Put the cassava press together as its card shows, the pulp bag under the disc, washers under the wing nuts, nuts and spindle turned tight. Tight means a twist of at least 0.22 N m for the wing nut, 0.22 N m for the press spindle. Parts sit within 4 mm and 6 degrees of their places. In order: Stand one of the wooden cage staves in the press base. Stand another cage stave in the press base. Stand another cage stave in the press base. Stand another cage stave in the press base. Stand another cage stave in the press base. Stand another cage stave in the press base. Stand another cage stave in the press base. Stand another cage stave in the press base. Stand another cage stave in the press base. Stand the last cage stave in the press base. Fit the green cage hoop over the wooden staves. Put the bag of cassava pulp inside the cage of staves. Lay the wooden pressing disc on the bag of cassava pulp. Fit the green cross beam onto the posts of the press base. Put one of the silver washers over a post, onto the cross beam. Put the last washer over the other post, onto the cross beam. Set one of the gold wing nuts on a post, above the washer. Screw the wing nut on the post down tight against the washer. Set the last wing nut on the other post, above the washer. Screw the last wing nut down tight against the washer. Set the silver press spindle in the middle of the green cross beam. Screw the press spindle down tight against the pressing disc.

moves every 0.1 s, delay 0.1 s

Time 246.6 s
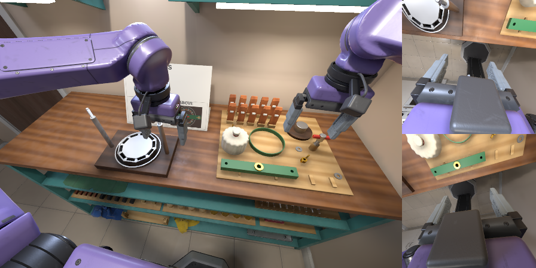C548 R569571317500600500598500478094e609521244 L478582320500600500598500478094e401528286 E513548

hold
R500497500 L500497500
R500491500e500491500 L500491500e500491500
R500482500e500482500 L500482500e500482500
R500473500e500474500 L500473500e500474500
R500467499e498471499 L500467499e500471499
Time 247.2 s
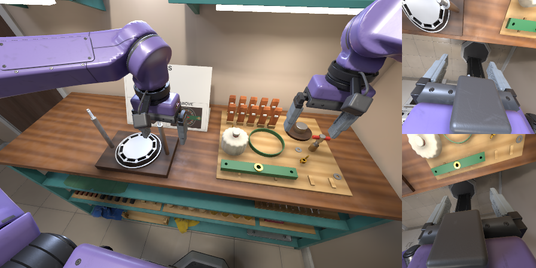C548 R569571317500600500598500478094e609521243 L478581320500600500598500478094e401528286 E513548

R500469499e499471499 L500469499e500472499
R500470500e499472499 L500470500e500472499
R500473500e500473500 L500474500e500473500
R500473500e500473500 L500473500e500473500
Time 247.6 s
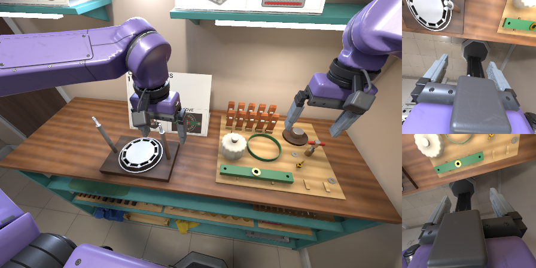C547 R569570317500600500598500478094e609520244 L478580320500600500598500478094e401526286 E513548

R500476500e501474500 L500476500e500474501
R500483500e502478501 L500482500e499478501
Re502487501
hold
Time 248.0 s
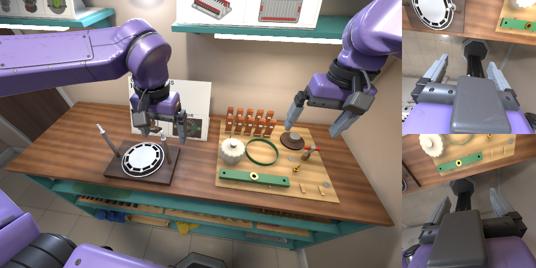C547 R569570317500600500598500478094e609521244 L478581320500600500598500478094e401528286 E513548

L500500500
hold
hold
hold
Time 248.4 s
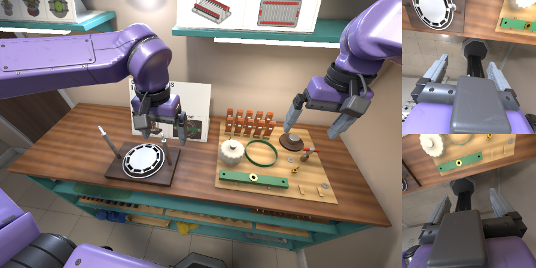C548 R569572317500600500598500478094e609521244 L478582320500600500598500478094e401528286 E513548

B500500501
B500500506
B500500515
B500500524
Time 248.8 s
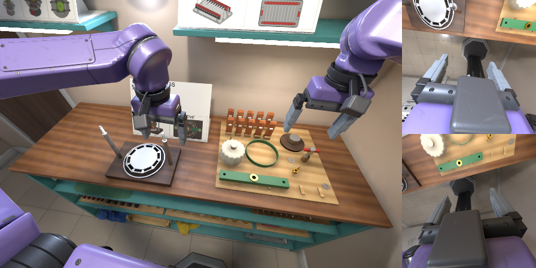C547 R569572317500600500598500478094e609521243 L478582320500600500598500478094e401528286 E513548

R498499500 L498500500 B500500531
B500500539
B500500546
R499500500 B500500553
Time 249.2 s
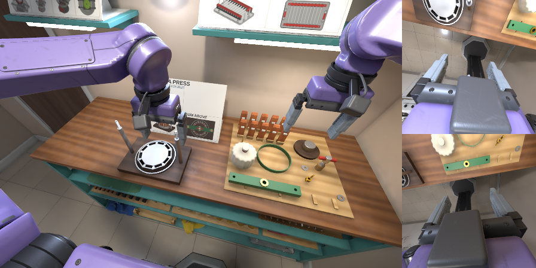C548 R569571317500600500598500478094e610521242 L478582320500600500598500478094e402528288 E513548

B500500559
L499500500 B500500565
B500500570
R499499500 B500500574
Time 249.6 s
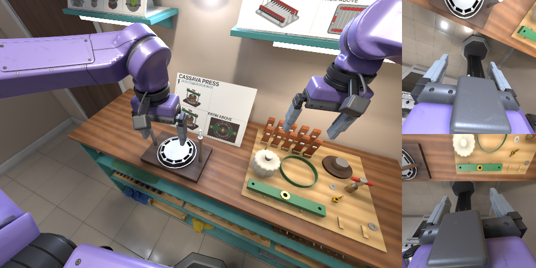C548 R569572317500600500598500478094e609521241 L477582320500600500598500478094e403528288 E513548

R499499500 B500500578
B500500581
R499500500 B500500584
B500500585
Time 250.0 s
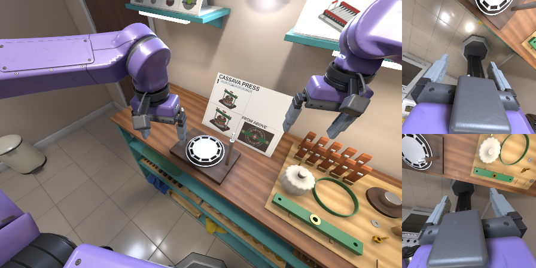C548 R568571317500600500598500478094e609521244 L477582320500600500598500478094e401528286 E513548

B500500586
B500500585
B500500584
B500500583
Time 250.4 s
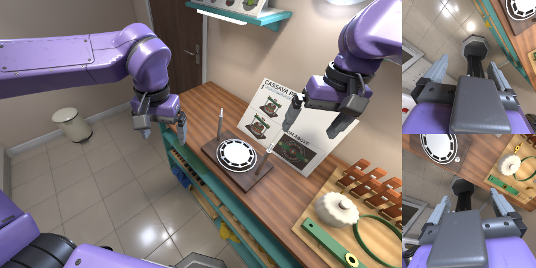C548 R568571318500600500598500478094e610521241 L477582320500600500598500478094e403528289 E513548

L500499499 B500500581
B500500577
B500500572
B500500567
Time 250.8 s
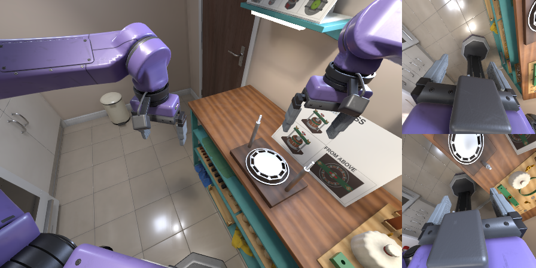C548 R568571318500600500598500478094e610521241 L477582320500600500598500478094e403528288 E513548

R501500499 B500500562
B500500556
L501500500 B500500550
B500500543
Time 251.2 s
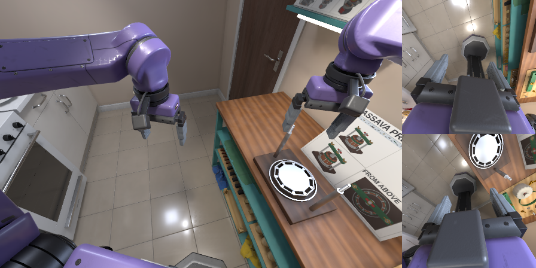C548 R568571317500600500598500478094e609521244 L477582320500600500598500478094e401528286 E513548

B500500535
B500500527
R502500499 B500500519
B500500511
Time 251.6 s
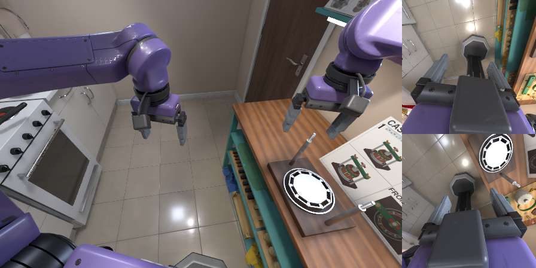C548 R569571317500600500598500478094e609521243 L478582320500600500598500478094e402528286 E513548

L502500500 B501500502
B503500490
R501500500 B508500474
R502500500 B512500458
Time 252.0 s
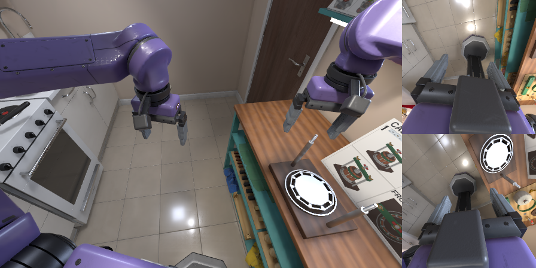C547 R569571317500600500598500478094e609521245 L478582320500600500598500478094e401528285 E513548

B516499446
L503500502 B519499436
R503500500 B522499430
B523498426
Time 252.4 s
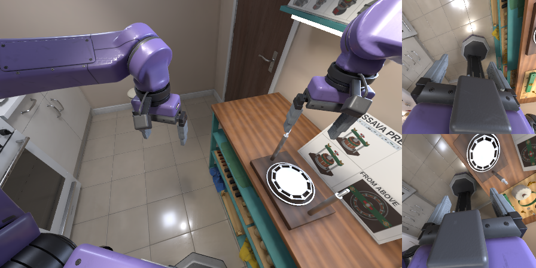C548 R569571317500600500598500478094e608521245 L478582320500600500598500478094e399528282 E513548

L501500499 B523498425
B522499429
B520499436
B517499443
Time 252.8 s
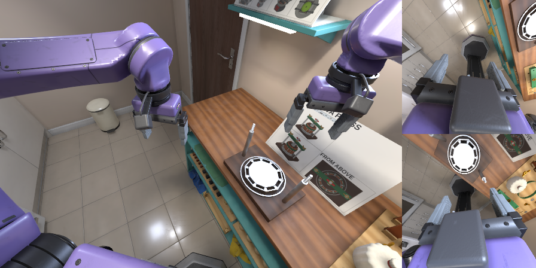C548 R569571317500600500598500478094e608521244 L478582320500600500598500478094e399528282 E513548

B514499455
B510500470
R498499499 L498499499 B505500485
R497499500 L496500499
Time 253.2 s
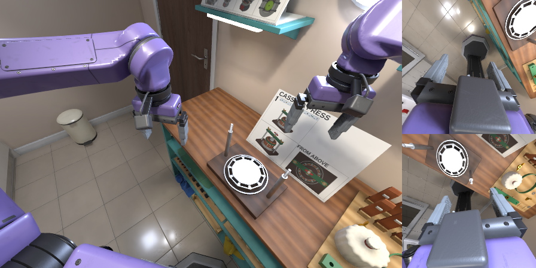C548 R569572317500600500598500478094e609521243 L478582320500600500598500478094e401528285 E513548

hold
hold
hold
R501501501
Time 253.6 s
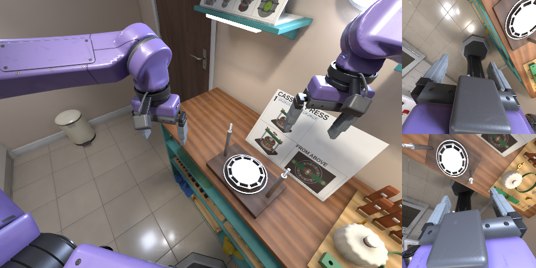C547 R569571317500600500598500478094e609521244 L478582320500600500598500478094e401528286 E513548

hold
hold
hold
hold
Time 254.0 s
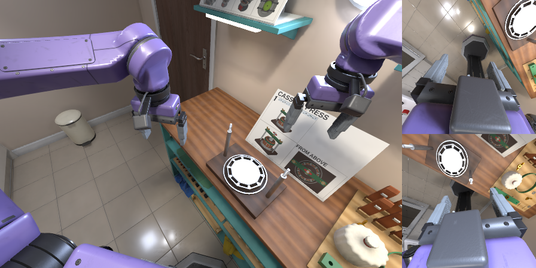C548 R569571317500600500598500478094e609521244 L478582320500600500598500478094e401528286 E513548

E490500
E466499
E433498
E400497
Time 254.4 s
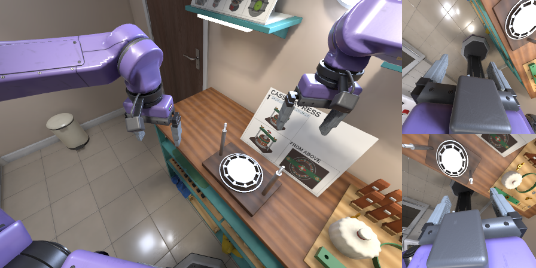C547 R562571322500600500599500485094e608521251 L471582318500600500599500485094e397528278 E509548

E373496
E358496
E355495
E366496
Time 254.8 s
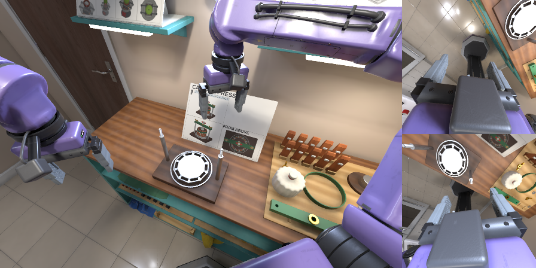C546 R499572339500600500590500544094e576522307 L426582285500600500590500544094e388528210 E474547

E389497
E422498
hold
hold
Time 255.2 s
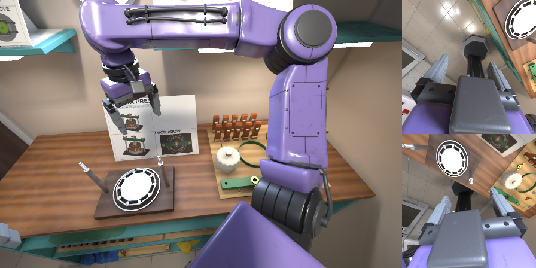C546 R456572329500600500566500575094e540522329 L410582251500600500566500575094e404529167 E451546

hold
hold
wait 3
R501498505500499500500
R503498511500497500500
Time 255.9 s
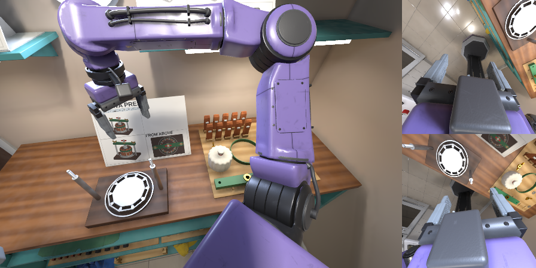C546 R454572328500600500564500577094e538522330 L410582249500600500564500577094e405529165 E450546

R506509522500494500500
R511524531500491500460
R520540540500488500460
R529550545500485500460e529540528
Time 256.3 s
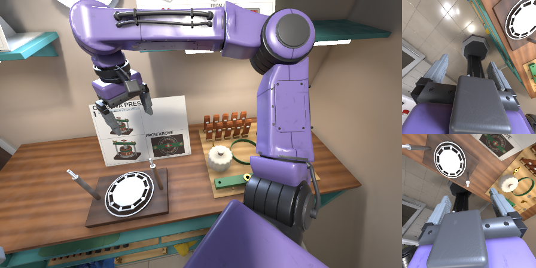C546 R456576336500600500558500581067e541527335 L410582249500600500564500577094e405529165 E450546

R539555547500483500476e537547527
R544556546500483500500e541551523
R546557546500483500500
R545557546501483500500
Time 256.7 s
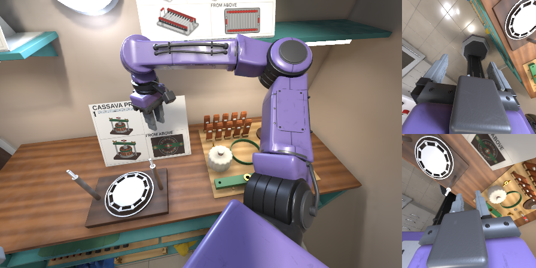C546 R467592349500600499544501590030e551539341 L410582248500600500564500577094e405529164 E450546

R544555549501482500500
R544550554501482499500
R544543560501482499500
R545536565501482499500
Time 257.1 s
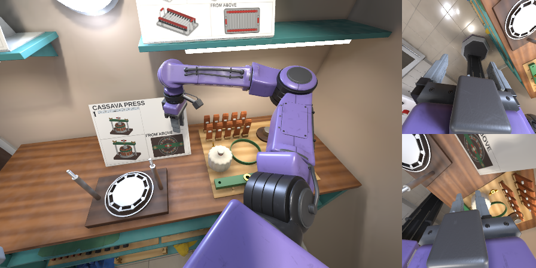C546 R482610366499600499525501597030e563555344 L410582249500600500564500577094e405529165 E450546

R544528569501482500500
R542521572501482500500
R540516573501483500500e492506505
R537513571501484499500e484501507
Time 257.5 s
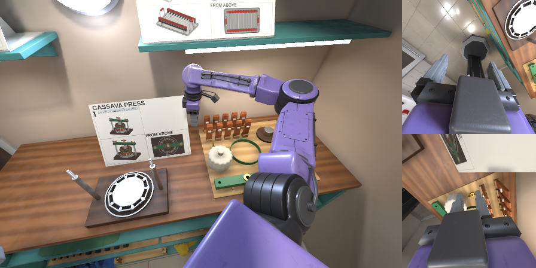C546 R496621388500600499504501600030e568562344 L410582249500600500564500577094e405529165 E450546

R532513562501486499500e480500508
R525515551501489500500e479501508
R516516534501492500500
R509515520
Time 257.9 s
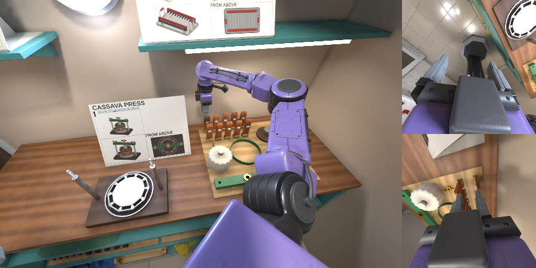C546 R508626410500600499487501599030e562563346 L410582248500600500564500577094e405529164 E450546

R503510509
hold
hold
hold
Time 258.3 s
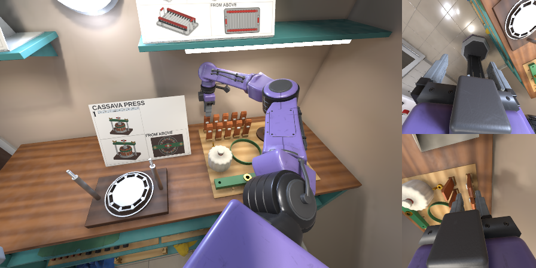C546 R510631415500600499483501599030e559564348 L410582248500600500564500577094e405529165 E450546

hold
hold
R499507501
R499516501
R499525501
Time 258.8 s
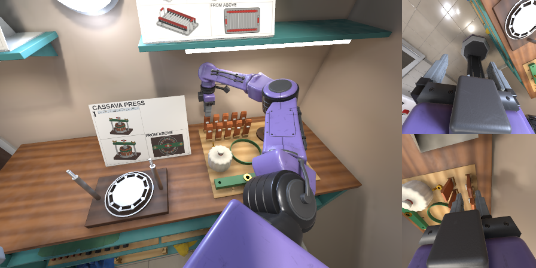C546 R510632415500600500483500599030e559564348 L410582249500600500564500577094e405529165 E450546

R500529501501499501500
R500527500
R500520500
R500512499500500500500
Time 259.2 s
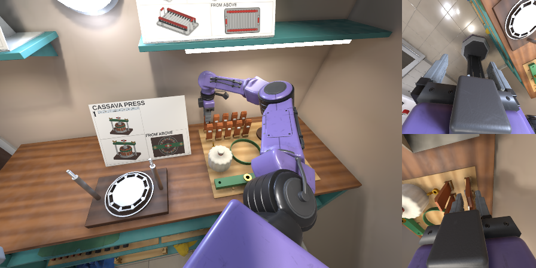C546 R510641415500600500482500598030e557565348 L410582248500600500564500577094e405529165 E450546

hold
hold
hold
R500500500500500500470
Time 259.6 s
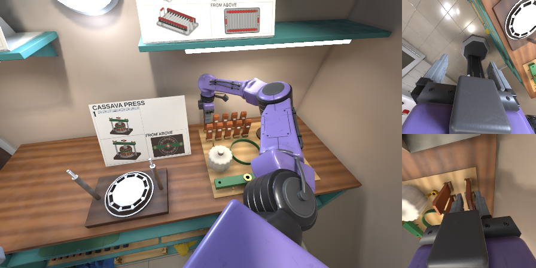C546 R510643415500600500482500598030e557566349 L410582249500600500564500577094e405529165 E450546

hold
hold
hold
hold
hold
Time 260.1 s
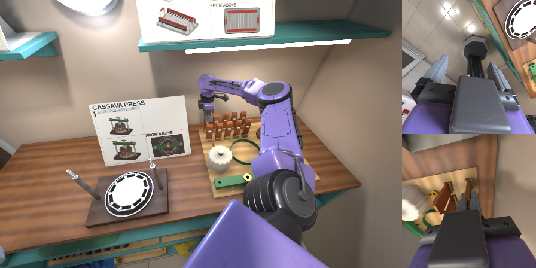C546 R510643415500600500482500598011e557566349 L410582249500600500564500577094e405529165 E450546

R500490501
R499479500501499500500
R497469497501495500500
R494466492501487500500
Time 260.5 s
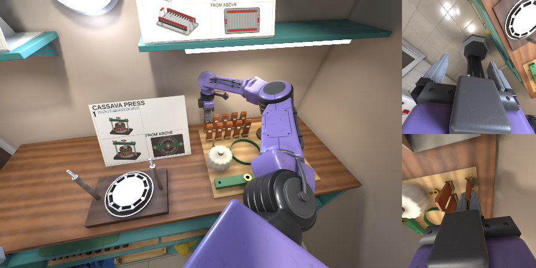C546 R510639415500600499482501598011e557565348 L410582248500600500564500577094e405529165 E450546

R489469482501475500500
R483473471500463500500
R479477460499454500500
R476481450499451500500e520506493
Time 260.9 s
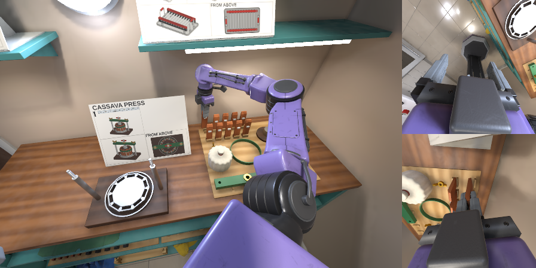C546 R505628407500600501447499585010e563563346 L410582248500600500564500577094e405529165 E450546

R477485437498460499500
R478489427498474499500
R473493422498495499500
R466496422498512499500
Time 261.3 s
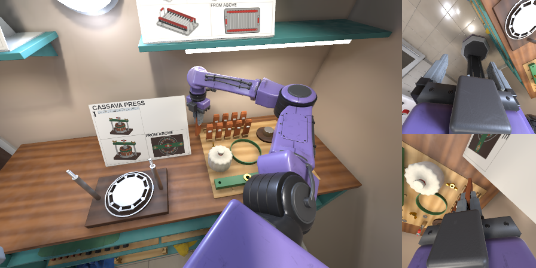C546 R498624388500600500421500562010e569566344 L410582249500600500564500577094e405529165 E450546

R454498428498524499500
R443498435498529499500
R436498441498530499500e450469512
R433498444498531499500e441468510
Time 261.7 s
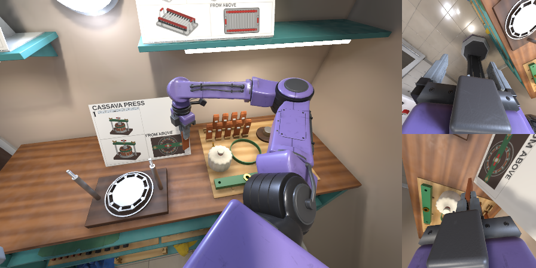C546 R482623365502600499439502579010e565562345 L410582249500600500564500577094e405529165 E450546

R433498443498532500500
R433498442498533501500
R435500440498534501500e433472494
R436501438498534501500e432475488
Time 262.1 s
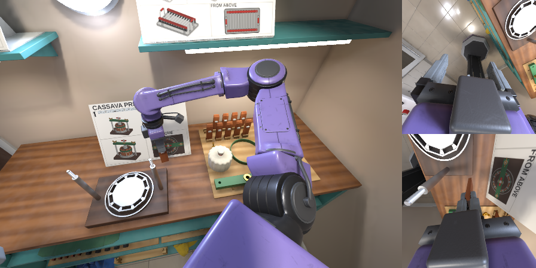C546 R460622346502600497471503596010e544550347 L410583248500600500564500577094e405529165 E450546

R438503437498534501500e432480483
R439504436498533501500e432482477
R441505437498532501500e435486473
R445505440498531501500e439489470
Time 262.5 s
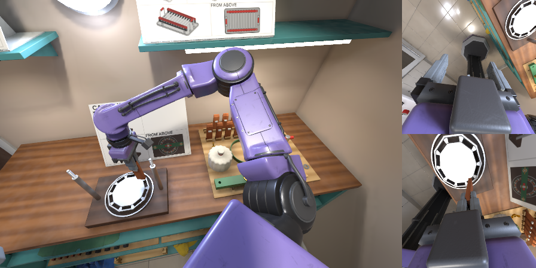C546 R440623325500600495509505599010e521542342 L410582249500600500564500577094e405529165 E450546

R452508447499527501500e447494470
R461510456499523501500e457498473
R473514469499516501500
R484515481499510501500
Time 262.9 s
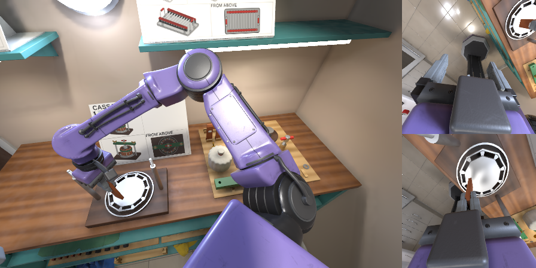C546 R424626308498600495540506591010e500540331 L410582249500600500564500577094e405529165 E450546

R493512491
R497507497500502501500
hold
hold
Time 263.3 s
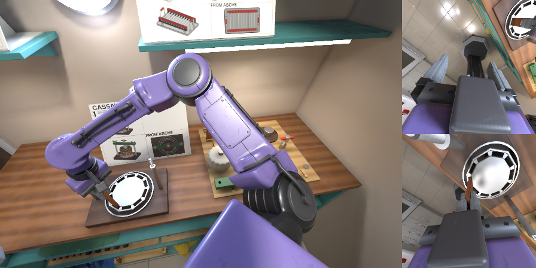C546 R422629305497600494544506590010e497541329 L410582248500600500564500577094e405529165 E450546

hold
R501505499
R501511499
R501516499
R500517499
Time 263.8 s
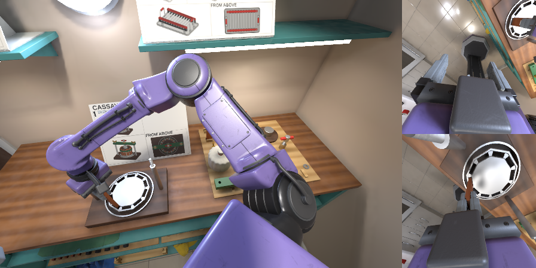C546 R422631305497600494544506590010e496542329 L410582249500600500564500577094e405529165 E450546

R500516500
R500514500
R500510500
hold
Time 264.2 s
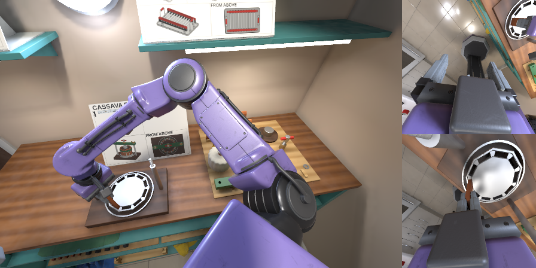C546 R422636305497600494544506590010e495543329 L410582249500600500564500577094e405529165 E450546

hold
hold
R500500500500500500519
hold
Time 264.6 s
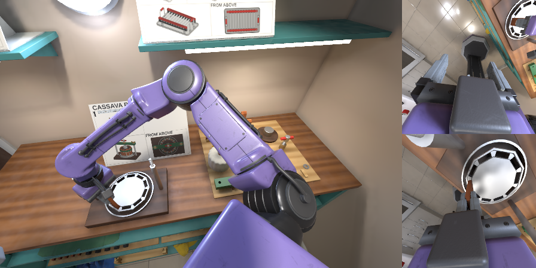C546 R422638305497600494544506590010e495544329 L410582249500600500564500577094e405529165 E450546

hold
hold
hold
hold
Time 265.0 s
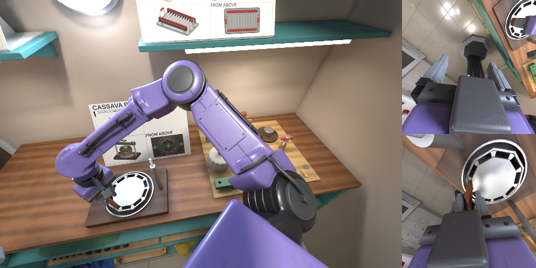C546 R422638305497600494544506590029e495544329 L410582249500600500564500577094e405529165 E450546

hold
hold
R500489500e504497502
R501478500500501500500e508492502
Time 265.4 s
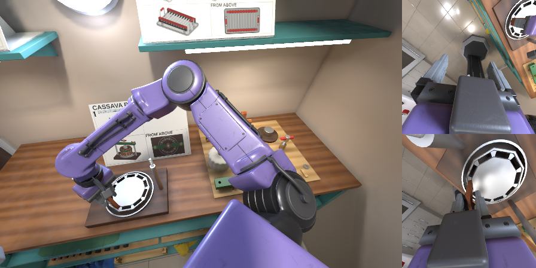C546 R422637305497600494544506590029e495544329 L410582249500600500564500577094e405529165 E450546

R503467503500502500500
R507465507500505500500
R518469519500512500500
R531477533500521499500e539480512
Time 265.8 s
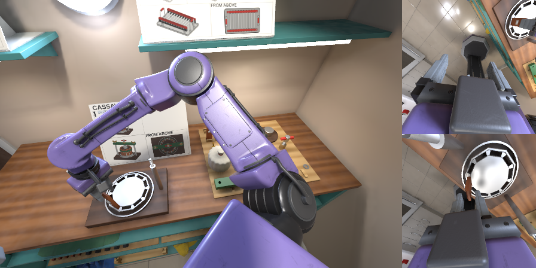C546 R423628306497600495547506588029e498540330 L410582249500600500564500577094e405529165 E450546

R545485549500531499500e551481517
R555490559500537499500e558483517
R560492564500541499500e563485514
R563494564500542498500e563489510
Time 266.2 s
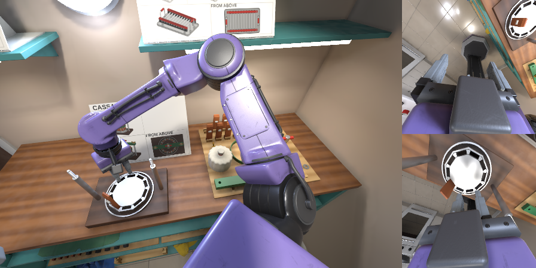C546 R440622325495600496578506562029e519532335 L410583248500600500564500577094e405529165 E450546

R565495562501543498500e562492506
R566496560501544498500e561494502
R568496559501545498500e559496498
R569496558500546498500e556498494
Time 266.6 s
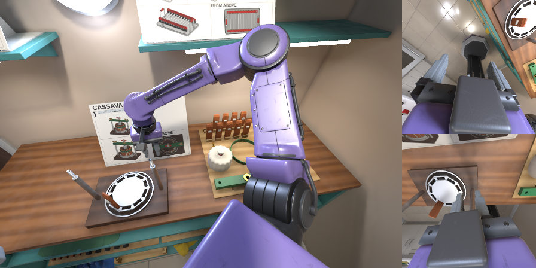C546 R459620343495600499597505523029e535530337 L410583249500600500564500577094e405529165 E450546

R569493558500545497500e552500491
R569491558500545497500e547500489
R570494556500545497500e541500488
R571502553499545498500e525490484
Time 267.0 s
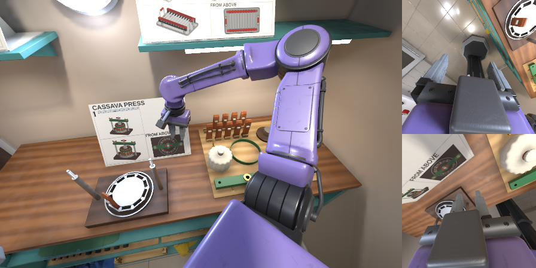C546 R481618363496600501596504471029e554530335 L410582248500600500564500577094e405529165 E450546

R571516549499545498500e508484483
R570526547499544498500e490481487
R565529553500543497500e478489498
R557525562500541498500
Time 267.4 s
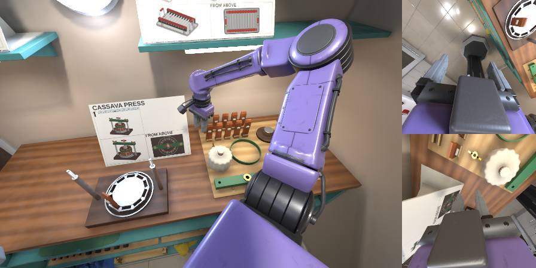C546 R504623379498600499569501428029e559527330 L410582249500600500564500577094e405529165 E450546

R545515572501536498500
R535507575501532499500
R524502570501526499500e482533528
R516501560501520499500
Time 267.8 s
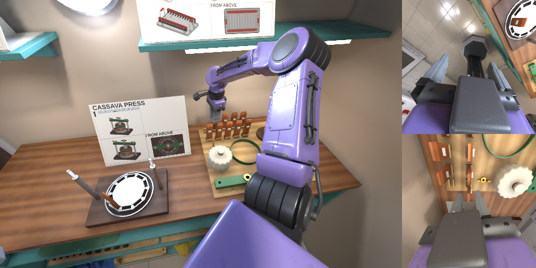C546 R519628402499600499533500406029e553531335 L410582248500600500564500577094e405529164 E450546

R510504543501514499500
R506507529501508500500
R503507515501504500500
R501504507
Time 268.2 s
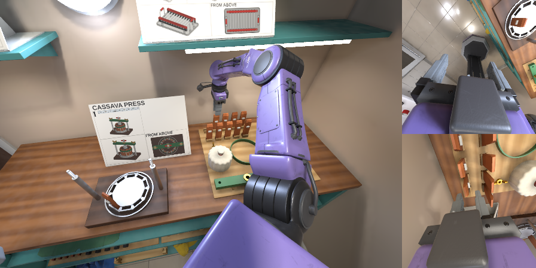C546 R523630416500600499518499402029e547541343 L410582248500600500564500577094e405529165 E450546

hold
hold
hold
hold
R500508500500501500500
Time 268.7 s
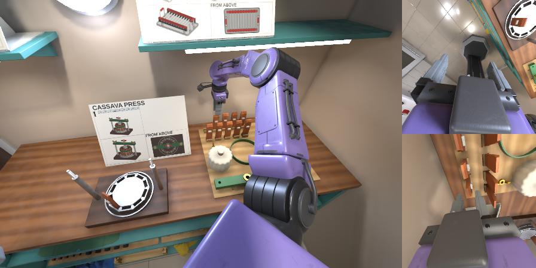C546 R523630417500600500517500402029e547542344 L410582249500600500564500577094e405529165 E450546

R500516500
R500525500500502500500
R500529500
R501527500
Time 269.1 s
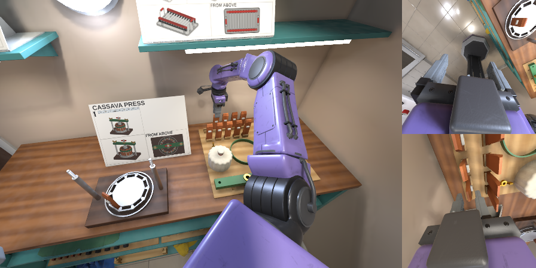C546 R523636417500600500516500401029e546544345 L410582249500600500564500577094e405529165 E450546

R501521500
R500512500
hold
hold
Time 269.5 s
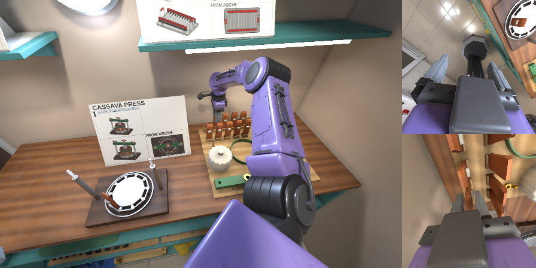C546 R523643417500600500515500401029e544548347 L410582248500600500564500577094e405529165 E450546

R500500500
R500500500500500500471
hold
hold
hold
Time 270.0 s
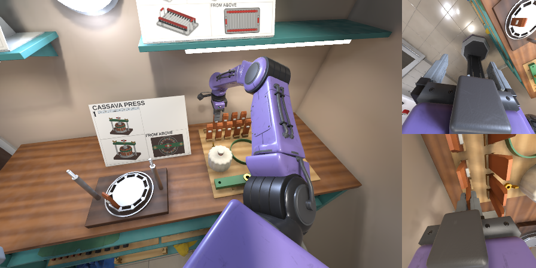C546 R523643417500600500516500401011e544548347 L410582249500600500564500577094e405529165 E450546

hold
hold
R500490501
R499481500501499500500
R496473498501497500500e507485493
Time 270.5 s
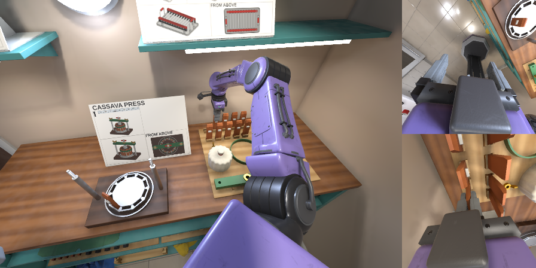C546 R523641417500600499516499401011e544547346 L410582248500600500564500577094e405529165 E450546

R491473494501493500500
R480477484501483500500
R468482473500471500500
R457486461500459500500
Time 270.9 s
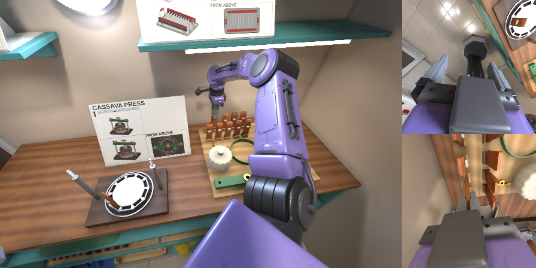C546 R519633414500600500527500404010e546543344 L410582249500600500564500577094e405529165 E450546

R451488453499451500500e505480488
R453489447499447500500e509483488
R459488445499445500500e513486489
R471484444499445500500e520486487
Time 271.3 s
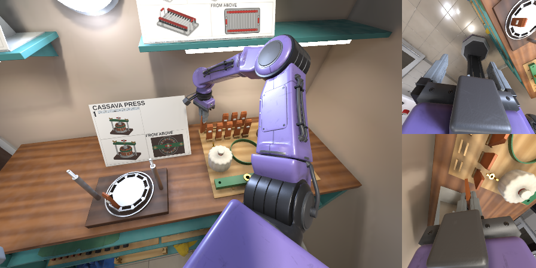C546 R504629399500600501574500433010e547535340 L410582249500600500564500577094e405529165 E450546

R483480445499446499500e526488485
R494480452499454499500
R501482461499463499500
R506484469499470499500
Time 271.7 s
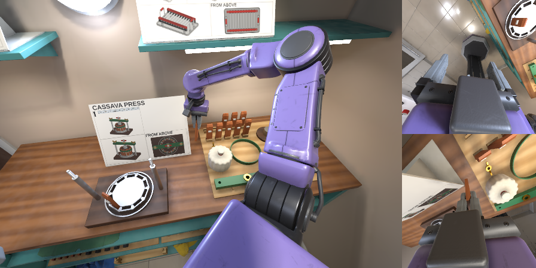C546 R498622380501600501600499491010e557530334 L410582249500600500564500577094e405529165 E450546

R507486472498473499500e501475478
R506484469499467499500e468448458
R503481462499458499500e436431436
R491482460501450499500e437444438
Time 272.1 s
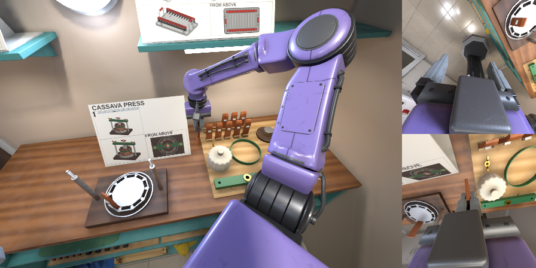C546 R499618371501600500597499523010e556523327 L410582248500600500564500577094e405529164 E450546

R477487462501447499500e456469458
R461496467501445499500e476491486
R450504471500445500500e483503506
R442508474500444500500e483509517
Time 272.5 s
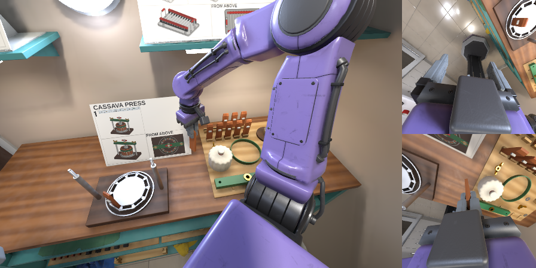C545 R492614359502600503566496575010e540509313 L410583249500600500564500577094e406529166 E450546

R438509474500445500500
R438508472500444500500
R441506469500445501500
R445505468500444501500
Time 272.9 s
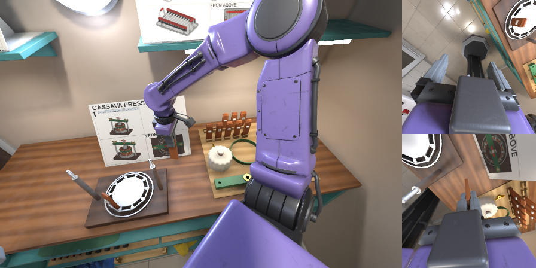C546 R471618349502600504507496600010e533512317 L410583248500600500564500577094e405529165 E450546

R448504468500445502500
R450505468500445502500
R449505468501445502500
R448506467501444502500
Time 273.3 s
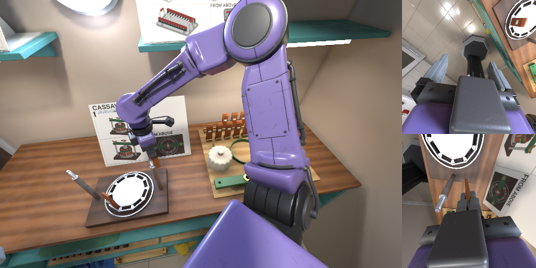C546 R452620337498600504439496579010e522519324 L410582248500600500564500577094e405529165 E450546

R447506466501444502500e468526515
R446507466500444502500
R446507467500445502500
R447508468500446502500
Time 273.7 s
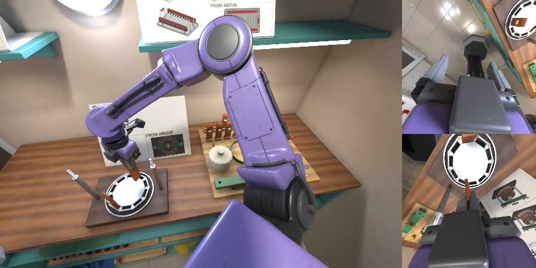C546 R436621327495600502406495533010e514525328 L410583249500600500564500577094e405529165 E450546

R450508468500448502500
R456510471499454501500
R463511475499460501500
R473514482500471501500
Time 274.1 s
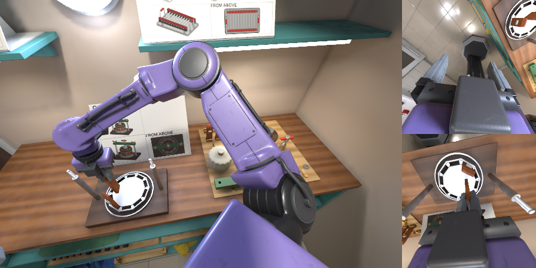C546 R420624316495600498403494475010e501535328 L410583249500600500564500577094e405529165 E450546

R482515489500481501500
R491512495500490501500
R496507498
hold
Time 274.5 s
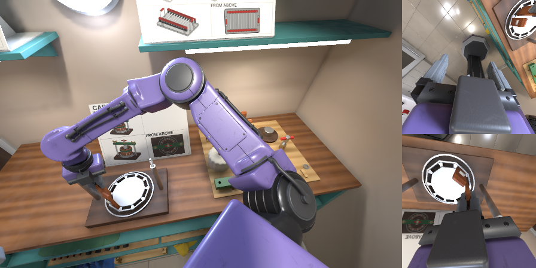C546 R414629312494600497412494454010e494542327 L410582249500600500564500577094e405529165 E450546

hold
hold
R500506500
R501511500
R501516500e497510503
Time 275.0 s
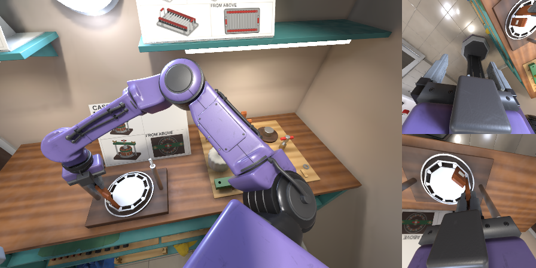C546 R414630312494600497412493453010e494542328 L410582249500600500564500577094e405529165 E450546

R501517501
R500517501
R500515500
R500510500
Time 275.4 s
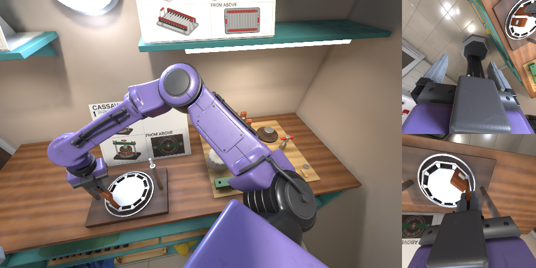C546 R414635312494600497412493454010e493545328 L410582249500600500564500577094e405529165 E450546

hold
hold
hold
R500500500500500500520
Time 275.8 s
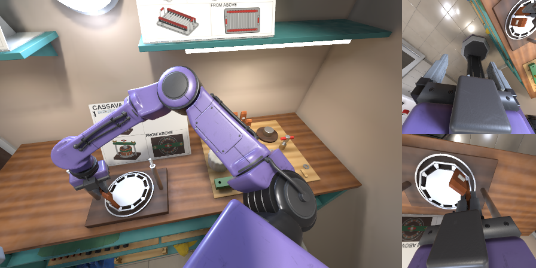C546 R414638312494600497412493454010e492547328 L410582249500600500564500577094e405529165 E450546

hold
hold
hold
hold
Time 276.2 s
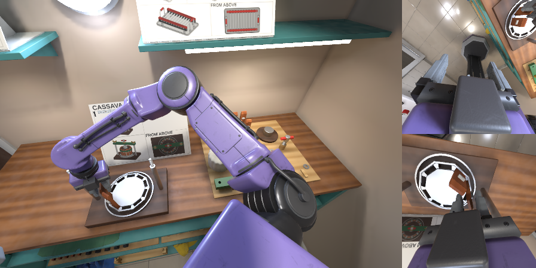C546 R414638312494600497412493454030e492547328 L410582249500600500564500577094e405529165 E450546

hold
hold
hold
R500490500
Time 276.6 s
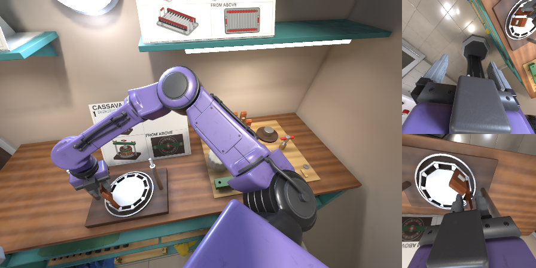C546 R414638312494600497412493454030e492547328 L410582249500600500564500577094e405529165 E450546

R501480500
R502469501500501500500
R506466504500503500500
R516470513500509500500
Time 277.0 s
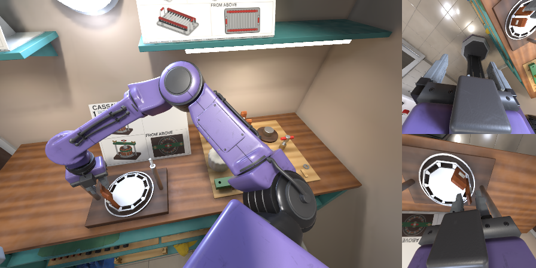C546 R415631312494600497411493454030e493544328 L410582249500600500564500577094e405529165 E450546

R528478525500515500500
R543488539500523499500e542482517
R554494548500529499500e550483519
R561498554500533498500e554485518
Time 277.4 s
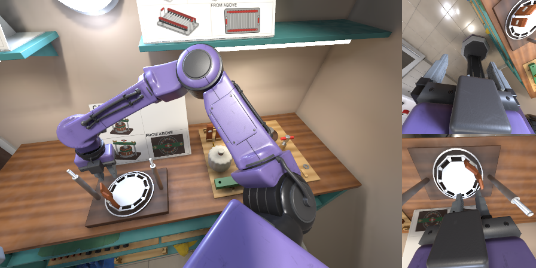C546 R424624322494600498404493471030e503537331 L410582249500600500564500577094e405529165 E450546

R564500555500535498500e556487515
R565501554500535498500
R566503553500535498500
R566504553499535497500
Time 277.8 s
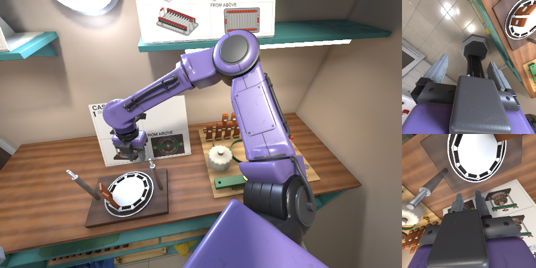C546 R445624340494600501401494511030e521532337 L410582249500600500564500577094e405529165 E450546

R566505554499535497500e551500505
R566505554499536497500e550503503
R567505554500536498500
R567506553500536498500
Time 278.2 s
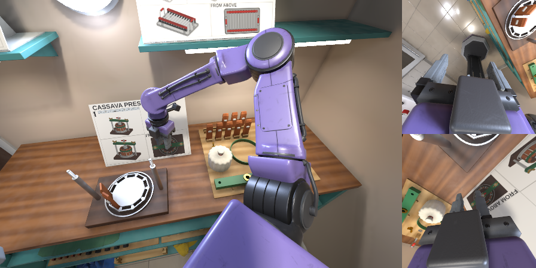C546 R467625358497600501413497550030e539532339 L410582249500600500564500577094e405529165 E450546

R567506552499536498500
R567507552499536498500e535508497
R566507553499535498500e531510498
R563505553499533498500e524509498
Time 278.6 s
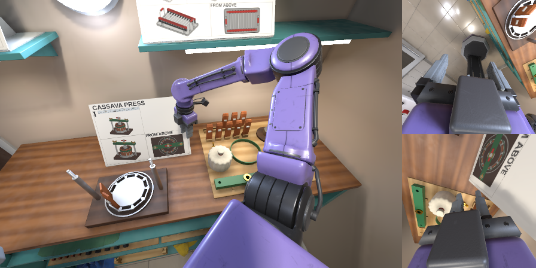C546 R489627375498600501441498581030e554534338 L410582249500600500564500577094e405529165 E450546

R558502552499531498500e516508499
R550500547500527498500e510507501
R540501540500522498500
R527506529500515499500
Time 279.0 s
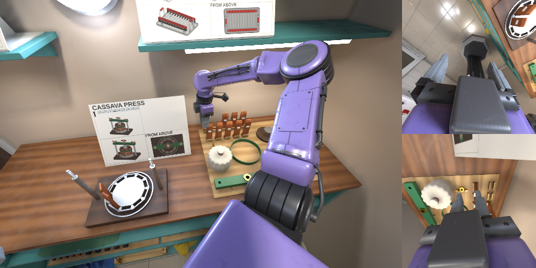C546 R507628392499600500472500596030e561537337 L410582248500600500564500577094e405529165 E450546

R517510518500510499500
R508509509
hold
R501501501
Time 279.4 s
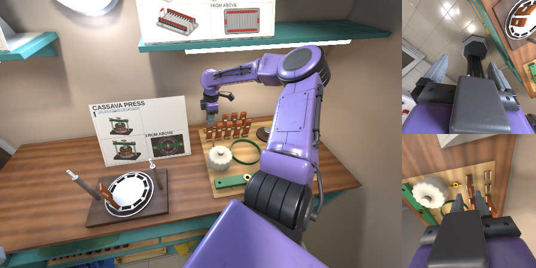C546 R513631398500600499483501598030e561540339 L410583248500600500564500577094e405529165 E450546

hold
hold
hold
R500508500
R500516500501499500500
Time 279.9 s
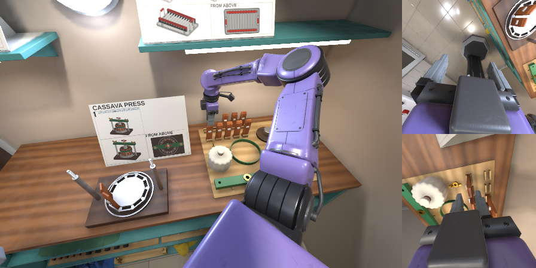C546 R513631398500600499483501599030e561540339 L410583249500600500564500577094e405529165 E450546

R500525500
R500529500
R500527500
R500521500
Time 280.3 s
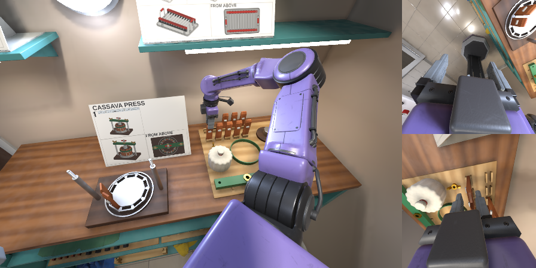C546 R513639398500600500482500598030e560544341 L410583249500600500564500577094e405529165 E450546

R500512500
hold
hold
hold
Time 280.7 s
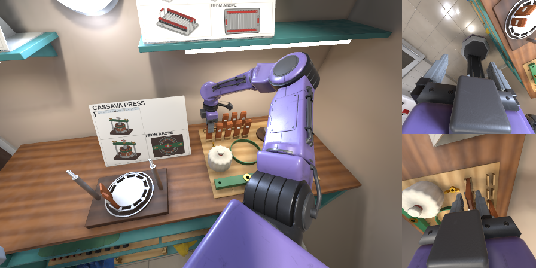C546 R513643398500600500482500598030e559545342 L410583248500600500564500577094e405529165 E450546

R500500500500500500470
hold
hold
hold
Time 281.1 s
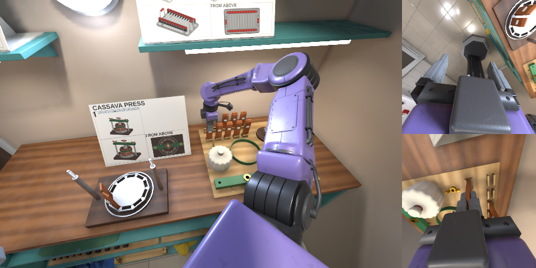C546 R513643398500600500482500598011e559545342 L410583249500600500564500577094e405529165 E450546

hold
hold
R500490501e505498497
R499480500
R495469497
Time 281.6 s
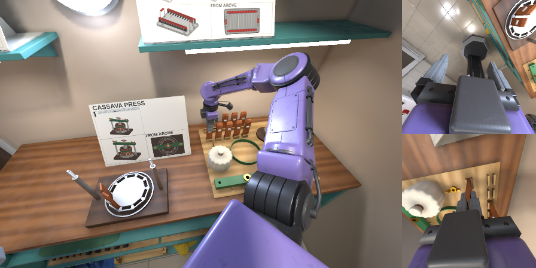C546 R513642398500600499482501598011e559545342 L410583248500600500564500577094e405529165 E450546

R490465491
R476468477
R462473462499501500500e489475489
R450480451e481475490
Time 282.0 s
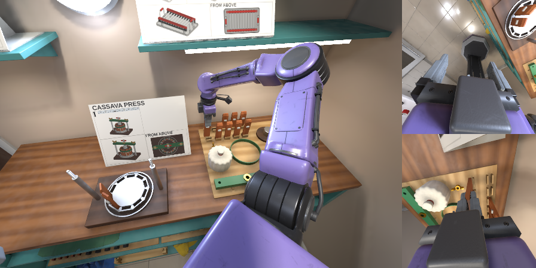C546 R508631393500600501482499598010e560539339 L410582249500600500564500577094e405529165 E450546

R443484444498501500500e474476491
R440488441e467476491
R438490439498500500500e462478492
R437493439498500500500e457481492
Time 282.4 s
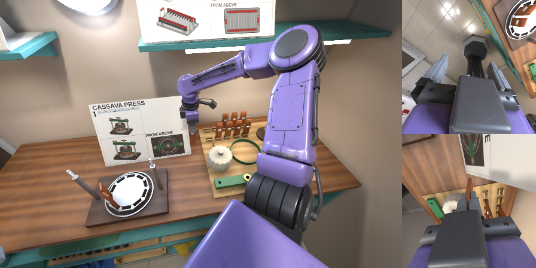C546 R490626375501600500483501599010e552530335 L410582249500600500564500577094e405529165 E450546

R436494439497501500500e454484491
R436495439e451487489
R436496439
R438497437498500501500
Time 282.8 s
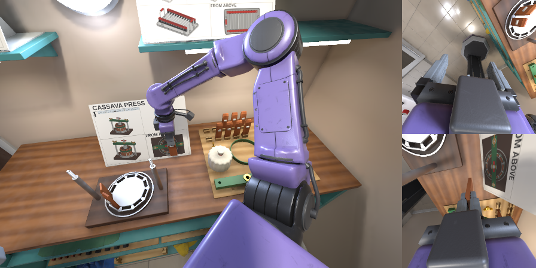C546 R469624355501600498484503599010e536524332 L410583249500600500564500577094e405529165 E450546

R440497435498500501500
R444499432497500501500
R448501429e454499477
R454504428e457501476
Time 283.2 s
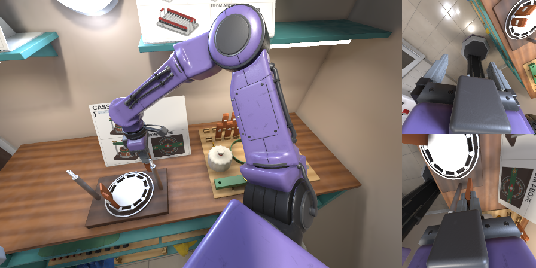C546 R449623333501600496484504599010e519521325 L410583249500600500564500577094e405529165 E450546

R459505429498499501500
R466507437
R474510448
R482514464
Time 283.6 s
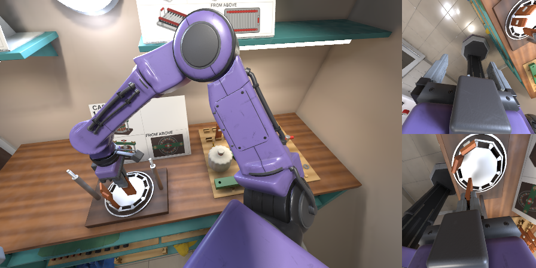C546 R436625311501600494483506598010e505521317 L410582249500600500564500577094e405529165 E450546

R489515479
R495512491
hold
hold
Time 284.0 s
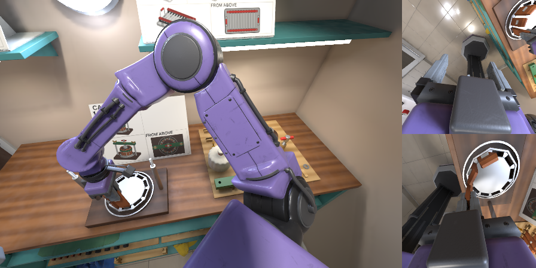C546 R432629303501600494483506598010e498523313 L410582249500600500564500577094e405529165 E450546

hold
hold
R500505499
R500511500500499499500
R500516500
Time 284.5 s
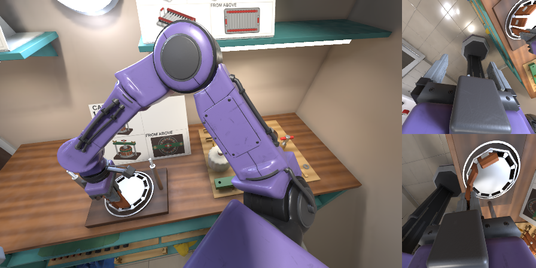C546 R432630303501600494483506598010e498523313 L410582249500600500564500577094e405529165 E450546

R500517500
R499516500
R500514500
R500509500
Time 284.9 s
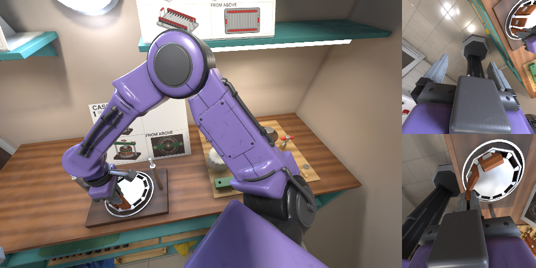C546 R432635303502600494482507598010e495526313 L410582249500600500564500577094e405529165 E450546

hold
hold
hold
R500500500500500500520
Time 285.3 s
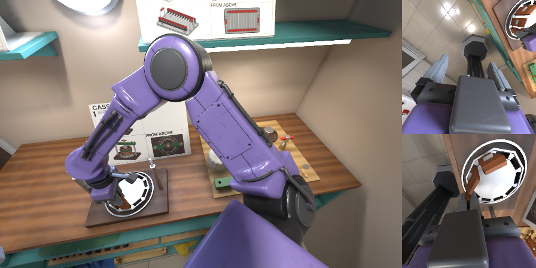C546 R432638303502600494482506598010e494527313 L410582249500600500564500577094e405529165 E450546

hold
hold
hold
hold
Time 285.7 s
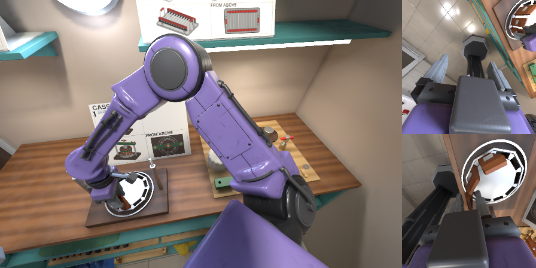C546 R432638303502600494482506598030e494527313 L410582249500600500564500577094e405529165 E450546

hold
Re502502507
Re507510521
R501500499e511520535
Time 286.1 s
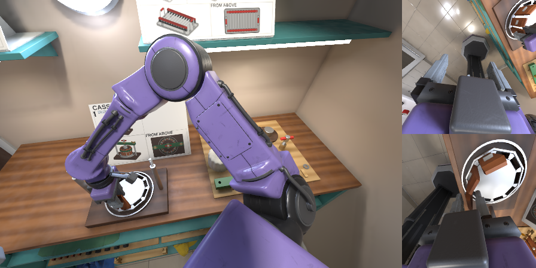C546 R432638303502600494482506598030e494527314 L410582249500600500564500577094e405529165 E450546

Re514529543
Re515536545
Re515542543
R499500501e515546539
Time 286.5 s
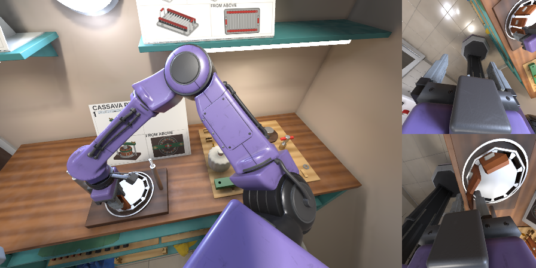C546 R432638303502600493482507598030e498536326 L410583248500600500564500577094e405529165 E450546

Re514551535
Re513554530
Re512556525
Re510557519
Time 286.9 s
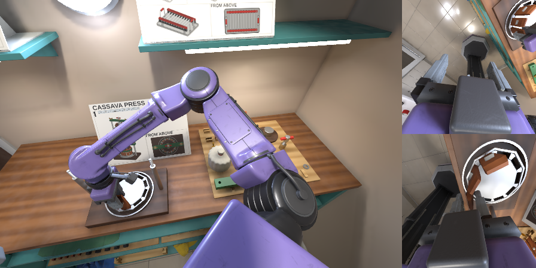C546 R432638303502600494482507598030e503552339 L410582249500600500564500577094e405529165 E450546

R500500501e509546513
hold
hold
hold
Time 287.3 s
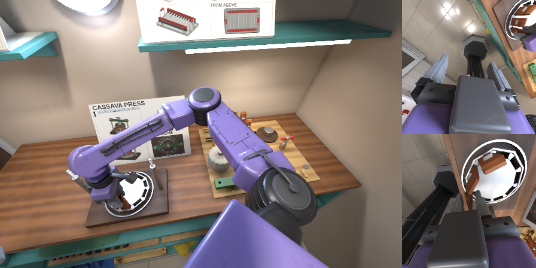C546 R432638303502600494483507598030e505568344 L410582248500600500564500577094e405529165 E450546

hold
hold
R500499500
R500490500
R500479500
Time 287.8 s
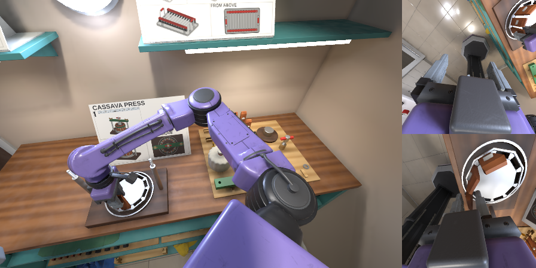C546 R432638303502600494482507598030e505568344 L410582249500600500564500577094e405529165 E450546

R501469502
R504466507500501500500e509484502
R510471522500502500500e519490507
R517479539500503500500e531495512
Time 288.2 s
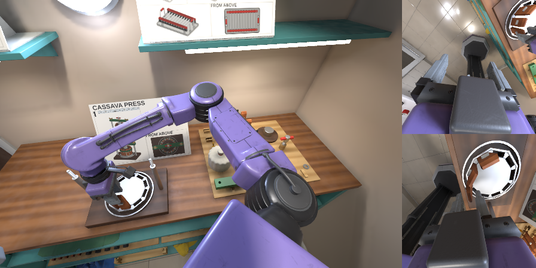C546 R432629304501600494483506598030e507563344 L410582249500600500564500577094e405529165 E450546

R526489557500503500500e542500515
R533495569501503500500e551505516
R540498574501503500500e556507514
R546499573501503500500e558506510
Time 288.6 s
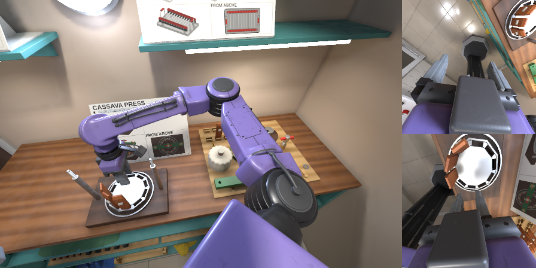C546 R440624320501600494486506599030e520563348 L410582249500600500564500577094e405529165 E450546

R552500569502502500500e561508506
R558500565e563510502
R563501560502499499500e564510497
R567501557502499499500e564510492
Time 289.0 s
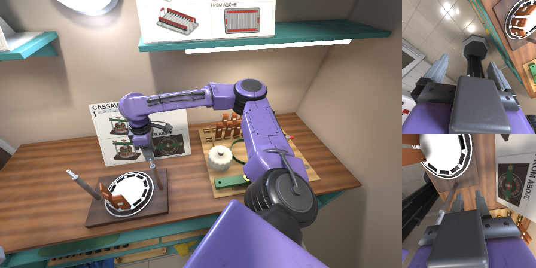C546 R459624347500600495488505599030e546566351 L410583249500600500564500577094e405529165 E450546

R569502555502498499500e560510488
R569501554e556512485
R569502554501498499500
R569502554502498499500
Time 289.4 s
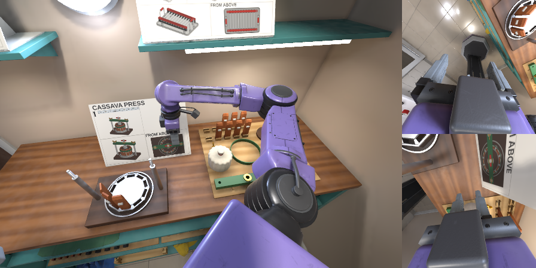C546 R481624365500600497487503599030e565570346 L410582249500600500564500577094e405529165 E450546

R570503554
R570503554502499500500
R568504552502499500500
R565504549502498500500
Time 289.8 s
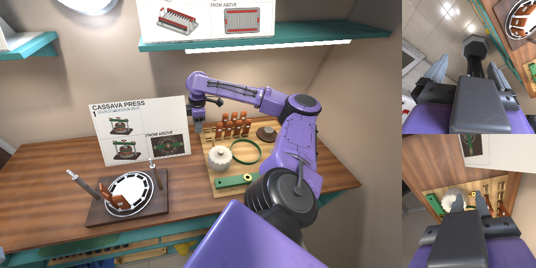C546 R501624381500600498485502599030e575572341 L410582249500600500564500577094e405529165 E450546

R556506543
R546509535
R531513525
R519515515
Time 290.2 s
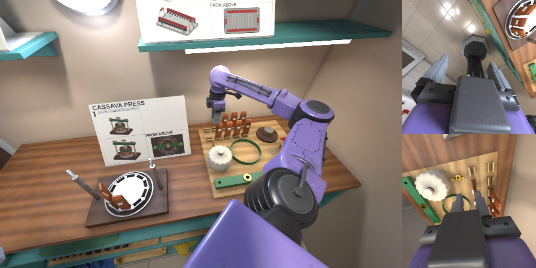C546 R523627397499600499483500599030e581574337 L410582249500600500564500577094e405529165 E450546

R508511507
R503506503
hold
hold
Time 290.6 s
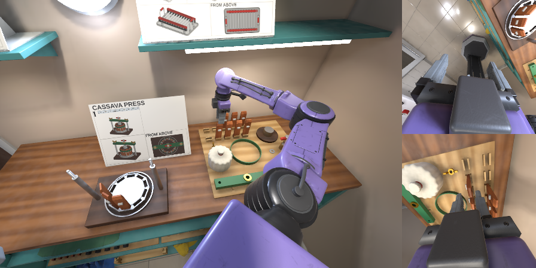C546 R526630400500600500483500599030e582574337 L410582248500600500564500577094e405529165 E450546

hold
R500508499500499500500
R500516499
R500525500
R500529500
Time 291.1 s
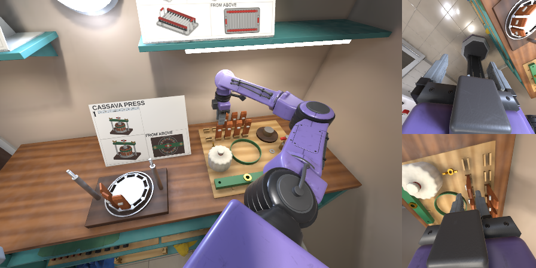C546 R526634400500600500482500598030e581575337 L410582249500600500564500577094e405529165 E450546

R500527500
R500521500
R500512500
hold
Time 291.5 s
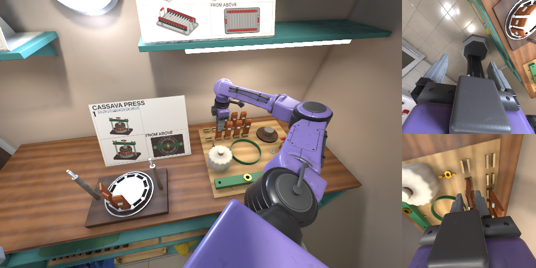C546 R526641400500600500482500598030e581575337 L410582248500600500564500577094e405529165 E450546

hold
hold
R500500500500500500470
hold
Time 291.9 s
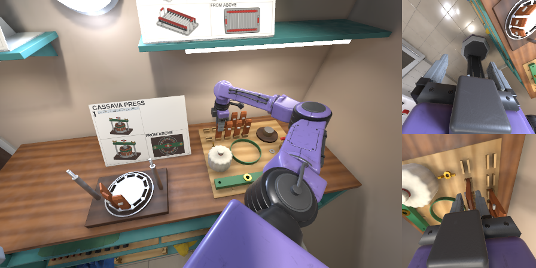C546 R526643400500600500482500598030e581575338 L410582249500600500564500577094e405529165 E450546

hold
hold
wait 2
R500490500
R499480500
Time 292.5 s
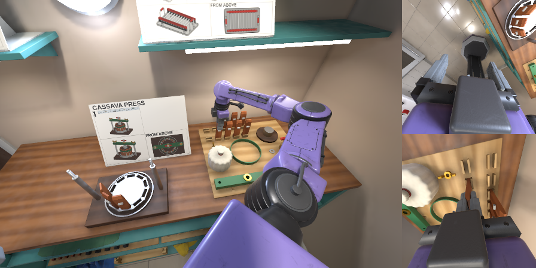C546 R526643400500600499482501598011e581575338 L410582249500600500564500577094e405529165 E450546

R496470498501502500500
R489467493501505500500
R474471483501512500500
R459477471500519500500
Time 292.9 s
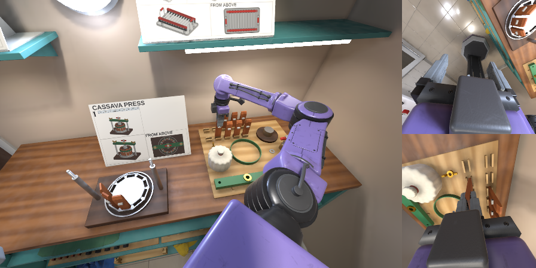C546 R525635399500600500485500599010e581575337 L410582249500600500564500577094e405529165 E450546

R445483461499526500500
R436487455498530500500
R431489452498533500500
R430491451498534500500
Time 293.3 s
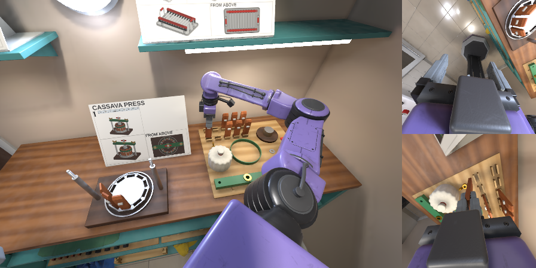C546 R509628388500600500511500599010e577573340 L410582249500600500564500577094e405529165 E450546

R430493450498534501500e463491519
R430495450498534501500e458492518
R429497450498534502500
R428498451499534502500
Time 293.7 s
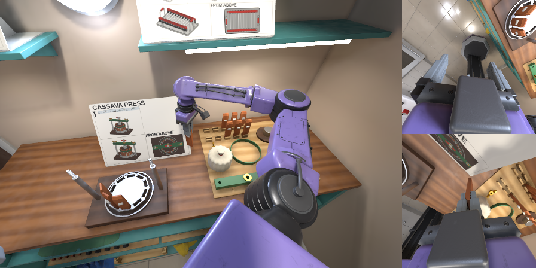C546 R485626372500600498548502588010e565570346 L410582249500600500564500577094e405529165 E450546

R428497452499534502500
R428497452499534502500e438485508
R428497452499534502500e436488504
R428498451499534502500e431487498
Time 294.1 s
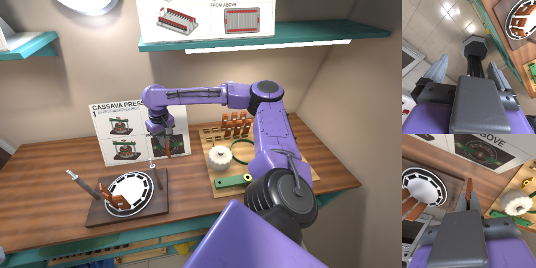C546 R458625353497600498581503558010e541564351 L410582249500600500564500577094e405528165 E450546

R428499451499534502500e429487492
R429500452500534502500e430487486
R430499453500533503500e431488480
R434500456500531503500e434489475
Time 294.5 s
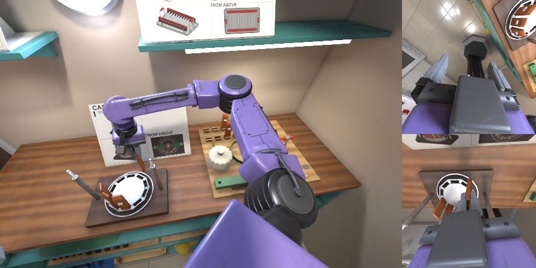C546 R435625337496600499597504523010e517560347 L410582248500600500564500577094e405529165 E450546

R442503462500527502500e444494474
R453507469500523502500e452498475
R468511479500516502500e467502482
R481514488500510501500e481505489
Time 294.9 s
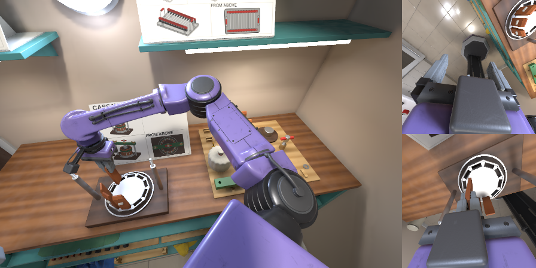C546 R416626325494600500600506492010e500558339 L410582249500600500564500577094e405529165 E450546

R491510496
R496506499
hold
R500500500
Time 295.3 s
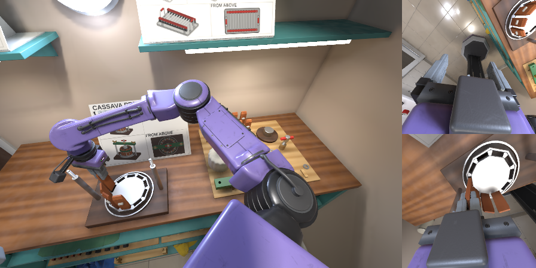C546 R412629322494600500599506486010e497559337 L410582249500600500564500577094e405529165 E450546

hold
hold
R500505500
R501511500501500501500
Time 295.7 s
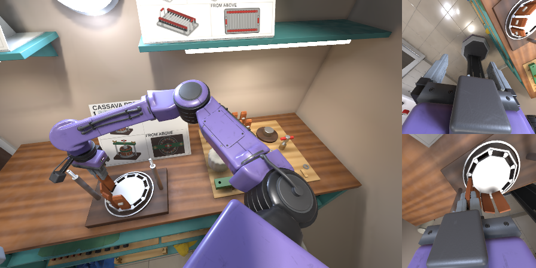C546 R412629322494600501599506486010e497559337 L410582249500600500564500577094e405529165 E450546

R501516500
R501517500
R500517500500500500500
R500515500
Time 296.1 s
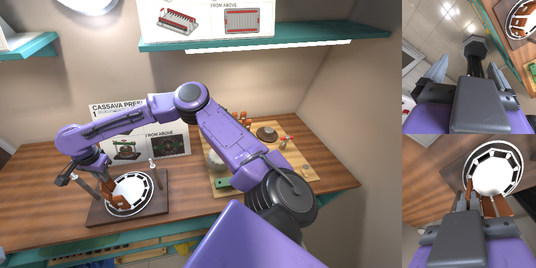C546 R413635322493600501599507486010e497561338 L410582249500600500564500577094e405529165 E450546

R500510500e499509501
Re500506501
hold
hold
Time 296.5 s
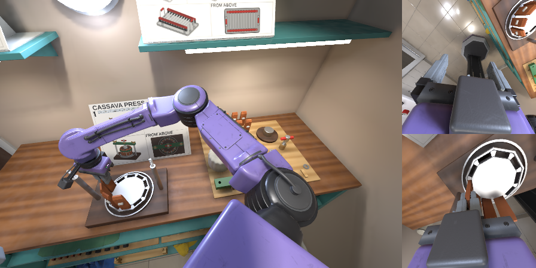C546 R413638322493600501599507486010e497563338 L410582249500600500564500577094e405529165 E450546

R500500500500500500520
hold
hold
hold
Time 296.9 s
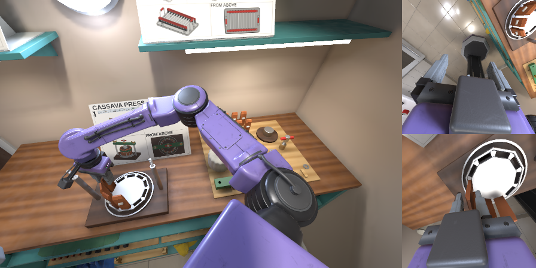C546 R412638322493600501599507486030e496563338 L410582249500600500564500577094e405529165 E450546

hold
hold
hold
hold
R500489500
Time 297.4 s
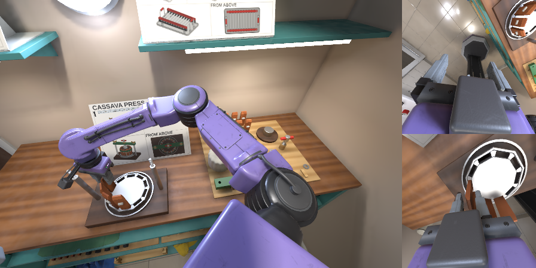C546 R412638322493600501599507486030e496563338 L410582249500600500564500577094e405529165 E450546

R501478500
R503468502
R508465505500502500500e512483504
R521471516500506500500e524485511
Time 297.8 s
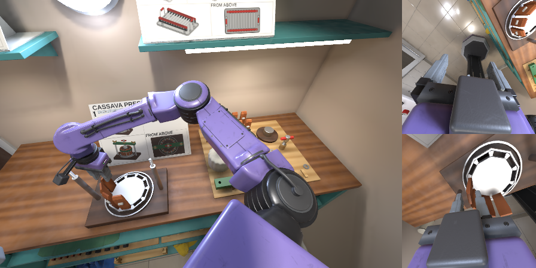C546 R413631323493600501599507486030e497560338 L410582249500600500564500577094e405529165 E450546

R536479527500511500500e538487518
R553489541500515499500e553490523
R564494548499518499500e563494524
R571497553499520498500e569497521
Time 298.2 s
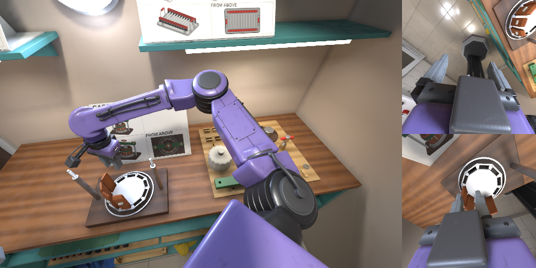C546 R428623334493600502595507471030e514555345 L410582249500600500564500577094e405529165 E450546

R573499553499520498500e570501516
R573500553499520498500e570506511
R573500553499520498500e568511506
R573501553499521498500e566514501
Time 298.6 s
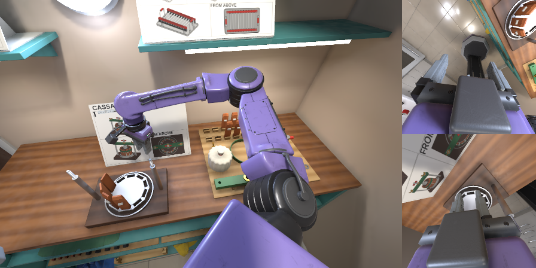C546 R449623350495600503588506452030e532556349 L410583249500600500564500577094e405529165 E450546

R573501554499521498500e562515496
R573502554499521498500e559517492
R572501554499521498500e554519489
R572501554499521498500
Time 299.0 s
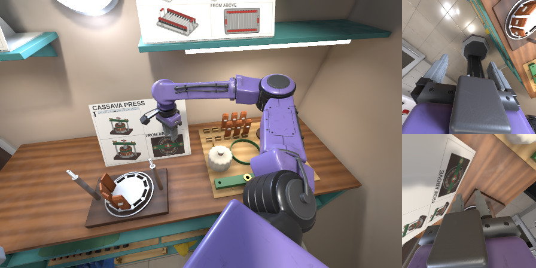C546 R473623368496600502574504433030e554560348 L410583248500600500564500577094e405529165 E450546

R572502555499521498500
R572502556499521498500
R571503557499521498500
R570504557499521498500
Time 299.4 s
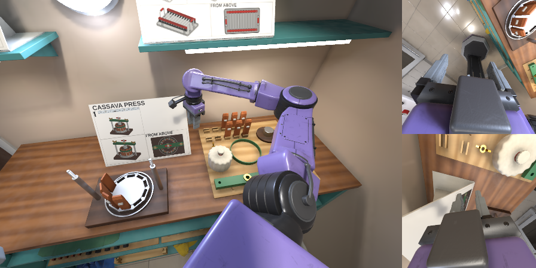C546 R497623387498600501556502417030e569567344 L410582249500600500564500577094e405529165 E450546

R569504558499521498500
R568505557499520498500
R565505555500520499500
R557507548500517499500
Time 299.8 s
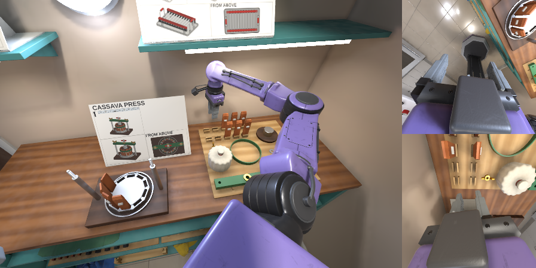C546 R519625406499600500534500406030e574570342 L410582249500600500564500577094e405529165 E450546

R547510540501514499500
R533513528501510499500
R521514517501506499500
R510511509
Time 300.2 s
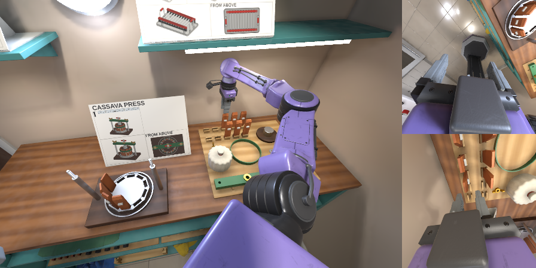C546 R534628418499600499519499402030e572569343 L410582248500600500564500577094e405529165 E450546

hold
hold
R500500500
hold
hold
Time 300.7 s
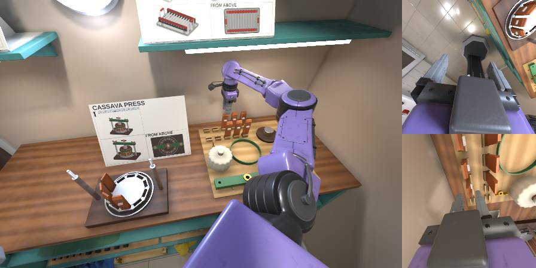C546 R536630420500600500518500402030e571569344 L410582249500600500564500577094e405529165 E450546

R500507500500501500500
R500516500500502500500
R500525500
R500530500
R500527500
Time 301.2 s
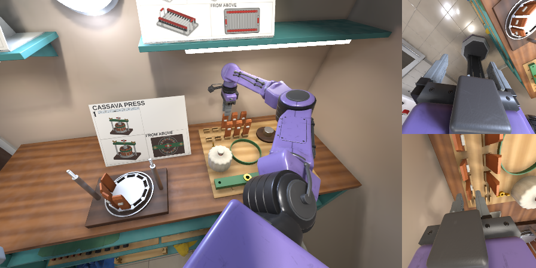C546 R536635420500600500516500401030e570569344 L410582249500600500564500577094e405529165 E450546

R500521500
R501512499
hold
hold
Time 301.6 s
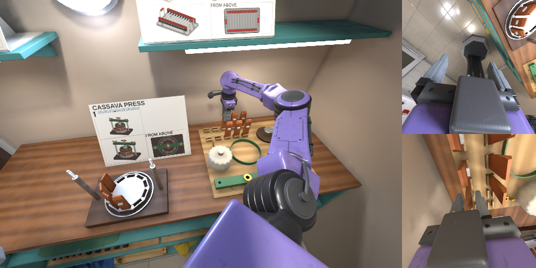C546 R536643420500600500516500401030e569570344 L410582248500600500564500577094e405529165 E450546

R500500500
hold
R500500500500500500470
R500500500
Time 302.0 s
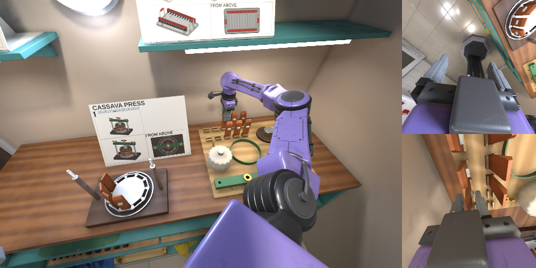C546 R536643420500600500516500401018e569570344 L410582249500600500564500577094e405529165 E450546

hold
hold
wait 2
R499490501
R499480500
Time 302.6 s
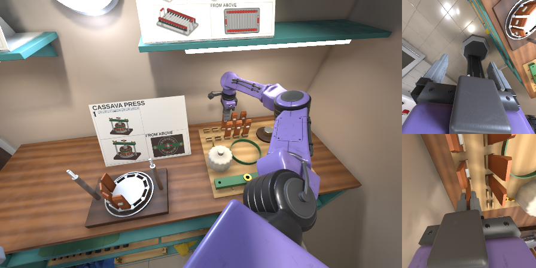C546 R536643419500600499516499401011e569570345 L410582249500600500564500577094e405529165 E450546

R496470497501497500500
R491468492501491500500
R480472481501479500500
R469479468500467500500
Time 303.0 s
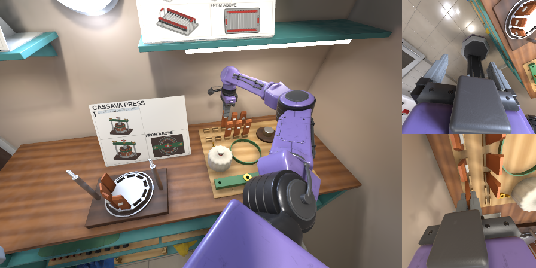C546 R534634418500600500522500402010e572570343 L410582249500600500564500577094e405529165 E450546

R457486456499456500500
R451490449499449499500
R448492445498446499500
R446493444498444499500
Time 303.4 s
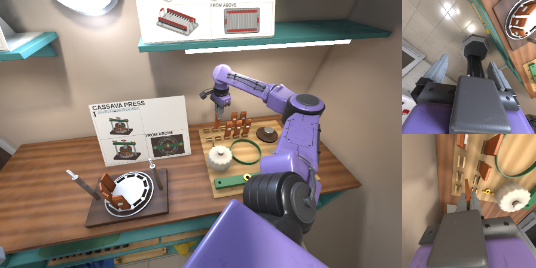C546 R522629406500600501560500420010e575571341 L410582249500600500564500577094e405529165 E450546

R445494445498444499500
R444495446498443499500e486493508
R443495448499444499500e479491511
R442496450499444499500
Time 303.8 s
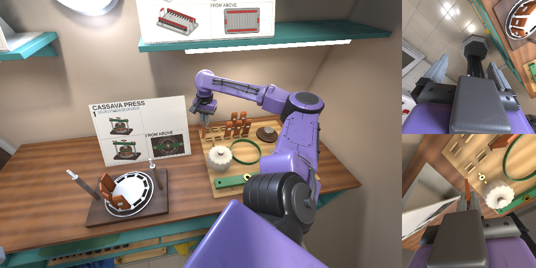C546 R504627388502600500596498472010e574569342 L410582249500600500564500577094e405529165 E450546

R440496452499444499500
R439498454499443499500
R437497456500443499500
R436498458500444499500e449487512
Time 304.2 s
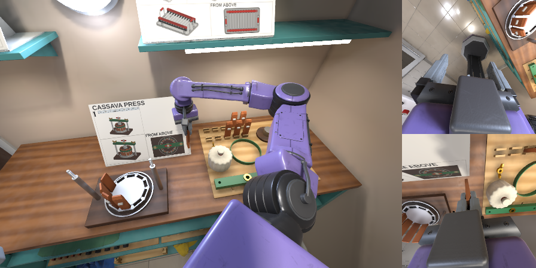C546 R485625372503600502593496536010e563564346 L410582249500600500564500577094e405529165 E450546

R434498460500444500500
R433499461500444500500
R432499461500444500500
R432499461501444500500e439499499
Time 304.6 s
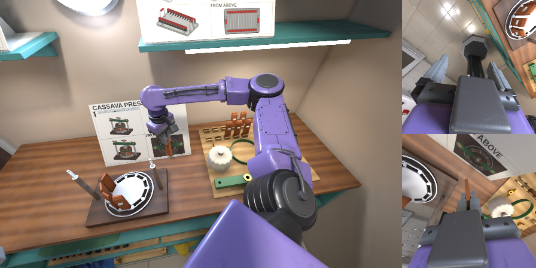C546 R463625359503600504552495585010e545560350 L410583249500600500564500577094e405529165 E450546

R433500460501444501500e440505496
R433500460501444501500e440509492
R435500462501445501500e441509488
R438501464501448501500e444511485
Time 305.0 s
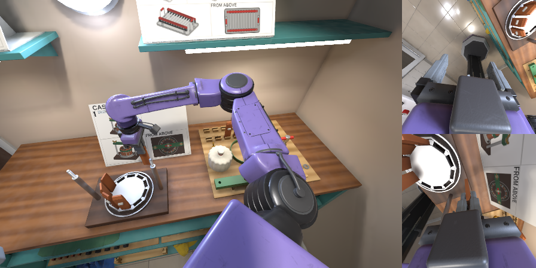C546 R441624346500600506490494599010e524560349 L410582249500600500564500577094e405529165 E450546

R446504468500455501500e451512484
R455508473500462501500e460515485
R469512481500474501500
R481514489500483501500
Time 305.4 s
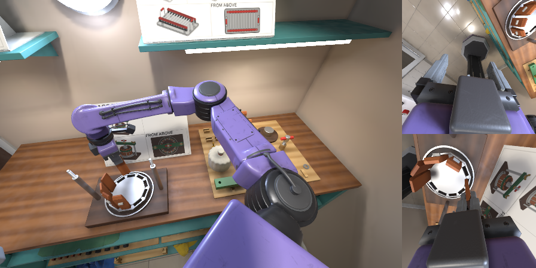C546 R421626334497600505436494576010e505565343 L410582249500600500564500577094e405529165 E450546

R491511494
hold
R499502499
hold
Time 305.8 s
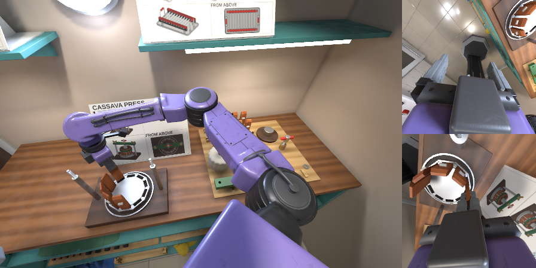C546 R417629332495600505428493569010e502567342 L410582248500600500564500577094e405529165 E450546

hold
R500505500
R500511500
R500516500
R500517500
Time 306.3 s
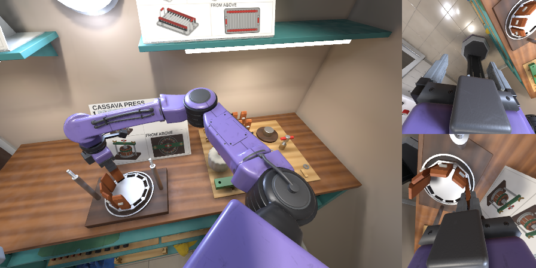C546 R417631332495600504428494569010e502568342 L410582249500600500564500577094e405529165 E450546

R500517500
R500515500
hold
R500505500
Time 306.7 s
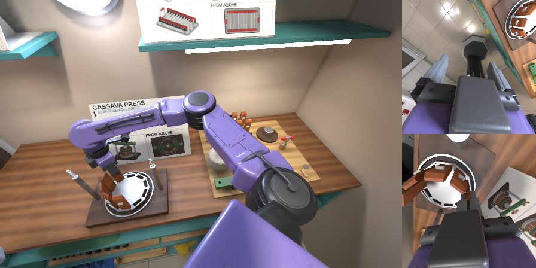C546 R417637332495600505428494569010e502570342 L410582249500600500564500577094e405529165 E450546

hold
hold
hold
R500500500500500500520
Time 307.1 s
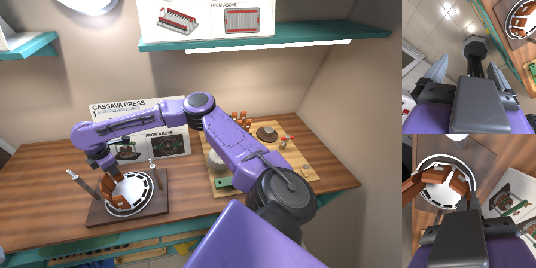C546 R417638332495600505428493569010e502570342 L410582249500600500564500577094e405529165 E450546

hold
hold
hold
hold
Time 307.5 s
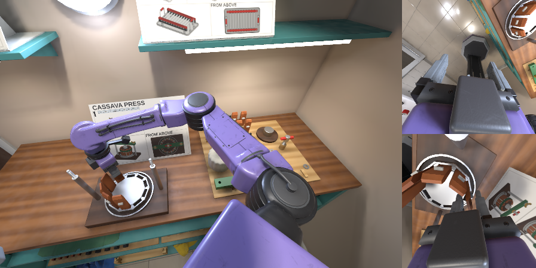C546 R417638332495600504428493570030e502570342 L410582249500600500564500577094e405529165 E450546

hold
hold
R501489500e501500501
R501478500
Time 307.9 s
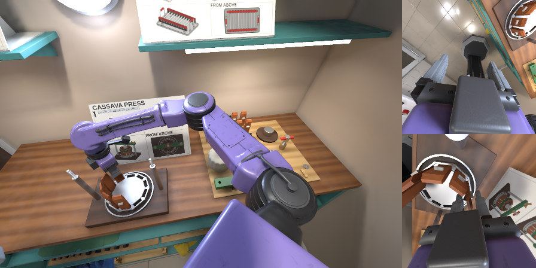C546 R417638332495600505428493569030e502570342 L410582249500600500564500577094e405529165 E450546

R503468502
R508465505500501500500
R522471513500503500500
R539480522500506500500e538488516
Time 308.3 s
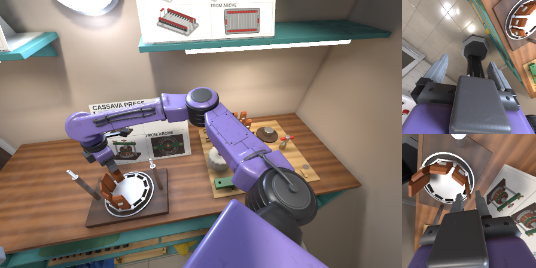C546 R418628333495600505429493570030e503567343 L410583249500600500564500577094e405529165 E450546

R557489533499509499500e557495521
R569495540499510499500e566499520
R576498543499511499500e574501516
R578499544499511499500e576504510
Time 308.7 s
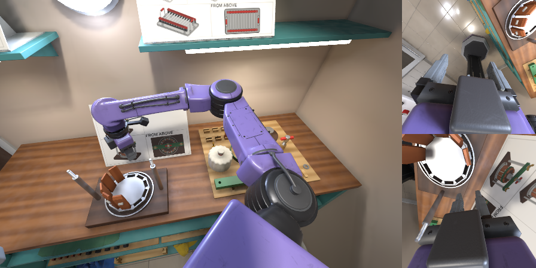C546 R440624345496600505437494577030e526564350 L410582248500600500564500577094e405529165 E450546

R578500544498511498500e574508504
R578501544498511498500e573508497
R578502544498512498500e570509491
R578502544499512498500e567510486
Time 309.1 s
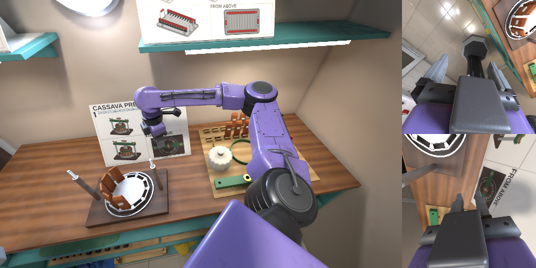C546 R466624360497600503448495585030e551567350 L410583248500600500564500577094e405529165 E450546

R578501544499512498500e561514483
R578501544499511498500
R579502544499511498500
R578502545499512499500
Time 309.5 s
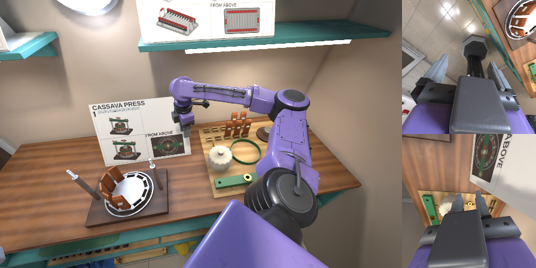C546 R488624373498600503458497591030e566570346 L410582249500600500564500577094e405529165 E450546

R579503545498512499500
R578503545498512499500
R577504543499511498500
R573505541499511498500
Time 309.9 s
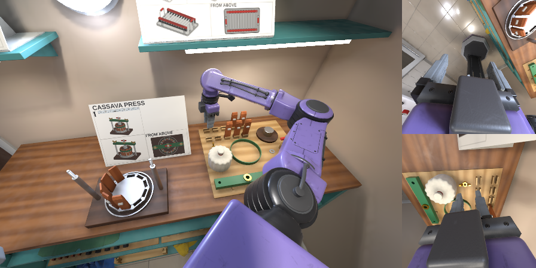C546 R514624388499600500470499596030e580574338 L410582249500600500564500577094e405529165 E450546

R564507536500509499500
R553510530500508499500
R537513521
R522515513500504499500
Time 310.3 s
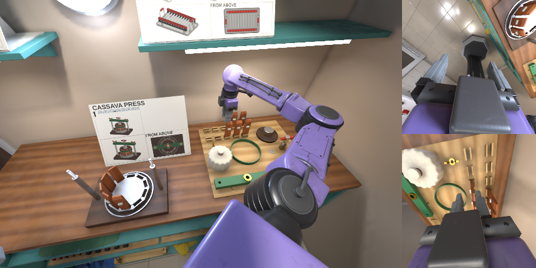C546 R535627400499600500481500598030e586576334 L410582249500600500564500577094e405529165 E450546

R511511506
hold
hold
hold
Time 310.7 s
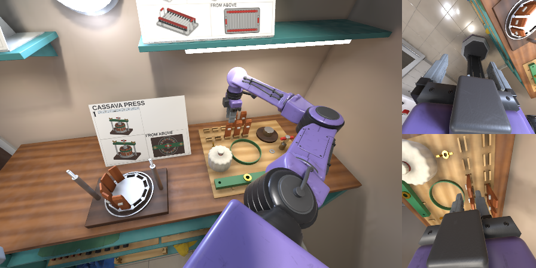C546 R539630402500600500483500599030e586576333 L410582249500600500564500577094e405529165 E450546

R500500500
hold
R500505500
R500512500500499500500
R500521500
R500527500
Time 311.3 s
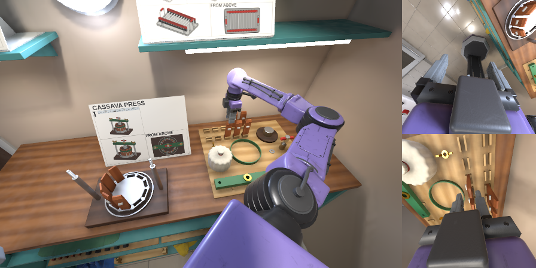C546 R539633402500600500482500598030e586576333 L410582249500600500564500577094e405529165 E450546

R500528500
R500524500
R500517500
hold
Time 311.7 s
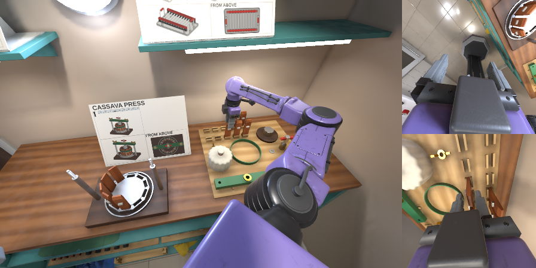C546 R539642402500600499482501598030e585577334 L410582248500600500564500577094e405529165 E450546

hold
hold
hold
R500500500501500500470
hold
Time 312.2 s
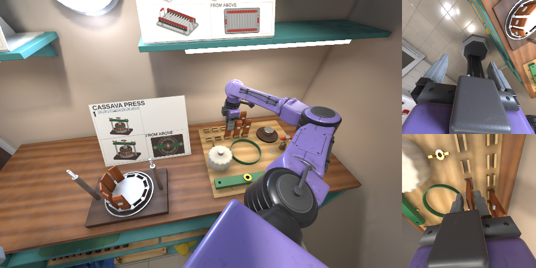C546 R539643402500600500482500598030e585577334 L410582249500600500564500577094e405529165 E450546

hold
hold
hold
hold
R500489501
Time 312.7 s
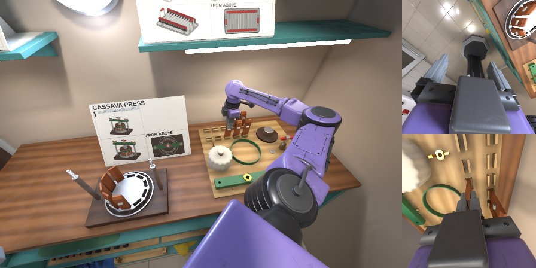C546 R539643402500600500482500598011e586577334 L410582249500600500564500577094e405529165 E450546

R499479500
R495469498501499501500
R488468493501498501500
R473472481500496500500
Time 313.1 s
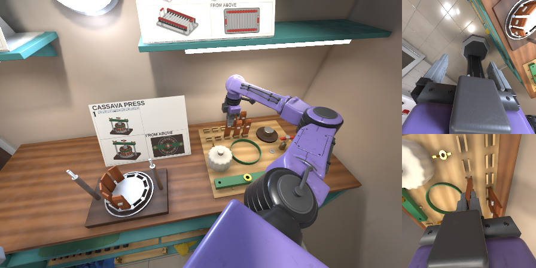C546 R538636402500600500482500598010e586577333 L410582249500600500564500577094e405529165 E450546

R458478469499493499500
R444485459499491499500
R435488454499490500500
R430490450498489500500
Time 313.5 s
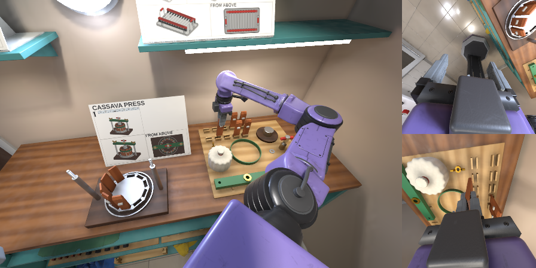C546 R524629392500600500474500597010e585576334 L410582249500600500564500577094e405529165 E450546

R429491449498488500500
R429492448498488500500
R429493448498489500500
R429493447498489500500
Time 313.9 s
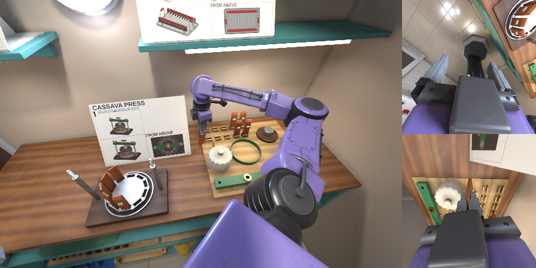C546 R497626373501600499460502592010e574572342 L410582249500600500564500577094e405529165 E450546

R429494447498488500500e449488523
R429494448498488500500e442488521
R429494447498488500500e436489518
R430494446498489500500e433486513
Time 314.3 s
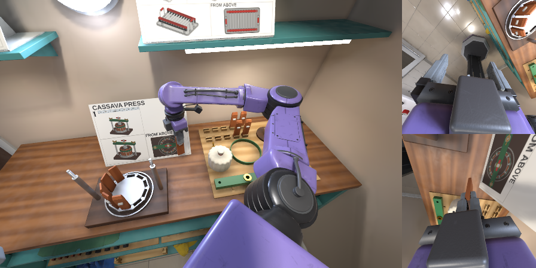C546 R477624358502600497450503586010e561568347 L410582249500600500564500577094e405529165 E450546

R431495444499488500500e431487508
R436497440499488500500e430488502
R441499435499488500500e432490497
R453502430498489500500e439493493
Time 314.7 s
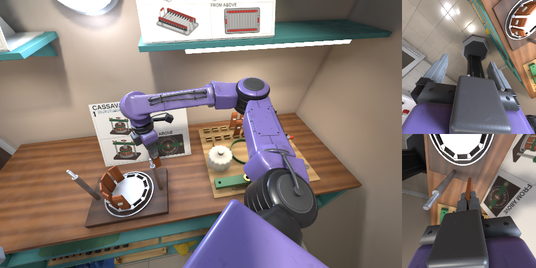C546 R454622339504600496438505579010e539564351 L410582249500600500564500577094e405528165 E450546

R464505429498490500500e448495491
R477509434499492500500e458500491
R486513444499494500500
R493516461
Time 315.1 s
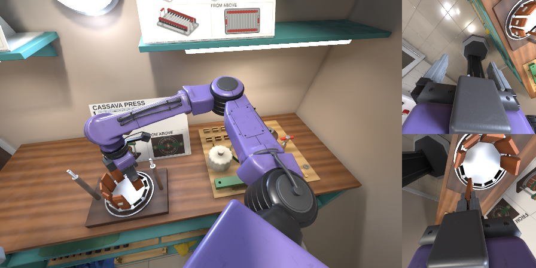C546 R443624317505600496430506571010e520562348 L410583249500600500564500577094e405529165 E450546

R497516476
R499512489
hold
hold
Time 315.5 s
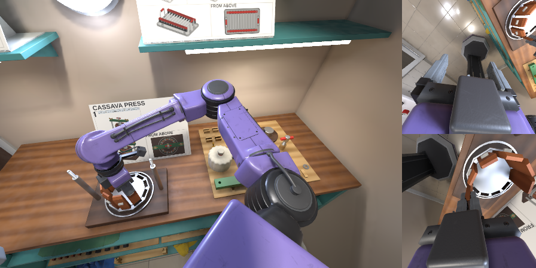C546 R441629308505600495429507570010e514564347 L410583249500600500564500577094e405529165 E450546

hold
hold
R500505500500499500500
R500511501
R500516501
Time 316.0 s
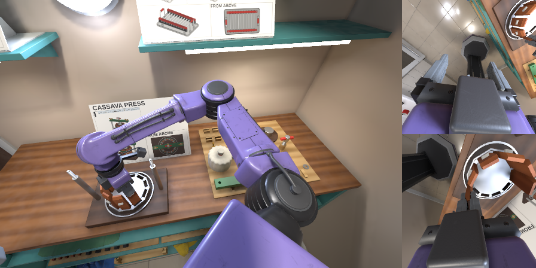C546 R441630308505600495428507569010e514564347 L410583249500600500564500577094e405529165 E450546

R500517500
R500517500e500510501
R500515500e500511501
R500510500
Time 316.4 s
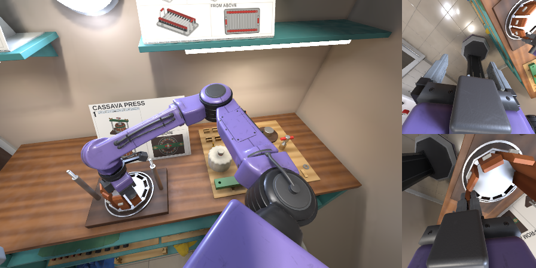C546 R441636308505600495428507569010e513566347 L410582249500600500564500577094e405529165 E450546

hold
hold
hold
R500500500501500500520
hold
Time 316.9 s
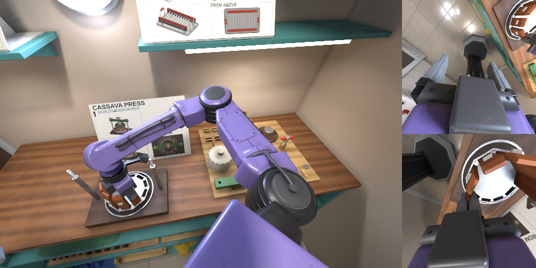C546 R441638308505600495428507569010e513568347 L410582249500600500564500577094e405529165 E450546

hold
hold
hold
hold
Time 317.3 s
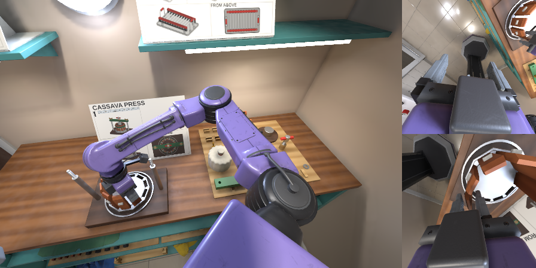C546 R441638308505600496428506569030e513568347 L410582249500600500564500577094e405529165 E450546

R500490500
R500479500
R501469503500502500500
R501466507500507500500e509483501
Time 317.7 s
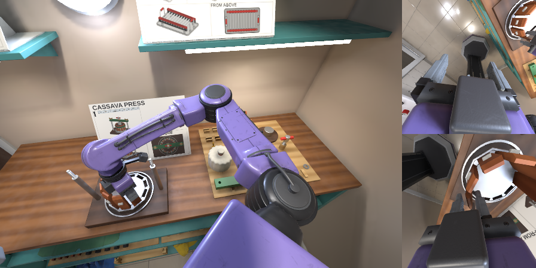C546 R441635308505600496428506569030e513566347 L410582248500600500564500577094e405529165 E450546

R503471520500518500500e515486503
R505479535500530500500e522489505
R510489550500542500500e531492507
R515495559500551500500e536494507
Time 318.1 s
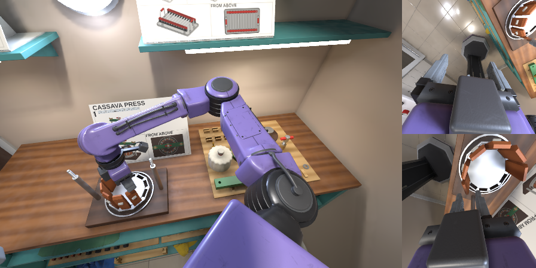C546 R442625314504600496441506580030e518562348 L410583249500600500564500577094e405529165 E450546

R523498562500555500500e543497507
R531498563501557500500
R541499562502557500500
R550499561502557500500
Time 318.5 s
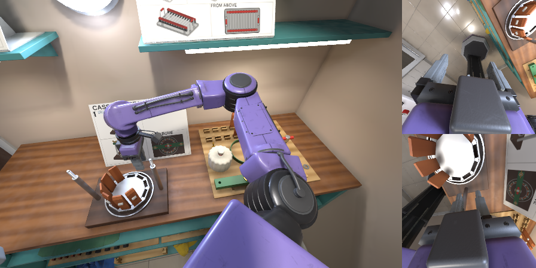C546 R449624334500600494498506600030e531560350 L410583248500600500564500577094e405529165 E450546

R557500560501557499500e561508497
R562500559501557499500
R566501557501557499500
R568501556501556499500
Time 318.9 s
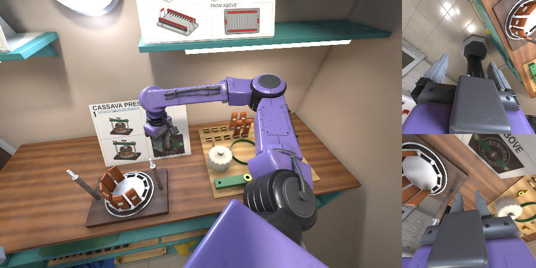C546 R466624355497600496561505579030e551562349 L410583249500600500564500577094e405529165 E450546

R569502556501555498500
R569502555500555498500
R569502556500555498500
R570501556500555498500
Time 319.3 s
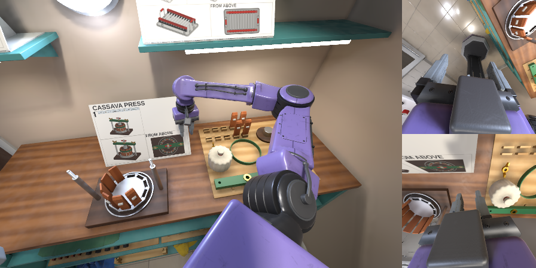C546 R489624374496600499596504526030e569567344 L410583249500600500564500577094e405529165 E450546

R570501556500555497500
R570502556500555497500
R570502556500555497500
R569502556500555498500
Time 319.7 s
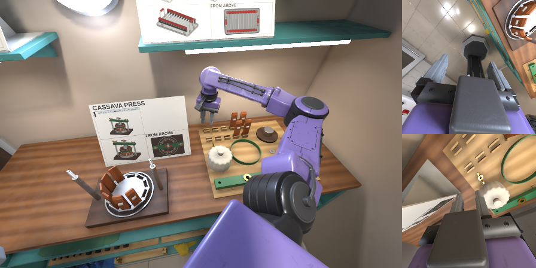C546 R512625393498600500593502463030e578573339 L410583249500600500564500577094e405529165 E450546

R568502554500554498500
R565503552500551498500
R557506545500545498500
R547508538501537499500
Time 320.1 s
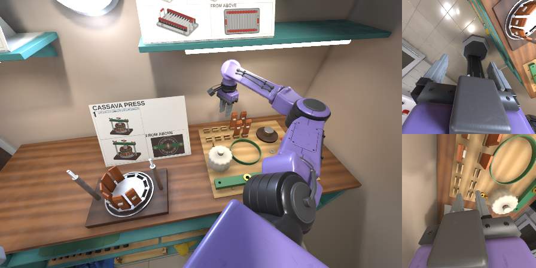C546 R535626411499600499553500415030e578573339 L410583249500600500564500577094e405529165 E450546

R532512526501525499500
R519513517502515499500
R509510509501507499500
hold
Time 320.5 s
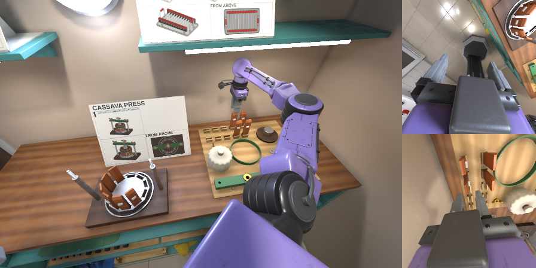C546 R548630421499600499520499402030e574571342 L410583248500600500564500577094e405529165 E450546

hold
hold
hold
hold
R500507500
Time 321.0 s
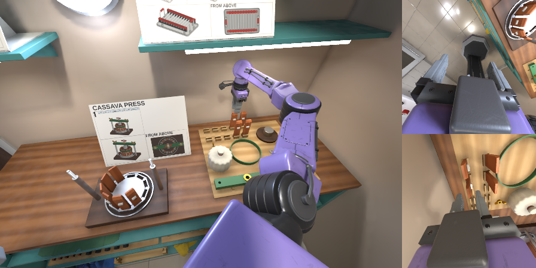C546 R549631422500600499517499402030e573571342 L410583249500600500564500577094e405529165 E450546

R500516499501501500500
R500525499
R500529500
R500527500
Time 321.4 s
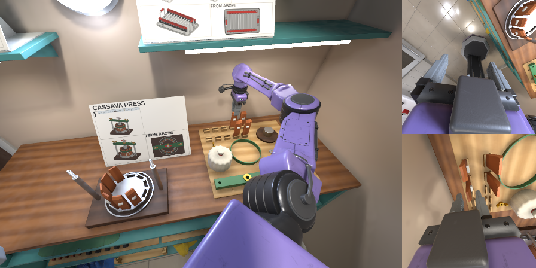C546 R549636422500600500517500401030e574571342 L410583249500600500564500577094e405529165 E450546

R500521500
R500512500
hold
hold
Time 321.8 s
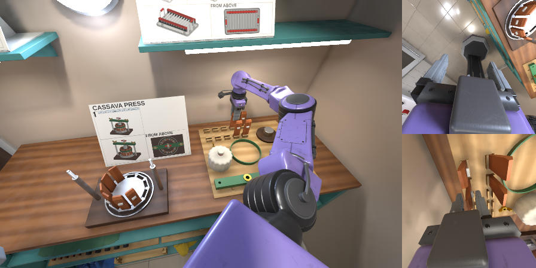C546 R549643422500600500517500401030e572572343 L410583248500600500564500577094e405529165 E450546

hold
R500500500500500500470
hold
hold
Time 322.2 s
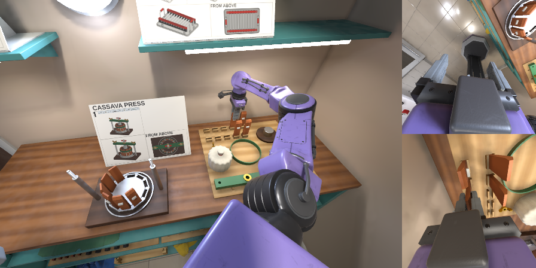C546 R549643422500600500517500401011e572572343 L410583249500600500564500577094e405529165 E450546

hold
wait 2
R500490501
R499480500501499500500
R496471498501497500500
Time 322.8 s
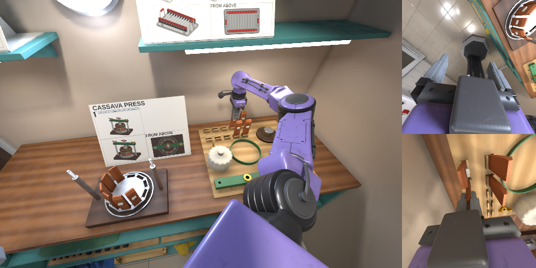C546 R549643422500600499517499401011e572572343 L410583249500600500564500577094e405529165 E450546

R490468493501493500500
R477473482501483500500
R462479470500472500500
R449486459499461499500
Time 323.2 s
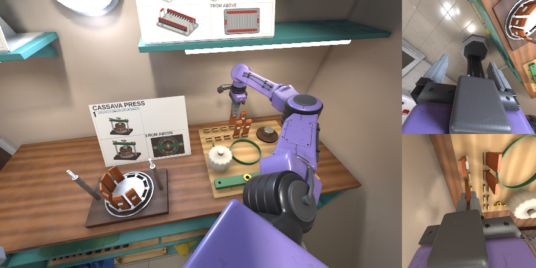C546 R546633420500600501524501403010e575572341 L410583249500600500564500577094e405529165 E450546

R440490452498454499500
R436493447498450499500
R434493446498449499500
R434494445498448499500
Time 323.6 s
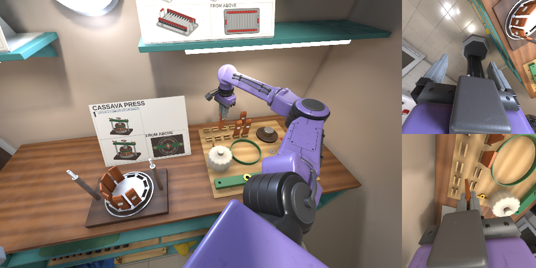C546 R527629405501600501567499426010e579574339 L410583249500600500564500577094e405529165 E450546

R433495446498448499500e484489511
R433496446498448499500e479488513
R432496447498448499500
R431497448499448499500
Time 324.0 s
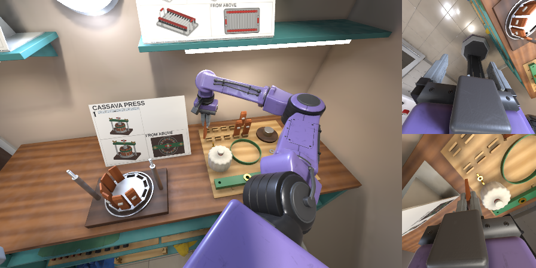C546 R502627385503600501599497484010e572569343 L410582249500600500564500577094e405529165 E450546

R430497450499448499500
R429497451499448499500
R428498453499448499500e444483514
R427498454500448499500e439487511
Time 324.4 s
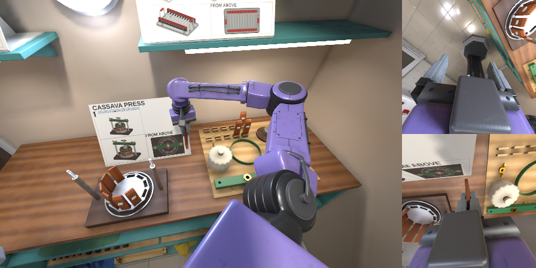C546 R479625369504600502590495542010e556562348 L410582249500600500564500577094e405529165 E450546

R427499455500448500500e436490507
R426499454500448500500e433494503
R426500454500448500500e432496498
R428500455501450500500e433501494
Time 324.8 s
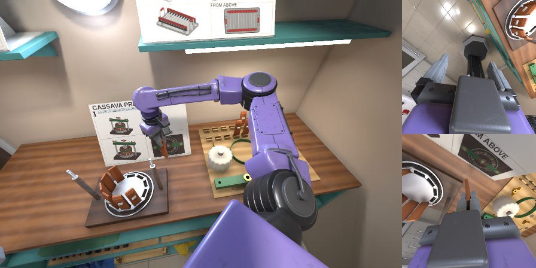C546 R455625354503600505551494586010e534559350 L410582249500600500564500577094e405528165 E450546

R432501458501452501500e437504490
R441504463500458501500e446510489
R451508470500466501500
R467512479500476501500
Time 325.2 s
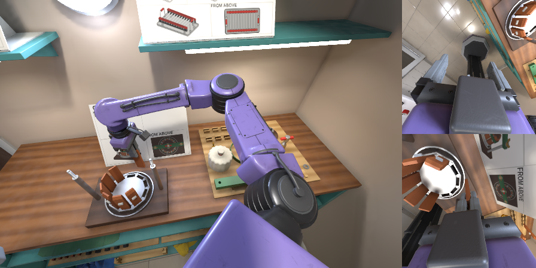C546 R436625343501600507505493600010e518560348 L410583249500600500564500577094e405529165 E450546

R480514487500486501500
R491511494500493501500
hold
R499502499
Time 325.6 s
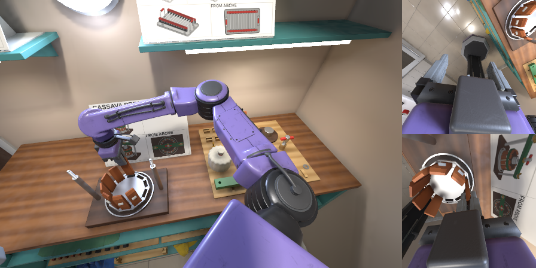C546 R427629337499600507484493598010e510563345 L410583249500600500564500577094e405529165 E450546

hold
hold
R500506500500500499500
R500511500
R500516500
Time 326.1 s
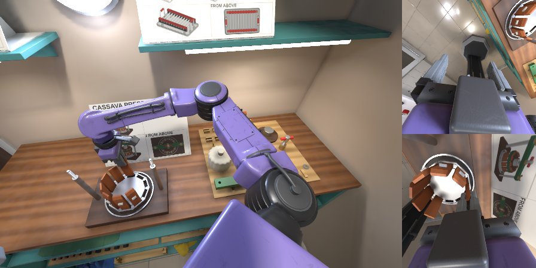C546 R426630337498600507483493598010e510564345 L410583249500600500564500577094e405529165 E450546

R500517500
R500517499
R500515500
R500510500
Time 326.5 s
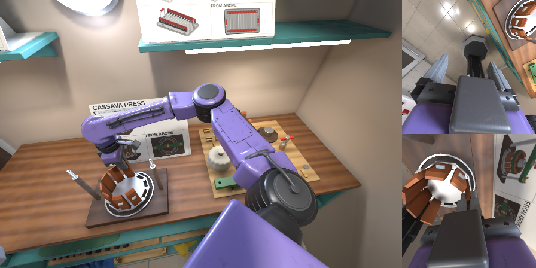C546 R426635337499600507483493598010e509566345 L410583249500600500564500577094e405529165 E450546

hold
hold
hold
R500500500500500500520
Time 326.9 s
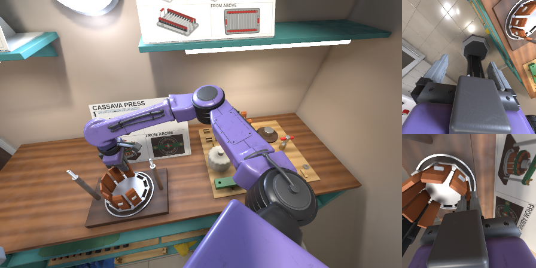C546 R426638337499600507483493598010e508567345 L410583249500600500564500577094e405529165 E450546

hold
hold
hold
hold
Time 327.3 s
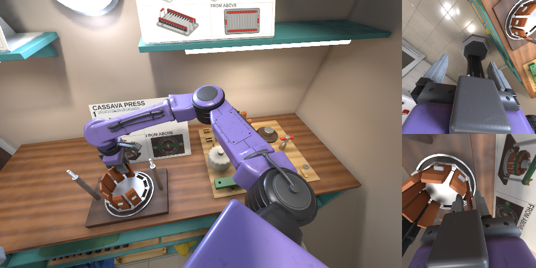C546 R426638337499600507483493598030e508567345 L410583249500600500564500577094e405529165 E450546

hold
hold
hold
hold
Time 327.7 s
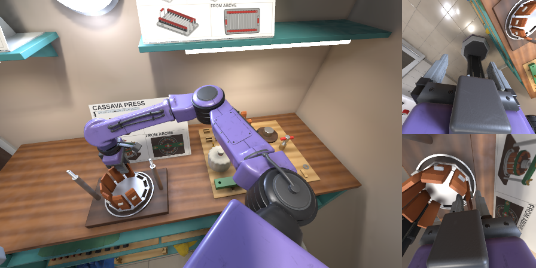C546 R426638337499600507483493598030e508567345 L410583249500600500564500577094e405529165 E450546

hold
R500490500e503500501
R501480500
R502470501500501500500
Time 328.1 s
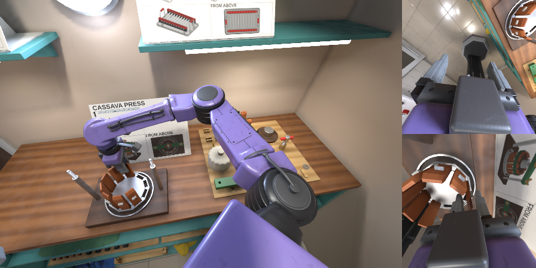C546 R426637337499600507483493598030e508567345 L410583249500600500564500577094e405529165 E450546

R506466503500504500500
R518470511500512500500
R533478521500522500500e532486509
R550488532499533500500e548492513
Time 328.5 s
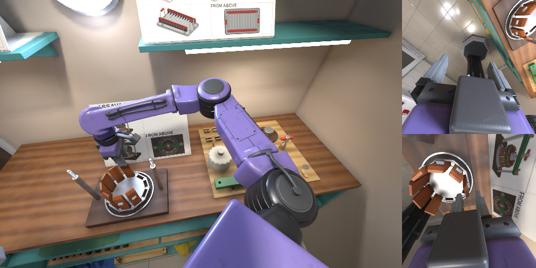C546 R431625340499600507494493600030e515561347 L410583249500600500564500577094e405529165 E450546

R563494540499540500500e559496513
R570498544498545500500
R572499545498547500500
R572499545498548500500
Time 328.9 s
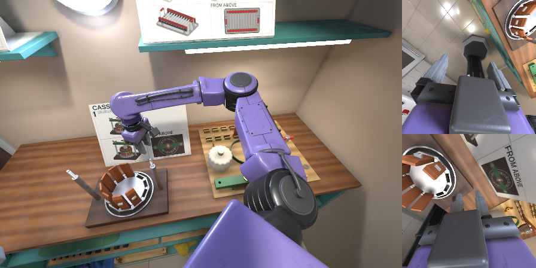C546 R449624352501600505535494593030e529559349 L410582248500600500564500577094e405529165 E450546

R572500545499548500500e564509497
R573500545499548500500
R573502546499549500500
R573502546499549500500
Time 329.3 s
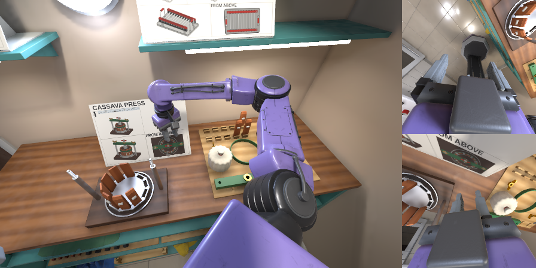C546 R476623369502600502583497555030e557563348 L410583249500600500564500577094e405529165 E450546

R573502546499548500500
R572502546500548500500
R572501546500548500500
R572502546500548500500
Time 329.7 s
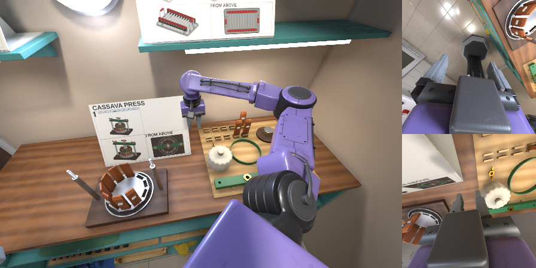C546 R500624385502600500600498503030e572569343 L410583249500600500564500577094e405529165 E450546

R573502546500548500500
R573503547500548500500
R573502547501549500500
R573503547501549500500
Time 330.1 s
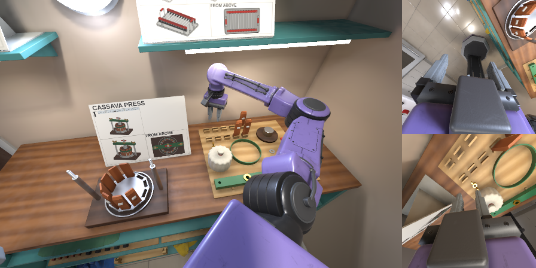C546 R521624398501600499590499456030e578573339 L410583249500600500564500577094e405529165 E450546

R572503546501548500500
R570503545501546500500
R567504543502544500500
R558506537502539499500
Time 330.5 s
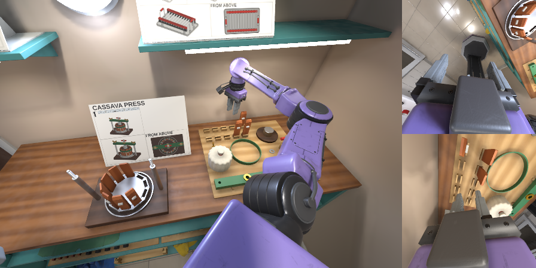C546 R545625413499600499553499415030e580575338 L410583249500600500564500577094e405529165 E450546

R548509530501532499500
R533512521501522499500
R521513513501513499500
R510510507
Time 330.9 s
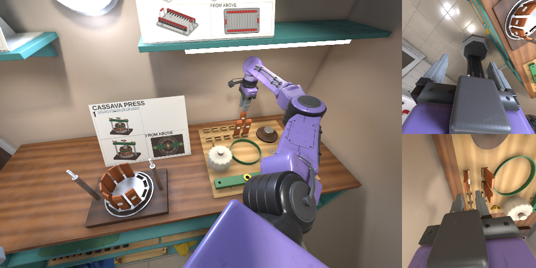C546 R559629423499600499521499402030e576572340 L410583248500600500564500577094e405529165 E450546

hold
R502502501501501499500
R501500500
hold
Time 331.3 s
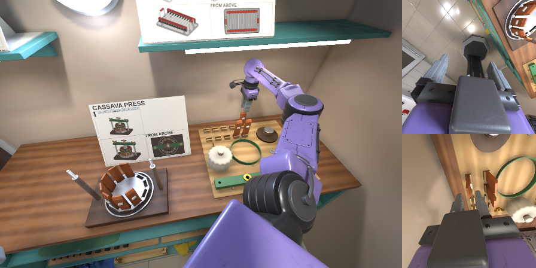C546 R561631424500600500518500402030e575572341 L410583249500600500564500577094e405529165 E450546

hold
R500508500
R500516500500501500500
R500525500
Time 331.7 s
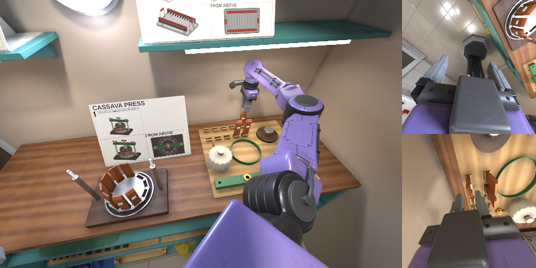C546 R561633424500600500517500401030e575572341 L410583249500600500564500577094e405529165 E450546

R500529501
R500527500
R500521500
R500512500
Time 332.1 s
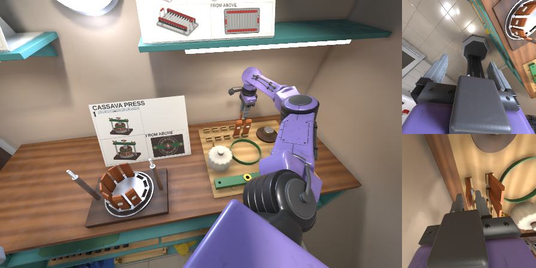C546 R561641424500600500517500401030e574572342 L410583248500600500564500577094e405529165 E450546

hold
hold
hold
R500500500500500500470
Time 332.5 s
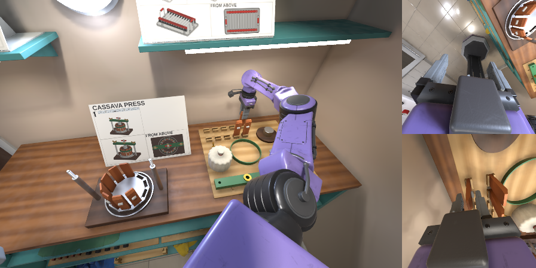C546 R561643424500600500517500401030e573573342 L410583249500600500564500577094e405529165 E450546

hold
hold
R500500500
hold
hold
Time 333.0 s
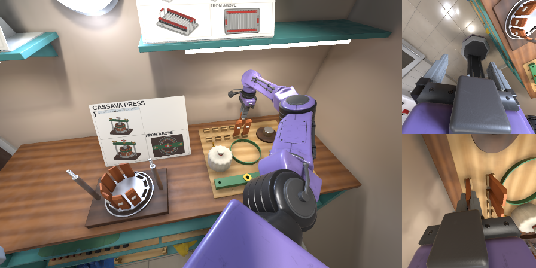C546 R561643424500600500517500401011e573573343 L410583249500600500564500577094e405529165 E450546

hold
R500490501
R499480501
R495470498501498501500
R488468494501495501500
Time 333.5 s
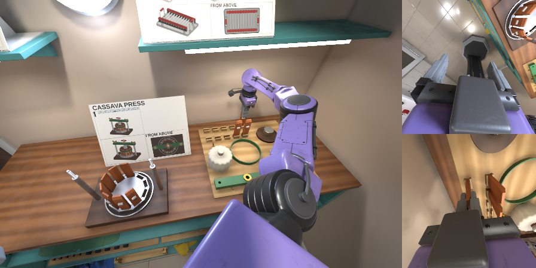C546 R561641424501600499517499401011e573572342 L410583248500600500564500577094e405529165 E450546

R474472484501488500500
R459478472499481500500
R445484461499475499500
R437488453499472499500
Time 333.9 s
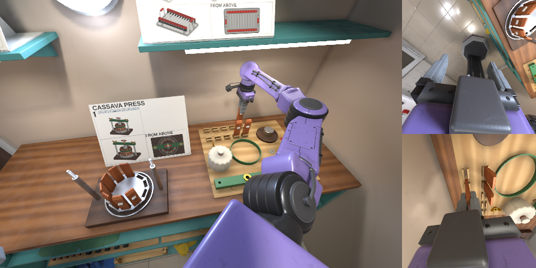C546 R554631420500600500528501404010e579574339 L410582249500600500564500577094e405529165 E450546

R433491448498470499500
R433494446498469500500
R433495445498469500500
R434496444498469500500
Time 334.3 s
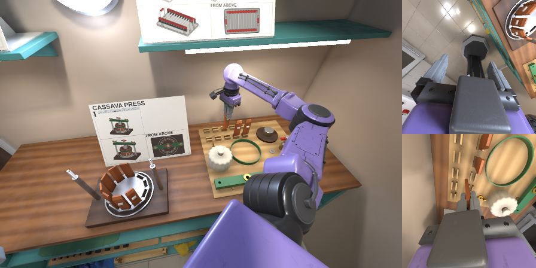C546 R533628404501600500558499418010e582577336 L410583249500600500564500577094e405529165 E450546

R434497443498469499500
R435497442498469499500
R434498442498469499500
R435498442498469499500e471481518
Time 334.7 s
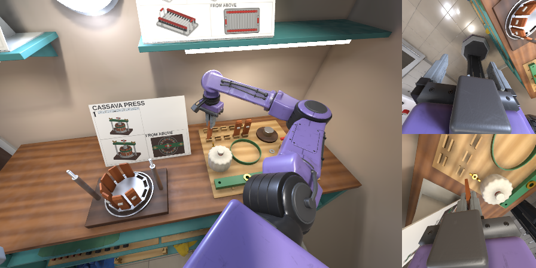C546 R508626383503600500585498447010e577572340 L410583249500600500564500577094e405529165 E450546

R435498443498469499500
R435498442498469499500
R434498442499469499500
R434498442499469499500e443478516
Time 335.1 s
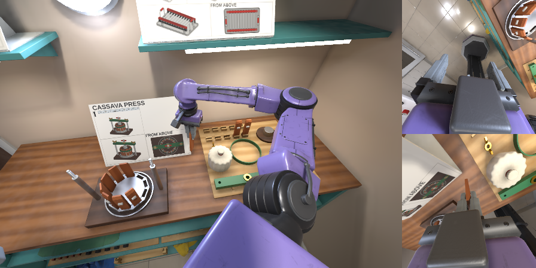C546 R486625364505600500598495480010e563564346 L410582249500600500564500577094e405529165 E450546

R434499443499469499500
R435499443499469499500
R436500444499470500500e431485503
R439500447499472500500e433489498
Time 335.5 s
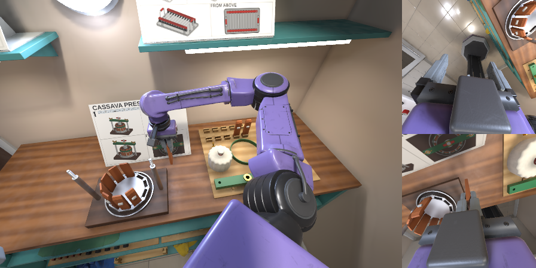C546 R465625346506600502599493516010e541557350 L410582249500600500564500577094e405529165 E450546

R447504454499475500500e439495495
R456508462500480500500e450500494
R470512473500486501500
R482514483500491501500
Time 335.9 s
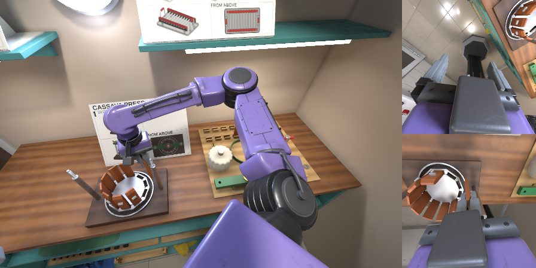C546 R449625333507600503591493540010e526556348 L410582249500600500564500577094e405529165 E450546

R492511492
hold
hold
hold
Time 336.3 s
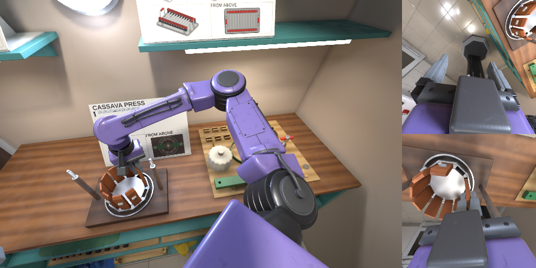C546 R444629328506600503588493547010e521557348 L410582249500600500564500577094e405529165 E450546

hold
R500506499
R500511500
R500516500
R500517500
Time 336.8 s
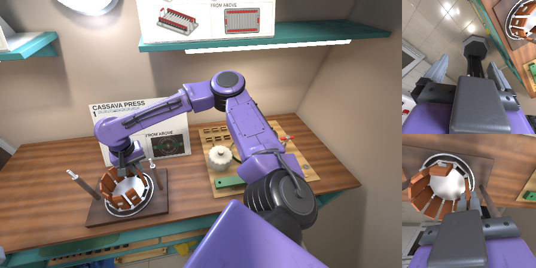C546 R444631328506600503588493547010e520558348 L410582249500600500564500577094e405529165 E450546

R499517500
R500515500
R500510500e499507501
Re500506501
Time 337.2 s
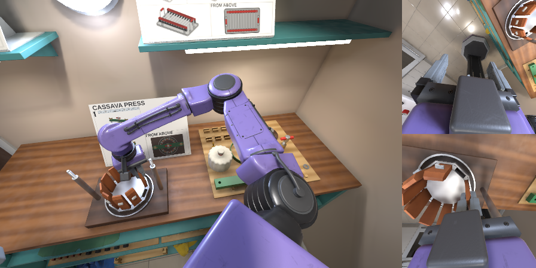C546 R444637328506600503588493547010e519561348 L410582249500600500564500577094e405529165 E450546

hold
hold
R500500500499500500500
hold
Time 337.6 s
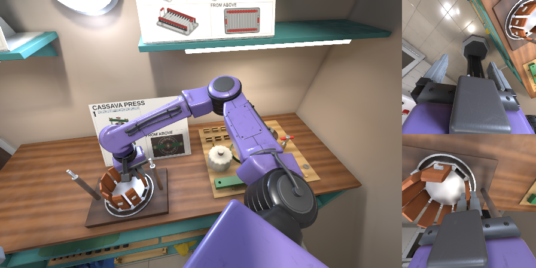C546 R444638328506600503588493547010e519561348 L410582249500600500564500577094e405529165 E450546

hold
hold
R500500499500500500520
hold
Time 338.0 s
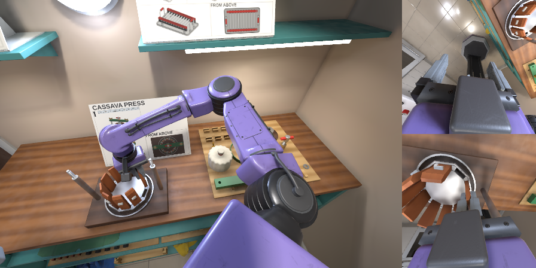C546 R444638328506600503588494547010e519562348 L410582249500600500564500577094e405529165 E450546

hold
R500500500
hold
hold
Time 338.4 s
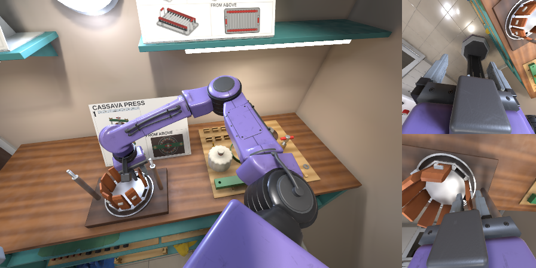C546 R444638328506600503588494547030e519562348 L410582249500600500564500577094e405529165 E450546

R500490500
R500480500
R502469502
R506466505500498500500e512486500
R517470514500495500500e523492503
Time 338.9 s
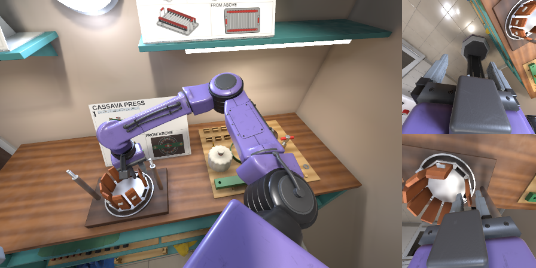C546 R444632328506600503588494547030e520559348 L410582249500600500564500577094e405529165 E450546

R530479525500490499500e537498506
R546488538500485500500e555508508
R557495545499481500500e567515506
R565498549499479501500e575521501
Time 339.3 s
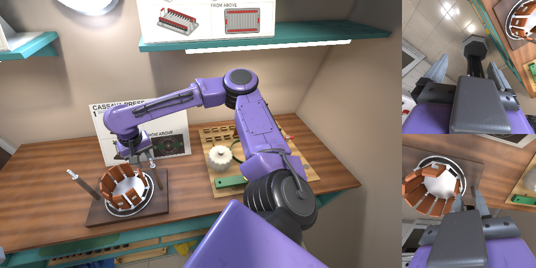C546 R453624335505600503583494555030e532557350 L410582249500600500564500577094e405529165 E450546

R569500549499477500500e576522494
R570500549499477500500e574522487
R570501548499476500500e570523481
R570501548499476500500
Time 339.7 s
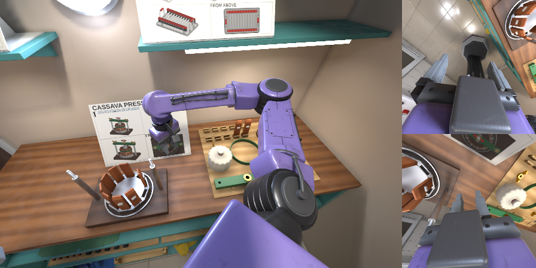C546 R474624352503600503567496574030e557564348 L410582248500600500564500577094e405529165 E450546

R571502548500476500500
R571502549500476499500
R571502548499476499500
R571502548499476499500
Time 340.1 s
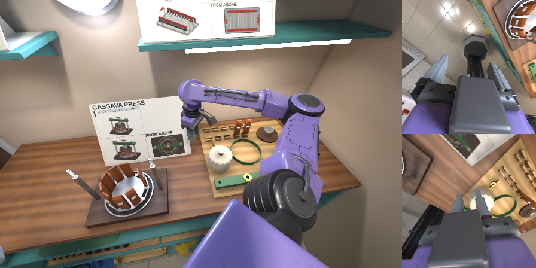C546 R500624370500600503541497591030e580574338 L410582249500600500564500577094e405529165 E450546

R571502548499477499500e528513477
R571503548499477499500
R571503548499477499500
R570504547499477500500
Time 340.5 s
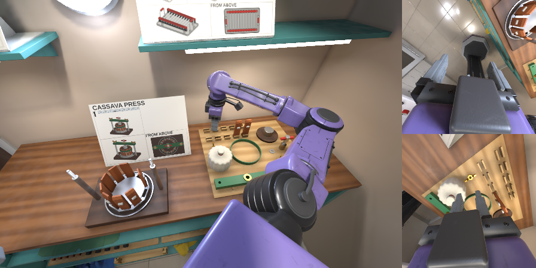C546 R521624384500600501518499598030e587578332 L410583249500600500564500577094e405529165 E450546

R566504544500478500500
R557507538500481499500
R547510531500484499500
R532514522501489499500
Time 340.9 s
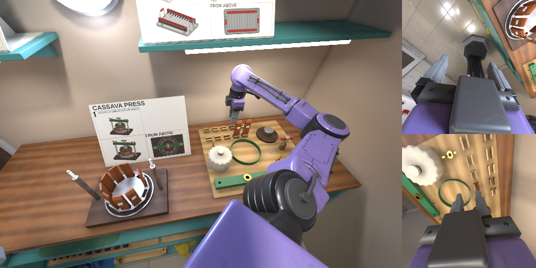C546 R543626399499600500493500600030e590580329 L410583248500600500564500577094e405529165 E450546

R519515513
R509511506501497499500
hold
hold
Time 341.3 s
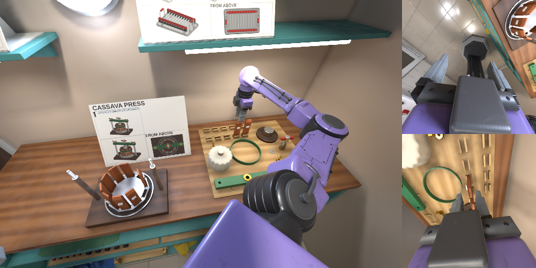C546 R551630404500600500483500599030e589580330 L410583248500600500564500577094e405529165 E450546

hold
R500507501
R500516501
R501525500
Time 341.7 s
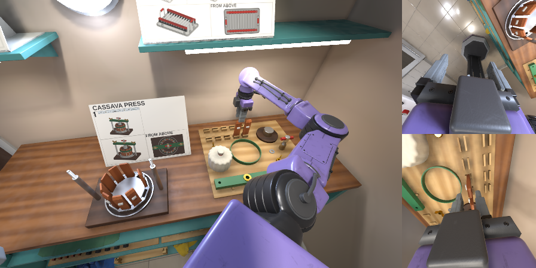C546 R552633405500600500483500598030e589580330 L410583249500600500564500577094e405529165 E450546

R500530500
R500527500
R500521500
R500512500
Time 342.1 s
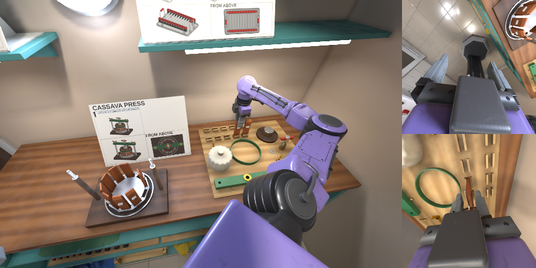C546 R552642405500600500483500598030e589581330 L410583248500600500564500577094e405529165 E450546

hold
hold
hold
R500500500500500500470
hold
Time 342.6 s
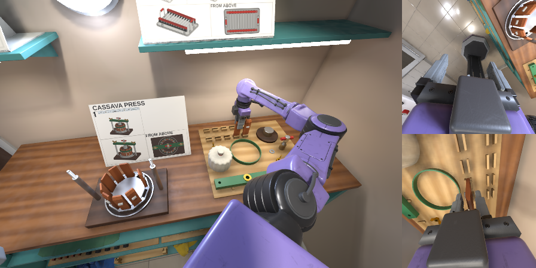C546 R552643405500600500483500598030e589581330 L410583249500600500564500577094e405529165 E450546

hold
hold
hold
hold
R500489500
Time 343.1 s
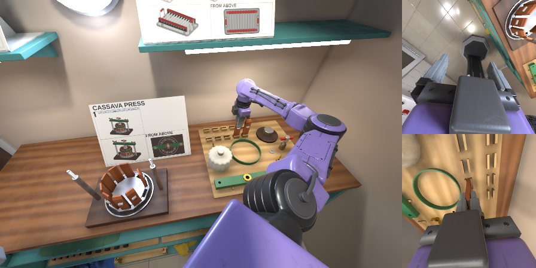C546 R552643405501600499483501598011e589581330 L410583249500600500564500577094e405529165 E450546

R499479500
R495467497501498501500
R488463491501496501500
R473462478501490500500
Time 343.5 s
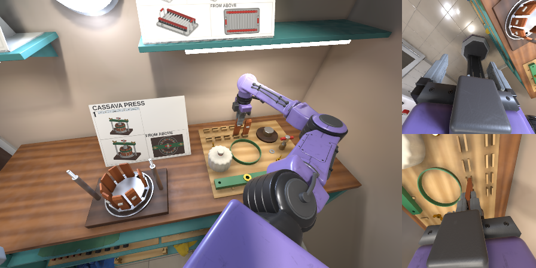C546 R551636404500600500482500598011e589581330 L410583248500600500564500577094e405529165 E450546

R459464465500485499500
R447468455499480499500
R440471449498478499500
R437476445498476500500
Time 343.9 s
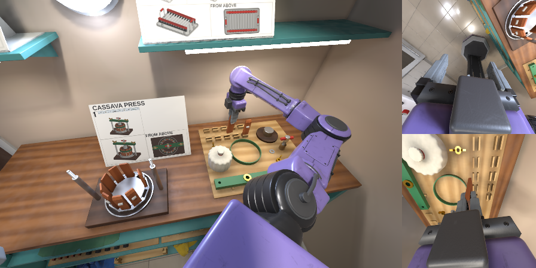C546 R537625393500600501465499594010e590581328 L410583249500600500564500577094e405529165 E450546

R437480442498475500500
R438487439498474499500
R439493436498474499500
R440500435498474499500
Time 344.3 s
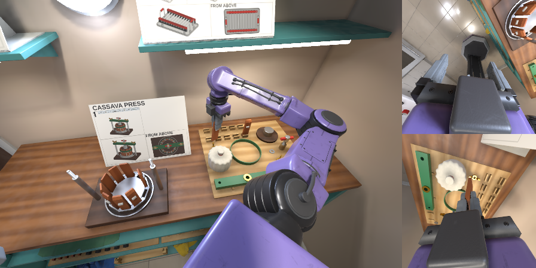C546 R516618374501600500440501580010e588578332 L410583249500600500564500577094e405529165 E450546

R440505435498474499500
R439508436498475500500
R438509437498476500500
R439508436498476500500
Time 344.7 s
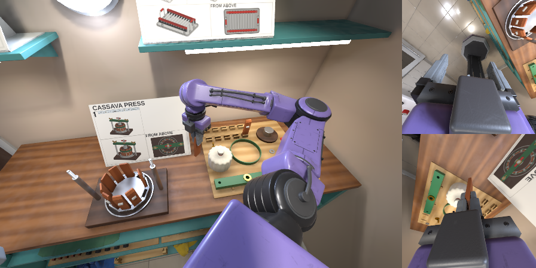C546 R496620353503600499419503559010e579573339 L410583249500600500564500577094e405529165 E450546

R442507434498476499500e438476525
R450507430499475499500e436479520
R457506427499475499500e438483516
R462505433499477500500
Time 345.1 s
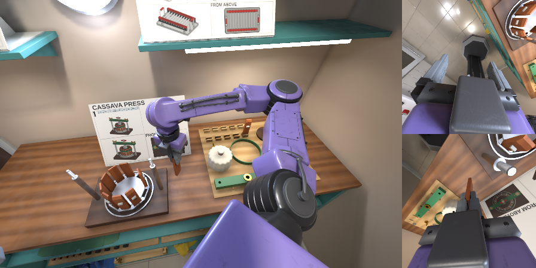C546 R476622328506600500405505531010e554563349 L410582249500600500564500577094e405529165 E450546

R462505445499480500500
R454505467499486500500
R446506486499492499500
R444509502e445501495
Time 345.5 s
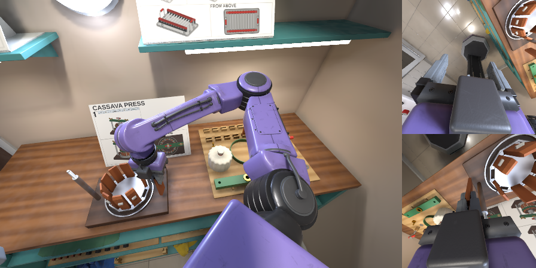C546 R463624315506600500401506514010e538559350 L410583249500600500564500577094e405529165 E450546

R449512509499500500500e456508495
R463515510
R477515508500502502500
R489511505
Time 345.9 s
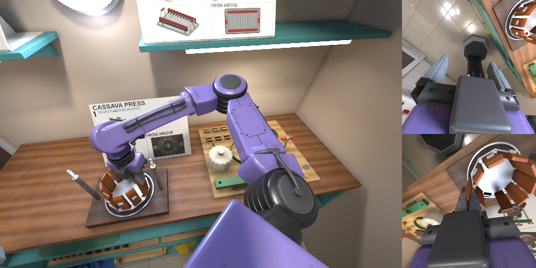C546 R448627317507600499401507513010e522560349 L410583249500600500564500577094e406529165 E450546

hold
R498501500500500500500
R499500500
hold
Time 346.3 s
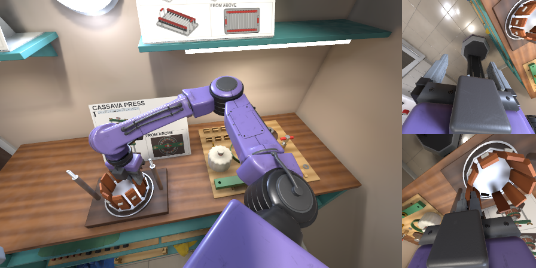C546 R446629318506600499401506514010e520562348 L410582249500600500564500577094e405529165 E450546

hold
R500506500
R500511500
R500516500
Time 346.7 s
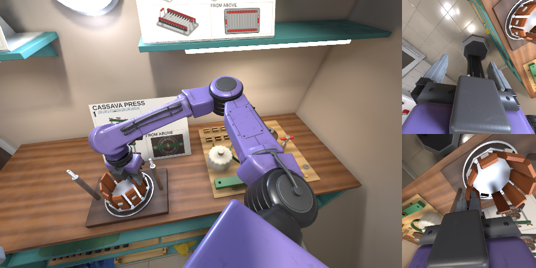C546 R446630318507600499401507514010e520562348 L410582249500600500564500577094e405529165 E450546

R500517500
R500516500
R500515500
R500510500
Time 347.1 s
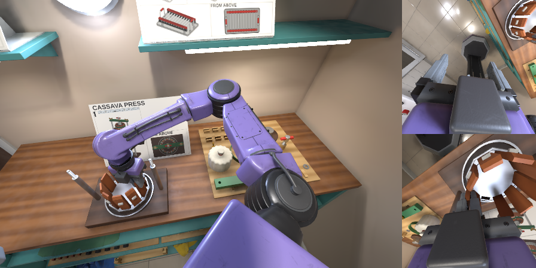C546 R446636318507600499401507514010e519564348 L410582249500600500564500577094e405529165 E450546

hold
hold
hold
R500500500500500500519
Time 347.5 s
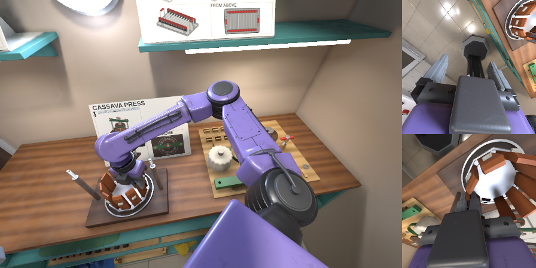C546 R446638318507600499401507514010e519565348 L410582249500600500564500577094e405529165 E450546

hold
hold
hold
hold
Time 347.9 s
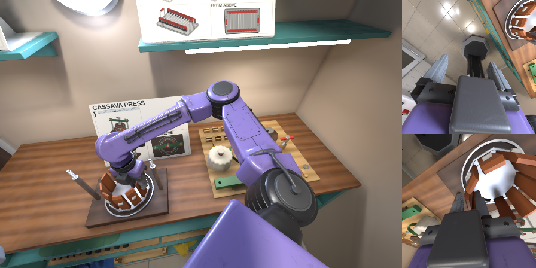C546 R446638318507600499401507514029e519565348 L410583249500600500564500577094e405529165 E450546

hold
R501489500
R500478500e504492500
R500468503500501500500e506488500
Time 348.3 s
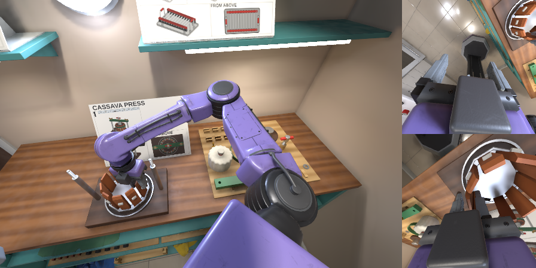C546 R446635318507600499401507514029e519564348 L410583248500600500564500577094e405529165 E450546

R499465509500503500500
R499468527500508500500
R502476545500514500500
R515485561500519500500e531497505
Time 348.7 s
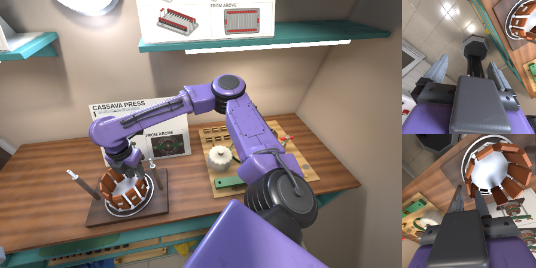C546 R446624325506600499403506522029e523560349 L410583249500600500564500577094e405529165 E450546

R531491566500522501500e546504507
R550496562500522501500e561508506
R564498555501521501500e570511502
R573500548501520501500
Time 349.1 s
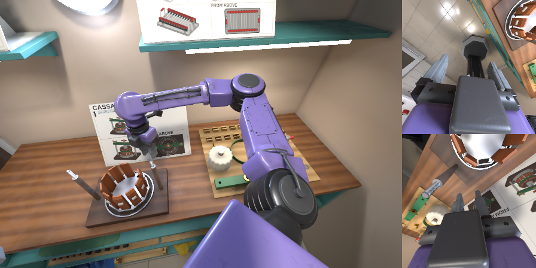C546 R459622346504600497411505545029e541562350 L410583248500600500564500577094e405529164 E450546

R576501544501520501500
R577502543501520500500
R577503544501519500500
R577503545501519500500
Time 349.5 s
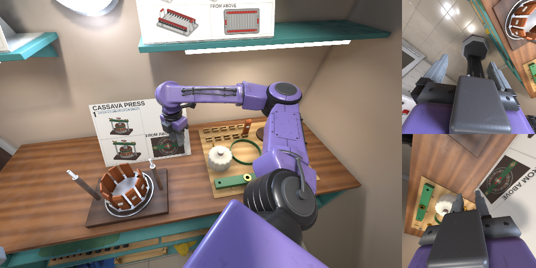C546 R481622360502600497422503562029e560566348 L410583249500600500564500577094e405529165 E450546

R577503544501519500500
R577503543501519500500
R578503543501519500500
R578503543501520499500
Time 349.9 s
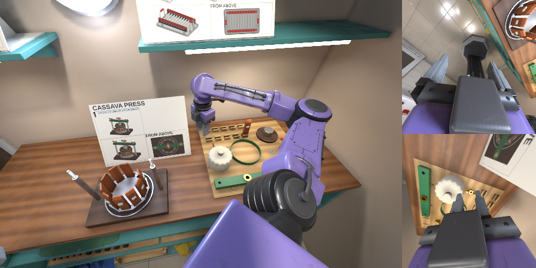C546 R507623374500600498438502578029e579574338 L410583249500600500564500577094e405529165 E450546

R578503544501520499500
R578503544501519499500
R578504544502519500500
R576504543502519500500
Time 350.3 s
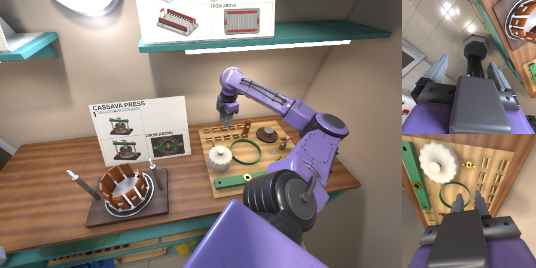C546 R536625391500600498459501591029e591581328 L410583249500600500564500577094e405529165 E450546

R573505541502518499500
R564507536501516499500
R552509530501513499500
R536513521501509499500
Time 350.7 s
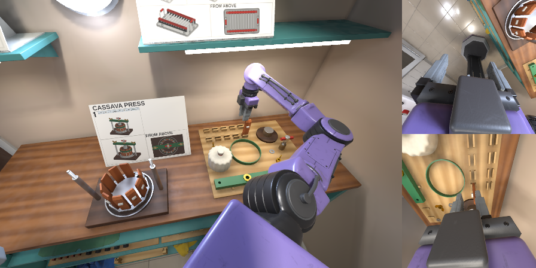C546 R557627402499600499476501597029e592582327 L410583249500600500564500577094e405529165 E450546

R522514513501506499500
R510511506
R504505503
hold
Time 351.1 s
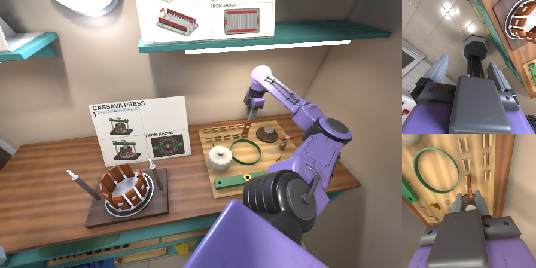C546 R564631407500600499483500599029e591582327 L410583248500600500564500577094e405529165 E450546

hold
hold
R500508500
R500516500
R500525500
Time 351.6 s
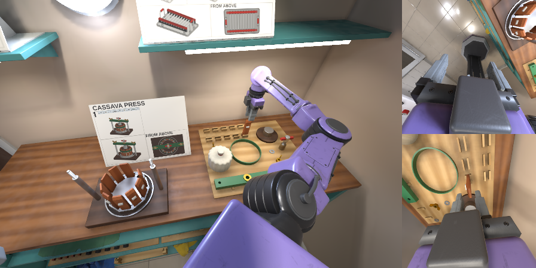C546 R564633407500600500483500598029e591582328 L410583249500600500564500577094e405529165 E450546

R500529500
R500527500
R500521500
R500512500
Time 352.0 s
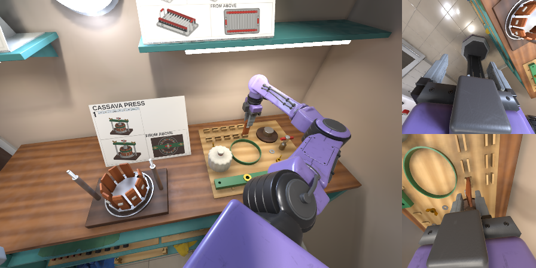C546 R564641407500600500483500599029e591583328 L410583248500600500564500577094e405529165 E450546

hold
hold
hold
R500500500500500500471
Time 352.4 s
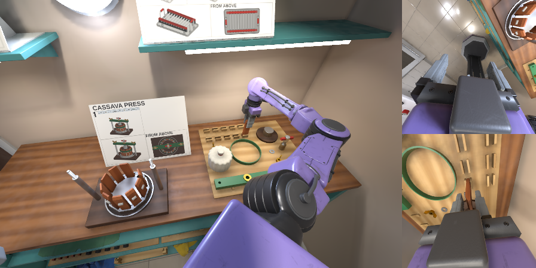C546 R564643407500600500483500599029e591583328 L410583249500600500564500577094e405529165 E450546

hold
hold
hold
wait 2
R500490500
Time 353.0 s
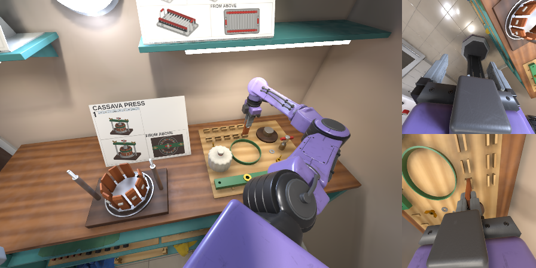C546 R564643407500600499483501599011e591583328 L410583249500600500564500577094e405529165 E450546

R499480500501499500500
R495471499501497500500
R489468496502494500500
R474472488502486500500
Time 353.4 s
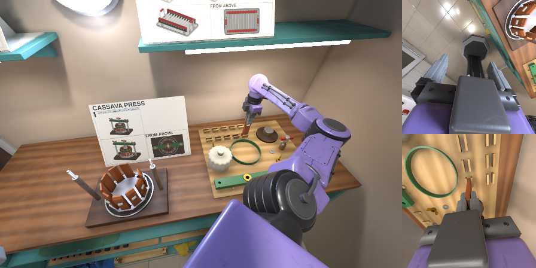C546 R564637407500600500481500598010e591582327 L410583249500600500564500577094e405529165 E450546

R458479479500478500500
R441487472499469500500
R431491467498463500500
R426494464498460499500
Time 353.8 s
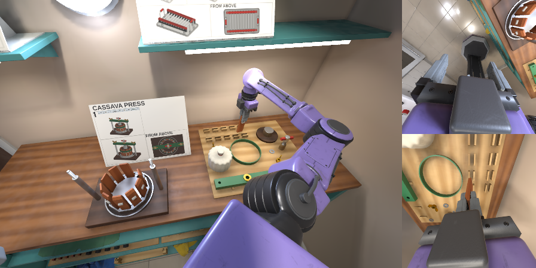C546 R549630400500600501456499590010e591582328 L410583249500600500564500577094e405529165 E450546

R424495462498459499500
R423495462498459499500
R423495462498459500500
R424496462499459500500
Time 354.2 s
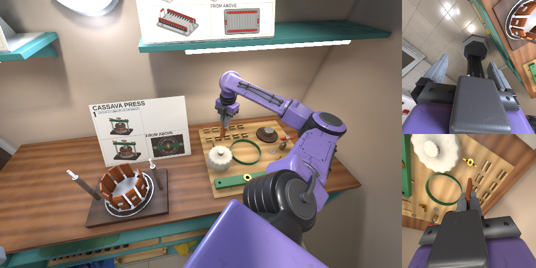C546 R527629389502600500424502565010e587579332 L410583249500600500564500577094e405529165 E450546

R424497462499459500500
R424497462499458499500
R424497462499458499500
R424496461500458499500e445479525
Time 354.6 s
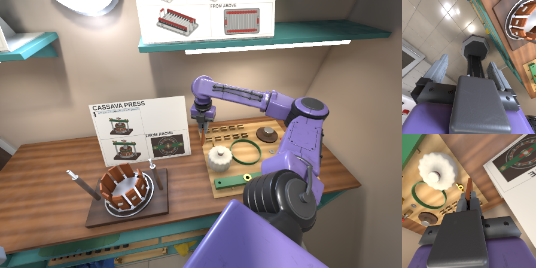C546 R502627377503600500403503523010e576572341 L410583249500600500564500577094e405529165 E450546

R424497461500459500500e441479521
R423497463500459500500e434483518
R422497465500459500500
R422498464500459499500
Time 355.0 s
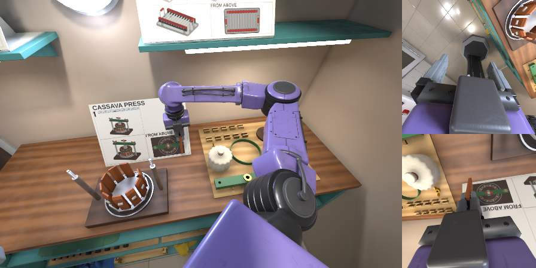C546 R477626364505600502403505475010e557564348 L410582249500600500564500577094e405529165 E450546

R424498462500459499500
R430499456500460500500e433495497
R439499452501462501500e442500494
R452503452500466501500e454503493
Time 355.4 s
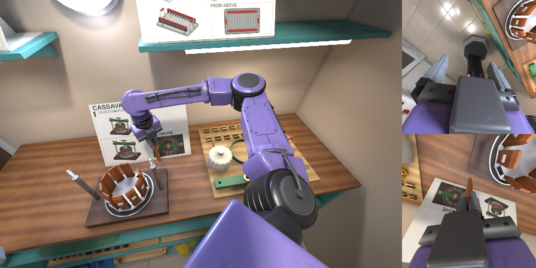C546 R449625350505600504429507430010e528560349 L410582248500600500564500577094e405529165 E450546

R464506457500472501500e463504493
R478511469500481500500e475507495
R487513481500489501500
R494511491
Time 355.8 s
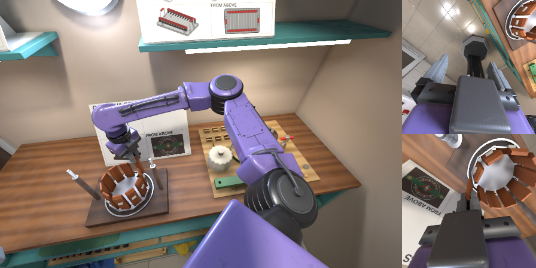C546 R438626338503600506452507412010e519561348 L410582249500600500564500577094e405529165 E450546

hold
R500502499500499500500
hold
hold
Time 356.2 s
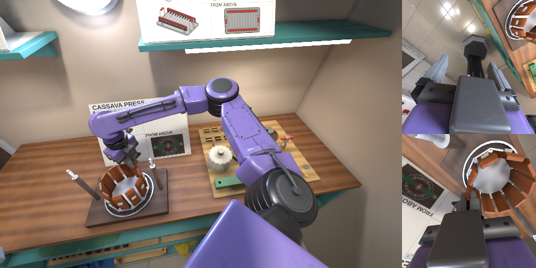C546 R437629335502600506456506410010e517562347 L410582248500600500564500577094e405529165 E450546

hold
R500505500
R500511499
R500516499
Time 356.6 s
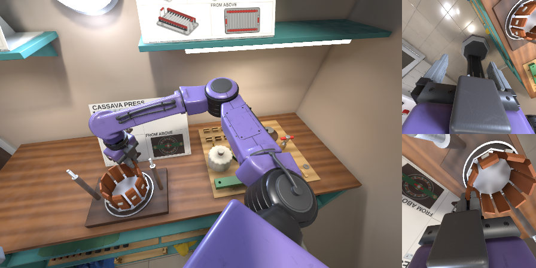C546 R437630335503600506456507410010e517563348 L410582249500600500564500577094e405529165 E450546

R500517500
R500516500
R500515500
R500510500
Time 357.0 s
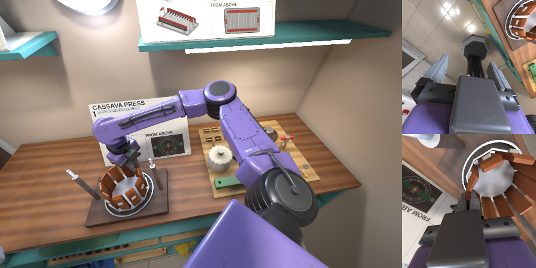C546 R437636335503600506456507410010e516565348 L410582249500600500564500577094e405529165 E450546

hold
hold
R500500499
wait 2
R500500500499500500520
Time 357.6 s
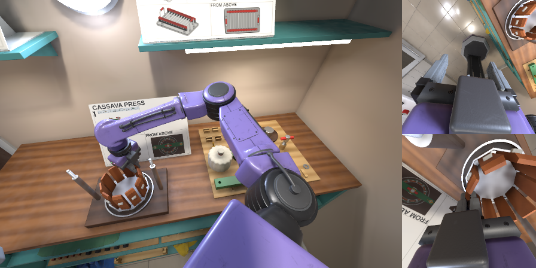C546 R437637335503600506456507410010e516566348 L410582249500600500564500577094e405529165 E450546

hold
hold
hold
hold
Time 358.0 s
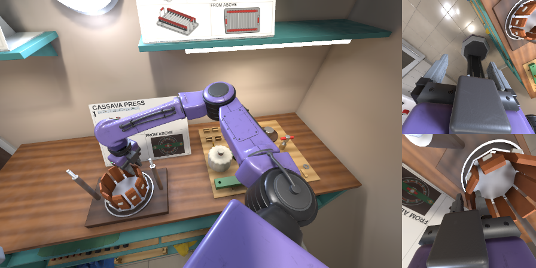C546 R437638335503600505456506410030e516566348 L410582249500600500564500577094e405529165 E450546

hold
hold
hold
hold
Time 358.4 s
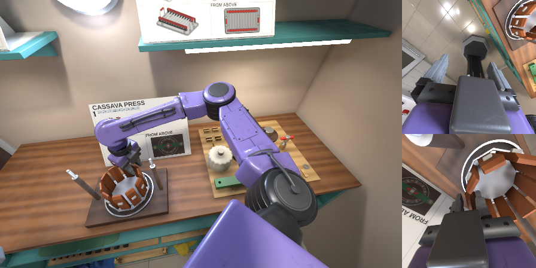C546 R437638335503600505456506410030e516566348 L410582249500600500564500577094e405529165 E450546

R500489500
R500479500
R502468501501501500500e505487500
R507465503500503500500
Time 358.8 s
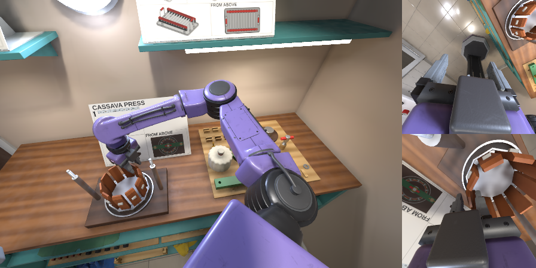C546 R437632335503600506456506410030e517563348 L410582249500600500564500577094e405529165 E450546

R520471511500507500500
R536480521500513500494
R553492530499519500500
R566500536499523500500e567505507
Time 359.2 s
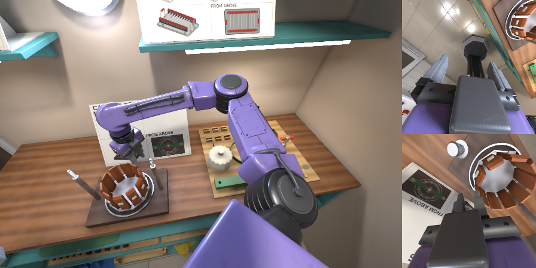C546 R444625340503600506448506415024e523560349 L410583249500600500564500577094e405529165 E450546

R574507538498525500500e575512503
R577510538499526500500e577517497
R578512536499527500500
R578514535499527500500
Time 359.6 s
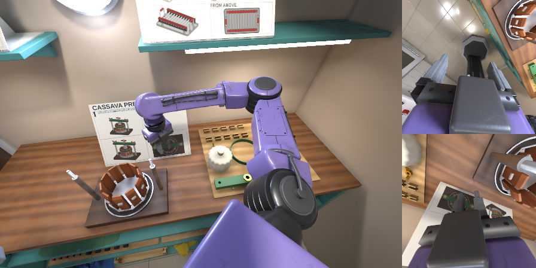C546 R468626352503600503426504433024e547563350 L410582248500600500564500577094e405529165 E450546

R578515535499527501500
R578517535499526501500
R578516535499526501500
R578517535499526500500
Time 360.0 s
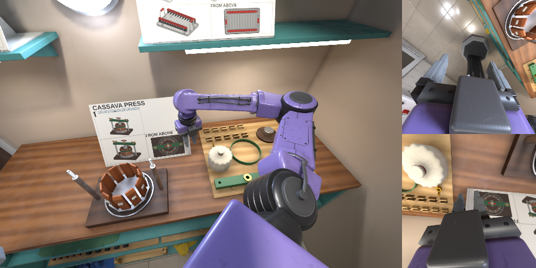C546 R497632366501600501407502462024e576573341 L410583249500600500564500577094e405529165 E450546

R577516536499527500500
R577517535500526500500
R575522529500525500500
R571528521500522500500
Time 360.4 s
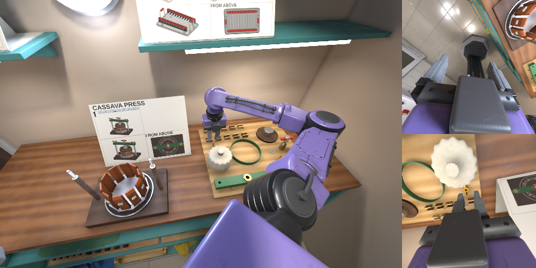C546 R519637376500600500401500488024e588579332 L410583249500600500564500577094e405529165 E450546

R559534510500517500500
R544536502500511500500
R527531498501506500500
R515525497
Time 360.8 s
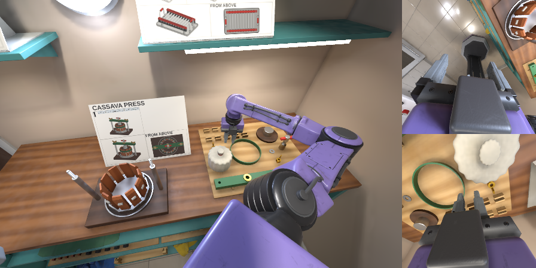C546 R538647380499600499400499507024e596584321 L410582249500600500564500577094e405529165 E450546

R506515499
R502508499500501499500
hold
hold
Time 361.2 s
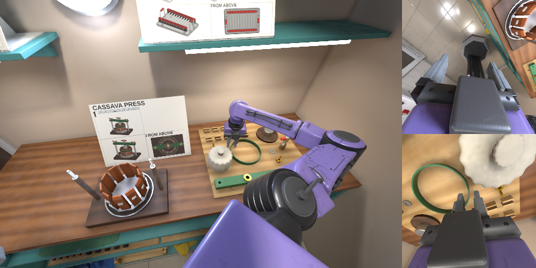C546 R540653379500600500400500508024e598586319 L410583249500600500564500577094e405529165 E450546

hold
R500506500
R501512501
R501520501
R500523501
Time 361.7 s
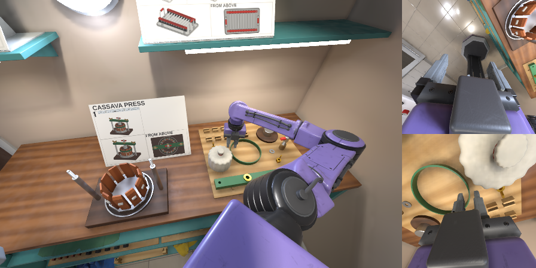C546 R540654379500600500400500509024e597586319 L410583249500600500564500577094e405529165 E450546

R500521500
R500516500
R500509499
hold
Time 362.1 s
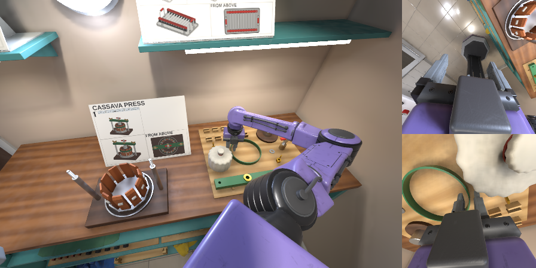C546 R541661379500600500400500509024e596585320 L410583248500600500564500577094e405529165 E450546

hold
R500500500
R500500500500500500476
hold
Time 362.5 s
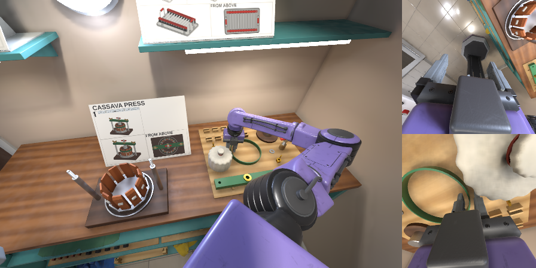C546 R541663379500600500400500509019e596586321 L410583249500600500564500577094e405529165 E450546

hold
R500500500
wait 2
R500490501
R500477502
R498458506500501500500
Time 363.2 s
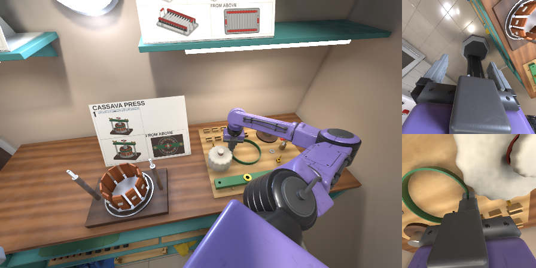C546 R540661379500600500400500509003e597585320 L410583248500600500564500577094e405529165 E450546

R494443510500503500500
R485435512500510499500
R473434512500519499500
R457444507500533499500
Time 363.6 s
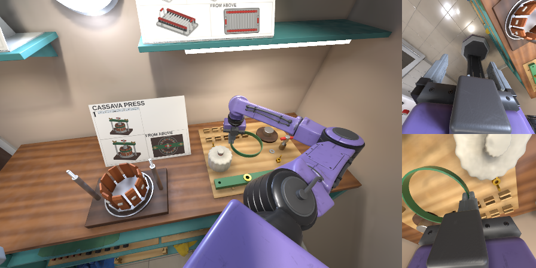C546 R539646382499600500401499513003e596584321 L410583249500600500564500577094e405529165 E450546

R444456500500544499500
R434470493499551499500
R430478488499554499500
R429483486499556499500
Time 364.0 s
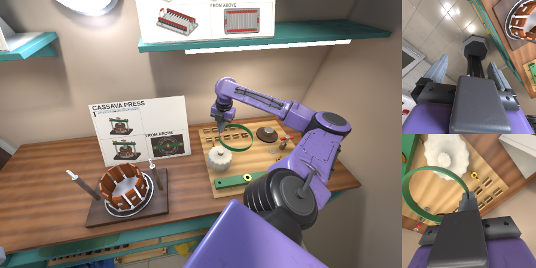C546 R522630383500600500417500555003e588578331 L410583248500600500564500577094e405529165 E450546

R429486486499556499500
R429487486499556499500
R428487486499556500500
R428487485499557500500
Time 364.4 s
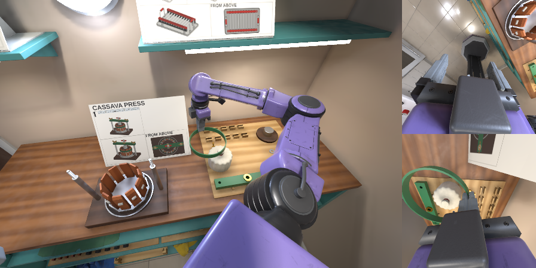C546 R495624378500600498476502597003e569570344 L410583248500600500564500577094e405529165 E450546

R427487483499556500500e441480519
R425488477499554500500e441480514
R424489469499550501500e438482510
R427491457499540501500e441483505
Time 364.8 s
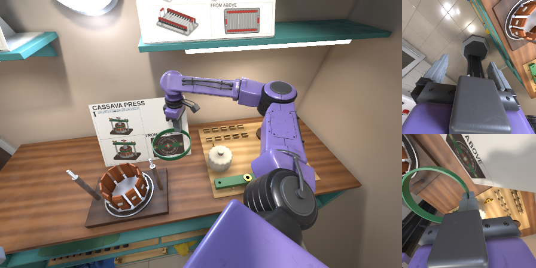C546 R474621373500600498533502594003e554565349 L410582248500600500564500577094e405529165 E450546

R433493447499528502500
R443495438
R454496434499502501500
R466500438499494501500e466492495
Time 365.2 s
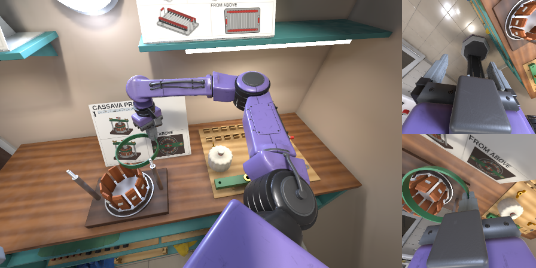C546 R449619354498600498566503575003e532557349 L410582248500600500564500577094e405529165 E450546

R475504447499490501500e473498496
R485510463499491501500e483503498
R492512477499494501500e489504499
R497510489e495504500
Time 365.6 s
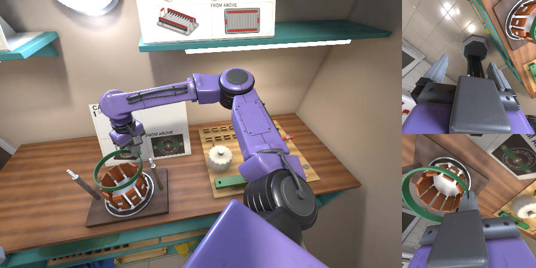C546 R441621338499600498559503581003e525557348 L410582249500600500564500577094e405529165 E450546

Re500504501
hold
hold
hold
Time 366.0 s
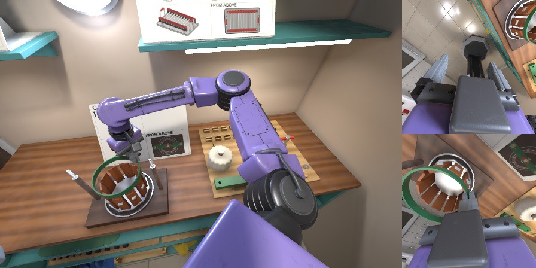C546 R440623336498600497558503582003e524558348 L410582248500600500564500577094e405529165 E450546

hold
R499499500500499501500
R499500500
R499502499
R500504499
R500506499
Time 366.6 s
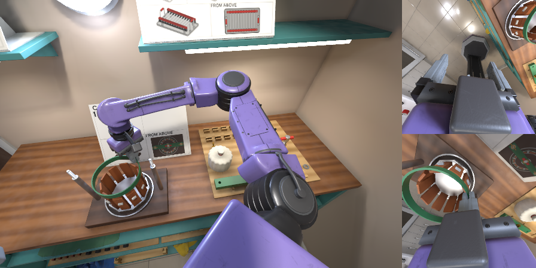C546 R440623336498600498557503582003e524558348 L410582248500600500564500577094e405529165 E450546

R500506500
R500506499
R500506500
R500507499
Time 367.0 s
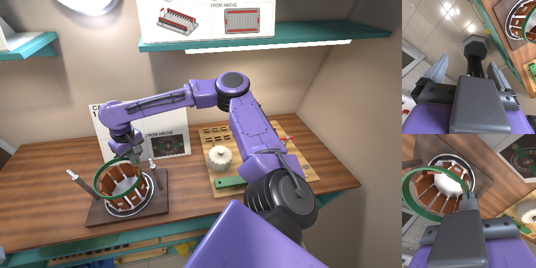C546 R440626336498600498557503582003e524559349 L410583248500600500564500577094e405529165 E450546

R500507500
R500507500
R501506500
hold
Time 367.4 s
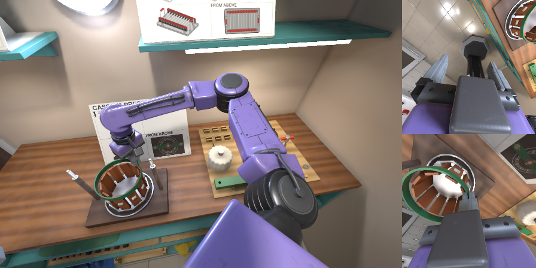C546 R440629336498600498557503582003e523560349 L410582249500600500564500577094e405529165 E450546

hold
R500499499
hold
hold
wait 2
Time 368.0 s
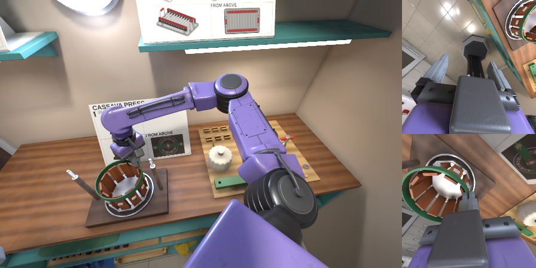C546 R440629336498600498557503582003e523560349 L410583249500600500564500577094e405529165 E450546

R500500500500500500514
hold
hold
hold
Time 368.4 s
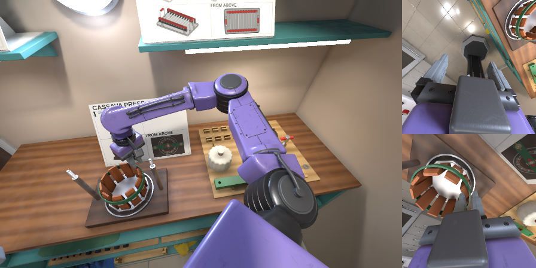C546 R440629336498600498557503582017e523560349 L410583249500600500564500577094e405529165 E450546

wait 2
R502490500
R505482501
R516478506
R530483511500501500532e532497504
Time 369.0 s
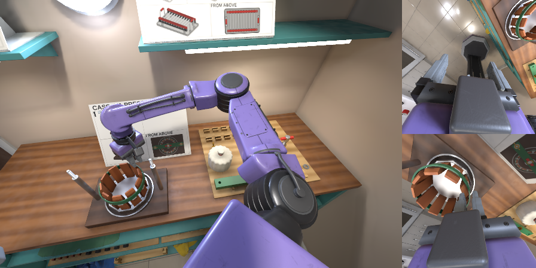C546 R440627336498600498557503582017e524559349 L410583248500600500564500577094e405529165 E450546

R550491519e551504505
R565498523501502499500e566510503
R577503526e576516498
R581505525e580522491
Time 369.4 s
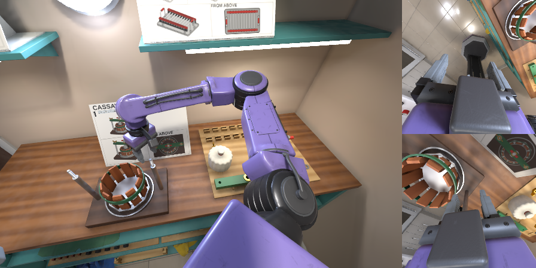C546 R457623342497600498558503581049e546560350 L410582249500600500564500577094e405529165 E450546

R584507523500500498500
R584508522500499498500
R584508522
R584508522501499498500
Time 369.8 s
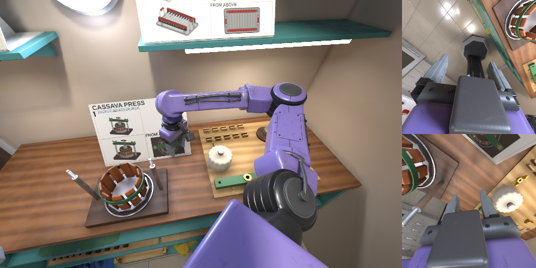C546 R481624350498600499558502581049e566567345 L410582249500600500564500577094e405529165 E450546

R582509521
R578510519e552532451
R568512517e541527454
R556515514
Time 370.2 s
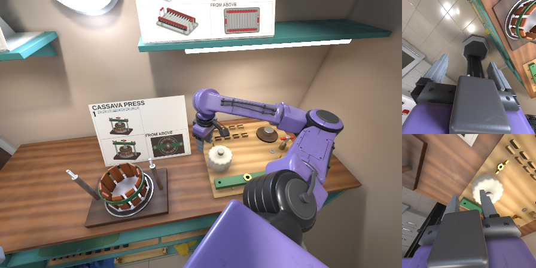C546 R508627357498600500557501582049e589580330 L410582248500600500564500577094e405529165 E450546

R537517510
R521517506
R509513503
R504507501
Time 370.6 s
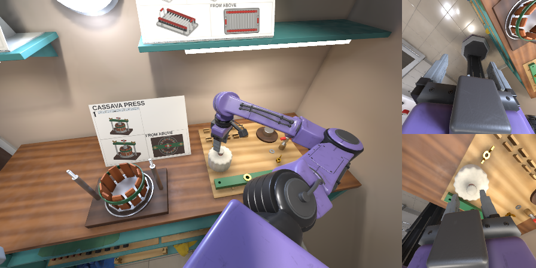C546 R523632361499600500558501582049e597586320 L410582249500600500564500577094e405529165 E450546

hold
hold
hold
hold
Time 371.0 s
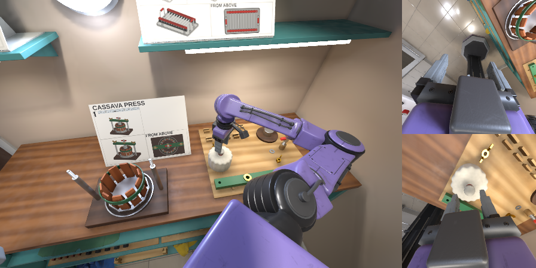C546 R524634361500600500558500582049e597586319 L410583249500600500564500577094e405529165 E450546

R500507500
R501514500
R501523500500499500500
R502526500
R501524500
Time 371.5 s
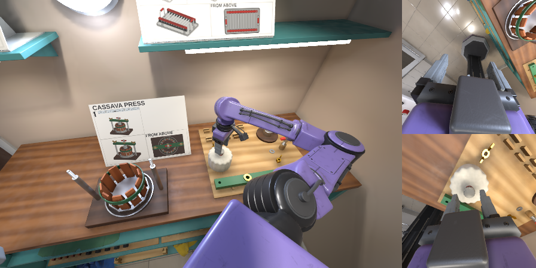C546 R525638361500600500557500582049e597587319 L410583249500600500564500577094e405529165 E450546

R500519500
R500511500
hold
R500501500
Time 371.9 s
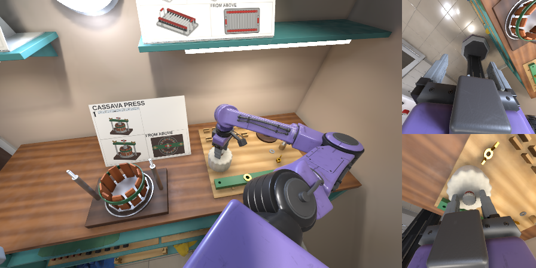C546 R525645361500600500557500582049e597588318 L410583249500600500564500577094e405529165 E450546

hold
R500500500500500500460
R500500500500500500460
R500500500500500500460
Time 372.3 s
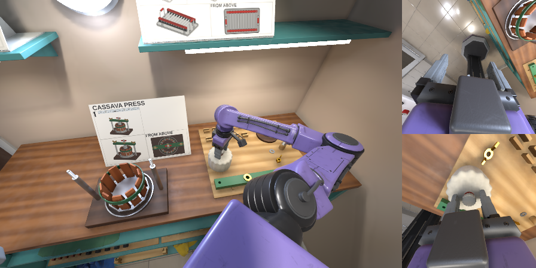C546 R525646361500600500557500582034e597588318 L410583249500600500564500577094e405529165 E450546

R500500500500500500490
R500500500500500500490
R500500500501500499490
R500500500501500500490
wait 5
R499490500
R495480499
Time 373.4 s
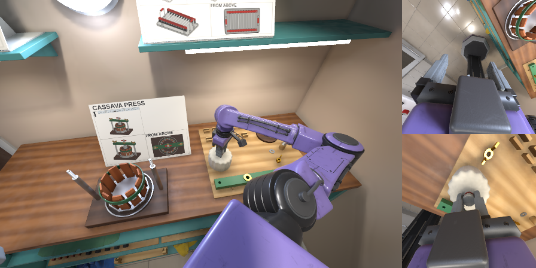C546 R525646361500600500557500582027e597588318 L410583249500600500564500577094e405529165 E450546

R481467495500500500500
R465460491
R447455488
R434455487
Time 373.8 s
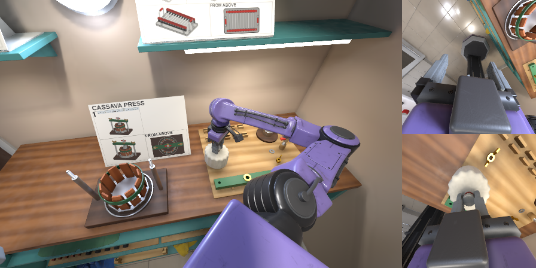C546 R518636359500600500557500582027e595585322 L410582248500600500564500577094e405529164 E450546

R427457487
R424459488501500500500
R424460488
R423460487
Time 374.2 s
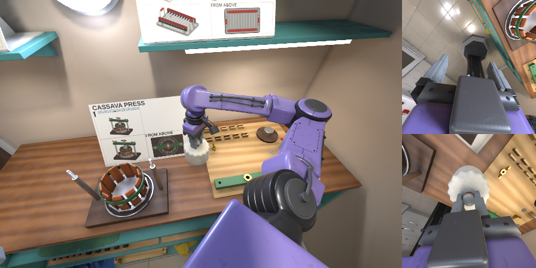C546 R494623355501600500557500582027e579574338 L410583248500600500564500577094e405529164 E450546

R423461486
R423461486
R422463484
R423467480
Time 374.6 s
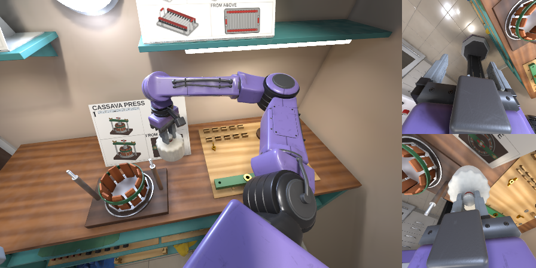C546 R469610351501600500557500582027e556560348 L410583248500600500564500577094e405529164 E450546

R426474470e427473494
R430481459e431480489
R439489448e437486486
R449495442e445488484
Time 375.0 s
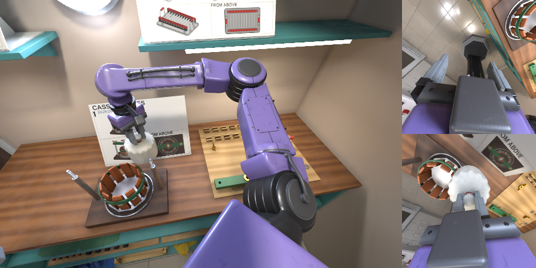C546 R444603341501600500557500582027e531549347 L410582248500600500564500577094e405528164 E450546

R460501445
R471506453
R482510467
R490511481
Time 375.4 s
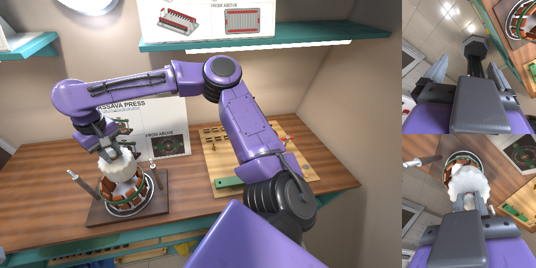C546 R431605323500600500557499582027e514546342 L410583249500600500564500577094e405529165 E450546

R496508492
hold
hold
hold
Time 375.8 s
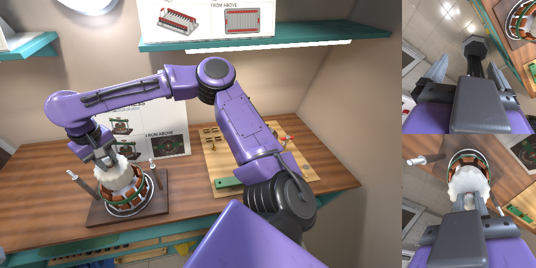C546 R429608320500600500557500582027e511547340 L410583248500600500564500577094e405529164 E450546

hold
hold
R501506500
R501515500e499511504
R501526500
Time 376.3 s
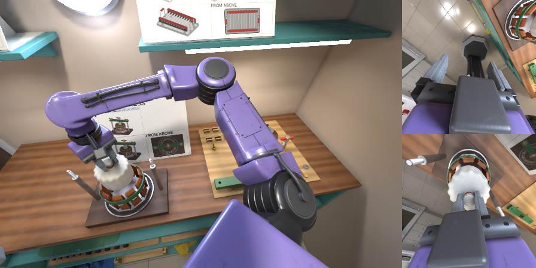C546 R429609320500600500557500582027e511547341 L410583248500600500564500577094e405529165 E450546

R501531499
R501535499
R501535499
R501535499e497518504
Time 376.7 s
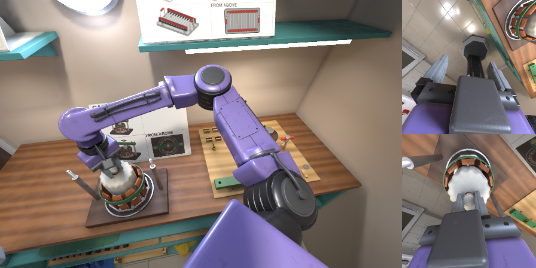C546 R429622320500600500557500582027e509553342 L410583248500600500564500577094e405529164 E450546

R501533499
R501528499
R501520499
R501511499
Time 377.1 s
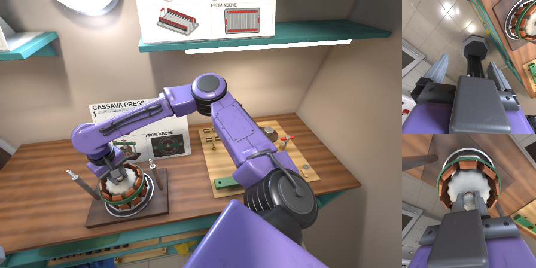C546 R429633320500600500557500582027e508559343 L410583248500600500564500577094e405529164 E450546

hold
hold
hold
hold
R500500500500500500513
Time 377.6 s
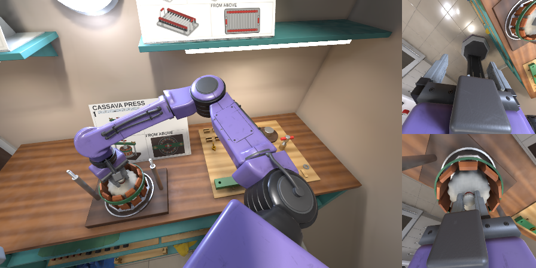C546 R429634320500600500557500582027e508559343 L410583248500600500564500577094e405529165 E450546

hold
hold
hold
hold
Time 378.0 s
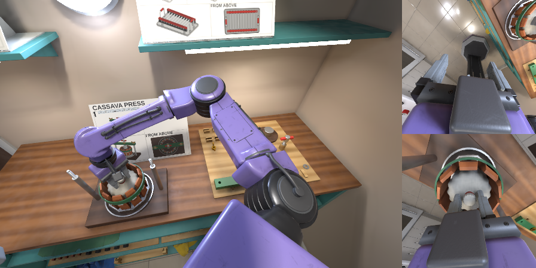C546 R429634320500600500557500582040e507559343 L410583249500600500564500577094e405529165 E450546

hold
R500490500
R502480501
R508472506500501500500e513489503
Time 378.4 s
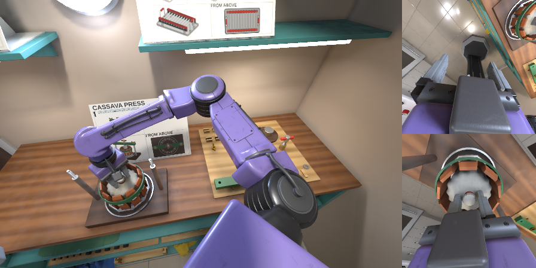C546 R429633320500600500557500582040e508559343 L410583248500600500564500577094e405529165 E450546

R517472514500503500500
R533478527500505500500
R548485540500507500530e554497515
R561493548499508500500e567504516
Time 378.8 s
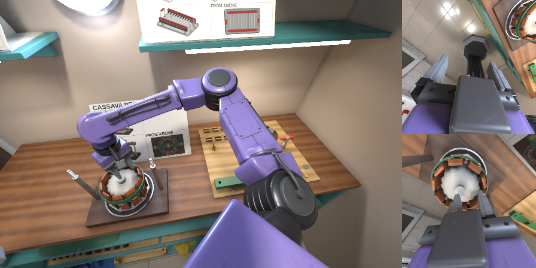C546 R438623328499600500561500579058e520554347 L410583249500600500564500577094e405529165 E450546

R568499551499507499500e574511513
R573504550500506499500e577515507
R575507547500504499500e578520500
R576508544e578524493
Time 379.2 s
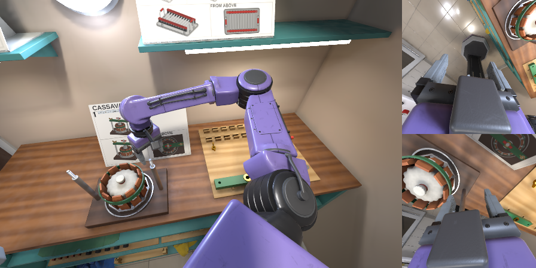C546 R461624344499600500567501575070e545559350 L410583248500600500564500577094e405529165 E450546

R578509541
R579510540
R580511538500499499500
R580511537500498499500
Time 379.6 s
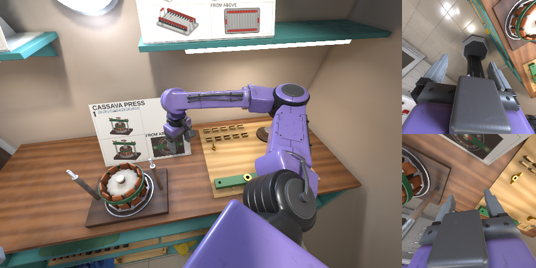C546 R484626357499600500567501574070e565566346 L410582249500600500564500577094e405529165 E450546

R581512536500497499500
R581511536500497498500
R582511537500497498500
R582511537
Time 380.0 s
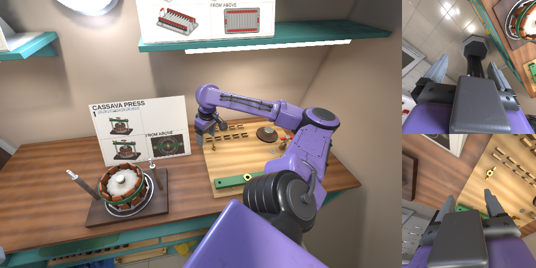C546 R514630371499600500564501577070e588581331 L410582249500600500564500577094e405529165 E450546

R582512537500498499500
R582512536500497499500
R582512537
R581512536501497499500
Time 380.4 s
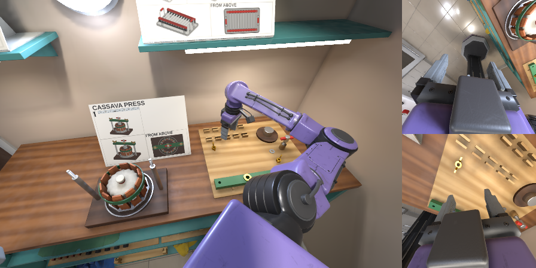C546 R538633381499600499562501578070e595587322 L410582249500600500564500577094e405529165 E450546

R582512537
R581512536501498499500
R582512536500498499500
R580512535500497498500
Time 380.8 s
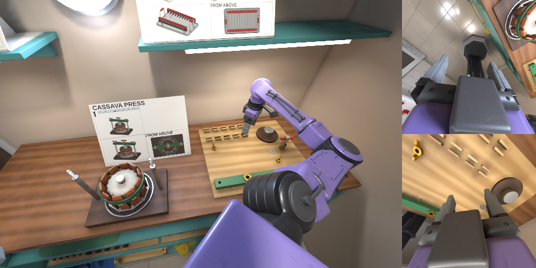C546 R564637394499600500560501580070e597591317 L410582249500600500564500577094e405529165 E450546

R576512534e490502513
R566514529501498498500
R554516524501498499500
R538516517
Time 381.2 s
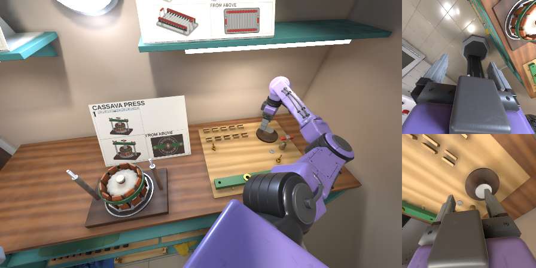C546 R590643405499600499558502582070e594591322 L410582248500600500564500577094e405529165 E450546

R524515511
R513511505
hold
hold
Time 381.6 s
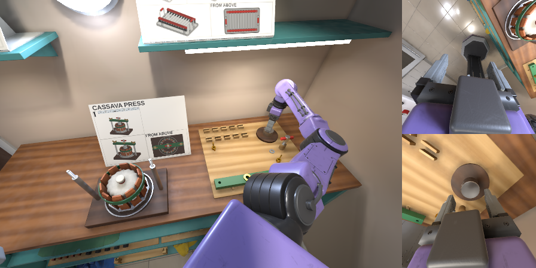C546 R596647408499600499557501582070e592590324 L410582248500600500564500577094e405529165 E450546

hold
hold
R500506501
R500514502
R500522502
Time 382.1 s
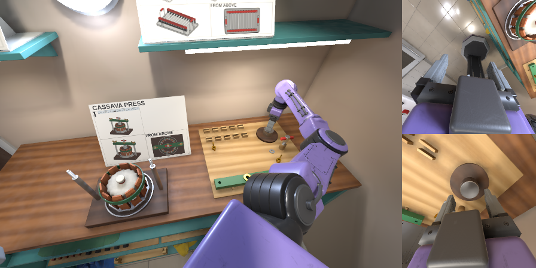C546 R597648408500600500557500582070e592590325 L410582249500600500564500577094e405529165 E450546

R500526501
R501524500
R500519500
R500511500
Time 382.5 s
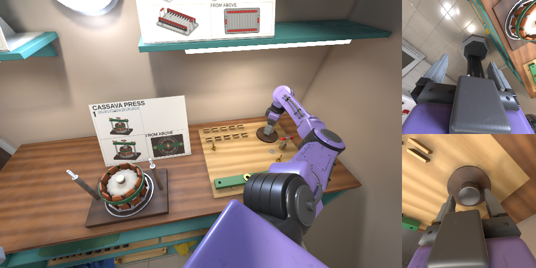C546 R597656408500600499557500582070e591591326 L410582248500600500564500577094e405529165 E450546

hold
hold
hold
R500500500500500500460
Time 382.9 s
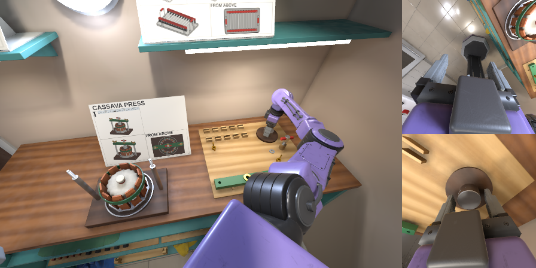C546 R597658409500600500557500582070e591591326 L410582249500600500564500577094e405529165 E450546

R500500500500500500460
R500499500500500500460
R500499500500500500490
R500499500500500500490
R500499500500500500490
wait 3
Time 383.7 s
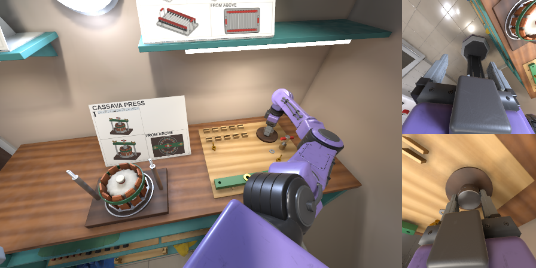C546 R597658409500600500557500582051e590591326 L410582248500600500564500577094e405529165 E450546

hold
hold
hold
R499499499
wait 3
R498489499
R494480497e504502494
R480472492e508504489
R463470485
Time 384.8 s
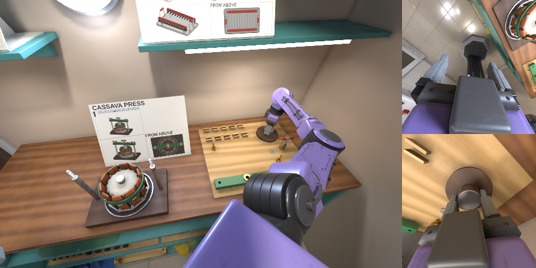C546 R596654408500600500557500582051e592591324 L410582248500600500564500577094e405529164 E450546

R444469478
R431471472500500500500
R424474469e508499489
R420477467e504496496
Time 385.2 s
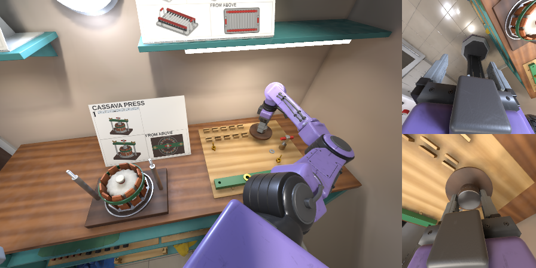C546 R577645401501600501557499582051e596592318 L410582248500600500564500577094e405529165 E450546

R419479467e500493503
R419479467
R419480467
R418480466
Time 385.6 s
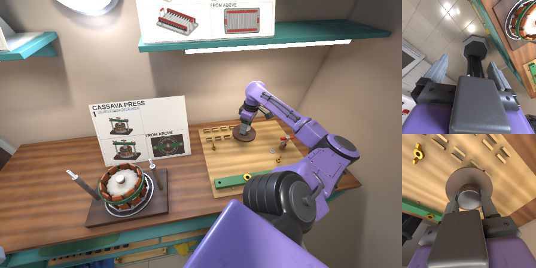C546 R554639392501600501557499582051e596590319 L410582248500600500564500577094e405529165 E450546

R418480466
R418480466
R418480467
R419481467
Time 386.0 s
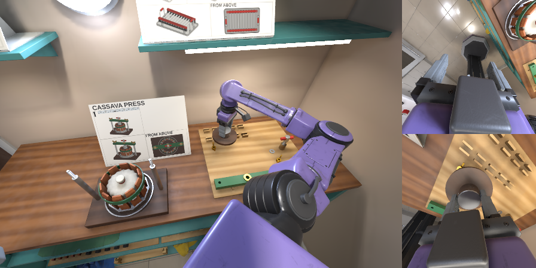C546 R524631380501600501557499582051e589581330 L410582248500600500564500577094e405529165 E450546

R419481466
R419480466
R419480466
R419480466
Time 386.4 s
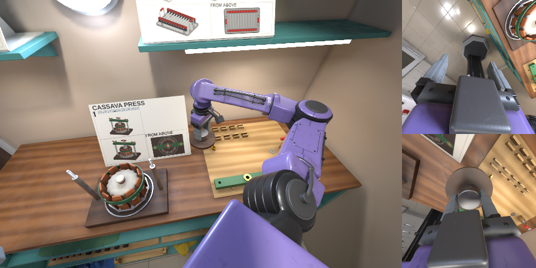C546 R500626370501600500557499582051e578573339 L410582248500600500564500577094e405529165 E450546

R419481465
R419482464
R420483463
R421485461e424472503
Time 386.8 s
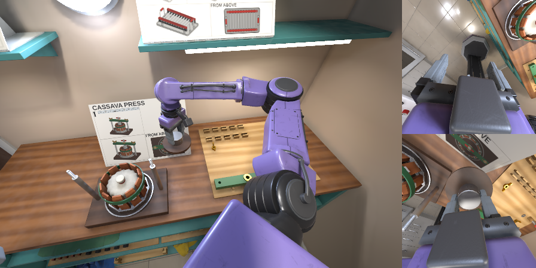C546 R473620359501600500557500582051e556561348 L410582248500600500564500577094e405529165 E450546

R424487456e425479497
R428490449e427482491
R436494442e434486487
R445498438e441488484
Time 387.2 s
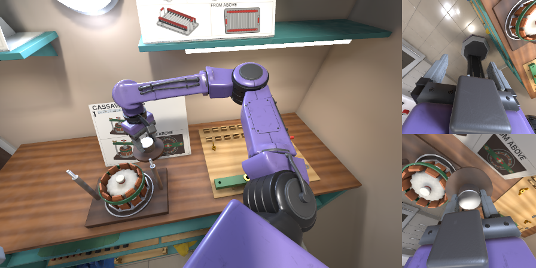C546 R448615345501600500557499582051e531552348 L410582248500600500564500577094e405528165 E450546

R458503441e452493484
R469507448e462495485
R480511463e474500490
R489513477e483503494
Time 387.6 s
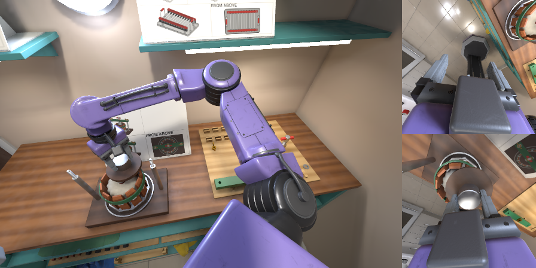C546 R432616326501600500557499582051e514549343 L410583249500600500564500577094e405529165 E450546

R495510489
hold
hold
hold
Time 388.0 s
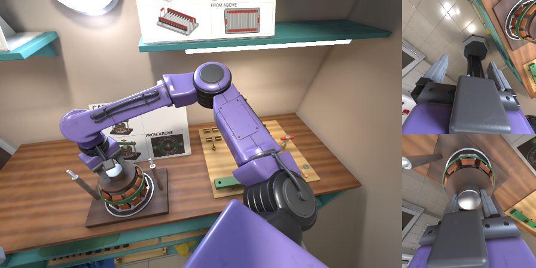C546 R429620320500600500557500582051e509550341 L410582248500600500564500577094e405529165 E450546

hold
R500501499
R500504499
R500506500
R501507500
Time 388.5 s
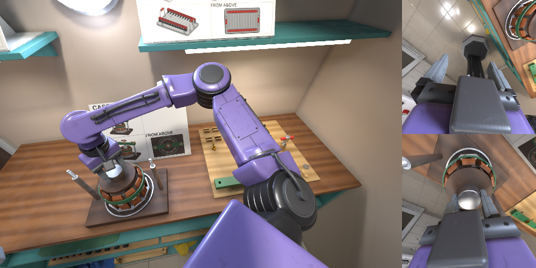C546 R429621320500600500557500582051e509550341 L410582249500600500564500577094e405529165 E450546

R501506500
R501506499
R500506500
R500507500
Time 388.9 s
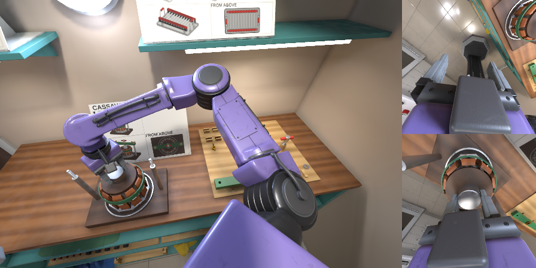C546 R429623320500600500557500582051e509551341 L410582249500600500564500577094e405529165 E450546

R500507500
R500507500
R501506499
R501506499
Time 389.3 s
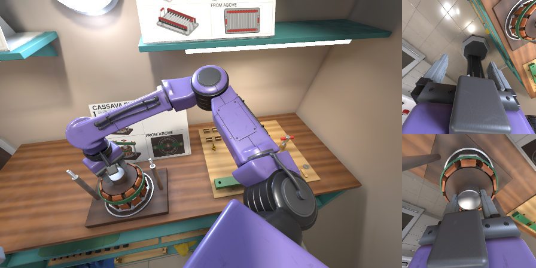C546 R429626320500600500557500582051e508552342 L410582248500600500564500577094e405529165 E450546

R500505499
R500503500
R500501500
hold
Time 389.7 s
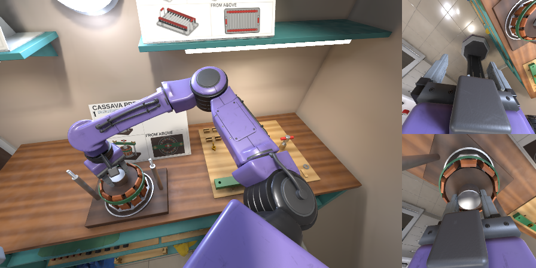C546 R429628320500600500557500582051e508553342 L410582248500600500564500577094e405529165 E450546

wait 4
R501499500
hold
hold
hold
R500500500500500500511
hold
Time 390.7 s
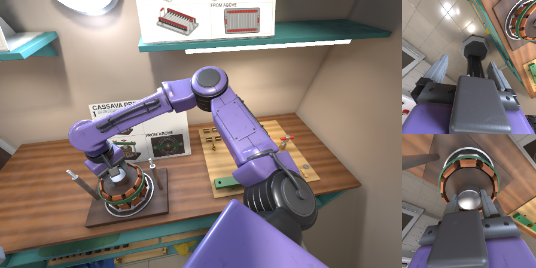C546 R429628320500600500557500582062e508553342 L410582249500600500564500577094e405529165 E450546

hold
hold
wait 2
R500491499e502498500
R501481501e504494500
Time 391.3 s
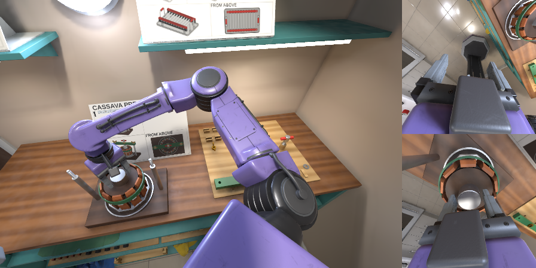C546 R429628320500600500557500582062e508553342 L410582249500600500564500577094e405529165 E450546

R507474507e512490502
R516475515e521491506
R531483528e536496512
R544491540500500500496e550502516
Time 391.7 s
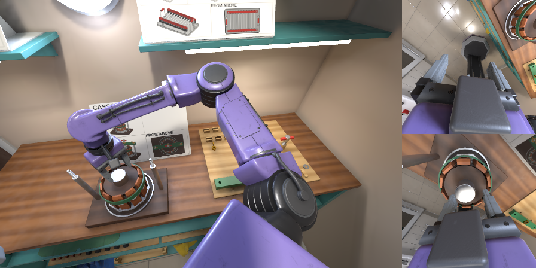C546 R432620323500600500557500582062e512551343 L410583249500600500564500577094e405529165 E450546

R556502548e561509517
R563509550500498500500e568515515
R569515545500496499500e573522511
R573519538500492499500
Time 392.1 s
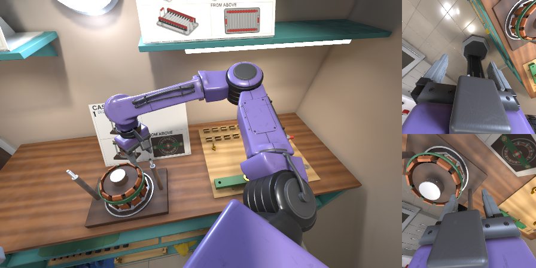C546 R450620338499600500556501583058e530553348 L410582248500600500564500577094e405529165 E450546

R577522528500489499500
R580523519500485499500
R582523511500483499500
R583523505500481499500
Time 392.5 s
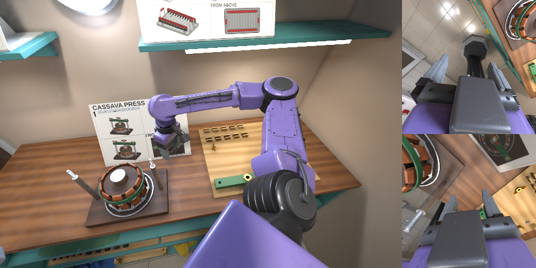C546 R476627348499600500545501589058e557562348 L410582248500600500564500577094e405529165 E450546

R583523503501481499500
R582523502500481499500
R582524504500481499500e565545437
R582524505500481499500e556541429
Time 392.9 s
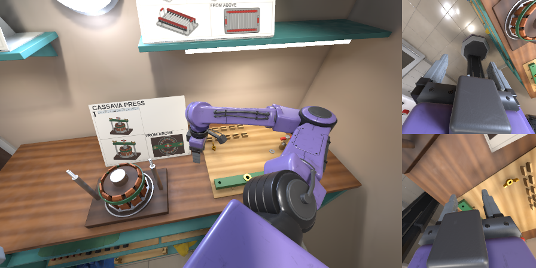C546 R507636350498600500522501598058e589582330 L410582249500600500564500577094e405529165 E450546

R583525506500482498500e548537423
R582524504501482498500
R579521495500482498500
R574517485500482499500
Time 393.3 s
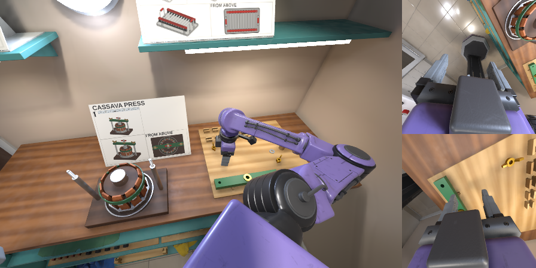C546 R531643351499600500503500600058e601591310 L410582249500600500564500577094e405529165 E450546

R563513476500485499500e516502424
R550511474500488499500e512488437
R534512479500492498500e510477459
R520513487500495498500e508475478
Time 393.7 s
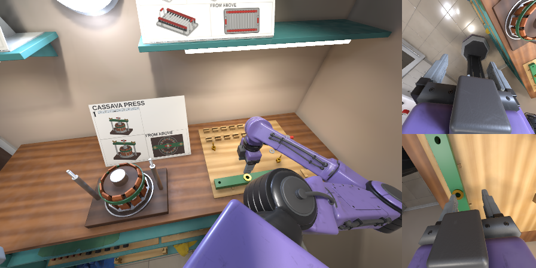C546 R551647344499600500486500599058e607595284 L410582249500600500564500577094e405529165 E450546

R509510494e505482492
R504506498e504489496
hold
R501500499500500500500
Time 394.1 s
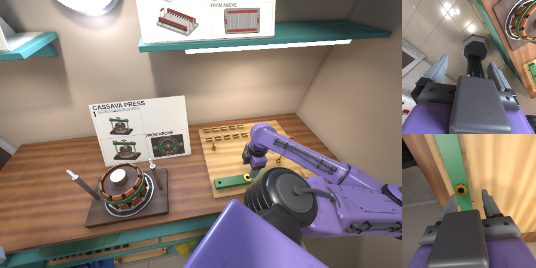C546 R554651342500600500483500599058e609588278 L410582248500600500564500577094e405529165 E450546

hold
hold
R498506492e502489498
R496512485e503480498
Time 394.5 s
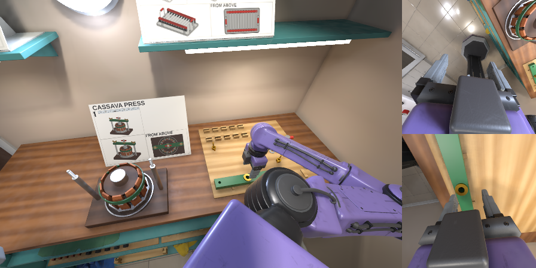C546 R554650342500600500483500599058e609588278 L410582249500600500564500577094e405529165 E450546

R495522483e504475502
R496527488e503481507
R498528494e502485512
R500524498e501488513
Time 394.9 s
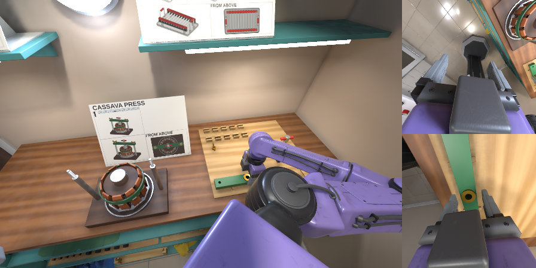C546 R553658337500600500483500599058e610582279 L410582249500600500564500577094e405529165 E450546

R501516499e500491510
Re500493506
hold
hold
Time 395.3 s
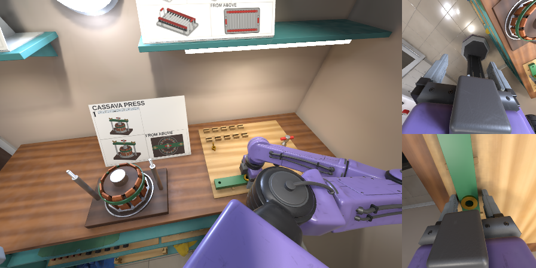C546 R553663336500600500483500599058e610578283 L410582248500600500564500577094e405529165 E450546

hold
R499500500500500500460
R500500500500500500460
R500500500500500500460
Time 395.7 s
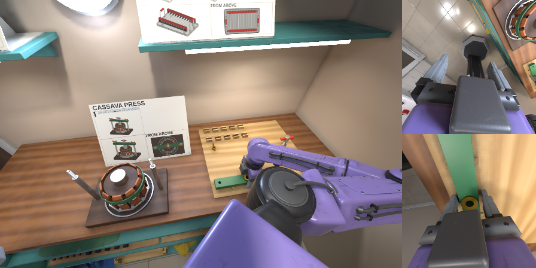C546 R553663336500600500483500599041e610578283 L410583249500600500564500577094e405529165 E450546

R500500500500500500490
R500500500500500500490
R500500500500500500490
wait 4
R499491501e501490502
R496482504e501484507
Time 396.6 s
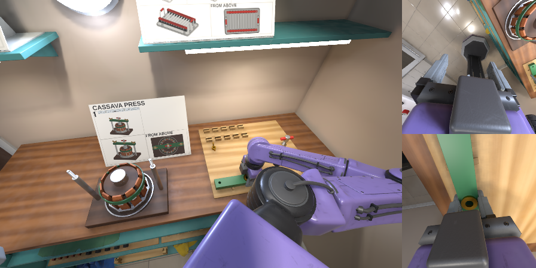C546 R553663337500600500483500599040e610578283 L410583249500600500564500577094e405529165 E450546

R485475513e499485522
R472473522
R453471529
R439470530e481505570
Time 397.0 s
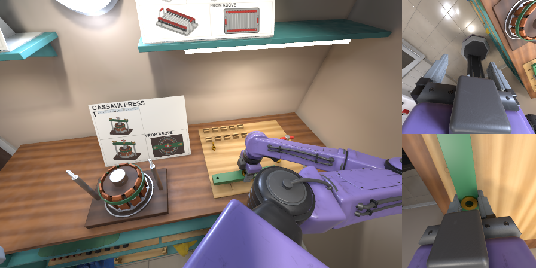C546 R549657340500600500483500599040e610574289 L410582249500600500564500577094e405529165 E450546

R429467521e474506572
R425463510e468505569
R424459499501500501500
R424458494
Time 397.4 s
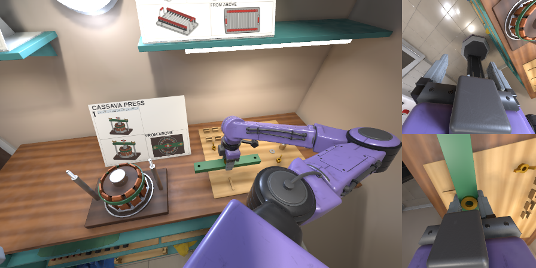C546 R528647347501600499484501599040e602575312 L410582248500600500564500577094e405529164 E450546

R424459494
R423460496500499501500
R422461498500497501500
R422461498500496501500
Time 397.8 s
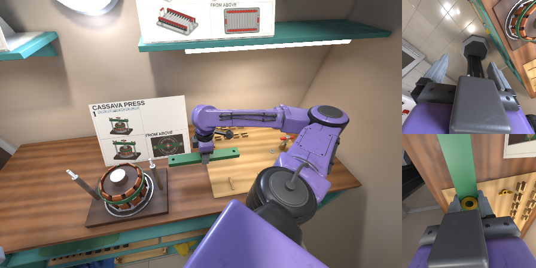C546 R502633347500600500484500599040e585574334 L410582248500600500564500577094e405529165 E450546

R423460495500495501500
R423460492500494501500
R424459488501493501500
R425460484501493501500
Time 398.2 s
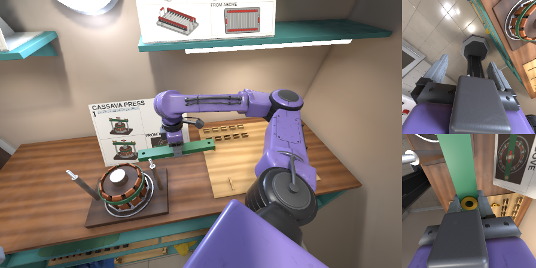C546 R476621345501600499479501598040e560570348 L410582248500600500564500577094e405528164 E450546

R427461478501494501500e424480504
R429463471
R434468462500501501500
R441474456500505501500e437479485
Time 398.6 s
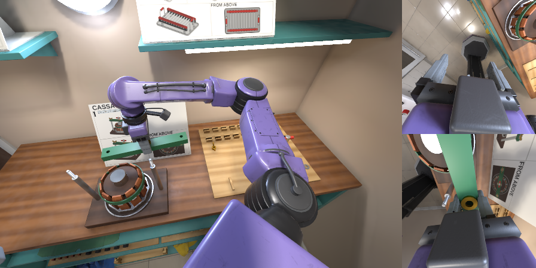C546 R451609339501600500472500596040e534563350 L410582248500600500564500577094e405528164 E450546

R451483456500507501500
R462492460500508501500
R475502472500506501500
R486507483500504501500
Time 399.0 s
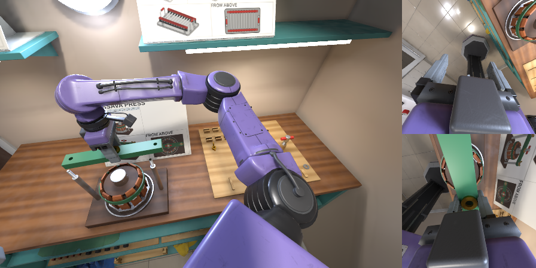C546 R433602325501600500479500598040e514557345 L410583249500600500564500577094e406529165 E450546

R494507493500502501500
hold
hold
hold
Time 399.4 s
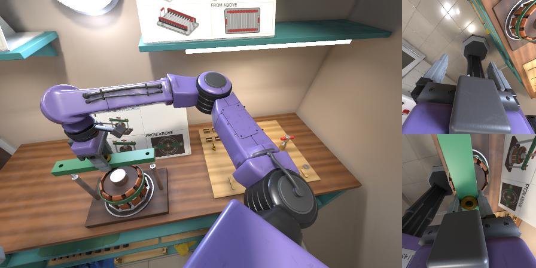C546 R429605320500600500482500598040e510557343 L410582248500600500564500577094e405529164 E450546

hold
hold
R501500500500501500500
R501502500
R501504500
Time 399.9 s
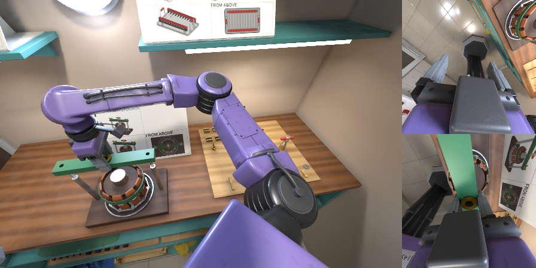C546 R429605320500600500483500599040e510557344 L410582248500600500564500577094e405529165 E450546

R501505499e501507502
R501505499
R501505499
R501505499
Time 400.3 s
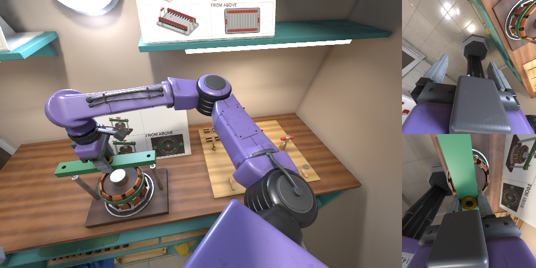C546 R429608320500600500483500599040e510559344 L410582248500600500564500577094e405529165 E450546

R501505499
R501505499
R500505499
R500505499
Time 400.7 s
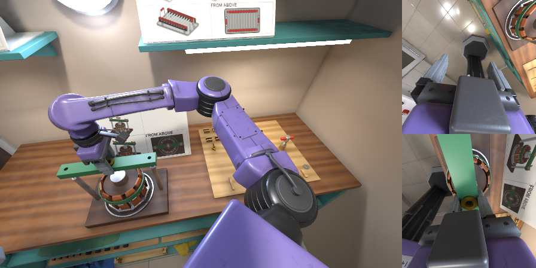C546 R429611320500600500483500599040e510560344 L410582248500600500564500577094e405529165 E450546

R500505499
R501505499
R501505500
R501505500
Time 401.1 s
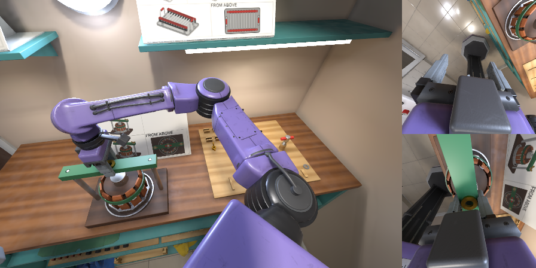C546 R429613320500600500483500599040e510561344 L410582248500600500564500577094e405529165 E450546

R501505500
R501505499
R500505499
R500504499
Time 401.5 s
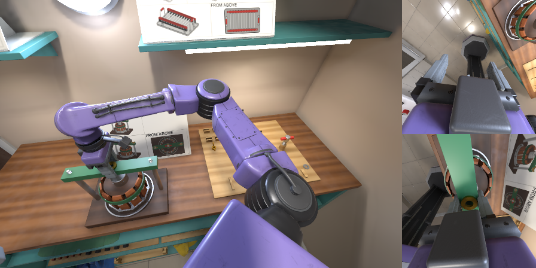C546 R430616320500600500483500599040e510562345 L410582248500600500564500577094e405529164 E450546

R500503500
hold
hold
hold
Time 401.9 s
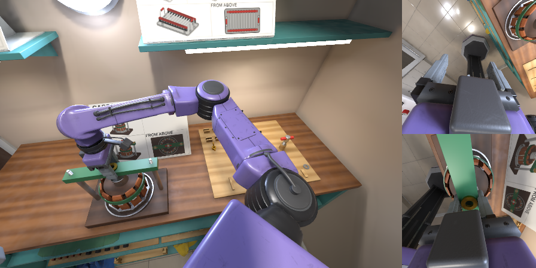C546 R429617320500600500483500599040e510563345 L410582248500600500564500577094e405529165 E450546

R501500499500500500512
hold
R501500499
hold
hold
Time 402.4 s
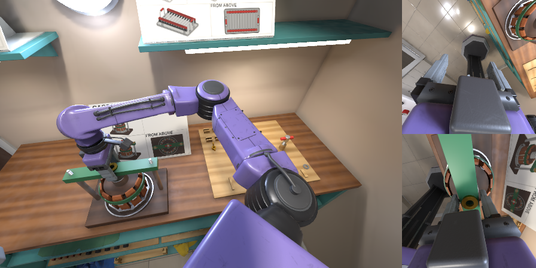C546 R429617320500600500483500599052e510563345 L410582249500600500564500577094e405529165 E450546

hold
R500490500e501498500
R501479500e501492499
R506469503e506486500
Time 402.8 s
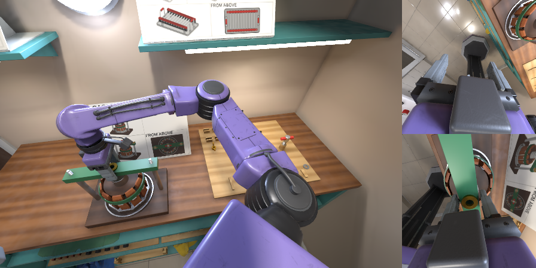C546 R429616320500600500483500599052e510563345 L410583248500600500564500577094e405529165 E450546

R514466507501499500500e513484502
R532468516500498500500e531486508
R550472524500497500485e550492513
R565480532500496500500e565497514
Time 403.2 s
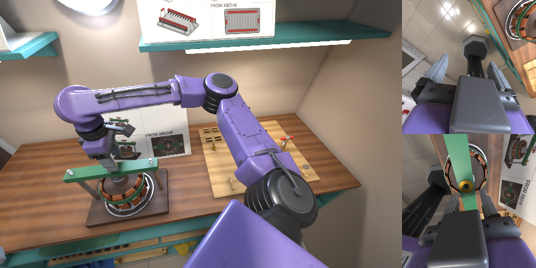C546 R436605323500600500482500598052e514558346 L410583249500600500564500577094e406529165 E450546

R574489536500496499500e576506512
R578498538500496499500e580512506
R579506538500496499500e581517499
R578514536500496499500e581523492
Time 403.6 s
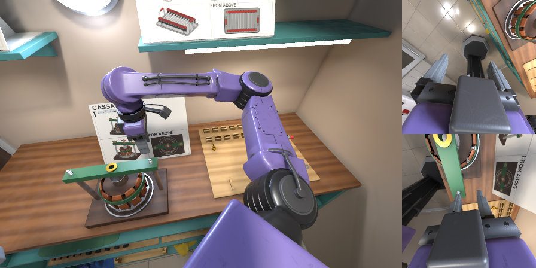C546 R459601335499600500477499597037e538559350 L410582248500600500564500577094e405529165 E450546

R578521534500496498500
R578526533500496498500
R578529531500496498500
R578532529500497499500
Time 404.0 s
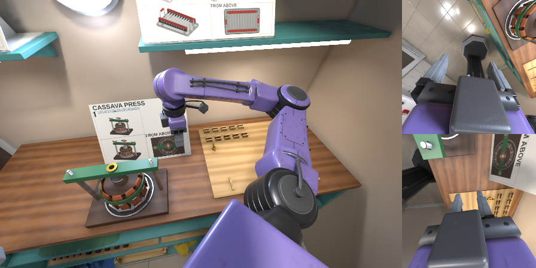C546 R488609348499600500472499596037e571569343 L410583248500600500564500577094e405529165 E450546

R578533527500497499500
R578532525500497499500
R579532524500496499500
R580531522500496499500
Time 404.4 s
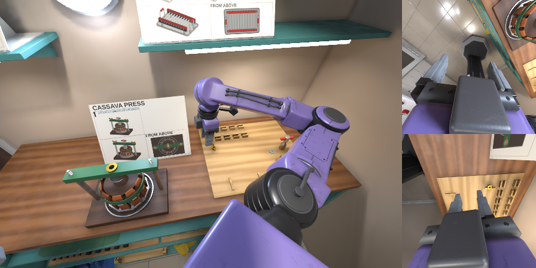C546 R514620357499600500469499595037e592577327 L410583249500600500564500577094e405529165 E450546

R581530522500496499500
R581530521500497499500
R581530521500497499500
R581531520500497499500
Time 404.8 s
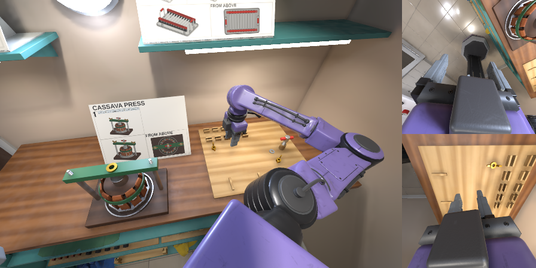C546 R538628364499600500465499594037e601583313 L410583249500600500564500577094e405529165 E450546

R581531521500497499500
R581532521500497499500
R580531521500496499500e501524476
R578531520e498525482
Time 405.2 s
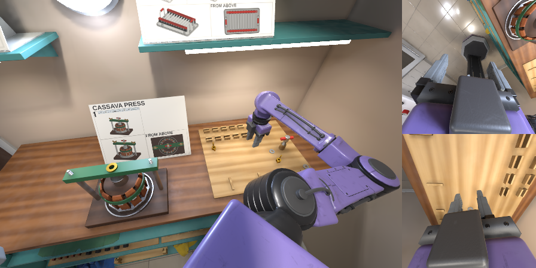C546 R564639371499600500462500593037e606590299 L410583249500600500564500577094e405529165 E450546

R574531518501497499500e495524489
R564530515501497499500e494521495
R552529512
R536525508
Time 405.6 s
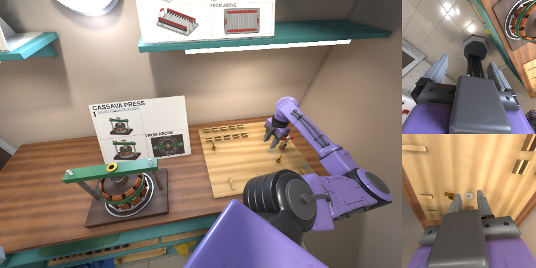C546 R588648377499600500459500591037e604598295 L410582249500600500564500577094e405529165 E450546

R522521505
R511513503
hold
hold
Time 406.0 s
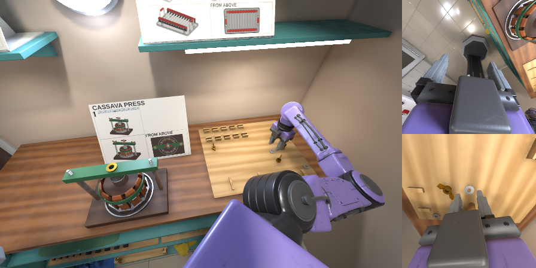C546 R595655379499600500458500591037e603601295 L410582248500600500564500577094e405529165 E450546

hold
R500500500
hold
R500504500
R500510500
R500517500
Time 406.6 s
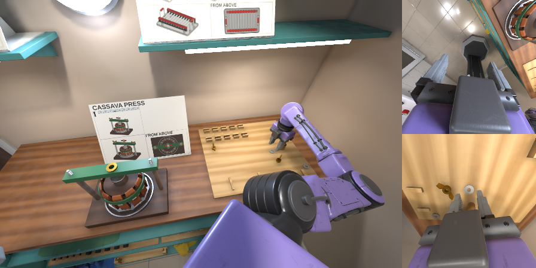C546 R595655379500600500458499591037e603602295 L410582249500600500564500577094e405529165 E450546

R500522500e495510501
R500522500500499499500e496509501
R500519500e498504501
R500513500e500500501
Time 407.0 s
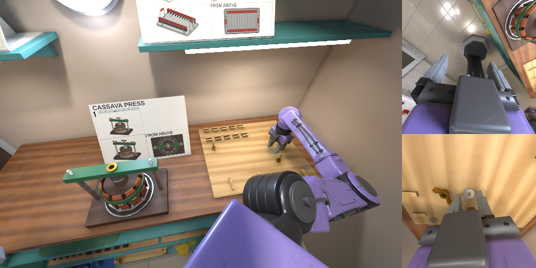C546 R595663379500600500458500591037e602604295 L410582248500600500564500577094e405529165 E450546

R500507500500500500500
hold
hold
hold
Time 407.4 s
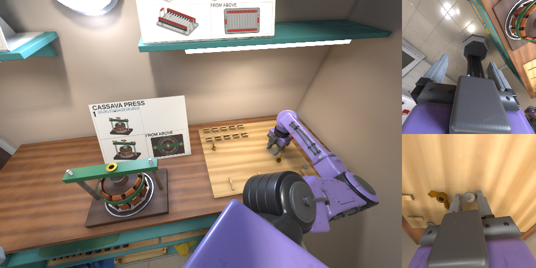C546 R595665379500600500457500590037e602604296 L410582249500600500564500577094e405529165 E450546

hold
hold
hold
R500500499500500500463
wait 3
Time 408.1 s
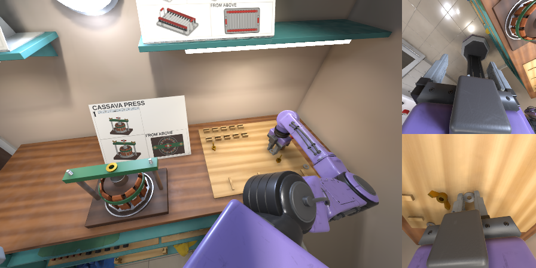C546 R595665379500600500457500590025e602604295 L410582249500600500564500577094e405529165 E450546

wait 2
R498490500
R494480498
R479469494
R462465489e507486496
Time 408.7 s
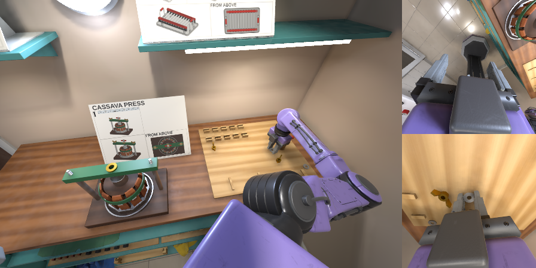C546 R594661379500600500457500591025e602603295 L410582248500600500564500577094e405529165 E450546

R443463484e506485499
R430463480e506482503
R423464478e505478511
R420465477e502476520
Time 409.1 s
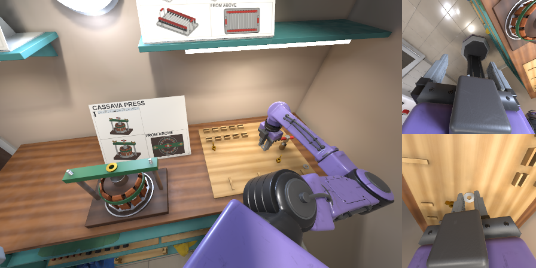C546 R576649374501600501457499591025e605598294 L410582249500600500564500577094e405529165 E450546

R419466477e499476527
R419466477499499501500e495476534
R419466477e490476541
R419466477
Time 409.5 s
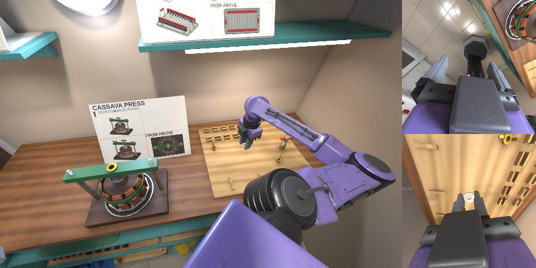C546 R549638366501600501457500590025e605590302 L410582249500600500564500577094e405529165 E450546

R419466477
R419466477
R419466477
R418467476
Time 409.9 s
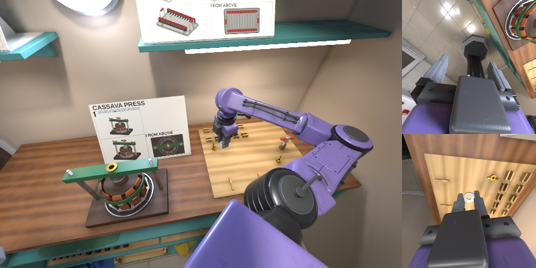C546 R522626359501600500457500590025e598581319 L410582249500600500564500577094e405529165 E450546

R418467476500499501500
R418467476
R417467476
R417469476
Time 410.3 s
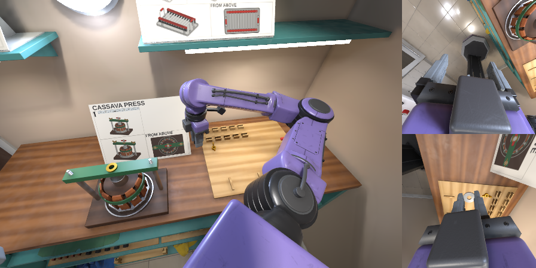C546 R492614350501600500456500590025e574571342 L410582249500600500564500577094e405529165 E450546

R417471475
R417474473
R416478471e414473510
R415482469500500501500e414478502
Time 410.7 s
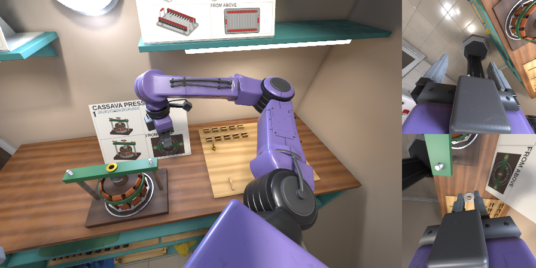C546 R468606343501600500456500590025e554563349 L410582248500600500564500577094e405529165 E450546

R415487468e414484494
R415491467e414486485
R415494465500501501500e416491477
R416496464e418492468
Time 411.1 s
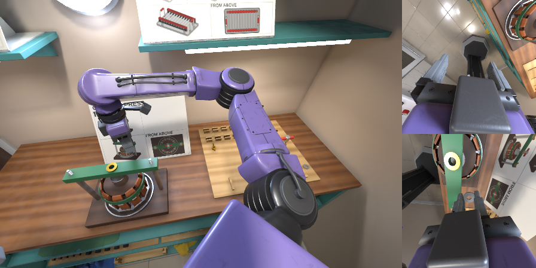C546 R436602331502600500456501590025e517555346 L410582248500600500564500577094e405529165 E450546

R418498465e422498461
R421499467501501502500e426501454
R430502471e436506453
R442505475e448508455
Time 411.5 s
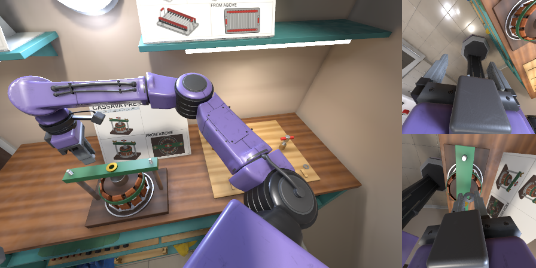C546 R413601321502600499457501590025e497554336 L410582249500600500564500577094e405529165 E450546

R460510483
R475511489
R487509495
R494505499
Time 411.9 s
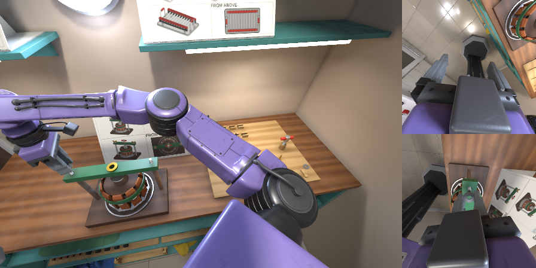C546 R399605315501600500457500590025e482557323 L410582249500600500564500577094e405529165 E450546

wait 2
R500500500
hold
R501501500
R501503500
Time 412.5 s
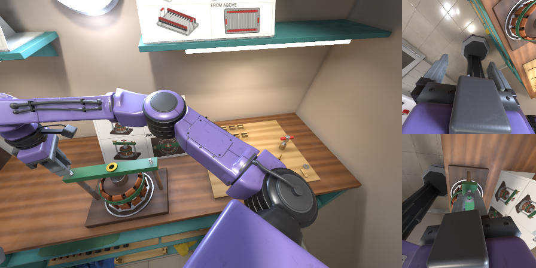C546 R398605315500600500457500590025e482558322 L410582249500600500564500577094e405529165 E450546

R501505500500501500500
R500506500
R500507500
R500507500
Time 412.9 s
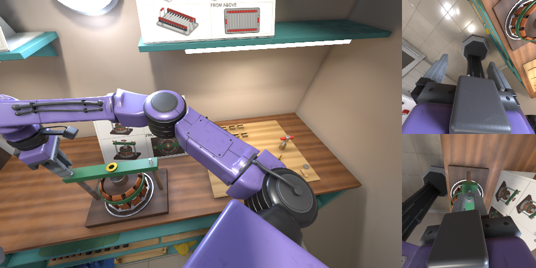C546 R398607315500600500458500591025e482558322 L410582249500600500564500577094e405529165 E450546

R500507500
R500507500
R500507500
R500507500
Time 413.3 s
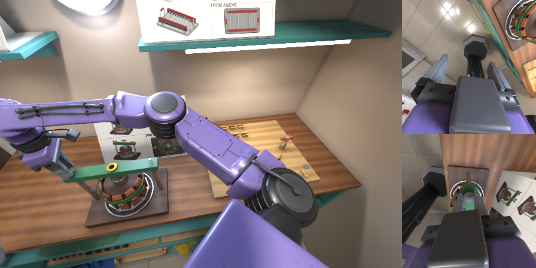C546 R398610315500600500458500591025e482559323 L410582249500600500564500577094e405529165 E450546

R500507500
hold
hold
hold
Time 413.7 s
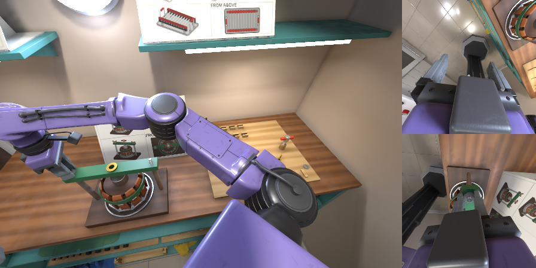C546 R398612315500600500458500591025e482560323 L410582249500600500564500577094e405529165 E450546

R501500500500500500512
hold
hold
hold
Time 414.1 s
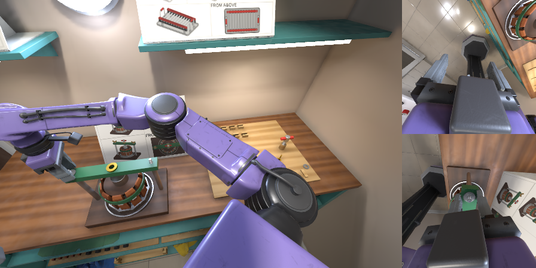C546 R398612315500600500458500591037e482560323 L410582249500600500564500577094e405529165 E450546

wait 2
R500490500
R501481501e501495499
R509475504
R521476509500499500500
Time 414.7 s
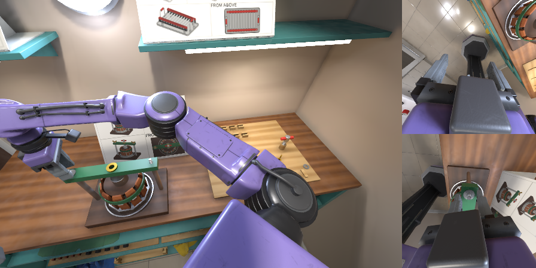C546 R399608315500600500458500591037e482559323 L410582249500600500564500577094e405529165 E450546

R539482518
R556488527e552490544
R570494533499499500500e566495549
R578498535499498500500e574499546
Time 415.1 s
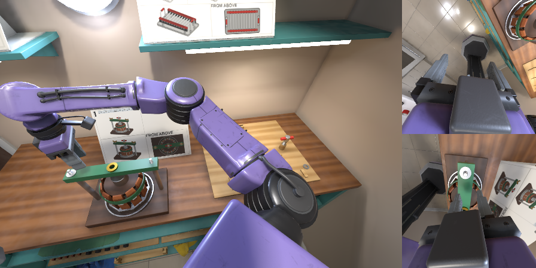C546 R412602321499600501457499590037e492555332 L410583249500600500564500577094e405529165 E450546

R581500534e577501538
R582502533e579505530
R582504532500498498500e579509522
R582506532e580514515
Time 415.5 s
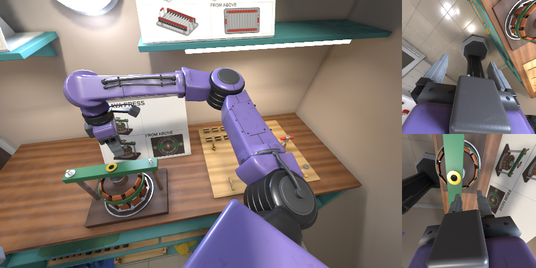C546 R441602334498600500455499589037e525556348 L410582249500600500564500577094e405529165 E450546

R582510531
R582512530
R583516527
R583518525499499499500
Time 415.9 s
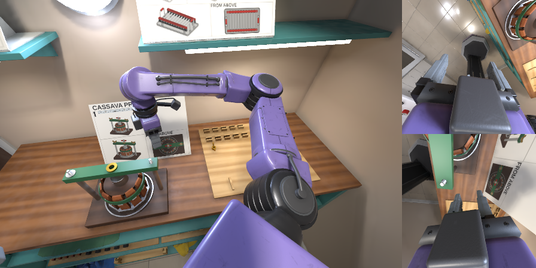C546 R469606344499600500454499589037e552562349 L410582248500600500564500577094e405529165 E450546

R582522523
R582524521
R582526520
R583526518
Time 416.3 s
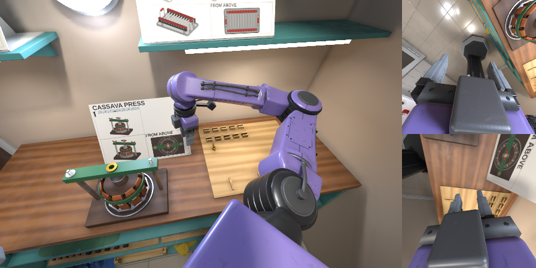C546 R493612351499600500454499589037e573569343 L410582249500600500564500577094e405529165 E450546

R583526515e561527444
R583526513
R584525512
R584525512500501498500
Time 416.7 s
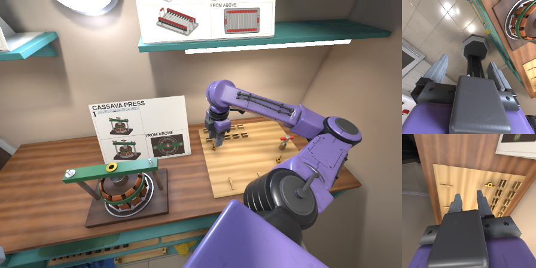C546 R520621357498600500454499589037e594579325 L410582249500600500564500577094e405529165 E450546

R585524511
R585524511
R585524512500501499500e512529445
R585525513e505530453
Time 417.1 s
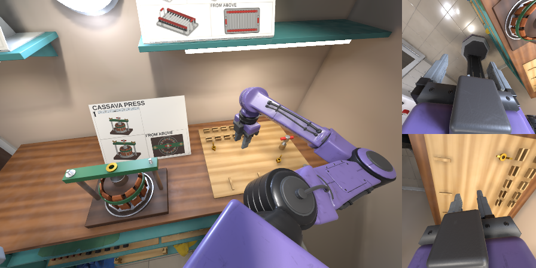C546 R552630362499600500455500589037e606590299 L410582249500600500564500577094e405529165 E450546

R584525513e500530461
R584525512500501499500e496529470
R585525509
R585525505500501499500e495519480
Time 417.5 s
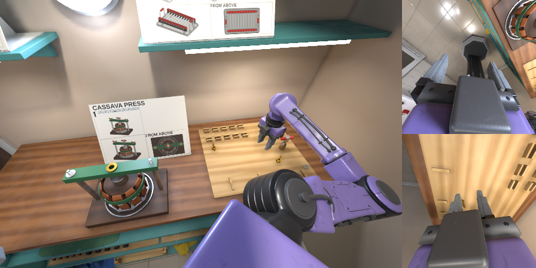C546 R576637365499600500455500590037e606598290 L410583249500600500564500577094e405529165 E450546

R585525498500501499500e501503479
R584524491500501499500e511473477
R581522484500501499500e519439477
R576519479501501499500e518424480
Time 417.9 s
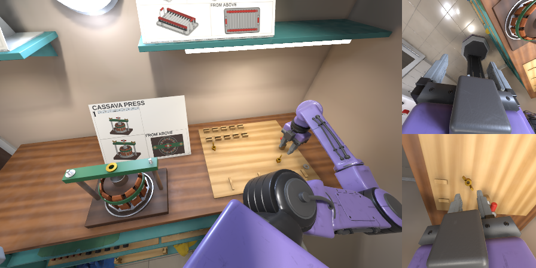C546 R603645365499600499456500590037e606600282 L410582248500600500564500577094e405529165 E450546

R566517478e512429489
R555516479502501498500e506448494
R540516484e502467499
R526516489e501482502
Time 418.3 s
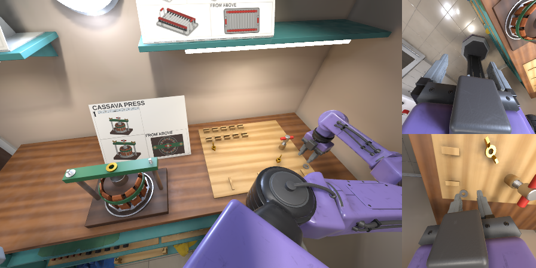C546 R624651358499600499457500590037e610577278 L410582249500600500564500577094e405528165 E450546

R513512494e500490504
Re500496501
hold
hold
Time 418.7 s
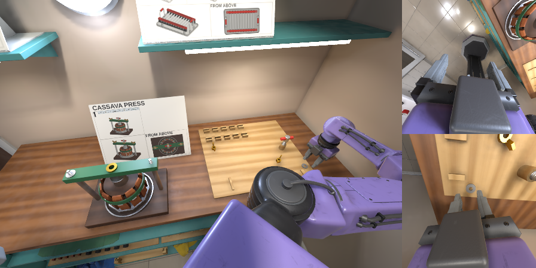C546 R629655356500600500457500591037e610572278 L410583248500600500564500577094e405529165 E450546

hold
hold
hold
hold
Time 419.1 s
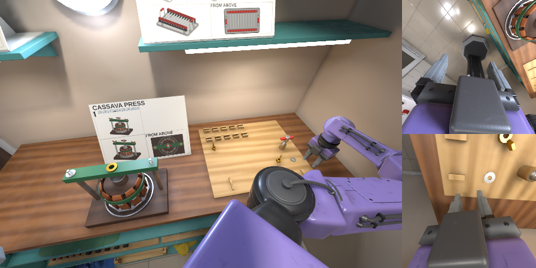C546 R629655356500600500458500591037e611572278 L410582249500600500564500577094e405529165 E450546

hold
R499492501500499500500e500490504
R498485503500496500500e499481504
R495483508500489500500
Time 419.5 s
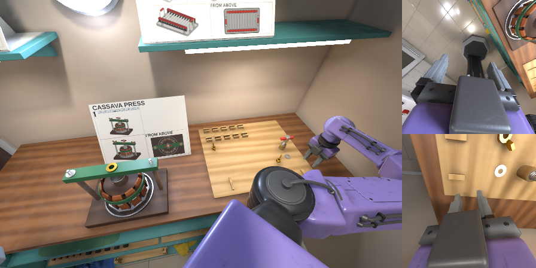C546 R629654356500600500457500590037e611572278 L410582249500600500564500577094e405529165 E450546

R490487512500481500500
R484492517500471500500
R479496520500462500500
R475498522500456500500e500512514
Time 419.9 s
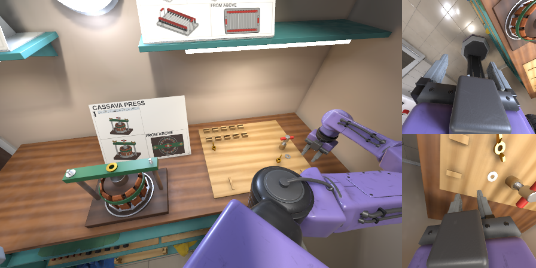C546 R626650360500600500437500578037e610568281 L410582249500600500564500577094e405529165 E450546

R474499522499454500500e500516515
R476500521500457500500e500516515
R479502518500462500500
R483506514500469500500
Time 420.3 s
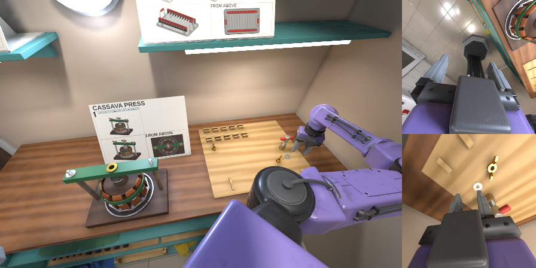C546 R617650367500600500407500536037e610573286 L410583249500600500564500577094e405529165 E450546

R487509511500476500500
R491513507500485500500
R495515504
R498511501500497500500
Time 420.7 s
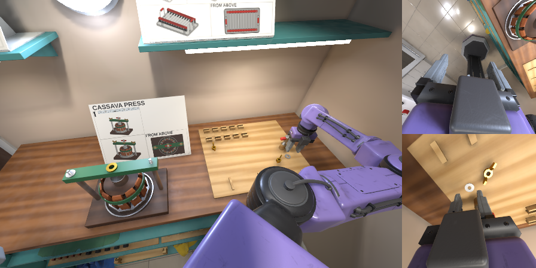C546 R613653371500600500401500510037e610576290 L410582249500600500564500577094e405529165 E450546

R500506500
hold
hold
hold
R500506500
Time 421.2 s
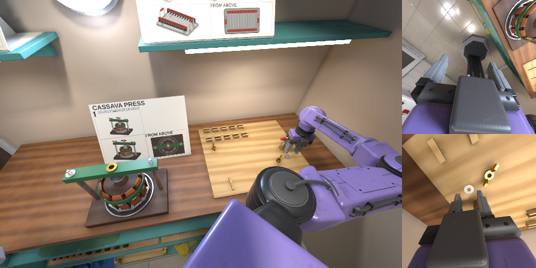C546 R613655371500600500400500508037e610577290 L410582249500600500564500577094e405529165 E450546

R500513500
R500520500
R500523500
R500521500
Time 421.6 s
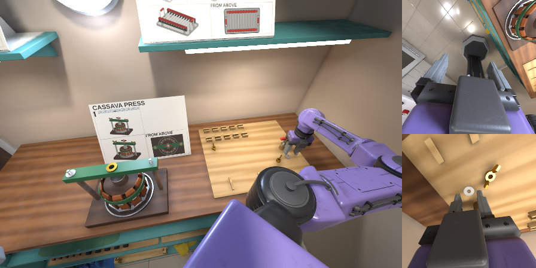C546 R613660371500600500400500509037e609579292 L410582249500600500564500577094e405529165 E450546

R500516499
R500510499
Re500506499
hold
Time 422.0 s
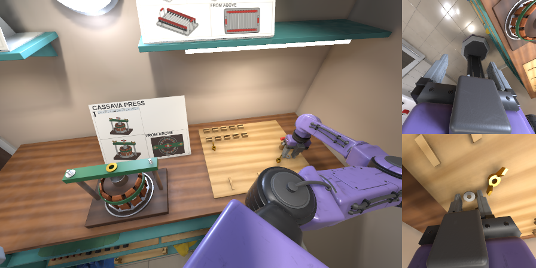C546 R613665371500600500400500509037e609580292 L410582248500600500564500577094e405529165 E450546

hold
hold
hold
hold
R500500500500500500463
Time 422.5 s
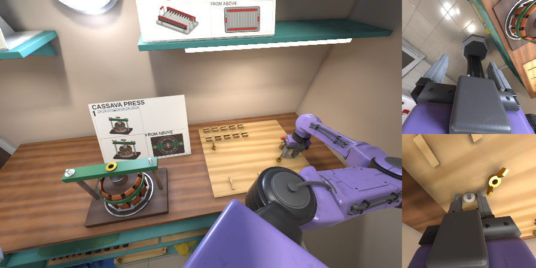C546 R613664371500600500400500509037e609580292 L410582249500600500564500577094e405528165 E450546

hold
hold
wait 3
R500490500
R498478500
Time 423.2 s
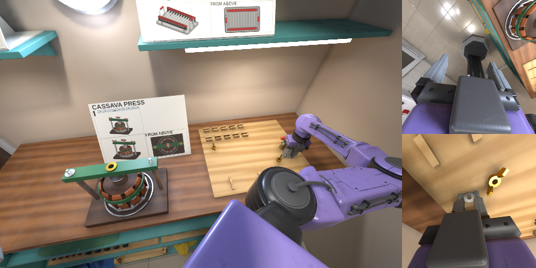C546 R613664371500600500400500509025e609580292 L410582249500600500564500577094e405528165 E450546

R492462500
R483451498
R464449495500499500500
R447453492e501476491
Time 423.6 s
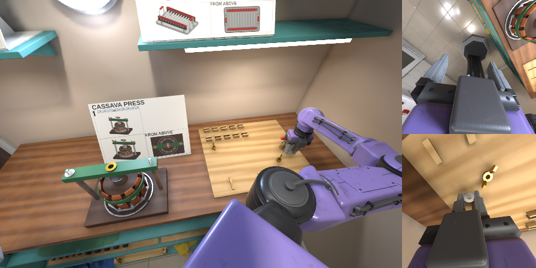C546 R611654371500600500400500509025e610575290 L410582248500600500564500577094e405528165 E450546

R432463489e500480495
R423472488
R419479487
R417481486
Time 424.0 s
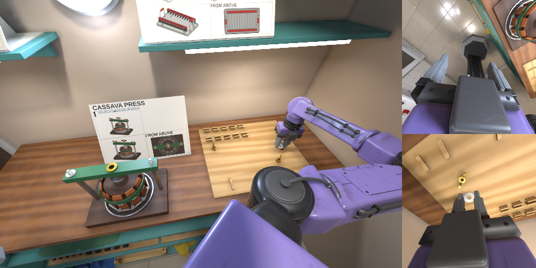C546 R591641368501600501400501508025e610569288 L410582249500600500564500577094e405529165 E450546

R417481485
R417481485
R417480486
R417479486
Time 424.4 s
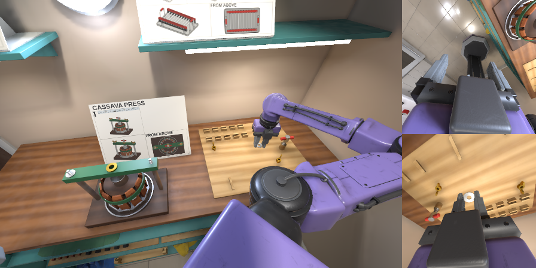C546 R563634363501600501400501508025e608563294 L410582249500600500564500577094e405529165 E450546

R418478486500501501500
R418478486
R417479486
R418479485
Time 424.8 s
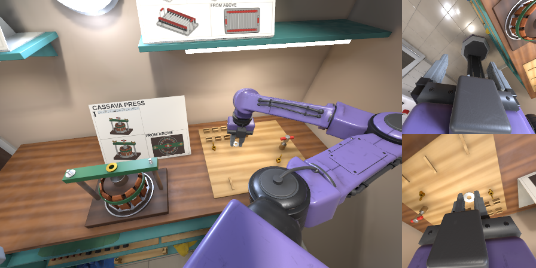C546 R532626358501600501400501509025e600562315 L410582249500600500564500577094e405529165 E450546

R419478483
R420477481
R422475476
R424473472500501501500
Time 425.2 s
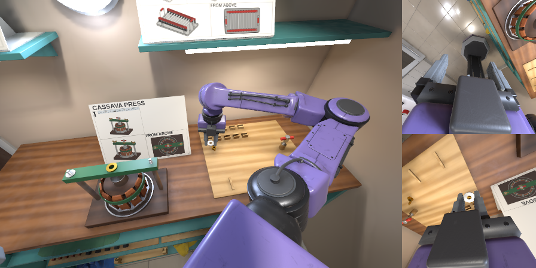C546 R505619353501600500400501509025e584570335 L410582248500600500564500577094e405529165 E450546

R426471467
R429470463
R433472459
R439475458e425500519
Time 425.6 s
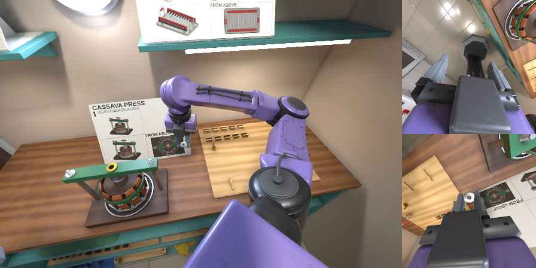C546 R483610343500600500400500509025e564576346 L410582248500600500564500577094e405529165 E450546

R448481460
R458489464
R471498474
R482506483
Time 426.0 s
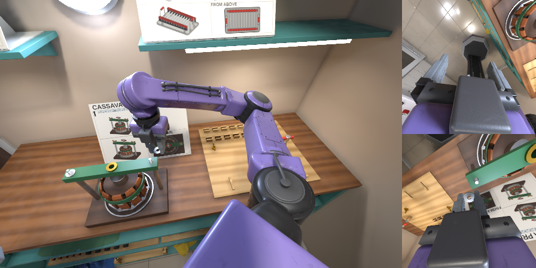C546 R465603330500600501400500509025e541575352 L410582249500600500564500577094e406528165 E450546

R492507492
R497505497
R500502499500499500500
hold
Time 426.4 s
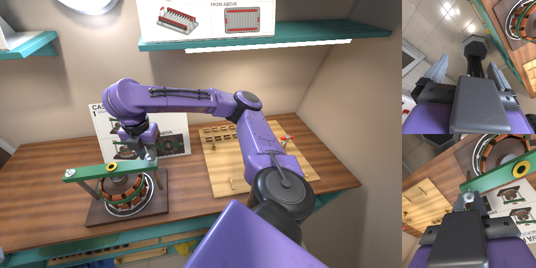C546 R460604326500600500400500510025e536575351 L410582249500600500564500577094e405528165 E450546

hold
hold
R500501500
R500503500499500500500
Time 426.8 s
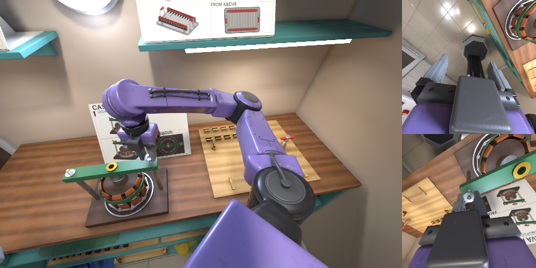C546 R460605325500600500400500509025e536575352 L410582249500600500564500577094e405528165 E450546

R500506500
R500507500
R500507501
R500507500
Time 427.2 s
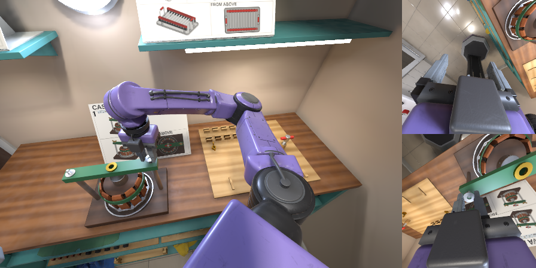C546 R460607325500600500400500509025e536576351 L410582249500600500564500577094e405528165 E450546

R501507500e500508499
R501507500
R500507500
R500508500
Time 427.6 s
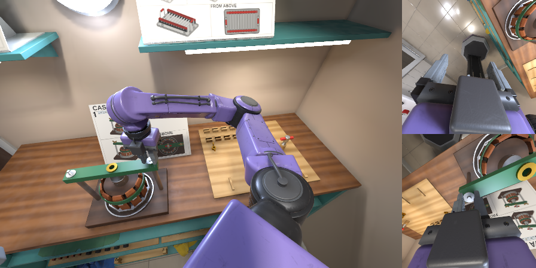C546 R460610326500600500400500509025e536579351 L410583249500600500564500577094e405529165 E450546

R500507500
hold
hold
hold
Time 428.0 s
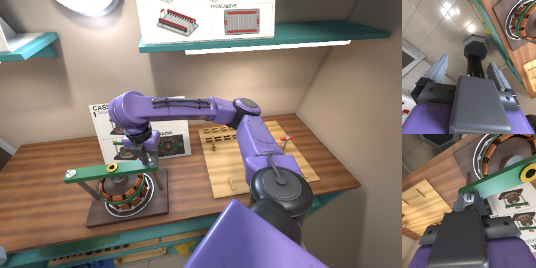C546 R460612326500600500400500509025e536581351 L410583249500600500564500577094e405529165 E450546

R500500500500500500512
hold
hold
hold
R500490499
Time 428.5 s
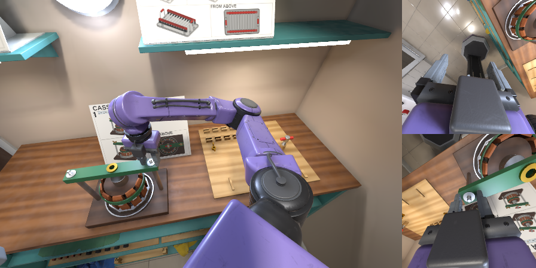C546 R460612326500600500400500509037e536581351 L410583249500600500564500577094e405529165 E450546

R501481501
R506474506
R514476515
R527488528500499500500e532496499
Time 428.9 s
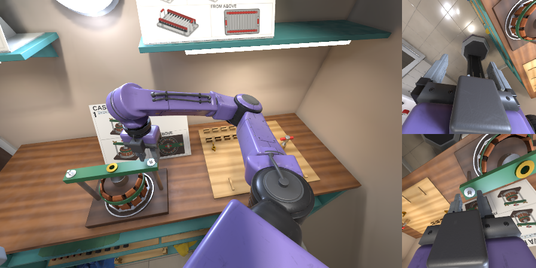C546 R461606327500600500400500508037e537578351 L410583249500600500564500577094e405529165 E450546

R538502541500497500500e547505496
R548519549500496500500e562508491
R552530552500495500500e567504485
R554539552500494500500
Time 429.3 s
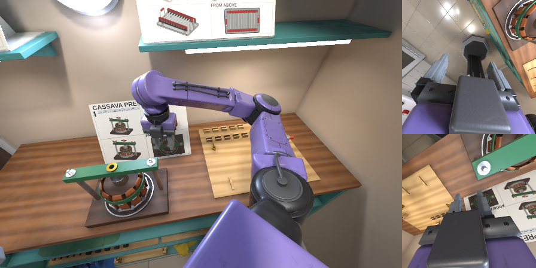C546 R473607340500600499400500505037e550577350 L410582249500600500564500577094e405528165 E450546

R553544550501493499500
R553546550501493499500
R552547549501493500500
R552548550501493500500
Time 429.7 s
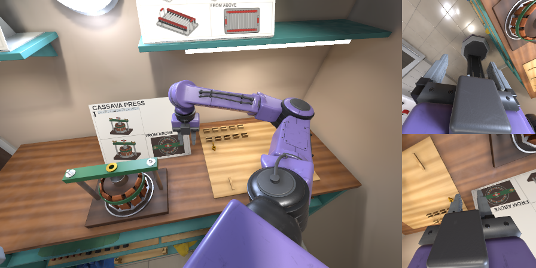C546 R493624359500600499400500497037e575575341 L410582249500600500564500577094e405529165 E450546

R552548549501493500500
R550547548501493500500
R547546544501493500500
R540543537501494500500
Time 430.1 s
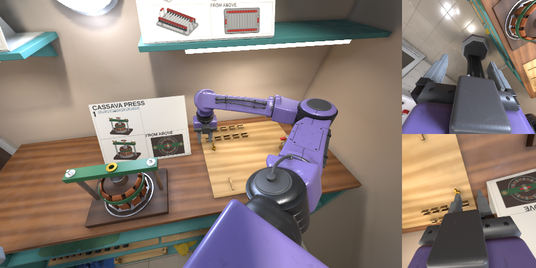C546 R510640375500600499401500489037e583572336 L410582249500600500564500577094e405529165 E450546

R531538529501496500500
R520531519500497500500
R510524511
R504515504
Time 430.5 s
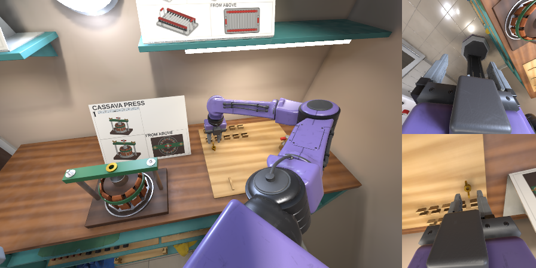C546 R519651383500600499401500485037e583572336 L410582248500600500564500577094e405529165 E450546

hold
hold
hold
R500507500
R500515500501501500500
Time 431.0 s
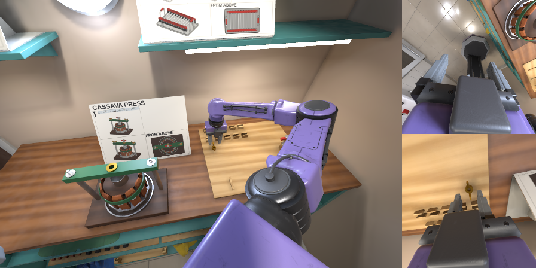C546 R519653384500600500401500485037e583573336 L410582249500600500564500577094e405529165 E450546

R500523500
R500526500
R500524500
R500519500
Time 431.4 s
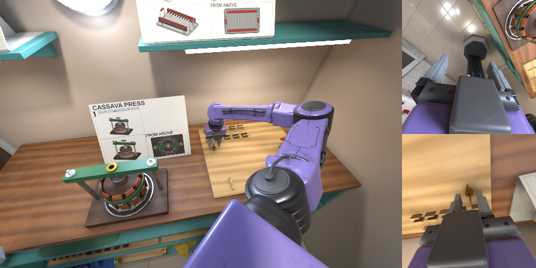C546 R519660384500600500401500486037e582574337 L410582249500600500564500577094e405529165 E450546

R500511499
hold
hold
R500500500
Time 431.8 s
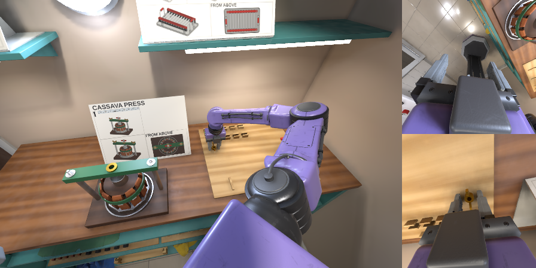C546 R519664384500600500401500486037e581575338 L410582248500600500564500577094e405529165 E450546

R500500500500500501463
hold
hold
hold
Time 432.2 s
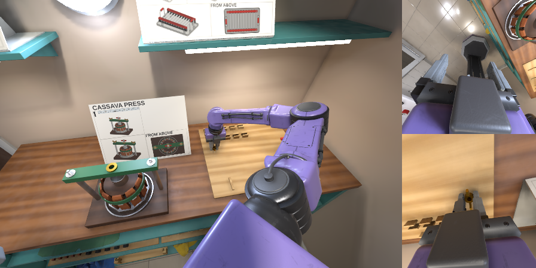C546 R519665384500600500401500486021e581575338 L410582249500600500564500577094e405529165 E450546

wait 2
R499490499
R495479497500499500500
R482467490500496500500
R467461481500492499500
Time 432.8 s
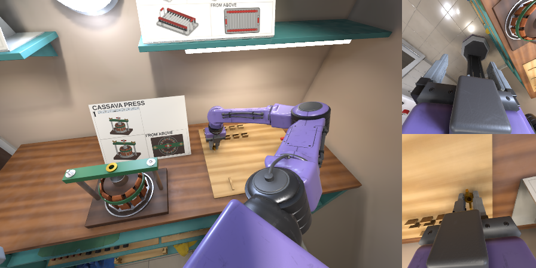C546 R519662383499600500401499485021e581575337 L410582248500600500564500577094e405529165 E450546

R450458473500488499500
R440458468500486499500
R434458466499484500500e469514518
R432458465499483500500e462518520
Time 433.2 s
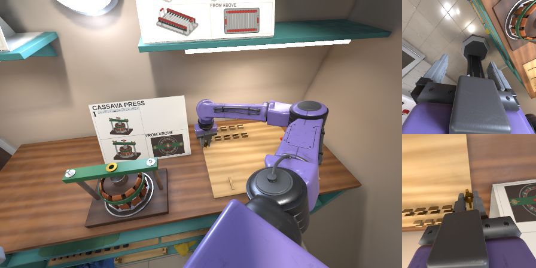C546 R502647374500600501404500472021e576576341 L410582249500600500564500577094e405529165 E450546

R432459465499483500500
R431459465500483500500
R430460466500483500500
R430460466500483500500
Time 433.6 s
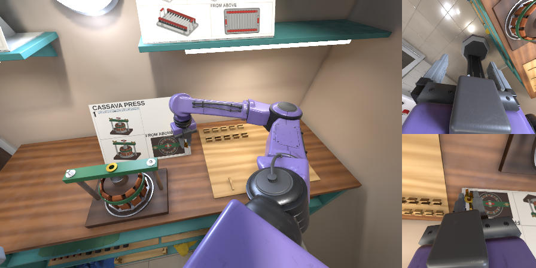C546 R482635364500600500410500456021e564581346 L410583249500600500564500577094e405529165 E450546

R429460467500483500500e429501512
R430460467500482501500e427497506
R430459467500482501500
R430460466500482501500
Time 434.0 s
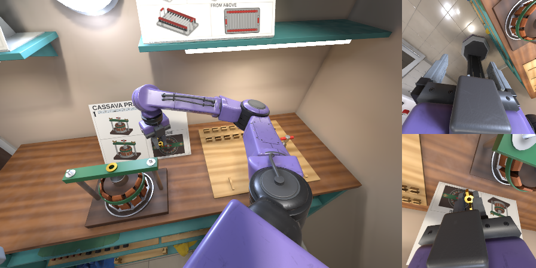C546 R458621353500600500421500439021e540582351 L410583248500600500564500577094e405529165 E450546

R430463463501482501500
R429466461501482501500e424483480
R429471457501482501500e426484473
R430477454500482501500e427488464
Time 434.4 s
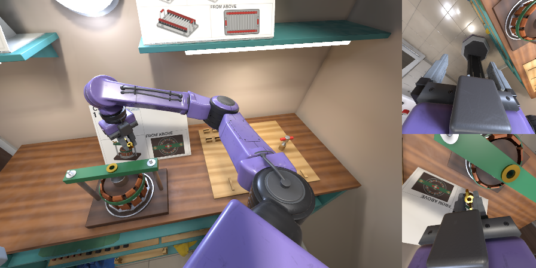C546 R434609341500600500436500423021e515576348 L410583248500600500564500577094e405529165 E450546

R433482452500482501500e432487458
R437488452500482501500e436491452
R446495457500484501500e447494453
R455502464500487501500e460499457
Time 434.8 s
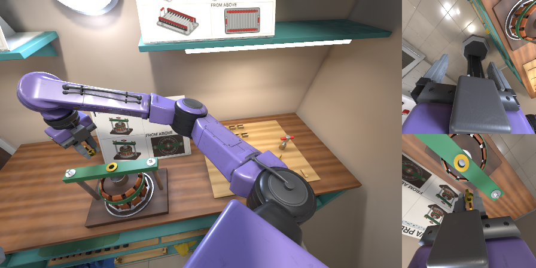C546 R412601325501600500454500411021e491571334 L410582249500600500564500577094e405528165 E450546

R469509475500491501500e472504468
R482513485
R492512494500498501500
hold
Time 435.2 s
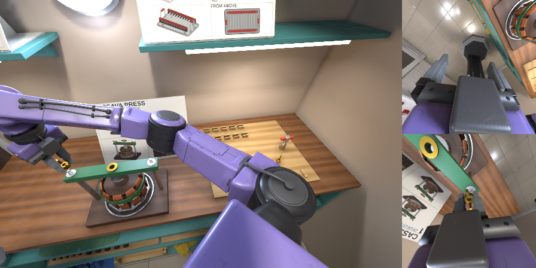C546 R399603315501600500465500406021e479572322 L410583249500600500564500577094e405529165 E450546

hold
hold
hold
hold
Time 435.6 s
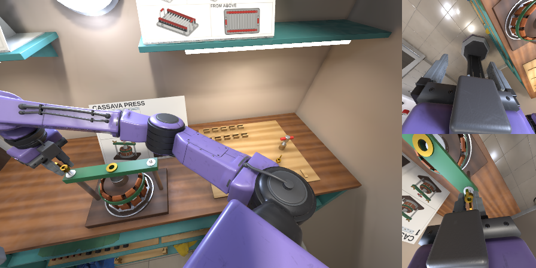C546 R398605315500600500466500406021e479573321 L410583249500600500564500577094e405529165 E450546

R501502500
R501504501
R501507500
R500507500
R500507500
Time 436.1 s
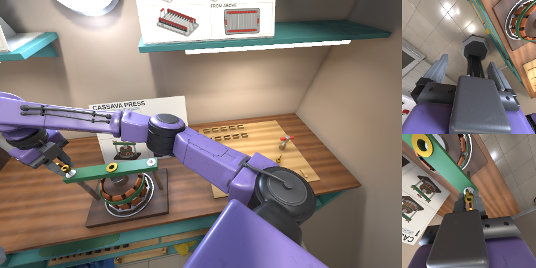C546 R398607315500600500466500406021e479574322 L410583249500600500564500577094e405529165 E450546

hold
hold
hold
R500500500500522500500
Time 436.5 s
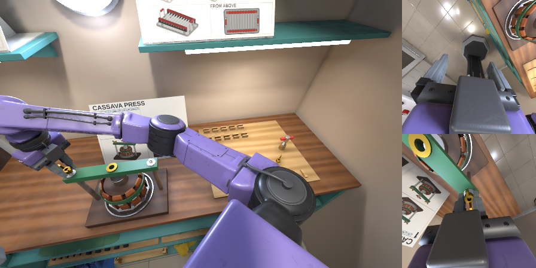C546 R398608315500600500466500406021e479574322 L410583249500600500564500577094e405529165 E450546

R500500500500545500500e503492503
R500500500501563500500
R500500500500569500500e501489502
R500500500500570500500
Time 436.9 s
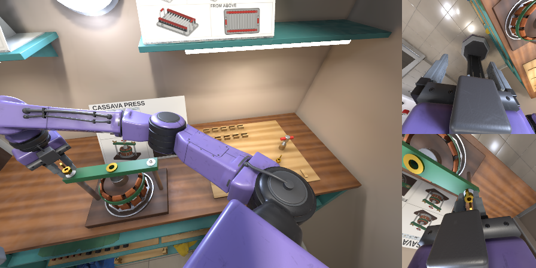C546 R398608315500600500425500434021e480571323 L410583249500600500564500577094e405529165 E450546

R500500500500570500500
R500500500501570500500e503486501
R500500500501566500500
R500500500500548500500
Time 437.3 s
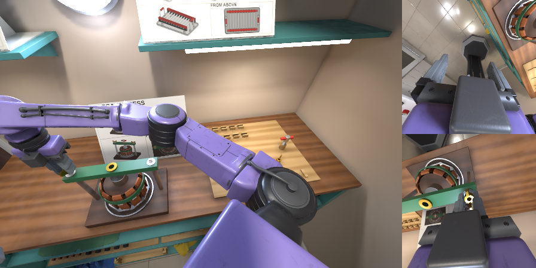C546 R398608315500600500400500499021e481567323 L410582249500600500564500577094e405529165 E450546

hold
R500500500500509500500
hold
hold
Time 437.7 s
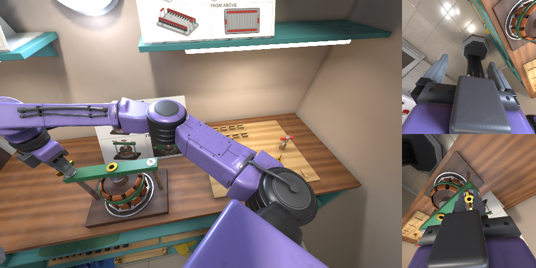C546 R398608315500600500408500540021e481564323 L410583249500600500564500577094e405529165 E450546

hold
R500500500500500500537
hold
hold
hold
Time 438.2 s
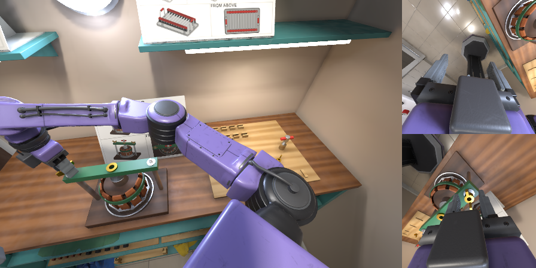C546 R398608315500600500408500540058e481564323 L410583249500600500564500577094e405529165 E450546

R506497504
R516491512500501500500
R526489515e523497525
R532492511
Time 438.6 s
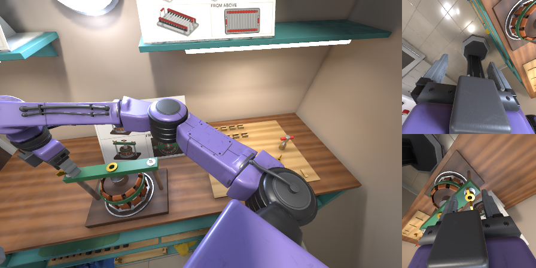C546 R400607316500600500409500540058e483564325 L410583249500600500564500577094e405529165 E450546

R533497500500501500500
R529499488
R520500478500502499500
R508500470e499497499
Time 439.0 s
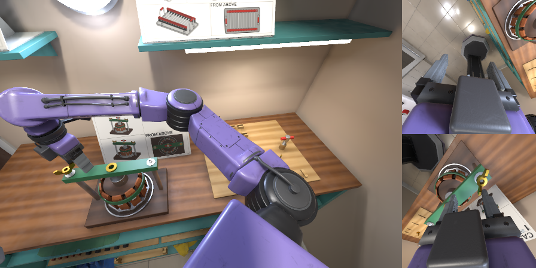C546 R411605316499600501409499542058e493562334 L410582248500600500564500577094e405528164 E450546

R496500467e489499490
R487501466499501500500
R480501472
R473501483500501500500
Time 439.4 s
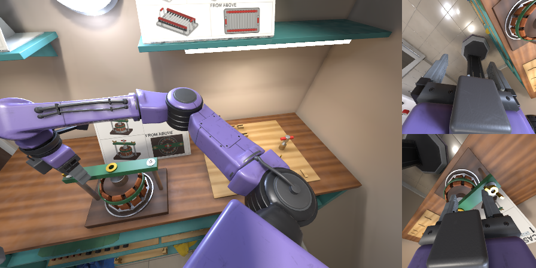C546 R410605306500600500410500544058e488562330 L410582248500600500564500577094e405529165 E450546

R470500498500501500500
R471500512500501500500
R480500522e488506487
R493501529500501501500
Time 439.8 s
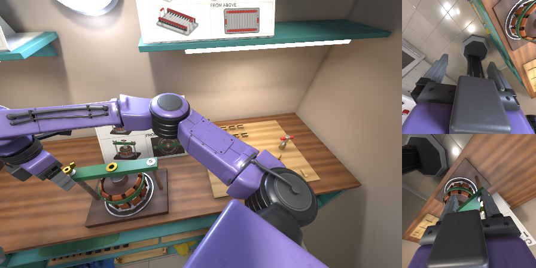C546 R401605306501600500411501545057e481562323 L410582249500600500564500577094e405529165 E450546

R506501532
R515501533501502501500
R522501527
R528500516e524500525
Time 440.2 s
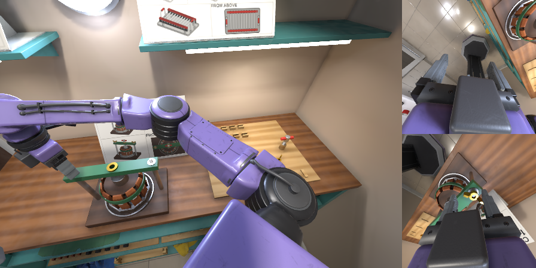C546 R402606316500600500411500546058e486563329 L410582249500600500564500577094e405529165 E450546

R530500500500501500500e523502523
R528500486
R519500476500502499500
R506500470
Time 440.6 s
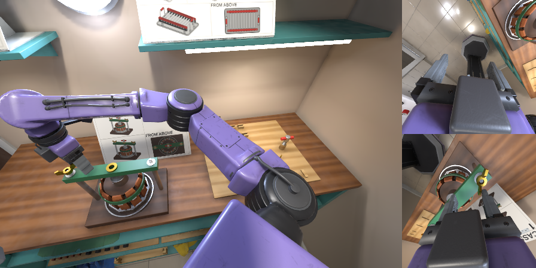C546 R411606316499600501412499547058e493563335 L410582248500600500564500577094e405529165 E450546

R494500467
R485501467499501499500
R478501473
R472500484499501500500e476503476
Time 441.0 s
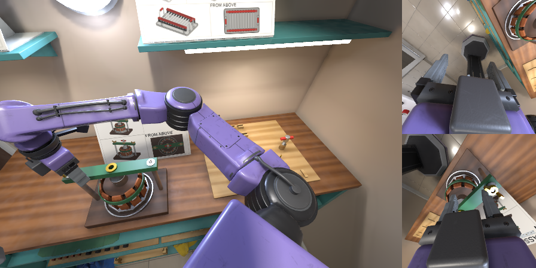C546 R410606307500600501413500549058e489561331 L410582248500600500564500577094e405529164 E450546

R470500500e479506477
R473501514500501501500e480508480
R482501524e489505489
R495501529501501501500
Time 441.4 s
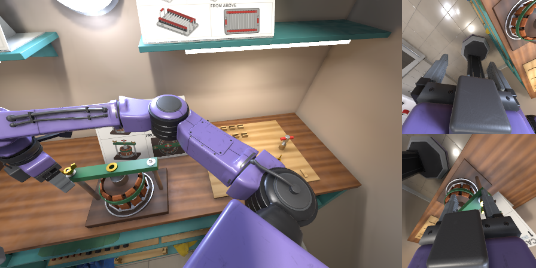C546 R401606305501600500413501550057e482562324 L410583249500600500564500577094e405529165 E450546

R507501531500502501500
R516501532
R523501526
R529500515501501500500e524500525
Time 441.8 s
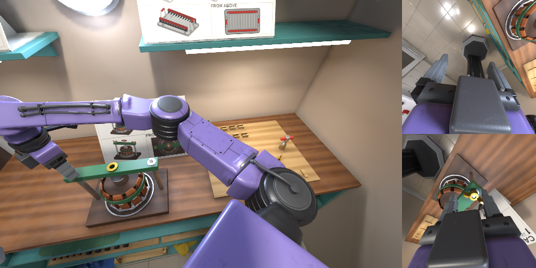C546 R401606314500600500414500551058e484563327 L410583249500600500564500577094e405529165 E450546

R530500499e523500522
R527500485500502499500e518499516
R518500475
R505500469
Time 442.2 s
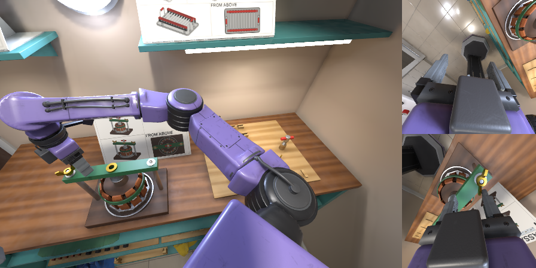C546 R410607316499600501415499552058e492563334 L410582248500600500564500577094e405529164 E450546

R492500468500501500500
R483500468500501500500
R476500475500501500500e476501477
R471500486500501500500
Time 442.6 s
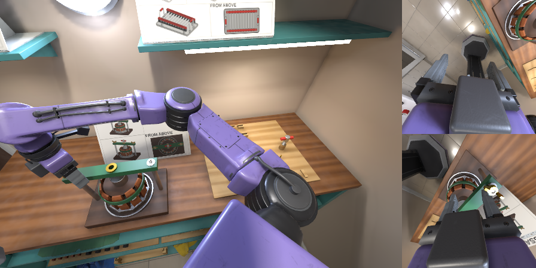C546 R410607306500600500416500554058e489561331 L410583248500600500564500577094e405529164 E450546

R470501501
R474501515500501500500
R484501525500501501500
R497500530500502501500
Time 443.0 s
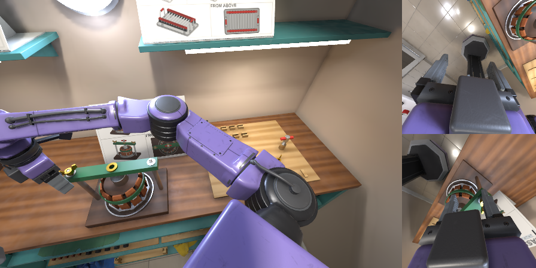C546 R400607305501600500416500555057e481562323 L410582249500600500564500577094e405529165 E450546

R509500531e514503517
R518500531e519503523
R524500524500501500500e523502525
R529500513500501500500e524500525
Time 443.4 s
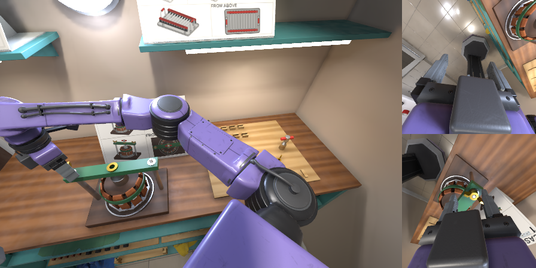C546 R402607314500600500417500556058e484563327 L410583249500600500564500577094e405529165 E450546

R529499497500501500500e522498521
R526499483500502500500e519496516
R516499474e508495506
R503499469e495495495
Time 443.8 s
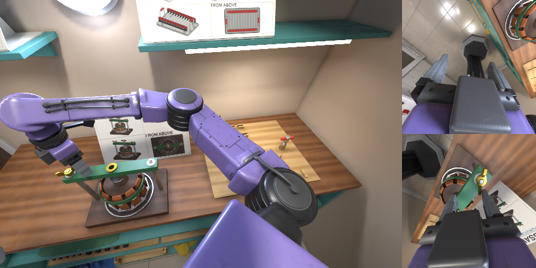C546 R410607315499600500418499557058e492562334 L410583248500600500564500577094e405529164 E450546

R491500468500501499500e483498485
R482500469
R475500476500501500500
R470500488500501500500
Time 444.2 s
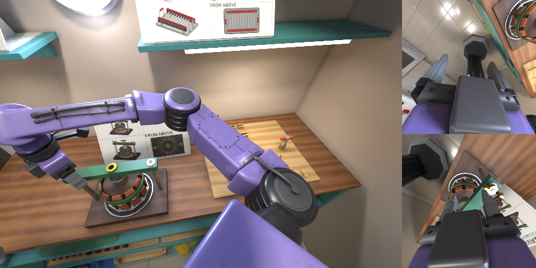C546 R409607305500600501419500559058e488561331 L410582248500600500564500577094e405529164 E450546

R468500497
R468500500
R471501505500503501500
R476502517500508501500
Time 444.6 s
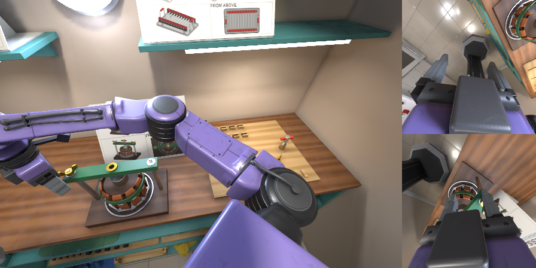C546 R399607303501600500420500559058e480561321 L410582249500600500564500577094e405529165 E450546

R487504527500516501500
R502507532500525501500e505503510
R513508529500527501500e513502522
R517508521500523501500e516503525
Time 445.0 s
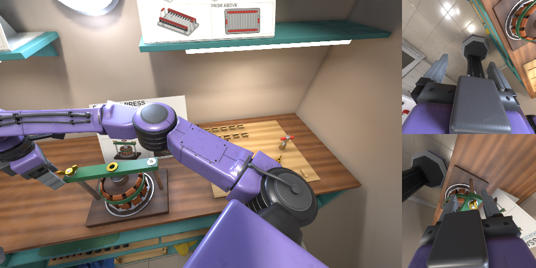C546 R394608309501600500430500571058e477562317 L410583249500600500564500577094e406529165 E450546

R513506512500516500500
hold
hold
R500500499
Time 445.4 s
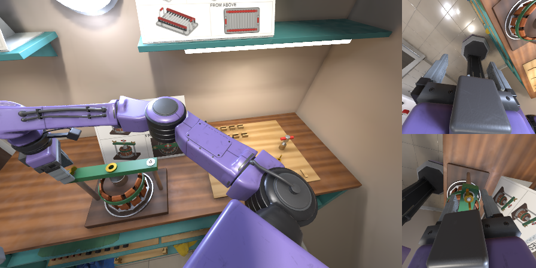C546 R398610315500600500447500585058e481563323 L410582248500600500564500577094e405529164 E450546

R501500500
hold
hold
R500500500500500500460
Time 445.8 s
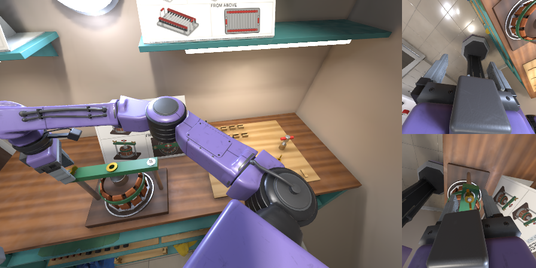C546 R398610315500600500448500585058e482562323 L410582249500600500564500577094e405529165 E450546

R500500500500500500460
R500500500500500500463
R500500500
R500500500500504500500
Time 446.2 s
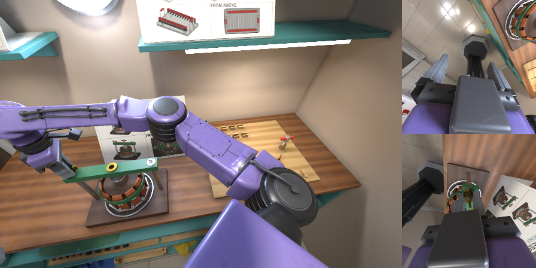C546 R399610315500600500448500585021e482562324 L410582249500600500564500577094e405529165 E450546

R500500500500522500500
R500500500500543500500
R500500500500559500500e502489498
R500500500500564500500
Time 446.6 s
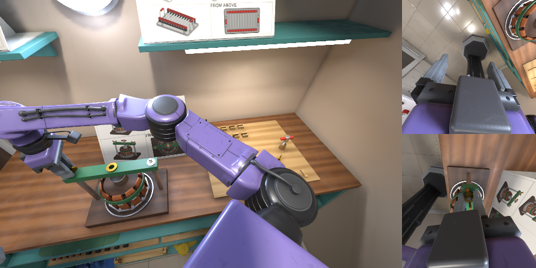C546 R398610315500600500466500594021e482561323 L410582249500600500564500577094e405529165 E450546

R500500500500555500500
R500500500500544500500
R500500500500534500500
R500500500500530500500e501496499
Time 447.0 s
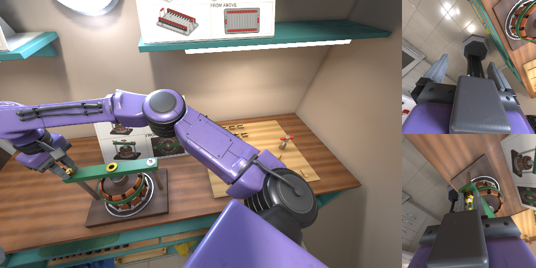C546 R398611315501600500531500595021e482557322 L410582249500600500564500577094e405529165 E450546

R500500500500530500500
R500500500500529500500
R500500500500523500500
R500500500500517500500
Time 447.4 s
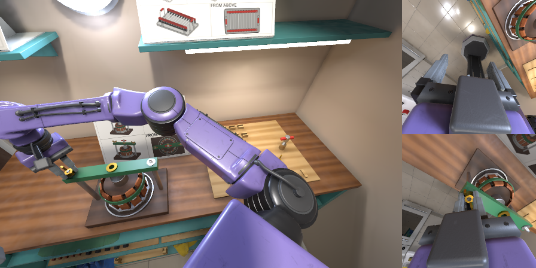C546 R398611315500600500565500576020e482555321 L410583249500600500564500577094e405529165 E450546

R500500500500512500500
R500500500501510500500
R500500500500509500500
R500500500500511500500
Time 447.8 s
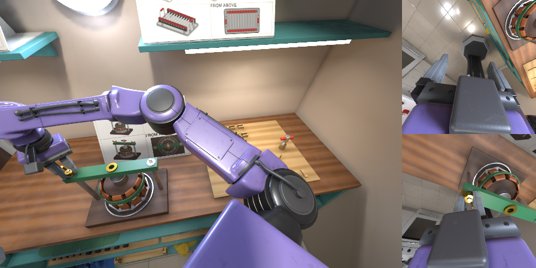C546 R398611315500600500575500566020e482553321 L410583249500600500564500577094e405529165 E450546

R500500500500517500500e501500500
R500500500500522500500
R500500500500521500500
R500500500500497500500
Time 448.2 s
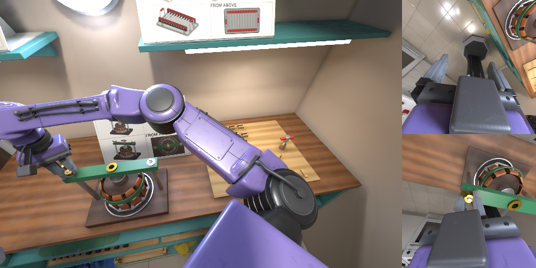C546 R398611315500600500584500554020e482553321 L410582249500600500564500577094e405529165 E450546

hold
hold
hold
hold
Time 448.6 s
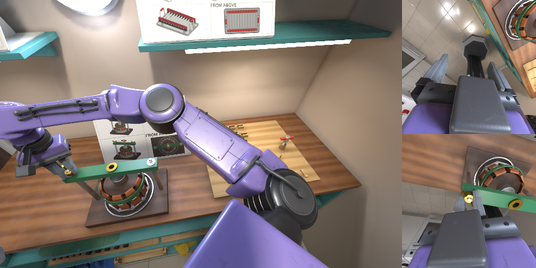C546 R398611315500600500584500555020e482553321 L410582249500600500564500577094e405529165 E450546

R500500500500499500538
hold
hold
hold
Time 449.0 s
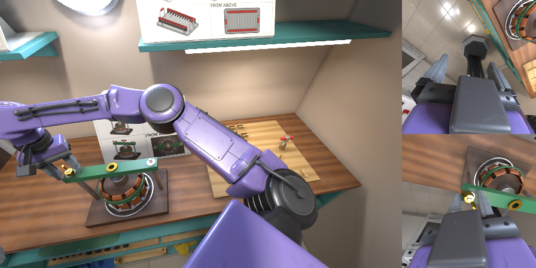C546 R398611315500600500583500556055e482553321 L410582249500600500564500577094e405529165 E450546

hold
hold
R500490500
R502480500
R508473503500498500500
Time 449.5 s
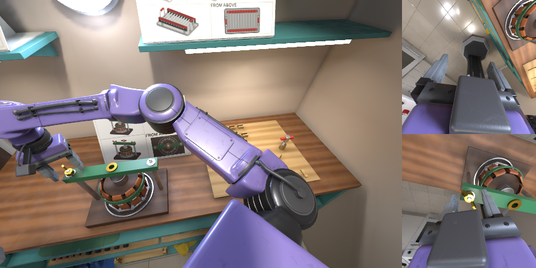C546 R398609315500600500583500556057e482553320 L410582249500600500564500577094e405529165 E450546

R517473507500495500500
R535479515500490500500e533485529
R552485523500486500500e549488542
R567492531500482500500e563492549
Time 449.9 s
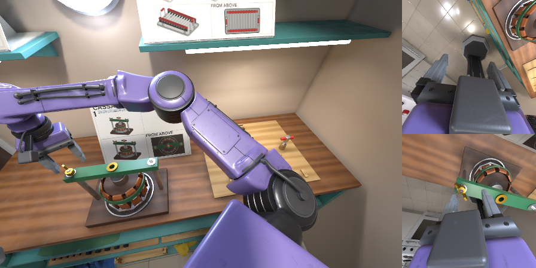C546 R406601318500600500579500562057e487548324 L410582249500600500564500577094e406529165 E450546

R576497534500480499478e571499548
R580500535500479499500e576504543
R581503534500479499500e578510536
R581505533499478499500e580515528
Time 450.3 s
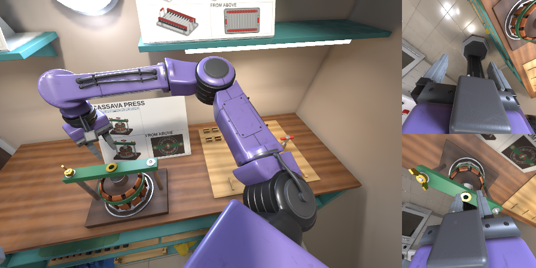C546 R430600329499600501563500578035e510546340 L410582248500600500564500577094e405529164 E450546

R581508532499478499500e580519520
R582512532500478498500e580525513
R582515530500478498500e580530506
R582519528500478498500
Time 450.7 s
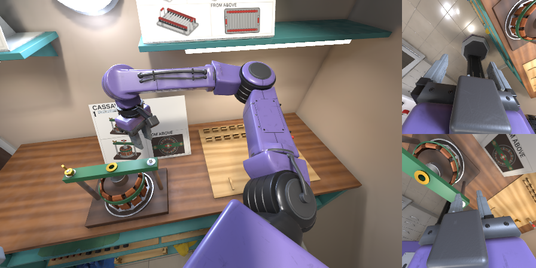C546 R457602340499600500541500591035e537552348 L410582249500600500564500577094e405529165 E450546

R581522525500477499500
R581526523500477499500
R581528521500477499500
R582529519500478498500
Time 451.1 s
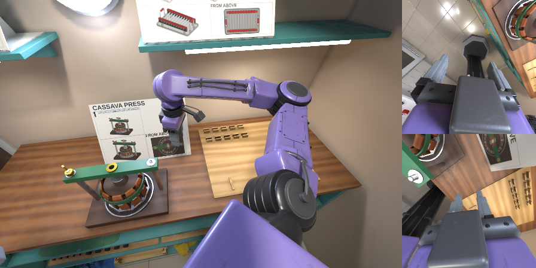C546 R484610349499600500516500599035e564564346 L410583249500600500564500577094e405529165 E450546

R582529517500478498500
R582529515500477498500
R582529513500477499500
R583528512500477499500
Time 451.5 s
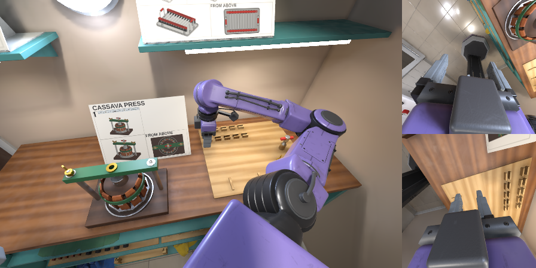C546 R511619355499600500490500599035e588578332 L410583248500600500564500577094e405529165 E450546

R583528511500478499500
R584529510500478498500
R584529509500478498500
R584529508500478498500e511532439
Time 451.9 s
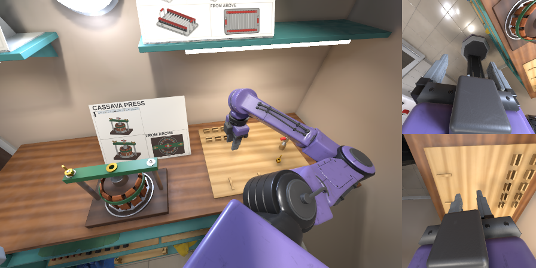C546 R538629359499600500465499594035e601592309 L410583249500600500564500577094e405529165 E450546

R583529507500478499500e508519445
R584529507500478499500e509505451
R584528507500478499500e507498460
R583527507500479499500e507492469
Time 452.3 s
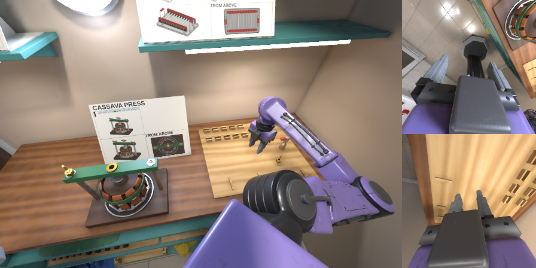C546 R566638361499600500442499582035e604601290 L410583249500600500564500577094e405529165 E450546

R579527506500480499500e506489477
R568526505501483499500e505488484
R556526504501486499500e504489490
R538523503501490499500e502494496
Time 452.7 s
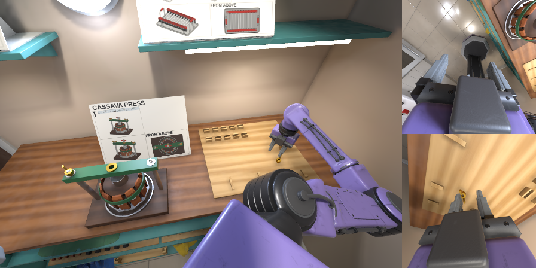C546 R590647363499600499426499567035e606598282 L410582249500600500564500577094e405529165 E450546

R524520502e501497498
R512513501501497499500
hold
hold
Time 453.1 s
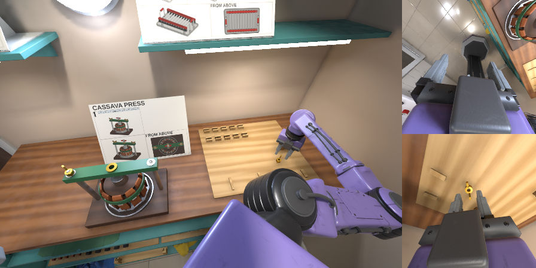C546 R598653364499600500421500561035e607596281 L410583248500600500564500577094e405529165 E450546

hold
hold
R500507500e502494502
R500514501500501500500e503491503
R500523500e503489505
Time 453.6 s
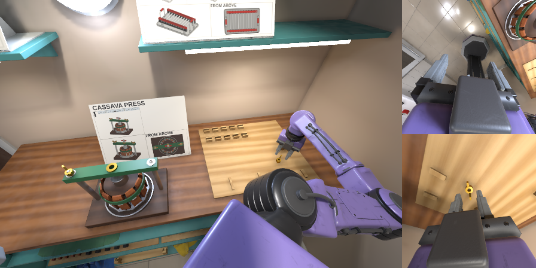C546 R599654364500600500421500561035e607596280 L410583249500600500564500577094e405529165 E450546

R500526500e502492505
R500524500e502492505
R500519500e502493504
Re501496503
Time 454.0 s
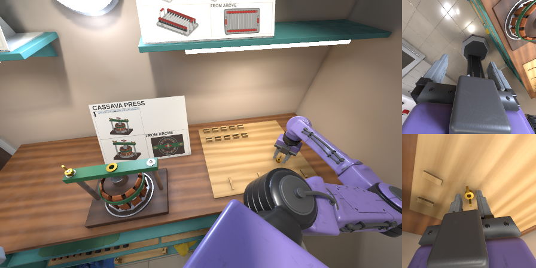C546 R598663364500600500421500562035e608592282 L410583248500600500564500577094e405529165 E450546

hold
R500501499
hold
hold
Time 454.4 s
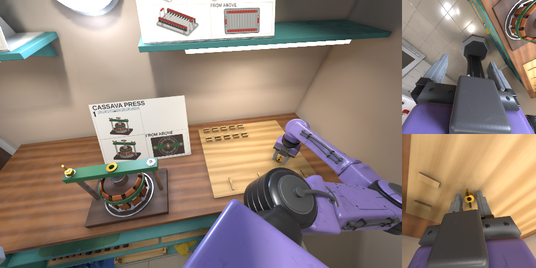C546 R599665364500600500421500562035e608592283 L410582249500600500564500577094e405529165 E450546

R500500500500500500464
hold
hold
hold
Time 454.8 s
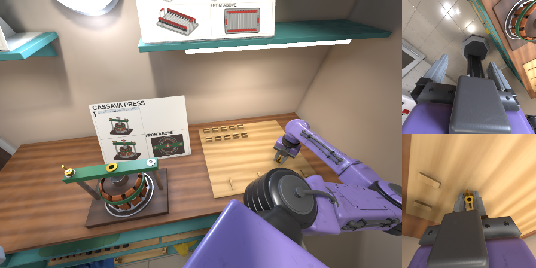C546 R599665364500600500421500562021e608592282 L410582249500600500564500577094e405529165 E450546

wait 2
R498490500e503487502
R494479499500498499500e505475503
R478469498500492499500e506463506
R459465495500485500500e505463505
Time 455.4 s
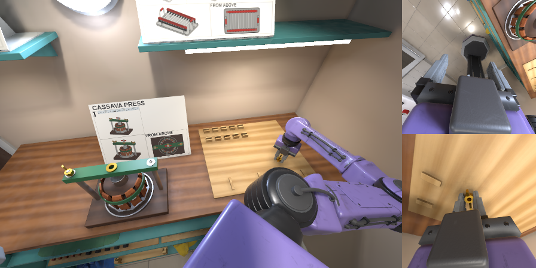C546 R598661364500600500421500561021e609588282 L410582248500600500564500577094e405529165 E450546

R439465492499478500500e503472508
R426466490499473501500
R418468490499471501500
R417468490499470501500
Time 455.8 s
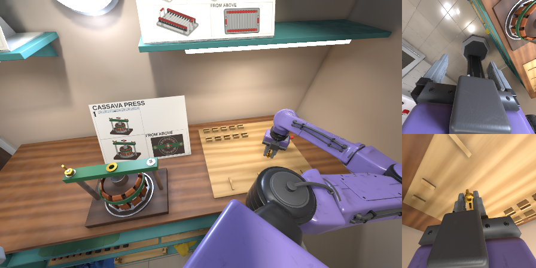C546 R578649362501600500408500539021e610578285 L410582249500600500564500577094e405529165 E450546

R416469489500469500500
R416469489500469500500e491497543
R416469488500469500500e485503551
R416469489500469501500
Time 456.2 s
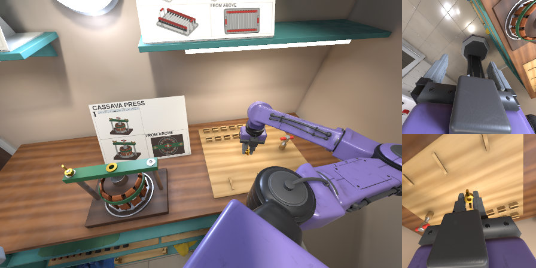C546 R546638358501600500400501500021e607575301 L410583249500600500564500577094e405529165 E450546

R416469488500469501500
R416469488500469500500
R417468486500469500500
R418467484500469500500
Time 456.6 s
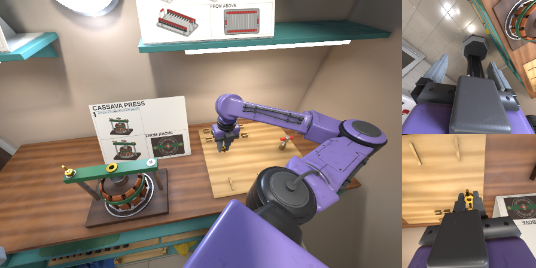C546 R521629354501600501405501469021e600575317 L410583248500600500564500577094e405529165 E450546

R419466480499469501500
R421464477499469501500
R424462472500469501500
R427461467500469501500e427490538
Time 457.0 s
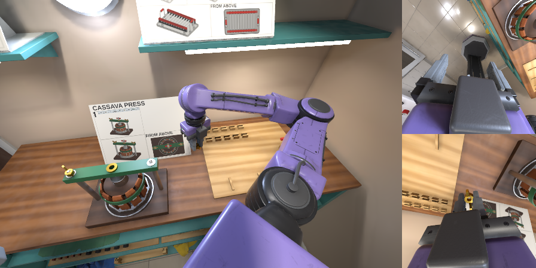C546 R494617347501600500422500437021e580573338 L410583248500600500564500577094e405529165 E450546

R431463461500470501500e425486529
R435468458500471500500e425485521
R444476459500473500500e433485513
R454485463500477501500e445490507
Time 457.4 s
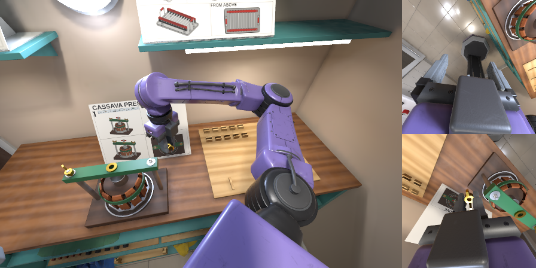C546 R469604333501600500452501412021e549566350 L410582249500600500564500577094e405528165 E450546

R468497473500484501500e461497503
R480506483500490501500
R491508493
R497505498
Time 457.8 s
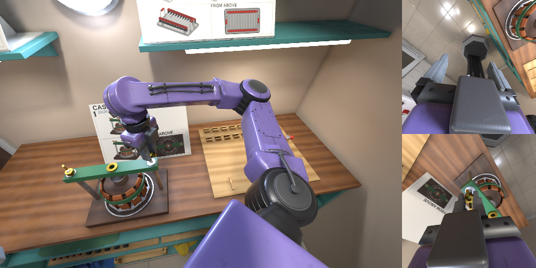C546 R461604326501600501466501406021e539565351 L410583249500600500564500577094e405529165 E450546

hold
hold
hold
R500501500
R500504500
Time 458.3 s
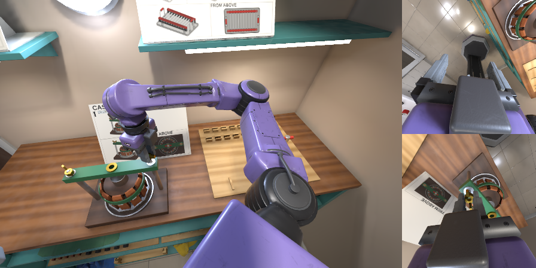C546 R460605326500600500466500406021e538566351 L410582249500600500564500577094e405529165 E450546

R500506500
R500507500
R500507500
R500506500
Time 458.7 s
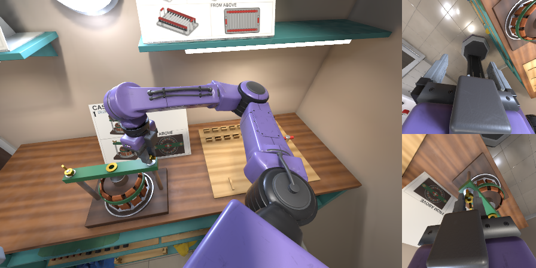C546 R460607325500600500466500406021e538567351 L410582249500600500564500577094e405529165 E450546

hold
hold
hold
hold
R499500500500523500500
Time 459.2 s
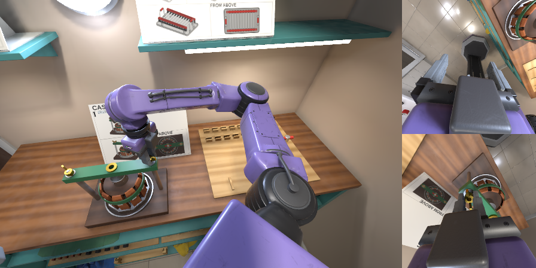C546 R460608326500600500466500406021e538568351 L410582249500600500564500577094e405529165 E450546

R499500500500546500500e501490499
R499500500500563501500
R499500500500568501500
R500500500500570501500e504487498
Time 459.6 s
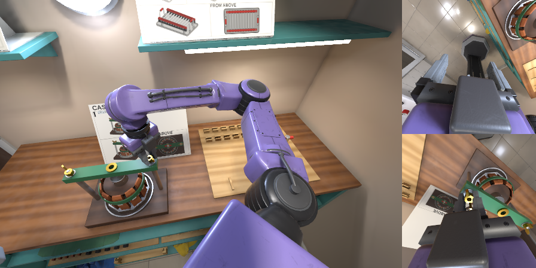C546 R460608326500600500432500427021e539565351 L410582249500600500564500577094e405529165 E450546

R500500500500570500500
R500500500500570500500
R500500500500566501500e502486497
R500500500500548501500
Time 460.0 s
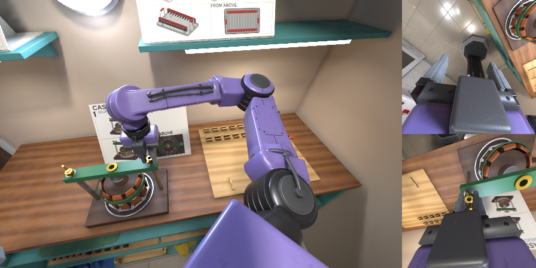C546 R460608325500600500400500499021e540560350 L410583249500600500564500577094e405529165 E450546

hold
R500500500500509500500
hold
hold
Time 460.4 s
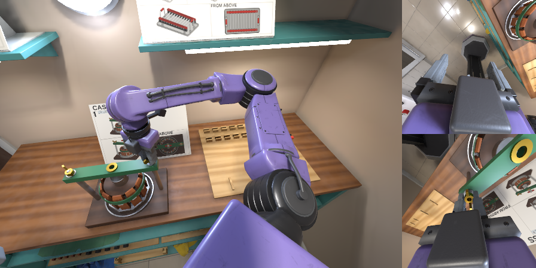C546 R460608325500600500408500540021e540557350 L410583249500600500564500577094e405529165 E450546

hold
R500500500500500500537
hold
hold
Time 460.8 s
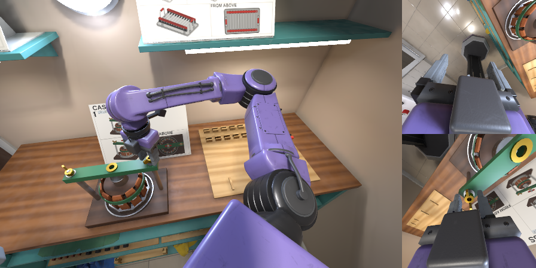C546 R460608325500600500408500540054e540557350 L410583249500600500564500577094e405529165 E450546

hold
R495497496
R485491488500501500500
R475489485
R468492489500502500500
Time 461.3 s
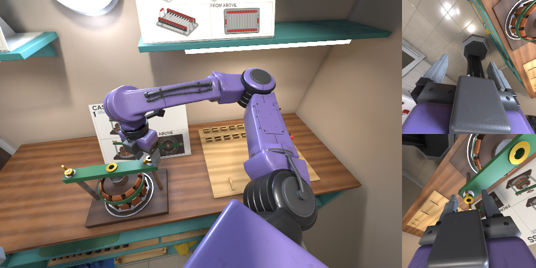C546 R458607324500600500408500540058e538556349 L410582248500600500564500577094e405529165 E450546

R467496499e469496496
R471499512e477503498
R481500522500501501500
R494501530
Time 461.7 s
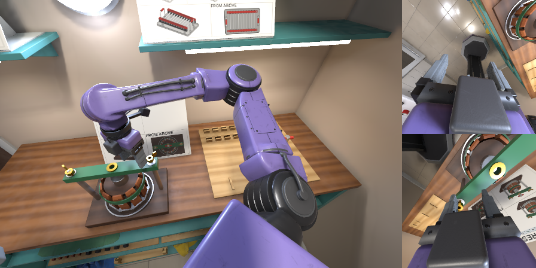C546 R447605324501600500409501542058e527555348 L410582249500600500564500577094e405529165 E450546

R505501533500501501500
R514501533500501500500
R521501527500502500500
R527500516
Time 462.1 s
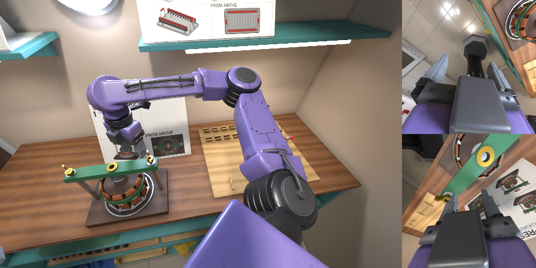C546 R448605333500600500410500543058e530556349 L410582249500600500564500577094e405529165 E450546

R530500501
R529500488500501500500e525504501
R520500478
R507500471500501499500
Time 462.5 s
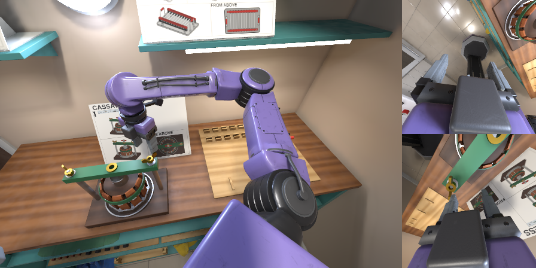C546 R457605335500600500410500544057e540557349 L410582248500600500564500577094e405529164 E450546

R495501468500501499500
R486501467
R479500473500501500500
R472500484500502500500e470496497
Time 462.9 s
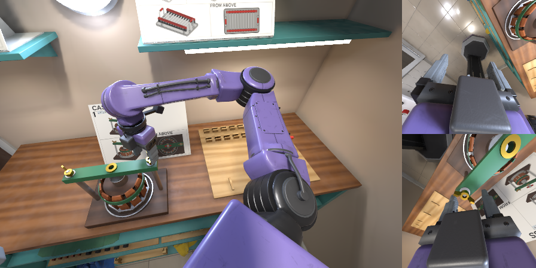C546 R457606326500600500411500545058e537555349 L410583248500600500564500577094e405529164 E450546

R471500500
R472501514
R482501524
R494501530500501501500
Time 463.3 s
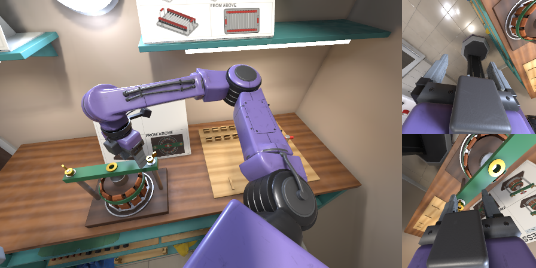C546 R447606325501600500412500547058e527554348 L410582249500600500564500577094e405529165 E450546

R507501532500502501500
R516500532e523509505
R523500526
R529501515500501500500
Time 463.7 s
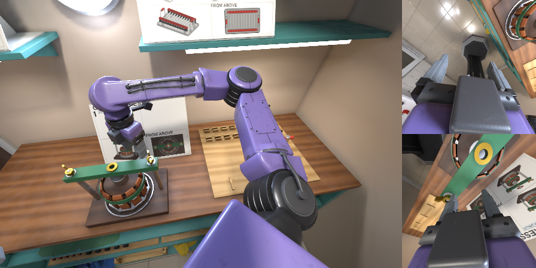C546 R449606335500600500413500549058e533557350 L410582249500600500564500577094e405529165 E450546

R530501500
R528501486
R518500476500501499500
R505500471500501499500
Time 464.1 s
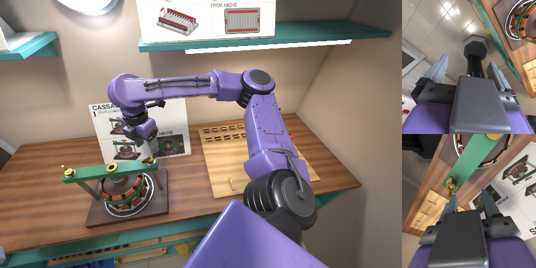C546 R457606335499600500413500550057e540557349 L410583248500600500564500577094e405529164 E450546

R493500469500502499500
R484500469e476495499
R477500475e472495498
R471501486500501500500e470496497
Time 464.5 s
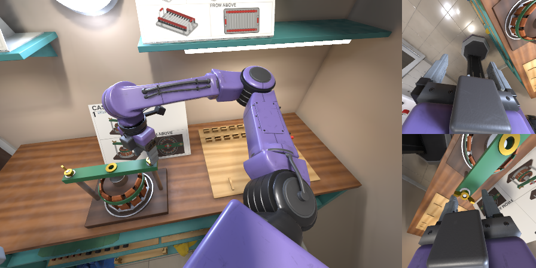C546 R456606325500600500414500551058e534555349 L410582248500600500564500577094e405529165 E450546

R470500501e474498497
R474501515500502501500e480502498
R484500525
R496501531
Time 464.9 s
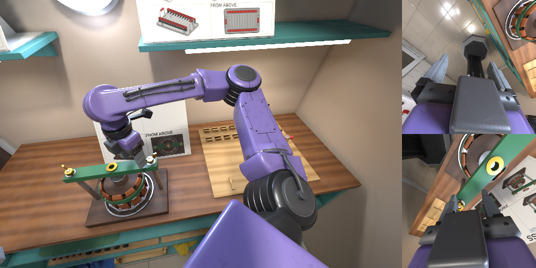C546 R448606324501600500415500552058e528554349 L410582249500600500564500577094e405529165 E450546

R508501532500501500500
R517501532500501500500
R524500524500501500500
R530500513
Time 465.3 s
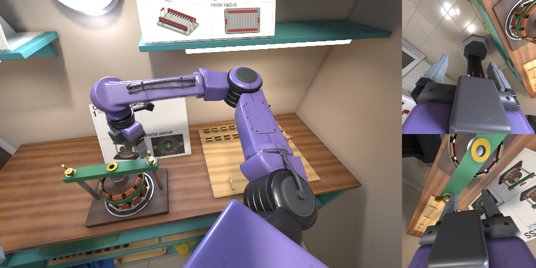C546 R449607334500600500415500553058e531556349 L410582249500600500564500577094e406529165 E450546

R530500498500501500500
R527500485500502500500e524505501
R517500475
R504500470
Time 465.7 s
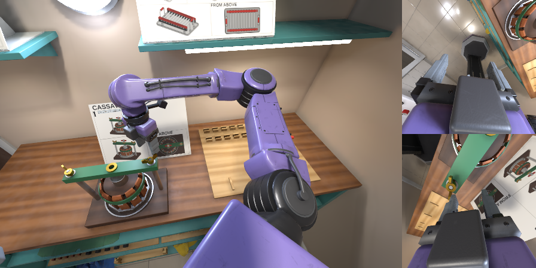C546 R458607336500600500416500555057e541557349 L410582248500600500564500577094e405529165 E450546

R491500469500501499500
R482500470
R475500476
R471500488500501500500
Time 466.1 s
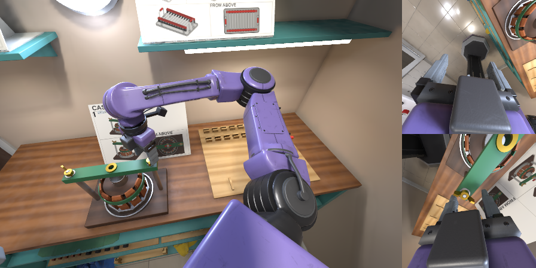C546 R456607325500600500417500556058e535555349 L410582248500600500564500577094e405529164 E450546

R471500503500502500500
R475500517e481504499
R485500526
R498500531500501501500
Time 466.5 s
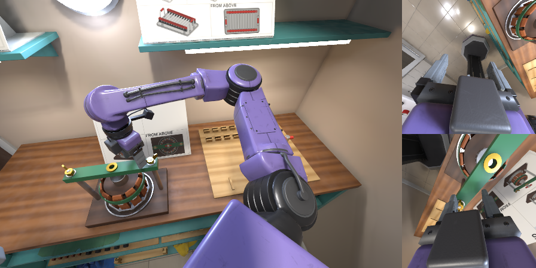C546 R448607325501600500418501557058e528554348 L410582249500600500564500577094e405529165 E450546

R510500531500501501500
R519499530500502501500
R526499523
R531500511500501500500
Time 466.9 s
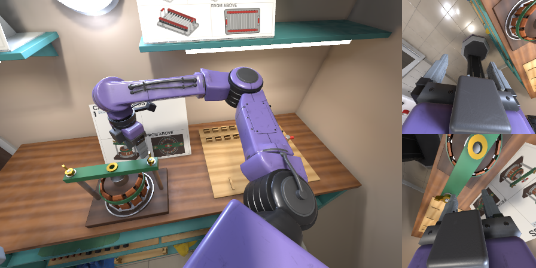C546 R449607335500600500419500559058e532556349 L410583249500600500564500577094e405529165 E450546

R532500502
R532500499
R529500494500503499500e525505499
R524501483500508499500e520504499
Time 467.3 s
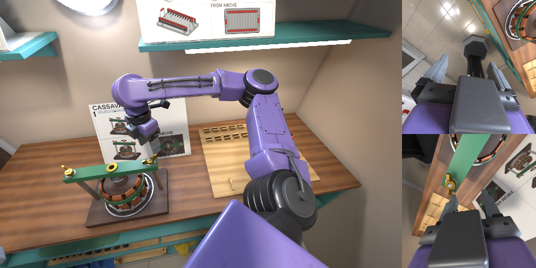C546 R461607338499600500420500560058e545558349 L410583249500600500564500577094e405529165 E450546

R513504473500516499500
R498507469500525500500
R487509473500527500500
R484509480500523500500
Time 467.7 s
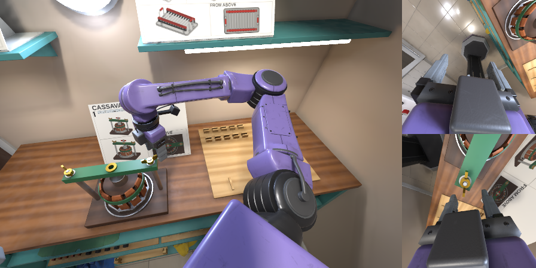C546 R464608329500600500433500574058e544556349 L410582248500600500564500577094e405529165 E450546

R487506489500515500500
R493503495500508500500
hold
hold
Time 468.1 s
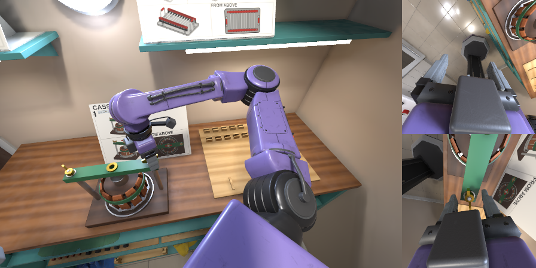C546 R460610326500600500447500585058e541555349 L410582249500600500564500577094e406529165 E450546

hold
hold
R500500500500500500460
R500500500500500500460
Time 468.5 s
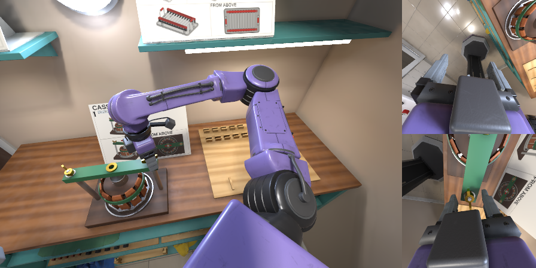C546 R460610325500600500448500585058e541554349 L410582249500600500564500577094e405529165 E450546

R500500500500500500460
R500500500500500500475
hold
hold
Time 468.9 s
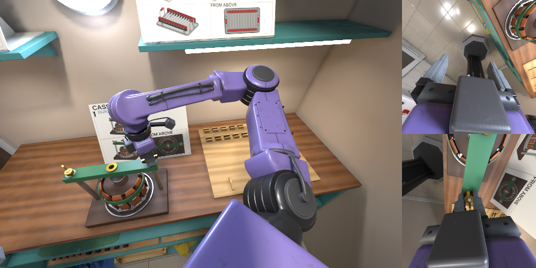C546 R460610326500600500448500585021e541554349 L410582248500600500564500577094e405529165 E450546

R500500500500503500500
R500500500500522500500e500499500
R500500500500544500500
R500500500499560500500
R500500499500564500500e501486496
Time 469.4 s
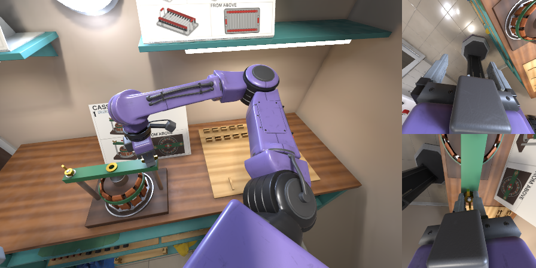C546 R460610326500600500466500594021e541554349 L410582249500600500564500577094e405529165 E450546

R501500499500555500500
R501500499500543500500
R500500499500534500500
R500500499500531500500
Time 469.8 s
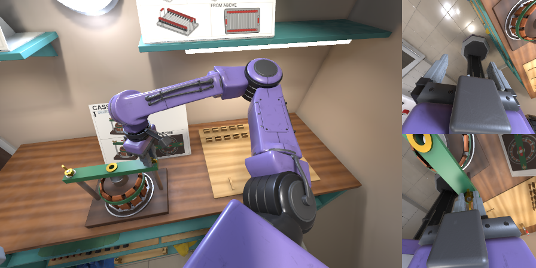C546 R460611325500600500531500595021e541550347 L410583248500600500564500577094e405529165 E450546

R500500499500530500500
R500500499500529500500e501495498
R500500499500523500500
R500500500500517500500
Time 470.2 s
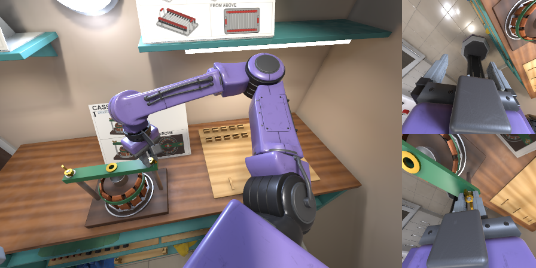C546 R460611326500600500562500579021e540546346 L410582248500600500564500577094e405529165 E450546

R500500500500512500500
R500500500500510500500
R500500500500509500500
R500500500500510500500
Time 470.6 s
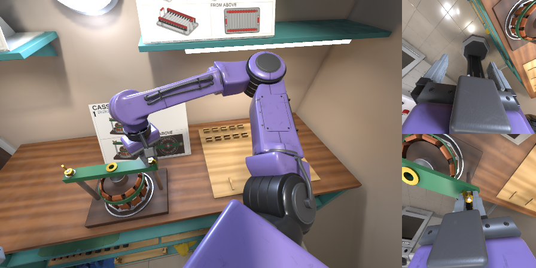C546 R460610326500600500575500567020e541546346 L410582249500600500564500577094e405529165 E450546

R500500500500516501500
R500500500500522500500
R500500500500522500500
R500500500500497500500
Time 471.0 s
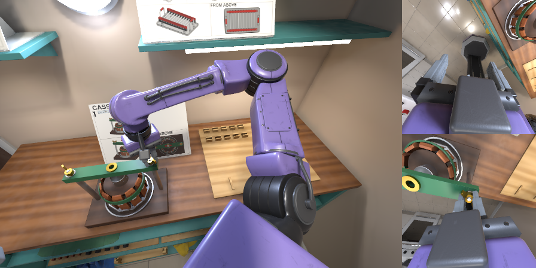C546 R460610325500600500584500554020e541544345 L410582249500600500564500577094e405529165 E450546

hold
hold
hold
hold
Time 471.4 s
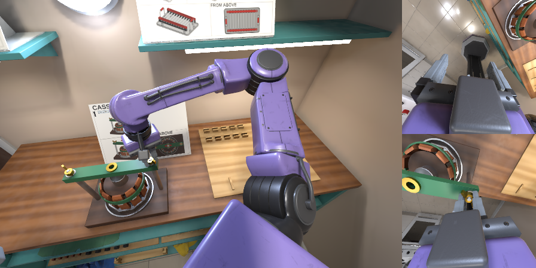C546 R460610326500600500583500555020e541543345 L410582249500600500564500577094e405529165 E450546

R500500500500499500538
hold
hold
hold
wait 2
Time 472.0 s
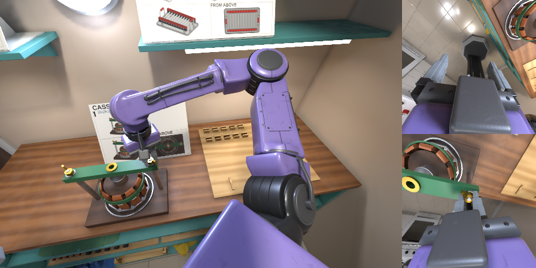C546 R460610326500600500583500556047e541544345 L410582249500600500564500577094e405529165 E450546

hold
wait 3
R500490500e501500500
R501480501
R505474505500499500500
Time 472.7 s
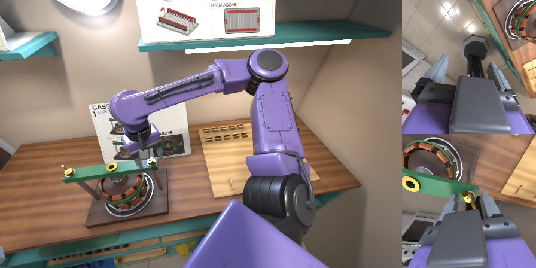C546 R460610325500600500583500556057e541544345 L410582249500600500564500577094e405529165 E450546

R511474512500498500500
R524481525500495500500
R537490539500491500484e542521502
R550501548500488500500e554536502
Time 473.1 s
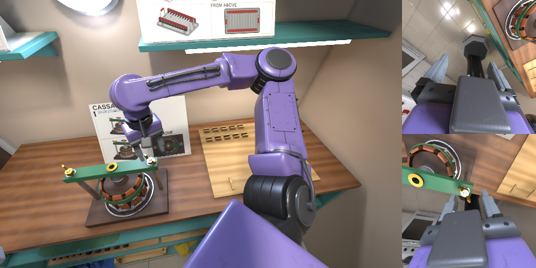C546 R463602329500600500581500558057e546543345 L410582249500600500564500577094e405529165 E450546

R560509552500486500500e559546498
R567516549500484499500e561554492
R571520543501482499500
R574521537501481499500
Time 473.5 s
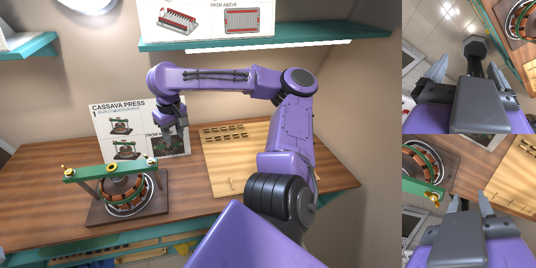C546 R481603345499600499572501570041e566557344 L410582248500600500564500577094e405529164 E450546

R576522532501481499500
R578520528500482498500
R579520525500482498500
R580518524501482498500e535546453
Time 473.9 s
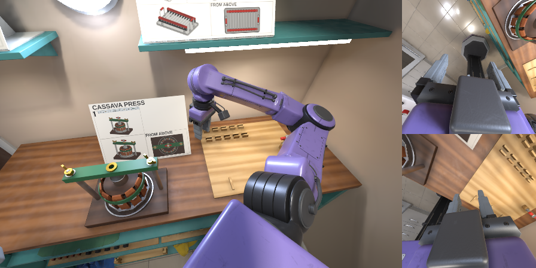C546 R506610357498600500555501584041e584580335 L410582249500600500564500577094e405529165 E450546

R581518522501482499500e534530450
R583516522501482498500e532516450
R584516521500482498500e528509453
R584516522500482498500e522503459
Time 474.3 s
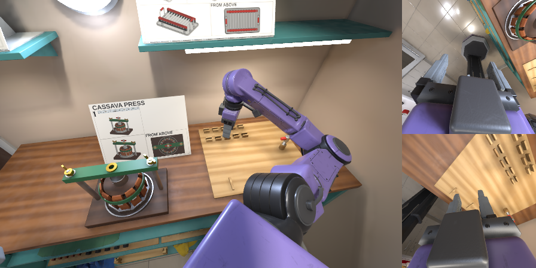C546 R536616366498600500534501594041e598594315 L410582249500600500564500577094e405529165 E450546

R584517522500482498500e518502463
R583517522501483499500e515499467
R583517521501483499500e511499474
R583517520501483499500e506502482
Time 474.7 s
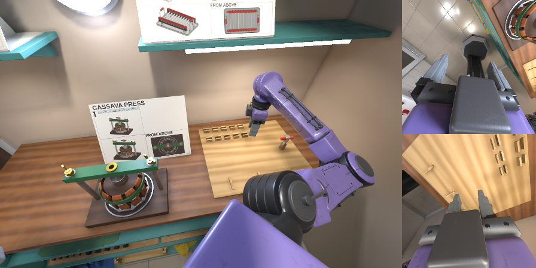C546 R561621373499600499516501599041e602595305 L410582248500600500564500577094e405529165 E450546

R583517520501483499500e502506489
R580517520501483499500
R576518519501484499500e496509503
R565519516501486498500e494509507
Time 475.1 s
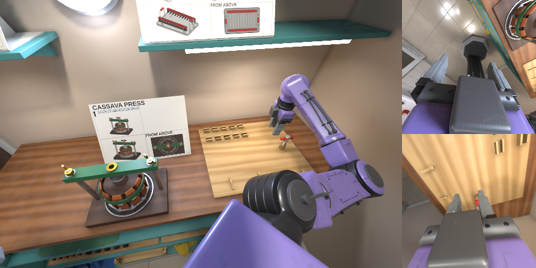C546 R591628380498600500494500600041e603597301 L410582249500600500564500577094e405529165 E450546

R553520513501489498500
R535519509501492498500
R521517505500495499500
R510511503
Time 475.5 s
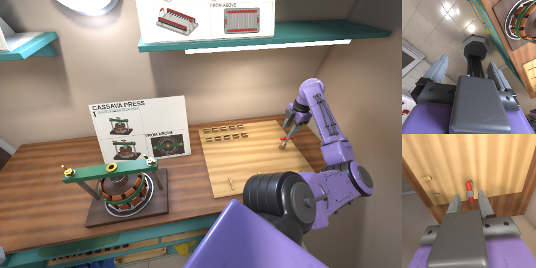C546 R607634384499600500482500598041e601600303 L410582249500600500564500577094e405529165 E450546

hold
R501502501
hold
hold
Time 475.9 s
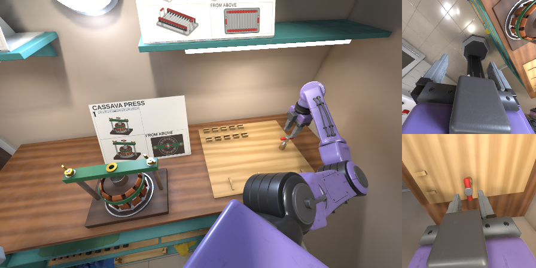C546 R610637385500600499480501598041e600601304 L410582249500600500564500577094e405529165 E450546

hold
R500507499501501500500
R500516498501502500500
R500525498e495514496
R500529499500502500500e494515497
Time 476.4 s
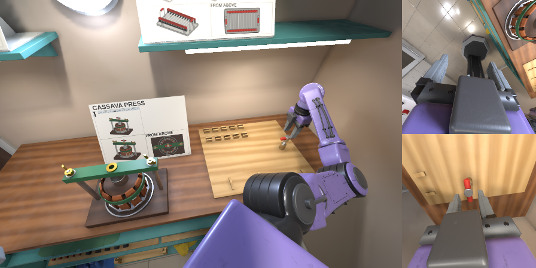C546 R610639385500600500481500598041e600602303 L410582249500600500564500577094e405529165 E450546

R500527500e494514498
R500521500e495510498
R500512500
hold
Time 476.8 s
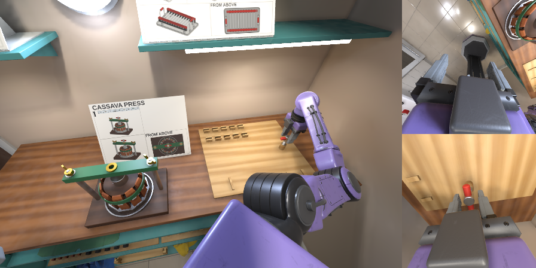C546 R610648384500600500483500599041e598607302 L410582248500600500564500577094e405529165 E450546

hold
hold
R500500500500500500460
R500500500500500500460
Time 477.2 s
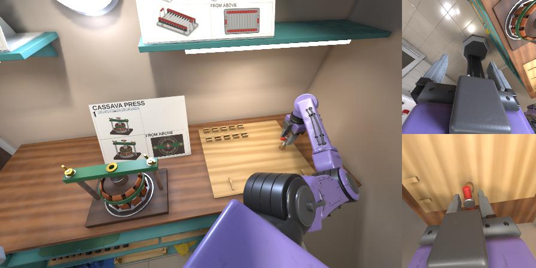C546 R610649385500600500483500599041e598607302 L410583249500600500564500577094e405529165 E450546

R500500500500500500477
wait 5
R500489500
R500478499
R497466499500499500500
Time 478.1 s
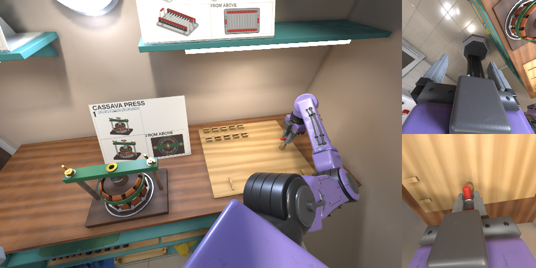C546 R610649384500600500483500599023e598607302 L410583248500600500564500577094e405529165 E450546

R492461498500497500500e507485501
R475461495500490500500e507486499
R457463492500483500500e508486496
R438467487500475500500e508486495
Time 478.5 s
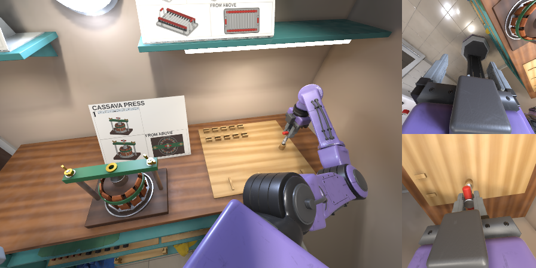C546 R607637384500600501479499598023e600602302 L410582248500600500564500577094e405529165 E450546

R425470484499470500500e507484498
R418472482499468500500e505483504
R416473481499467500500
R415473481499466501500
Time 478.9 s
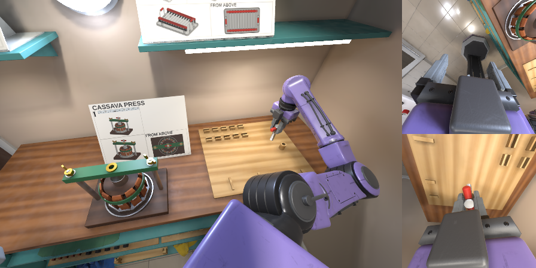C546 R584626379501600501450500587023e603597301 L410582249500600500564500577094e405528165 E450546

R415473481499466501500
R415474481499466501500
R415474481499466501500
R414474481499466501500
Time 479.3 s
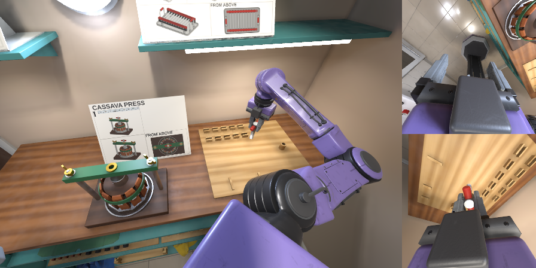C546 R556617373501600501421500561023e602590308 L410582249500600500564500577094e405528165 E450546

R414474481500466501500
R415474480500466501500
R415473479500466501500
R416472477500466500500
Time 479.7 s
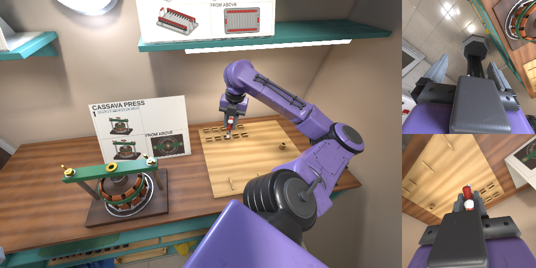C546 R524608366500600500402500522023e591579328 L410582248500600500564500577094e405528165 E450546

R417471475500466500500
R418470473500465501500
R419469470500465501500
R421468467500465501500
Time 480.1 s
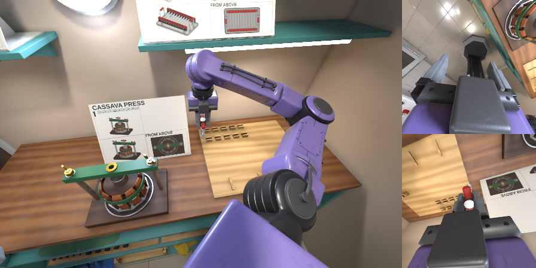C546 R497599358501600500402501482023e572567342 L410582248500600500564500577094e405528165 E450546

R422468464500466501500
R423468462500466501500
R424469459500466501500
R424475456500465501500
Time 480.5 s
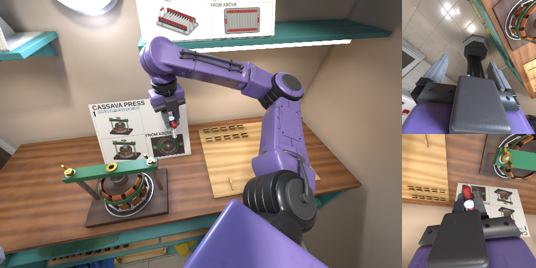C546 R471588347501600500416501445023e548555348 L410582248500600500564500577094e405528165 E450546

R425482453500466501500e423483496
R426494452500467501500
R430504453499469501500
R439514459499474501500
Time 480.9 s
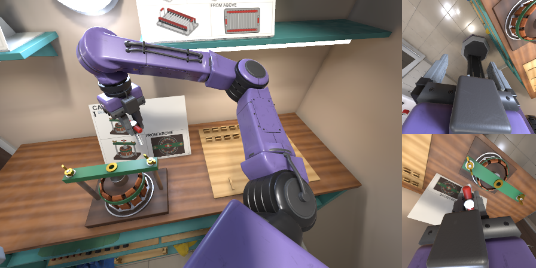C546 R449583334501600500440501420023e529550347 L410582249500600500564500577094e405529165 E450546

R451520467500479502500
R467521478500486502500e468518493
R481519487
R491512494500496501500
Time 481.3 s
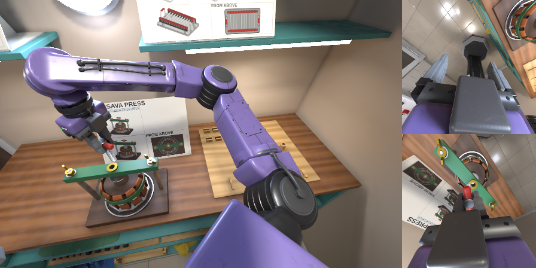C546 R432589322501600500463500407023e511553343 L410583249500600500564500577094e406529165 E450546

hold
hold
hold
R500500500
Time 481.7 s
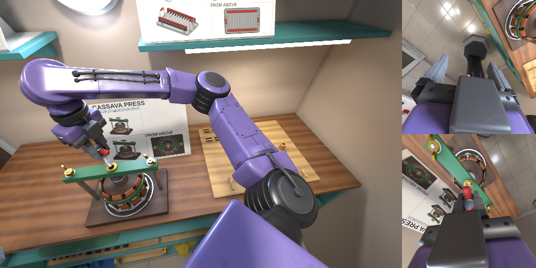C546 R429592320500600500466500406023e508556343 L410582249500600500564500577094e405529165 E450546

R500502500
R500504500
R500506500
R501507500
R501507500
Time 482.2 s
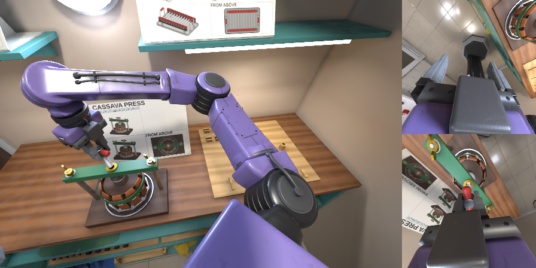C546 R429593320500600500466500406023e508557343 L410582248500600500564500577094e405529165 E450546

R500506500
R500506500
R500506499
R500505499
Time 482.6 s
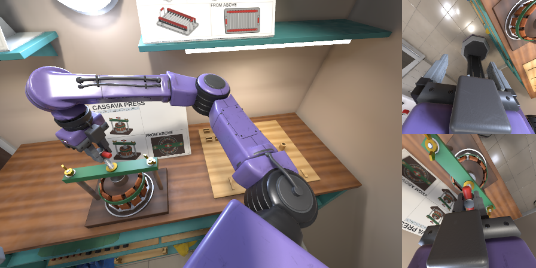C546 R429596320500600500466500406023e508558343 L410582249500600500564500577094e405529165 E450546

hold
hold
hold
R500500499500523500500
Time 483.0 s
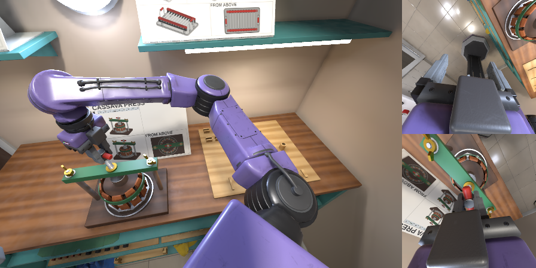C546 R429597320500600500466500406023e508559343 L410582248500600500564500577094e405529164 E450546

R500500499500546500500e504486498
R500500499500564500500
R500500499500569500500
R500500499500570500500e505477494
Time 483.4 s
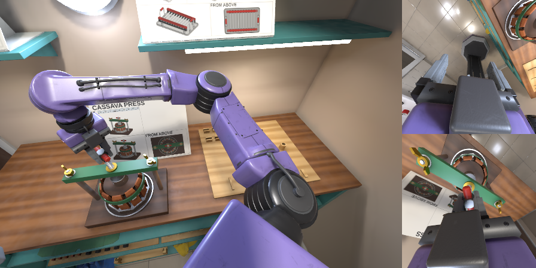C546 R429597320500600500425500434023e509552342 L410582248500600500564500577094e405529165 E450546

R500500499500570500500
R500500499500570500500
R500500499500566500500e503478492
R500500499500547500500
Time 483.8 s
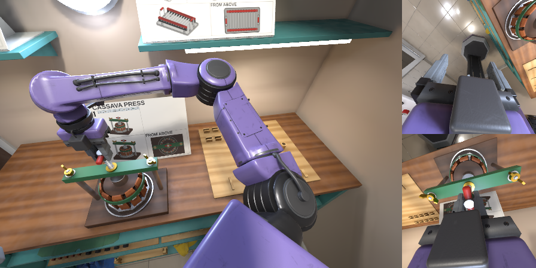C546 R429597320500600500400500500023e510546340 L410582248500600500564500577094e405528165 E450546

R500500499500526500500
hold
hold
hold
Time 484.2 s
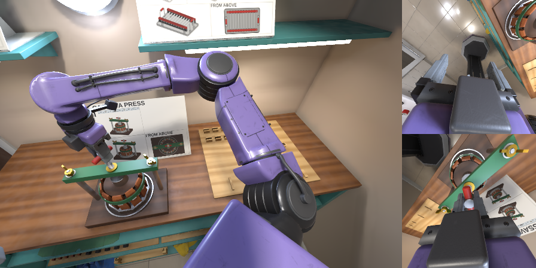C546 R429598320500600500409500540023e511543339 L410583248500600500564500577094e405529165 E450546

hold
R500500499500500500540
R500500499500500500540
R500500499500500500540
R500500500500500500514
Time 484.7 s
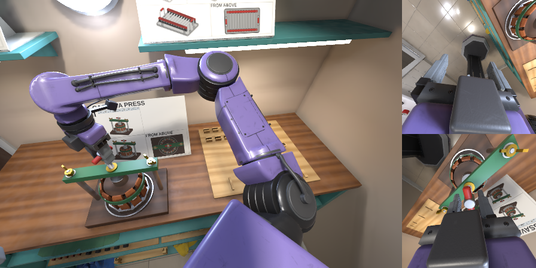C546 R429598320500600500409500541056e511543339 L410583248500600500564500577094e405529165 E450546

hold
hold
R493497495500499500500
R480492484
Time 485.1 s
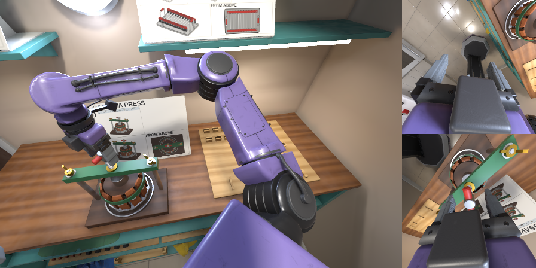C546 R429598320500600500409500541070e511543339 L410582249500600500564500577094e405529165 E450546

R466491481500498500500
R458494488500498500500
R460498504500497500500e465510482
R469501522e475514489
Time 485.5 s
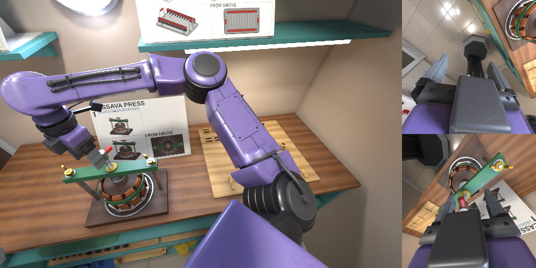C546 R418596316501600500408501539071e499543332 L410582249500600500564500577094e405529165 E450546

R483501536500498501500e489514499
R499502543501498501500
R514502540501497501500
R527502532
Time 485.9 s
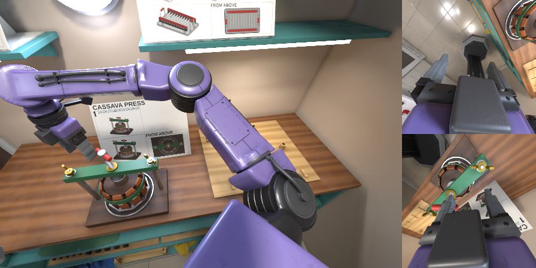C546 R413596326501600500407501536070e498546333 L410582249500600500564500577094e405529165 E450546

R536501516500497501500
R539501498e537498520
R532501479500497500500
R518501464
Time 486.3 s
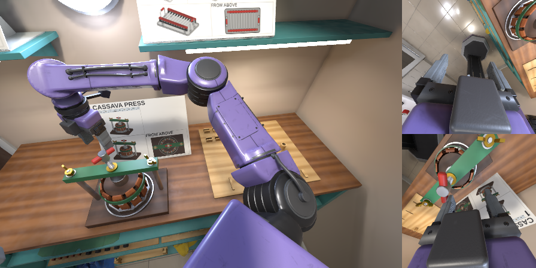C546 R423597331499600500406499534070e507545338 L410582248500600500564500577094e405529165 E450546

R501501457500497499500
R486501455
R474501464500497499500
R464501480e464505480
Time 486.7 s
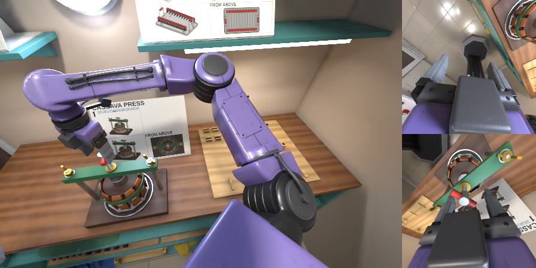C546 R425597319499600500405499531070e507543337 L410582248500600500564500577094e405528164 E450546

R463502501499498500500
R469502520499498500500
R481502535500498501500
R496503543500497501500
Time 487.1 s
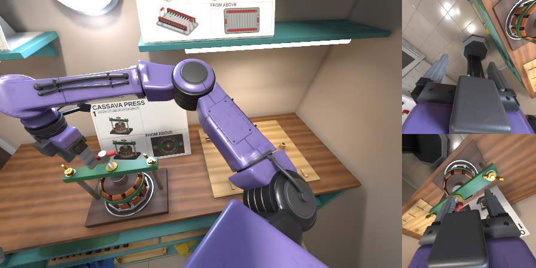C546 R414597317500600500404501529071e497545332 L410582249500600500564500577094e405528165 E450546

R512502541
R526502534501497500500e527505521
R535502518
R539502499500497500500
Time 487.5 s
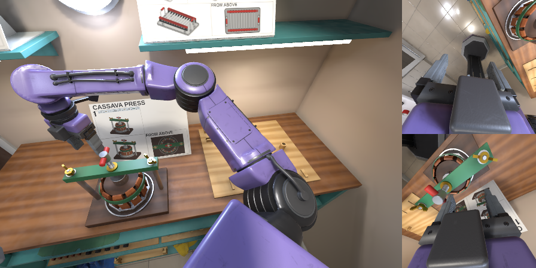C546 R416598330500600500403500526070e500547335 L410582249500600500564500577094e406528165 E450546

R533501480
R520501465500497500500
R503500457
R489501454500497499500e479495487
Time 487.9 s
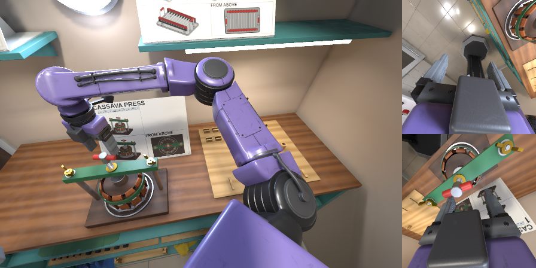C546 R426599324499600500403499523070e509545339 L410582248500600500564500577094e405529164 E450546

R476501462e471499483
R465502477499498499500e465504480
R463502499499498500500e467508482
R468502519500498500500e476512488
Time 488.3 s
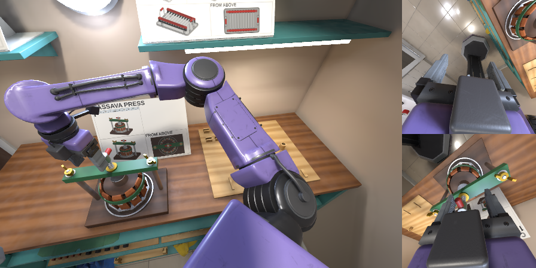C546 R420599314500600500402500521071e501545335 L410582249500600500564500577094e405529165 E450546

R480502534500498501500
R494502543500498501500
R509502542500497501500
R524502535
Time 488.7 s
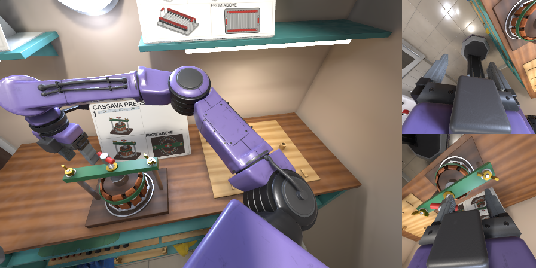C546 R412600322500600500402500518071e496549333 L410582249500600500564500577094e406529165 E450546

R534501519501497500500
R539501500
R534501481500497500500e527495513
R521501466e513496505
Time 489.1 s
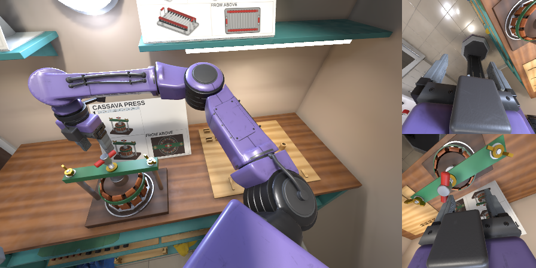C546 R421600330499600500401499515070e505548338 L410582248500600500564500577094e405529164 E450546

R506501457500497499500e497497497
R491501454500497499500
R478501462
R466501476499498499500
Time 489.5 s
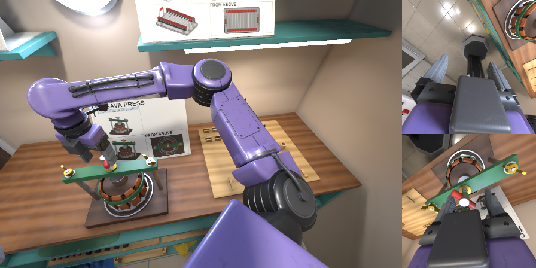C546 R425601318499600500401499512071e506547339 L410582248500600500564500577094e405529164 E450546

R463502497500498500500
R467502518500498500500
R479502533500498501500e487514497
R491502543500497501500e499513505
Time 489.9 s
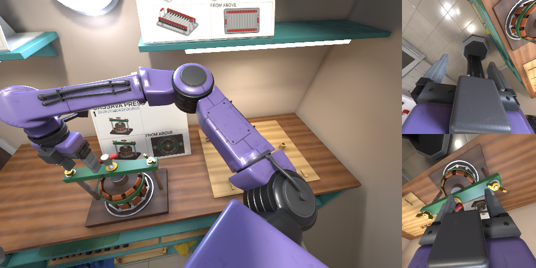C546 R413601316501600500400501509071e495549332 L410582249500600500564500577094e405529165 E450546

R507502542e511510513
R522502536500497501500
R533502520
R539501502500497500500
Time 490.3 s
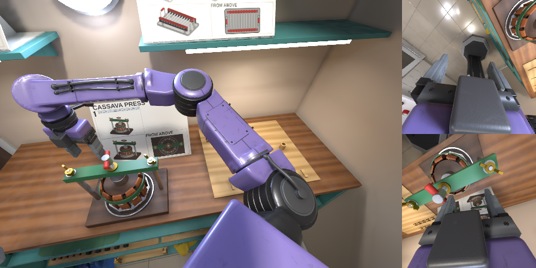C546 R415602327500600500400500507070e499551336 L410582249500600500564500577094e406529165 E450546

R535501483
R524501467500497499500
R508501457e498495497
R494501454500497499500
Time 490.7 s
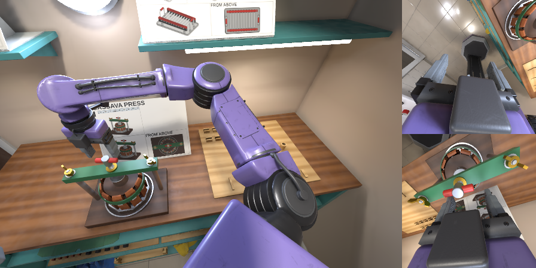C546 R425602324499600500400499504070e508549340 L410582248500600500564500577094e405529164 E450546

R480501461
R467501476500498500500
R463501496500498500500
R467502516
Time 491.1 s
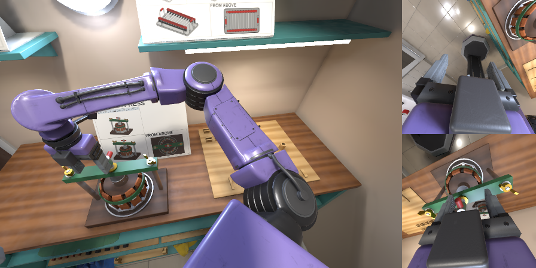C546 R419603312500600500400500501071e498549335 L410582249500600500564500577094e405529165 E450546

R477502532500497500500e486514495
R489502542
R504502543500497501500
R520502537
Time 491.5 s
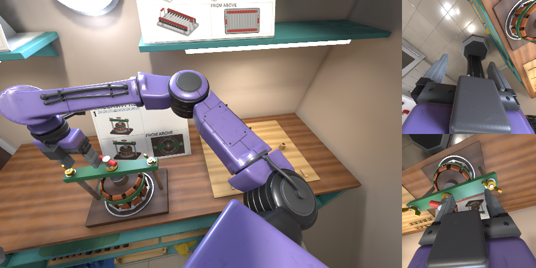C546 R412604321501600500400501499070e496552334 L410582249500600500564500577094e405529165 E450546

R528502529500498501500
R529501525
R531500517500503500500
R536501503500511499500e534497515
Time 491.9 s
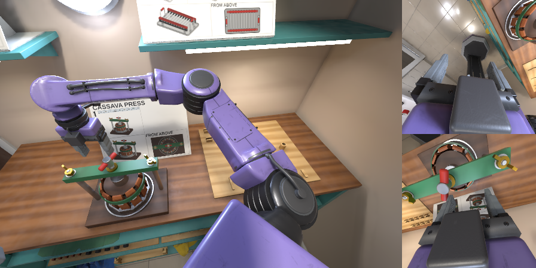C546 R419604330499600500400499497070e503553339 L410582249500600500564500577094e405529165 E450546

R534502485500523499500e530493511
R523505469500536499500
R510505464500539499500
R499506469500534499500
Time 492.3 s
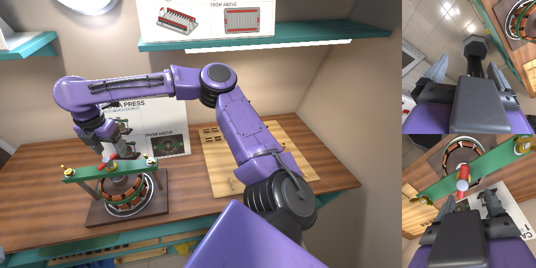C546 R429605328499600500402499518070e512550343 L410582248500600500564500577094e405529164 E450546

R495504480500522500500
R496502491500512500500
hold
R501500500
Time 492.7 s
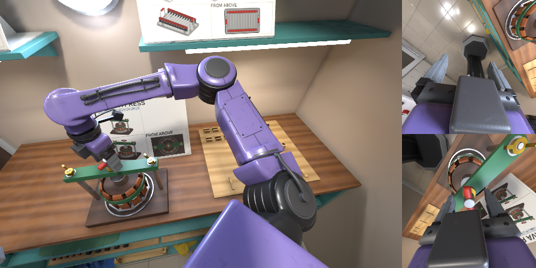C546 R429606320500600501413500549070e511546340 L410582249500600500564500577094e406529165 E450546

hold
hold
R500500500500500500460
R500500500500500500460
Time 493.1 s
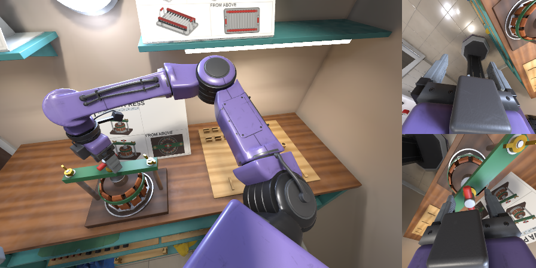C546 R429606320500600500413500549070e510546340 L410582249500600500564500577094e405529165 E450546

R500500500500500500460
R500500500500500500469
hold
hold
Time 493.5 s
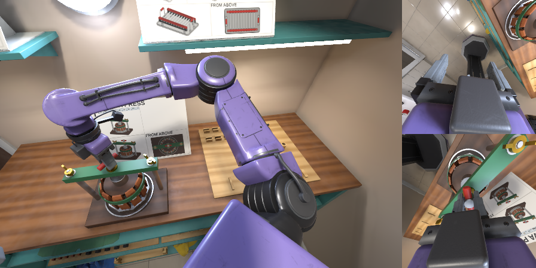C546 R429606320500600500413500549023e511546340 L410582248500600500564500577094e405529165 E450546

R500500500500503500500
R500500500500522500500e500495498
R500500500500543500500
R500500500500560500500e500482491
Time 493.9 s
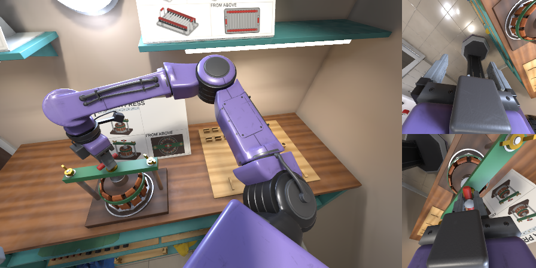C546 R429607320500600500420500560023e510545340 L410582249500600500564500577094e405529165 E450546

R501500500500564500500
R501500500500555500500
R501500499500543500500
R501500499500534500500e500490493
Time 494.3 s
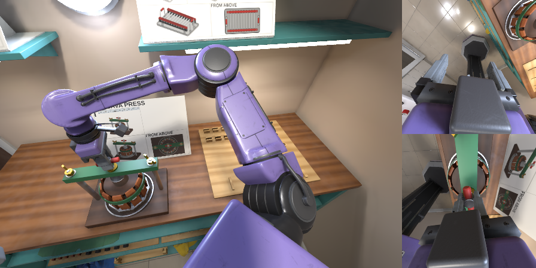C546 R429607320500600500476500597023e511539337 L410583249500600500564500577094e405529165 E450546

R501500499500531500500
R501500499500530500500
R501500499500529500500
R501500499500529500500
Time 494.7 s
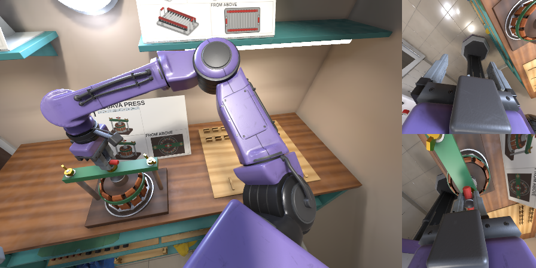C546 R429607320500600500516500599023e510534333 L410582248500600500564500577094e405528165 E450546

R501500499500528500500e500492494
R501500499500524500500
R501500499500518501500
R501500499500513500500
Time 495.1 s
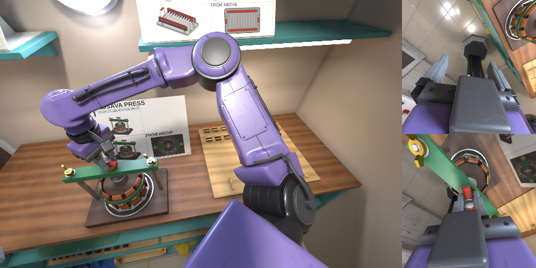C546 R429607320500600500542500591023e510532331 L410582248500600500564500577094e405528165 E450546

R500500500500496500500
hold
R500500500
hold
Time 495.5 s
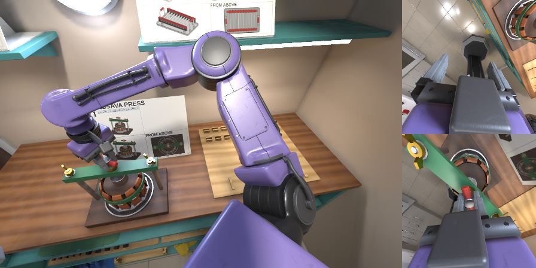C546 R429607320500600500541500591023e510532331 L410582249500600500564500577094e405529165 E450546

hold
R500500500500499500540
R500500500500499500540
R500500500500499500540
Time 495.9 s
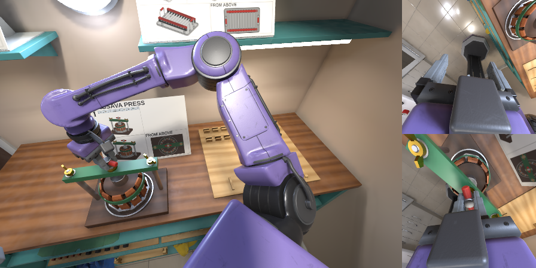C546 R429607320500600500539500592038e510532332 L410582249500600500564500577094e405529165 E450546

R500500500500499500517
hold
hold
hold
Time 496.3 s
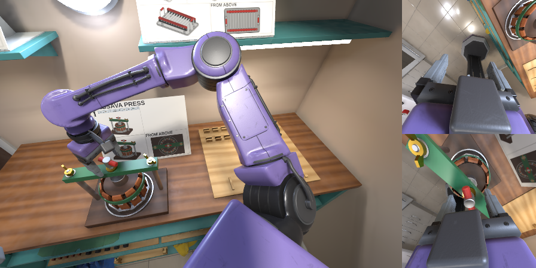C546 R429607320500600500538500592070e510532332 L410582249500600500564500577094e405529165 E450546

hold
R500490500
R501480500500500500524
R503468502500501500500
R508463505500503500500e513489497
R520464514500506500500e524489501
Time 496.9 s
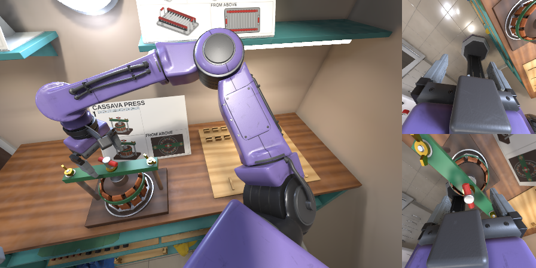C546 R429602320500600500539500592094e511530330 L410582249500600500564500577094e405528165 E450546

R533468523500509499500e536490506
R547471533500512499500e549491508
R556472539500515499500e557493508
R559473540500516499500e559497507
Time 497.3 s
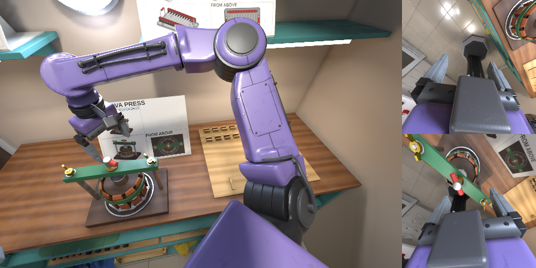C546 R441589329500600500549500587094e527526333 L410582249500600500564500577094e405529165 E450546

R557474539500515499500e555500504
R549478533500513499500e546503502
R541482528500511499500
R530487521500508499500
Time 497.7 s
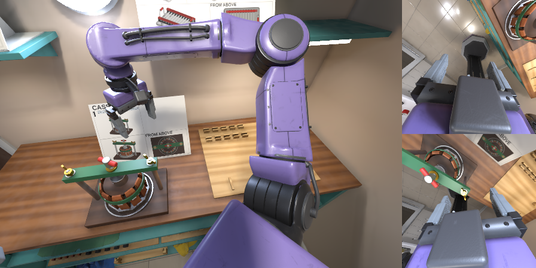C546 R457581340499600500561500579094e541526334 L410582248500600500564500577094e405529165 E450546

R521491515500506499500
R512496509
hold
hold
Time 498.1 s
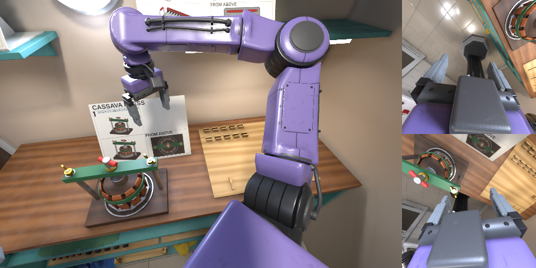C546 R465577346500600500567500574094e548527333 L410582249500600500564500577094e405528165 E450546

hold
hold
hold
hold
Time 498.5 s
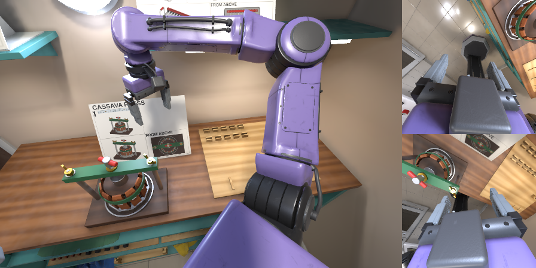C546 R466577346500600500568500574094e549527333 L410582249500600500564500577094e405528165 E450546

hold
hold
hold
hold
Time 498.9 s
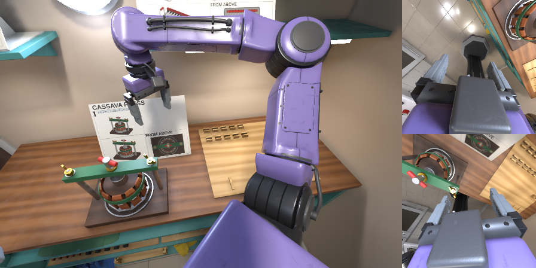C546 R466577346500600500568500574094e548527333 L410582249500600500564500577094e405528165 E450546

hold
hold
hold
hold
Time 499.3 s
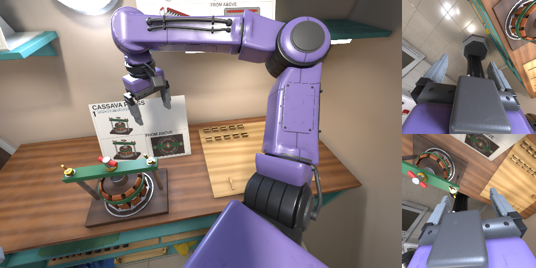C546 R466577346500600500568500574094e548527333 L410582249500600500564500577094e405528165 E450546

done
